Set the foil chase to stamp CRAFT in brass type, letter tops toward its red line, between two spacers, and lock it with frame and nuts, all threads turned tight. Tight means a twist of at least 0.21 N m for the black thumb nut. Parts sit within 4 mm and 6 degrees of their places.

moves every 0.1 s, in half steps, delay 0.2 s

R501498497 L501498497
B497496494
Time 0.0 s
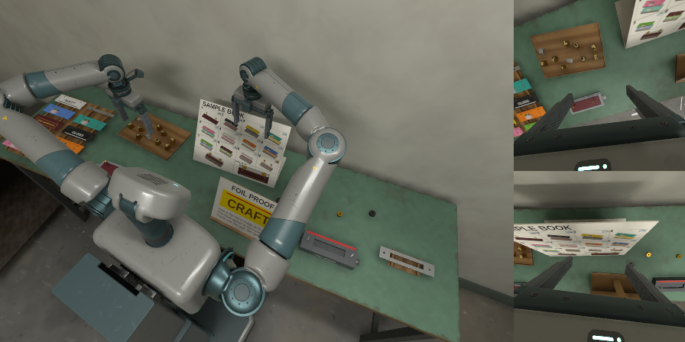C556 R502704439500600500586500448128e553651372 L387712446500600500586500448128e313648403

B491487480
B482476462
B474467447
B470462440
B470462440
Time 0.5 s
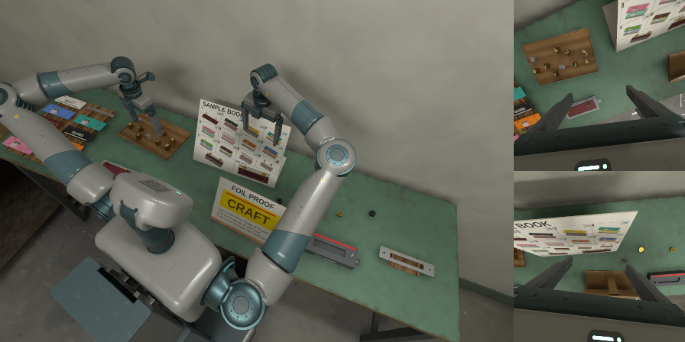C556 R514705427501600499582499442128e559651360 L400713443501600499582499442128e322647404

B475468448
B482478463
B492490483
R494502508
hold
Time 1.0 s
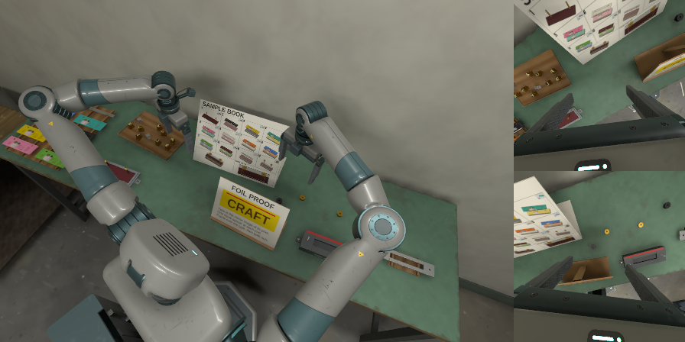C556 R542704390500600500570501429128e574651315 L433711426500600500570500429128e350648404

hold
hold
hold
hold
hold
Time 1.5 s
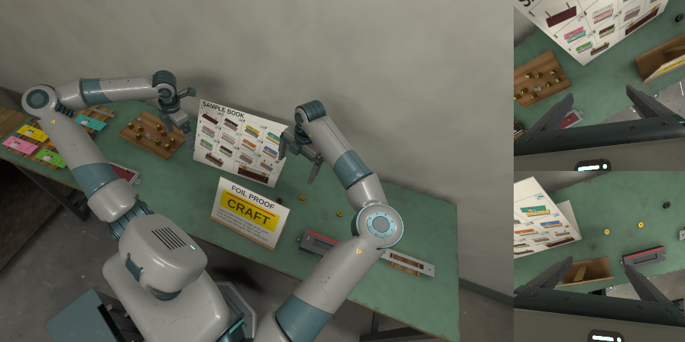C556 R542704391500600500570500429128e575651314 L433712428500600500570500429128e351648404

hold
R500498497
L499496498
L498494501502498499500
L494496508
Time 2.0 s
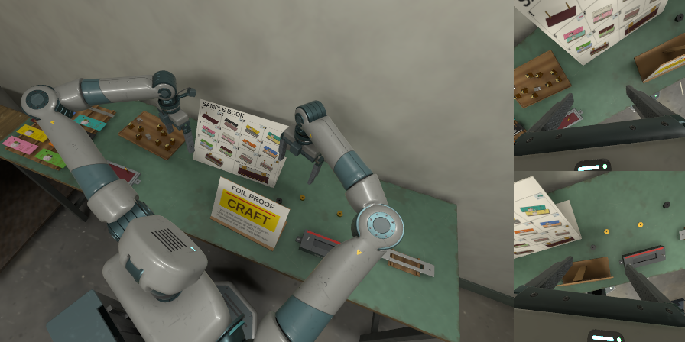C556 R542704391500600499570500429128e575651314 L432712428500600500570500429128e351648404

L490498516502496496500e493510498
L487498525500494494500e490514498
L485498532500492494500e489512496
L480498538500492494500e487518498
L477498544502492493500e487522498
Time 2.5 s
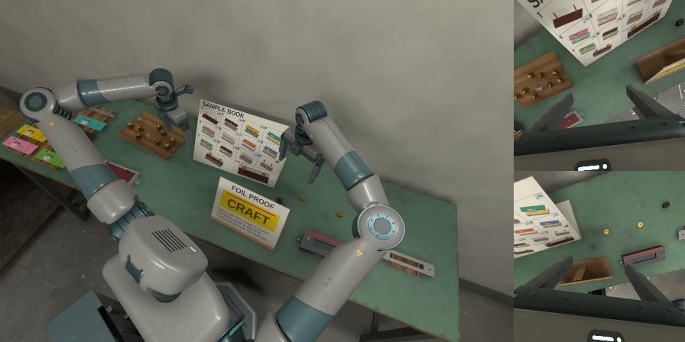C556 R542704391500600500570500429128e575651314 L431712431503600500572498431128e349650403

L474500549502490493500e483530499
L469502553502490493500e483532499
L466508559502488493500e484534500
L463510561501488492500
L460514564501488492500
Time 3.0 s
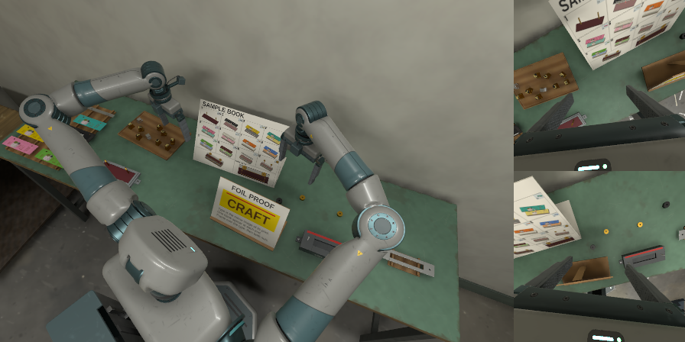C556 R542704391500600500570500429128e575651314 L426712442508600501576494436128e346655402

L459518565501488492500e487546503
L454522566502488493500e490550506
L454528566501488492500e492556509
L453534568500488494500e498554513
L454538566499490496500e499560514
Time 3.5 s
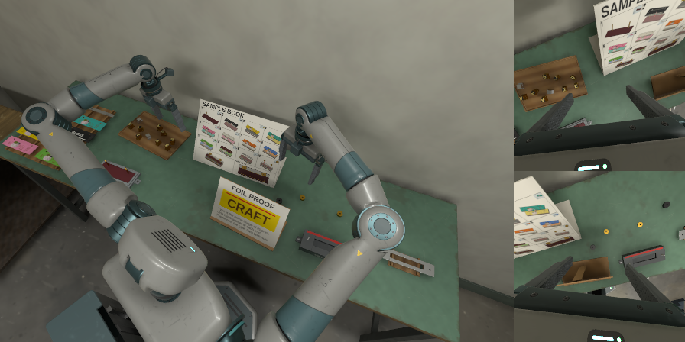C556 R542704391500600500570500429128e575651313 L417716456515599502581489443128e342663402

L456542565499490496500e506556519
L457544564499492496500e510554521
L459548562499492498500e514552522
L462548560497494500500e519556528
L465548557498494501500e523550530
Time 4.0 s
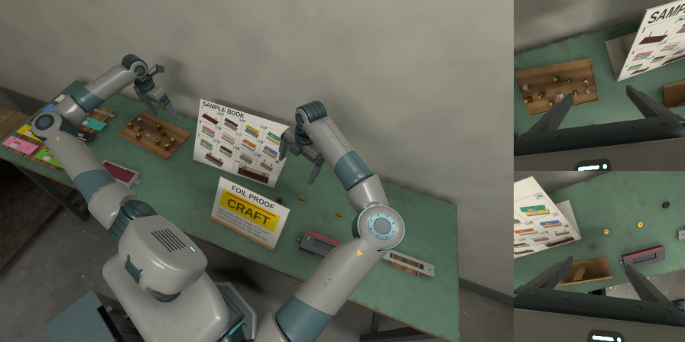C556 R542704391500600500570500429128e575651313 L407725471520598501584484449128e341674404

L469548553498496501500e526542530
L471548552498496504500e531538529
L474544549500498506500
L475540548500498506500
L476534545501500507500e536528532
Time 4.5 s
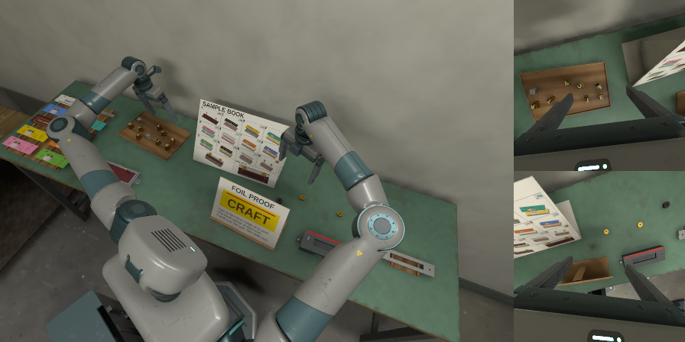C556 R542704391500600500570500429128e575651313 L400736483519598499586483452128e346683409

Re495500504 L476528542499500508500e539518530
L479524540499500508500e539512532
L479518540501500510500e540506531
Re495500504 L477512544502500511500e546500532
L478508538502500511500e542498530
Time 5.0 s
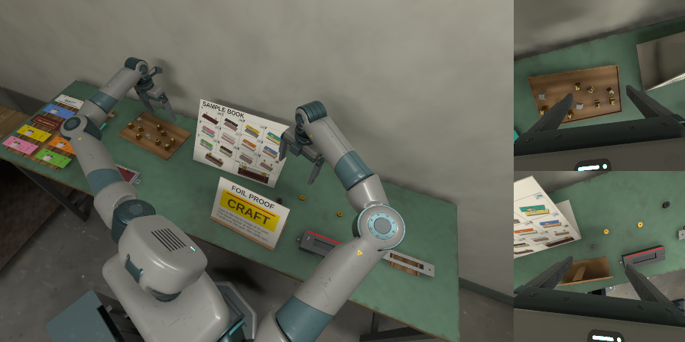C556 R542704391500600500570500429128e575651313 L395743492515599498587486453128e352688414

Re494500505 L478502532502500511500e538494525
L480496528501500510500e537494521
Re497508508 L480492526502502509500e534490521
L482490521502502509500e533492519
L482488519502500509500e529492515
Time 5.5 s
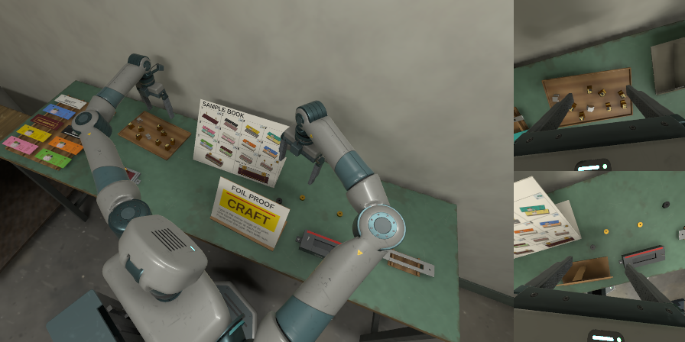C556 R542704391500600500570500429128e575650313 L391745501508600498588492452128e359687420

L482488516502500509500e527488513
L483488514
L486488512502500506500
L488488508502500506500
L493490504
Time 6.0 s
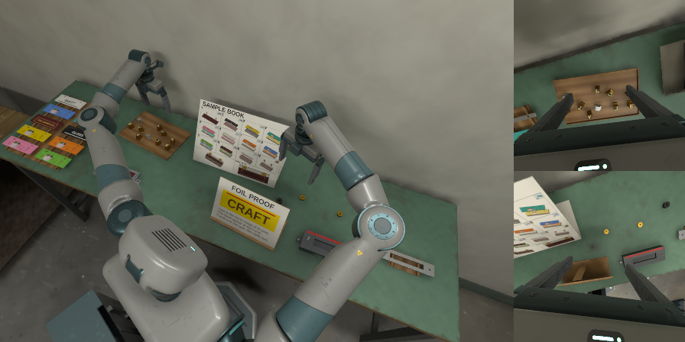C556 R542704391500600500570500429128e575651313 L387743505503600499587497452128e364685423

hold
hold
L499496498
hold
hold
hold
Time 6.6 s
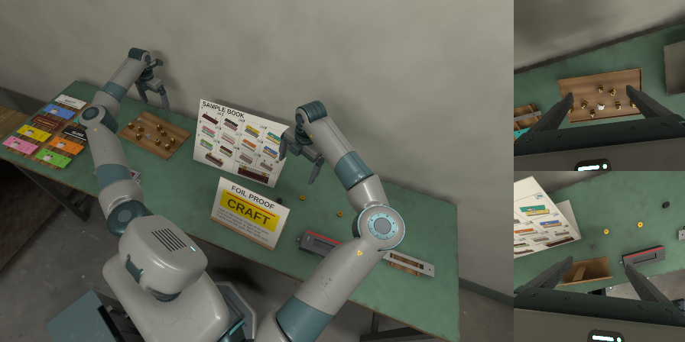C556 R542704391500600500570500429128e575651313 L385742506500600500588500452128e365684423

hold
hold
L500496494
L501494492
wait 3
R502500496500500500460 L500498494500500500460
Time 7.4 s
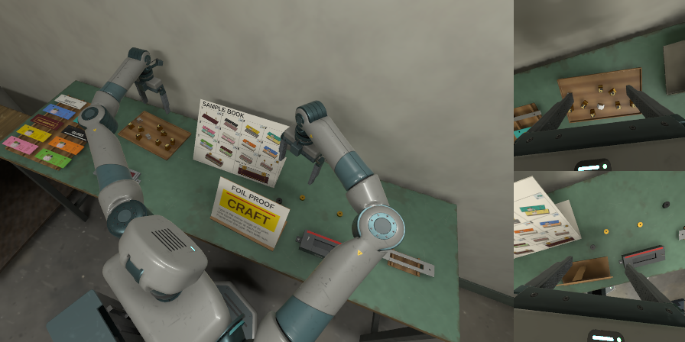C556 R542704391500600500570500429128e575651313 L385742506500600500587500452128e365684423

R518504487500502500460 L493508482500504500460
R540510476500506500460 L484522469500508500460
R568516459500512500475 L469538450500514500460
R590520448500518500500 L460550436500520500460
R611526438500524500500 L454562426500528500480
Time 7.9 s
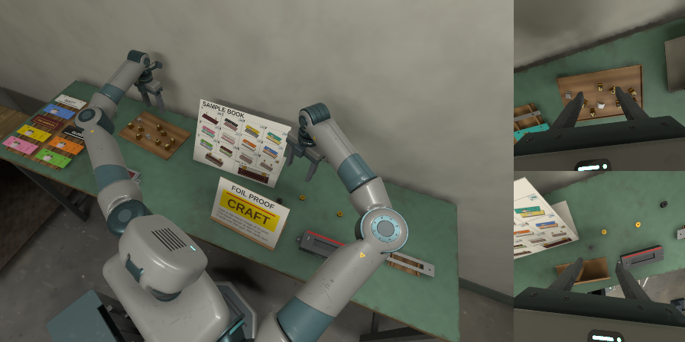C556 R546706389500600499569500427066e577652312 L384744503500600500586500449062e362685422

R625532431500528500500 L450568421500532500500
R635536427500534500500 L454566426499532498500
R637536426500536500500e555524415 L461558434499526498500
R637534426502540499500 L471548451500518497500
R637534426502542499500 L480540465502512499500
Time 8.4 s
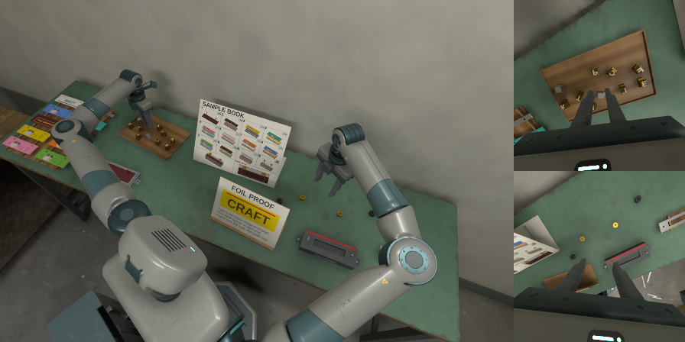C556 R571712376500600500553500415064e590657296 L375758489499600500574501433028e346688409

R637536423499544498500 L487526479
R638536424500544500500 L495510488
R638536424499546498500
R637534426500546500500
R636534424499546498500e518520447
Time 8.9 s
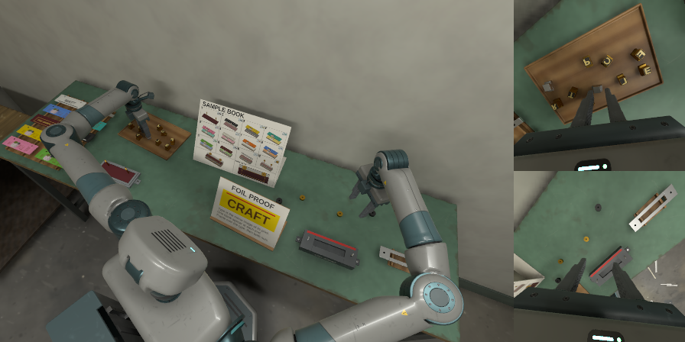C556 R600720362500600500525500403064e600662278 L371765483500600501569501428028e340688404

R636534424499544498500
R636534424500542497500
R637536426502540499500
R638536424502538499500
R636536424499534498500
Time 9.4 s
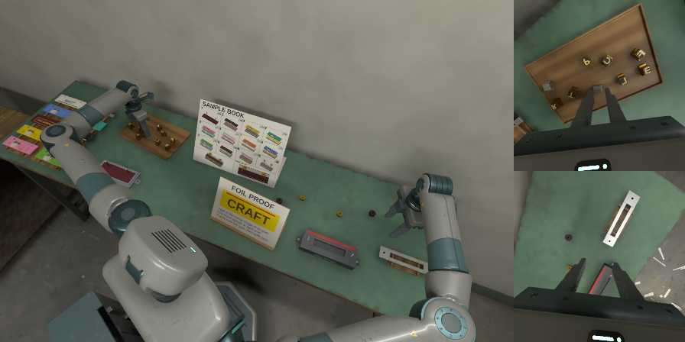C556 R629727347499600500492500400064e605667266 L371765483500600500569500428028e340687403

R627532429499530498500
R615530437500524497500
R596524448500518497500
R577518457500512497500
R547512472500508497500
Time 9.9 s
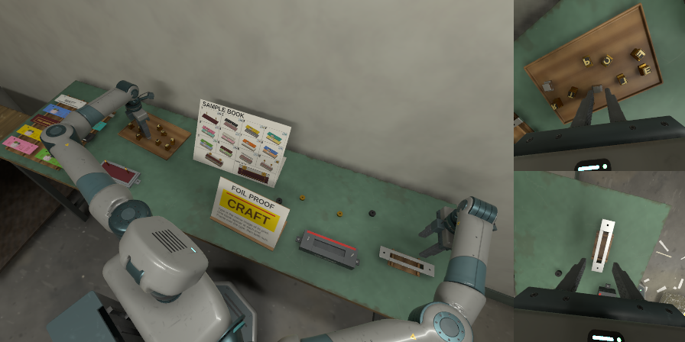C556 R657735333499600500469499405064e606673264 L371765483500600500569500428028e340687403

hold
hold
hold
hold
hold
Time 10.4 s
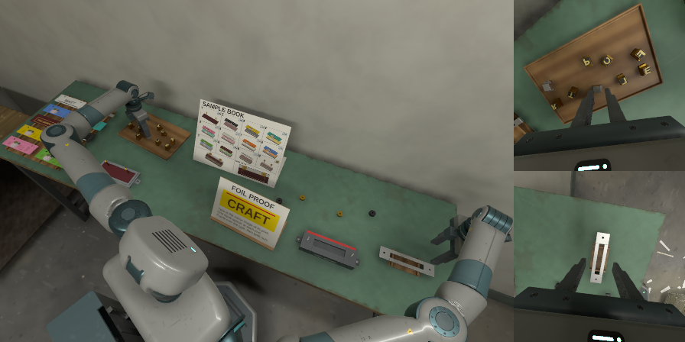C556 R665737328500600500464500407064e606675267 L371765483500600500569500428028e340687403

R500498497
R499496496 L500498500
hold
R499498496
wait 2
L497510497500512500500
L497522497500522500500
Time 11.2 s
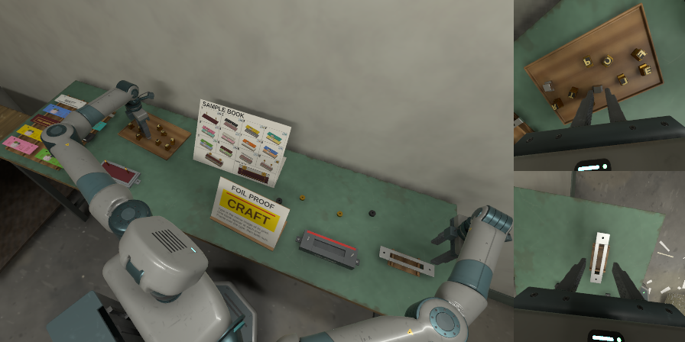C556 R665737328500600500465500406064e606675267 L371765483500600500569500428028e340688404

L496530498500520500500
L499528498
L499518498500504500500
R499498496
hold
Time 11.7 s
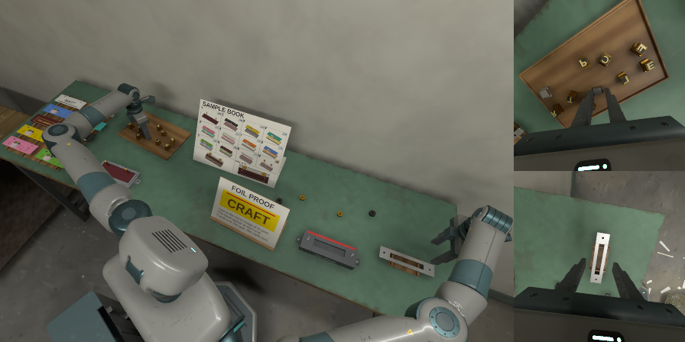C556 R665737328500600500465500406064e606675267 L371769483500600500562500421028e340688404

hold
hold
L500496497500500500472
hold
hold
hold
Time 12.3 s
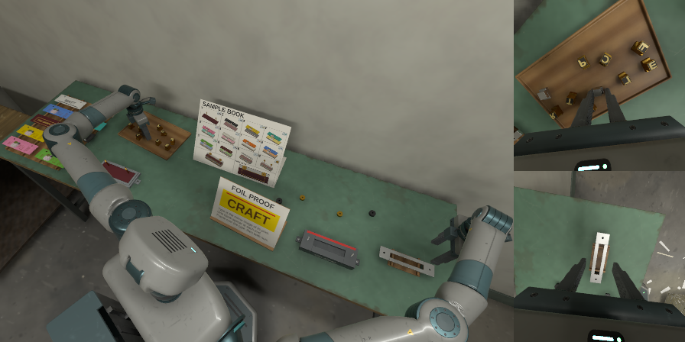C556 R665737328500600500465500406064e606675266 L371771483500600500561500421017e341688404

L500494497
L500474497
L503448497
L518416490500502500500e496502498
L541398480500504500500e498502501
L578400464500508500500e504500507
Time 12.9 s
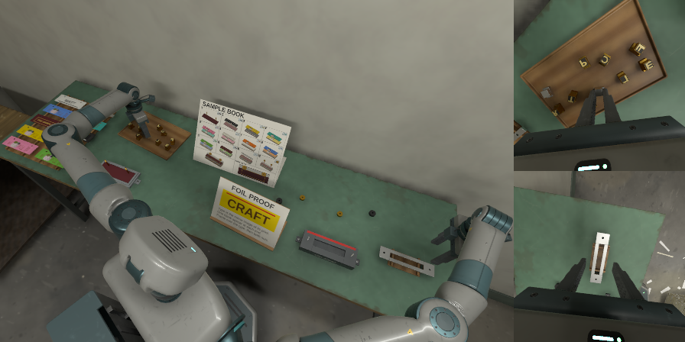C556 R665737328500600500465500406064e606675266 L371766483500600500561500421017e340688404

L611412451500510500500e514496517
L636432440500512500500e524496527
L648446435499514498500
L651458430497516500500
L654464427497516500500
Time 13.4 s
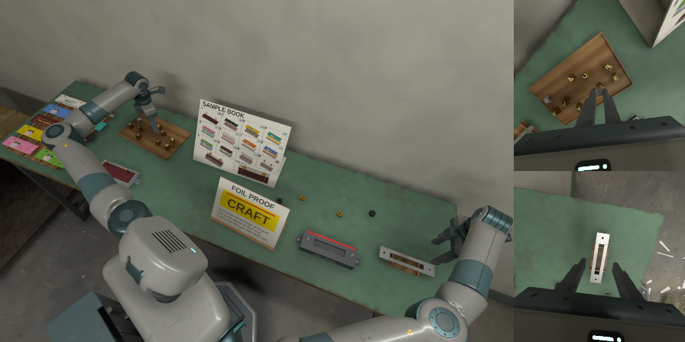C556 R665737328500600500465500407064e606675267 L391748475499600501556501417017e341687405

L654470421499516498500
L654476418499518498500
L653480417499518498500e577492555
L653482417499520498500e588488559
L652484415499520498500e594484559
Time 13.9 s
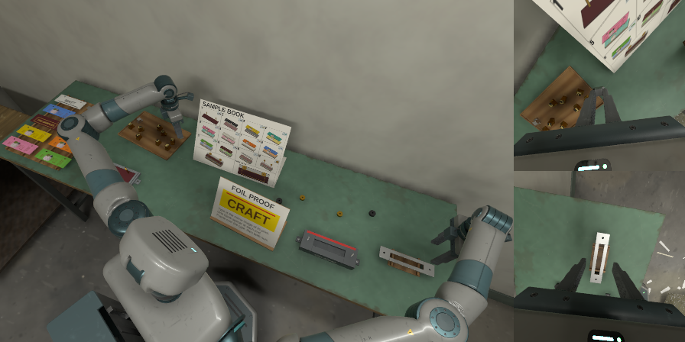C556 R665737328500600500465500406064e606675266 L423741461499600501546501411017e350686413

L651486414499520498500
L649486412499520498500
L647488409499522498500
L645490408499522498500e634486550
L644492406499522498500e642482544
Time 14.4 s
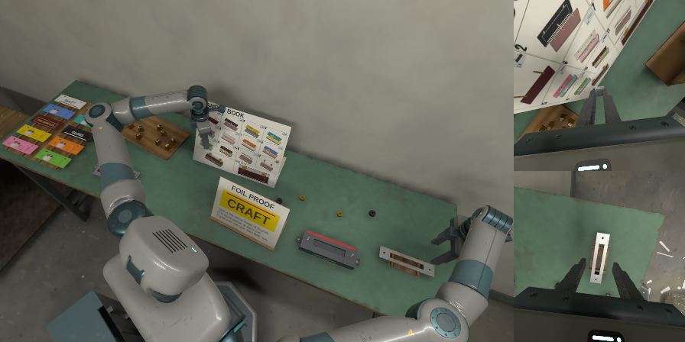C556 R665737328500600500465500406064e606675266 L455738444499600501532501405017e370684426

L643492405499522498500
L641492403499522498500
L640494402499522498500
L639494400499522498500
L637496399499522498500e664488500
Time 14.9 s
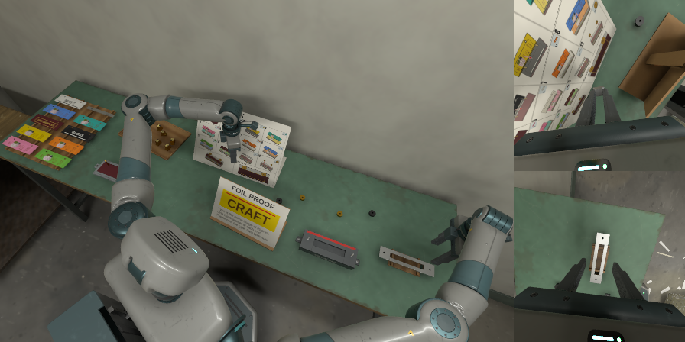C556 R665737328500600500465500406064e606675266 L486737425500600501517501401017e399680435

L638496396499522498500e664490490
L635498396500522497500e666490477
L633498394500522497500e662494467
L632498393500522497500e660492456
L631498391499520498500
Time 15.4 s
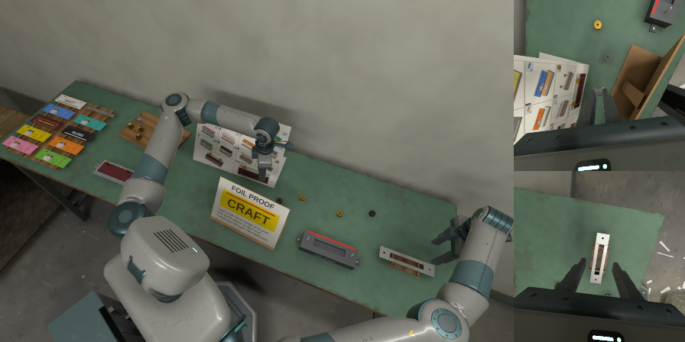C556 R665737328500600500465500406064e606675266 L516736404499600500500500400017e434678436

L630498390500520500500
L628500388502520499500
L627502387500520497500
L624504387500518497500
L623508388503518495500e627498400
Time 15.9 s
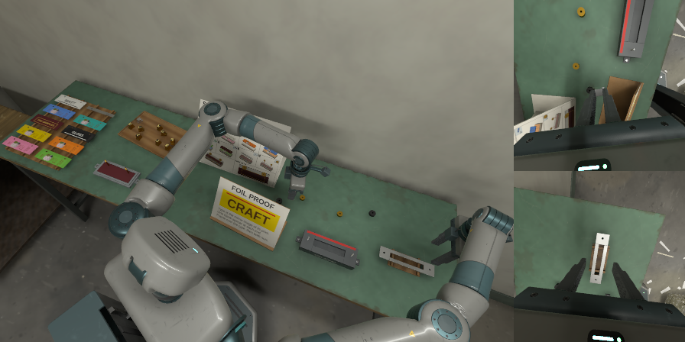C556 R665737328500600500465500406064e606675266 L545736381499600500485500401017e468676424

L623514388508516493500
L620522388510516494500
L617530388510516494500
L612542392512514492500
L603556399512512492500e589526367
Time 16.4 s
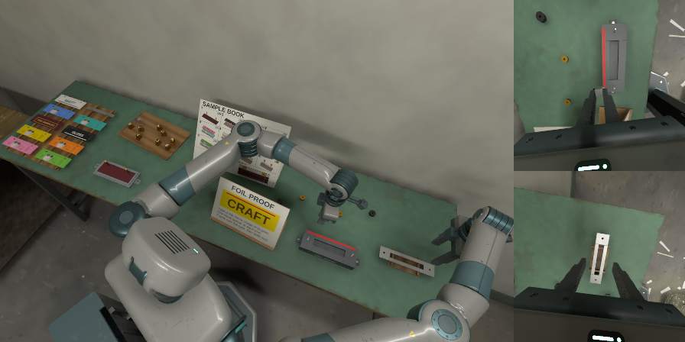C556 R665737328500600500465500406064e606675266 L571740357500600504473504404017e496676402

L582570418513510494500
L562576440512508492500
L536574466508506493500
L517564486505504496500
L504540499
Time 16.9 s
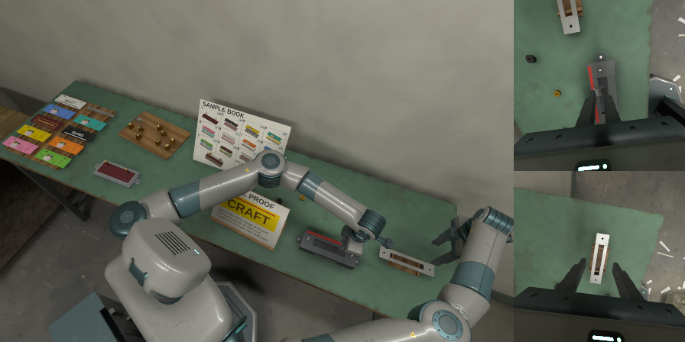C556 R665737328500600500465500406064e606675266 L591753338504599512465513407017e515682376

hold
hold
hold
hold
hold
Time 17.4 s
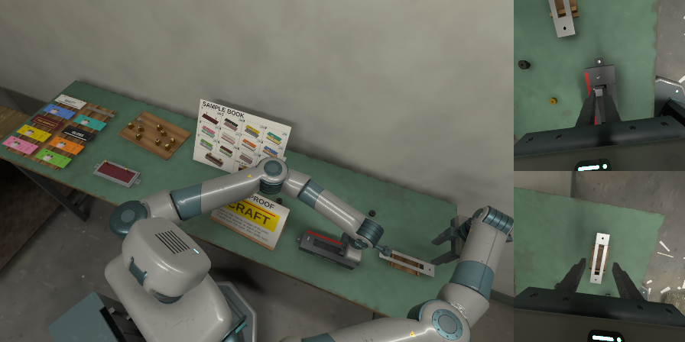C556 R665737328500600500465500406064e606675266 L593760337505599513464514408017e516687373

L496498501
L493498501
L493498501
hold
hold
hold
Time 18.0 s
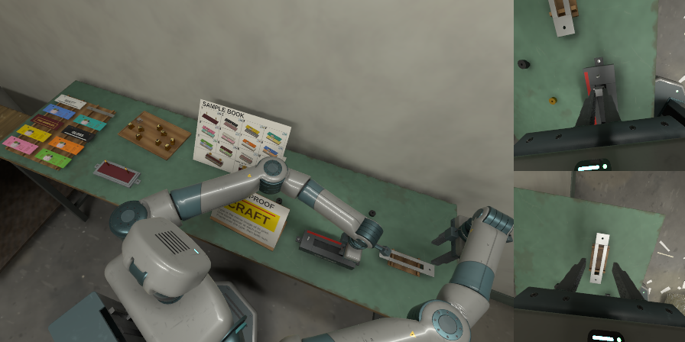C556 R665737328500600500465500406064e606675266 L592760337505599513464514408017e516687374

L497500500
L496504498
L497508497
L497510497500502500500
L499512498
L496510498
L495506497
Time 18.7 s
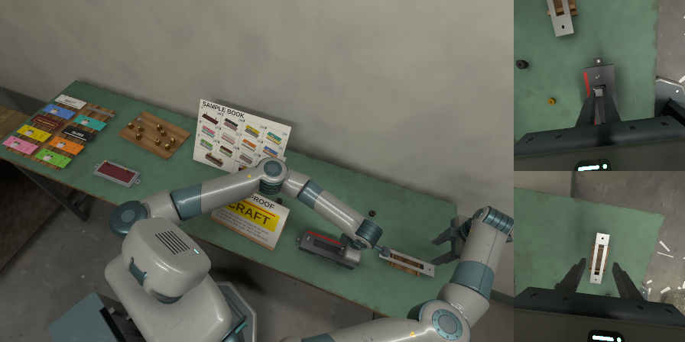C556 R665737328500600500465500406064e606675266 L592762337505599513464514408017e516688373

L496502498496500501500
L499502498487500503500
L501504502481500506500
L501508502480500507500
L501508502484500506500
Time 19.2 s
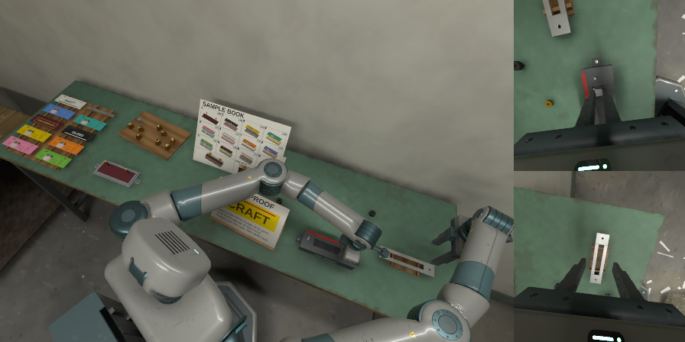C556 R665737328500600500465500406064e606675266 L592763337504599511463512408017e516690373

L500508500490500504500
L500504500
L499504498
hold
hold
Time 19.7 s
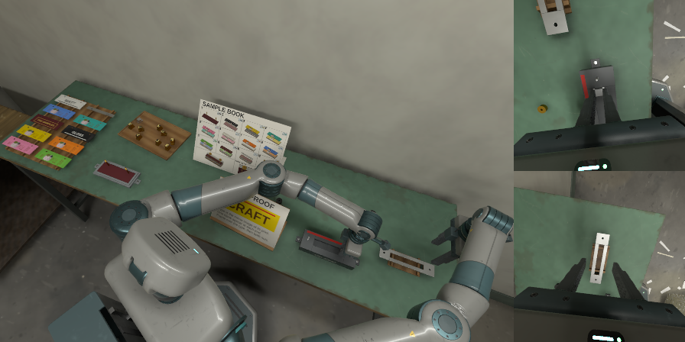C556 R665737328500600500465500406064e606675266 L593765337500600500463500407017e516693374

L497498500
hold
hold
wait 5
L497498500500500500511
hold
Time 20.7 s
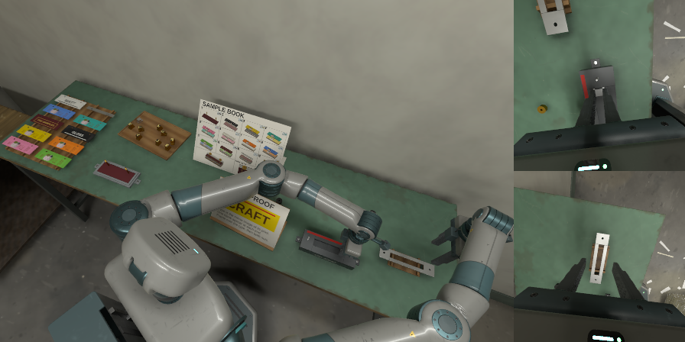C556 R665737328500600500465500406064e606675266 L593765337500600500463500407017e516693374

hold
L497482500
L499458498
L492424507500502500500
L479396518500506500500
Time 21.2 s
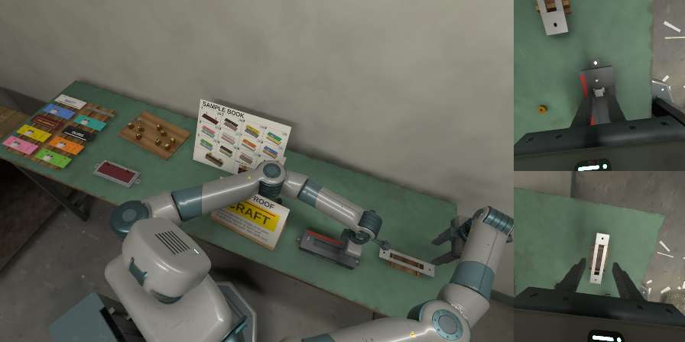C556 R665737328500600500465500406064e606675266 L593765337500600500463500407028e516693374

L455384542500510500500
L429386567500512500500e453438586
L405402588498514501500e433446609
L390418602498516501500e418456619
L381436607498518501500e404468621
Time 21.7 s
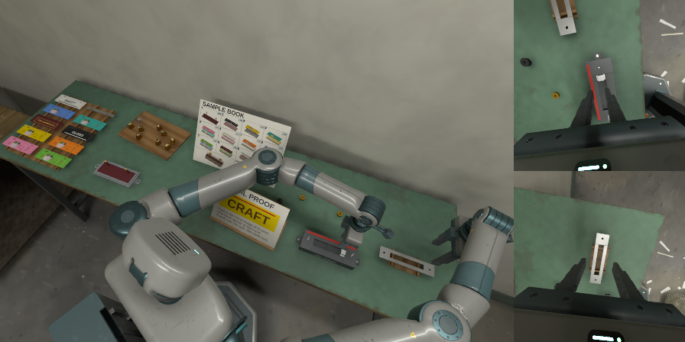C556 R665737328500600500465500406064e606675266 L587746342500600501459501409028e511683383

L376448611498518501500
L373458613500520503500
L372468614500520503500
L369474614500522503500
L368480613500522503500e371502589
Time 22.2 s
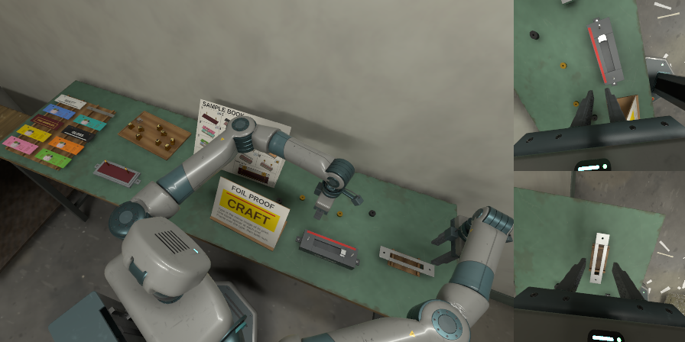C556 R665737328500600500465500406064e606675266 L563732365501600500448501415028e490675409

L367484613500524503500e365502580
L366486611500524503500e360504571
L365490610498526501500e355508562
L363492611498526501500
L363494611500526503500
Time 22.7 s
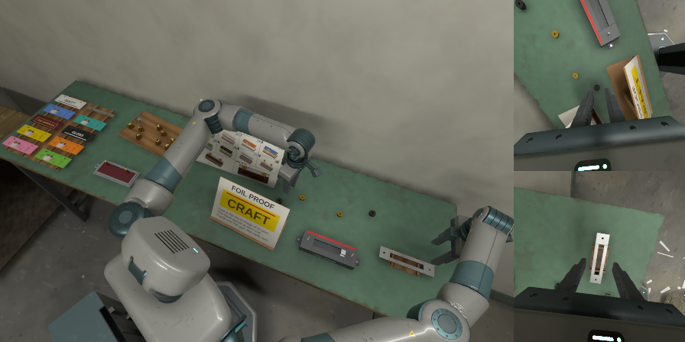C556 R665737328500600500465500406064e606675266 L536727388501600500435501424028e461675427

L362496610501526502500
L364498605501526502500
L362500604501526502500
L362500604500526503500e352516504
L362500604501526502500e354510494
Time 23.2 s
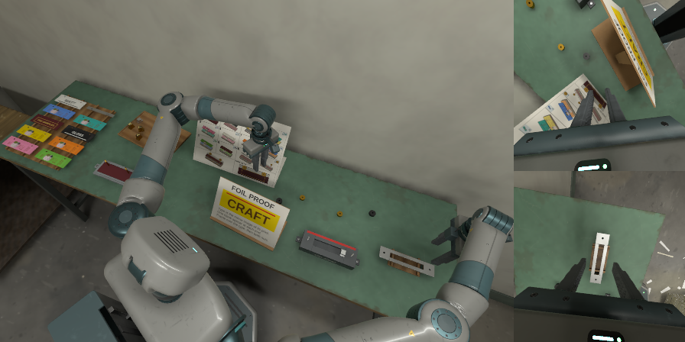C556 R665737328500600500465500406064e606675266 L507726411501600500421501438028e428678436

L361498602500526500500
L361498602500526500500
L361498600501526502500
L361498600501526502500
L360498598501524502500
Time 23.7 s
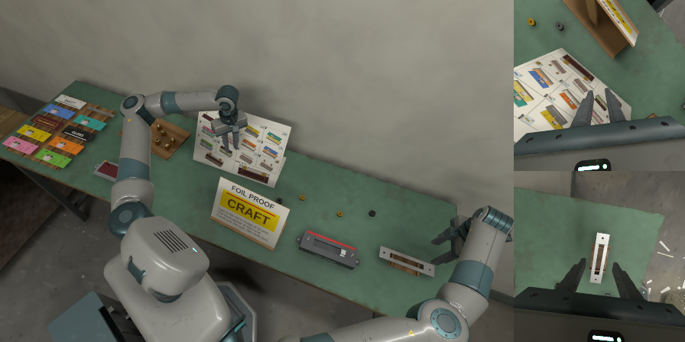C556 R665737328500600500465500406064e606675266 L478726433501600499411501455028e395681435

L359500597501524502500
L359502597501524502500
L360504595501524502500
L359510594501524502500
L358516592501522502500
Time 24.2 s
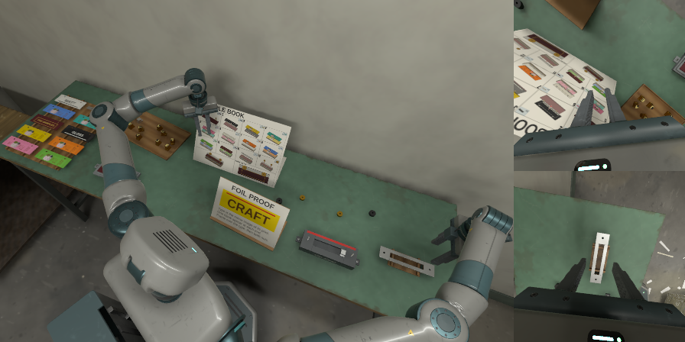C556 R665737328500600500465500406064e606675266 L448727454501600499404500472028e371684427

L359524591503522500500
L361534590503520500500
L365548586503520500500
L368562583503518500500
L380582573503518500500
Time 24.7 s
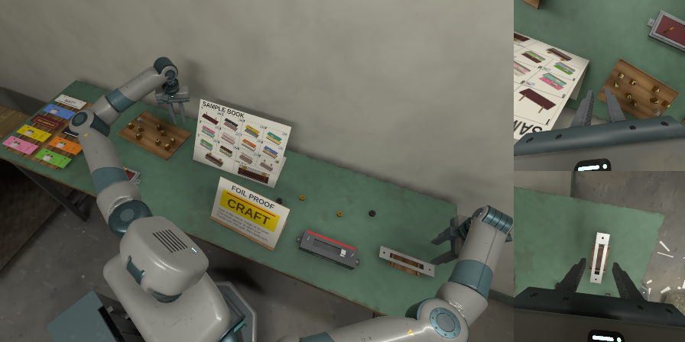C556 R665737328500600500465500406064e606675266 L418731474501600499401501488028e357686418

L394600564501516502500
L420610548503514503500
L444610533504510502500
L469596519504508502500
L484578509503506500500
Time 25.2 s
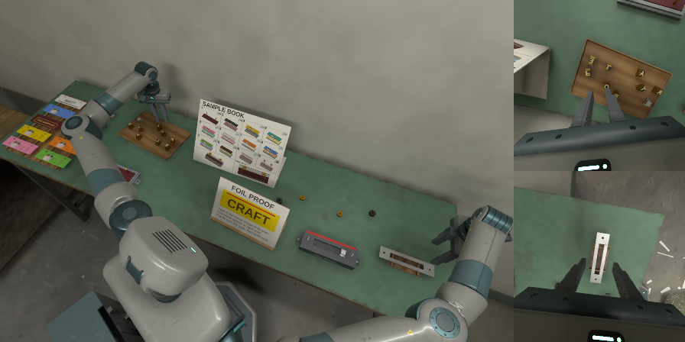C556 R665737328500600500465500406064e606675266 L393749489501600498400501501028e352688415

L496550501
hold
L502506499
hold
hold
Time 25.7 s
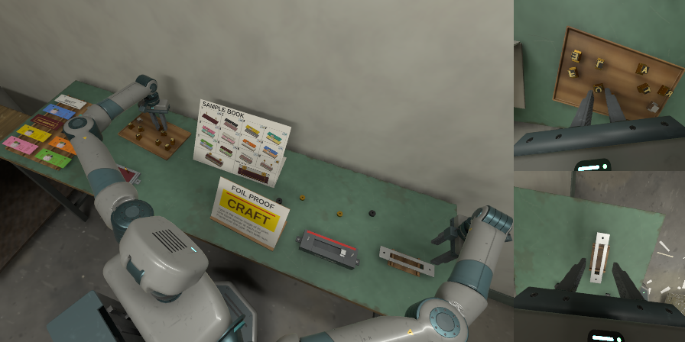C556 R665737328500600500465500406064e606675266 L389764492500600499400500505028e352690415

hold
hold
L502496496
L503496495
hold
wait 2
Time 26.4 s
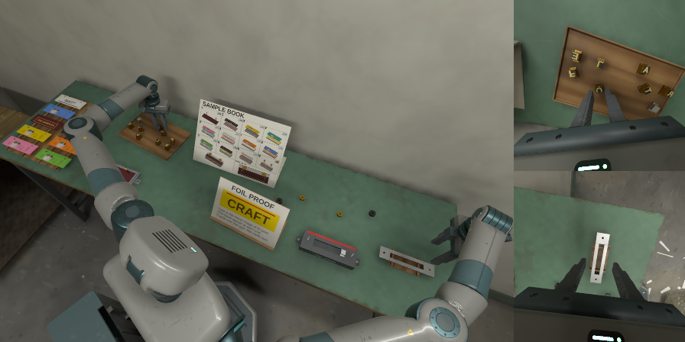C556 R665737328500600500465500406064e606675266 L390765492500600500400500505028e352690415

L500512497
L500526494
L500534494
L500530497
L500518497
hold
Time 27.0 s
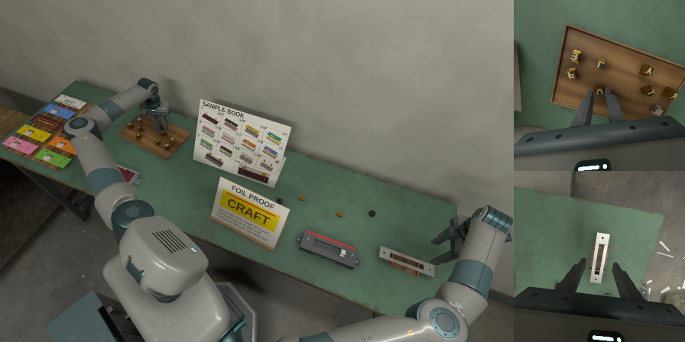C556 R665737328500600500465500406064e606675266 L390768491500600500400500505028e352690415

hold
hold
L500496497500500500472
hold
hold
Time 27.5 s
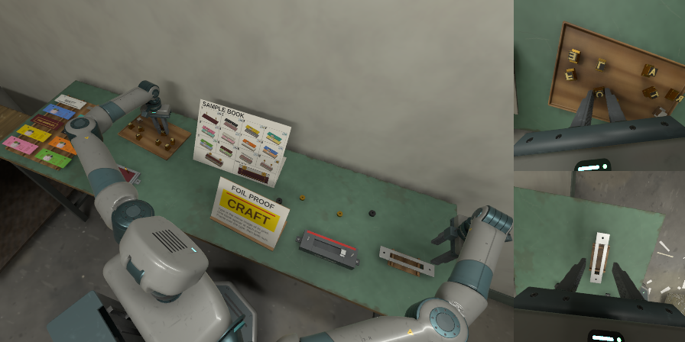C556 R665737328500600500465500406064e606675266 L390771491500600500400500505028e353691415

hold
L500492497
L500474497
L500448497
L503414495500498500500
L511388491500494500500
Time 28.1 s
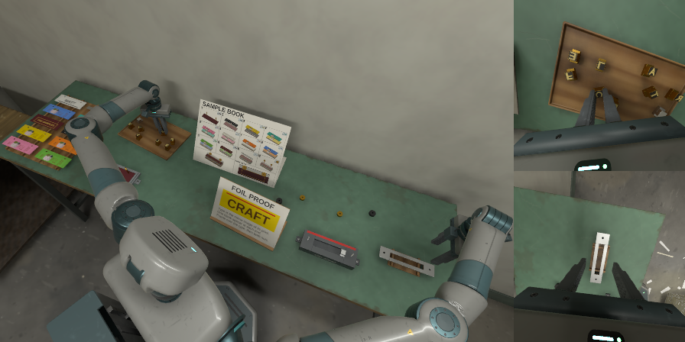C556 R665737328500600500465500406064e606675266 L390770491500600499400500505017e353690415

L530368479500492500500
L552362465500488500500
L577370449501486502500
L596386437498484501500
L613406426498484501500
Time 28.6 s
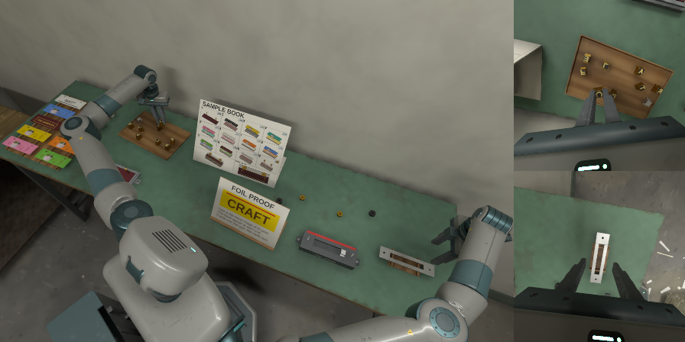C556 R665737328500600500465500406064e606675266 L394748489500600500400500500017e352688414

L622424418497484500500
L629440411499482498500
Re499502511 L632452408499480498500e554494535
L634462404499480498500e563494538
L637470402497480500500e572494540
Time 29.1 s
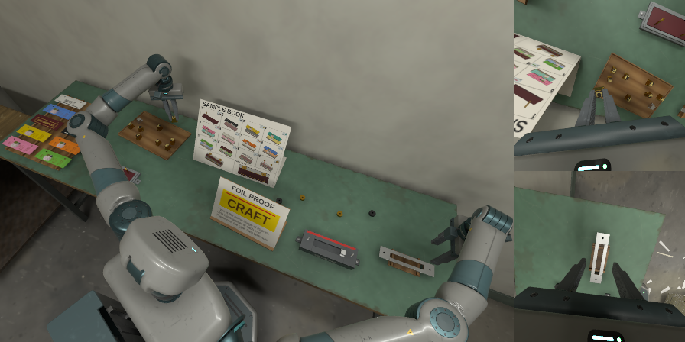C556 R665737328500600500465500406064e606675266 L417728474500600501401500488017e357687418

L637478402497478500500e583496544
L637484399497478500500e592498545
L637488399497476500500e599498544
L636492397500476500500e604484540
L635496396499476498500e608474536
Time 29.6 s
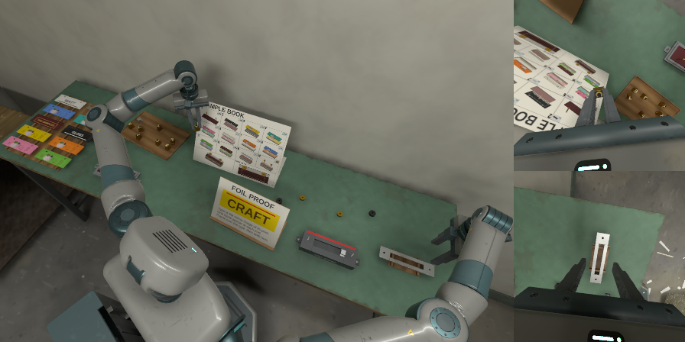C556 R665737328500600500465500406064e606675266 L446722455500600500404500473017e371685427

L633496397499476498500e611460530
L632498396499474498500e621464527
L632498396499474498500e628460522
L631498394499474498500e632458515
L631498394499476498500e641458507
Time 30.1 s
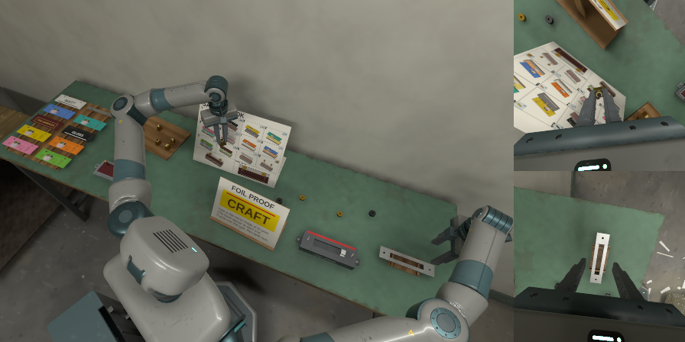C556 R665737328500600500465500406064e606675266 L474721435500600500410500456017e393680434

L628498394499476498500
L626498392500474500500
L626498392499474498500
L625500391499474498500e656480472
L625500391499476498500e651478464
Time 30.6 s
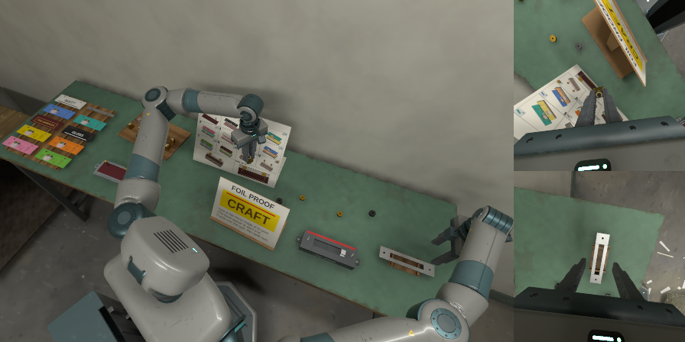C556 R665737328500600500465500406064e606675266 L502721413499600500420500440017e423672436

L624502389499476498500
L621504389502476499500
L621508389500476497500
L620512391500478497500
L618516389499478498500e633498421
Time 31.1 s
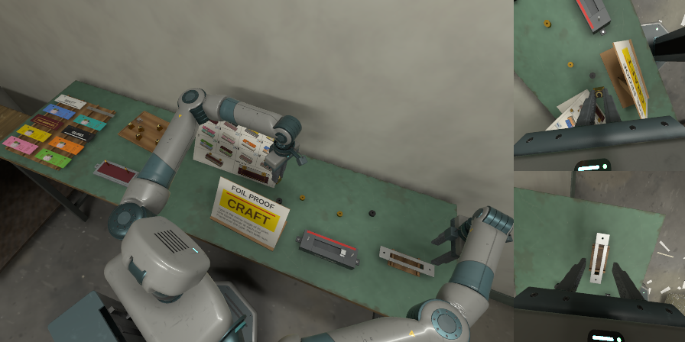C556 R665737328500600500465500406064e606675266 L530722391499600500432499426017e455667429

L618522389500480497500
L617526390500480497500
L615534392505480496500
L612544394506480495500
L609556397510482494500e607524385
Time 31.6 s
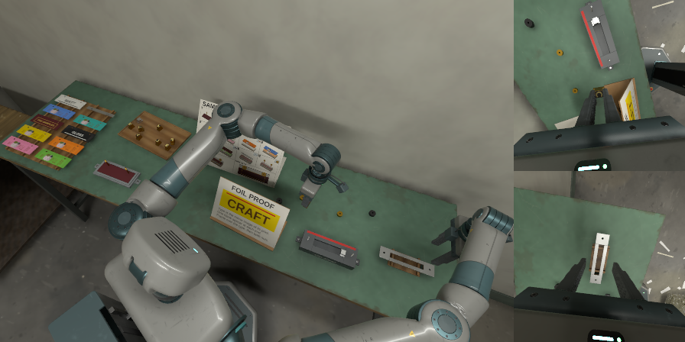C556 R665737328500600500465500406064e606675266 L556726367499600500445499416017e484667412

L603568402512484492500e597530383
L591584413512486492500e584548390
L577598425511486491500e571566401
L558604447511488491500
L538600467511490491500
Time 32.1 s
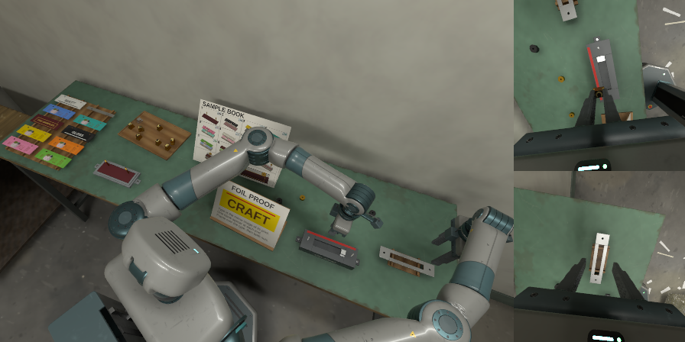C556 R665737328500600500465500406064e606675266 L579739346501600506457506410017e507672388

L518586484
L506568495
L500540500
L498518501
hold
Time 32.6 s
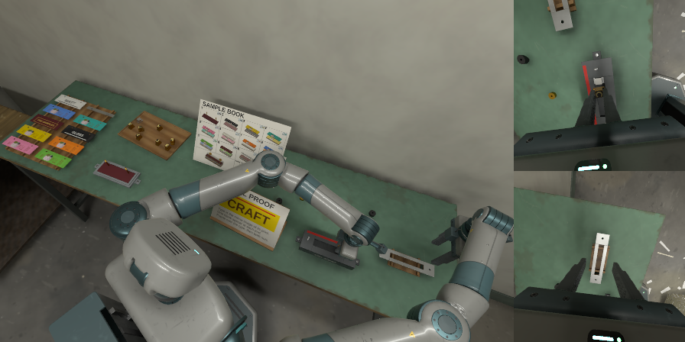C556 R665737328500600500465500406064e606675266 L588759338504599513463513408017e514685377

hold
hold
L497496500500498500500
hold
L497500500
L497504500
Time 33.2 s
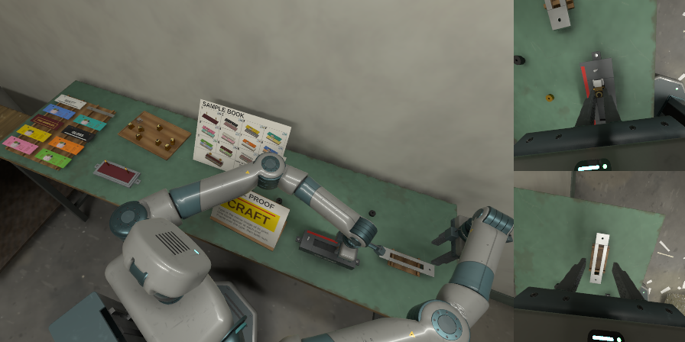C556 R665737328500600500465500406064e606675266 L588761338505599513463514408017e514686377

L499508498
L499508498
L497506497
L497504497497500500500
L499502498490500504500
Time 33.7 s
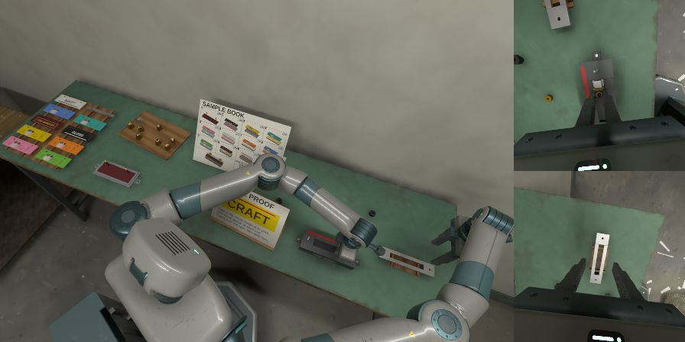C556 R665737328500600500465500406064e606675266 L589763338504599513464513408017e515687377

L500504500481500506500
L502508499480500507500
L504510499483500504500
L503508497489500502500
L503506497
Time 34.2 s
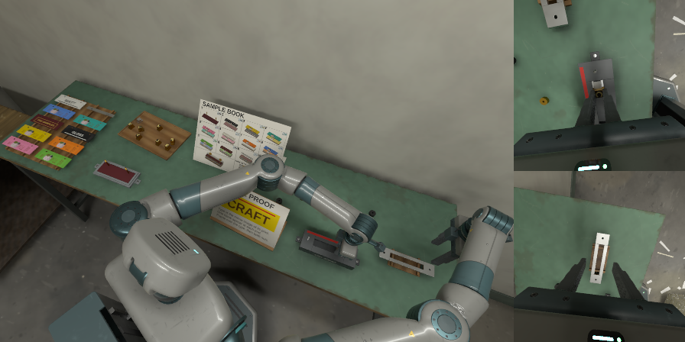C556 R665737328500600500465500406064e606675266 L589764338501600505464505407017e514690378

hold
hold
hold
L497498500500500500500
hold
hold
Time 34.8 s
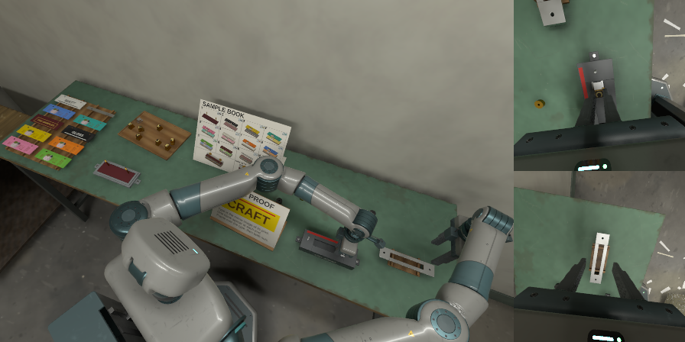C556 R665737328500600500465500406064e606675266 L589765338499600500464500407017e514692378

hold
L497496500
hold
L497498500500500500500
hold
hold
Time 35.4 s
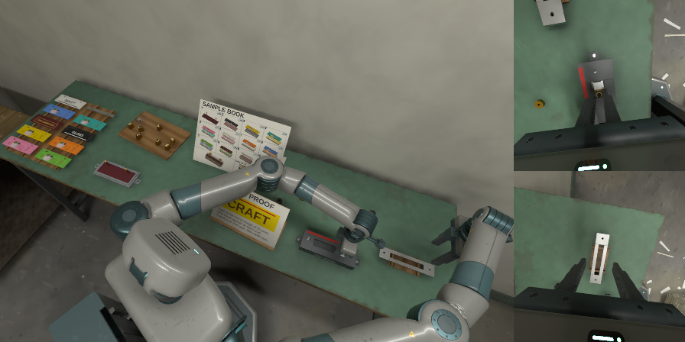C556 R665737328500600500465500406064e606675266 L589765338499600500463500407017e514692378

hold
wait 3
L497496500500500500511
hold
hold
L496498501
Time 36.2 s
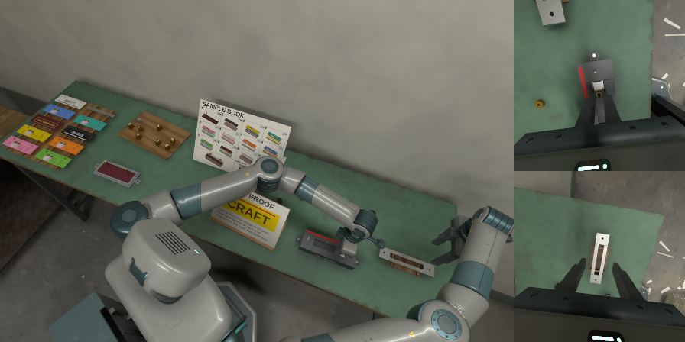C556 R665737328500600500465500406064e606675266 L589765338498600500463500407028e514692378

L497488500500500497500
L502464499
L498430501
L486396512499500498500
L467374532499502498500e475428541
L441370560
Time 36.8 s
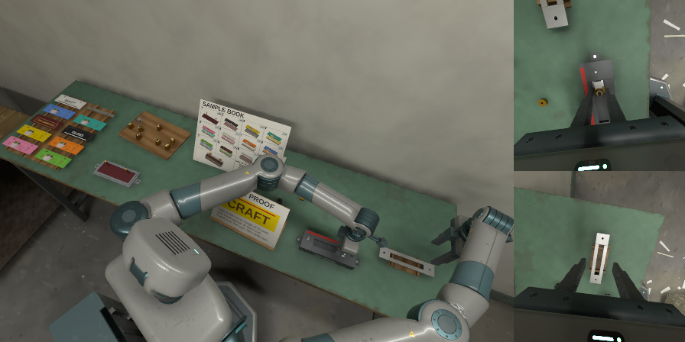C556 R665737328500600500465500406064e606675266 L589761338499600501463500407028e514689378

L413380583
L394400600498504501500
L380424612
L373444619500504503500e393476617
L367460621500504503500e382482614
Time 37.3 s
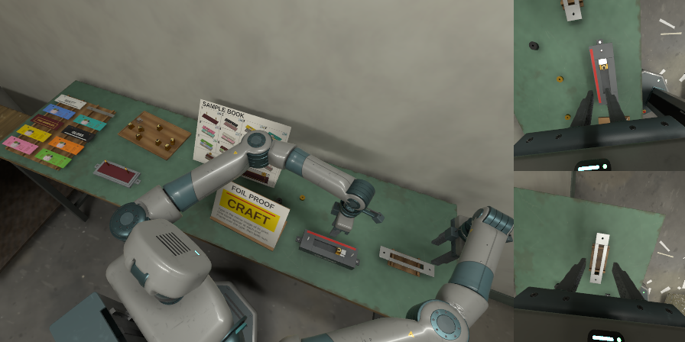C556 R665737328500600500465500406064e606676266 L577736351501600500462501407028e503675394

L364470621500504503500e375490606
L361482621500504503500e364500600
L361488621500504503500e359508591
L359494618500506503500e356512581
L357498616500506503500e348514572
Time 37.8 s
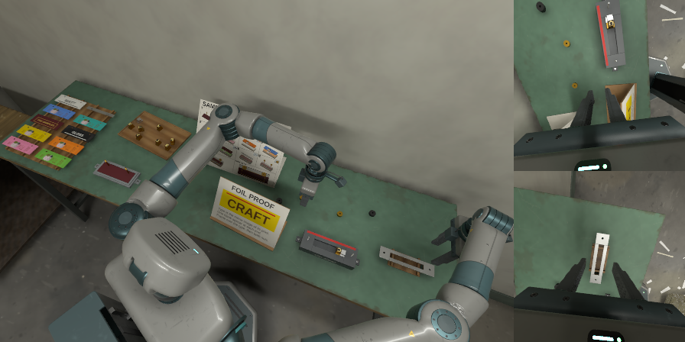C556 R665737328500600500465500406064e606675266 L550727375501600500459501409028e476671418

L355500616500506503500
L354502616
L355502613500506503500
L352504610
L351502609501506502500e333518515
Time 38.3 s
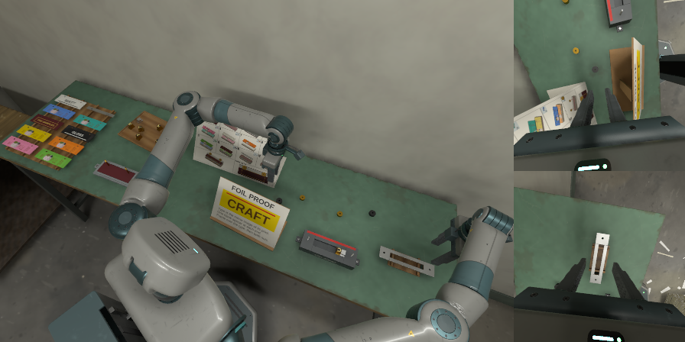C556 R665737328500600500465500406064e606675266 L520726400501600500456500410028e443674433

L351504606500506500500
L351504606500506500500
L351504603500506503500
L350506602500506503500
L350506599
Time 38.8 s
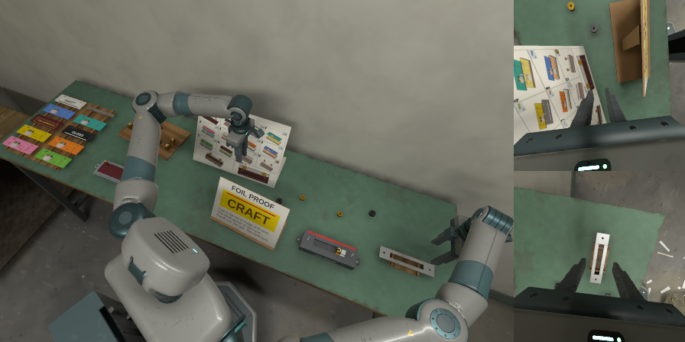C556 R665737328500600500465500406064e606675266 L489727423501600500452500412028e406678436

L349508597501504502500e367514460
L347508596501504502500
L346508594501506502500
L345510593501506502500
L345512590503506500500
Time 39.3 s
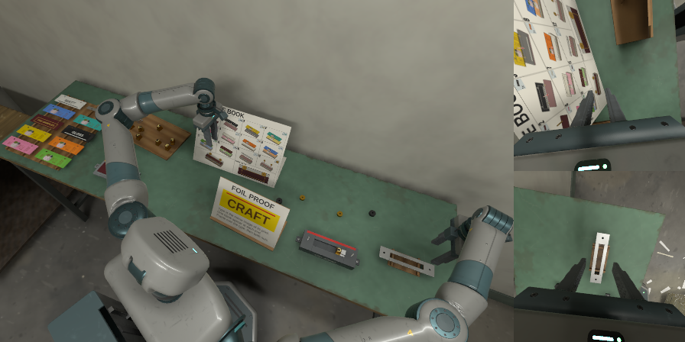C556 R665737328500600500465500406064e606675266 L457729444500600499449500414028e375682428

L344514588503506500500
L344516586
L344518586501504502500
L343520584501504502500
L343524584501504502500
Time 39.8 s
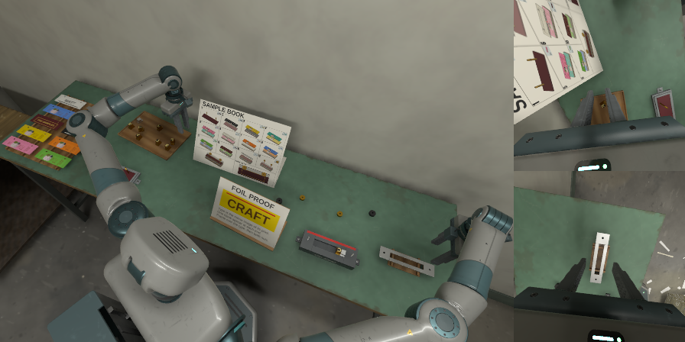C556 R665737328500600500465500406064e606675266 L424732463501600499445500417028e355686417

L343526581503504500500
L343530578504504502500
L343536576504504502500
L343542573503504503500
L346552570503504503500
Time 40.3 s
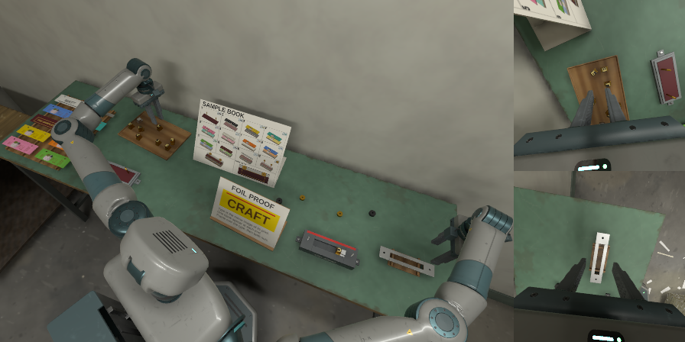C556 R665737328500600500465500406064e606676266 L390738481501600499442500418028e346687410

L352562568503504503500
L367572560
L392580549
L420582536503502503500
L452574521
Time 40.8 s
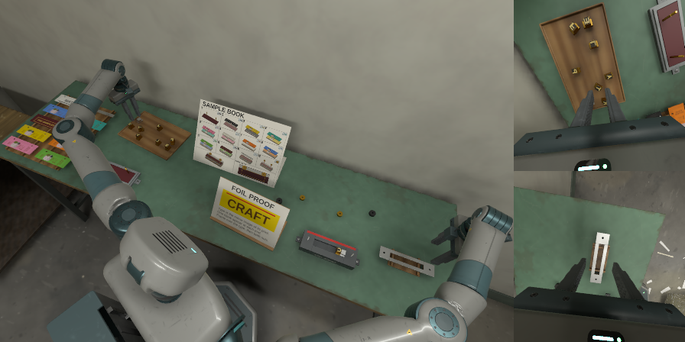C556 R665737328500600500465500406064e606676267 L358750495501600499440499420028e348688411

L475558511
hold
L498512501503500500500
hold
hold
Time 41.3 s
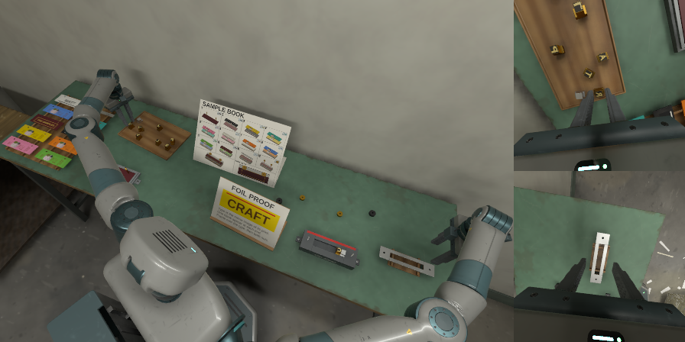C556 R665737328500600500465500406064e606676267 L346764500500600499439499421028e353691415

hold
hold
L500512497500496500500
L500526497500494500500
L499532498500494500500
L500530500
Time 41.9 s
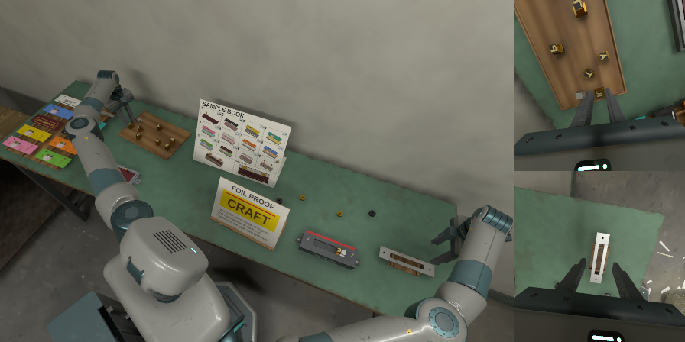C556 R665737328500600500465500406064e606676267 L346765500500600500440500420028e353691415

L502518499
hold
hold
hold
L500496497500500500472
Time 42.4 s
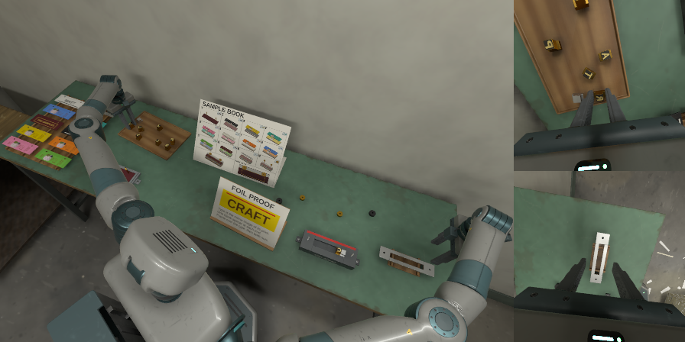C556 R665737328500600500465500406064e606676267 L346771501500600500442500419028e354692416

hold
hold
hold
L500492497
L500470497
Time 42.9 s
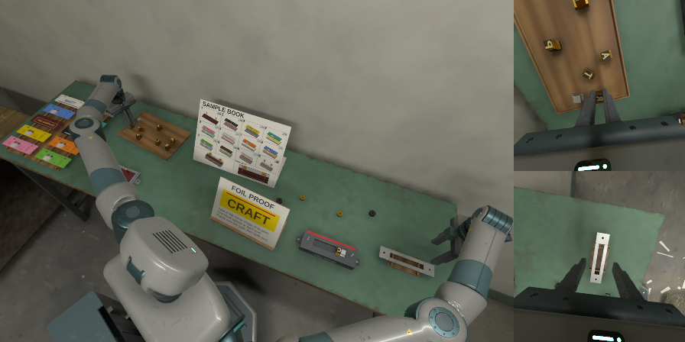C556 R665737328500600500465500406064e606676267 L346771501500600500442500419017e355692416

L503440495
L516404488500506500500
L537380478500514500500
L573374465500522500500
L605384451500528500500
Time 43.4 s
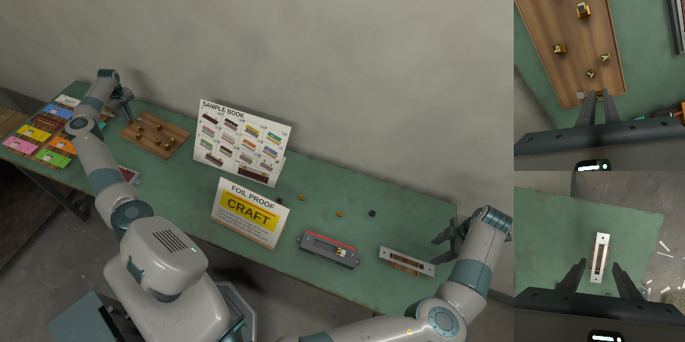C556 R665737328500600500465500406064e606676267 L348761500500600500440500420017e353690415

L633402437500532500500
L648420427499536498500
L654436421499538498500
L659446417497542497500
L660454416497544497500
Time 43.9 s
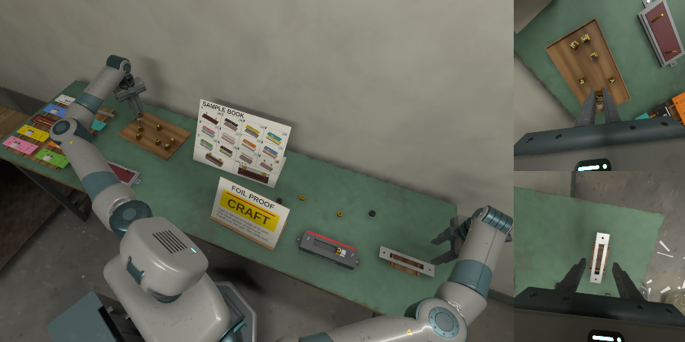C556 R665737328500600500465500407064e606676267 L372739490499600501424500435017e346687409

L663460413496546498500
L662466412497548500500
L662470409497550500500
Re498502510 L662474406499552498500e561498545
L660476403497554497500
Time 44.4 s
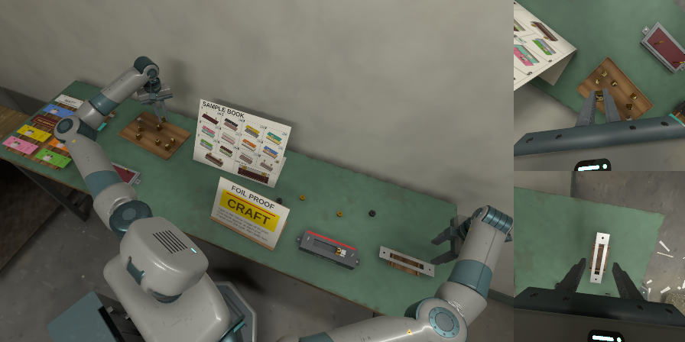C556 R665737328500600500465500406064e606676267 L406730473499600501407500462017e349686412

L658478402499554498500
L659480399497556500500
L660482398497558500500
L660484398497558500500
L656486396496558498500e630492554
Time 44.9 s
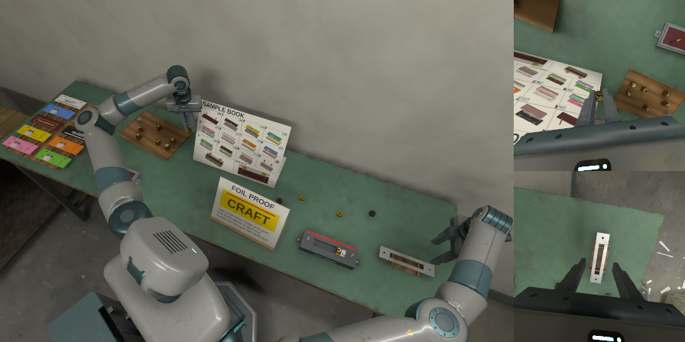C556 R665737328500600500465500406064e606675266 L439726454499600501400499500017e362686422

L655488394497558500500e634476548
L652488391499560498500e639470541
L651490390499560498500e645460533
L649490388499560498500e653454523
L648492387499558498500e659464515
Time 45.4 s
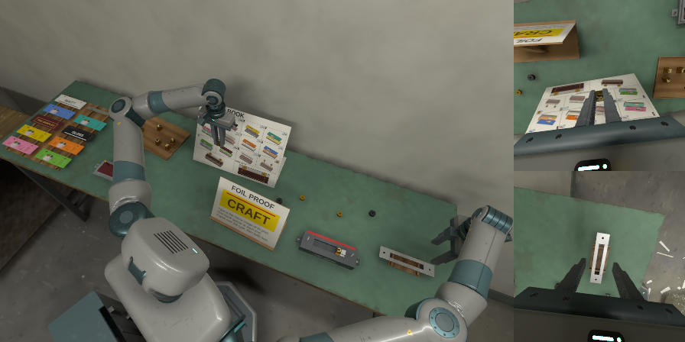C556 R665737328500600500465500406064e606676266 L472723433499600501409499542017e389683433

L647492385499558498500e667474506
L646494384499558498500e669468493
L643494384499558498500e669460480
L640494383499558498500e667464469
L640496381499556498500e670476458
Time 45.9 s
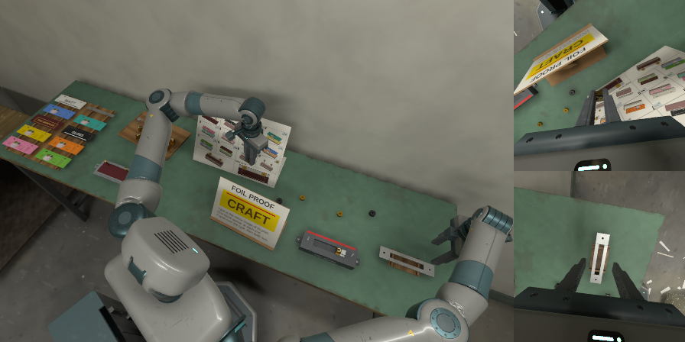C556 R665737328500600500465500406064e606675266 L504722410499600501435499576017e422675436

L640498381499554498500e671488447
L639498379499552498500e669496435
L636500379499552498500e663500425
L633504376500550497500e656504414
L632510374500548497500e650508404
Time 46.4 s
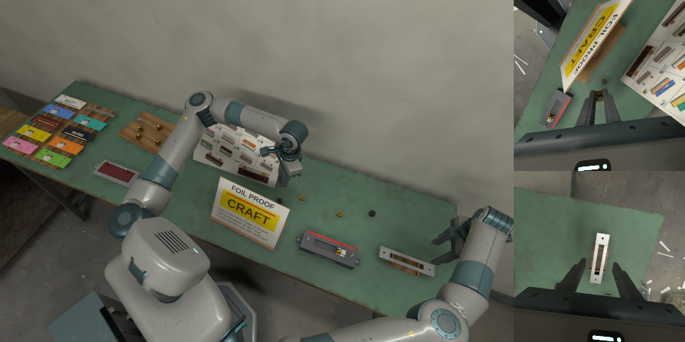C556 R665737328500600500465500406064e606675266 L534721386499600500471500596017e458669428

L630522376502546496500e642512395
L627534378506544495500e633516387
L623554382509542495500e622520381
L614572387510540494500
L601596399512538495500
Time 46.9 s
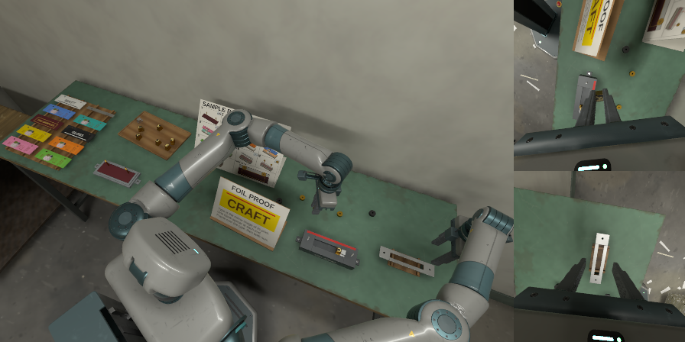C556 R665737328500600500465500406064e606675266 L563726360500600502505498600017e490669407

L585616415512534495500
L561626442512528495500
L538624464510522494500
L520604483509516495500e517560474
Re499506514 L506580495505512496500e509544486
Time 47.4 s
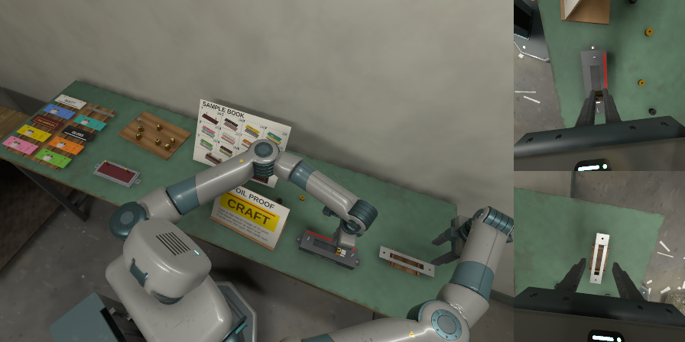C556 R665737328500600500465500406064e606675266 L582748341503599510530489595017e510679385

L500548497
L497524500
hold
hold
hold
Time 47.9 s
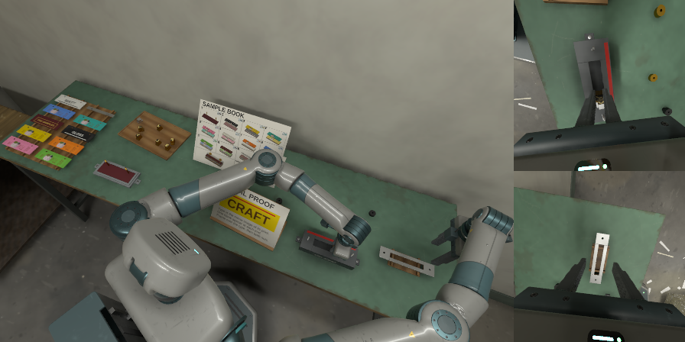C556 R665737328500600500465500406064e606676266 L584761340505599513536486592017e512688382

hold
hold
L496498501
L494498502
hold
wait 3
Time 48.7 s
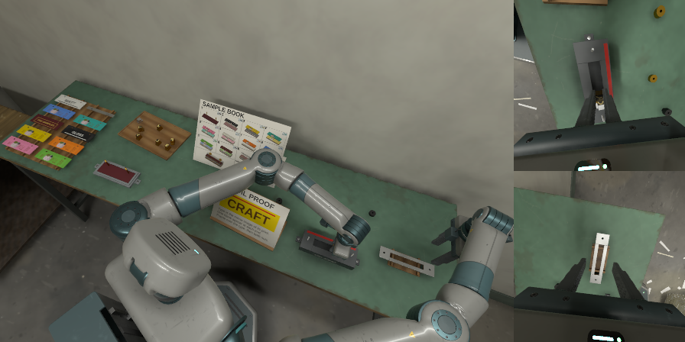C556 R665737328500600500465500406064e606676266 L584761340505599513536486592017e512688382

L496502498
L494506500
L494510500
L496508498
L495504497498500501500
L497502497493500504500
L499504498484500506500
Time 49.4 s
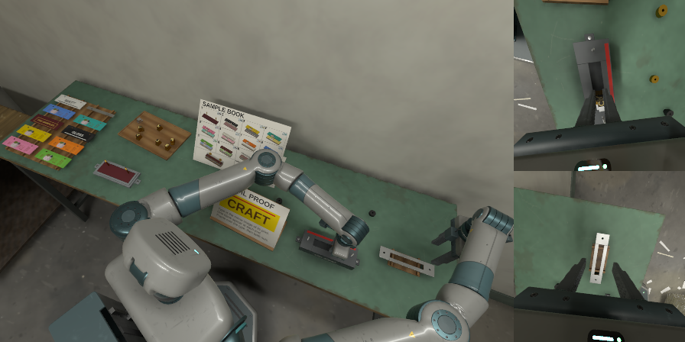C556 R665737328500600500465500406064e606676266 L584763340505599513536486592017e512689382

L500506500480500507500
L502508499480500507500
L502508499486500505500
L500506500
L497504500
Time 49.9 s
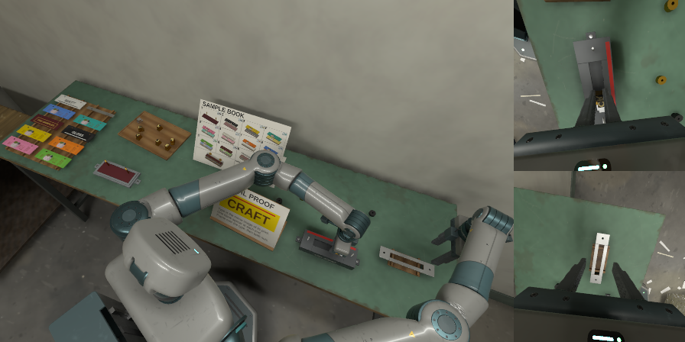C556 R665737328500600500465500406064e606676266 L584765340501600503536497593017e511692384

hold
L497500500
hold
hold
L497500500500500500511
hold
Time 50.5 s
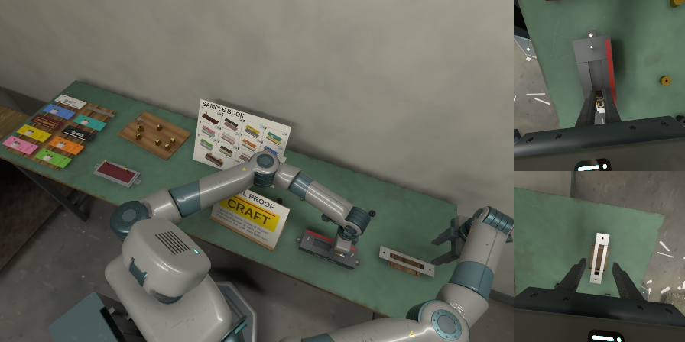C556 R665737328500600500465500406064e606676266 L584766340500600500536500593017e511694384

hold
hold
L497492500
L497472500
L496444501500498500500
L491410508500490500500
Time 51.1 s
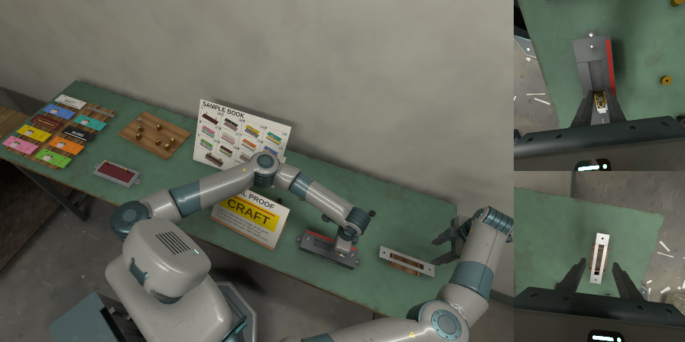C556 R665737328500600500465500406064e606676266 L584766340500600500536500593028e511694384

L479386518500484500500e487432519
L458374540500476500500
L435376559500470500500
L415390582500464500500
L398410596498462501500
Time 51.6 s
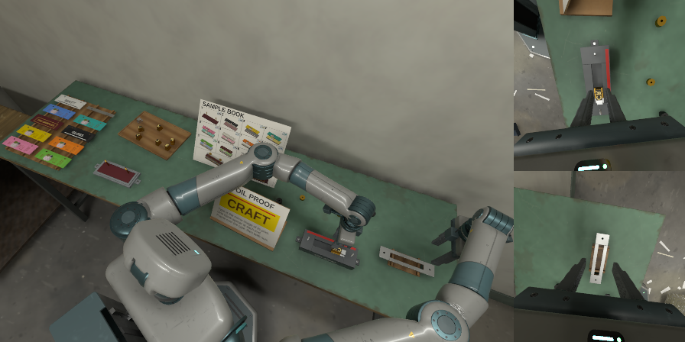C556 R665737328500600500465500406064e606676266 L582748343500600500529500596028e509683387

L388432606500460503500e406466603
L380448609500456503500e394470603
L376464611500454503500e385480600
L370476610500450503500e374490596
L369484611500450503500e366496590
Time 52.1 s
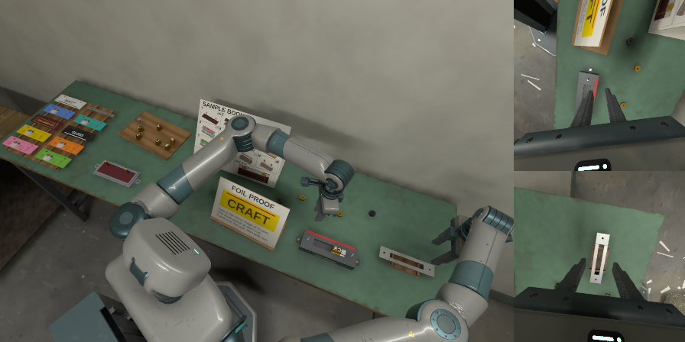C556 R665737328500600500465500406064e606676266 L562730362501600500502500600028e490673408

L368490610500448503500e365500580
L366496608498446501500e359506573
L367498606498444501500e354508564
L364500605498442501500e350510553
L362502604500440503500e347510543
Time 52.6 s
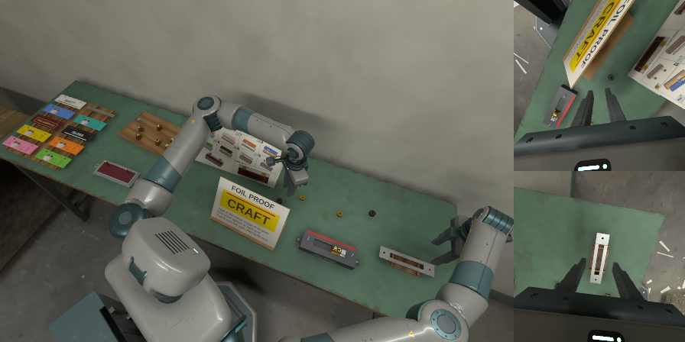C556 R665737328500600500465500406064e606676266 L535726385501600500465500594028e461671427

L361502602500440503500e342514534
L361502600501440502500e342512523
L361502597501440502500
L360504595500438503500
L359506594500438503500
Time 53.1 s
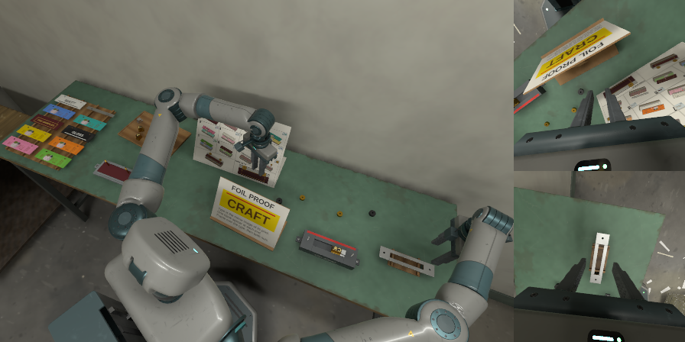C556 R665737328500600500465500406064e606676266 L506727407501600500429501570028e427673436

L359506591500438503500
L358506589501438502500e353518474
L356506588501438502500
L357508585501438502500
L355510584500440500500
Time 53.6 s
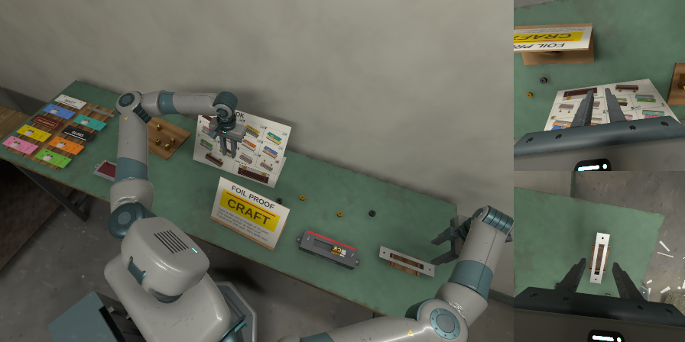C556 R665737328500600500465500406064e606676266 L477728427500600500405500532028e393677434

L354512582501440502500
L353512581501442502500
L353514578501442502500
L354516576501444502500
L353518575501444502500
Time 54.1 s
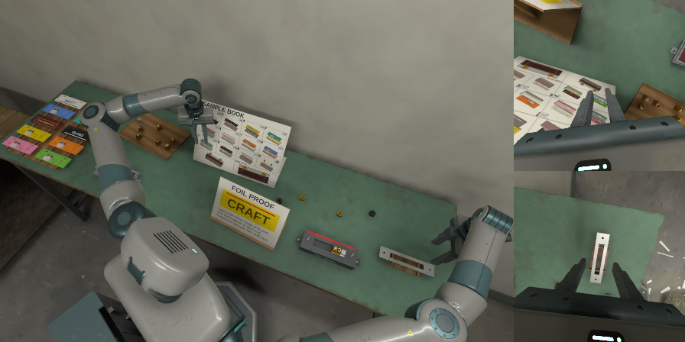C556 R665737328500600500465500406064e606676266 L446730444501600500401501487028e365683423

L352520573501446502500
L349522570501448502500
L351526569501450502500
L351530566501452502500
Re499502511 L352536565501454502500e464514465
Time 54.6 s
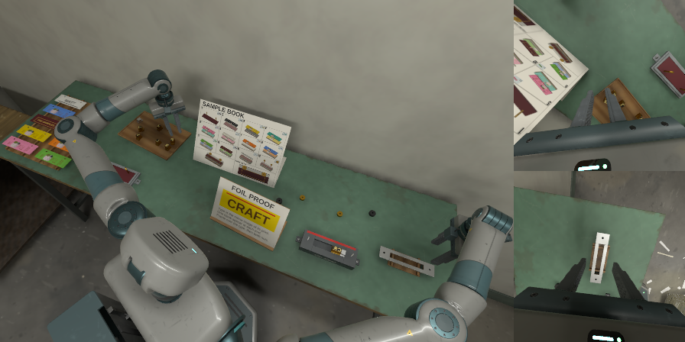C556 R665737328500600500465500406064e606676266 L414735461501600499414500449028e347687411

L353544562501456502500
L356552560503458503500
L363562556503462503500
L375570548503466503500
L398578538501472502500
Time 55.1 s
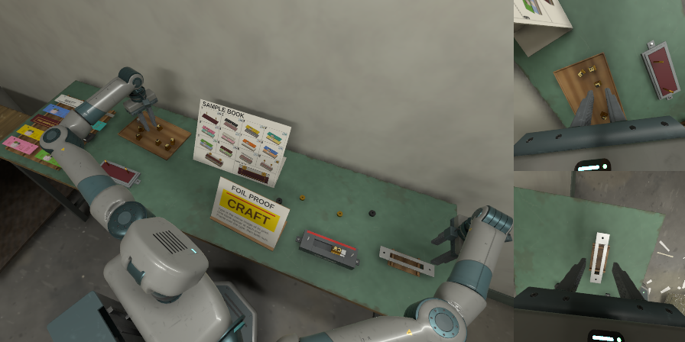C556 R665737328500600500465500407064e606676267 L382743474501600499436500423028e339689402

L423580527503478500500
L455572518504484502500
L477558510504490502500
L491534502501494502500
hold
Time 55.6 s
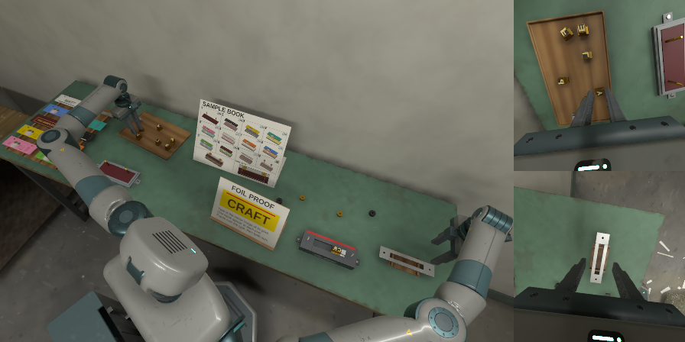C556 R665737328500600500465500406064e606676267 L361760482501600499454500411028e337690400

L500502497
hold
hold
hold
hold
hold
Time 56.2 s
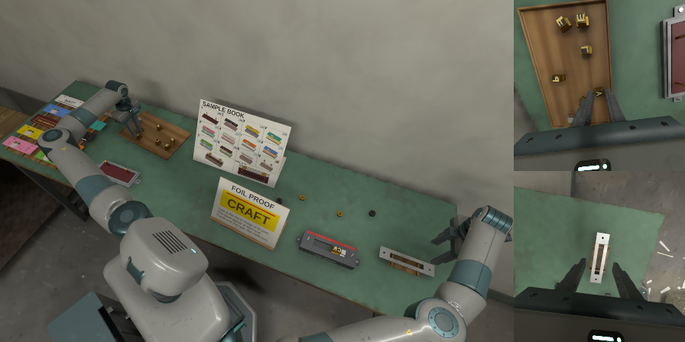C556 R665737328500600500465500406064e606676267 L360765483500600500456500410028e337690401

L505496496
hold
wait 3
L500512497500498500500
L502526499500494500500
L502534499
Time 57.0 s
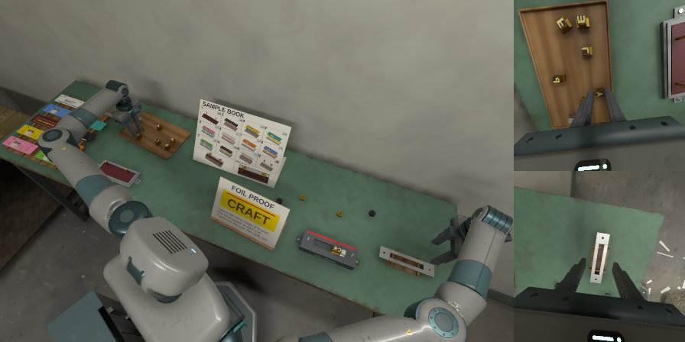C556 R665737328500600500465500406064e606676267 L361764482500600500456500410028e337690401

L502530499
L500518497
hold
L499498498503500500500
hold
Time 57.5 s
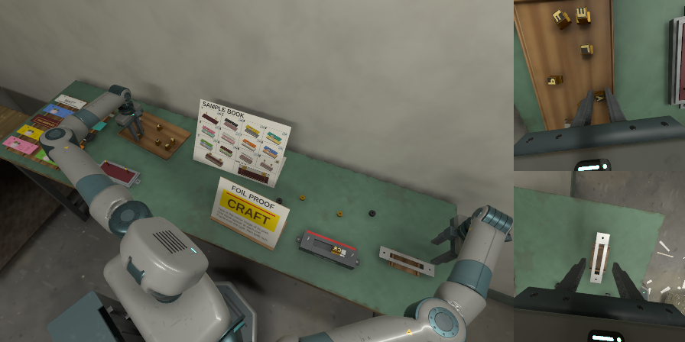C556 R665737328500600500465500406064e606676267 L361771483500600499458499409028e338690402

hold
L500498497
L500498497500500500472
hold
hold
hold
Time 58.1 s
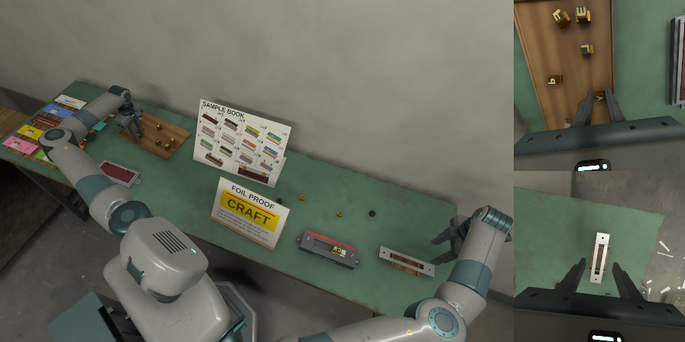C556 R665737328500600500465500406064e606676267 L361771483500600500458500409028e338690401

L500484497e504506502
L500460497e502506499
L506428495500504500500
L515400490500510500500
L538384477500518500500
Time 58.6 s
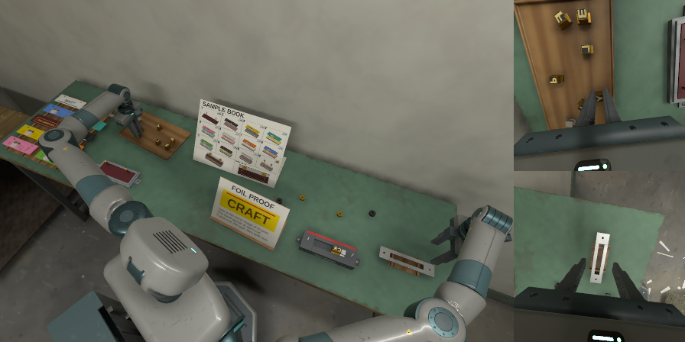C556 R665737328500600500465500406064e606676267 L361768483500600500458500409017e337691401

L569380461500524500500
L599390446500530500500
L618406434498536501500
L630422427497540500500
L639436422497542500500
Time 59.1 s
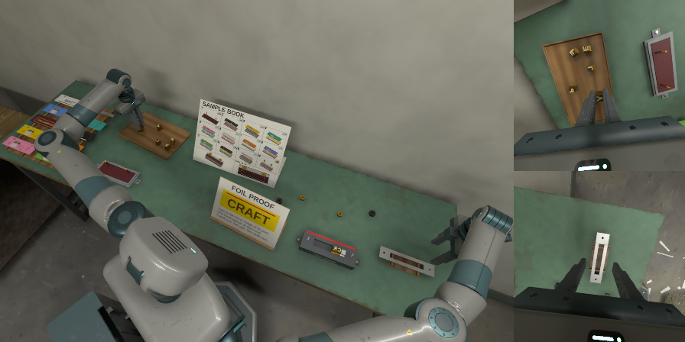C556 R665737328500600500465500407064e606676267 L373745477500600501445501417017e336690399

L643446418499546498500
L643454415499548498500
L645460414496550498500
L646466412496552498500
L646470412497554500500
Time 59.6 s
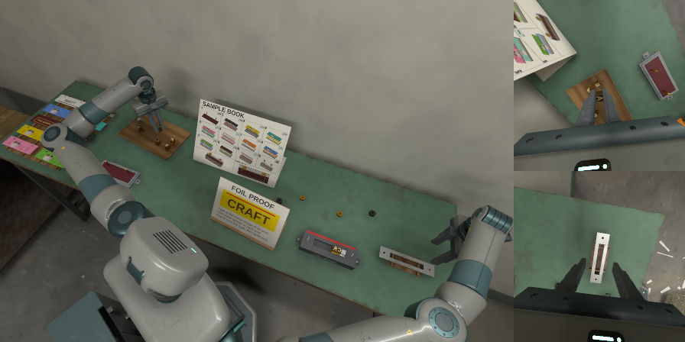C556 R665737328500600500465500406064e606676267 L402732461499600502421501439017e340688404

L647474409499556498500
Re498502510 L645476408499558498500e588476564
L645478405499560498500
L645480405499562498500
L647482404497562500500
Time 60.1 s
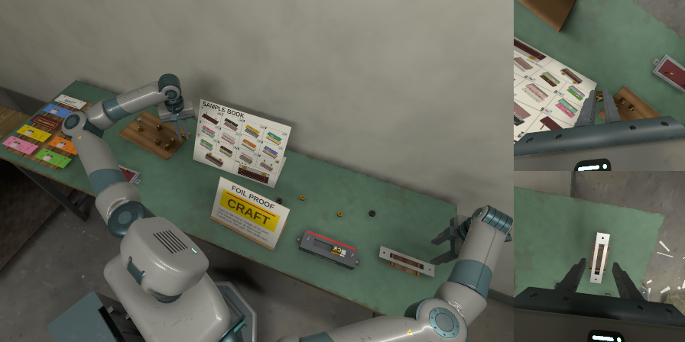C556 R665737328500600500465500406064e606676267 L433727444500600501403500474017e354685416

L645486405497562500500
L644486404497562500500e642468557
L643488402499564498500e650464547
L642490401499564498500e656466539
L642492401499564498500e667472530
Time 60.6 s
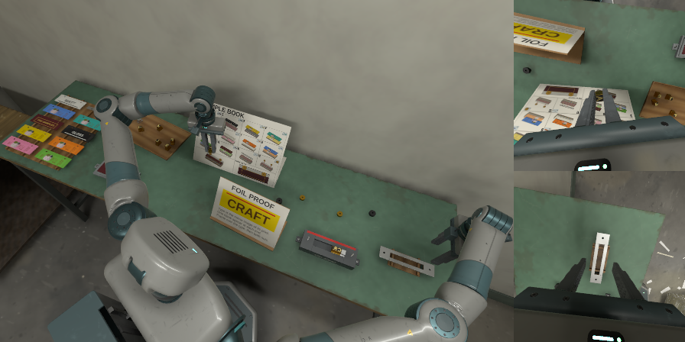C556 R665737328500600500465500406064e606676266 L464723425499600501402499519017e379678429

L640492399497564500500e672476520
L640492399499564498500e675480509
L637494399499562498500e673484498
L637494399499562498500e674490486
L636496397499560498500e673490474
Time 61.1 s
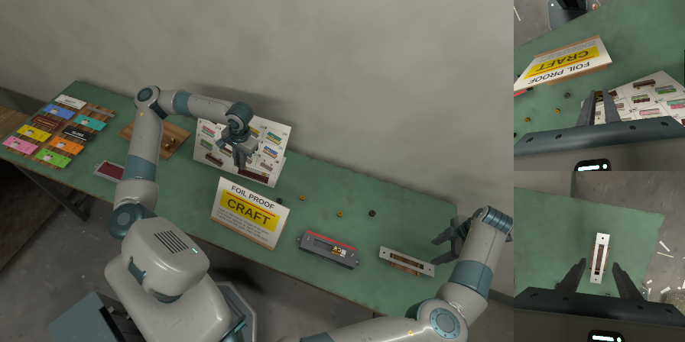C556 R665737328500600500465500406064e606676266 L494722405499600501421499562017e413672436

L636496397499560498500e667490463
L635496396499560498500
L633498397500558497500
L632500396500556497500
L632506396500554497500e647506422
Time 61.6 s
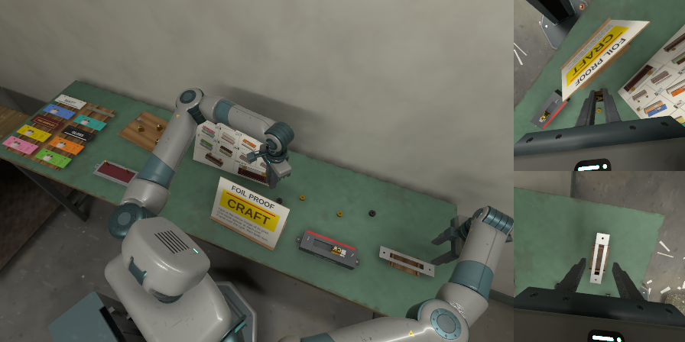C556 R665737328500600500465500406064e606675266 L523721384499600500456499590017e450668430

L630512397499552498500e642510413
L629520398500550497500e631510407
L627532400505548496500
L623548404508546493500
L616568407510544494500
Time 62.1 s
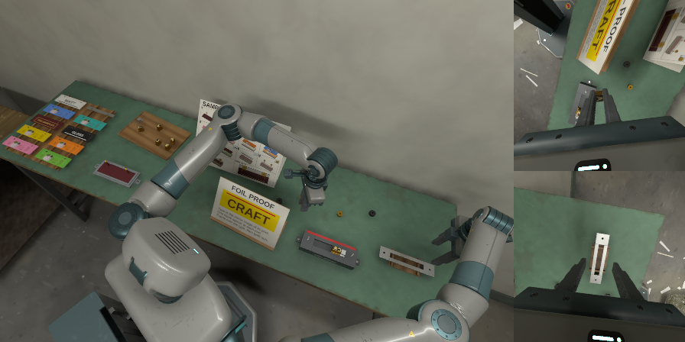C556 R665737328500600500465500406064e606675266 L552724362499600500493500600017e482669414

L602590419512542495500
L586608431513538494500e577552409
L564618449513532494500
L542616469513526494500
L522602486509520495500
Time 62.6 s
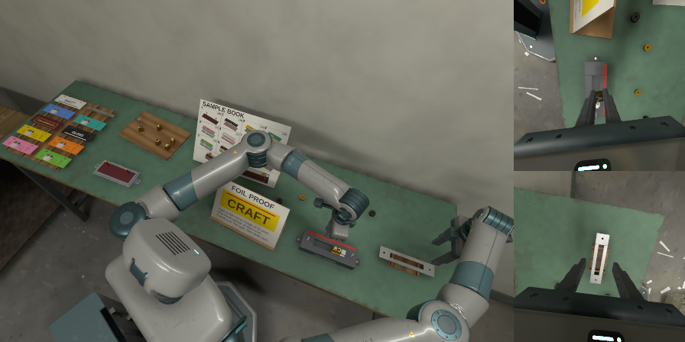C556 R665737328500600500465500406064e606675266 L575741344502600508524492597017e505677392

L509582495506514498500
L501556502502508499500
L498530501
hold
hold
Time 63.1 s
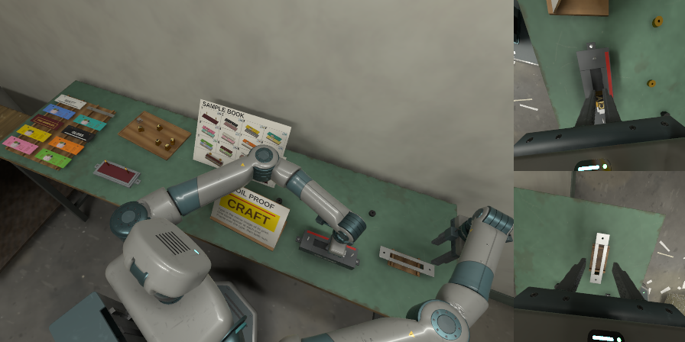C556 R665737328500600500465500406064e606676266 L580760341505599513536486592017e510687386

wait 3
L496498501
L493498504
hold
L494498502
hold
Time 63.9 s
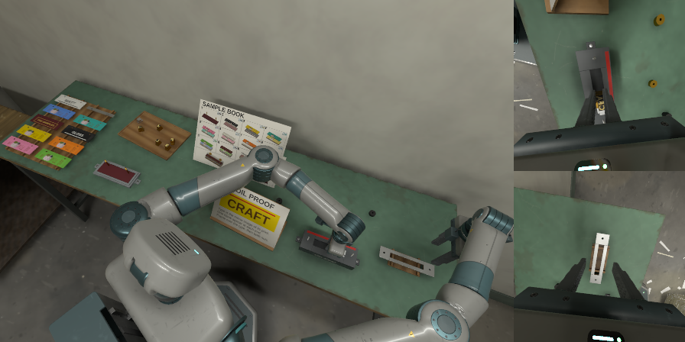C556 R665737328500600500465500406064e606676266 L580761342505599513536486592017e510688386

hold
L497500500
L497504500
L497508500
L496510498
L496506495
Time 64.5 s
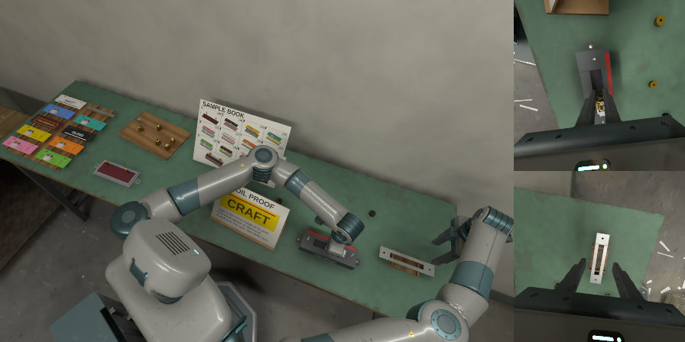C556 R665737328500600500465500406064e606676266 L579762342505599513536486592017e509689386

L496502495497500500500
L497502497491500502500
L500504500482500507500
L502508499480500507500
L503508500481500506500
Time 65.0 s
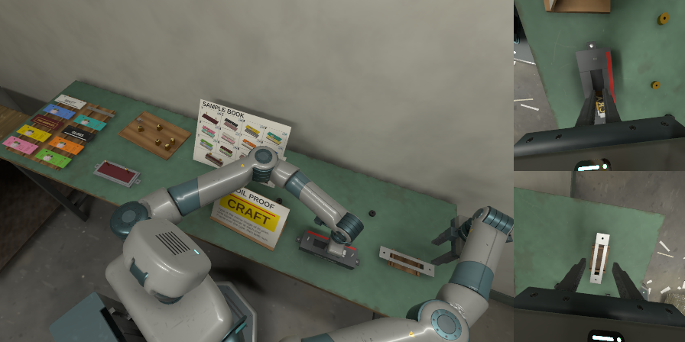C556 R665737328500600500465500406064e606676266 L579763342504599510536489593017e509690387

L502508499487500503500
L499506498494500502500
hold
L499500498
hold
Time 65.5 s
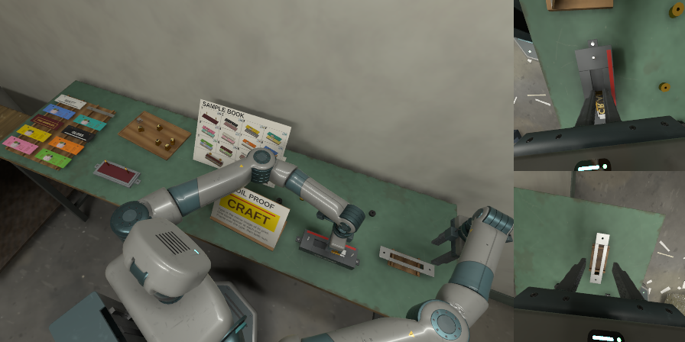C556 R665737328500600500465500406064e606676266 L580765342500600500536500593017e508694388

hold
L499500498500500500511
hold
hold
hold
L496488501
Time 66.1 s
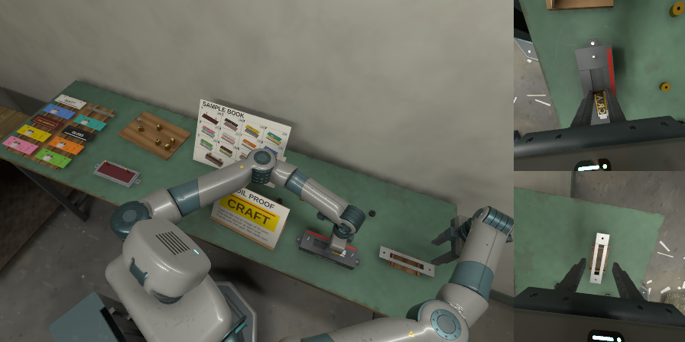C556 R665737328500600500465500406064e606676266 L580766341500600500536500593028e509695387

L496468501
Re499504514 L495438504499496498500e500462503
L489408512499488498500
L477388525500478500500
L457380551500468500500
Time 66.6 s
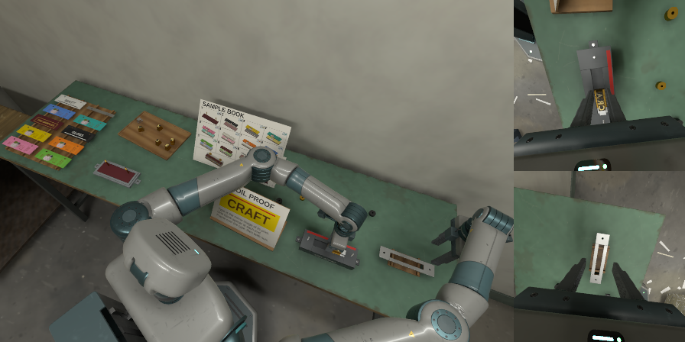C556 R665737328500600500465500406064e606676266 L580760342500600500535500594028e508692388

L438384575500460500500
L420400597500454500500e426442586
L407420610500450500500e411450593
L397438616500446503500
L392452620500442503500
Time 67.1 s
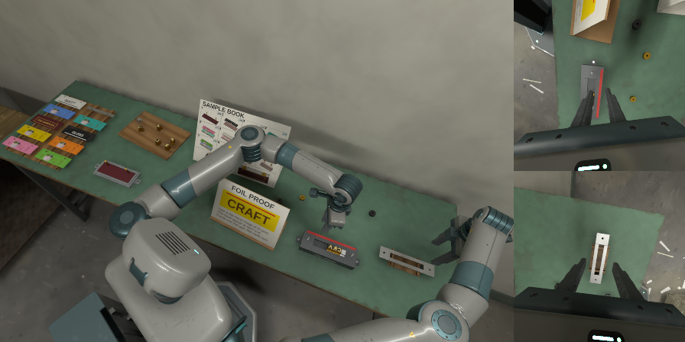C556 R665737328500600500465500406064e606676266 L569737355501600500510500600028e499678399

L390464620500440503500
L385474621500436503500e378490585
L381480619500434503500e374494578
L380486618498432501500e366494572
L377490615498430501500
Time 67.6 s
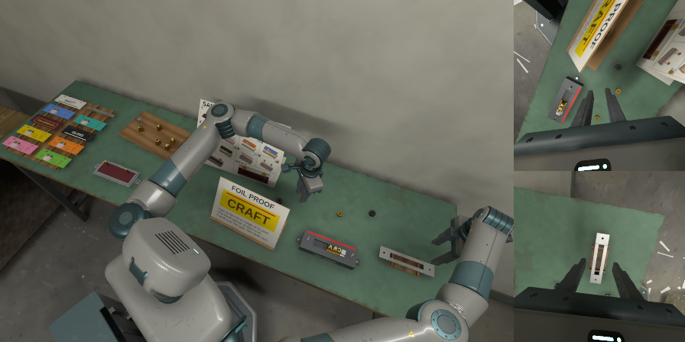C556 R665737328500600500465500406064e606676266 L547728380501600500467500594028e475673419

L377494615501428502500
L375498612501426502500
L373500610500424503500e359504536
L371500607500424503500
L369498606500424503500
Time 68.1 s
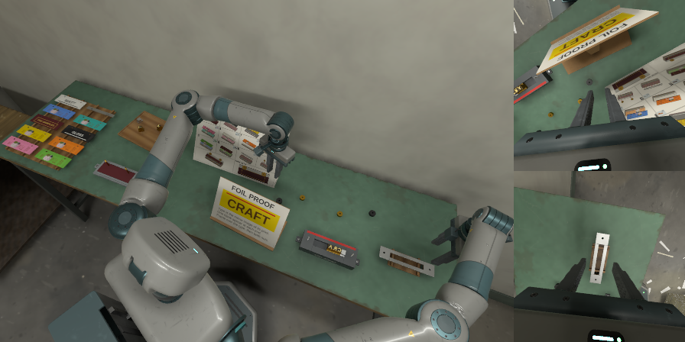C556 R665737328500600500465500406064e606676266 L521726404501600500424501565028e445672433

L368498601501422502500
L368498599500422500500
L367498597500422500500e364510493
L365498594501424502500
L363498593501424502500
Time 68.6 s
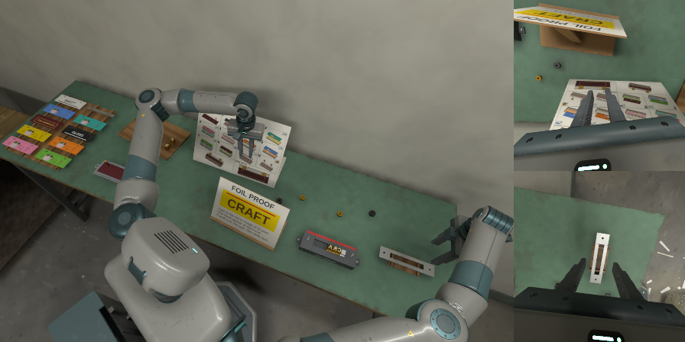C556 R665737328500600500465500406064e606676266 L494726426501600500401501513028e413674436

L361498590501424502500
L359498588501426502500
L358498587501428502500
L358500584500430503500
L358502581501430502500e408514461
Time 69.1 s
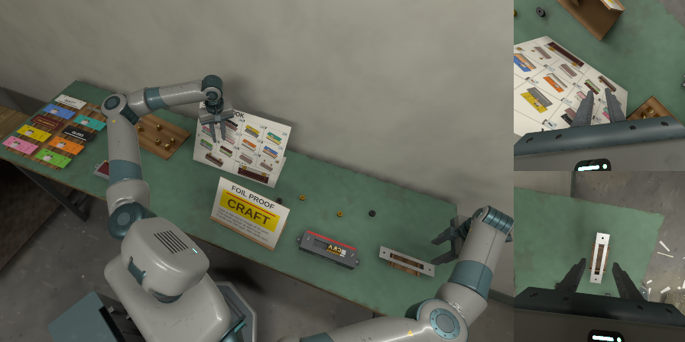C556 R665737328500600500465500406064e606676266 L464726446501600500409501458028e384678431

L356506578501432502500
L355514574501434502500
L355528571501438502500
L359544567501440502500
L367562563501444502500
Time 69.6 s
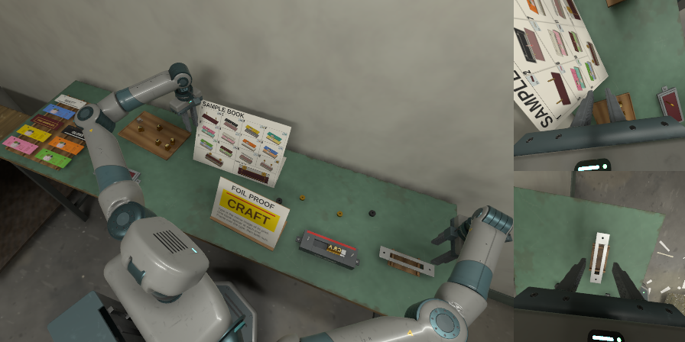C556 R665737328500600500465500406064e606676266 L434728463500600500441500419028e364682422

L379582555501448502500
L396602545501452502500
L420614533501458502500
L446612520501466502500
L467600510503474500500
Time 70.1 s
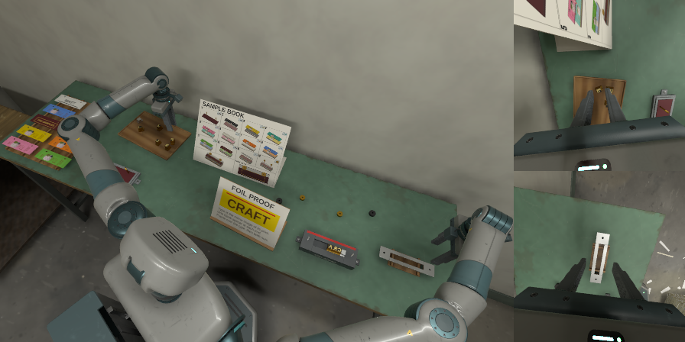C556 R665737328500600500465500406064e606676266 L408745475500600499477499403028e351687413

L484580503503482500500
L492558499503486500500
L499532498
hold
hold
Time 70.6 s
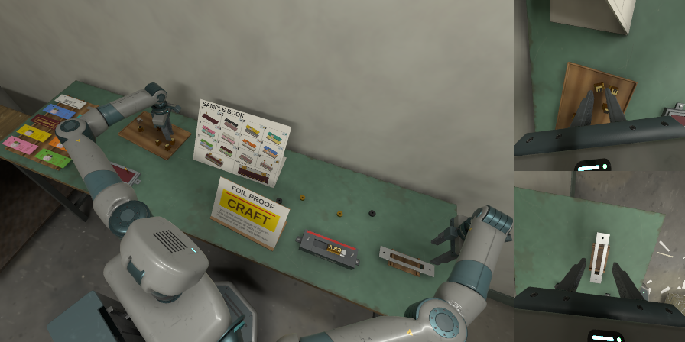C556 R665737328500600500465500406064e606676267 L402764477500600500493500400028e348689411

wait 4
L503496495
hold
hold
hold
L500500497500500500496
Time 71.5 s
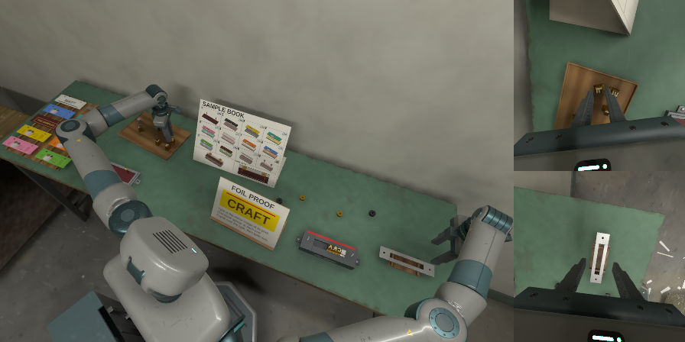C556 R665737328500600500465500406064e606676266 L402765477500600500494500400028e348689411

L500512497500498500500
L500524497500496500500
L500532497
L500528497
L500518497
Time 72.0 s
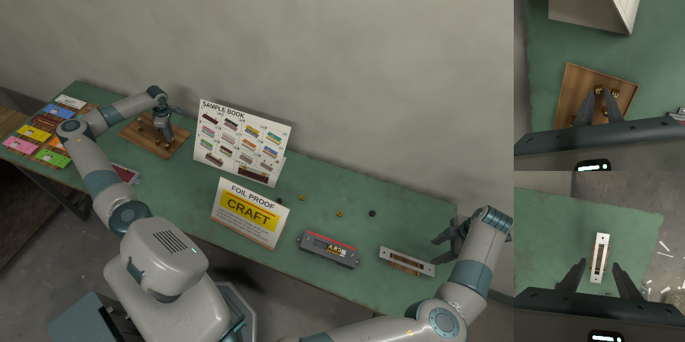C556 R665737328500600500465500406064e606676266 L402767477500600500495500400024e348689411

hold
hold
hold
L500496497500500500476
hold
hold
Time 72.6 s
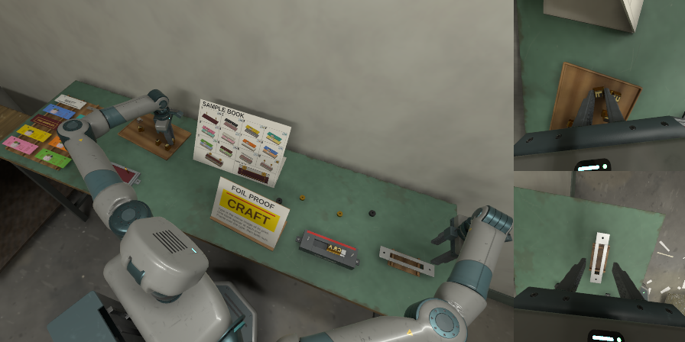C556 R665737328500600500465500406064e606676266 L402771477500600500496500400024e348690412

hold
L500494497
L500474497
L500448497
L505412496
L510386494
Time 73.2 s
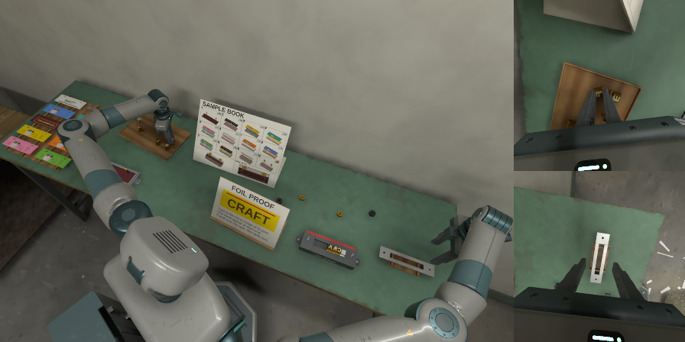C556 R665737328500600500465500406064e606676266 L402770477500600500496500400017e348690412

L528364486500502500500
L547356478500504500500
L575364464
Re497502508 L597378453498504501500e553476539
L616400441498506501500
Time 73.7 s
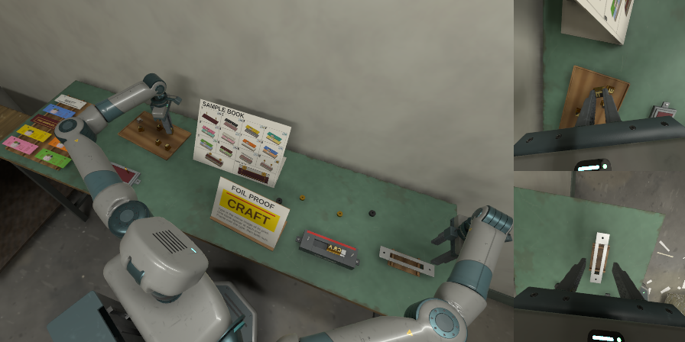C556 R665737328500600500465500407064e606676266 L406747475500600501495501400017e349688412

L629416432
L638432424500506500500
L641450422499506498500
L643466418499508498500e590468546
L643476415497508500500
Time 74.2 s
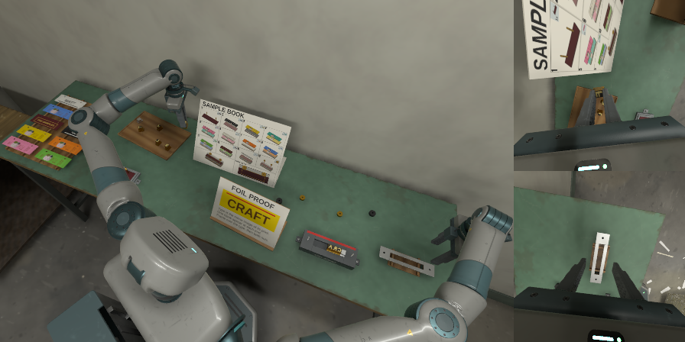C556 R665737328500600500465500406064e606676266 L430726464499600501492501400017e360683420

L644484412499508498500
L641490409499506498500
L640494408499506498500
L637498405499508498500e623474531
L637498402499508498500e631476526
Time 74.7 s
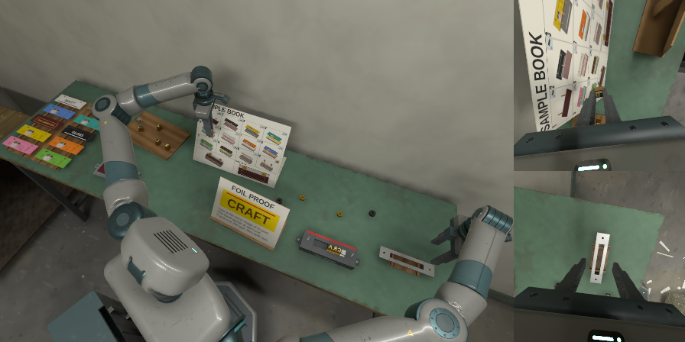C556 R665737328500600500465500406064e606676266 L461721447500600501486501401017e380677430

L635498399499508498500e633474519
L633498397499508498500e641476513
L629498395499508498500e644476504
L628498394499508498500e651480496
L625498391499508498500e648480488
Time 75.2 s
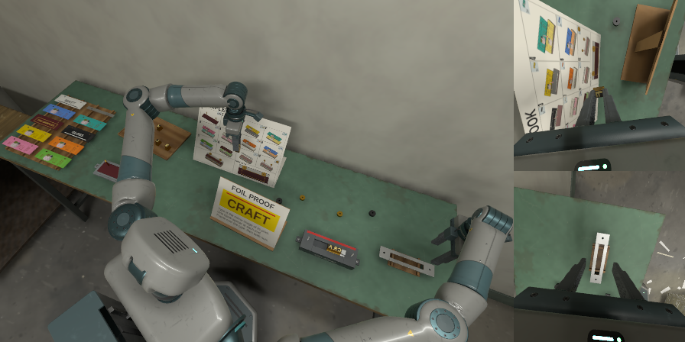C556 R665737328500600500465500406064e606676266 L490721428499600500481500402017e407671435

L624498389500508497500
L623498388500508497500
L620498385502506499500
L619500383500506500500
L616504380499506498500e646490442
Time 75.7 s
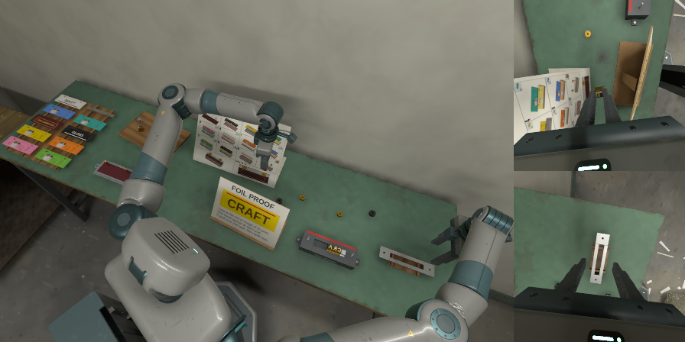C556 R665737328500600500465500406064e606676266 L517721405500600500475500403017e438666433

L613510380499508498500e638494436
L609516379500508497500e634500428
L606522378500508497500e629506422
L605534380505506496500
L602544382506506495500
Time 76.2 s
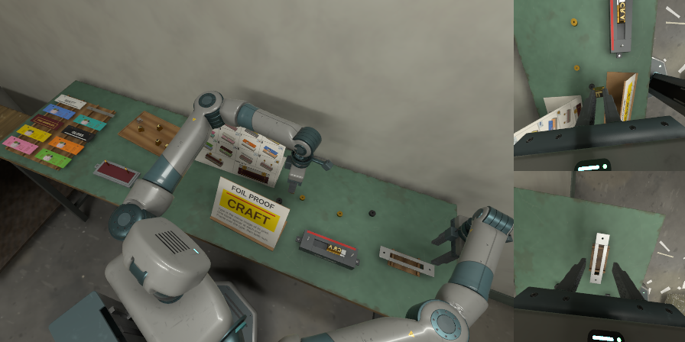C556 R665737328500600500465500406064e606676266 L543723380499600500470500404017e469664421

L594560386510506494500
L588574391510506494500
L575592403510504494500e591546410
L562606419510504494500e577550417
L544608443512504492500e555556439
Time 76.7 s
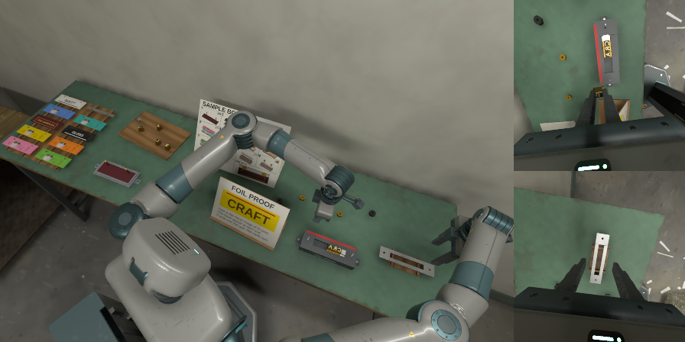C556 R665737328500600500465500406064e606676266 L565733356501600505466505406017e495668402

L528604465510504494500e540556455
L512588484
L503570495
L499540498
L497518500502500499500
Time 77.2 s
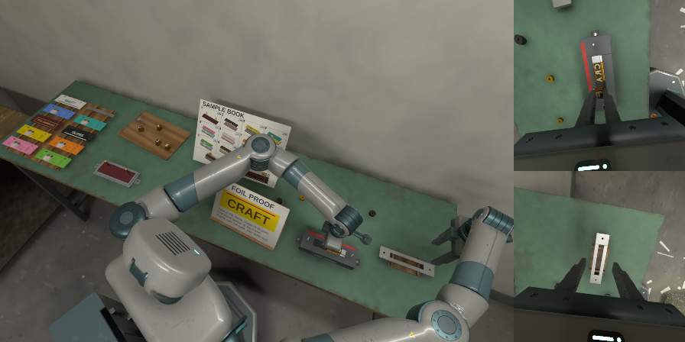C556 R665737328500600500465500406064e606676266 L575755343504599513464513408017e507678389

L497502500
hold
hold
hold
hold
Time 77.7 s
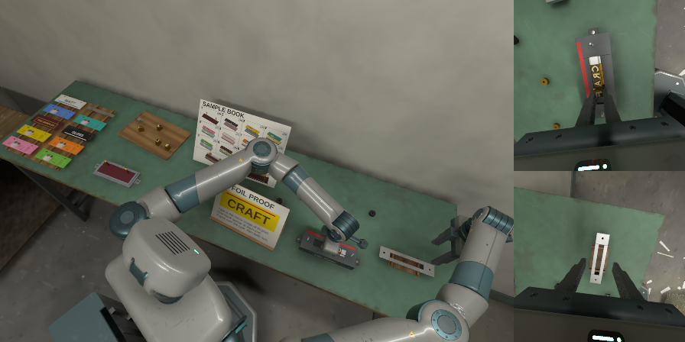C556 R665737328500600500465500406064e606676266 L576761343505599513464514408017e508682389

hold
L494498502
hold
L494498502
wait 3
L497502500
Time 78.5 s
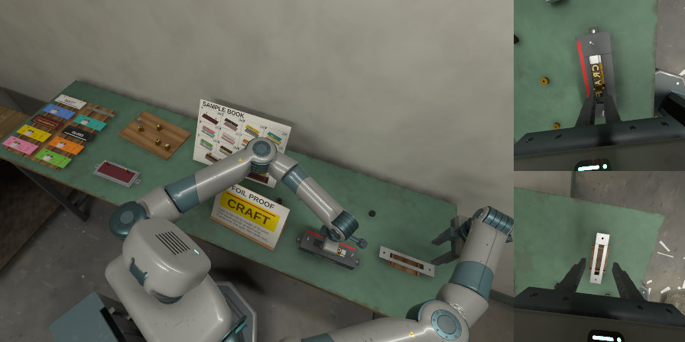C556 R665737328500600500465500406064e606676266 L575761344505599513464514408017e507682389

L500506500
L500510500
L502508499
L497504497
L497502497496500501500
L499504498487500503500
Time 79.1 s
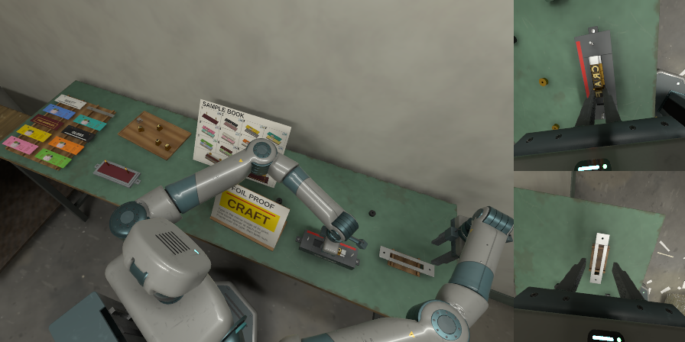C556 R665737328500600500465500406064e606676266 L576763344505599513464514408017e508683389

L500506500481500506500
L501506502480500507500
L501506502484500506500
L501508502490500504500
L500506500
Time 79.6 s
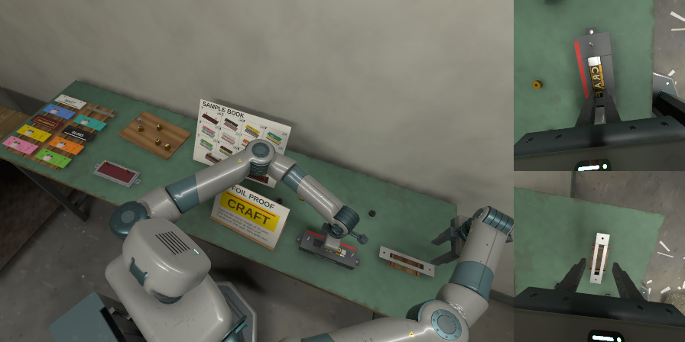C556 R665737328500600500465500406064e606676266 L576764343501600503464503407017e507686391

hold
hold
hold
L499498498500500500511
hold
hold
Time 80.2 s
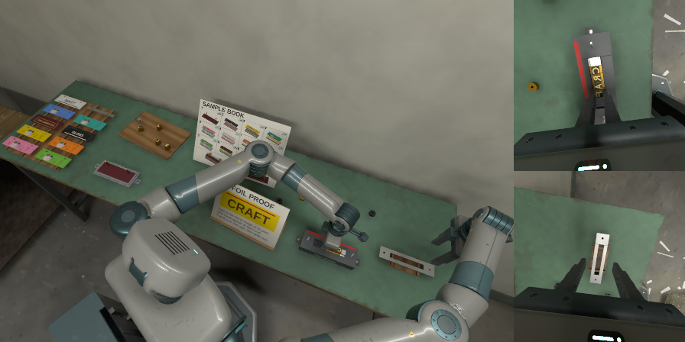C556 R665737328500600500465500406064e606676266 L576766343500600500464500407017e506689391

hold
L496492501
L496470501
L496440501
L493404504500502500500e494442502
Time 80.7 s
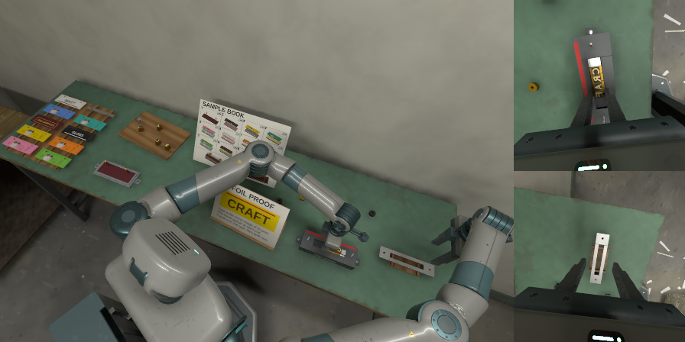C556 R665737328500600500465500406064e606676266 L577765343500600500464500407028e506689391

L484376512500506500500
L468358528500508500500
L450354543500510500500
L428364563500510500500
L407384579500512500500e418434577
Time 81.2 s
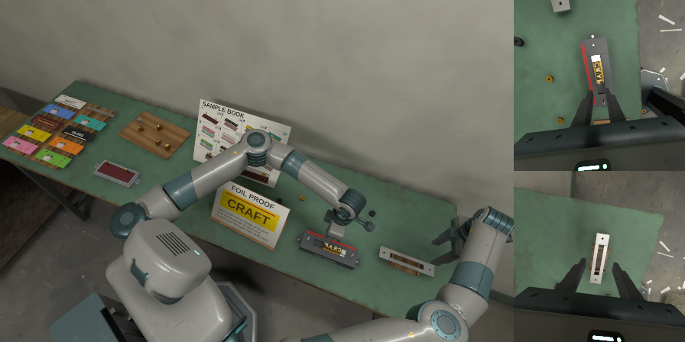C556 R665737328500600500465500406064e606676266 L574743346500600500461500408028e504677393

L390408593498512501500
L380432602500514503500
L372454606500514503500
L368470610500516503500
L365484610500516503500e364506587
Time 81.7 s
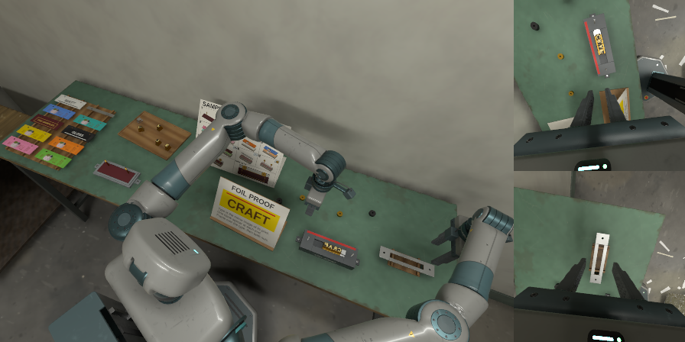C556 R665737328500600500465500406064e606676266 L553722363501600500453500412028e485663410

L363492611500516503500e357512579
L362498610501516502500e352518571
L361502608501518502500e347524562
L361504608500518503500e343528552
L359504607500518503500e340530541
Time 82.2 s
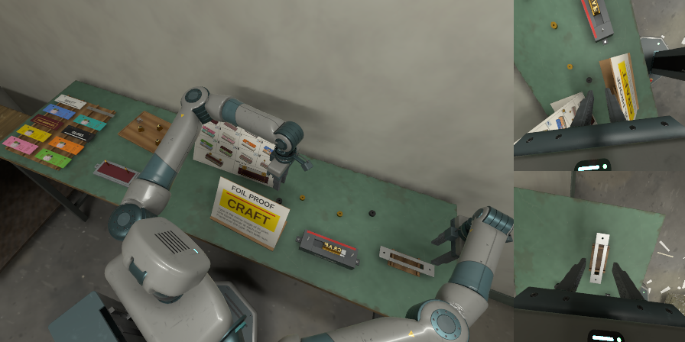C556 R665737328500600500465500406064e606676266 L525719386501600500443501418028e456664428

L359504607500518503500e338530530
L360504604501518502500
L360506604501518502500
L360506601500518500500
L360508601500520503500
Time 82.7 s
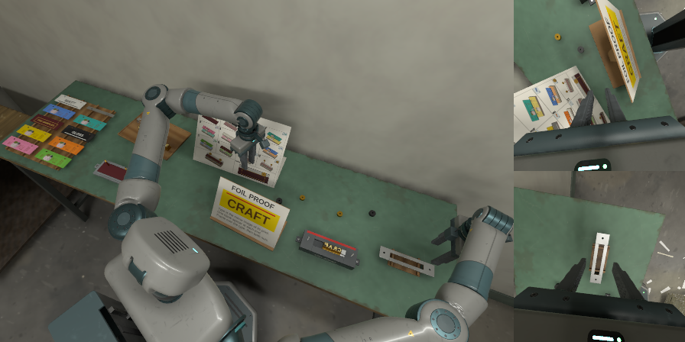C556 R665737328500600500465500406064e606676266 L496719409501600500432501427028e420670436

L358508599500520503500
L358508599501520502500e360526468
L357510598501518502500
L359510597501518502500
L357512595501518502500
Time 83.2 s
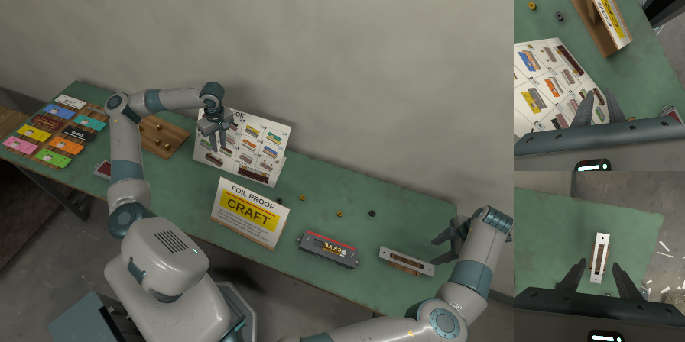C556 R665737328500600500465500406064e606676266 L466721430501600500422500437028e387678432

L359514594501518502500
L356516594501518502500
L356518594501518502500
L356522591501518502500
L356524591503516500500
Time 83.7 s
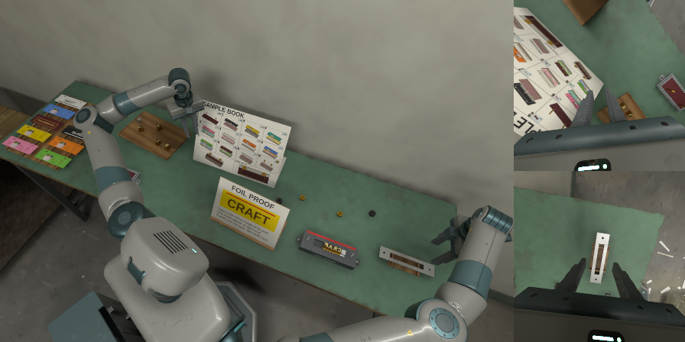C556 R665737328500600500465500406064e606676266 L436724450500600499414500448028e362683421

L358526589503516500500
L358530589503516500500
L358534587503516500500
L359540585503516500500
L361546584504514502500
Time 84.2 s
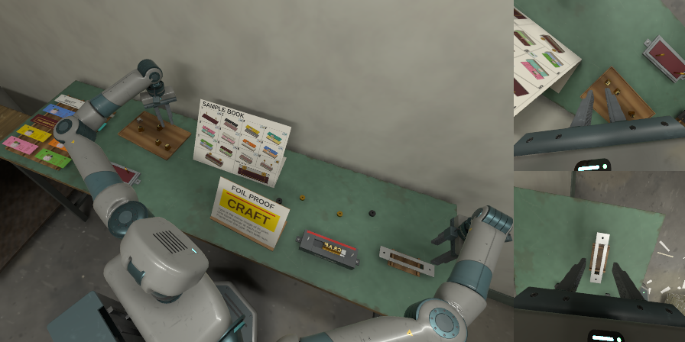C556 R665737328500600500465500406064e606676266 L405731469501600499409500459028e348686411

L362554583503514503500
L364564579503512503500
L373576573501512502500
L389588565504510502500
L413594549504508502500
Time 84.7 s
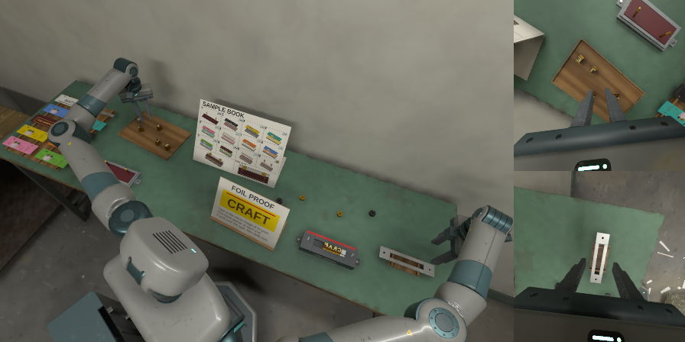C556 R665737328500600500465500406064e606676267 L375742486501600499405500469028e344687408

L440592534504506502500
L465580520
L484562512503504500500
L495536504
hold
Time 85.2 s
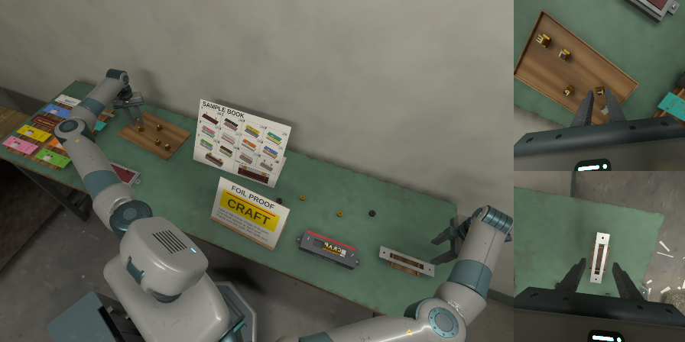C556 R665737328500600500465500406064e606676267 L360761495501600499403500474028e347689411

L502502499501500502500
hold
hold
L500496497
hold
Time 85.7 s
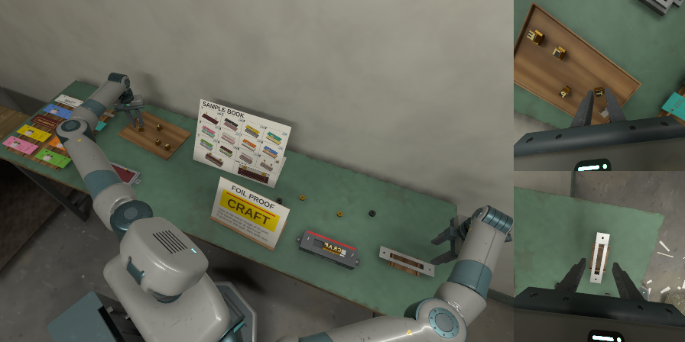C556 R665737328500600500465500406064e606676267 L359765496500600500403500475028e348689411

L500500497
L500514497
L500528497
L500532497
L500528497
hold
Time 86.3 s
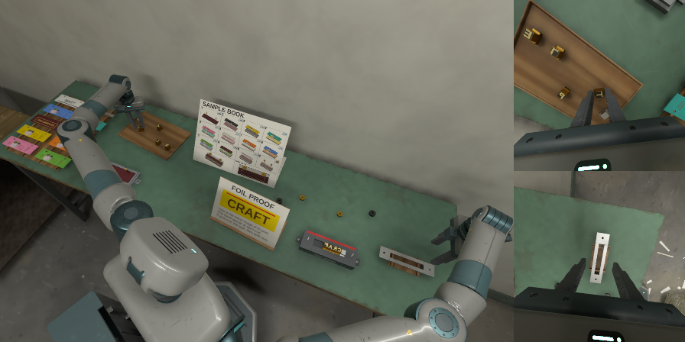C556 R665737328500600500465500406064e606676267 L359768496500600500403500475028e348690411

hold
L500498497
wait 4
L503496495
hold
L503496495
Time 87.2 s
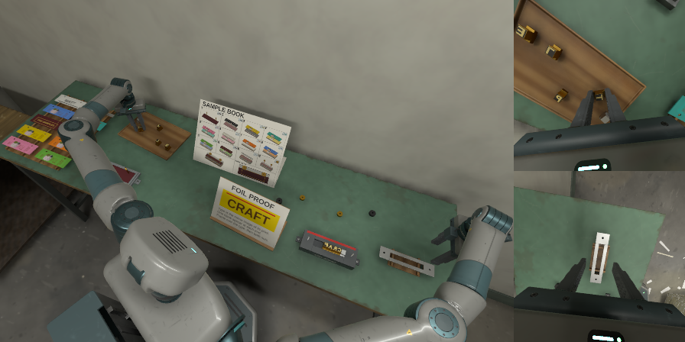C556 R665737328500600500465500406064e606676267 L359771496500600500403500475028e348690412

hold
hold
hold
L500496497500502500472
hold
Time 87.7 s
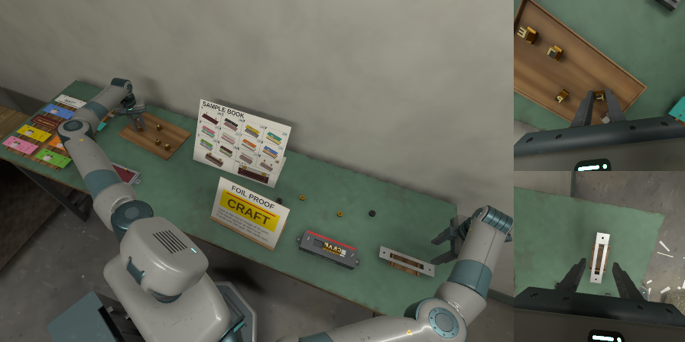C556 R665737328500600500465500406064e606676267 L360771495500600500403500475028e348690411

hold
hold
L500484497
L500460497
L506428495502502499500
L514398488500506500500
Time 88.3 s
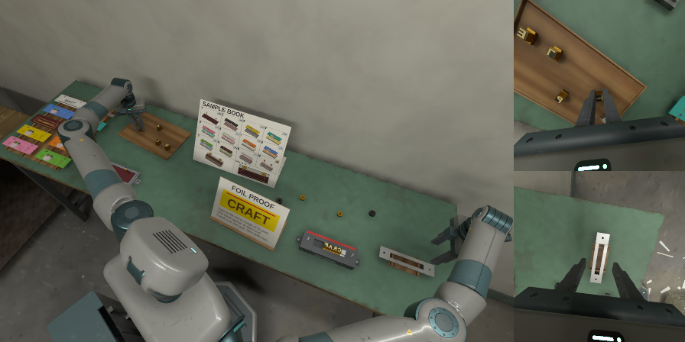C556 R665737328500600500465500406064e606676267 L360770495500600500403500476017e348690411

L536380474500512500500
L567376458500518500500
L598388442500522500500
L615404429500526500500
L629422420497528500500
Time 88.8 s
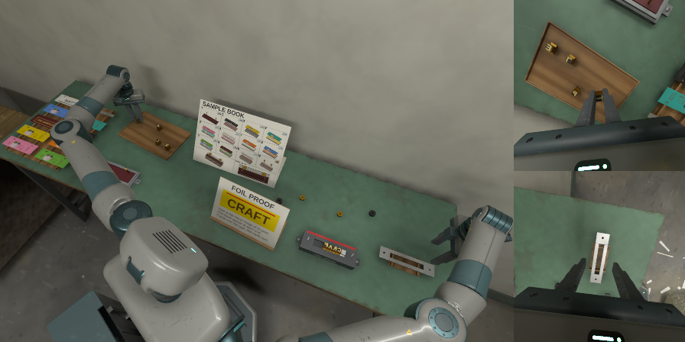C556 R665737328500600500465500406064e606676267 L365751492500600501402500481017e345687409

L635436414497530500500
L641446412497532500500
L642454408499534498500
L644460406499536498500
L644466404496538498500
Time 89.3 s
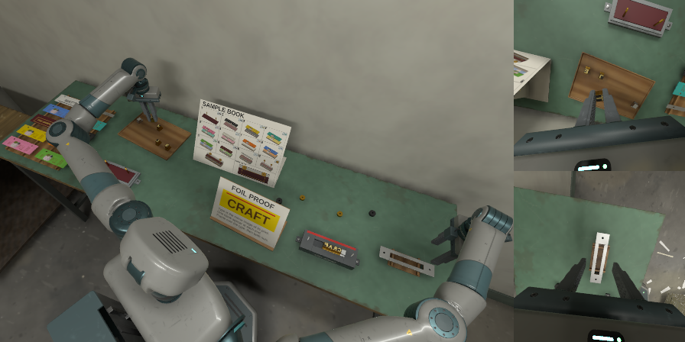C556 R665737328500600500465500406064e606676267 L391734477499600501400499501017e344686408

L644470404496538498500
Re498502510 L644474404496540498500e566498551
L643476402497540500500e576494553
L643478399499542498500
L643480396499544498500
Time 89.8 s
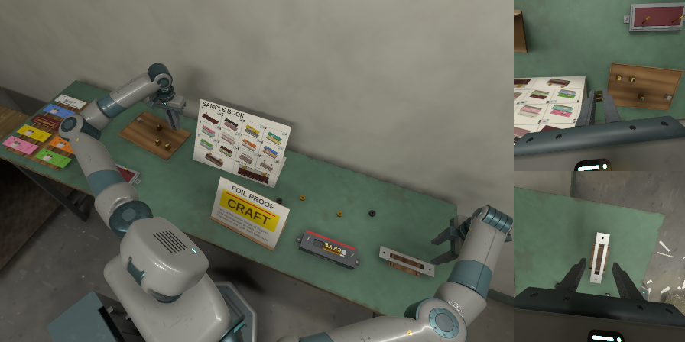C556 R665737328500600500465500406064e606676267 L422727458500600501404500528017e353686415

L643484396499544498500
L643486396497544500500e622488558
L640488396497544500500
L639490395497546500500
L639490395499546498500e643468540
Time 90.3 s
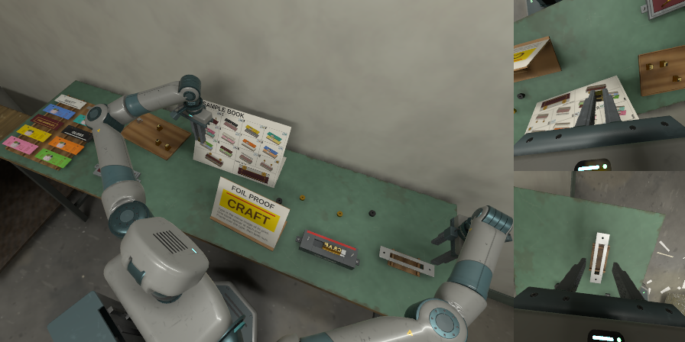C556 R665737328500600500465500406064e606676266 L452724438500600501417499556017e372685427

L638492393499546498500e651458530
L638492393499546498500e650446520
L635494390499546498500e661456511
L635494393499544498500e664468503
L634496392499544498500e669480493
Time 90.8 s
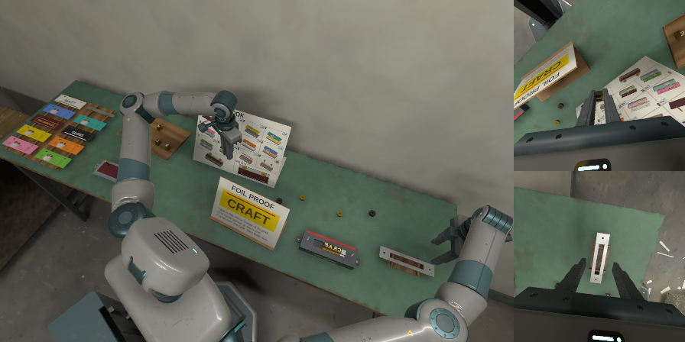C556 R665737328500600500465500406064e606676266 L482722417500600500440499580017e402678436

L634496392499544498500e670484482
L632498390499542498500e672488469
L631498389499542498500e670492458
L628498388499540498500e662494449
L628498388500540497500e656492438
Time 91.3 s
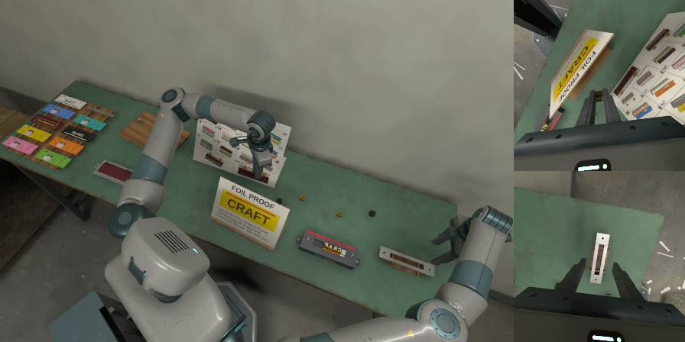C556 R665737328500600500465500406064e606676266 L511721395499600500469500595017e438672434

L628498388500538497500
L628500388500538497500
L627508390500536497500
L625522391505536496500e634510402
L619544396509532495500e622516399
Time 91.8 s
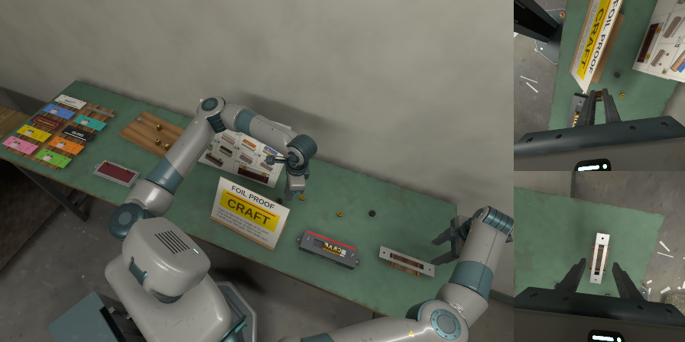C556 R665737328500600500465500406064e606676266 L539721372499600500498500600017e472670421

L609570403510532494500e609526400
L591596418510528494500
L572620437510526494500
L551628458512522495500
L530626477512520495500
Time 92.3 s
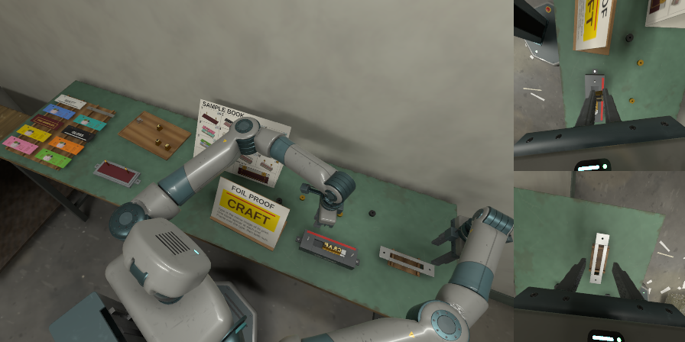C556 R665737328500600500465500406064e606676266 L564732351501600505522495597017e497673400

L515608490510516494500
L506586498506510495500
L500558500503506497500
L497530500
hold
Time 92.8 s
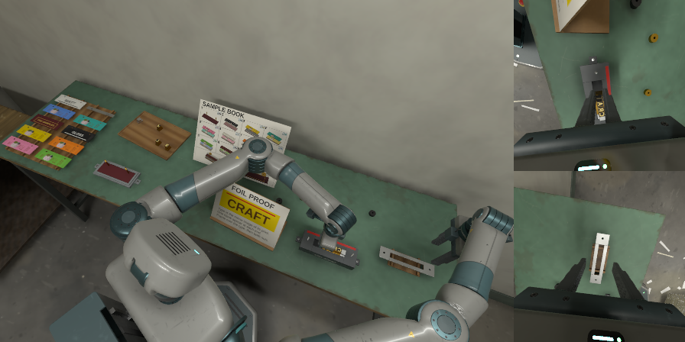C556 R665737328500600500465500406064e606676266 L572757345505599513535486593017e505687393

hold
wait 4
L496498501
L494498502
hold
hold
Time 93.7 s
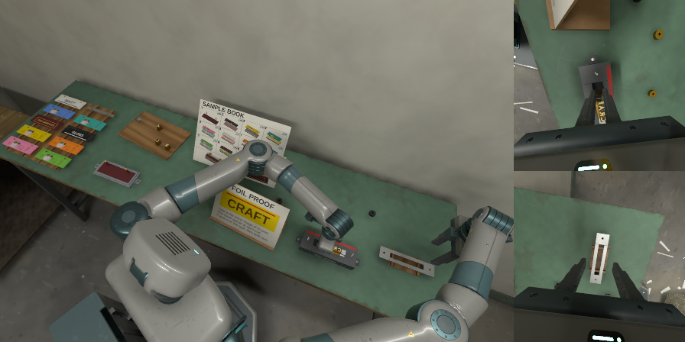C556 R665737328500600500465500406064e606676266 L572761345505599513536486592017e505689393

hold
hold
L497500500
L497504500
L496510498
L496510498
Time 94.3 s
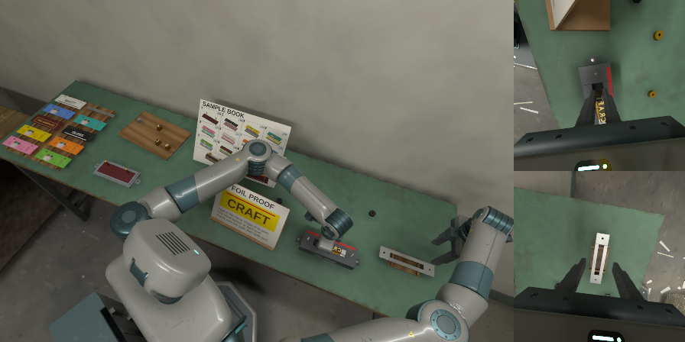C556 R665737328500600500465500406064e606676266 L571761345505599513536486592017e505690393

L495506497
L497502497496500501500
L499502498488500505500
L500504500481500509500
L502508499480500507500
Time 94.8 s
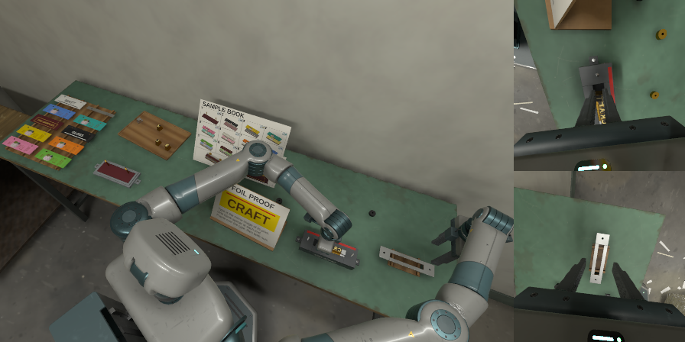C556 R665737328500600500465500406064e606676266 L571763345505599512536487592017e505691393

L502508499483500504500
L502508499490500504500
L499504498
L499504498
hold
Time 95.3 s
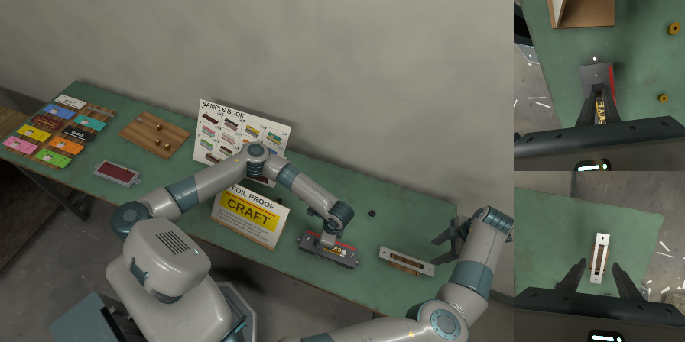C556 R665737328500600500465500406064e606676266 L572765345500600500536500593017e503695395

hold
hold
L497498500
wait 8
L497498500500500500511
hold
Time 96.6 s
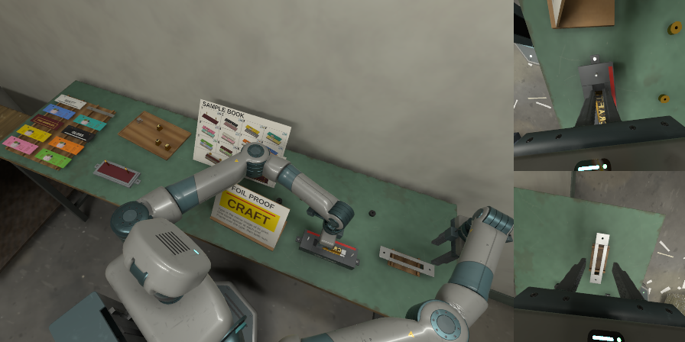C556 R665737328500600500465500406064e606676266 L572765345500600500536500593017e503696395

hold
hold
L497490500
L497466500
L499438498
L499418498
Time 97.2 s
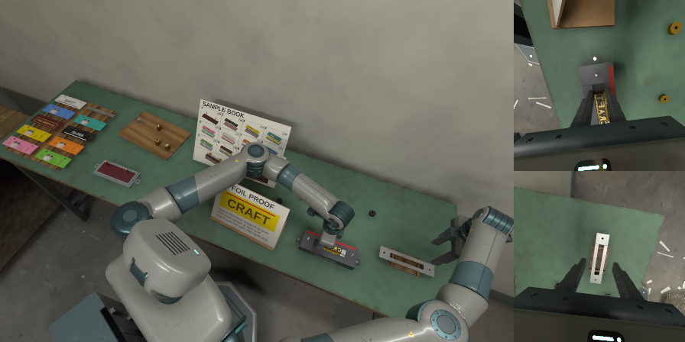C556 R665737328500600500465500406064e606676266 L572765345499600500536500593028e503695395

L499418498
L497442500
hold
hold
hold
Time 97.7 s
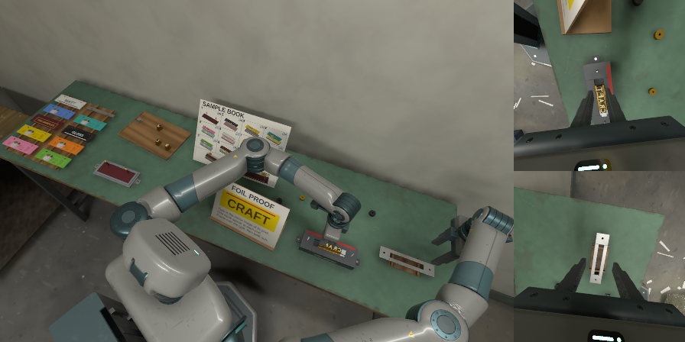C556 R665737328500600500465500406064e606676266 L572751345500600500536500593028e503688395

hold
hold
B500506500
B500520500
B501534500
B501541500
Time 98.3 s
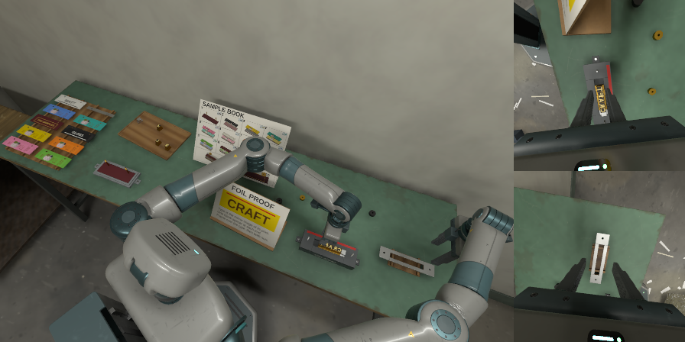C556 R665737328500600500465500406064e605676267 L572751345499600500536500593028e503687395

B500536501
B500521501
hold
hold
hold
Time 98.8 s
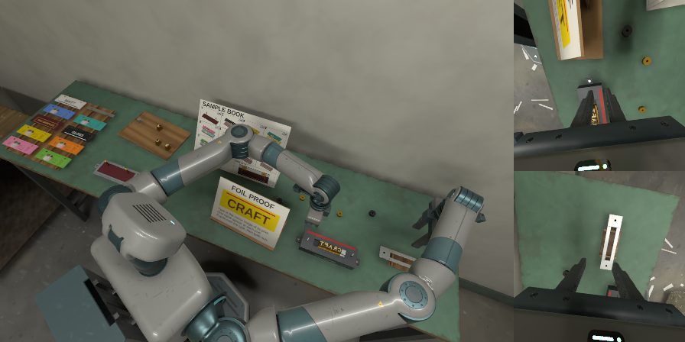C556 R651736343501600499465500406064e594676279 L558750359500600499536501593028e491687408

hold
L491496508499500498500
hold
L497498500
hold
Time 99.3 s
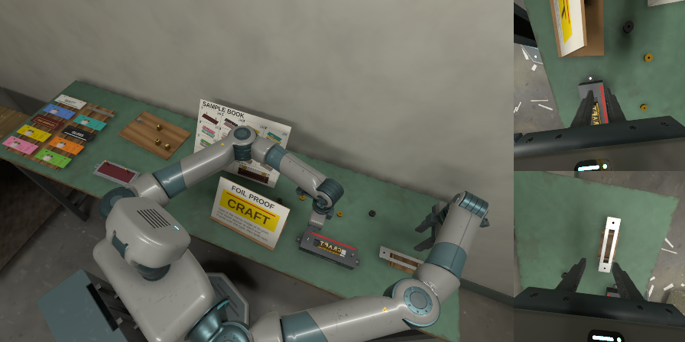C556 R654737340500600500465500406064e594676278 L561751357499600500536500593028e492687407

hold
hold
hold
R494496500 L496474501500496500500
L494448502500492500500
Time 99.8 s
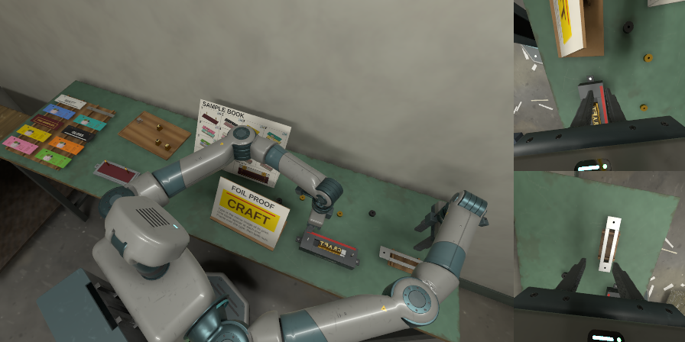C556 R654737340500600500465500406064e594676279 L561751357500600500536500593028e492687407

L488414508500488500500
L476392515500482500500
L454380532500476500500
L431378549500472500500e450432549
L407398570500468500500e424438571
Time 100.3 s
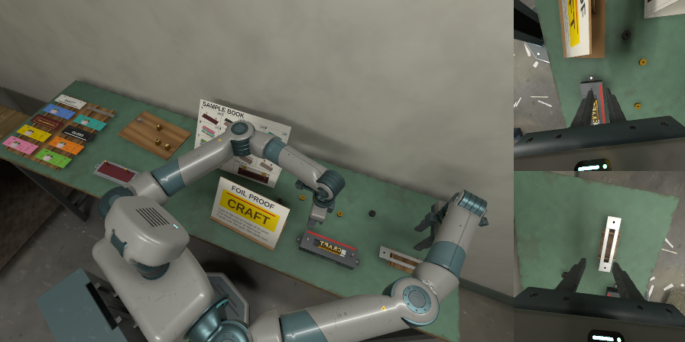C556 R654737340500600500465500406064e594676278 L559739358500600500530500595028e490681408

L388424584500466500500e405450585
L374456593501462502500e386452591
L368478598500460503500e372464593
L364492600500458503500e365478588
L364498600498456501500e360494582
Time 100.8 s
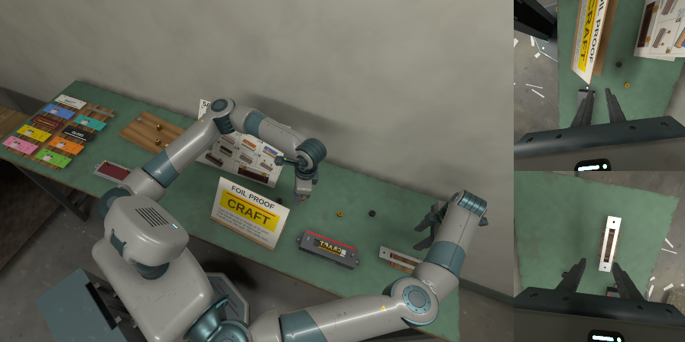C556 R654737341500600500465500406064e594676279 L541720372501600500507500600028e473668423

L365498601500454503500
L365500601500452503500
L365500601500450503500
L364500600500448503500e341514548
L364502600500448503500e339514537
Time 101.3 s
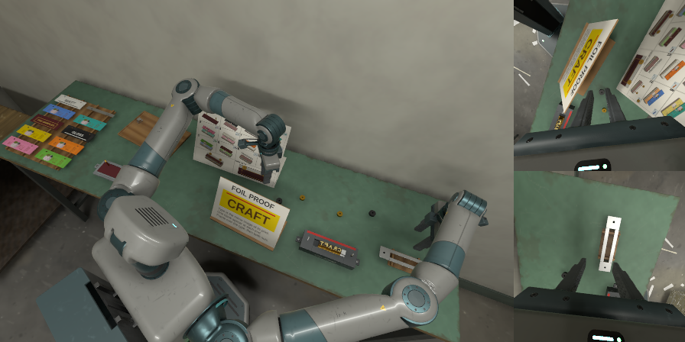C556 R654737340500600500465500406064e594676278 L513719393501600500475500597028e443665440

L364502600501448502500e335516527
L365502601501446502500e336520515
L365504601501446502500e338528506
L367504600500446503500e344528495
L368506598501446502500e349530485
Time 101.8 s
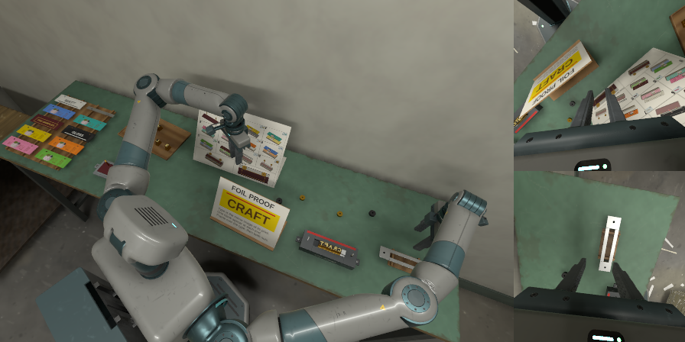C556 R653737341500600500465500406064e594676279 L484719414501600500441500581028e408668448

L368506598501444502500e354528476
L367506597501444502500
L367506597500444500500
L368508598501446502500
L368510598501446502500
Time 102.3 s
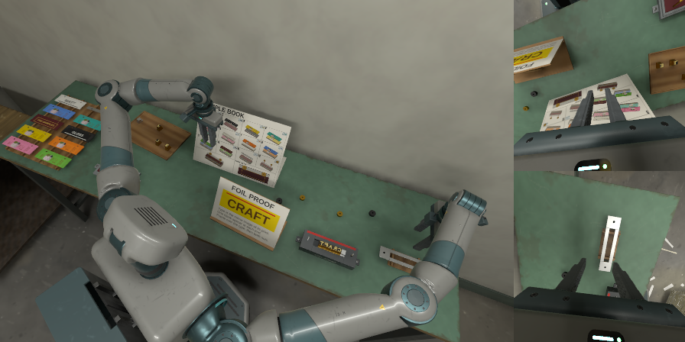C556 R653737341500600500465500406064e594676279 L456720436500600500414500550028e374675444

L368512598501446502500
L368514598501446502500
L368516598501446502500
L370518597501448502500
L371520599501450502500
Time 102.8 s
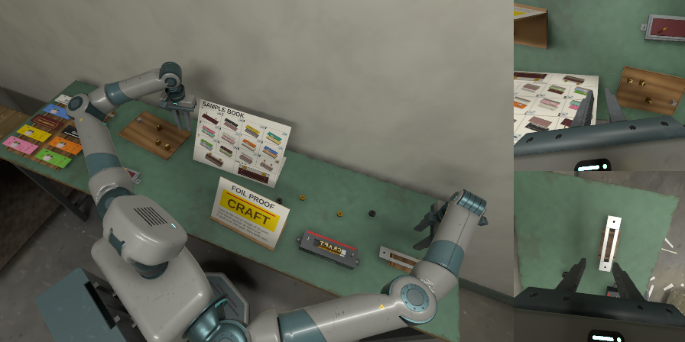C556 R653737341500600500465500406064e594676279 L428723456501600500401501512028e350682433

L371524599503452503500
L371526599503452503500
L373530597503454503500
L374534596503454500500
L374540596503456500500
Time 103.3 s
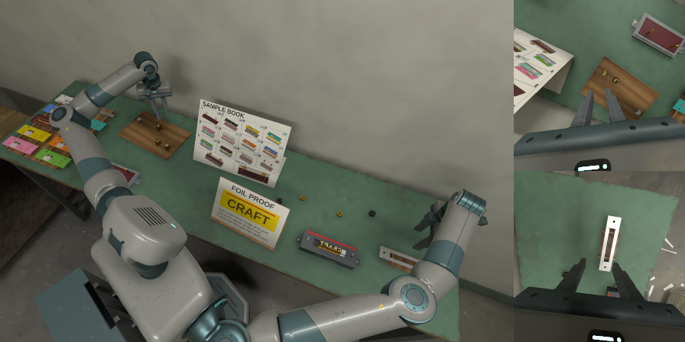C556 R653737341500600500465500406064e594676279 L400728477500600499403500475028e338687425

L376546595504458502500
L379556592503462503500
L385564590503464503500
L392578583503468503500
L405588574504470502500
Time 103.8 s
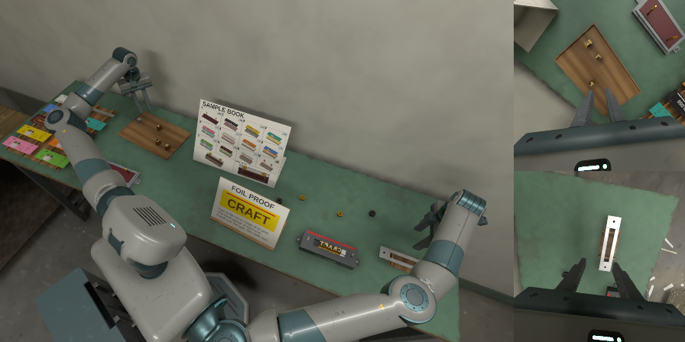C556 R653737341500600500465500406064e594676279 L373737497501600499416500446028e336688423

L426594559504476502500
L447592543504480502500
L471580525504486502500
L485564513503490503500
L497538505
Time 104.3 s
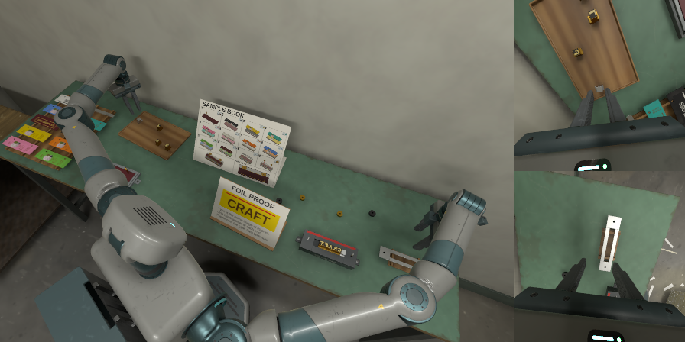C556 R653737341500600500465500406064e594676279 L354756511501600499429500429028e341689428

hold
L502502499503498500500
hold
hold
hold
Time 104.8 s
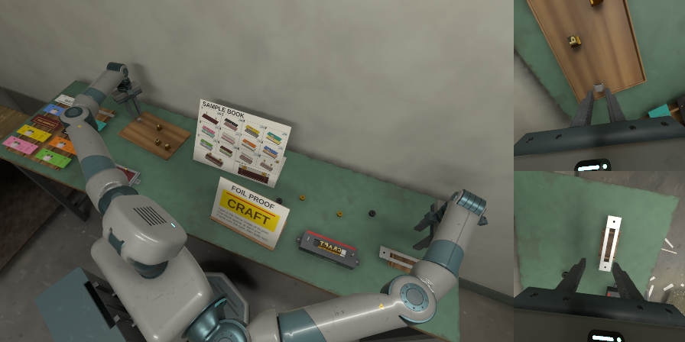C556 R653737341500600500465500406064e594676279 L352765514500600499433499426028e343691429

L505512496e508492506
L506526495500498500500
L506532495
L502530496
L500518497
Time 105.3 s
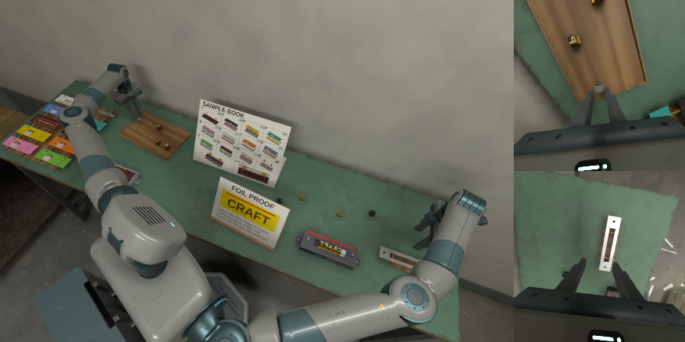C556 R653737341500600500465500406064e594675279 L352766513500600500433500425028e343690429

hold
hold
hold
hold
hold
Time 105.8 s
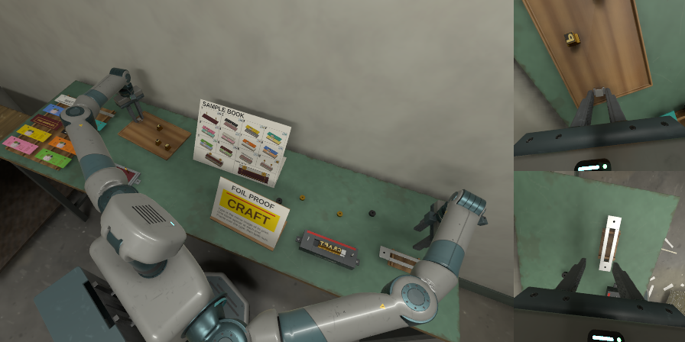C556 R653737341500600500465500406064e594675279 L353771513500600500434500425028e343691429

L502496496
L503494495
hold
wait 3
L500498497502500499472
hold
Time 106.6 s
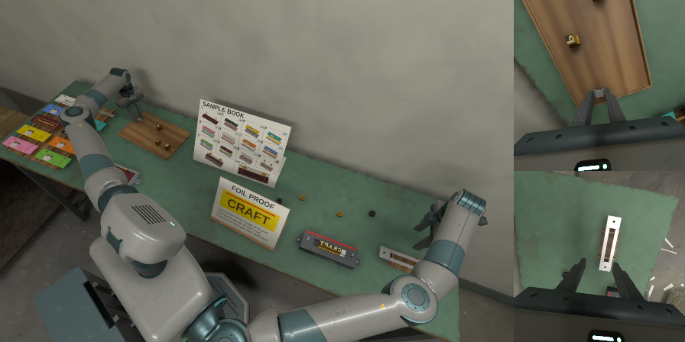C556 R653737341500600500465500406064e594675279 L353771513500600500434500425028e343690429

hold
hold
L500486497
L500466497
L500440497
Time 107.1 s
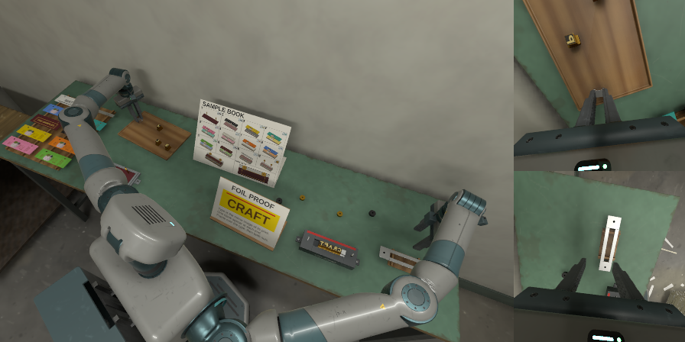C556 R653737341500600500465500406064e594675279 L353771513500600501434501425017e342690428

L500416497
L500408494
L502412490
L501434489498500501500
L501462492
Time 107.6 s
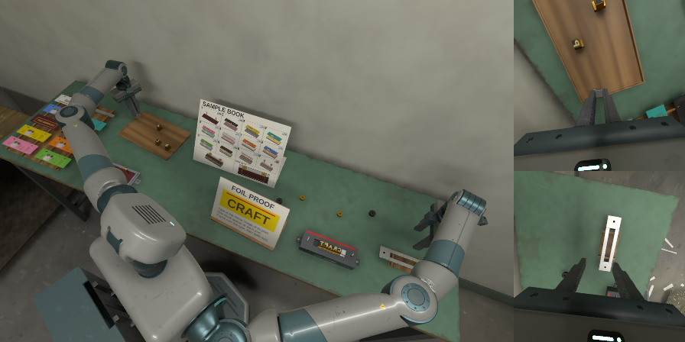C556 R653737341500600500465500406064e594675279 L353759513500600501434501425017e341688427

L500484494
hold
hold
hold
B500499500
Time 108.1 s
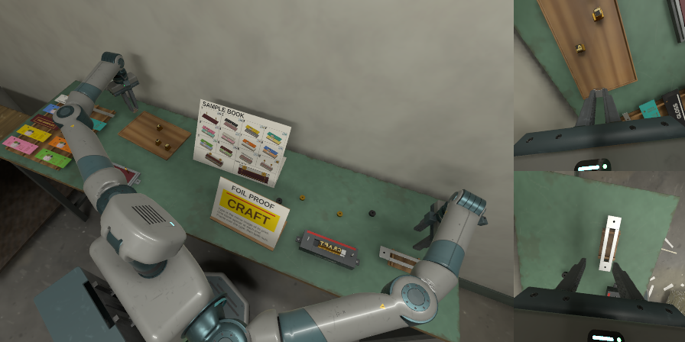C556 R653737341500600500465500406064e594675279 L353751512500600500434500425017e340687427

B501492505
B504480513
B506465523
B509453530
B510444535
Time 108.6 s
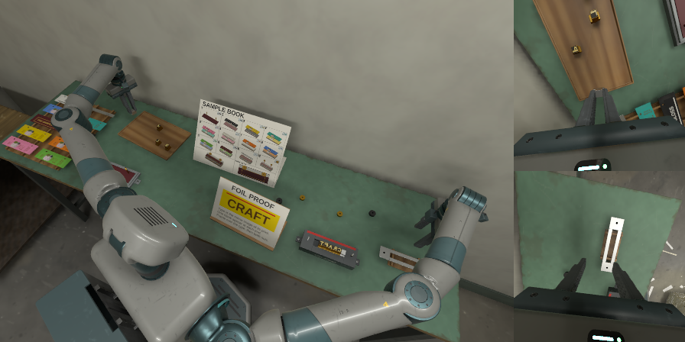C556 R655736344501600500467500406064e598676279 L351752507500600500436500423017e341687423

B512441538
B511441538
B511446536
B509454530
B506466522
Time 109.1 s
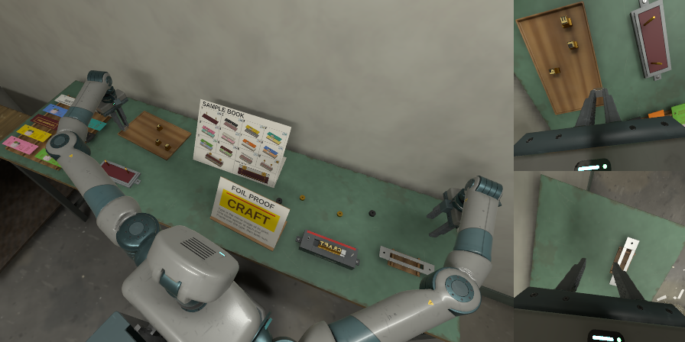C556 R673737355500600500480500402064e621676284 L350750477500600500446500416017e349687395

B503481513
hold
hold
hold
hold
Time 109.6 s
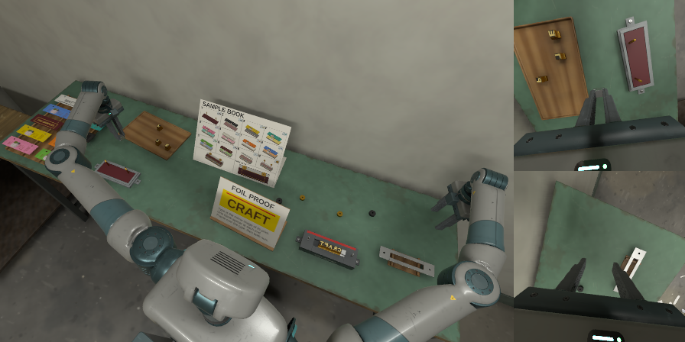C556 R679737361500600500485500401064e634675288 L349750465500600501451500413017e354687379

hold
hold
hold
hold
hold
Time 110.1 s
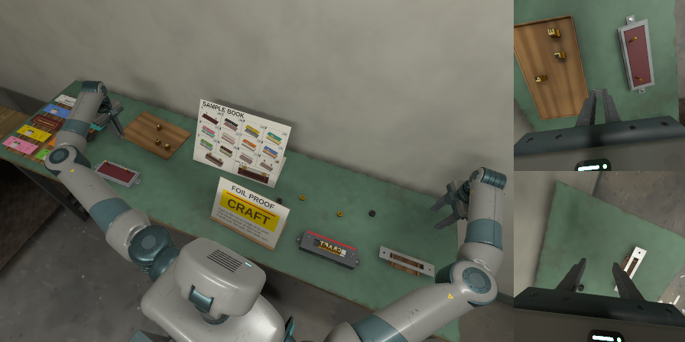C556 R678737361500600500485500401064e634675288 L349750465500600500451500413017e354687380

hold
hold
L508474493
L518454488
L543434474
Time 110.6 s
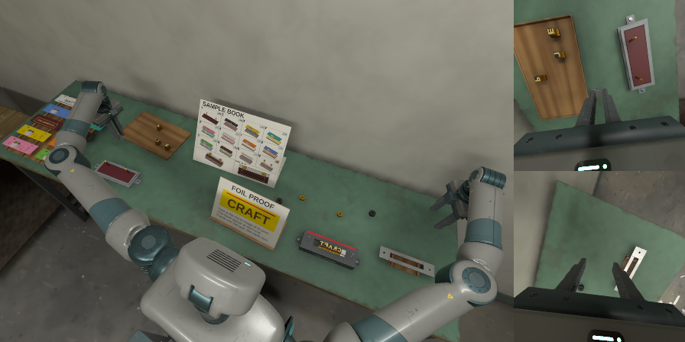C556 R678737361500600500485500401064e634675288 L349751465500600500451500413017e354687380

L570428457
L598428442500498500500
L619436430
L634446424
L639456421496498497500
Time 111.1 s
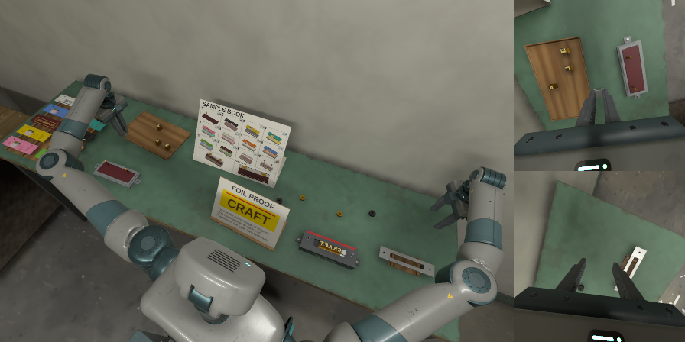C556 R678737361500600500485500401064e634675288 L361738459499600501452501412017e350686375

L643464419496498497500
L644468416
L645472416
L645474416496498497500
L645478416
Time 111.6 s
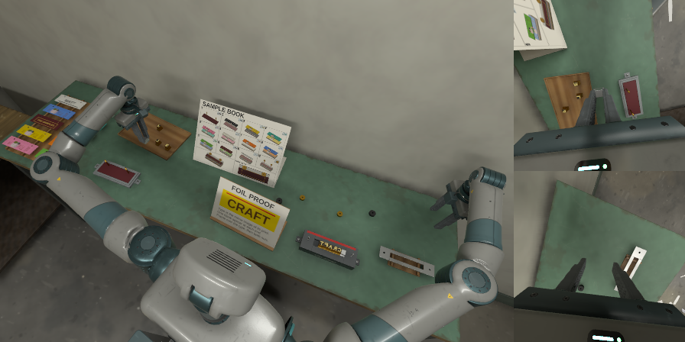C556 R678737361500600500485500401064e633675288 L391729443499600501453501412017e348685372

L645482416496496497500
L645484416
Re496502509 L648484416499496498500e558490564
L648486416
L648486416
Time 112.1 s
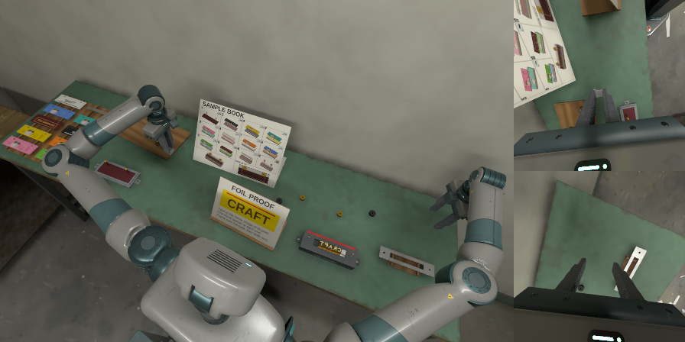C556 R678737361500600500485500401064e633675288 L421725427499600501455500411017e354685379

L649488414497498499500
L647490415
L647490415496496497500
L647492415
L647492415
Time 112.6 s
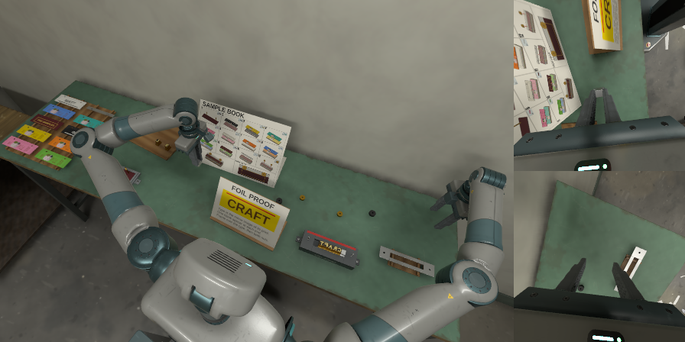C556 R678737361500600500485500401064e633675288 L452723410499600501456500410017e370682395

L648492416499498498500e655472570
L646492417
L645494416499496498500
L645496416
L644496417499496498500
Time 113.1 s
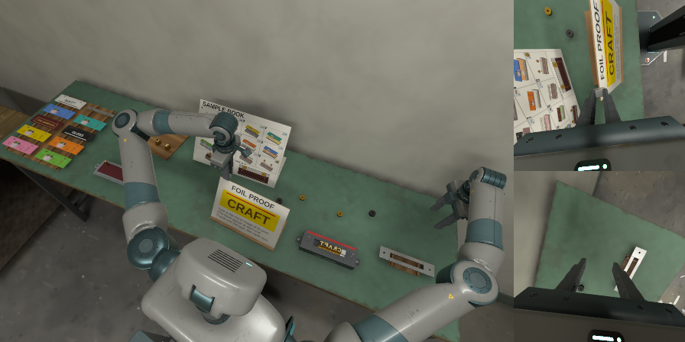C556 R678737361500600500485500401064e634675288 L483722394499600501458500409017e400677411

L644496417e679474511
L644496417499498498500
L644498417499498498500
L642500417
L643502419499498498500
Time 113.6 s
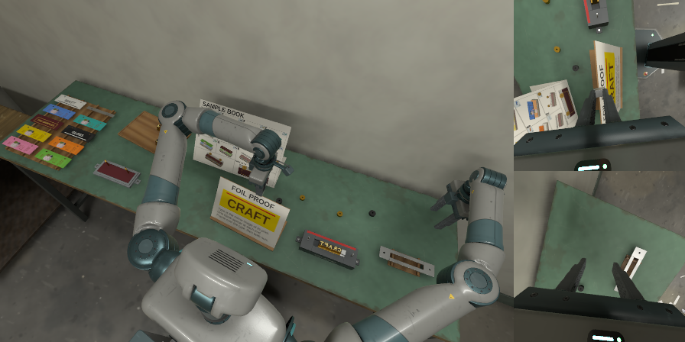C556 R678737361500600500485500401064e634675288 L514721377499600500460500408017e438671417

L641506420499498498500
L639520421497496499500
L635538421494498501500e639522446
L625564424491498500500e627538444
L612586434489498501500
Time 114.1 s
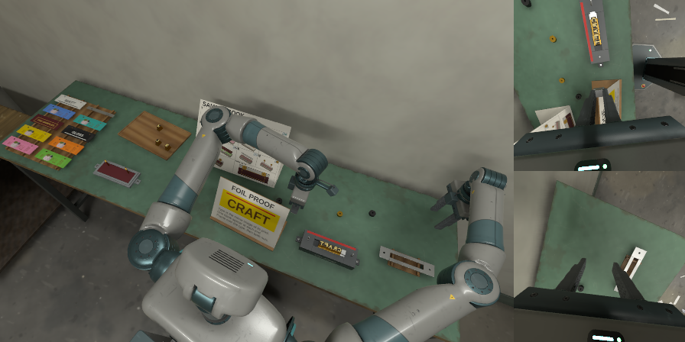C556 R678737361500600500485500401064e634675288 L545723360498600499462498408017e474669410

L589610446489498501500
L566624459489498501500
L542624472489498501500
L523614483489498501500
L510592492
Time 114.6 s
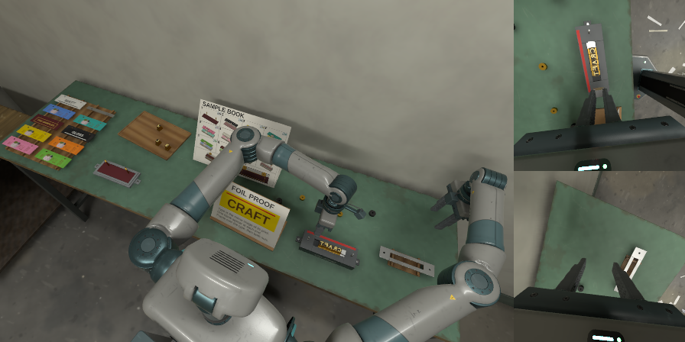C556 R678737361500600500485500401064e634675288 L566744348495600491463490407017e496680399

L501570497496500500500
L499540498
L497518499
hold
hold
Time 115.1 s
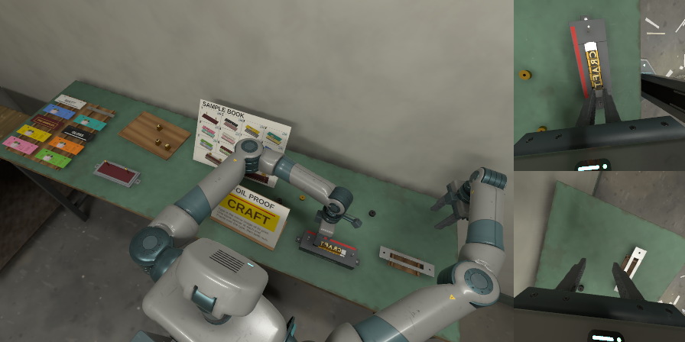C556 R678737361500600500485500401064e634675288 L568760346495599487464486408017e498694398

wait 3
L494500501
hold
hold
L496498500
hold
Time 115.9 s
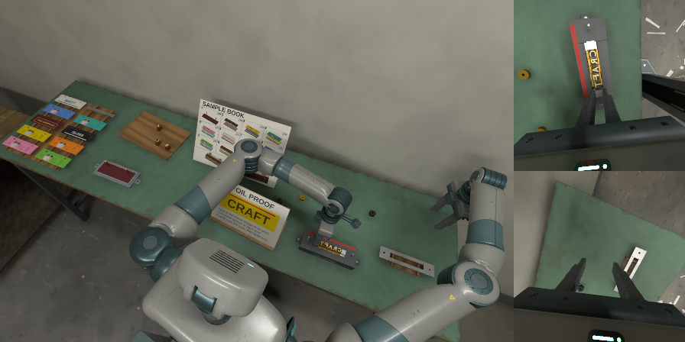C556 R678737361500600500485500401064e634675288 L568761347495599487464486408017e498695398

hold
L497498499
L500502500
L502506499
L500510500
L500508500
L498506501
L499502503504500498500
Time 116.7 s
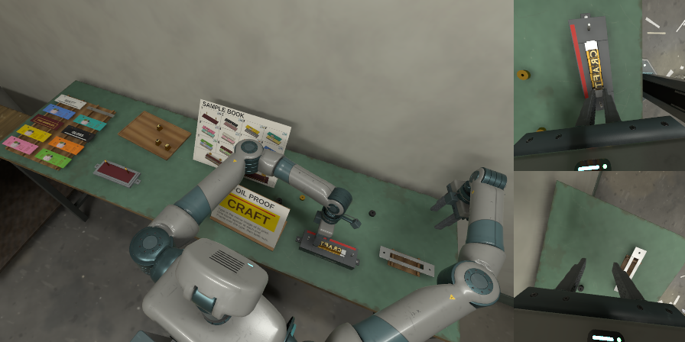C556 R678737361500600500485500401064e634675288 L568762347495599487464486408017e498695398

L498504501511500494500
L497504499518500492500e507482496
L496508497520500491500
L496508497518500492500
L496510497
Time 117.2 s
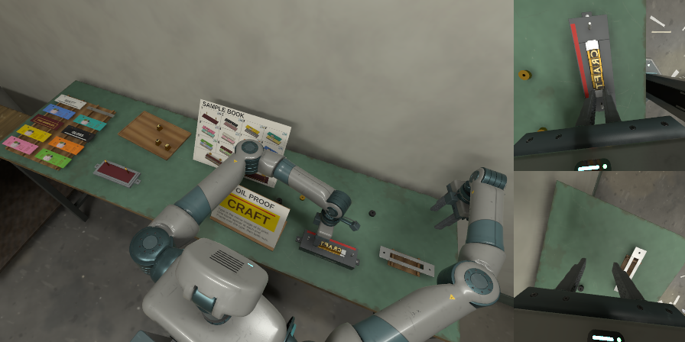C556 R678737361500600500485500401064e634675288 L568763347497600492464491407017e499695398

L496508497
hold
hold
hold
R495498496 L497498499500500500525
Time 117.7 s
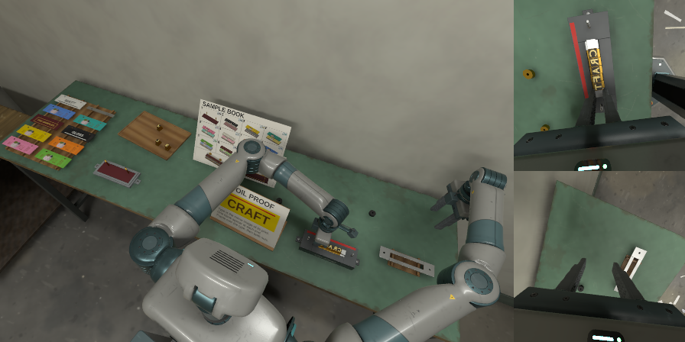C556 R678737361500600500485500401064e634675288 L568765347500600500464500407017e500693397

R487506484500502500500
R475516468500504500500 L497494499
R462530448500508500500 L497476499
R450540429500510500500 L497452499500498500500
R438552413501516502500 L494422510500494500500
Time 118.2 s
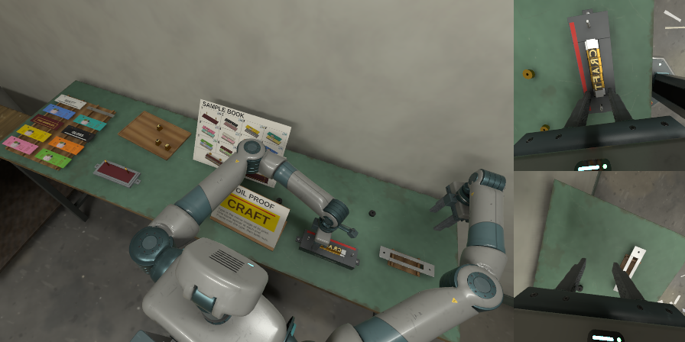C556 R677738359500600500484500401064e635676284 L568765347500600500464500407042e500693397

R431558403501520502500 L489402526500488500500
R432566401501522502500 L476396556500478500500
R436568408501520502500 L463402586500472500500e437438539
R445570425501516502500 L446418614500466500500
R458568443499514503500 L432434626500462500500
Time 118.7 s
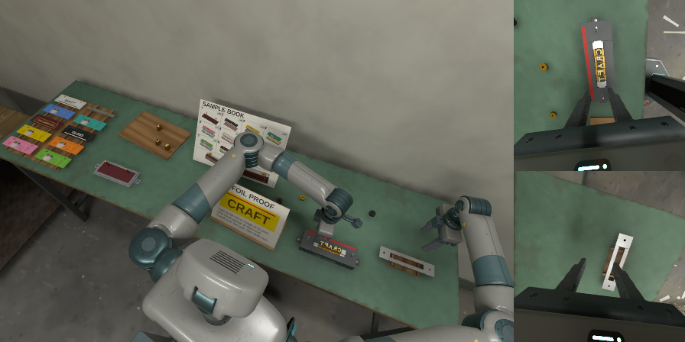C556 R666750342501600500473501404064e642681259 L567750350500600500469500405042e497684399

R471562464 L419446627500458500500
R484552479498506501500 L407450622501458502500
R492532489 L400450612501460502500
R494514494500502500500 L391452601501462502500
R496502497 L391454588500466500500e381480529
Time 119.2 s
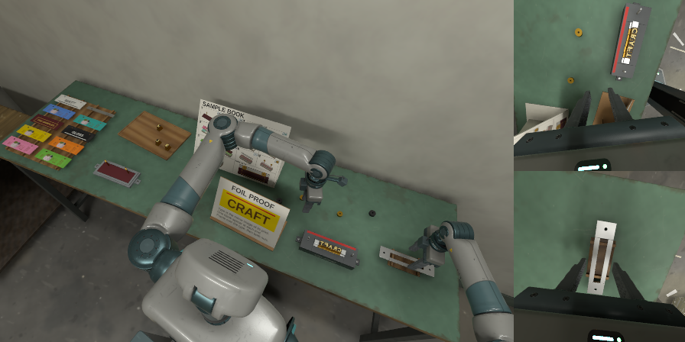C556 R658764330500600500464500407064e644687246 L553736375500600500497500400042e475676410

L395460574500472500500e386478521
L406466557501480502500
L423474542501486502500
L450482525
hold
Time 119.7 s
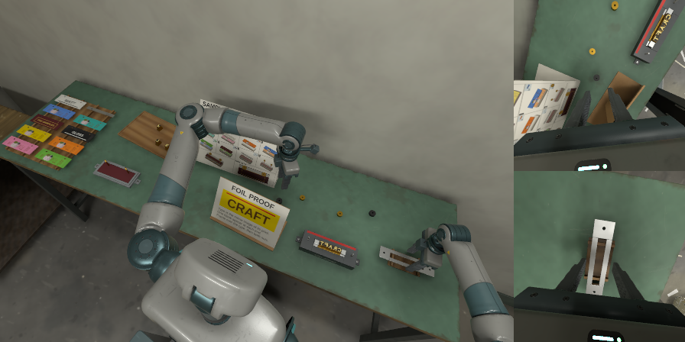C556 R658766330500600500463500407064e644688246 L531727394501600500520500402042e449671416

hold
hold
hold
hold
hold
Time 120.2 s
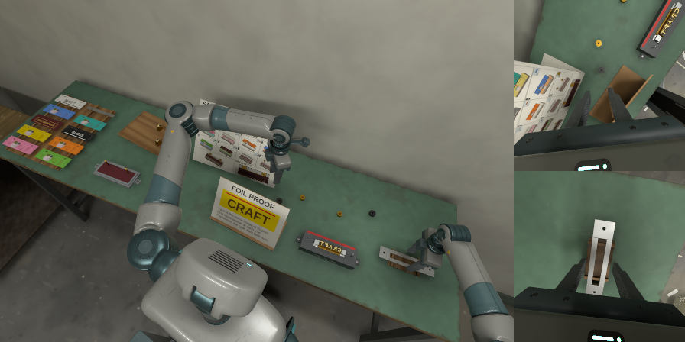C556 R658766330500600500463500407064e644688246 L525725397500600500524500403042e443671416

hold
R494496501
hold
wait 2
R497496499
hold
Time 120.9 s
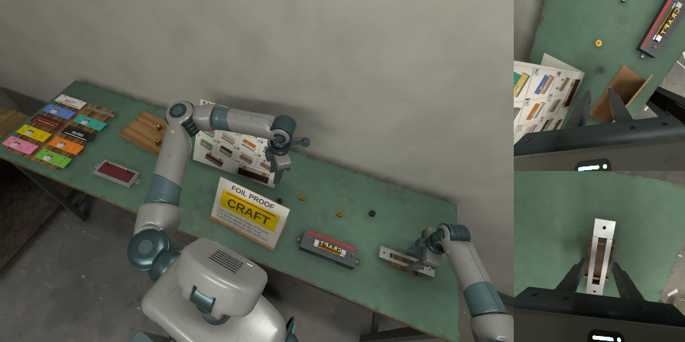C556 R657766330500600500464500407064e644687246 L525725397500600500524500403042e443671416

hold
R498508501
R498520501
R496528502
R496526500
R497518499
hold
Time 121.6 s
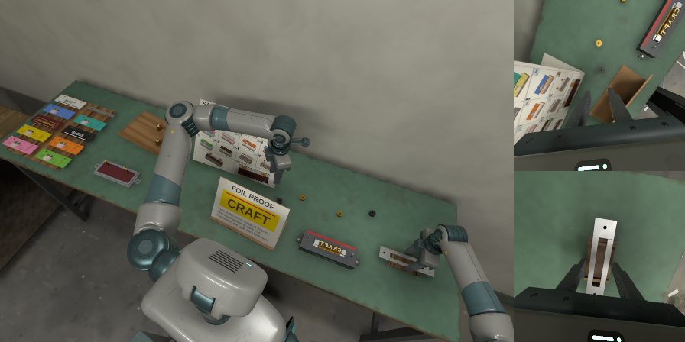C556 R657769330500600500463500407064e644689246 L525725397500600500524500403042e443671416

hold
hold
R497496499500500500460
R497496499500500500460
R497496499500500500460
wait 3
R497498499500500500460
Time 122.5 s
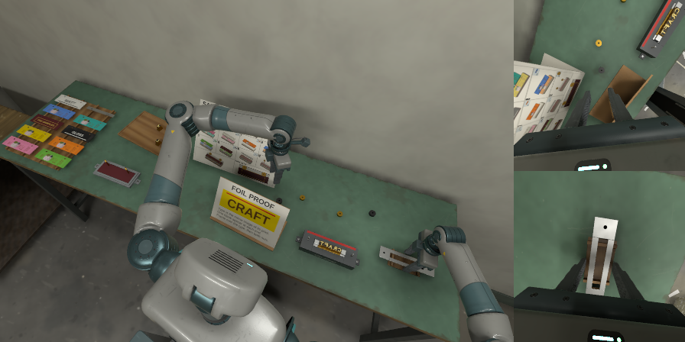C556 R657771330500600500464500407064e644690246 L525725397500600500524500403042e443671416

R497498499500500500490
R497494499500500500490
R497474499500500500490
R494450501
R481418503e499466503
R458402507e499460503
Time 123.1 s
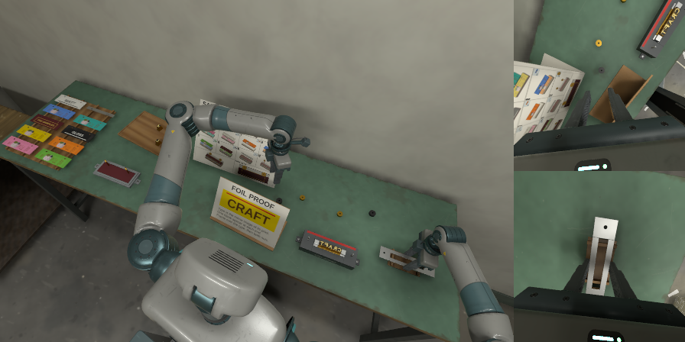C556 R657770330500600500464500407048e644690246 L525725397500600500524500403042e443671416

R422416511e499466507
R391442517e499478519
R367472520e499490528
R359486522e499490535
R355494523
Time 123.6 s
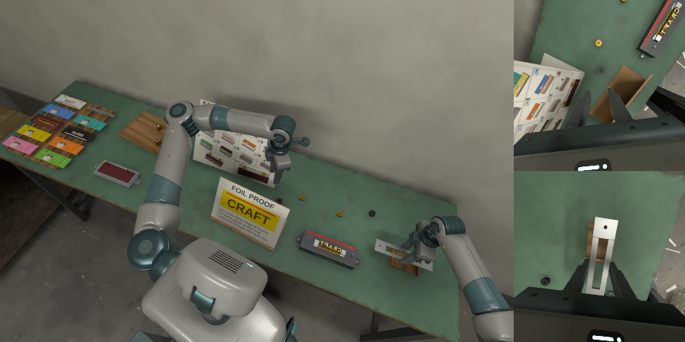C556 R644755332500600500463500407048e643683246 L525725397500600500524500403042e443670416

R355494523
R355496523
R355496523
R353496524
R357496522e486494587
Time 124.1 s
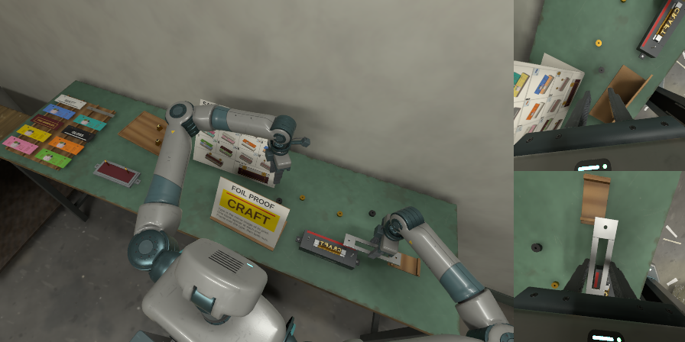C556 R615754336501600500463500407048e643681255 L525725397500600500524500403042e443671416

R367500520e480494593
R382506517e482500583
R408516512e483510569
R436520508e485510552
R465516503
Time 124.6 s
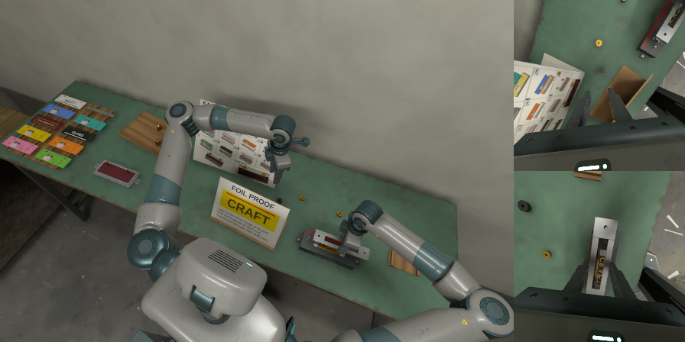C556 R587755341500600500463500407048e640680272 L525725397500600500524500403042e443671416

hold
R495498498
hold
hold
hold
hold
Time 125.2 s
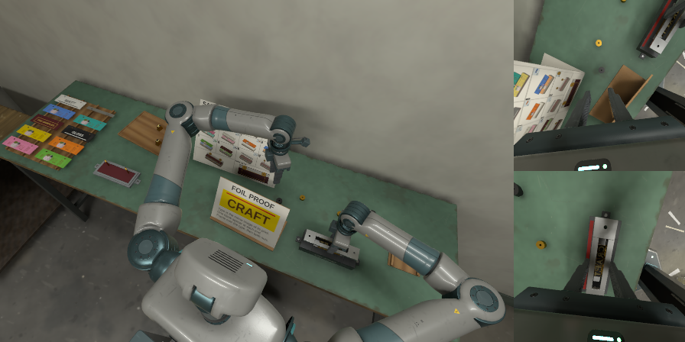C556 R581758341500600500463500407048e638682279 L525725397500600500524500403042e443671416

R499498498
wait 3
R499496498
R499500498
R499502498
R499504498
R499502498
R499502498
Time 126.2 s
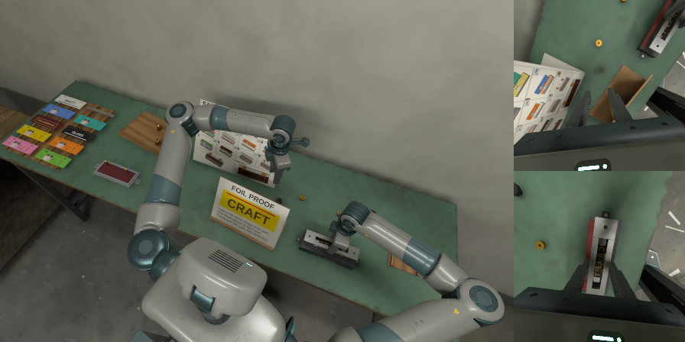C556 R581759341500600500464500407048e638682279 L525725397500600500524500403042e443671416

hold
R499500498
R499500498
R497502499
R497504499
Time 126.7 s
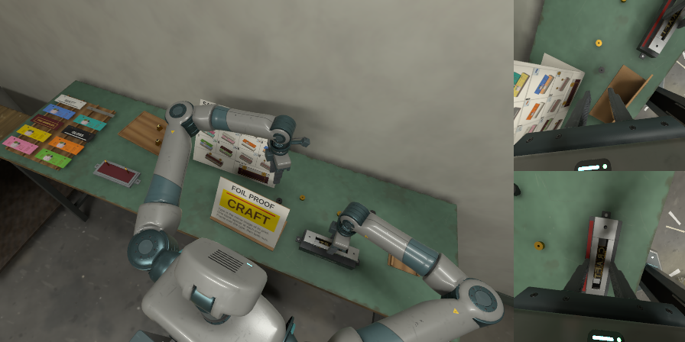C556 R582760341500600500464500407048e638683279 L525725397500600500524500403042e443671416

R497506499
R499508498
R499508498
R499508498
R497508499
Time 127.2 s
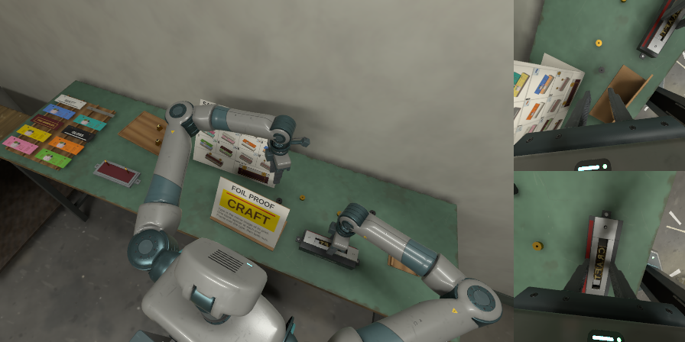C556 R581762341500600500464500407048e638684279 L525725397500600500524500403042e443671416

R497508499
R497508499
R499506498
R498506496
R498504496
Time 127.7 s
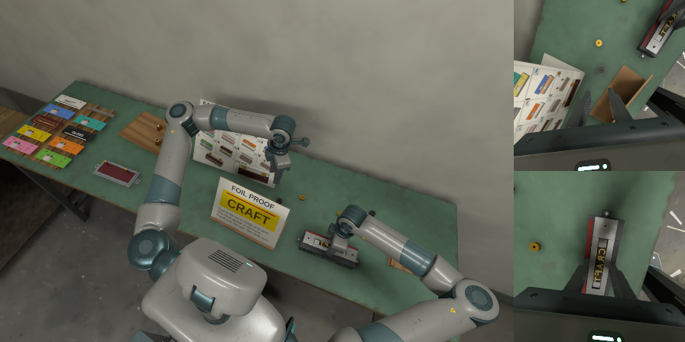C556 R581765341500600500463500407048e638686279 L525725397500600500524500403042e443671416

R498502496
hold
hold
R499502498500498500514
hold
hold
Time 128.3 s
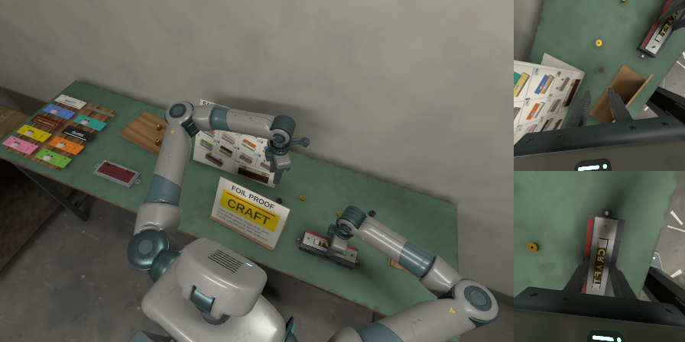C556 R581766341500600500464500407048e638687279 L525725397500600500524500403042e443671416

hold
R497486499
R497464499
R512446509502494499500
R539438529502484499500
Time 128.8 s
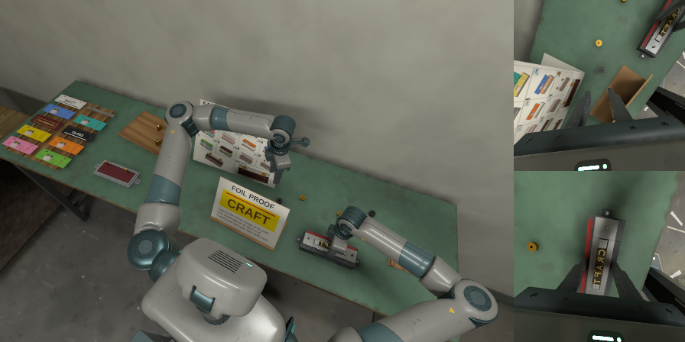C556 R581766341500600500464500407062e638687279 L525725397500600500524500403042e443671416

R572448552500468500500
R601466572500452500500e497482506
R618484586500438500500
R626494593500430500500
R629498593501424497500
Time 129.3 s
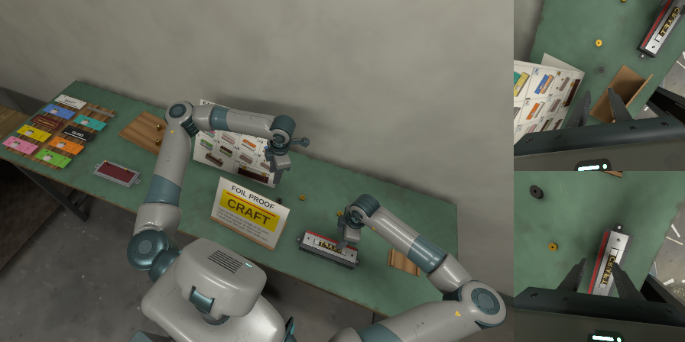C556 R591756349500600500479500402062e638682278 L525725397500600500524500403042e443671416

R632498594501422497500
R628502592503424496500
R623508587502430499500
R607524578504440498500
R585544563503452496500
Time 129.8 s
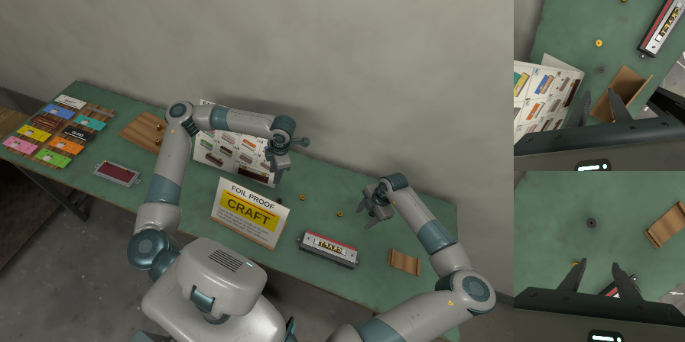C556 R618755369499600499533500405062e635683286 L525725397500600500524500403042e443670416

R557560542503464496500
R532562521503474496500
R514548508501484497500
R504528503
hold
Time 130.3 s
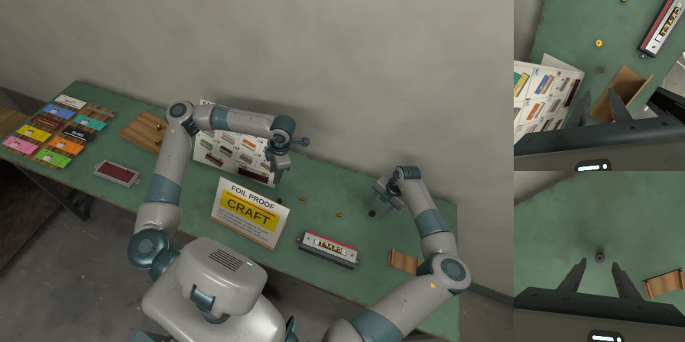C556 R635764382498600500563501422062e630689296 L525725397500600500524500403042e443670416

hold
hold
hold
R499510498502500499480
R500520500
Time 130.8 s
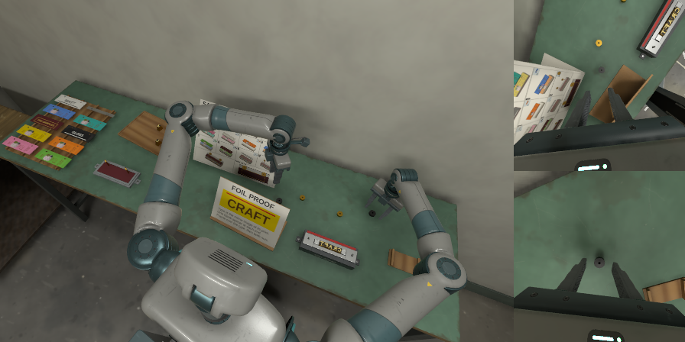C556 R636768382499600500565500424062e630691297 L525725397500600500524500403042e443670416

R500528500
R500526500
R499518498
R499508498
hold
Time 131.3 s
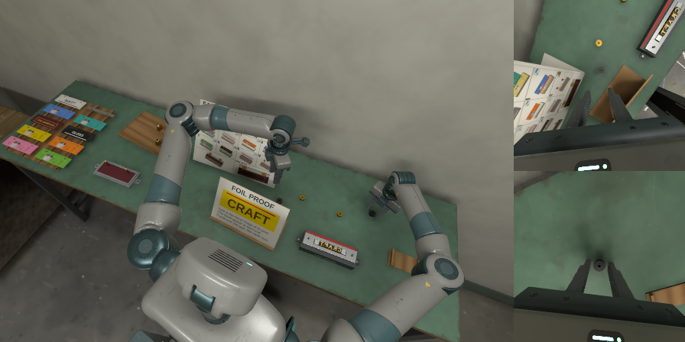C556 R636773382500600500565501424042e630693297 L525725397500600500524500403042e443670416

hold
hold
R497498499500500500460
R497498499500500500460
R497498499500500500475
hold
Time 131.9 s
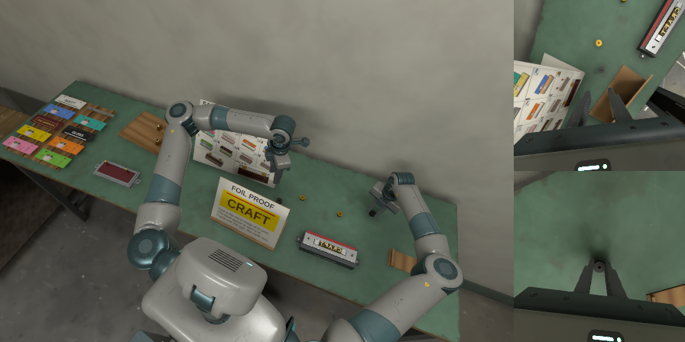C556 R636773383500600500565501424025e629694298 L525725397500600500524500403042e443670416

R499484498
R498460496
R495428491500496500500e504458498
R487398480500486500500
R467396457500470500500
R440418419500450500500
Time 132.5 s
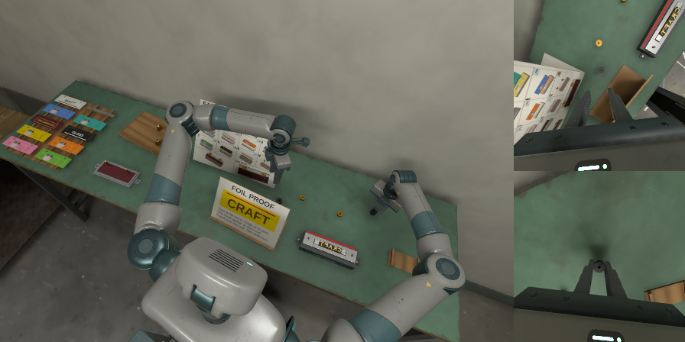C556 R636769382500600500566501425025e630691297 L525725397500600500524500403042e443671416

R418452388500434500500
R405476365498422501500
R400490359496416502500
R398496360496414502500
R403500369496422502500e521500413
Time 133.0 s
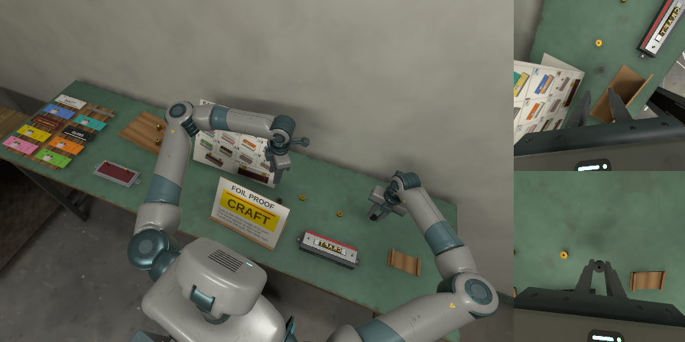C556 R624753366501600502588500453025e637682280 L525725397500600500524500403042e443671416

R412504382496436502500e515500428
R428510403496452502500e510502447
R444518428498468501500
R463522454498480501500
R480516477
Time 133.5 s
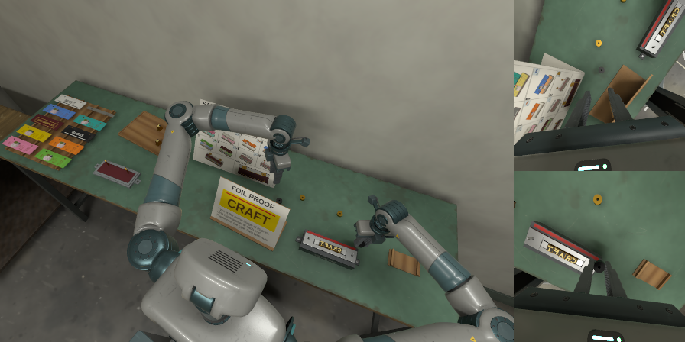C556 R606754339501600501600499503025e642682262 L525725397500600500524500403042e443671416

hold
hold
hold
hold
R496502497
R496504497
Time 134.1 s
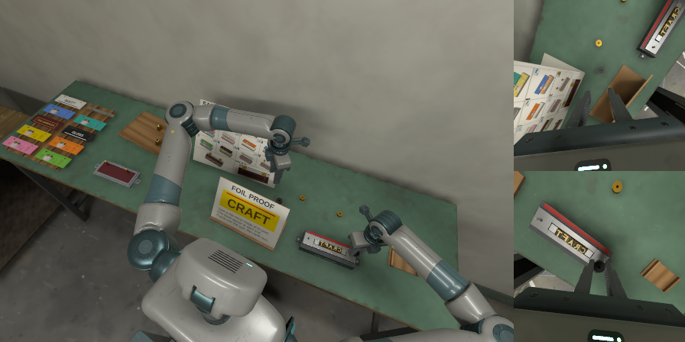C556 R602757333500600500599500512025e643684259 L525725397500600500524500403042e443671416

R496506497
R496504497
R497504499
R497502499
R497502499
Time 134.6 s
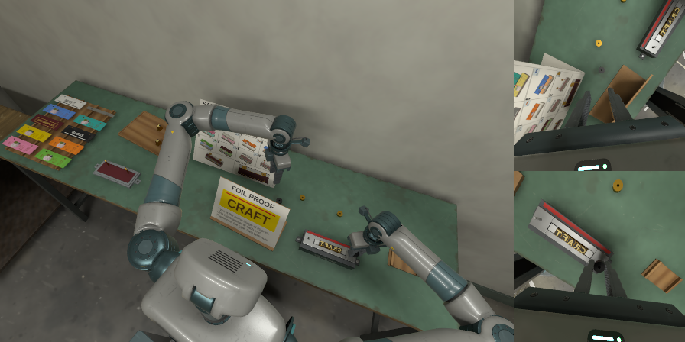C556 R602758333500600500599500512025e643684259 L525725397500600500524500403042e443671416

R497502499
R497504499
R497508499
R497512499
R499498498
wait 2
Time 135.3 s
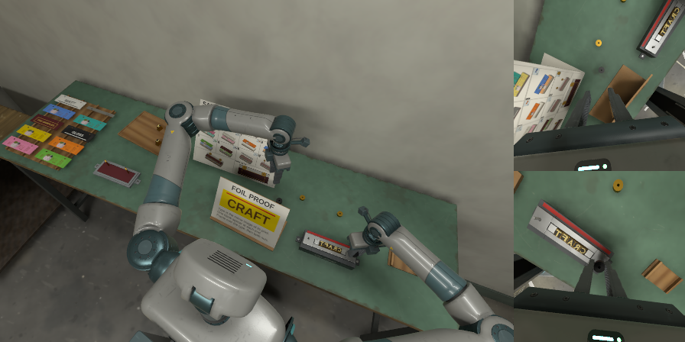C556 R601758333500600500599500512025e643685259 L525725397500600500524500403042e443671416

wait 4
R497500499
R497502499
R497504499
hold
R497502499
hold
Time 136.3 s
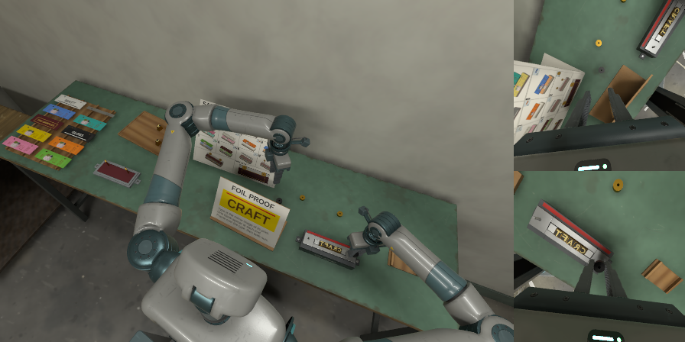C556 R602758333500600500599500512025e643685259 L525725397500600500524500403042e443671416

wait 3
R496504500
R498502501
R500502500
hold
R501504497
hold
R500502496
R498502496500500500500
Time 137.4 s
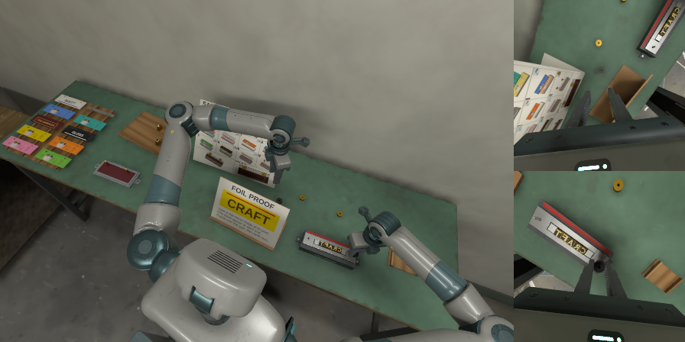C556 R602758333500600500599500512025e643685259 L525725397500600500524500403042e443671416

hold
R497502495
R495504496
R494504497
R495502498
R494502501
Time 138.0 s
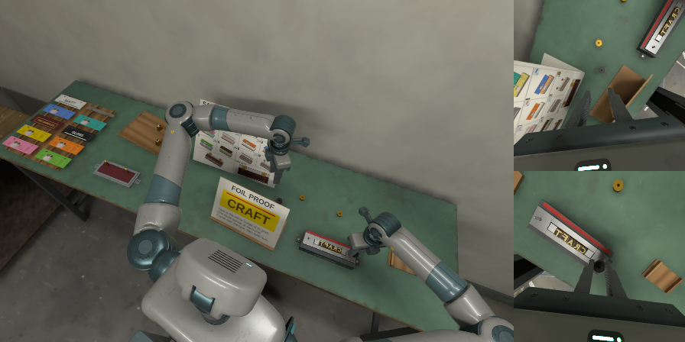C556 R602758333500600501599500512025e643685258 L525725397500600500524500403042e443671416

hold
R496504505
R497502504
R500502504
R502502504
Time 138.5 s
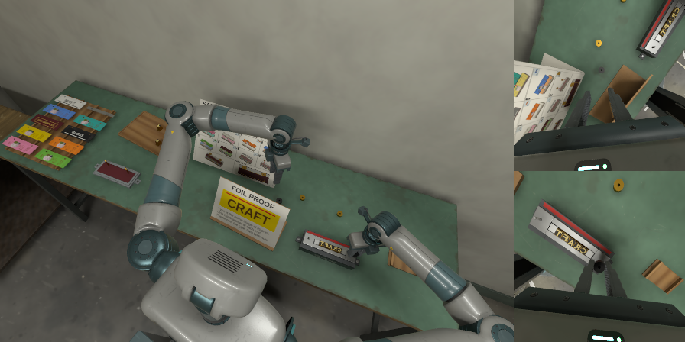C556 R601758333500600500599500512025e643685259 L525725397500600500524500403042e443671416

R504502503
R499500498
R498500496
R496502497
hold
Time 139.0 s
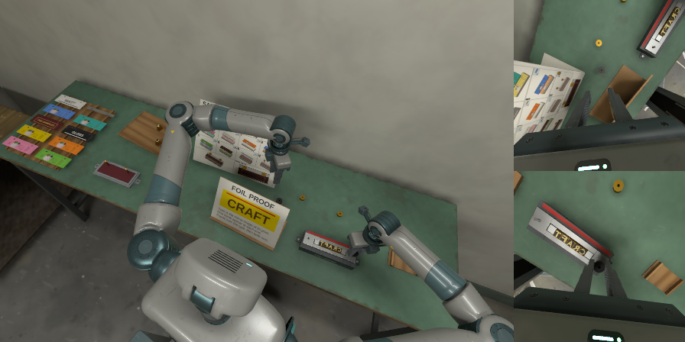C556 R602759334499600500599501512025e642685259 L525725397500600500524500403042e443671416

R497504499
R497504499
R499504498
R499504498
R499504498
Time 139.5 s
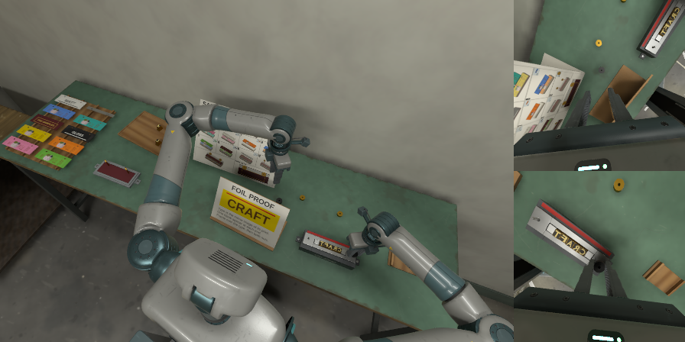C556 R601760334500600500599500512025e643686259 L525725397500600500524500403042e443671416

R497506499
R497506499
hold
R497504499
R497504499
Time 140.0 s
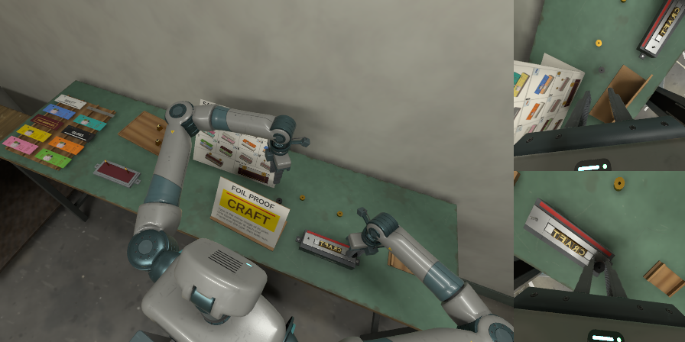C556 R601761334500600500599500512025e643686259 L525725397500600500524500403042e443671416

R499506498
R499506498498500501500
hold
hold
R498504496
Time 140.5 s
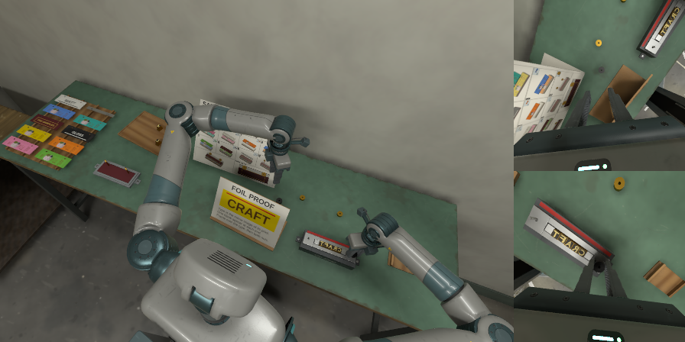C556 R601761334500600500599500512025e643687260 L525725397500600500524500403042e443671416

hold
hold
R499498498500500500500
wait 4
R499500498502546499500
R500500500501590497500
R499500498499628498500e500504504
R499500498499640498500
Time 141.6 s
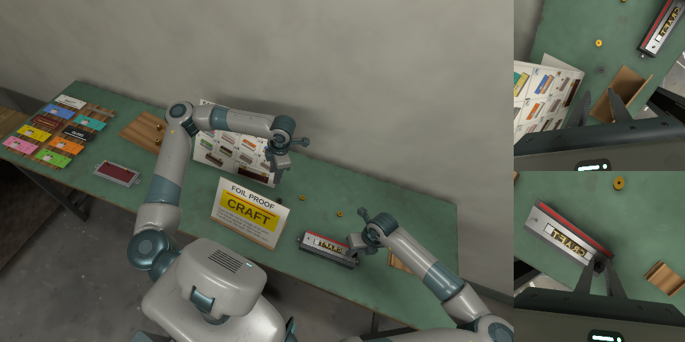C556 R601761334500600500600500507025e643687259 L525725397500600500524500403042e443671416

R499500498500644500500
R497500499500644500500e501502506
R497500499500644500500
R497500499500646500500
R497500499500646500500e501504506
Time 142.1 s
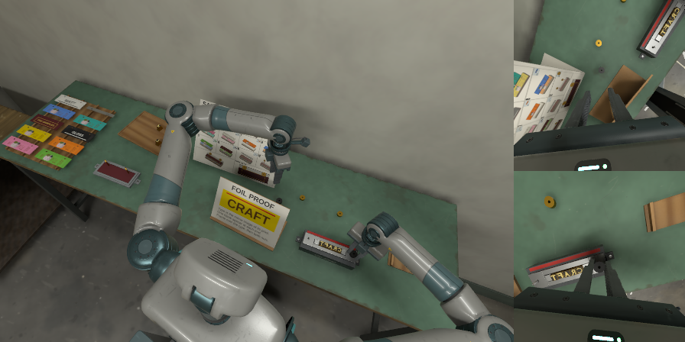C556 R602762334500600500561500421025e643688259 L525725397500600500524500403042e443671416

R496500500500646500500
R496500502500646500500
R496500502500646500500e501502506
R496500502501644502500
R496500502501644502500
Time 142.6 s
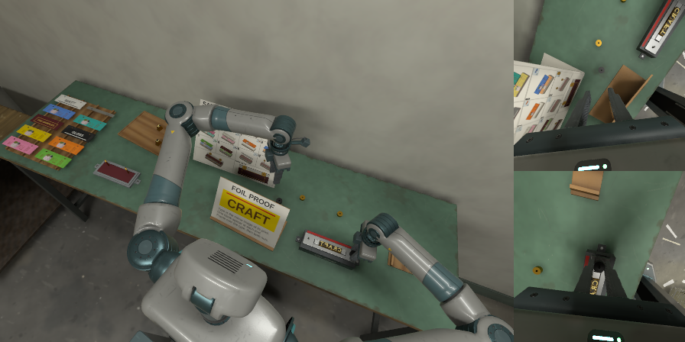C556 R602762333500600500460500408025e643688259 L525725397500600500524500403042e443671416

R497500504501646502500e499506503
R497500504501646502500
R497500504500646500500
R498500505502646499500e501502502
R498500505502646499500
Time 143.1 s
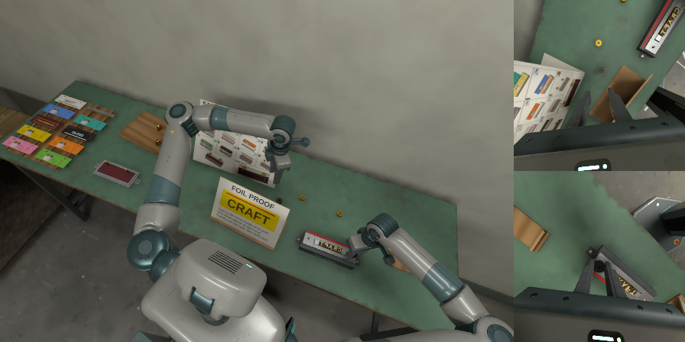C556 R601762333500600499400500491025e643688259 L525725397500600500524500403042e443671416

R500500504502646499500
R500500504502646499500e498502505
R500500504502646499500
R500500504502646499500
R502500504502646499500e498504505
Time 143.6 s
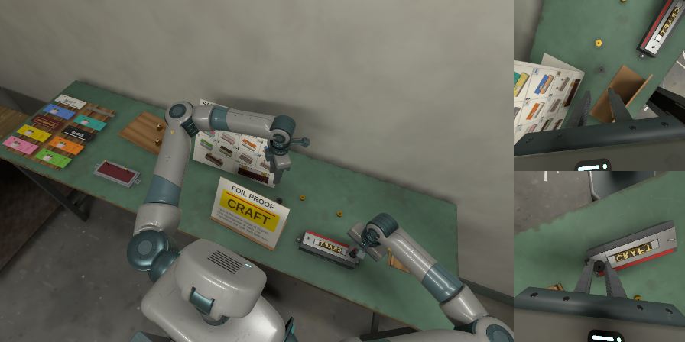C556 R601762333499600499444500583025e643689259 L525725397500600500524500403042e443671416

R502500504502644499500
R501500502502612499500
hold
R501500502500526500500
hold
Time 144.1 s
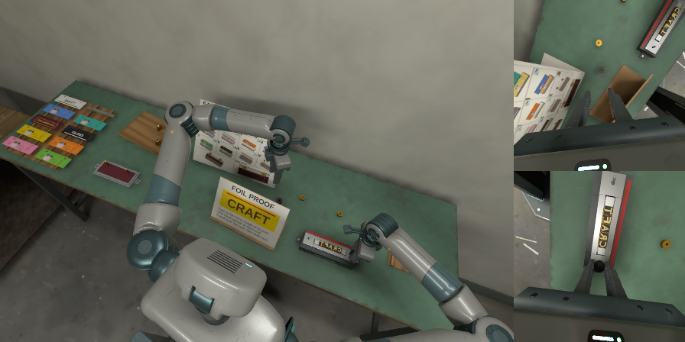C556 R601762334500600500542500591025e643690259 L525725397500600500524500403042e443671416

hold
hold
R499498498500500500500
hold
hold
hold
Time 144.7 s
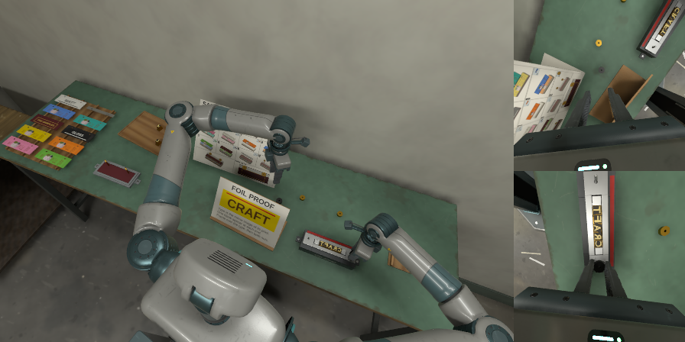C556 R601762334499600500553500585025e643690259 L525725397500600500524500403042e443671416

hold
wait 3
R500498500501456497512
R500500500501412497500
R500500500500374500500
R500498500500362500500e498498505
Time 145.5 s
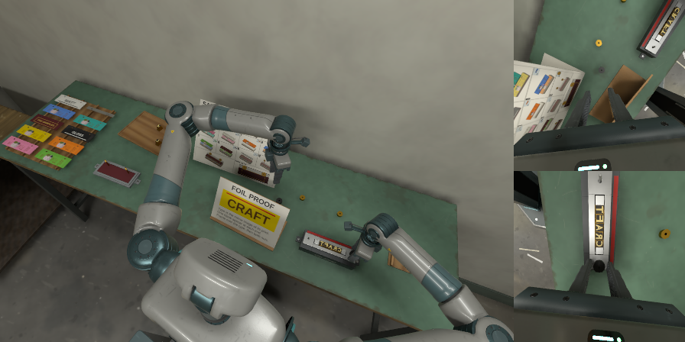C556 R601762334500600500542500591037e643690259 L525725397500600500524500403042e443671416

R499498498500358500500
R497498499502356499500
R497498499500354500500e500496504
R497498499500354500500
R497496499500354500500
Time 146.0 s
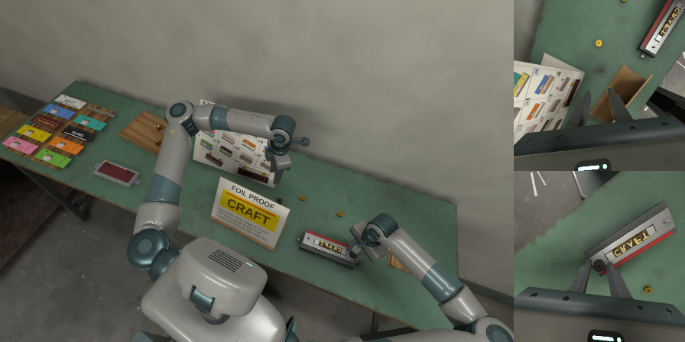C556 R601762334500600500446500584037e643690259 L525725397500600500524500403042e443670417

R497498499500354500500e500494504
R497498499500354500500
R499498498500356500500
R499498498500356500500
R499498498500356500500e501496502
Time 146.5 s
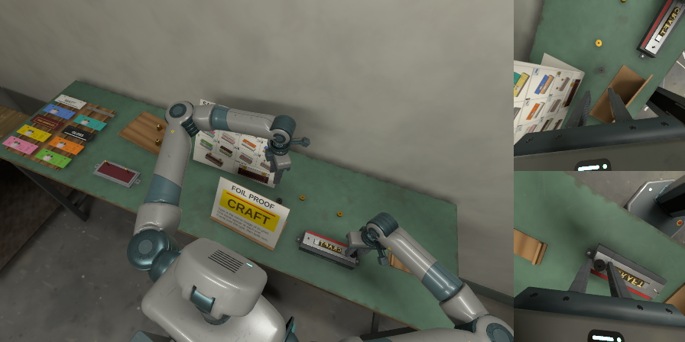C556 R601762334500600499400500492037e643689260 L525725397500600500524500403042e443671416

R497498499500354500500
R497498499500354500500
R497498499500354500500
R499498498500354500500e501496502
R499498498500354500500
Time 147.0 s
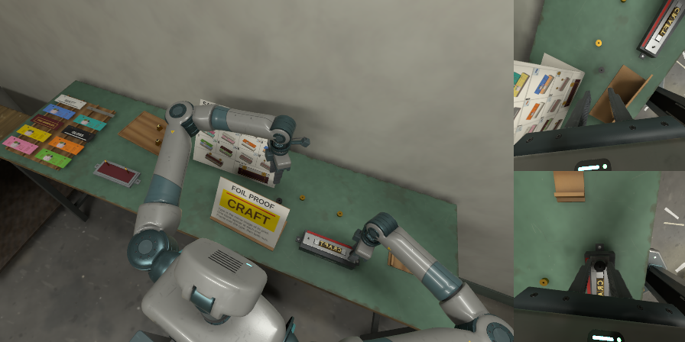C556 R601762334500600499459499409037e642688260 L525725397500600500524500403042e443671416

R499498498500356500500
R497498499500356500500
R497498499500356500500e500498504
R497498499500354500500
R499498498500354500500
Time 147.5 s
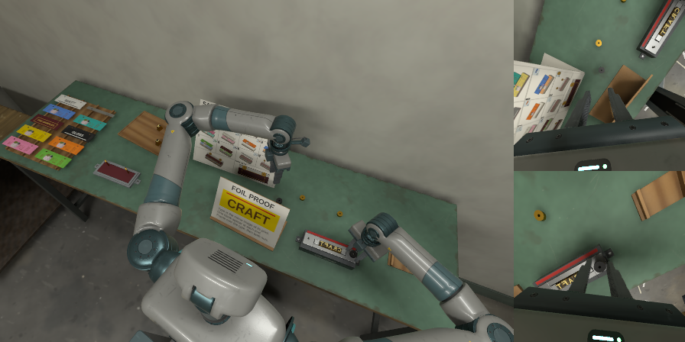C556 R602762334500600500560500420037e642688260 L525725397500600500524500403042e443671416

R499498498500354500500
R499498498502384499500e501498502
R497498499502430499500
hold
hold
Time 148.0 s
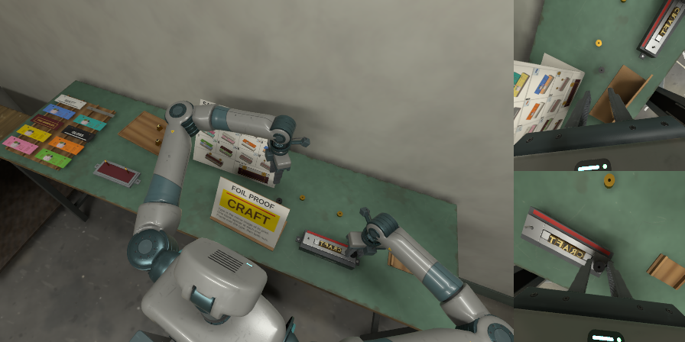C556 R602762334500600500600500506037e643688259 L525725397500600500524500403042e443671416

hold
R500498500499508498463
R500498500500548500500
R499498498500594500500
R499498498500628500500e500502504
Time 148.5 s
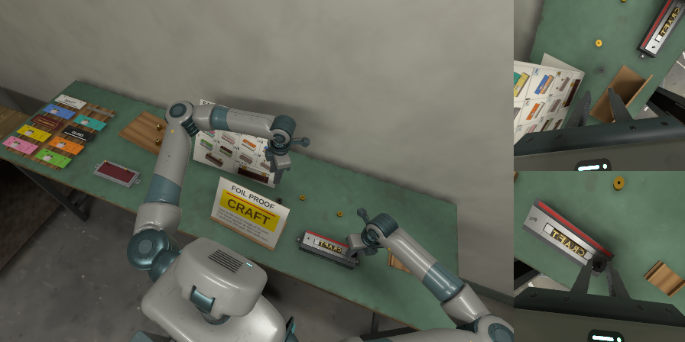C556 R601762334500600500600500510026e643687259 L525725397500600500524500403042e443670416

R499498498500642500500
R497498499500644500500
R497498499500646500500e500502504
R497498499500646500500
R497498499500646500500
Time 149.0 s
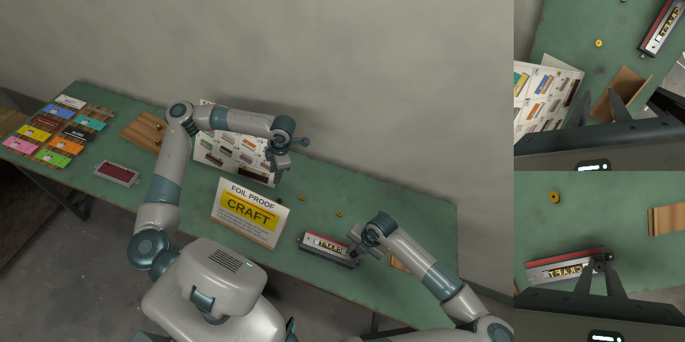C556 R602762334501600500567500426026e643688260 L525725397500600500524500403042e443671416

R496498500500646500500e501506502
R496498500501644502500
R496498502501644502500e498500505
R496498502501646502500
R496498502500646500500
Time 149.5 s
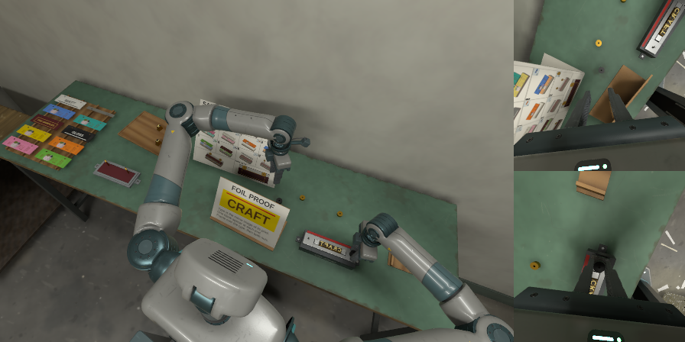C556 R602762333500600499468500405026e643689260 L525725397500600500524500403042e443671416

R496498502500646500500
R497498504500646500500e501502502
R497498504502646499500
R497498504502646499500
R498498501502644499500
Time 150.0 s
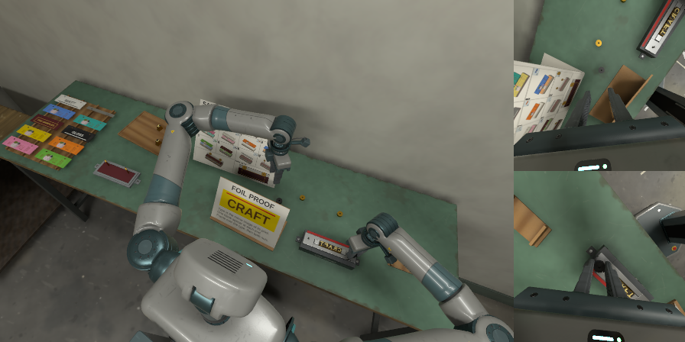C556 R602762333499600499402499483026e642689260 L525725397500600500524500403042e443671416

R499498503502644499500e499502503
R499498503502646499500
R499498503502646499500
R499498503502646499500e498502505
R499498503502646499500
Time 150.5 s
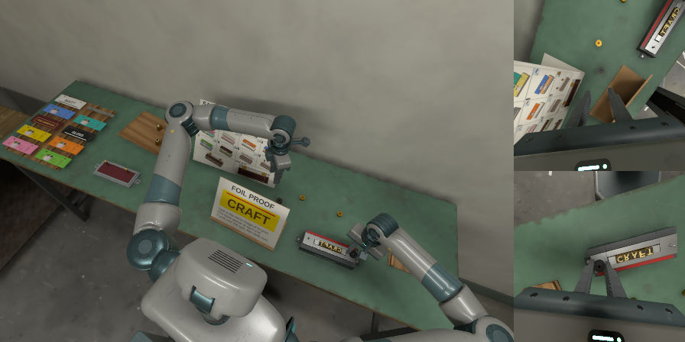C556 R601762333499600500437500578025e643690259 L525725397500600500524500403042e443670416

R499498503502646499500
R499498503502642499500e498504505
R499498503502606499500
R499498503502560499500
hold
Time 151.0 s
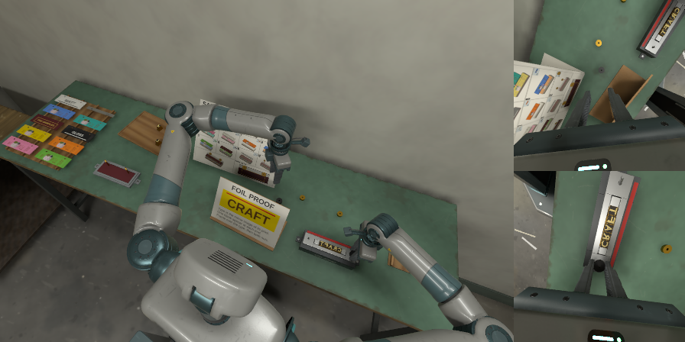C556 R601762333500600500537500593025e643690259 L525725397500600500524500403042e443671416

hold
hold
hold
R497498499500500500500
hold
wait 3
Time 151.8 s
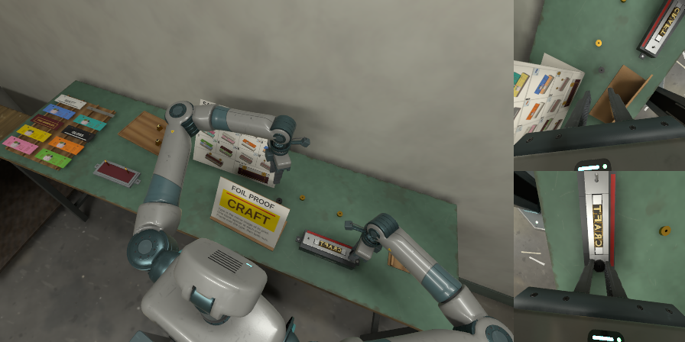C556 R601762333499600500552501585025e643690259 L525725397500600500524500403042e443671416

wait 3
R498498501502452499512
R498498501502406499500
R499498503502368499500
R499498503502358499500e501496502
R498498501502354499500
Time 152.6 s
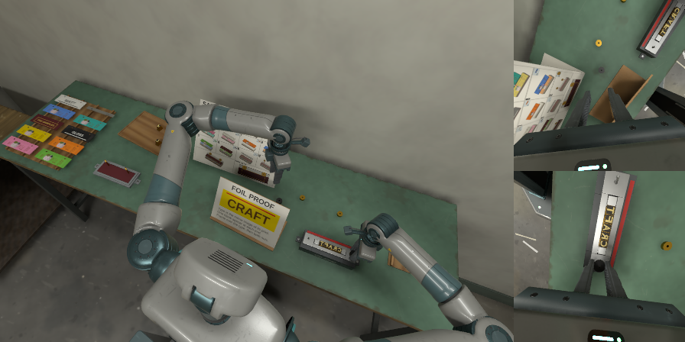C556 R601762333499600500523500597025e643691259 L525725397500600500524500403042e443670416

R499498498502354499500
R498498496502354499500e500496500
R499500498500356500500
R497500499500356500500
R497500499500356500500e500496504
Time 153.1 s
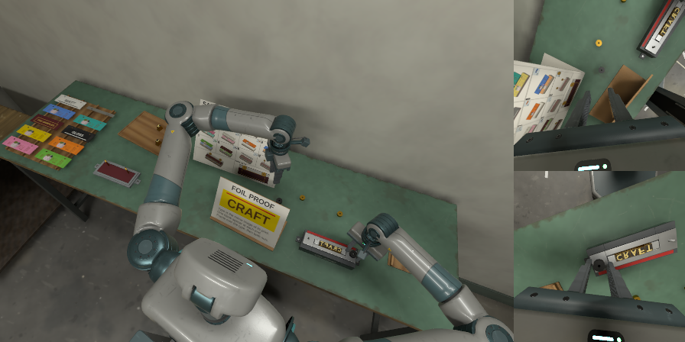C556 R602762334500600500426500567037e643690259 L525725397500600500524500403042e443671416

R497498499500354500500
R497496499502354499500
R497496499500354500500
R499498498500354500500e501496502
R499498498500354500500
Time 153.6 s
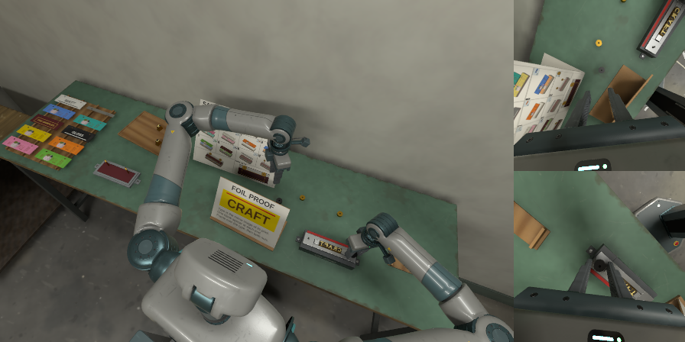C556 R601762334500600500405500467037e643689260 L525725397500600500524500403042e443671416

R499498498500356500500
R497498499500356500500
R497498499500356500500e500494504
R497498499500354500500
R499498498500354500500
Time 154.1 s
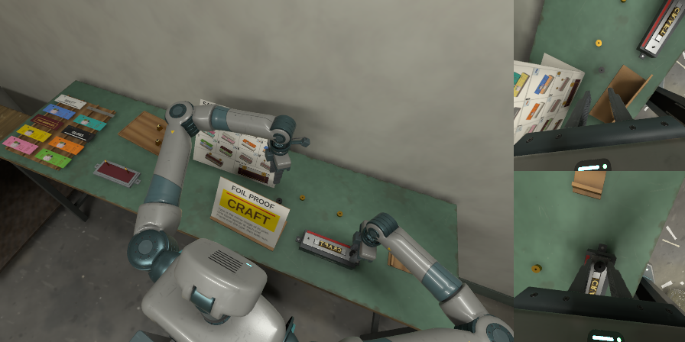C556 R602762334500600500483500402037e643689260 L525725397500600500524500403042e443671416

R499498498500354500500
R499498498500354500500e500496504
R497498499502354499500
R497498499502356499500
R497498499502358499500
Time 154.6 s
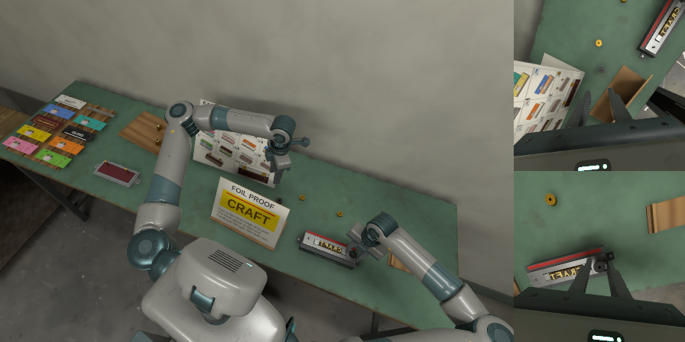C556 R602762334500600500578500438037e643688260 L525725397500600500524500403042e443671416

R500498500499394498500
R499498498499440498500
hold
R497498499500494500500
hold
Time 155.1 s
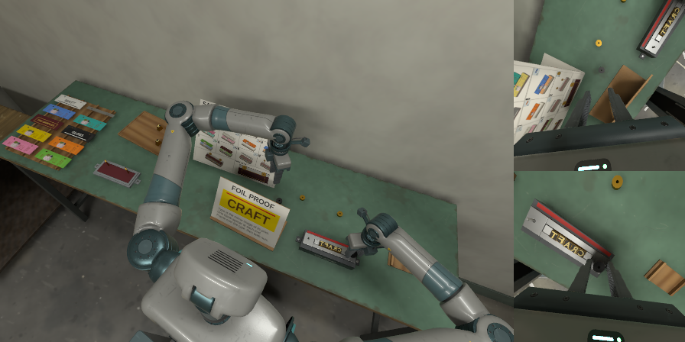C556 R602762334500600500599500511037e643688260 L525725397500600500524500403042e443671416

hold
hold
R499498498500548500463e500496504
R499498498500596500500
R499498498500632500500
R499498498500642500500e500500504
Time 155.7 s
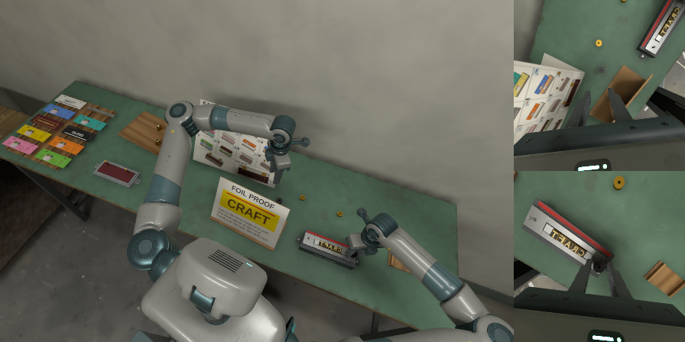C556 R601762334500600500600500507027e643688260 L525725397500600500524500403042e443671416

R497498499500644500500
R497498499500646500500
R497498499500646500500
R497498499500646500500e498504508
R497498499500646500500
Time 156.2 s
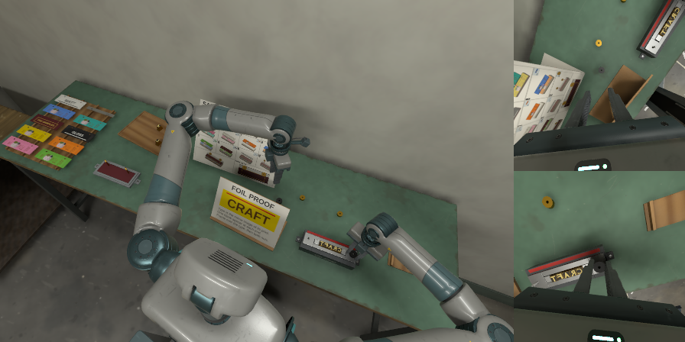C556 R602762334500600500559500420026e643688260 L525725397500600500524500403042e443671416

R496498500500646500500
R496498502500646500500e500500504
R496498502500644500500
R496498502500644500500
R496498502500646500500
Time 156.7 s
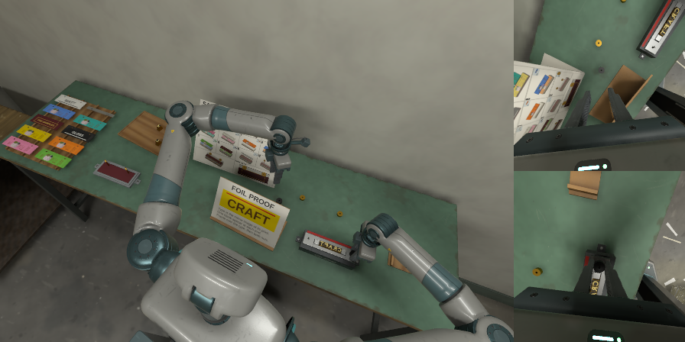C556 R602762333500600500458500409026e643689259 L525725397500600500524500403042e443670417

R497498504500646500500
R497498504502646499500e501500502
R499498503502646499500
R499498503502646499500
R499498503502646499500
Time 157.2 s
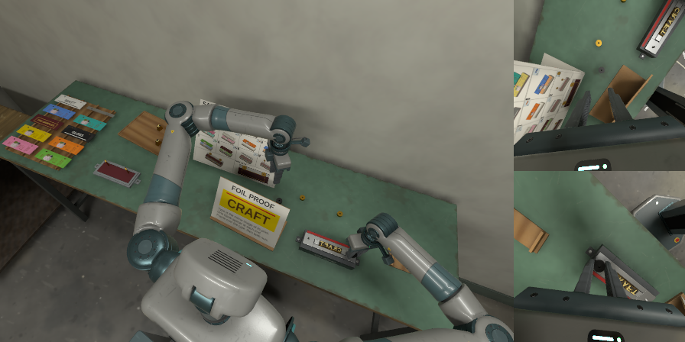C556 R601762333500600499400499493025e643690259 L525725397500600500524500403042e443671416

R499498503502646499500e499502503
R499498503502646499500
R499498503502644499500
R499498503500644500500
R499498503500646500500e498504508
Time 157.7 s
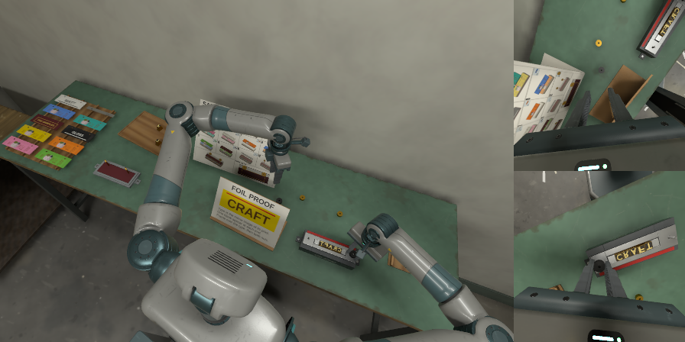C556 R601762333499600500446500584025e643690259 L525725397500600500524500403042e443671416

R499498503500644500500
R499498503500608500500
R499498503500560500500
hold
hold
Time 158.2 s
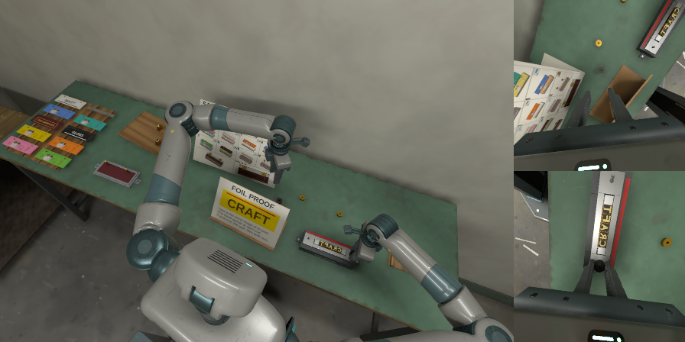C556 R601762333500600500544500590025e643691259 L525725397500600500524500403042e443670417

hold
R497498499
hold
hold
hold
R497498499500500500500
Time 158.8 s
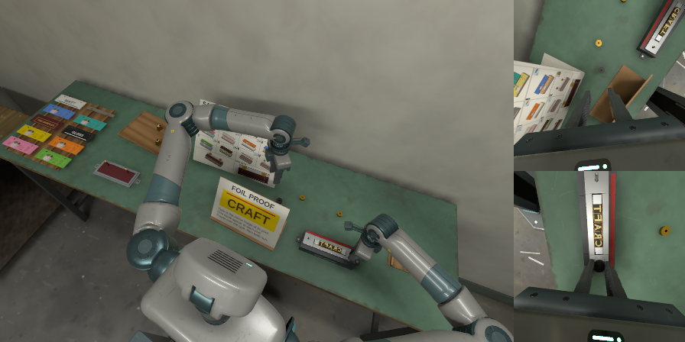C556 R601762333500600500552500585025e643691259 L525725397500600500524500403042e443670417

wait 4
R498498501499452498512
R498498501499404498500
R498498501499368498500
R500498500500358500500e498498505
R499498498500356500500
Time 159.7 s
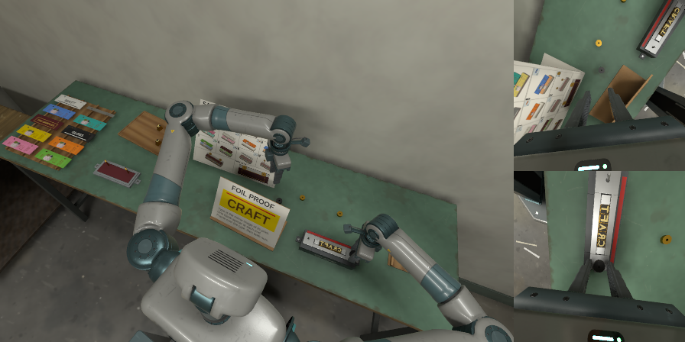C556 R601762334500600500532500595037e642691259 L525725397500600500524500403042e443670417

R499498498500354500500e501490502
R497500499500354500500
R497498499500354500500
R498496501500356500500
R499498498500356500500e498496505
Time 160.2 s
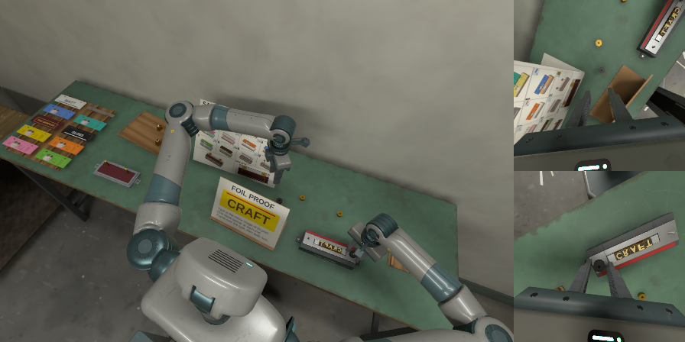C556 R602763334500600500433500575037e643690259 L525725397500600500524500403042e443671416

R499498498500356500500
R497498499500354500500
R497500499500354500500
R497498499500354500500e500496504
R499498498500354500500
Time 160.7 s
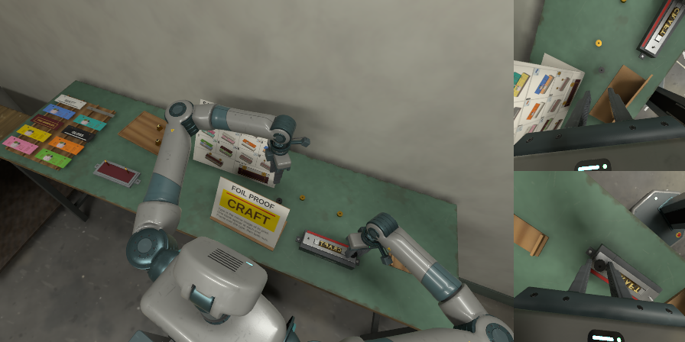C556 R602762334500600499402500478037e642690260 L525725397500600500524500403042e443670417

R497498499500354500500
R497496499500356500500e501492502
R497498499500356500500
R499498498500354500500
R499498498500354500500
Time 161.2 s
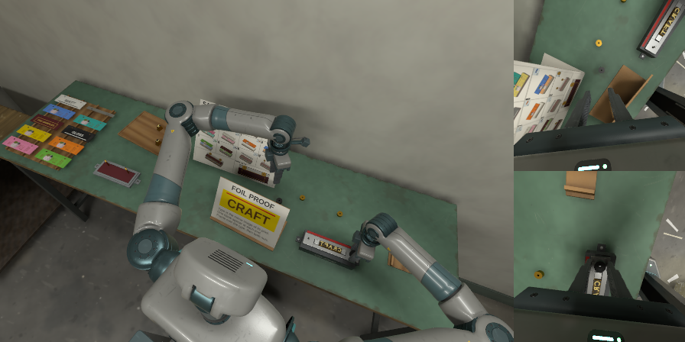C556 R602763334500600500473500404037e642689260 L525725397500600500524500403042e443670417

R499498498500354500500
R499498498500356500500e500492504
R497498499500356500500
R497498499499354498500
R497498499500358500500
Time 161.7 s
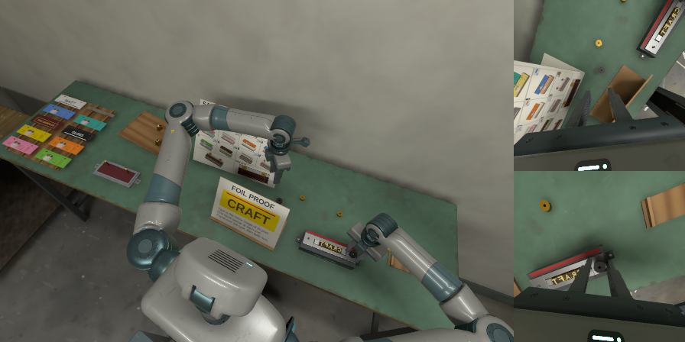C556 R602763334500600500571500430037e643688259 L525725397500600500524500403042e443670416

R499498498500392500500
R499498498500440500500
hold
hold
hold
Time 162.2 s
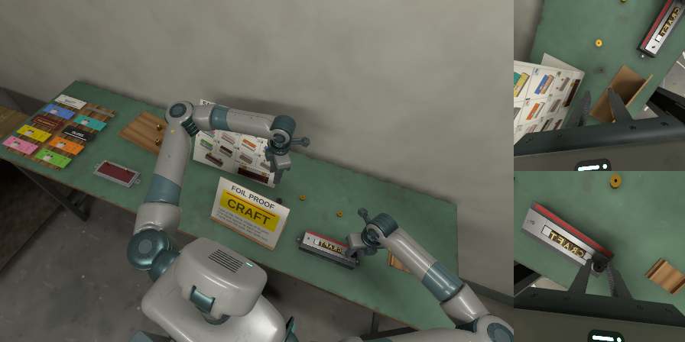C556 R602762334500600500599500510037e643688259 L525725397500600500524500403042e443670416

R497498499500548500463
R497498499500594500500e500496504
R500498500500632500500
R499498498500642500500
R497498499500646500500
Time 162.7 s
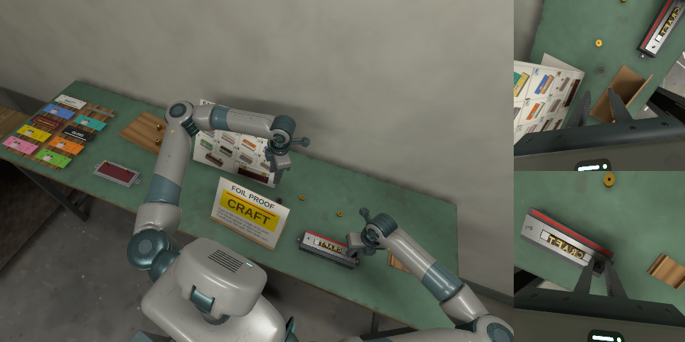C556 R601762334500600500600500490026e643688260 L525725397500600500524500403042e443670416

R497498499500646500500
R497498499500646500500e498502508
R497498499500644500500
R497498499500644500500
R498498501500646500500
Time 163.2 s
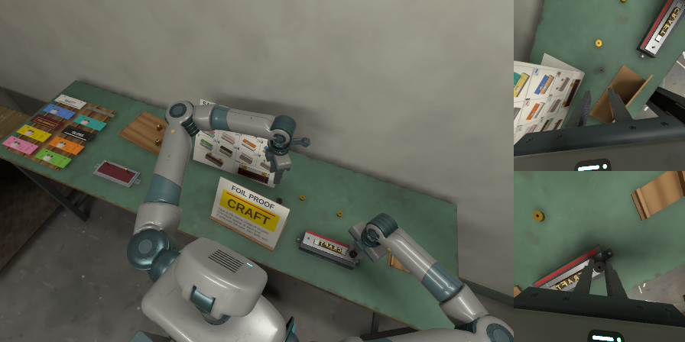C556 R602763333500600500540500409026e643689259 L525725397500600500524500403042e443670417

R496498502500646500500e500502504
R496498502500646500500
R496498502500646500500
R496498502500646500500
R497498504501646502500e500504500
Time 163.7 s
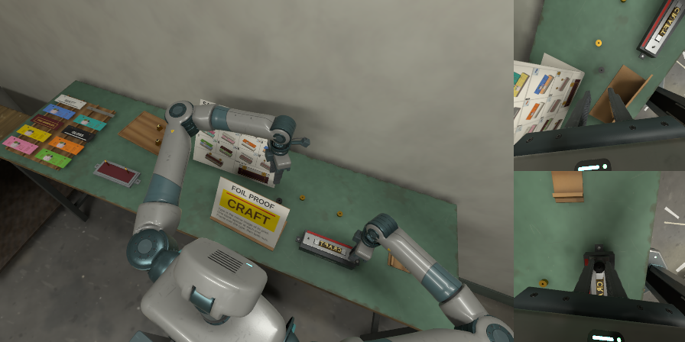C556 R602763333500600499440500420026e642689259 L525725397500600500524500403042e443670417

R497498504503644501500
R497498504502644499500
R498498501502646499500e500504500
R498498501500646500500
R498498501500646500500
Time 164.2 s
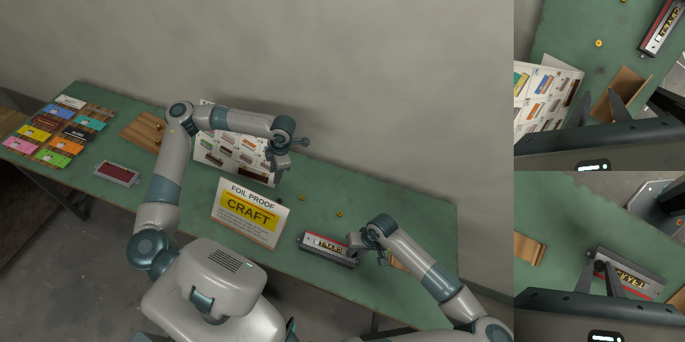C556 R601763333499600500401499514025e643690259 L525725397500600500524500403042e443670417

R498498501500646500500e498506505
R498498501500646500500
R498498501500646500500
R498498501500646500500e498502508
R498498501500642500500
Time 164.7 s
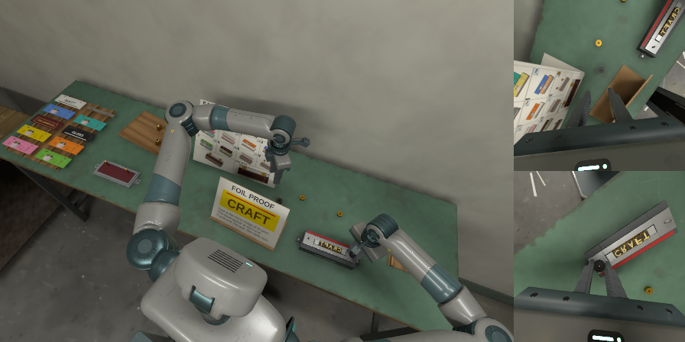C556 R601763333499600500465500594025e643691259 L525725397500600500524500403042e443670417

R498498501500606500500
R498498501500560500500
hold
R499498503500506500500
hold
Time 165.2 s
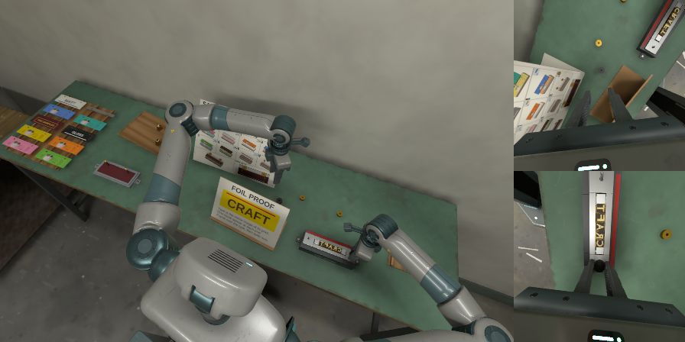C556 R601763333500600500550500587025e642692259 L525725397500600500524500403042e443670417

hold
R497498499
hold
hold
hold
R497498499500500500500
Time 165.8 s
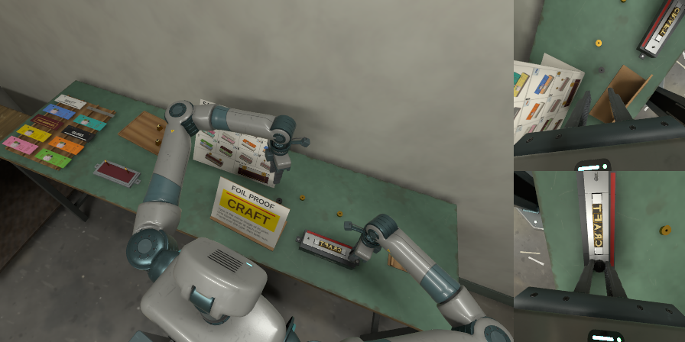C556 R601763333500600500552500585025e642692259 L525725397500600500524500403042e443670417

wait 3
R498498501500456500512
R498498501500412500500
R498498501500378500500
R498498501500364500500e501494502
R498498501500360500500
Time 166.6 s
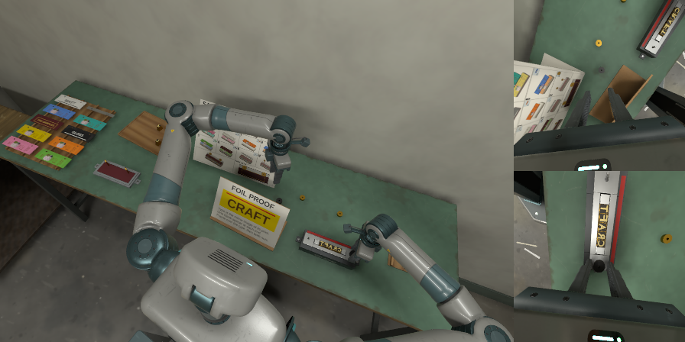C556 R601763334500600500534500594037e642692259 L525725397500600500524500403042e443670417

R497498499500356500500
R499498498500356500500
R499498498500356500500e501492502
R499498498502356499500
R497498499502356499500
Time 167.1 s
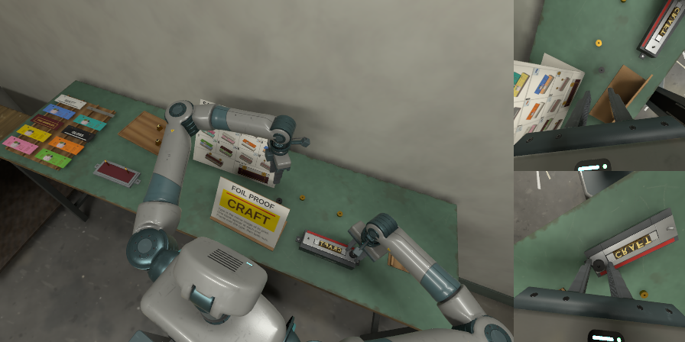C556 R601763334499600500438500578037e642691259 L525725397500600500524500403042e443670417

R496498497500356500500
R497498499500356500500
R499498498500356500500e498494508
R499498498500356500500
R499498498500356500500
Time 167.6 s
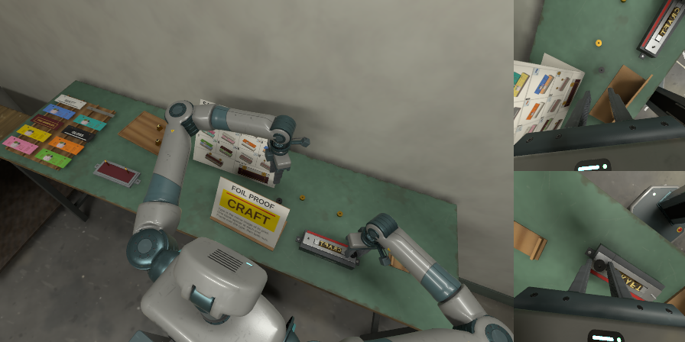C556 R602763334500600500401500484037e642690259 L525725397500600500524500403042e443670417

R497498499500356500500
R497498499500356500500e500496504
R497498499500356500500
R497498499500356500500
R497498499500356500500
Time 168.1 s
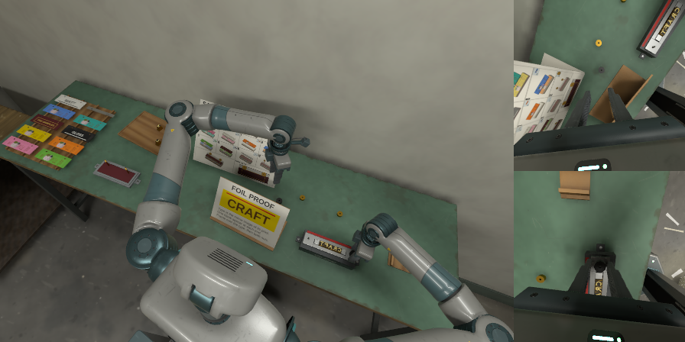C556 R602763334500600500466500406037e642689260 L525725397500600500524500403042e443670417

R499498498500356500500e501494502
R499498498500356500500
R499498498502356499500
R497496499502356499500
R497498499502356499500e498494505
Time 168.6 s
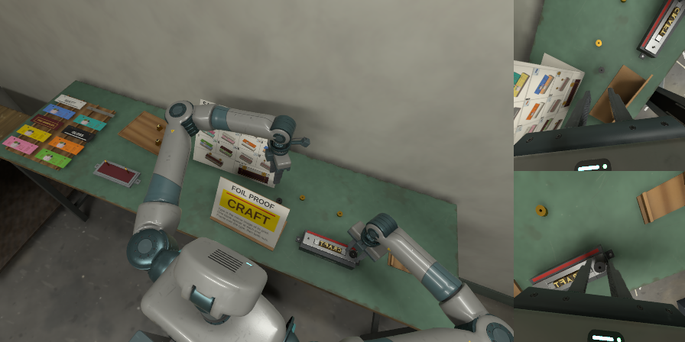C556 R602763334500600500565500424037e643688260 L525725397500600500524500403042e443670417

R497498499499384498500
R500498500499430498500
hold
hold
hold
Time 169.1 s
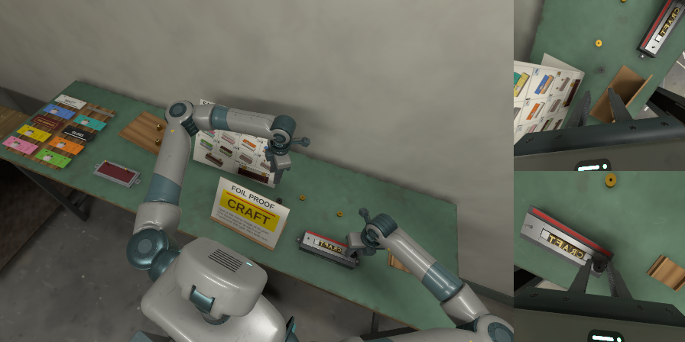C556 R601763334500600500600500505037e642687260 L525725397500600500524500403042e443670417

hold
R496498497500544500463
R497498499500588500500
R499498498500622500500
R499498498500632500500e498504505
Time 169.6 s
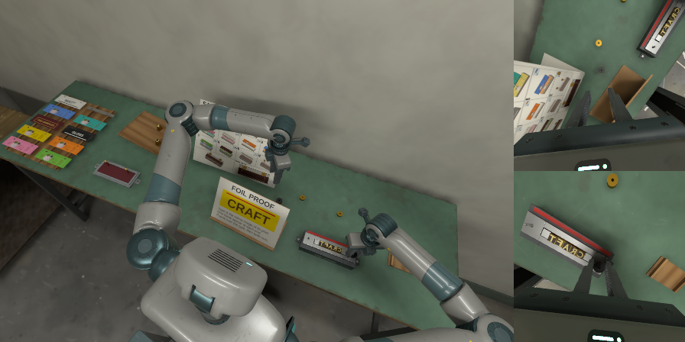C556 R601763334500600500600500496027e642687260 L525725397500600500524500403042e443670417

R497498499500634500500
R497498499500634500500
R497498499500634500500e500502504 Le504502500
R497498499500634500500
R496498500500636500500
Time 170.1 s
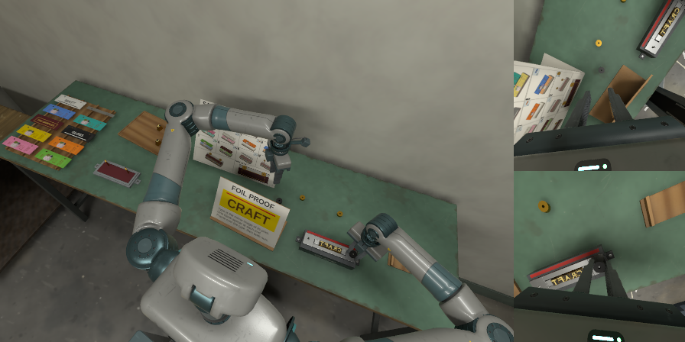C556 R602763334500600500554500416027e642689260 L525725397500600500524500403042e443670417

R496498500500636500500
R496498500500636500500e501504502
R496498502500634500500
R496498502500634500500
R496500502500634500500
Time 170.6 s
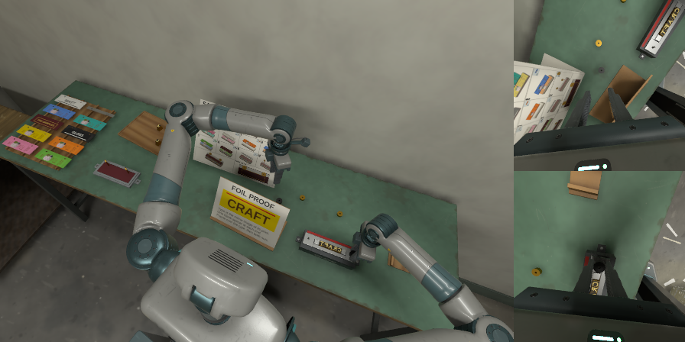C556 R602763333500600500459500409027e642689259 L525725397500600500524500403042e443670417

R497500504500634500500e501500502
R497500504503632501500
R497500504502616499500
R497498504502598499500
R498498505502582499500
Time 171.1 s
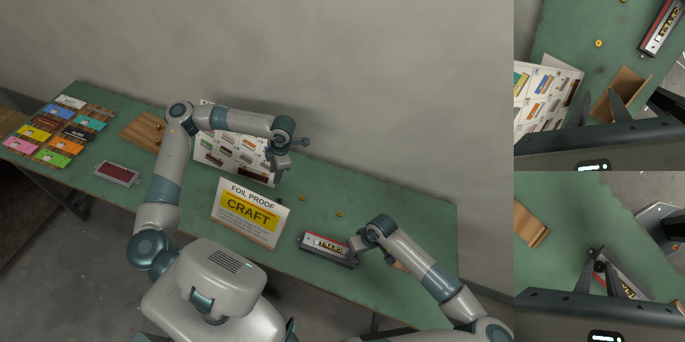C556 R602763333500600499401500483027e642690259 L525725397500600500524500403042e443670416

R498498505502576499500
R500498504502576499500
R500498504502576499500
R500498504502576499500e499502503
R500498504502574499500
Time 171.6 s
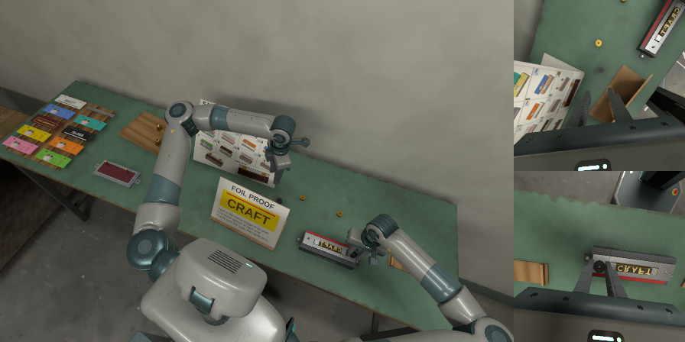C556 R601763333499600499410500543027e642691259 L525725397500600500524500403042e443670417

R500498504502574499500
R500498504502576499500
R500498504502576499500e498502505
R502498504502576499500
R502498504502576499500
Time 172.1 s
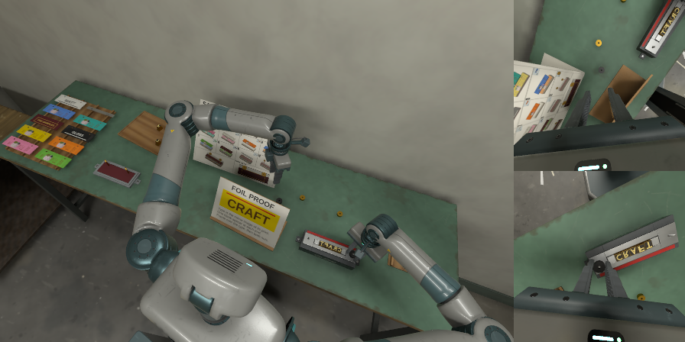C556 R601763333499600500445500584027e642692259 L525725397500600500524500403042e443670417

R502498504499574498500
R502498504499562498500
R501498502502546499500e498498505
R498498501502534499500
R496498502502528499500
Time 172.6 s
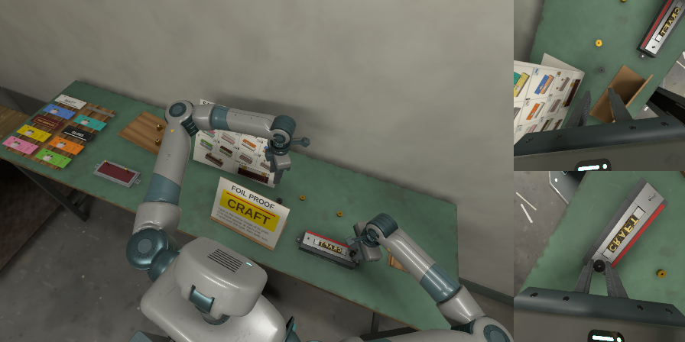C556 R602763333500600499492501600027e642692259 L525725397500600500524500403042e443670417

R496498502500526500500
R498498501500526500500
R499498503502526499500
R498498501502526499500
R496498502502524499500
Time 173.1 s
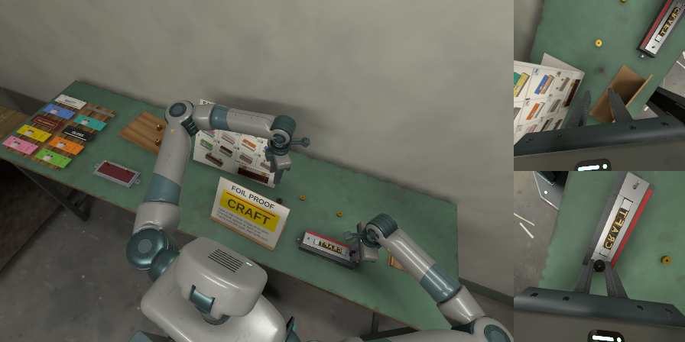C556 R602763333500600500513500599026e642692259 L525725397500600500524500403042e443670417

R496498502500524500500
R499498503500524500500
R499498503501526502500
R499498503503542501500
R499498503502556499500
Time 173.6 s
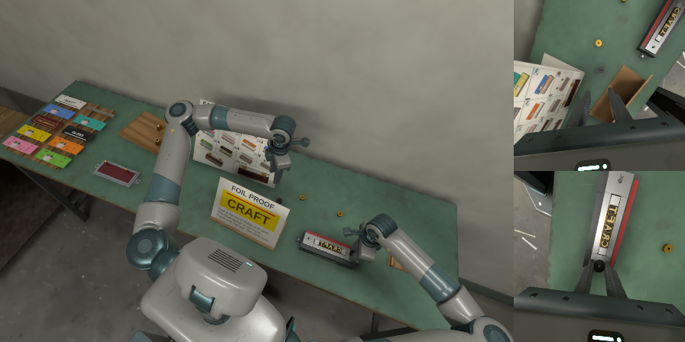C556 R602763333500600499530500595025e642692259 L525725397500600500524500403042e443670417

R499498503502548499500e498500505
R497498499500482500500
hold
hold
hold
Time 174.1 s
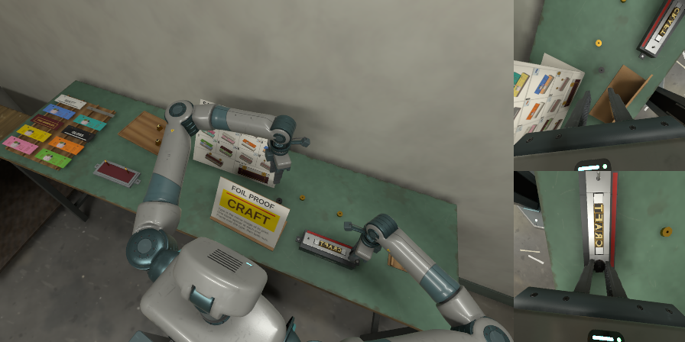C556 R601763333500600500546500589025e642693259 L525725397500600500524500403042e443670417

hold
R497498499500496500517 L505520497500498500500
R499494498 L512546498500496500500
R499474498 L523580496500492500500
R504450498 L532602496500488500500
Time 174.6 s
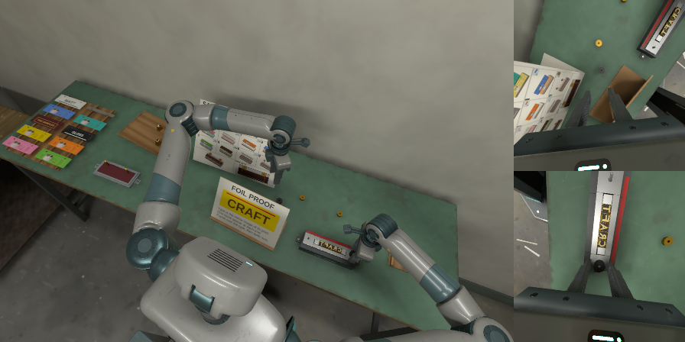C556 R601763333500600500538500592042e642692259 L525726397500600500524500403042e443670417

R520422491 L535624492500486500500
R546408479 L535634492502484499500
R585418464 L526630493502484499500e524576498
R620442448 L518614495501486497500e519564497
R644466439 L510590497501490497500
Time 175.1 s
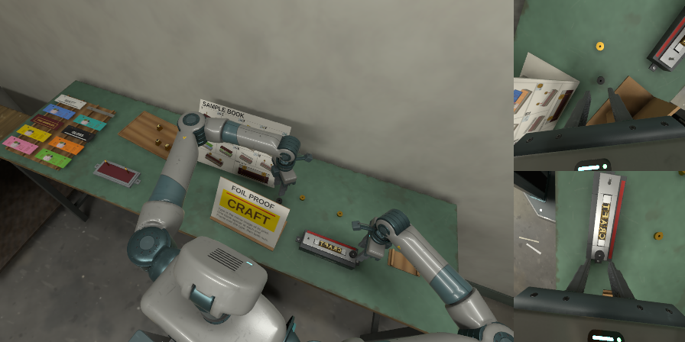C556 R606750332500600500538500593042e643688256 L532750396499600500533500406042e450683417

R651478435 L504570498501494497500
R654484436 L502540499
R652486437501500497500e493494433 L497520499500498500500
R645488441e493494447
R634488445e494492460
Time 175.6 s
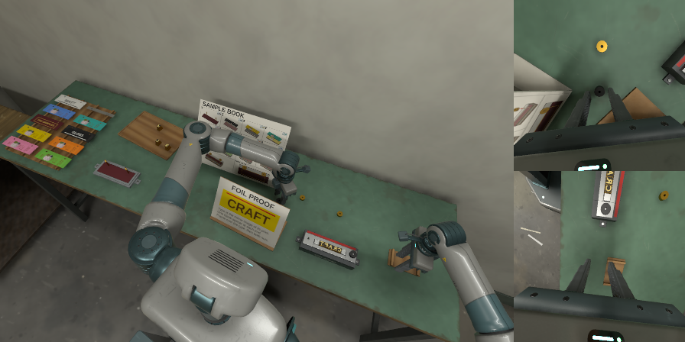C556 R637744320499600500538501593042e643685237 L535767396500600500539500408042e452693417

R614488454
R591490462
R555494476
R526496488
hold
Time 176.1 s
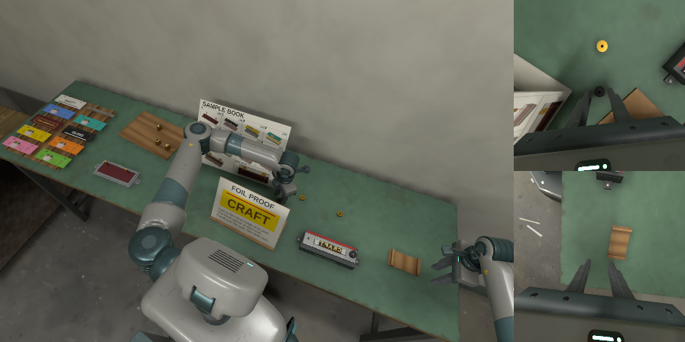C556 R663742310499600501538500593042e642684227 L535768396500600500539500408042e452694417

hold
hold
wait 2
R496496502
hold
hold
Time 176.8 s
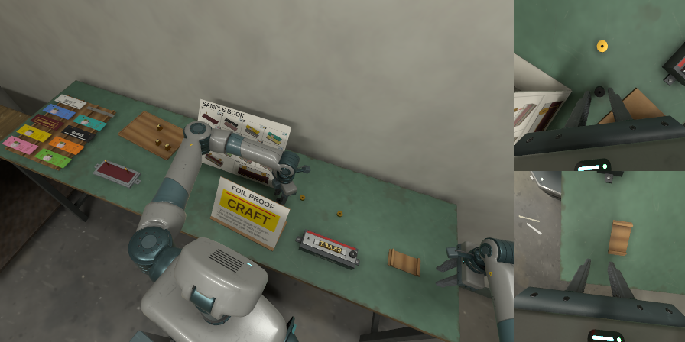C556 R665742309500600500538500593042e642684227 L535767396500600500539500408042e452694417

R496496500
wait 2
L497510499
L497520499
R497498499 L497530499
L497528499
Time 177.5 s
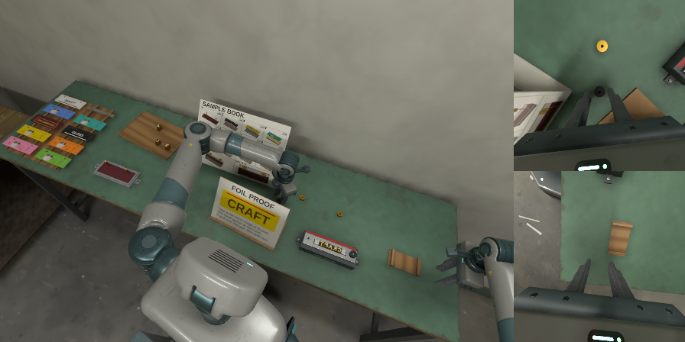C556 R665741309500600500538500593042e642684227 L535768396500600500539500408042e452694417

L497520499
hold
hold
hold
L497498499500500500460
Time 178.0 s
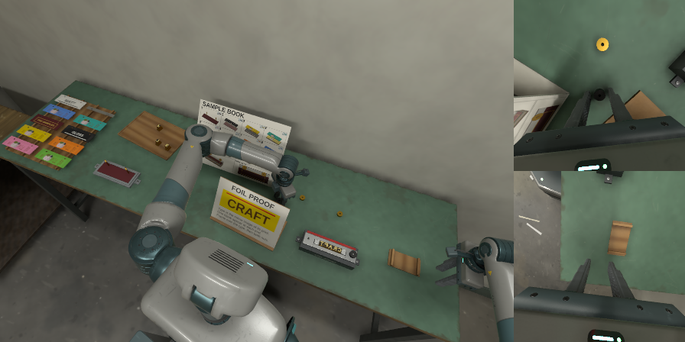C556 R665742309500600500538500593042e642684227 L535773396500600500539500408042e452697416

L497498499500500500460
L497498499500500500470
hold
L497494499
L497474499
L499448498499498498500
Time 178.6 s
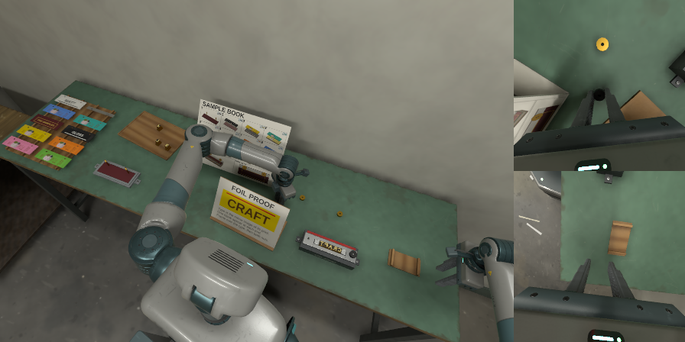C556 R665742309500600500538500593042e642684227 L534773396499600500539500408026e452697416

L508416493499486498500
L523398483500470500500e529444498
L551408456500440500500e567448488
L581432428500412500500e604460477
L590462407500394500500e617476468
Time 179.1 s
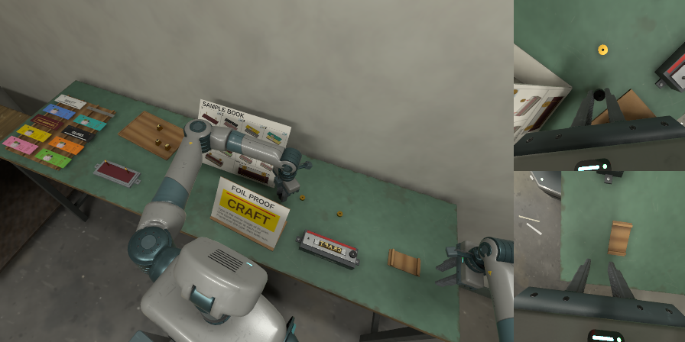C556 R665741309500600500538500593042e642684227 L537759394500600500549500413026e453691417

L588482394500386500500
L571492388500386500500
L555498381500388500500
L539500380499396498500
L527504383499410498500
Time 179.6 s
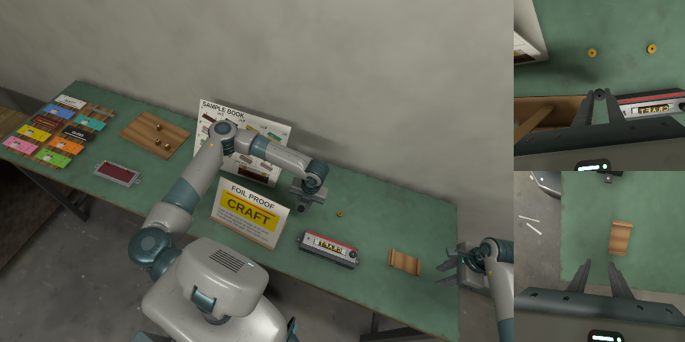C556 R665742309500600500538500593042e642684227 L555753374499600500596501471026e476685410

L516508396499428498500
L506516419500448500500
L500518445500468500500
L498514471
L498506488499494498500
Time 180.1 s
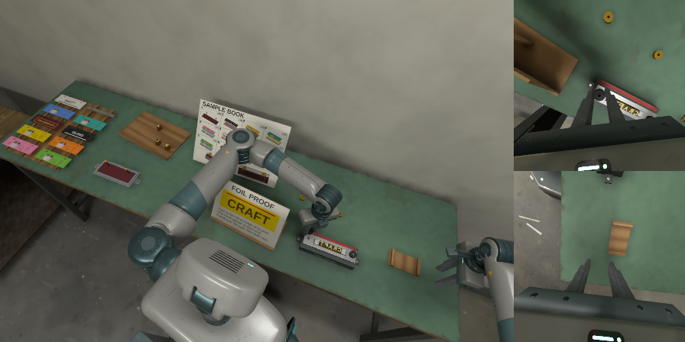C556 R665742309500600500538500593042e642684227 L560755352499600500596501528026e491687403

hold
hold
hold
L497500499
L498502496
L498506496
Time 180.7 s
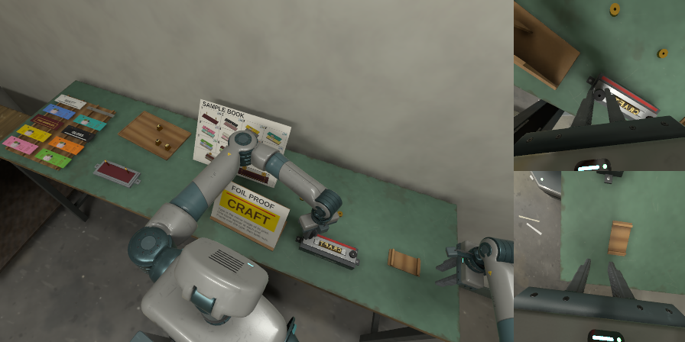C556 R665742309500600500538500593042e642684227 L560756350500600500595500532026e493688402

hold
L498504496
L499502498
L497504499
L497504499
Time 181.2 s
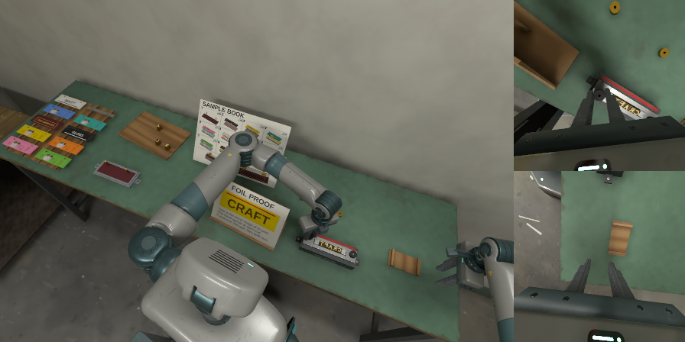C556 R665742309500600500538500593042e642684227 L561757349500600500595500532026e493689402

L497504499
L497504499
L497508499
L497512499
L496512497
L497508499
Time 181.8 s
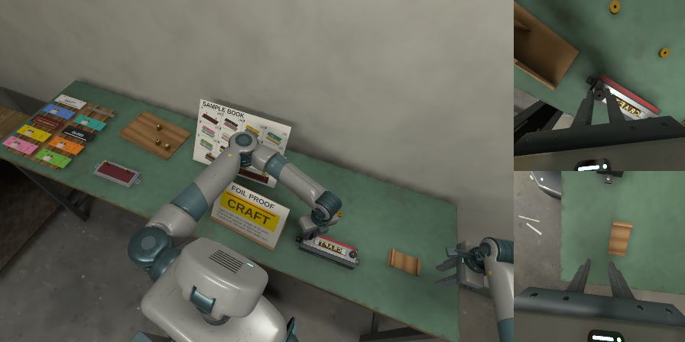C556 R665741309500600500538500593042e642684227 L561758350500600500595500532026e493690401

L496506497
L497506499
hold
hold
L498500496
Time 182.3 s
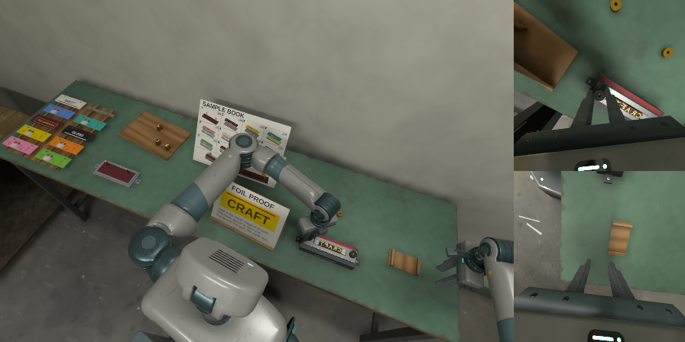C556 R665742309500600500538500593042e642684227 L561761350500600500595500532026e493691401

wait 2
L498500496500546500500e504494498
L498500496500594500500
L498500496500632500500
L498500496500644500500
L498500496500646500500
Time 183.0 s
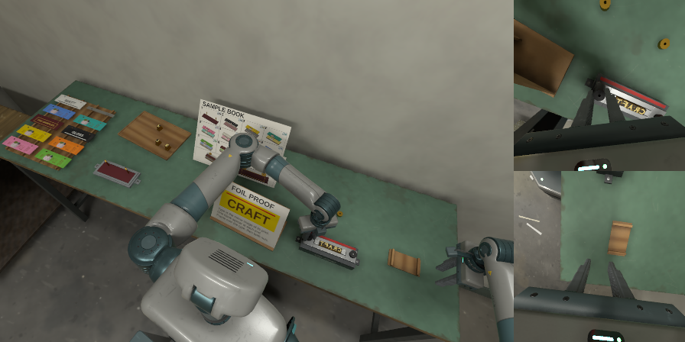C556 R665742309500600500538500593042e642684227 L561761350500600500599500511026e493691401

L496500497500648500500e502494499
L496500497500648500500
L496500497498648501500
L496500497500646500500
L496500497500646500500e502496499
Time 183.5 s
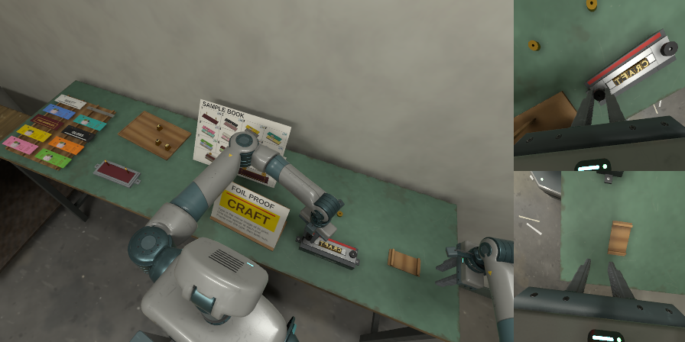C556 R665742309500600500538500593042e642684227 L561761350500600501559500419026e493689401

L496500497500646500500
L496500497500648500500
L496500497500648500500
L496500497500646500500
L496500497500646500500e504492498
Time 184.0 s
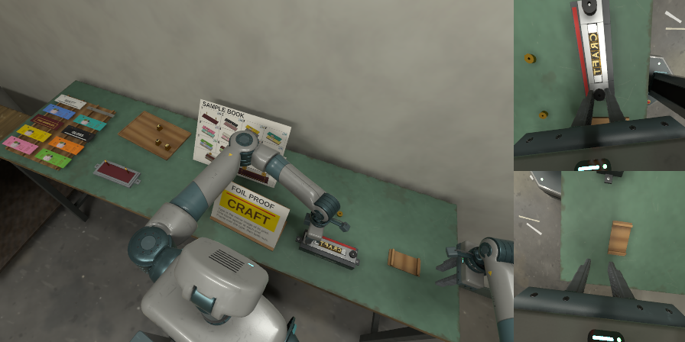C556 R665742309500600500538500593042e642684227 L561761350500600500457500410026e493688402

L496500497500646500500
L497500499500646500500
L497500499500646500500
L497500499500646500500
L497500499500646500500
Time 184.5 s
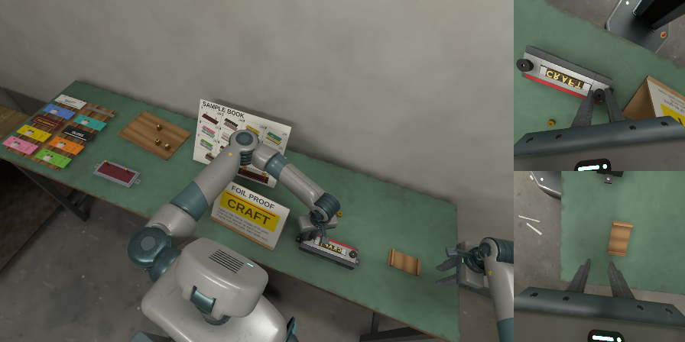C556 R665742309500600500538500593042e642684227 L561761349500600500400500494026e493687402

L497500499500646500500e502498499
L497500499500646500500
L497500499500646500500
L499500498500644500500
L499500498500642500500e504498498
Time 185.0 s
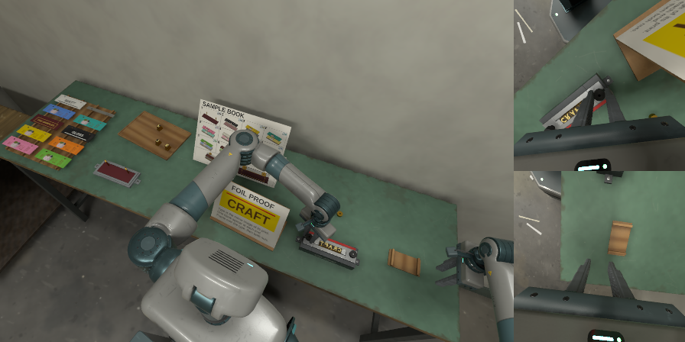C556 R665741309500600500538500593042e642684227 L561761350500600500447500585026e493687402

L499500498500606500500
L499500498500562500500
hold
hold
hold
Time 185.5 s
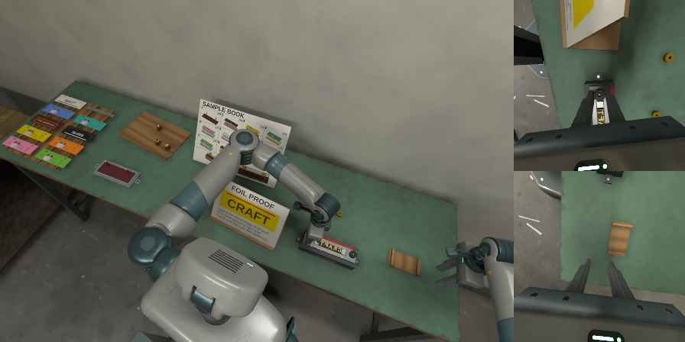C556 R665742309500600500538500593042e642684227 L561761350500600500531500595026e494686401

hold
L497498499500500500500
hold
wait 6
L497498499500458500511
L498498496500416500500
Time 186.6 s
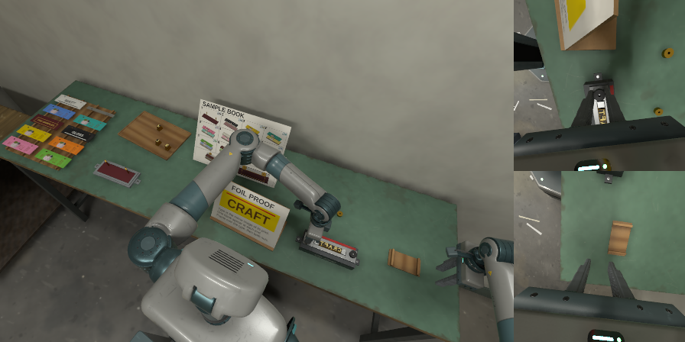C556 R665742309500600500538500593042e642684227 L561761350500600500535500594026e494686401

L498498496500380500500
L499498498500366500500
L497498499500358500500e502500499
L498500501502354499500
L497498499502354499500
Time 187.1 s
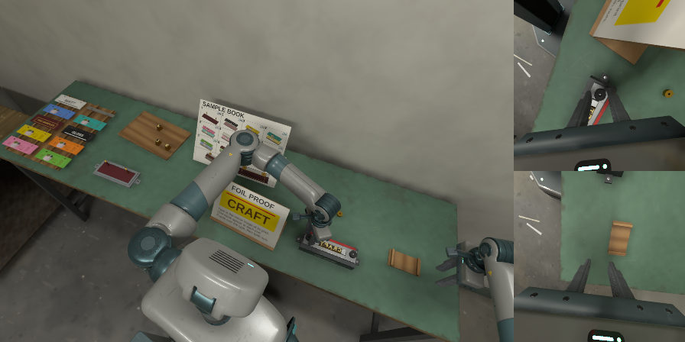C556 R665742309500600500538500593042e642684227 L561761349499600500468500595037e494687401

L497498499500354500500
L497498499500356500500
L496498500500356500500e500506500
L497498499500356500500
L497498499500354500500
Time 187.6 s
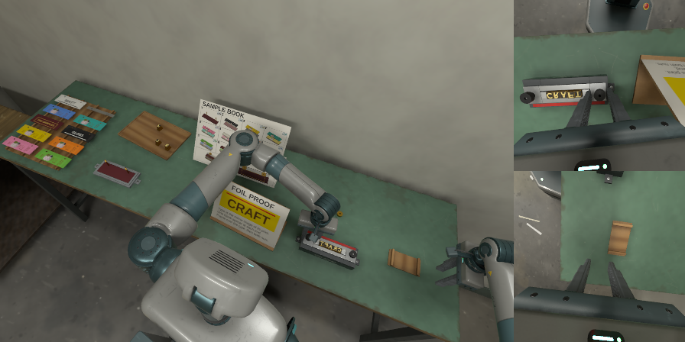C556 R665742309500600500538500593042e642684227 L561761349500600500401500517037e493688402

L497500499500354500500e502500499
L497500499501354502500
L497498499501354502500
L497498499500354500500
L497498499500354500500
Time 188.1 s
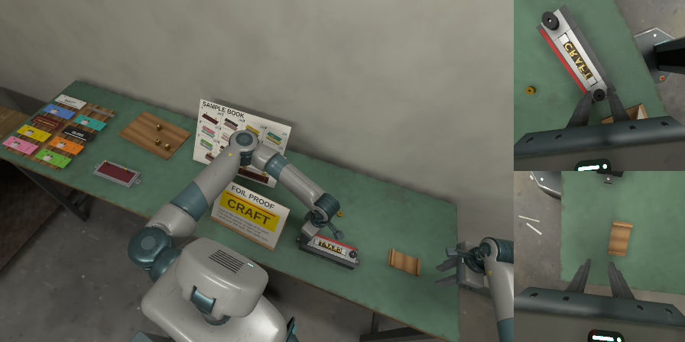C556 R665742309500600500538500593042e642684227 L561761349500600500438500422037e493688402

L496498500500356500500
L497498499500356500500e502502499
L497498499500356500500
L497498499500354500500
L497498499500354500500
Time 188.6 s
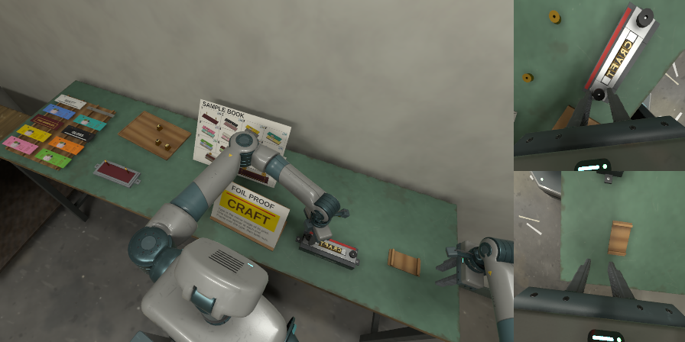C556 R665742309500600500538500593042e642684227 L561761349500600500538500408037e493689401

L497498499500354500500
L497498499500354500500
L497498499500354500500e502504499
L497498499500380500500
L497498499500426500500
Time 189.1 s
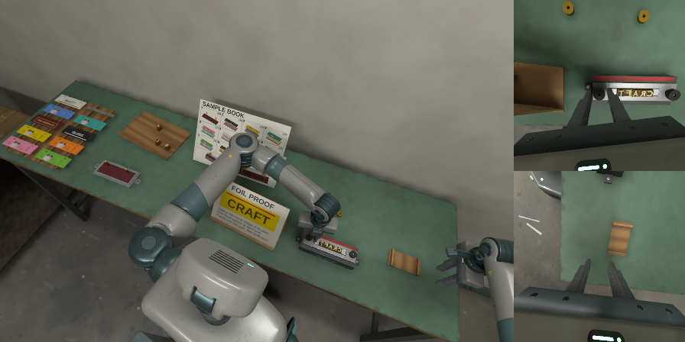C556 R665742309500600500538500593042e642684227 L561761349500600500599500489037e493691401

hold
hold
hold
hold
L497498499500548500463
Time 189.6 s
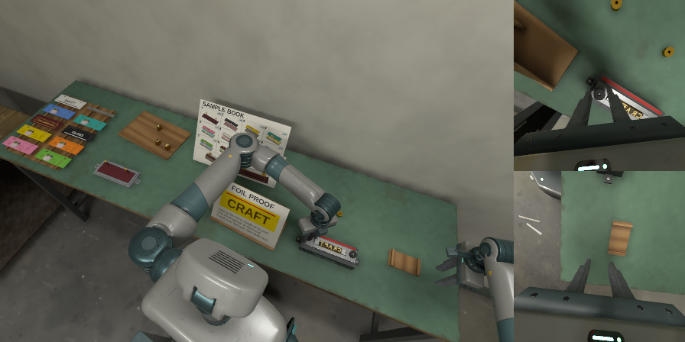C556 R665742309500600500538500593042e642684227 L561761349500600500595500532037e494691401

L497498499500594500500
L497498499500632500500
L497500499500642500500e502494499
L497500499500646500500
L497500499499646498500
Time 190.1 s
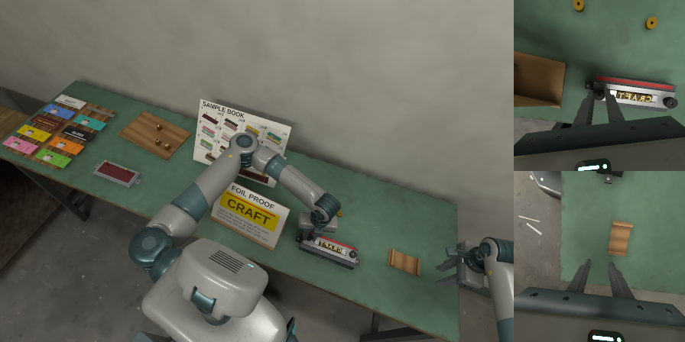C556 R665742309500600500538500593042e642684227 L561761349500600500598500480025e494691401

L499500498499646498500
L499500498499646498500
L499500498499646498500e502492499
L499500498499646498500
L499500498499644498500
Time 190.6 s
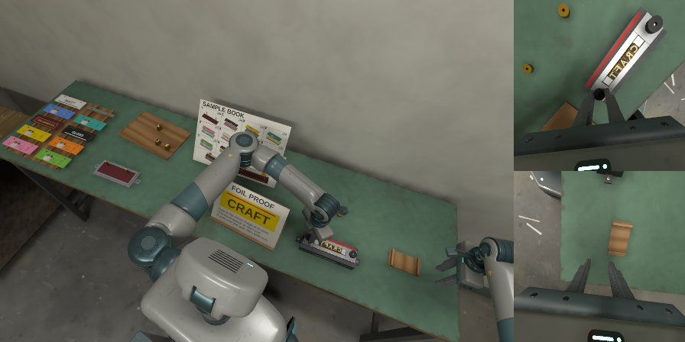C556 R665742309500600500538500593042e642684227 L560761350500600500530500404025e494689401

L499500498499644498500
L499500498499646498500
L498500496498646501500
L500500496498646501500e504496498
L498500496498646501500
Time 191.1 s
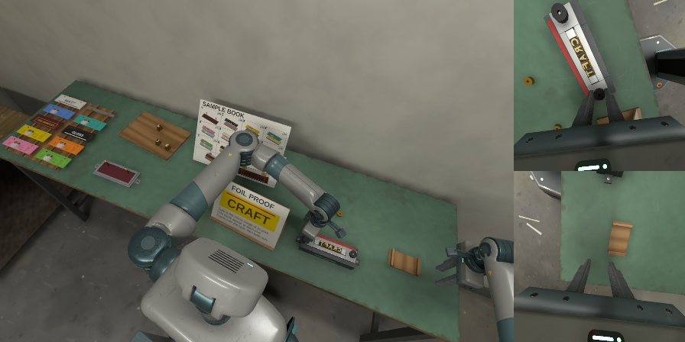C556 R665742309500600500538500593042e642684227 L560761350500600501431501428025e493688402

L498500496497646499500
L498500496497646499500
L497500495498646501500
L497500495498646501500e504496498
L497500495498646501500
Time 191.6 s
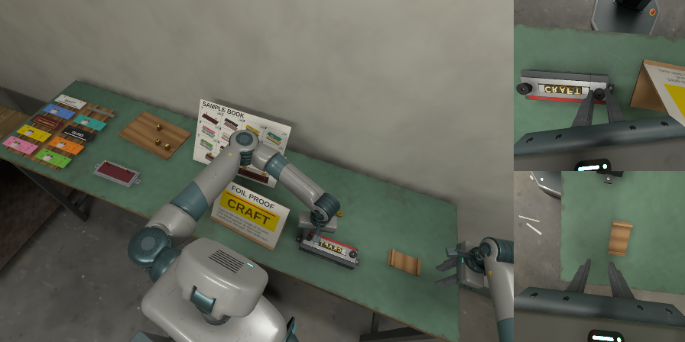C556 R665742309500600500538500593042e642684227 L561761350500600500403500526025e493687402

L495500496498646501500
L495500496498646501500
L495500496498644501500
L496500497498642501500e504498498
L496500497498606501500
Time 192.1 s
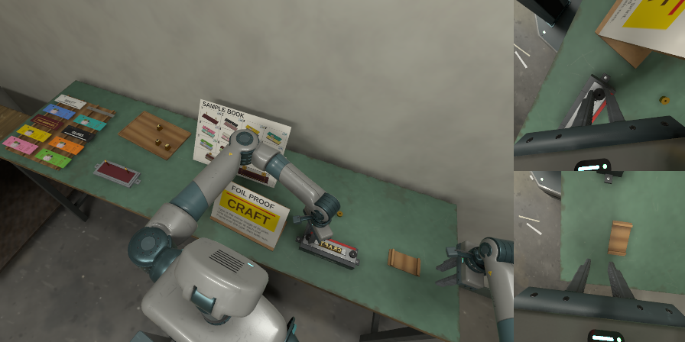C556 R665742309500600500538500593042e642684227 L561761350500600500476500597025e494687401

L496500497500562500500
hold
hold
hold
hold
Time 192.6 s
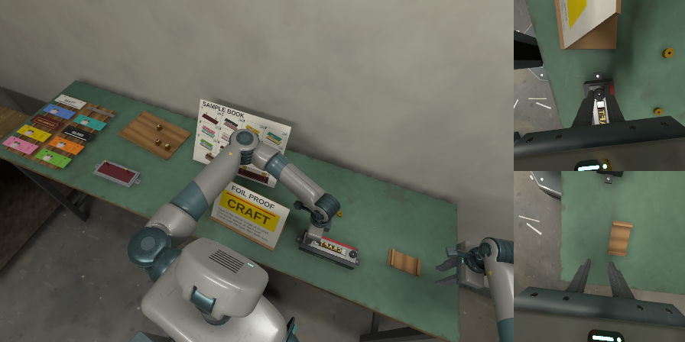C556 R665742309500600500538500593042e642684227 L561761349500600500534500594025e494686401

L496500497500452500512
L496500497500404500500
L496500497500368500500
L497498499500358500500
L496496500500354500500e502500499
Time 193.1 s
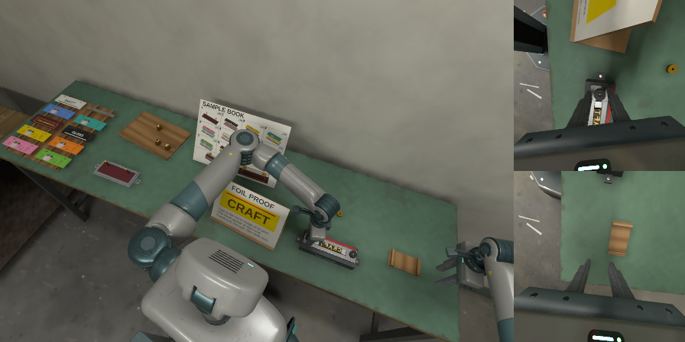C556 R665742309500600500538500593042e642684227 L561762349500600500503500600037e494686401

L496496502500354500500
L498496501500354500500
L497498499500354500500
L497500499500354500500
L497500499500356500500e502500499
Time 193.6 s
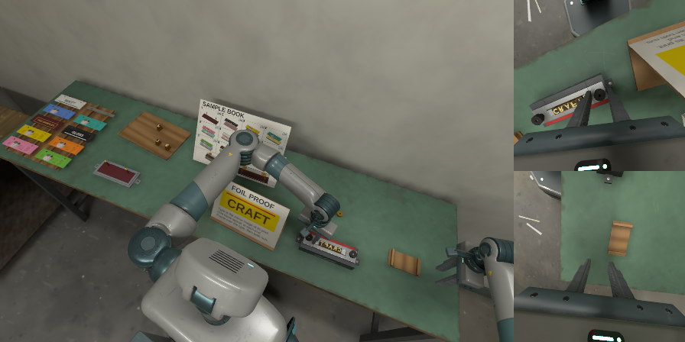C556 R665742309500600500538500593042e642684227 L561761349500600500414500551037e493687402

L497498499500356500500
L497498499500356500500
L497498499500354500500
L497498499500354500500
L497498499500354500500
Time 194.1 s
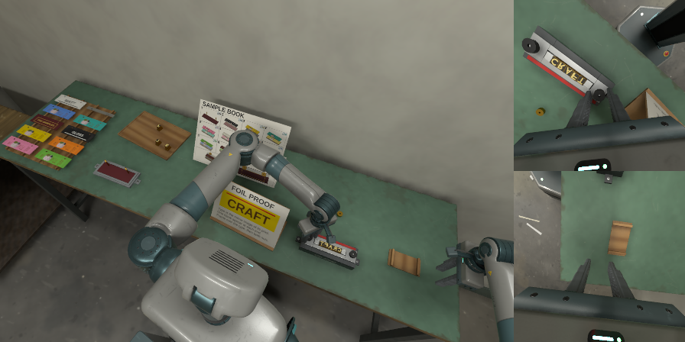C556 R665742309500600500538500593042e642684227 L561762349501600500414500449037e493688402

L497498499500354500500e502502499
L497498499500354500500
L497498499500356500500
L497498499500356500500
L497498499500356500500
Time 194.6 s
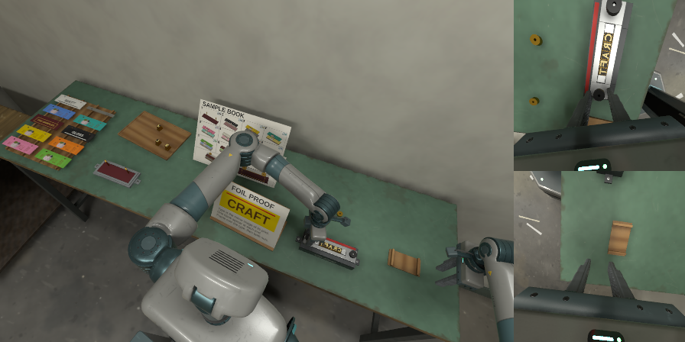C556 R665742309500600500538500593042e642684227 L561761349500600500503500400037e493689402

L497498499500354500500e502504499
L497498499500354500500
L497498499500354500500
L497498499500354500500
L497500499500358500500
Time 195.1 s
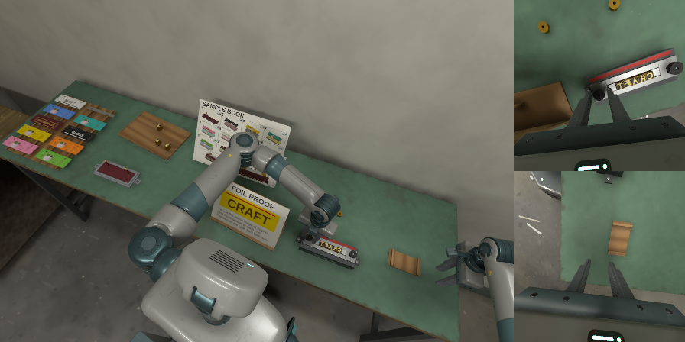C556 R665742309500600500538500593042e642684227 L561761349500600501589500455037e494690401

L497500499500394500500
L497498499500440500500
hold
hold
hold
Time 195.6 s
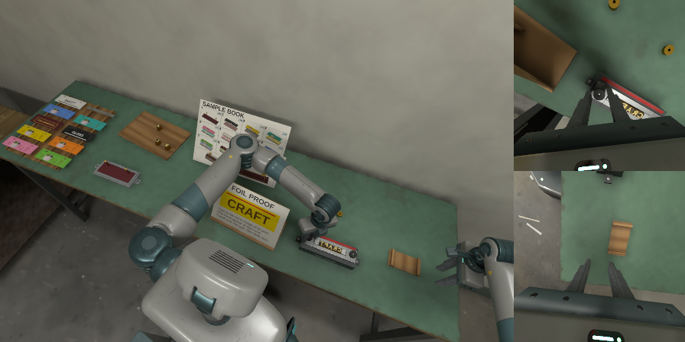C556 R665742309500600500538500593042e642684227 L561762349499600500595501531037e494692401

hold
L496500502500548500463e500496500
L496500502499594498500
L497498499499632498500
L498498501499642498500
L498498501500644500500e505488497
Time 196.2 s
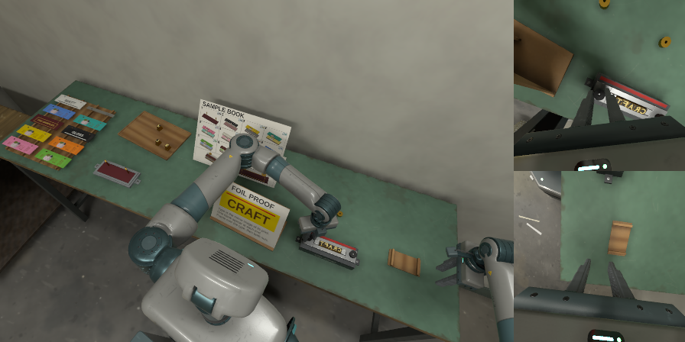C556 R665741309500600500538500593042e642684227 L561762349499600500599501510026e494691401

L498498501500646500500
L500500500499646498500
L500500500499646498500
L500500500499644498500
L499500498499644498500e500496500
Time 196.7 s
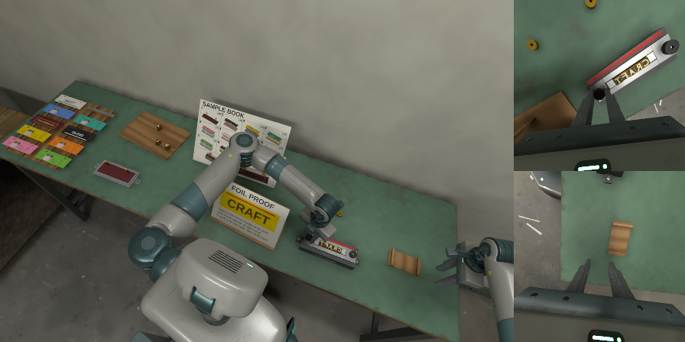C556 R665742309500600500538500593042e642684227 L560762349499600500558501419026e494689401

L501500497499646498500
L501500497499646498500
L501500497499646498500
L500500496497646499500
L500500496497646499500e502494499
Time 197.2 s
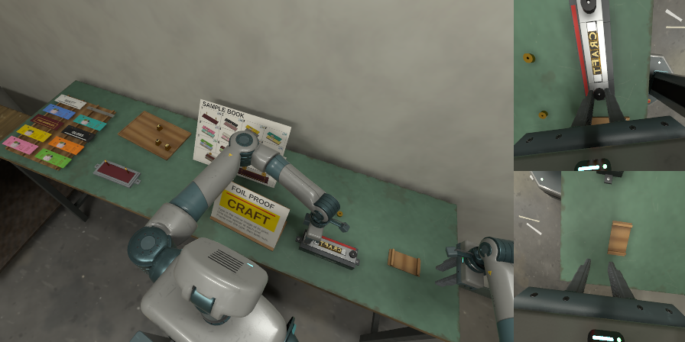C556 R665741309500600500538500593042e642684227 L560762350500600501457501410026e494688401

L500500496497646499500
L500500496498646501500
L497500495500646500500
L497500495500646500500
L497500495498646501500
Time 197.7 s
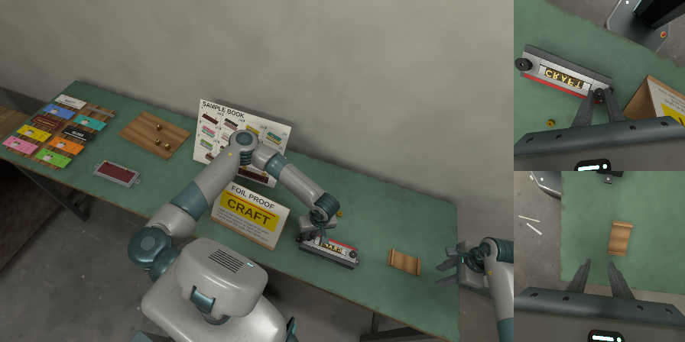C556 R665742309500600500538500593042e642684227 L561762350500600500400500494026e493687402

L497500495498646501500e502500499
L495500496498646501500
L495500496498646501500
L495500496498646501500
L495500496498642501500e504498498
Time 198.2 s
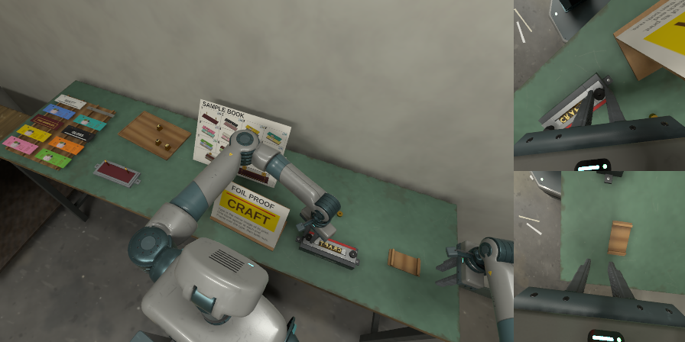C556 R665741309500600500538500593042e642684227 L561762350500600500447500585026e494687401

L495500496498606501500
L495500498498560501500
hold
L495500498498506501500
hold
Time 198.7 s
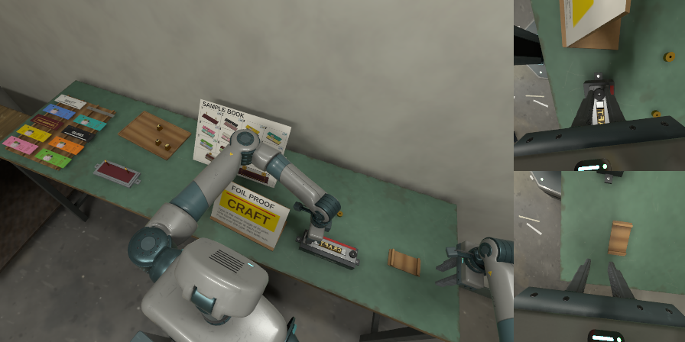C556 R665742309500600500538500593042e642684227 L561762349500600501531500595026e494686401

hold
L495500498498452501511
L495500498500404500500
L496498497500366500500
L497498499500356500500e502502499
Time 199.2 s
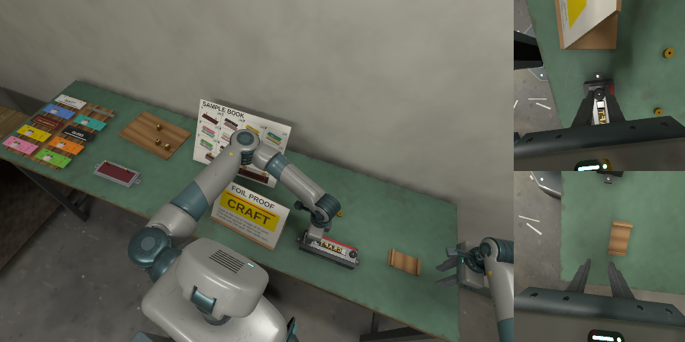C556 R665742309500600500538500593042e642684227 L561762349500600500529500596037e494686401

L499498498500356500500
L498498501500356500500
L497498499500356500500
L497498499500354500500
L497498499500354500500e500504500
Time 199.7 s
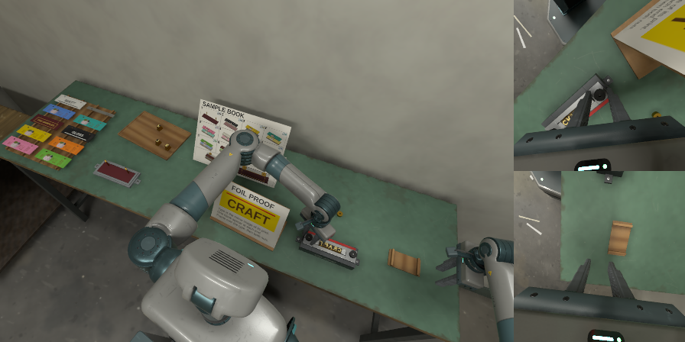C556 R665742309500600500538500593042e642684227 L561762349500600500435500576037e494687401

L497498499500354500500
L497498499501354502500
L497498499501354502500
L497498499501356502500e502504499
L497498499502356499500
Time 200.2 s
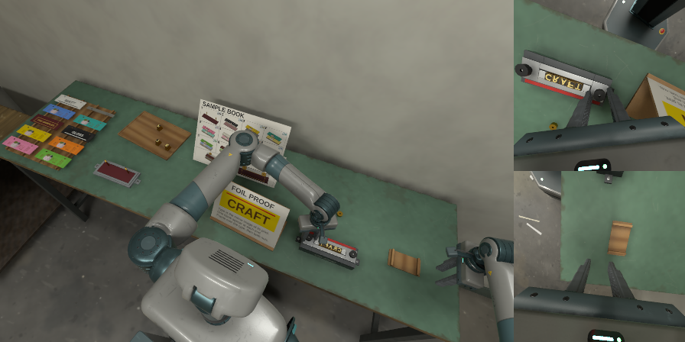C556 R665742309500600500538500593042e642684227 L561762349500600499402500479037e493688402

L497498499502356499500
L497498499500354500500e502504499
L497498499500354500500
L497500499500354500500
L497498499500354500500
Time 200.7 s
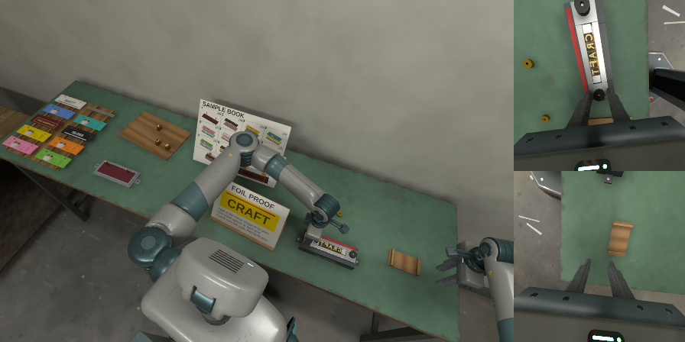C556 R665742309500600500538500593042e642684227 L561762349500600500471500404037e493689401

L497498499500356500500
L497498499500356500500e500506500
L497498499500354500500
L497498499500354500500
L497498499500354500500
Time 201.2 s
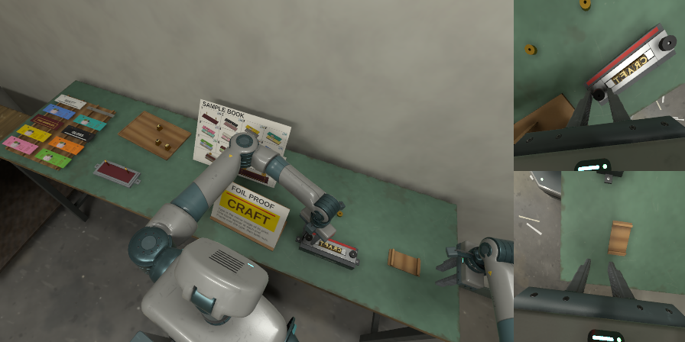C556 R665742309500600500538500593042e642684227 L561762349500600500570500429037e494690401

L497498499500358500500e500504500
L497498499500394500500
L497498499500440500500
hold
hold
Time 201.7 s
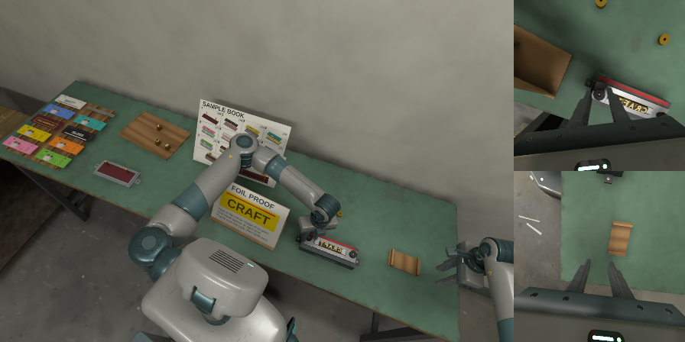C556 R665742309500600500538500593042e642684227 L561762349500600500597500522037e494691401

hold
hold
L496498500500546500463
L496498500500594500500
L497498499500632500500
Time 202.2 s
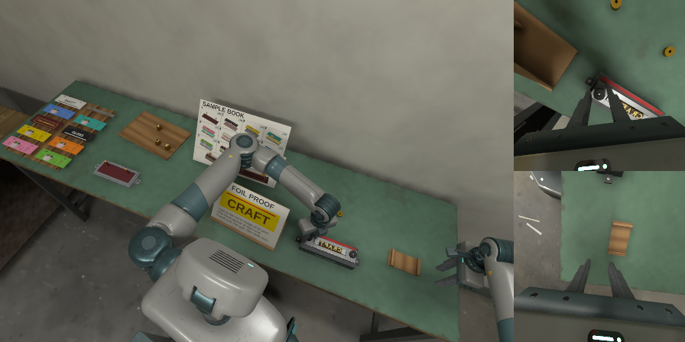C556 R665742309500600500538500593042e642684227 L561762349500600500595500531037e494691401

L497500499500642500500
L498500501499644498500e502492499
L498500501499646498500
L500500500499646498500
L500500500499646498500
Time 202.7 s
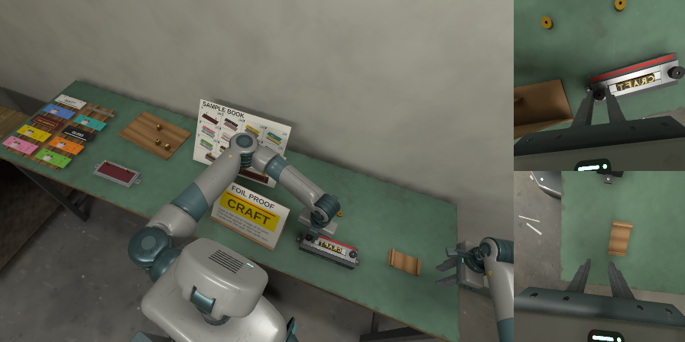C556 R665741309500600500538500593042e642684227 L560762349500600500581500442027e494691401

L499500498499646498500
L499500498499646498500e500496500
L499500498499646498500
L501500497499646498500
L501500497498646501500
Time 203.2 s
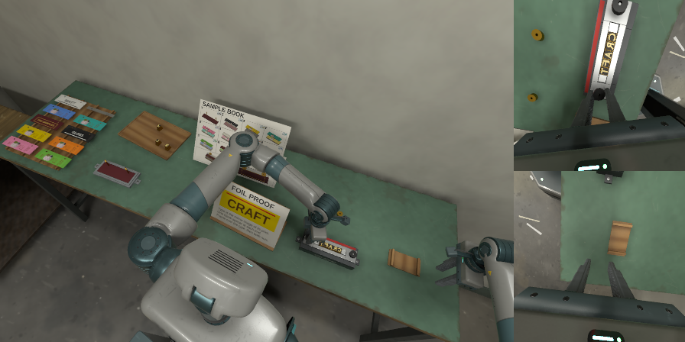C556 R665741309500600500538500593042e642684227 L560762350500600501487501401027e493689401

L500500496498646501500
L500500496498644501500e504494498
L500500496497644499500
L498500496497646499500
L497500495498646501500
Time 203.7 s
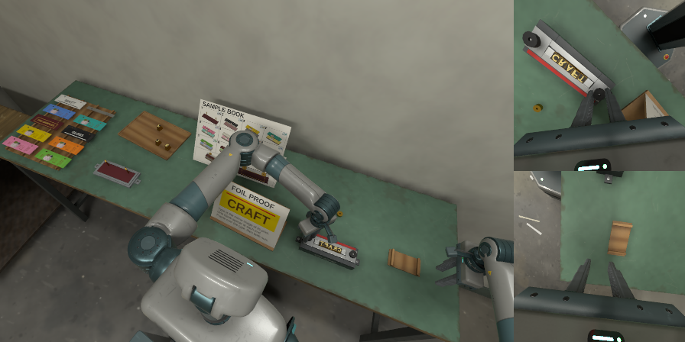C556 R665742309500600500538500593042e642684227 L561762350500600501407500463027e494688401

L497500495498646501500
L497500495498646501500
L497500495498646501500e504496498
L495500496498646501500
L495500496498646501500
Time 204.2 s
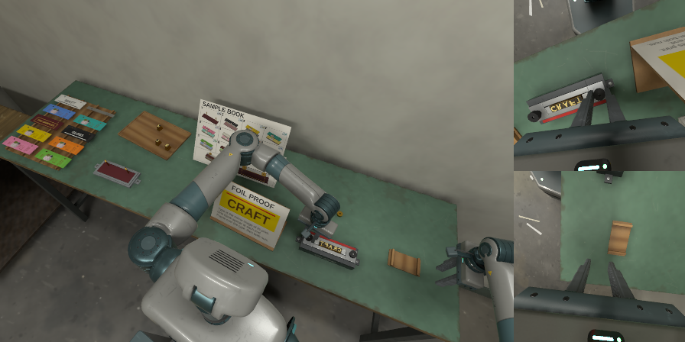C556 R665742309500600500538500593042e642684227 L561762350500600500423500564027e494687401

L495500496498646501500
L495500496498642501500
L496500497498606501500
L495500498498560501500
hold
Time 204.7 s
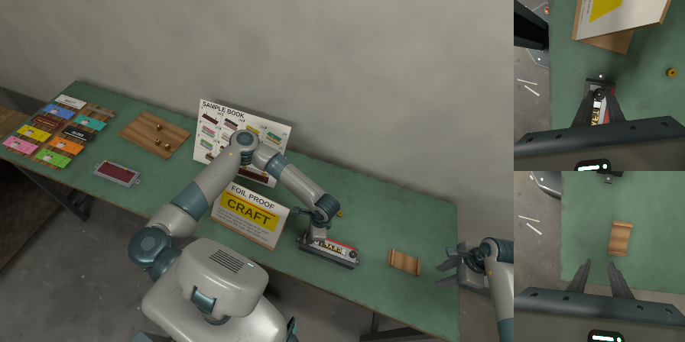C556 R665742309500600500538500593042e642684227 L561762350500600500517500599027e494687401

hold
hold
hold
L495500498498454501510e504496498
L495500498498406501500
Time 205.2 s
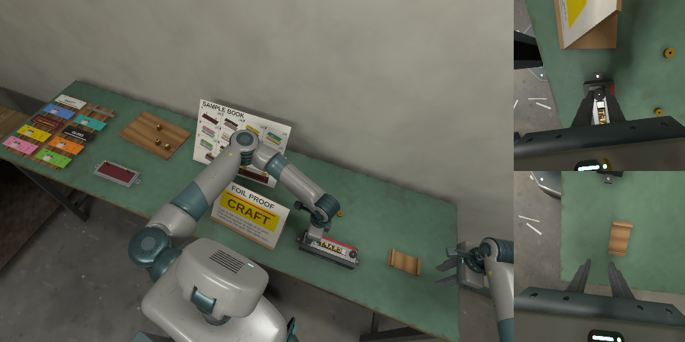C556 R665742309500600500538500593042e642684227 L561762349500600500534500594027e494687401

L496498497500370500500
L497498499500358500500
L499498498500358500500
L497498499500356500500
L497498499500356500500e502500499
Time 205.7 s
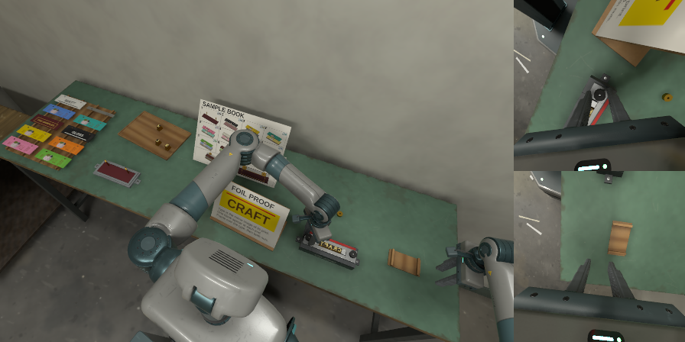C556 R665742309500600500538500593042e642684227 L561762349500600500462500593037e494687401

L497498499500356500500
L497498499500358500500
L497498499500358500500
L498498501500356500500
L498498501501356502500e504502498
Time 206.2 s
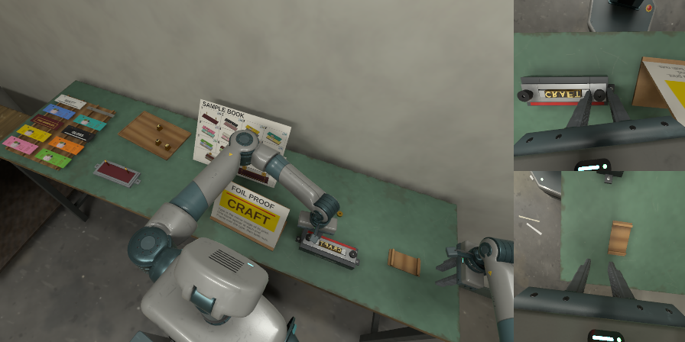C556 R665742309500600500538500593042e642684227 L561762349500600500401500513037e493687402

L497498499501356502500
L497498499500358500500
L497498499500358500500
L497498499500356500500
L497498499500356500500e502502499
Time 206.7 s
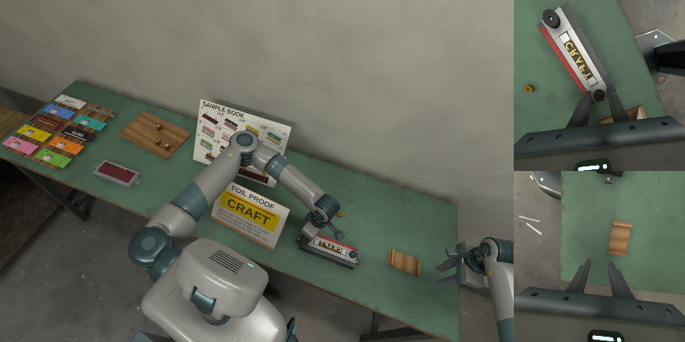C556 R665742309500600500538500593042e642684227 L561762349500600500439500420037e494688401

L497498499500356500500
L497498499500358500500
L497498499500356500500
L497500499500356500500
L497500499500356500500
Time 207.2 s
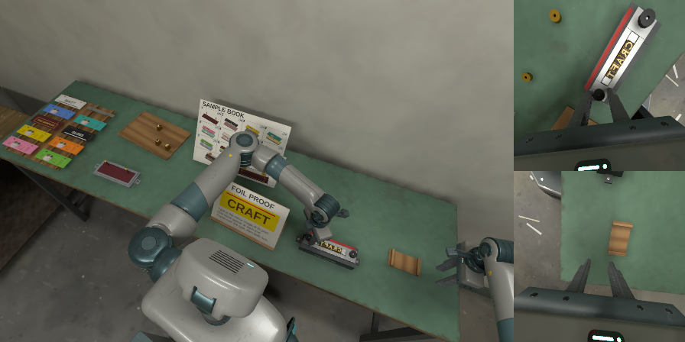C556 R665742309500600500538500593042e642684227 L561762349500600500539500408037e493689401

L497498499500358500500e500504500
L497498499500358500500
L497498499500360500500
L497498499500394500500
L497498499500440500500
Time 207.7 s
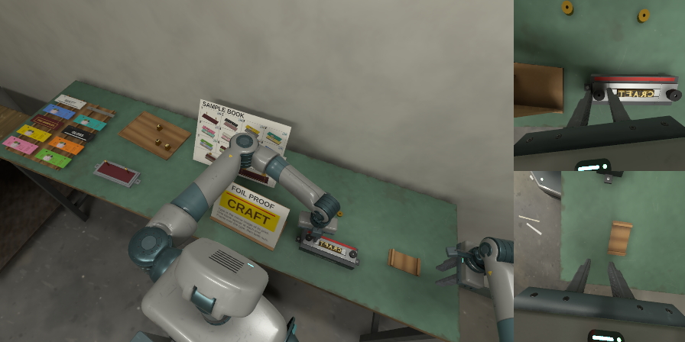C556 R665741309500600500538500593042e642684227 L561762349500600500599500489037e494691401

hold
hold
hold
hold
L497498499500544500463
L497498499500588500500
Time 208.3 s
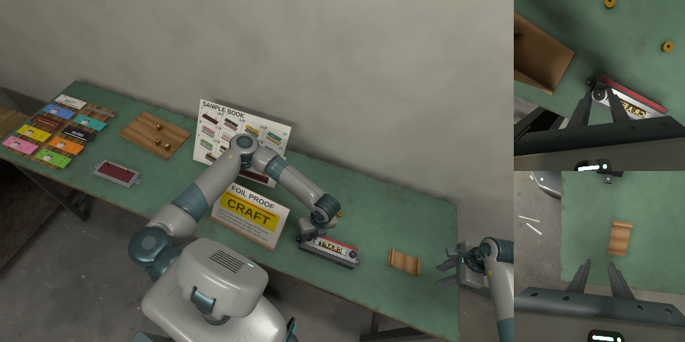C556 R665742309500600500538500593042e642684227 L561762349500600500597500525037e494692401

L497498499500622500500
L497498499500630500500e504492498
L498498501500632500500
L498498501500634500500
L500498500499634498500
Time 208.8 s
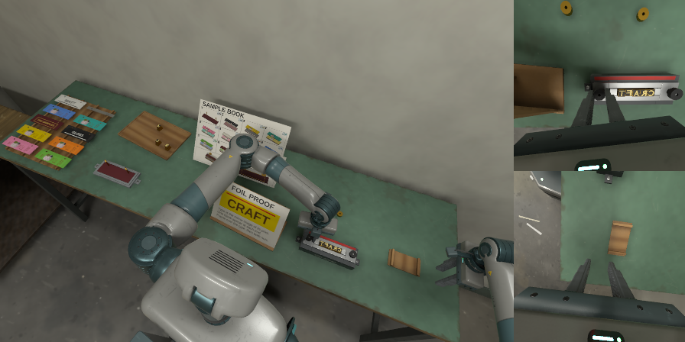C556 R665741309500600500538500593042e642684227 L561762349500600500595500467026e494691401

L499498498499634498500e500496500
L499498498499634498500
L499498498499636498500
L499498498500636500500
L499498498498634501500e504492498
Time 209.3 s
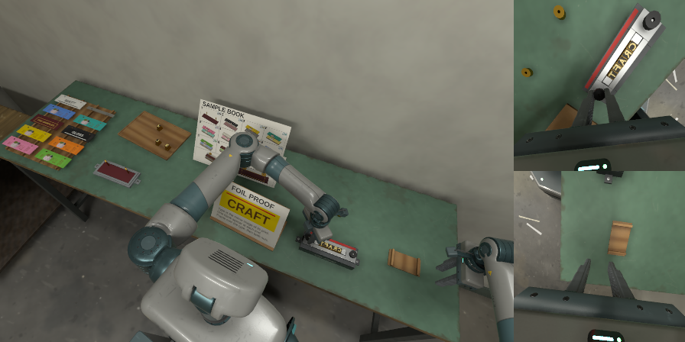C556 R665741309500600500538500593042e642684227 L560762350500600501525501403025e494690401

L501498497498634501500
L500498496498634501500
L500498496497634499500
L500498496497632499500
L500498496497616499500e500500500
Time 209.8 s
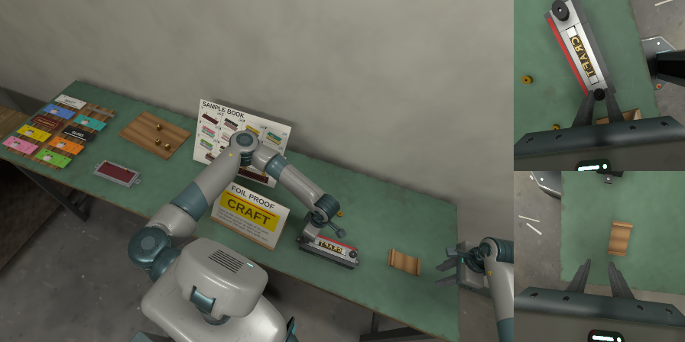C556 R665742309500600500538500593042e642684227 L560762350500600501433500426025e494688401

L498498496497598499500
L497498495497582499500
L497498495497578499500
L497498495498576501500
L497498495498576501500
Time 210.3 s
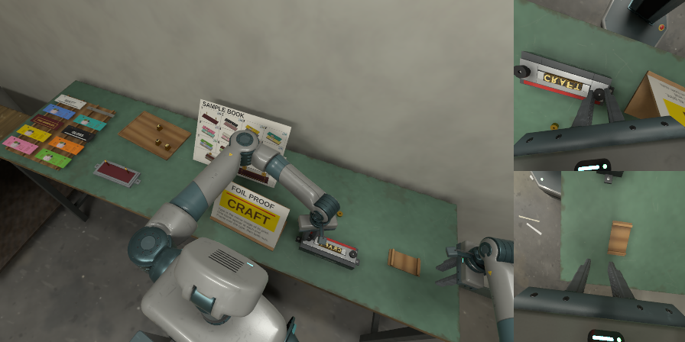C556 R665742309500600500538500593042e642684227 L561762350500600501400500498025e494688401

L497498495498576501500
L497498495498576501500e502500499
L497498495498576501500
L495498496498576501500
L495498496498576501500
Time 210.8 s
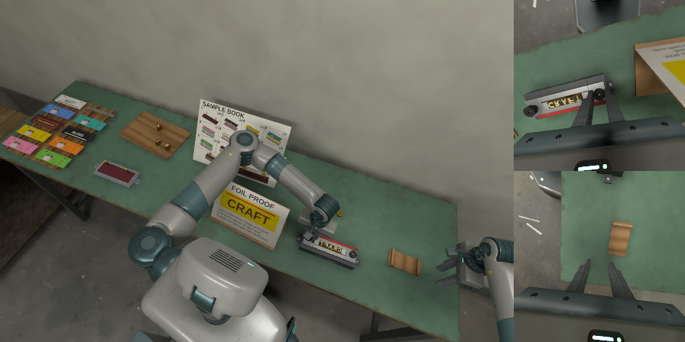C556 R665742309500600500538500593042e642684227 L561762350500600501414500551025e494688401

L495498496498576501500
L495498496498576501500
L495498496498574501500e504494498
L495498496498560501500
L496498497500546500500
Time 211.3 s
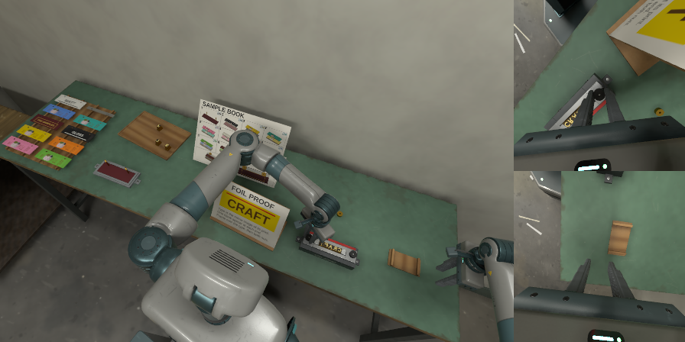C556 R665742309500600500538500593042e642684227 L561762350500600500453500588025e493687401

L497498499500492500500
hold
hold
hold
hold
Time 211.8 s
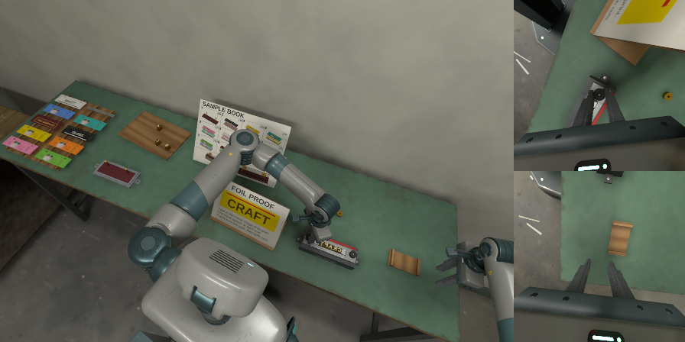C556 R665742309500600500538500593042e642684227 L561762350500600500472500596025e494686401

L497498499500496500535
hold
hold
hold
L497494499
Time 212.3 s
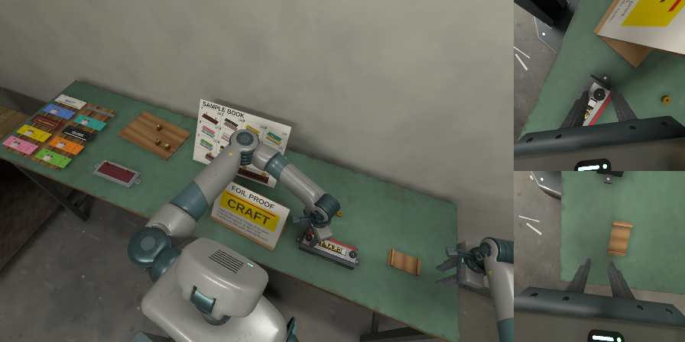C556 R665742309500600500538500593042e642684227 L561762350500600500468500595060e494687401

L497474499
L497448499
L497416499
L491392496
L477374487
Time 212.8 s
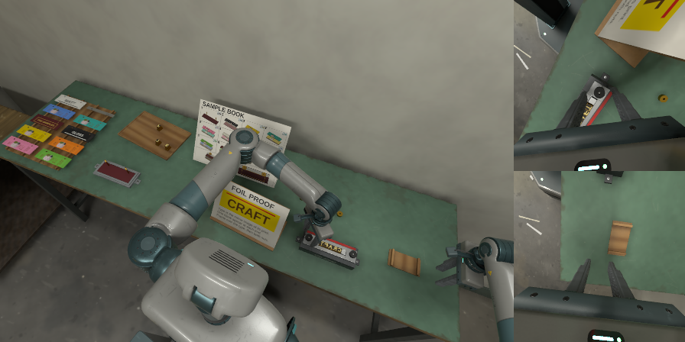C556 R665742309500600500538500593042e642684227 L561757350500600500468500595060e494685401

L457372476
L432402460e479432503
L413440450
L412474448
L423492456
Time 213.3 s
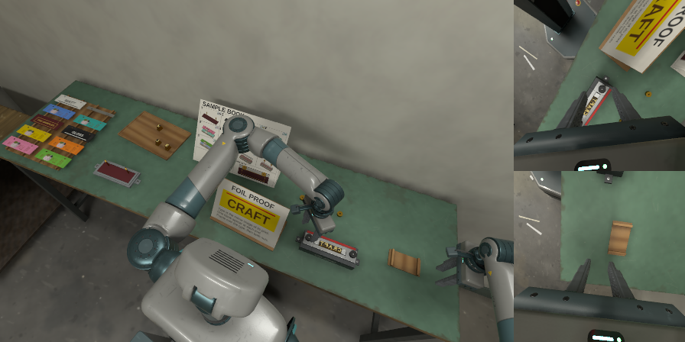C556 R665742309500600500538500593042e642684227 L554734345501600500468500595060e491670402

L450498471
hold
hold
hold
hold
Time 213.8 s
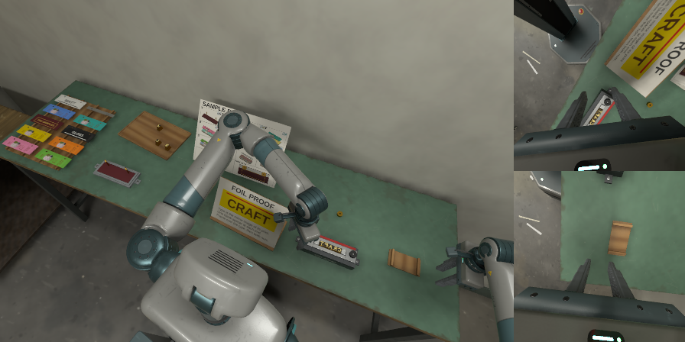C556 R665742309500600500538500593042e642684227 L542732338500600500468500595060e487666403

hold
hold
hold
hold
hold
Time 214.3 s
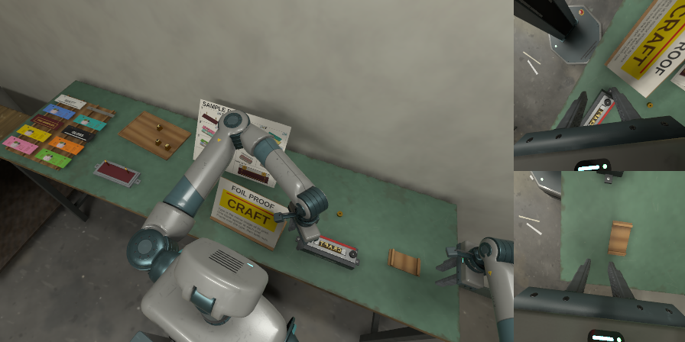C556 R665742309500600500538500593042e642684227 L542732338500600500468500595060e487666403

hold
hold
hold
hold
hold
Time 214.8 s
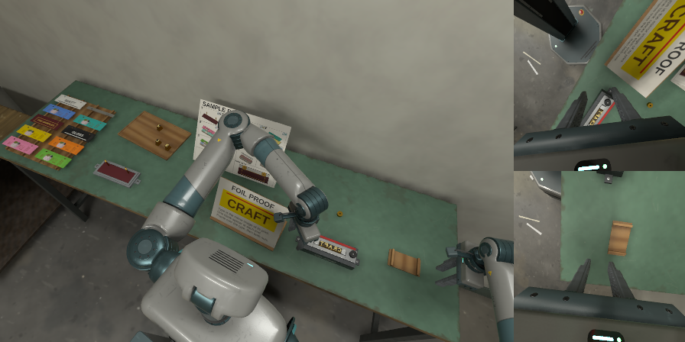C556 R665742309500600500538500593042e642684227 L542732338500600500468500595060e487666403

done
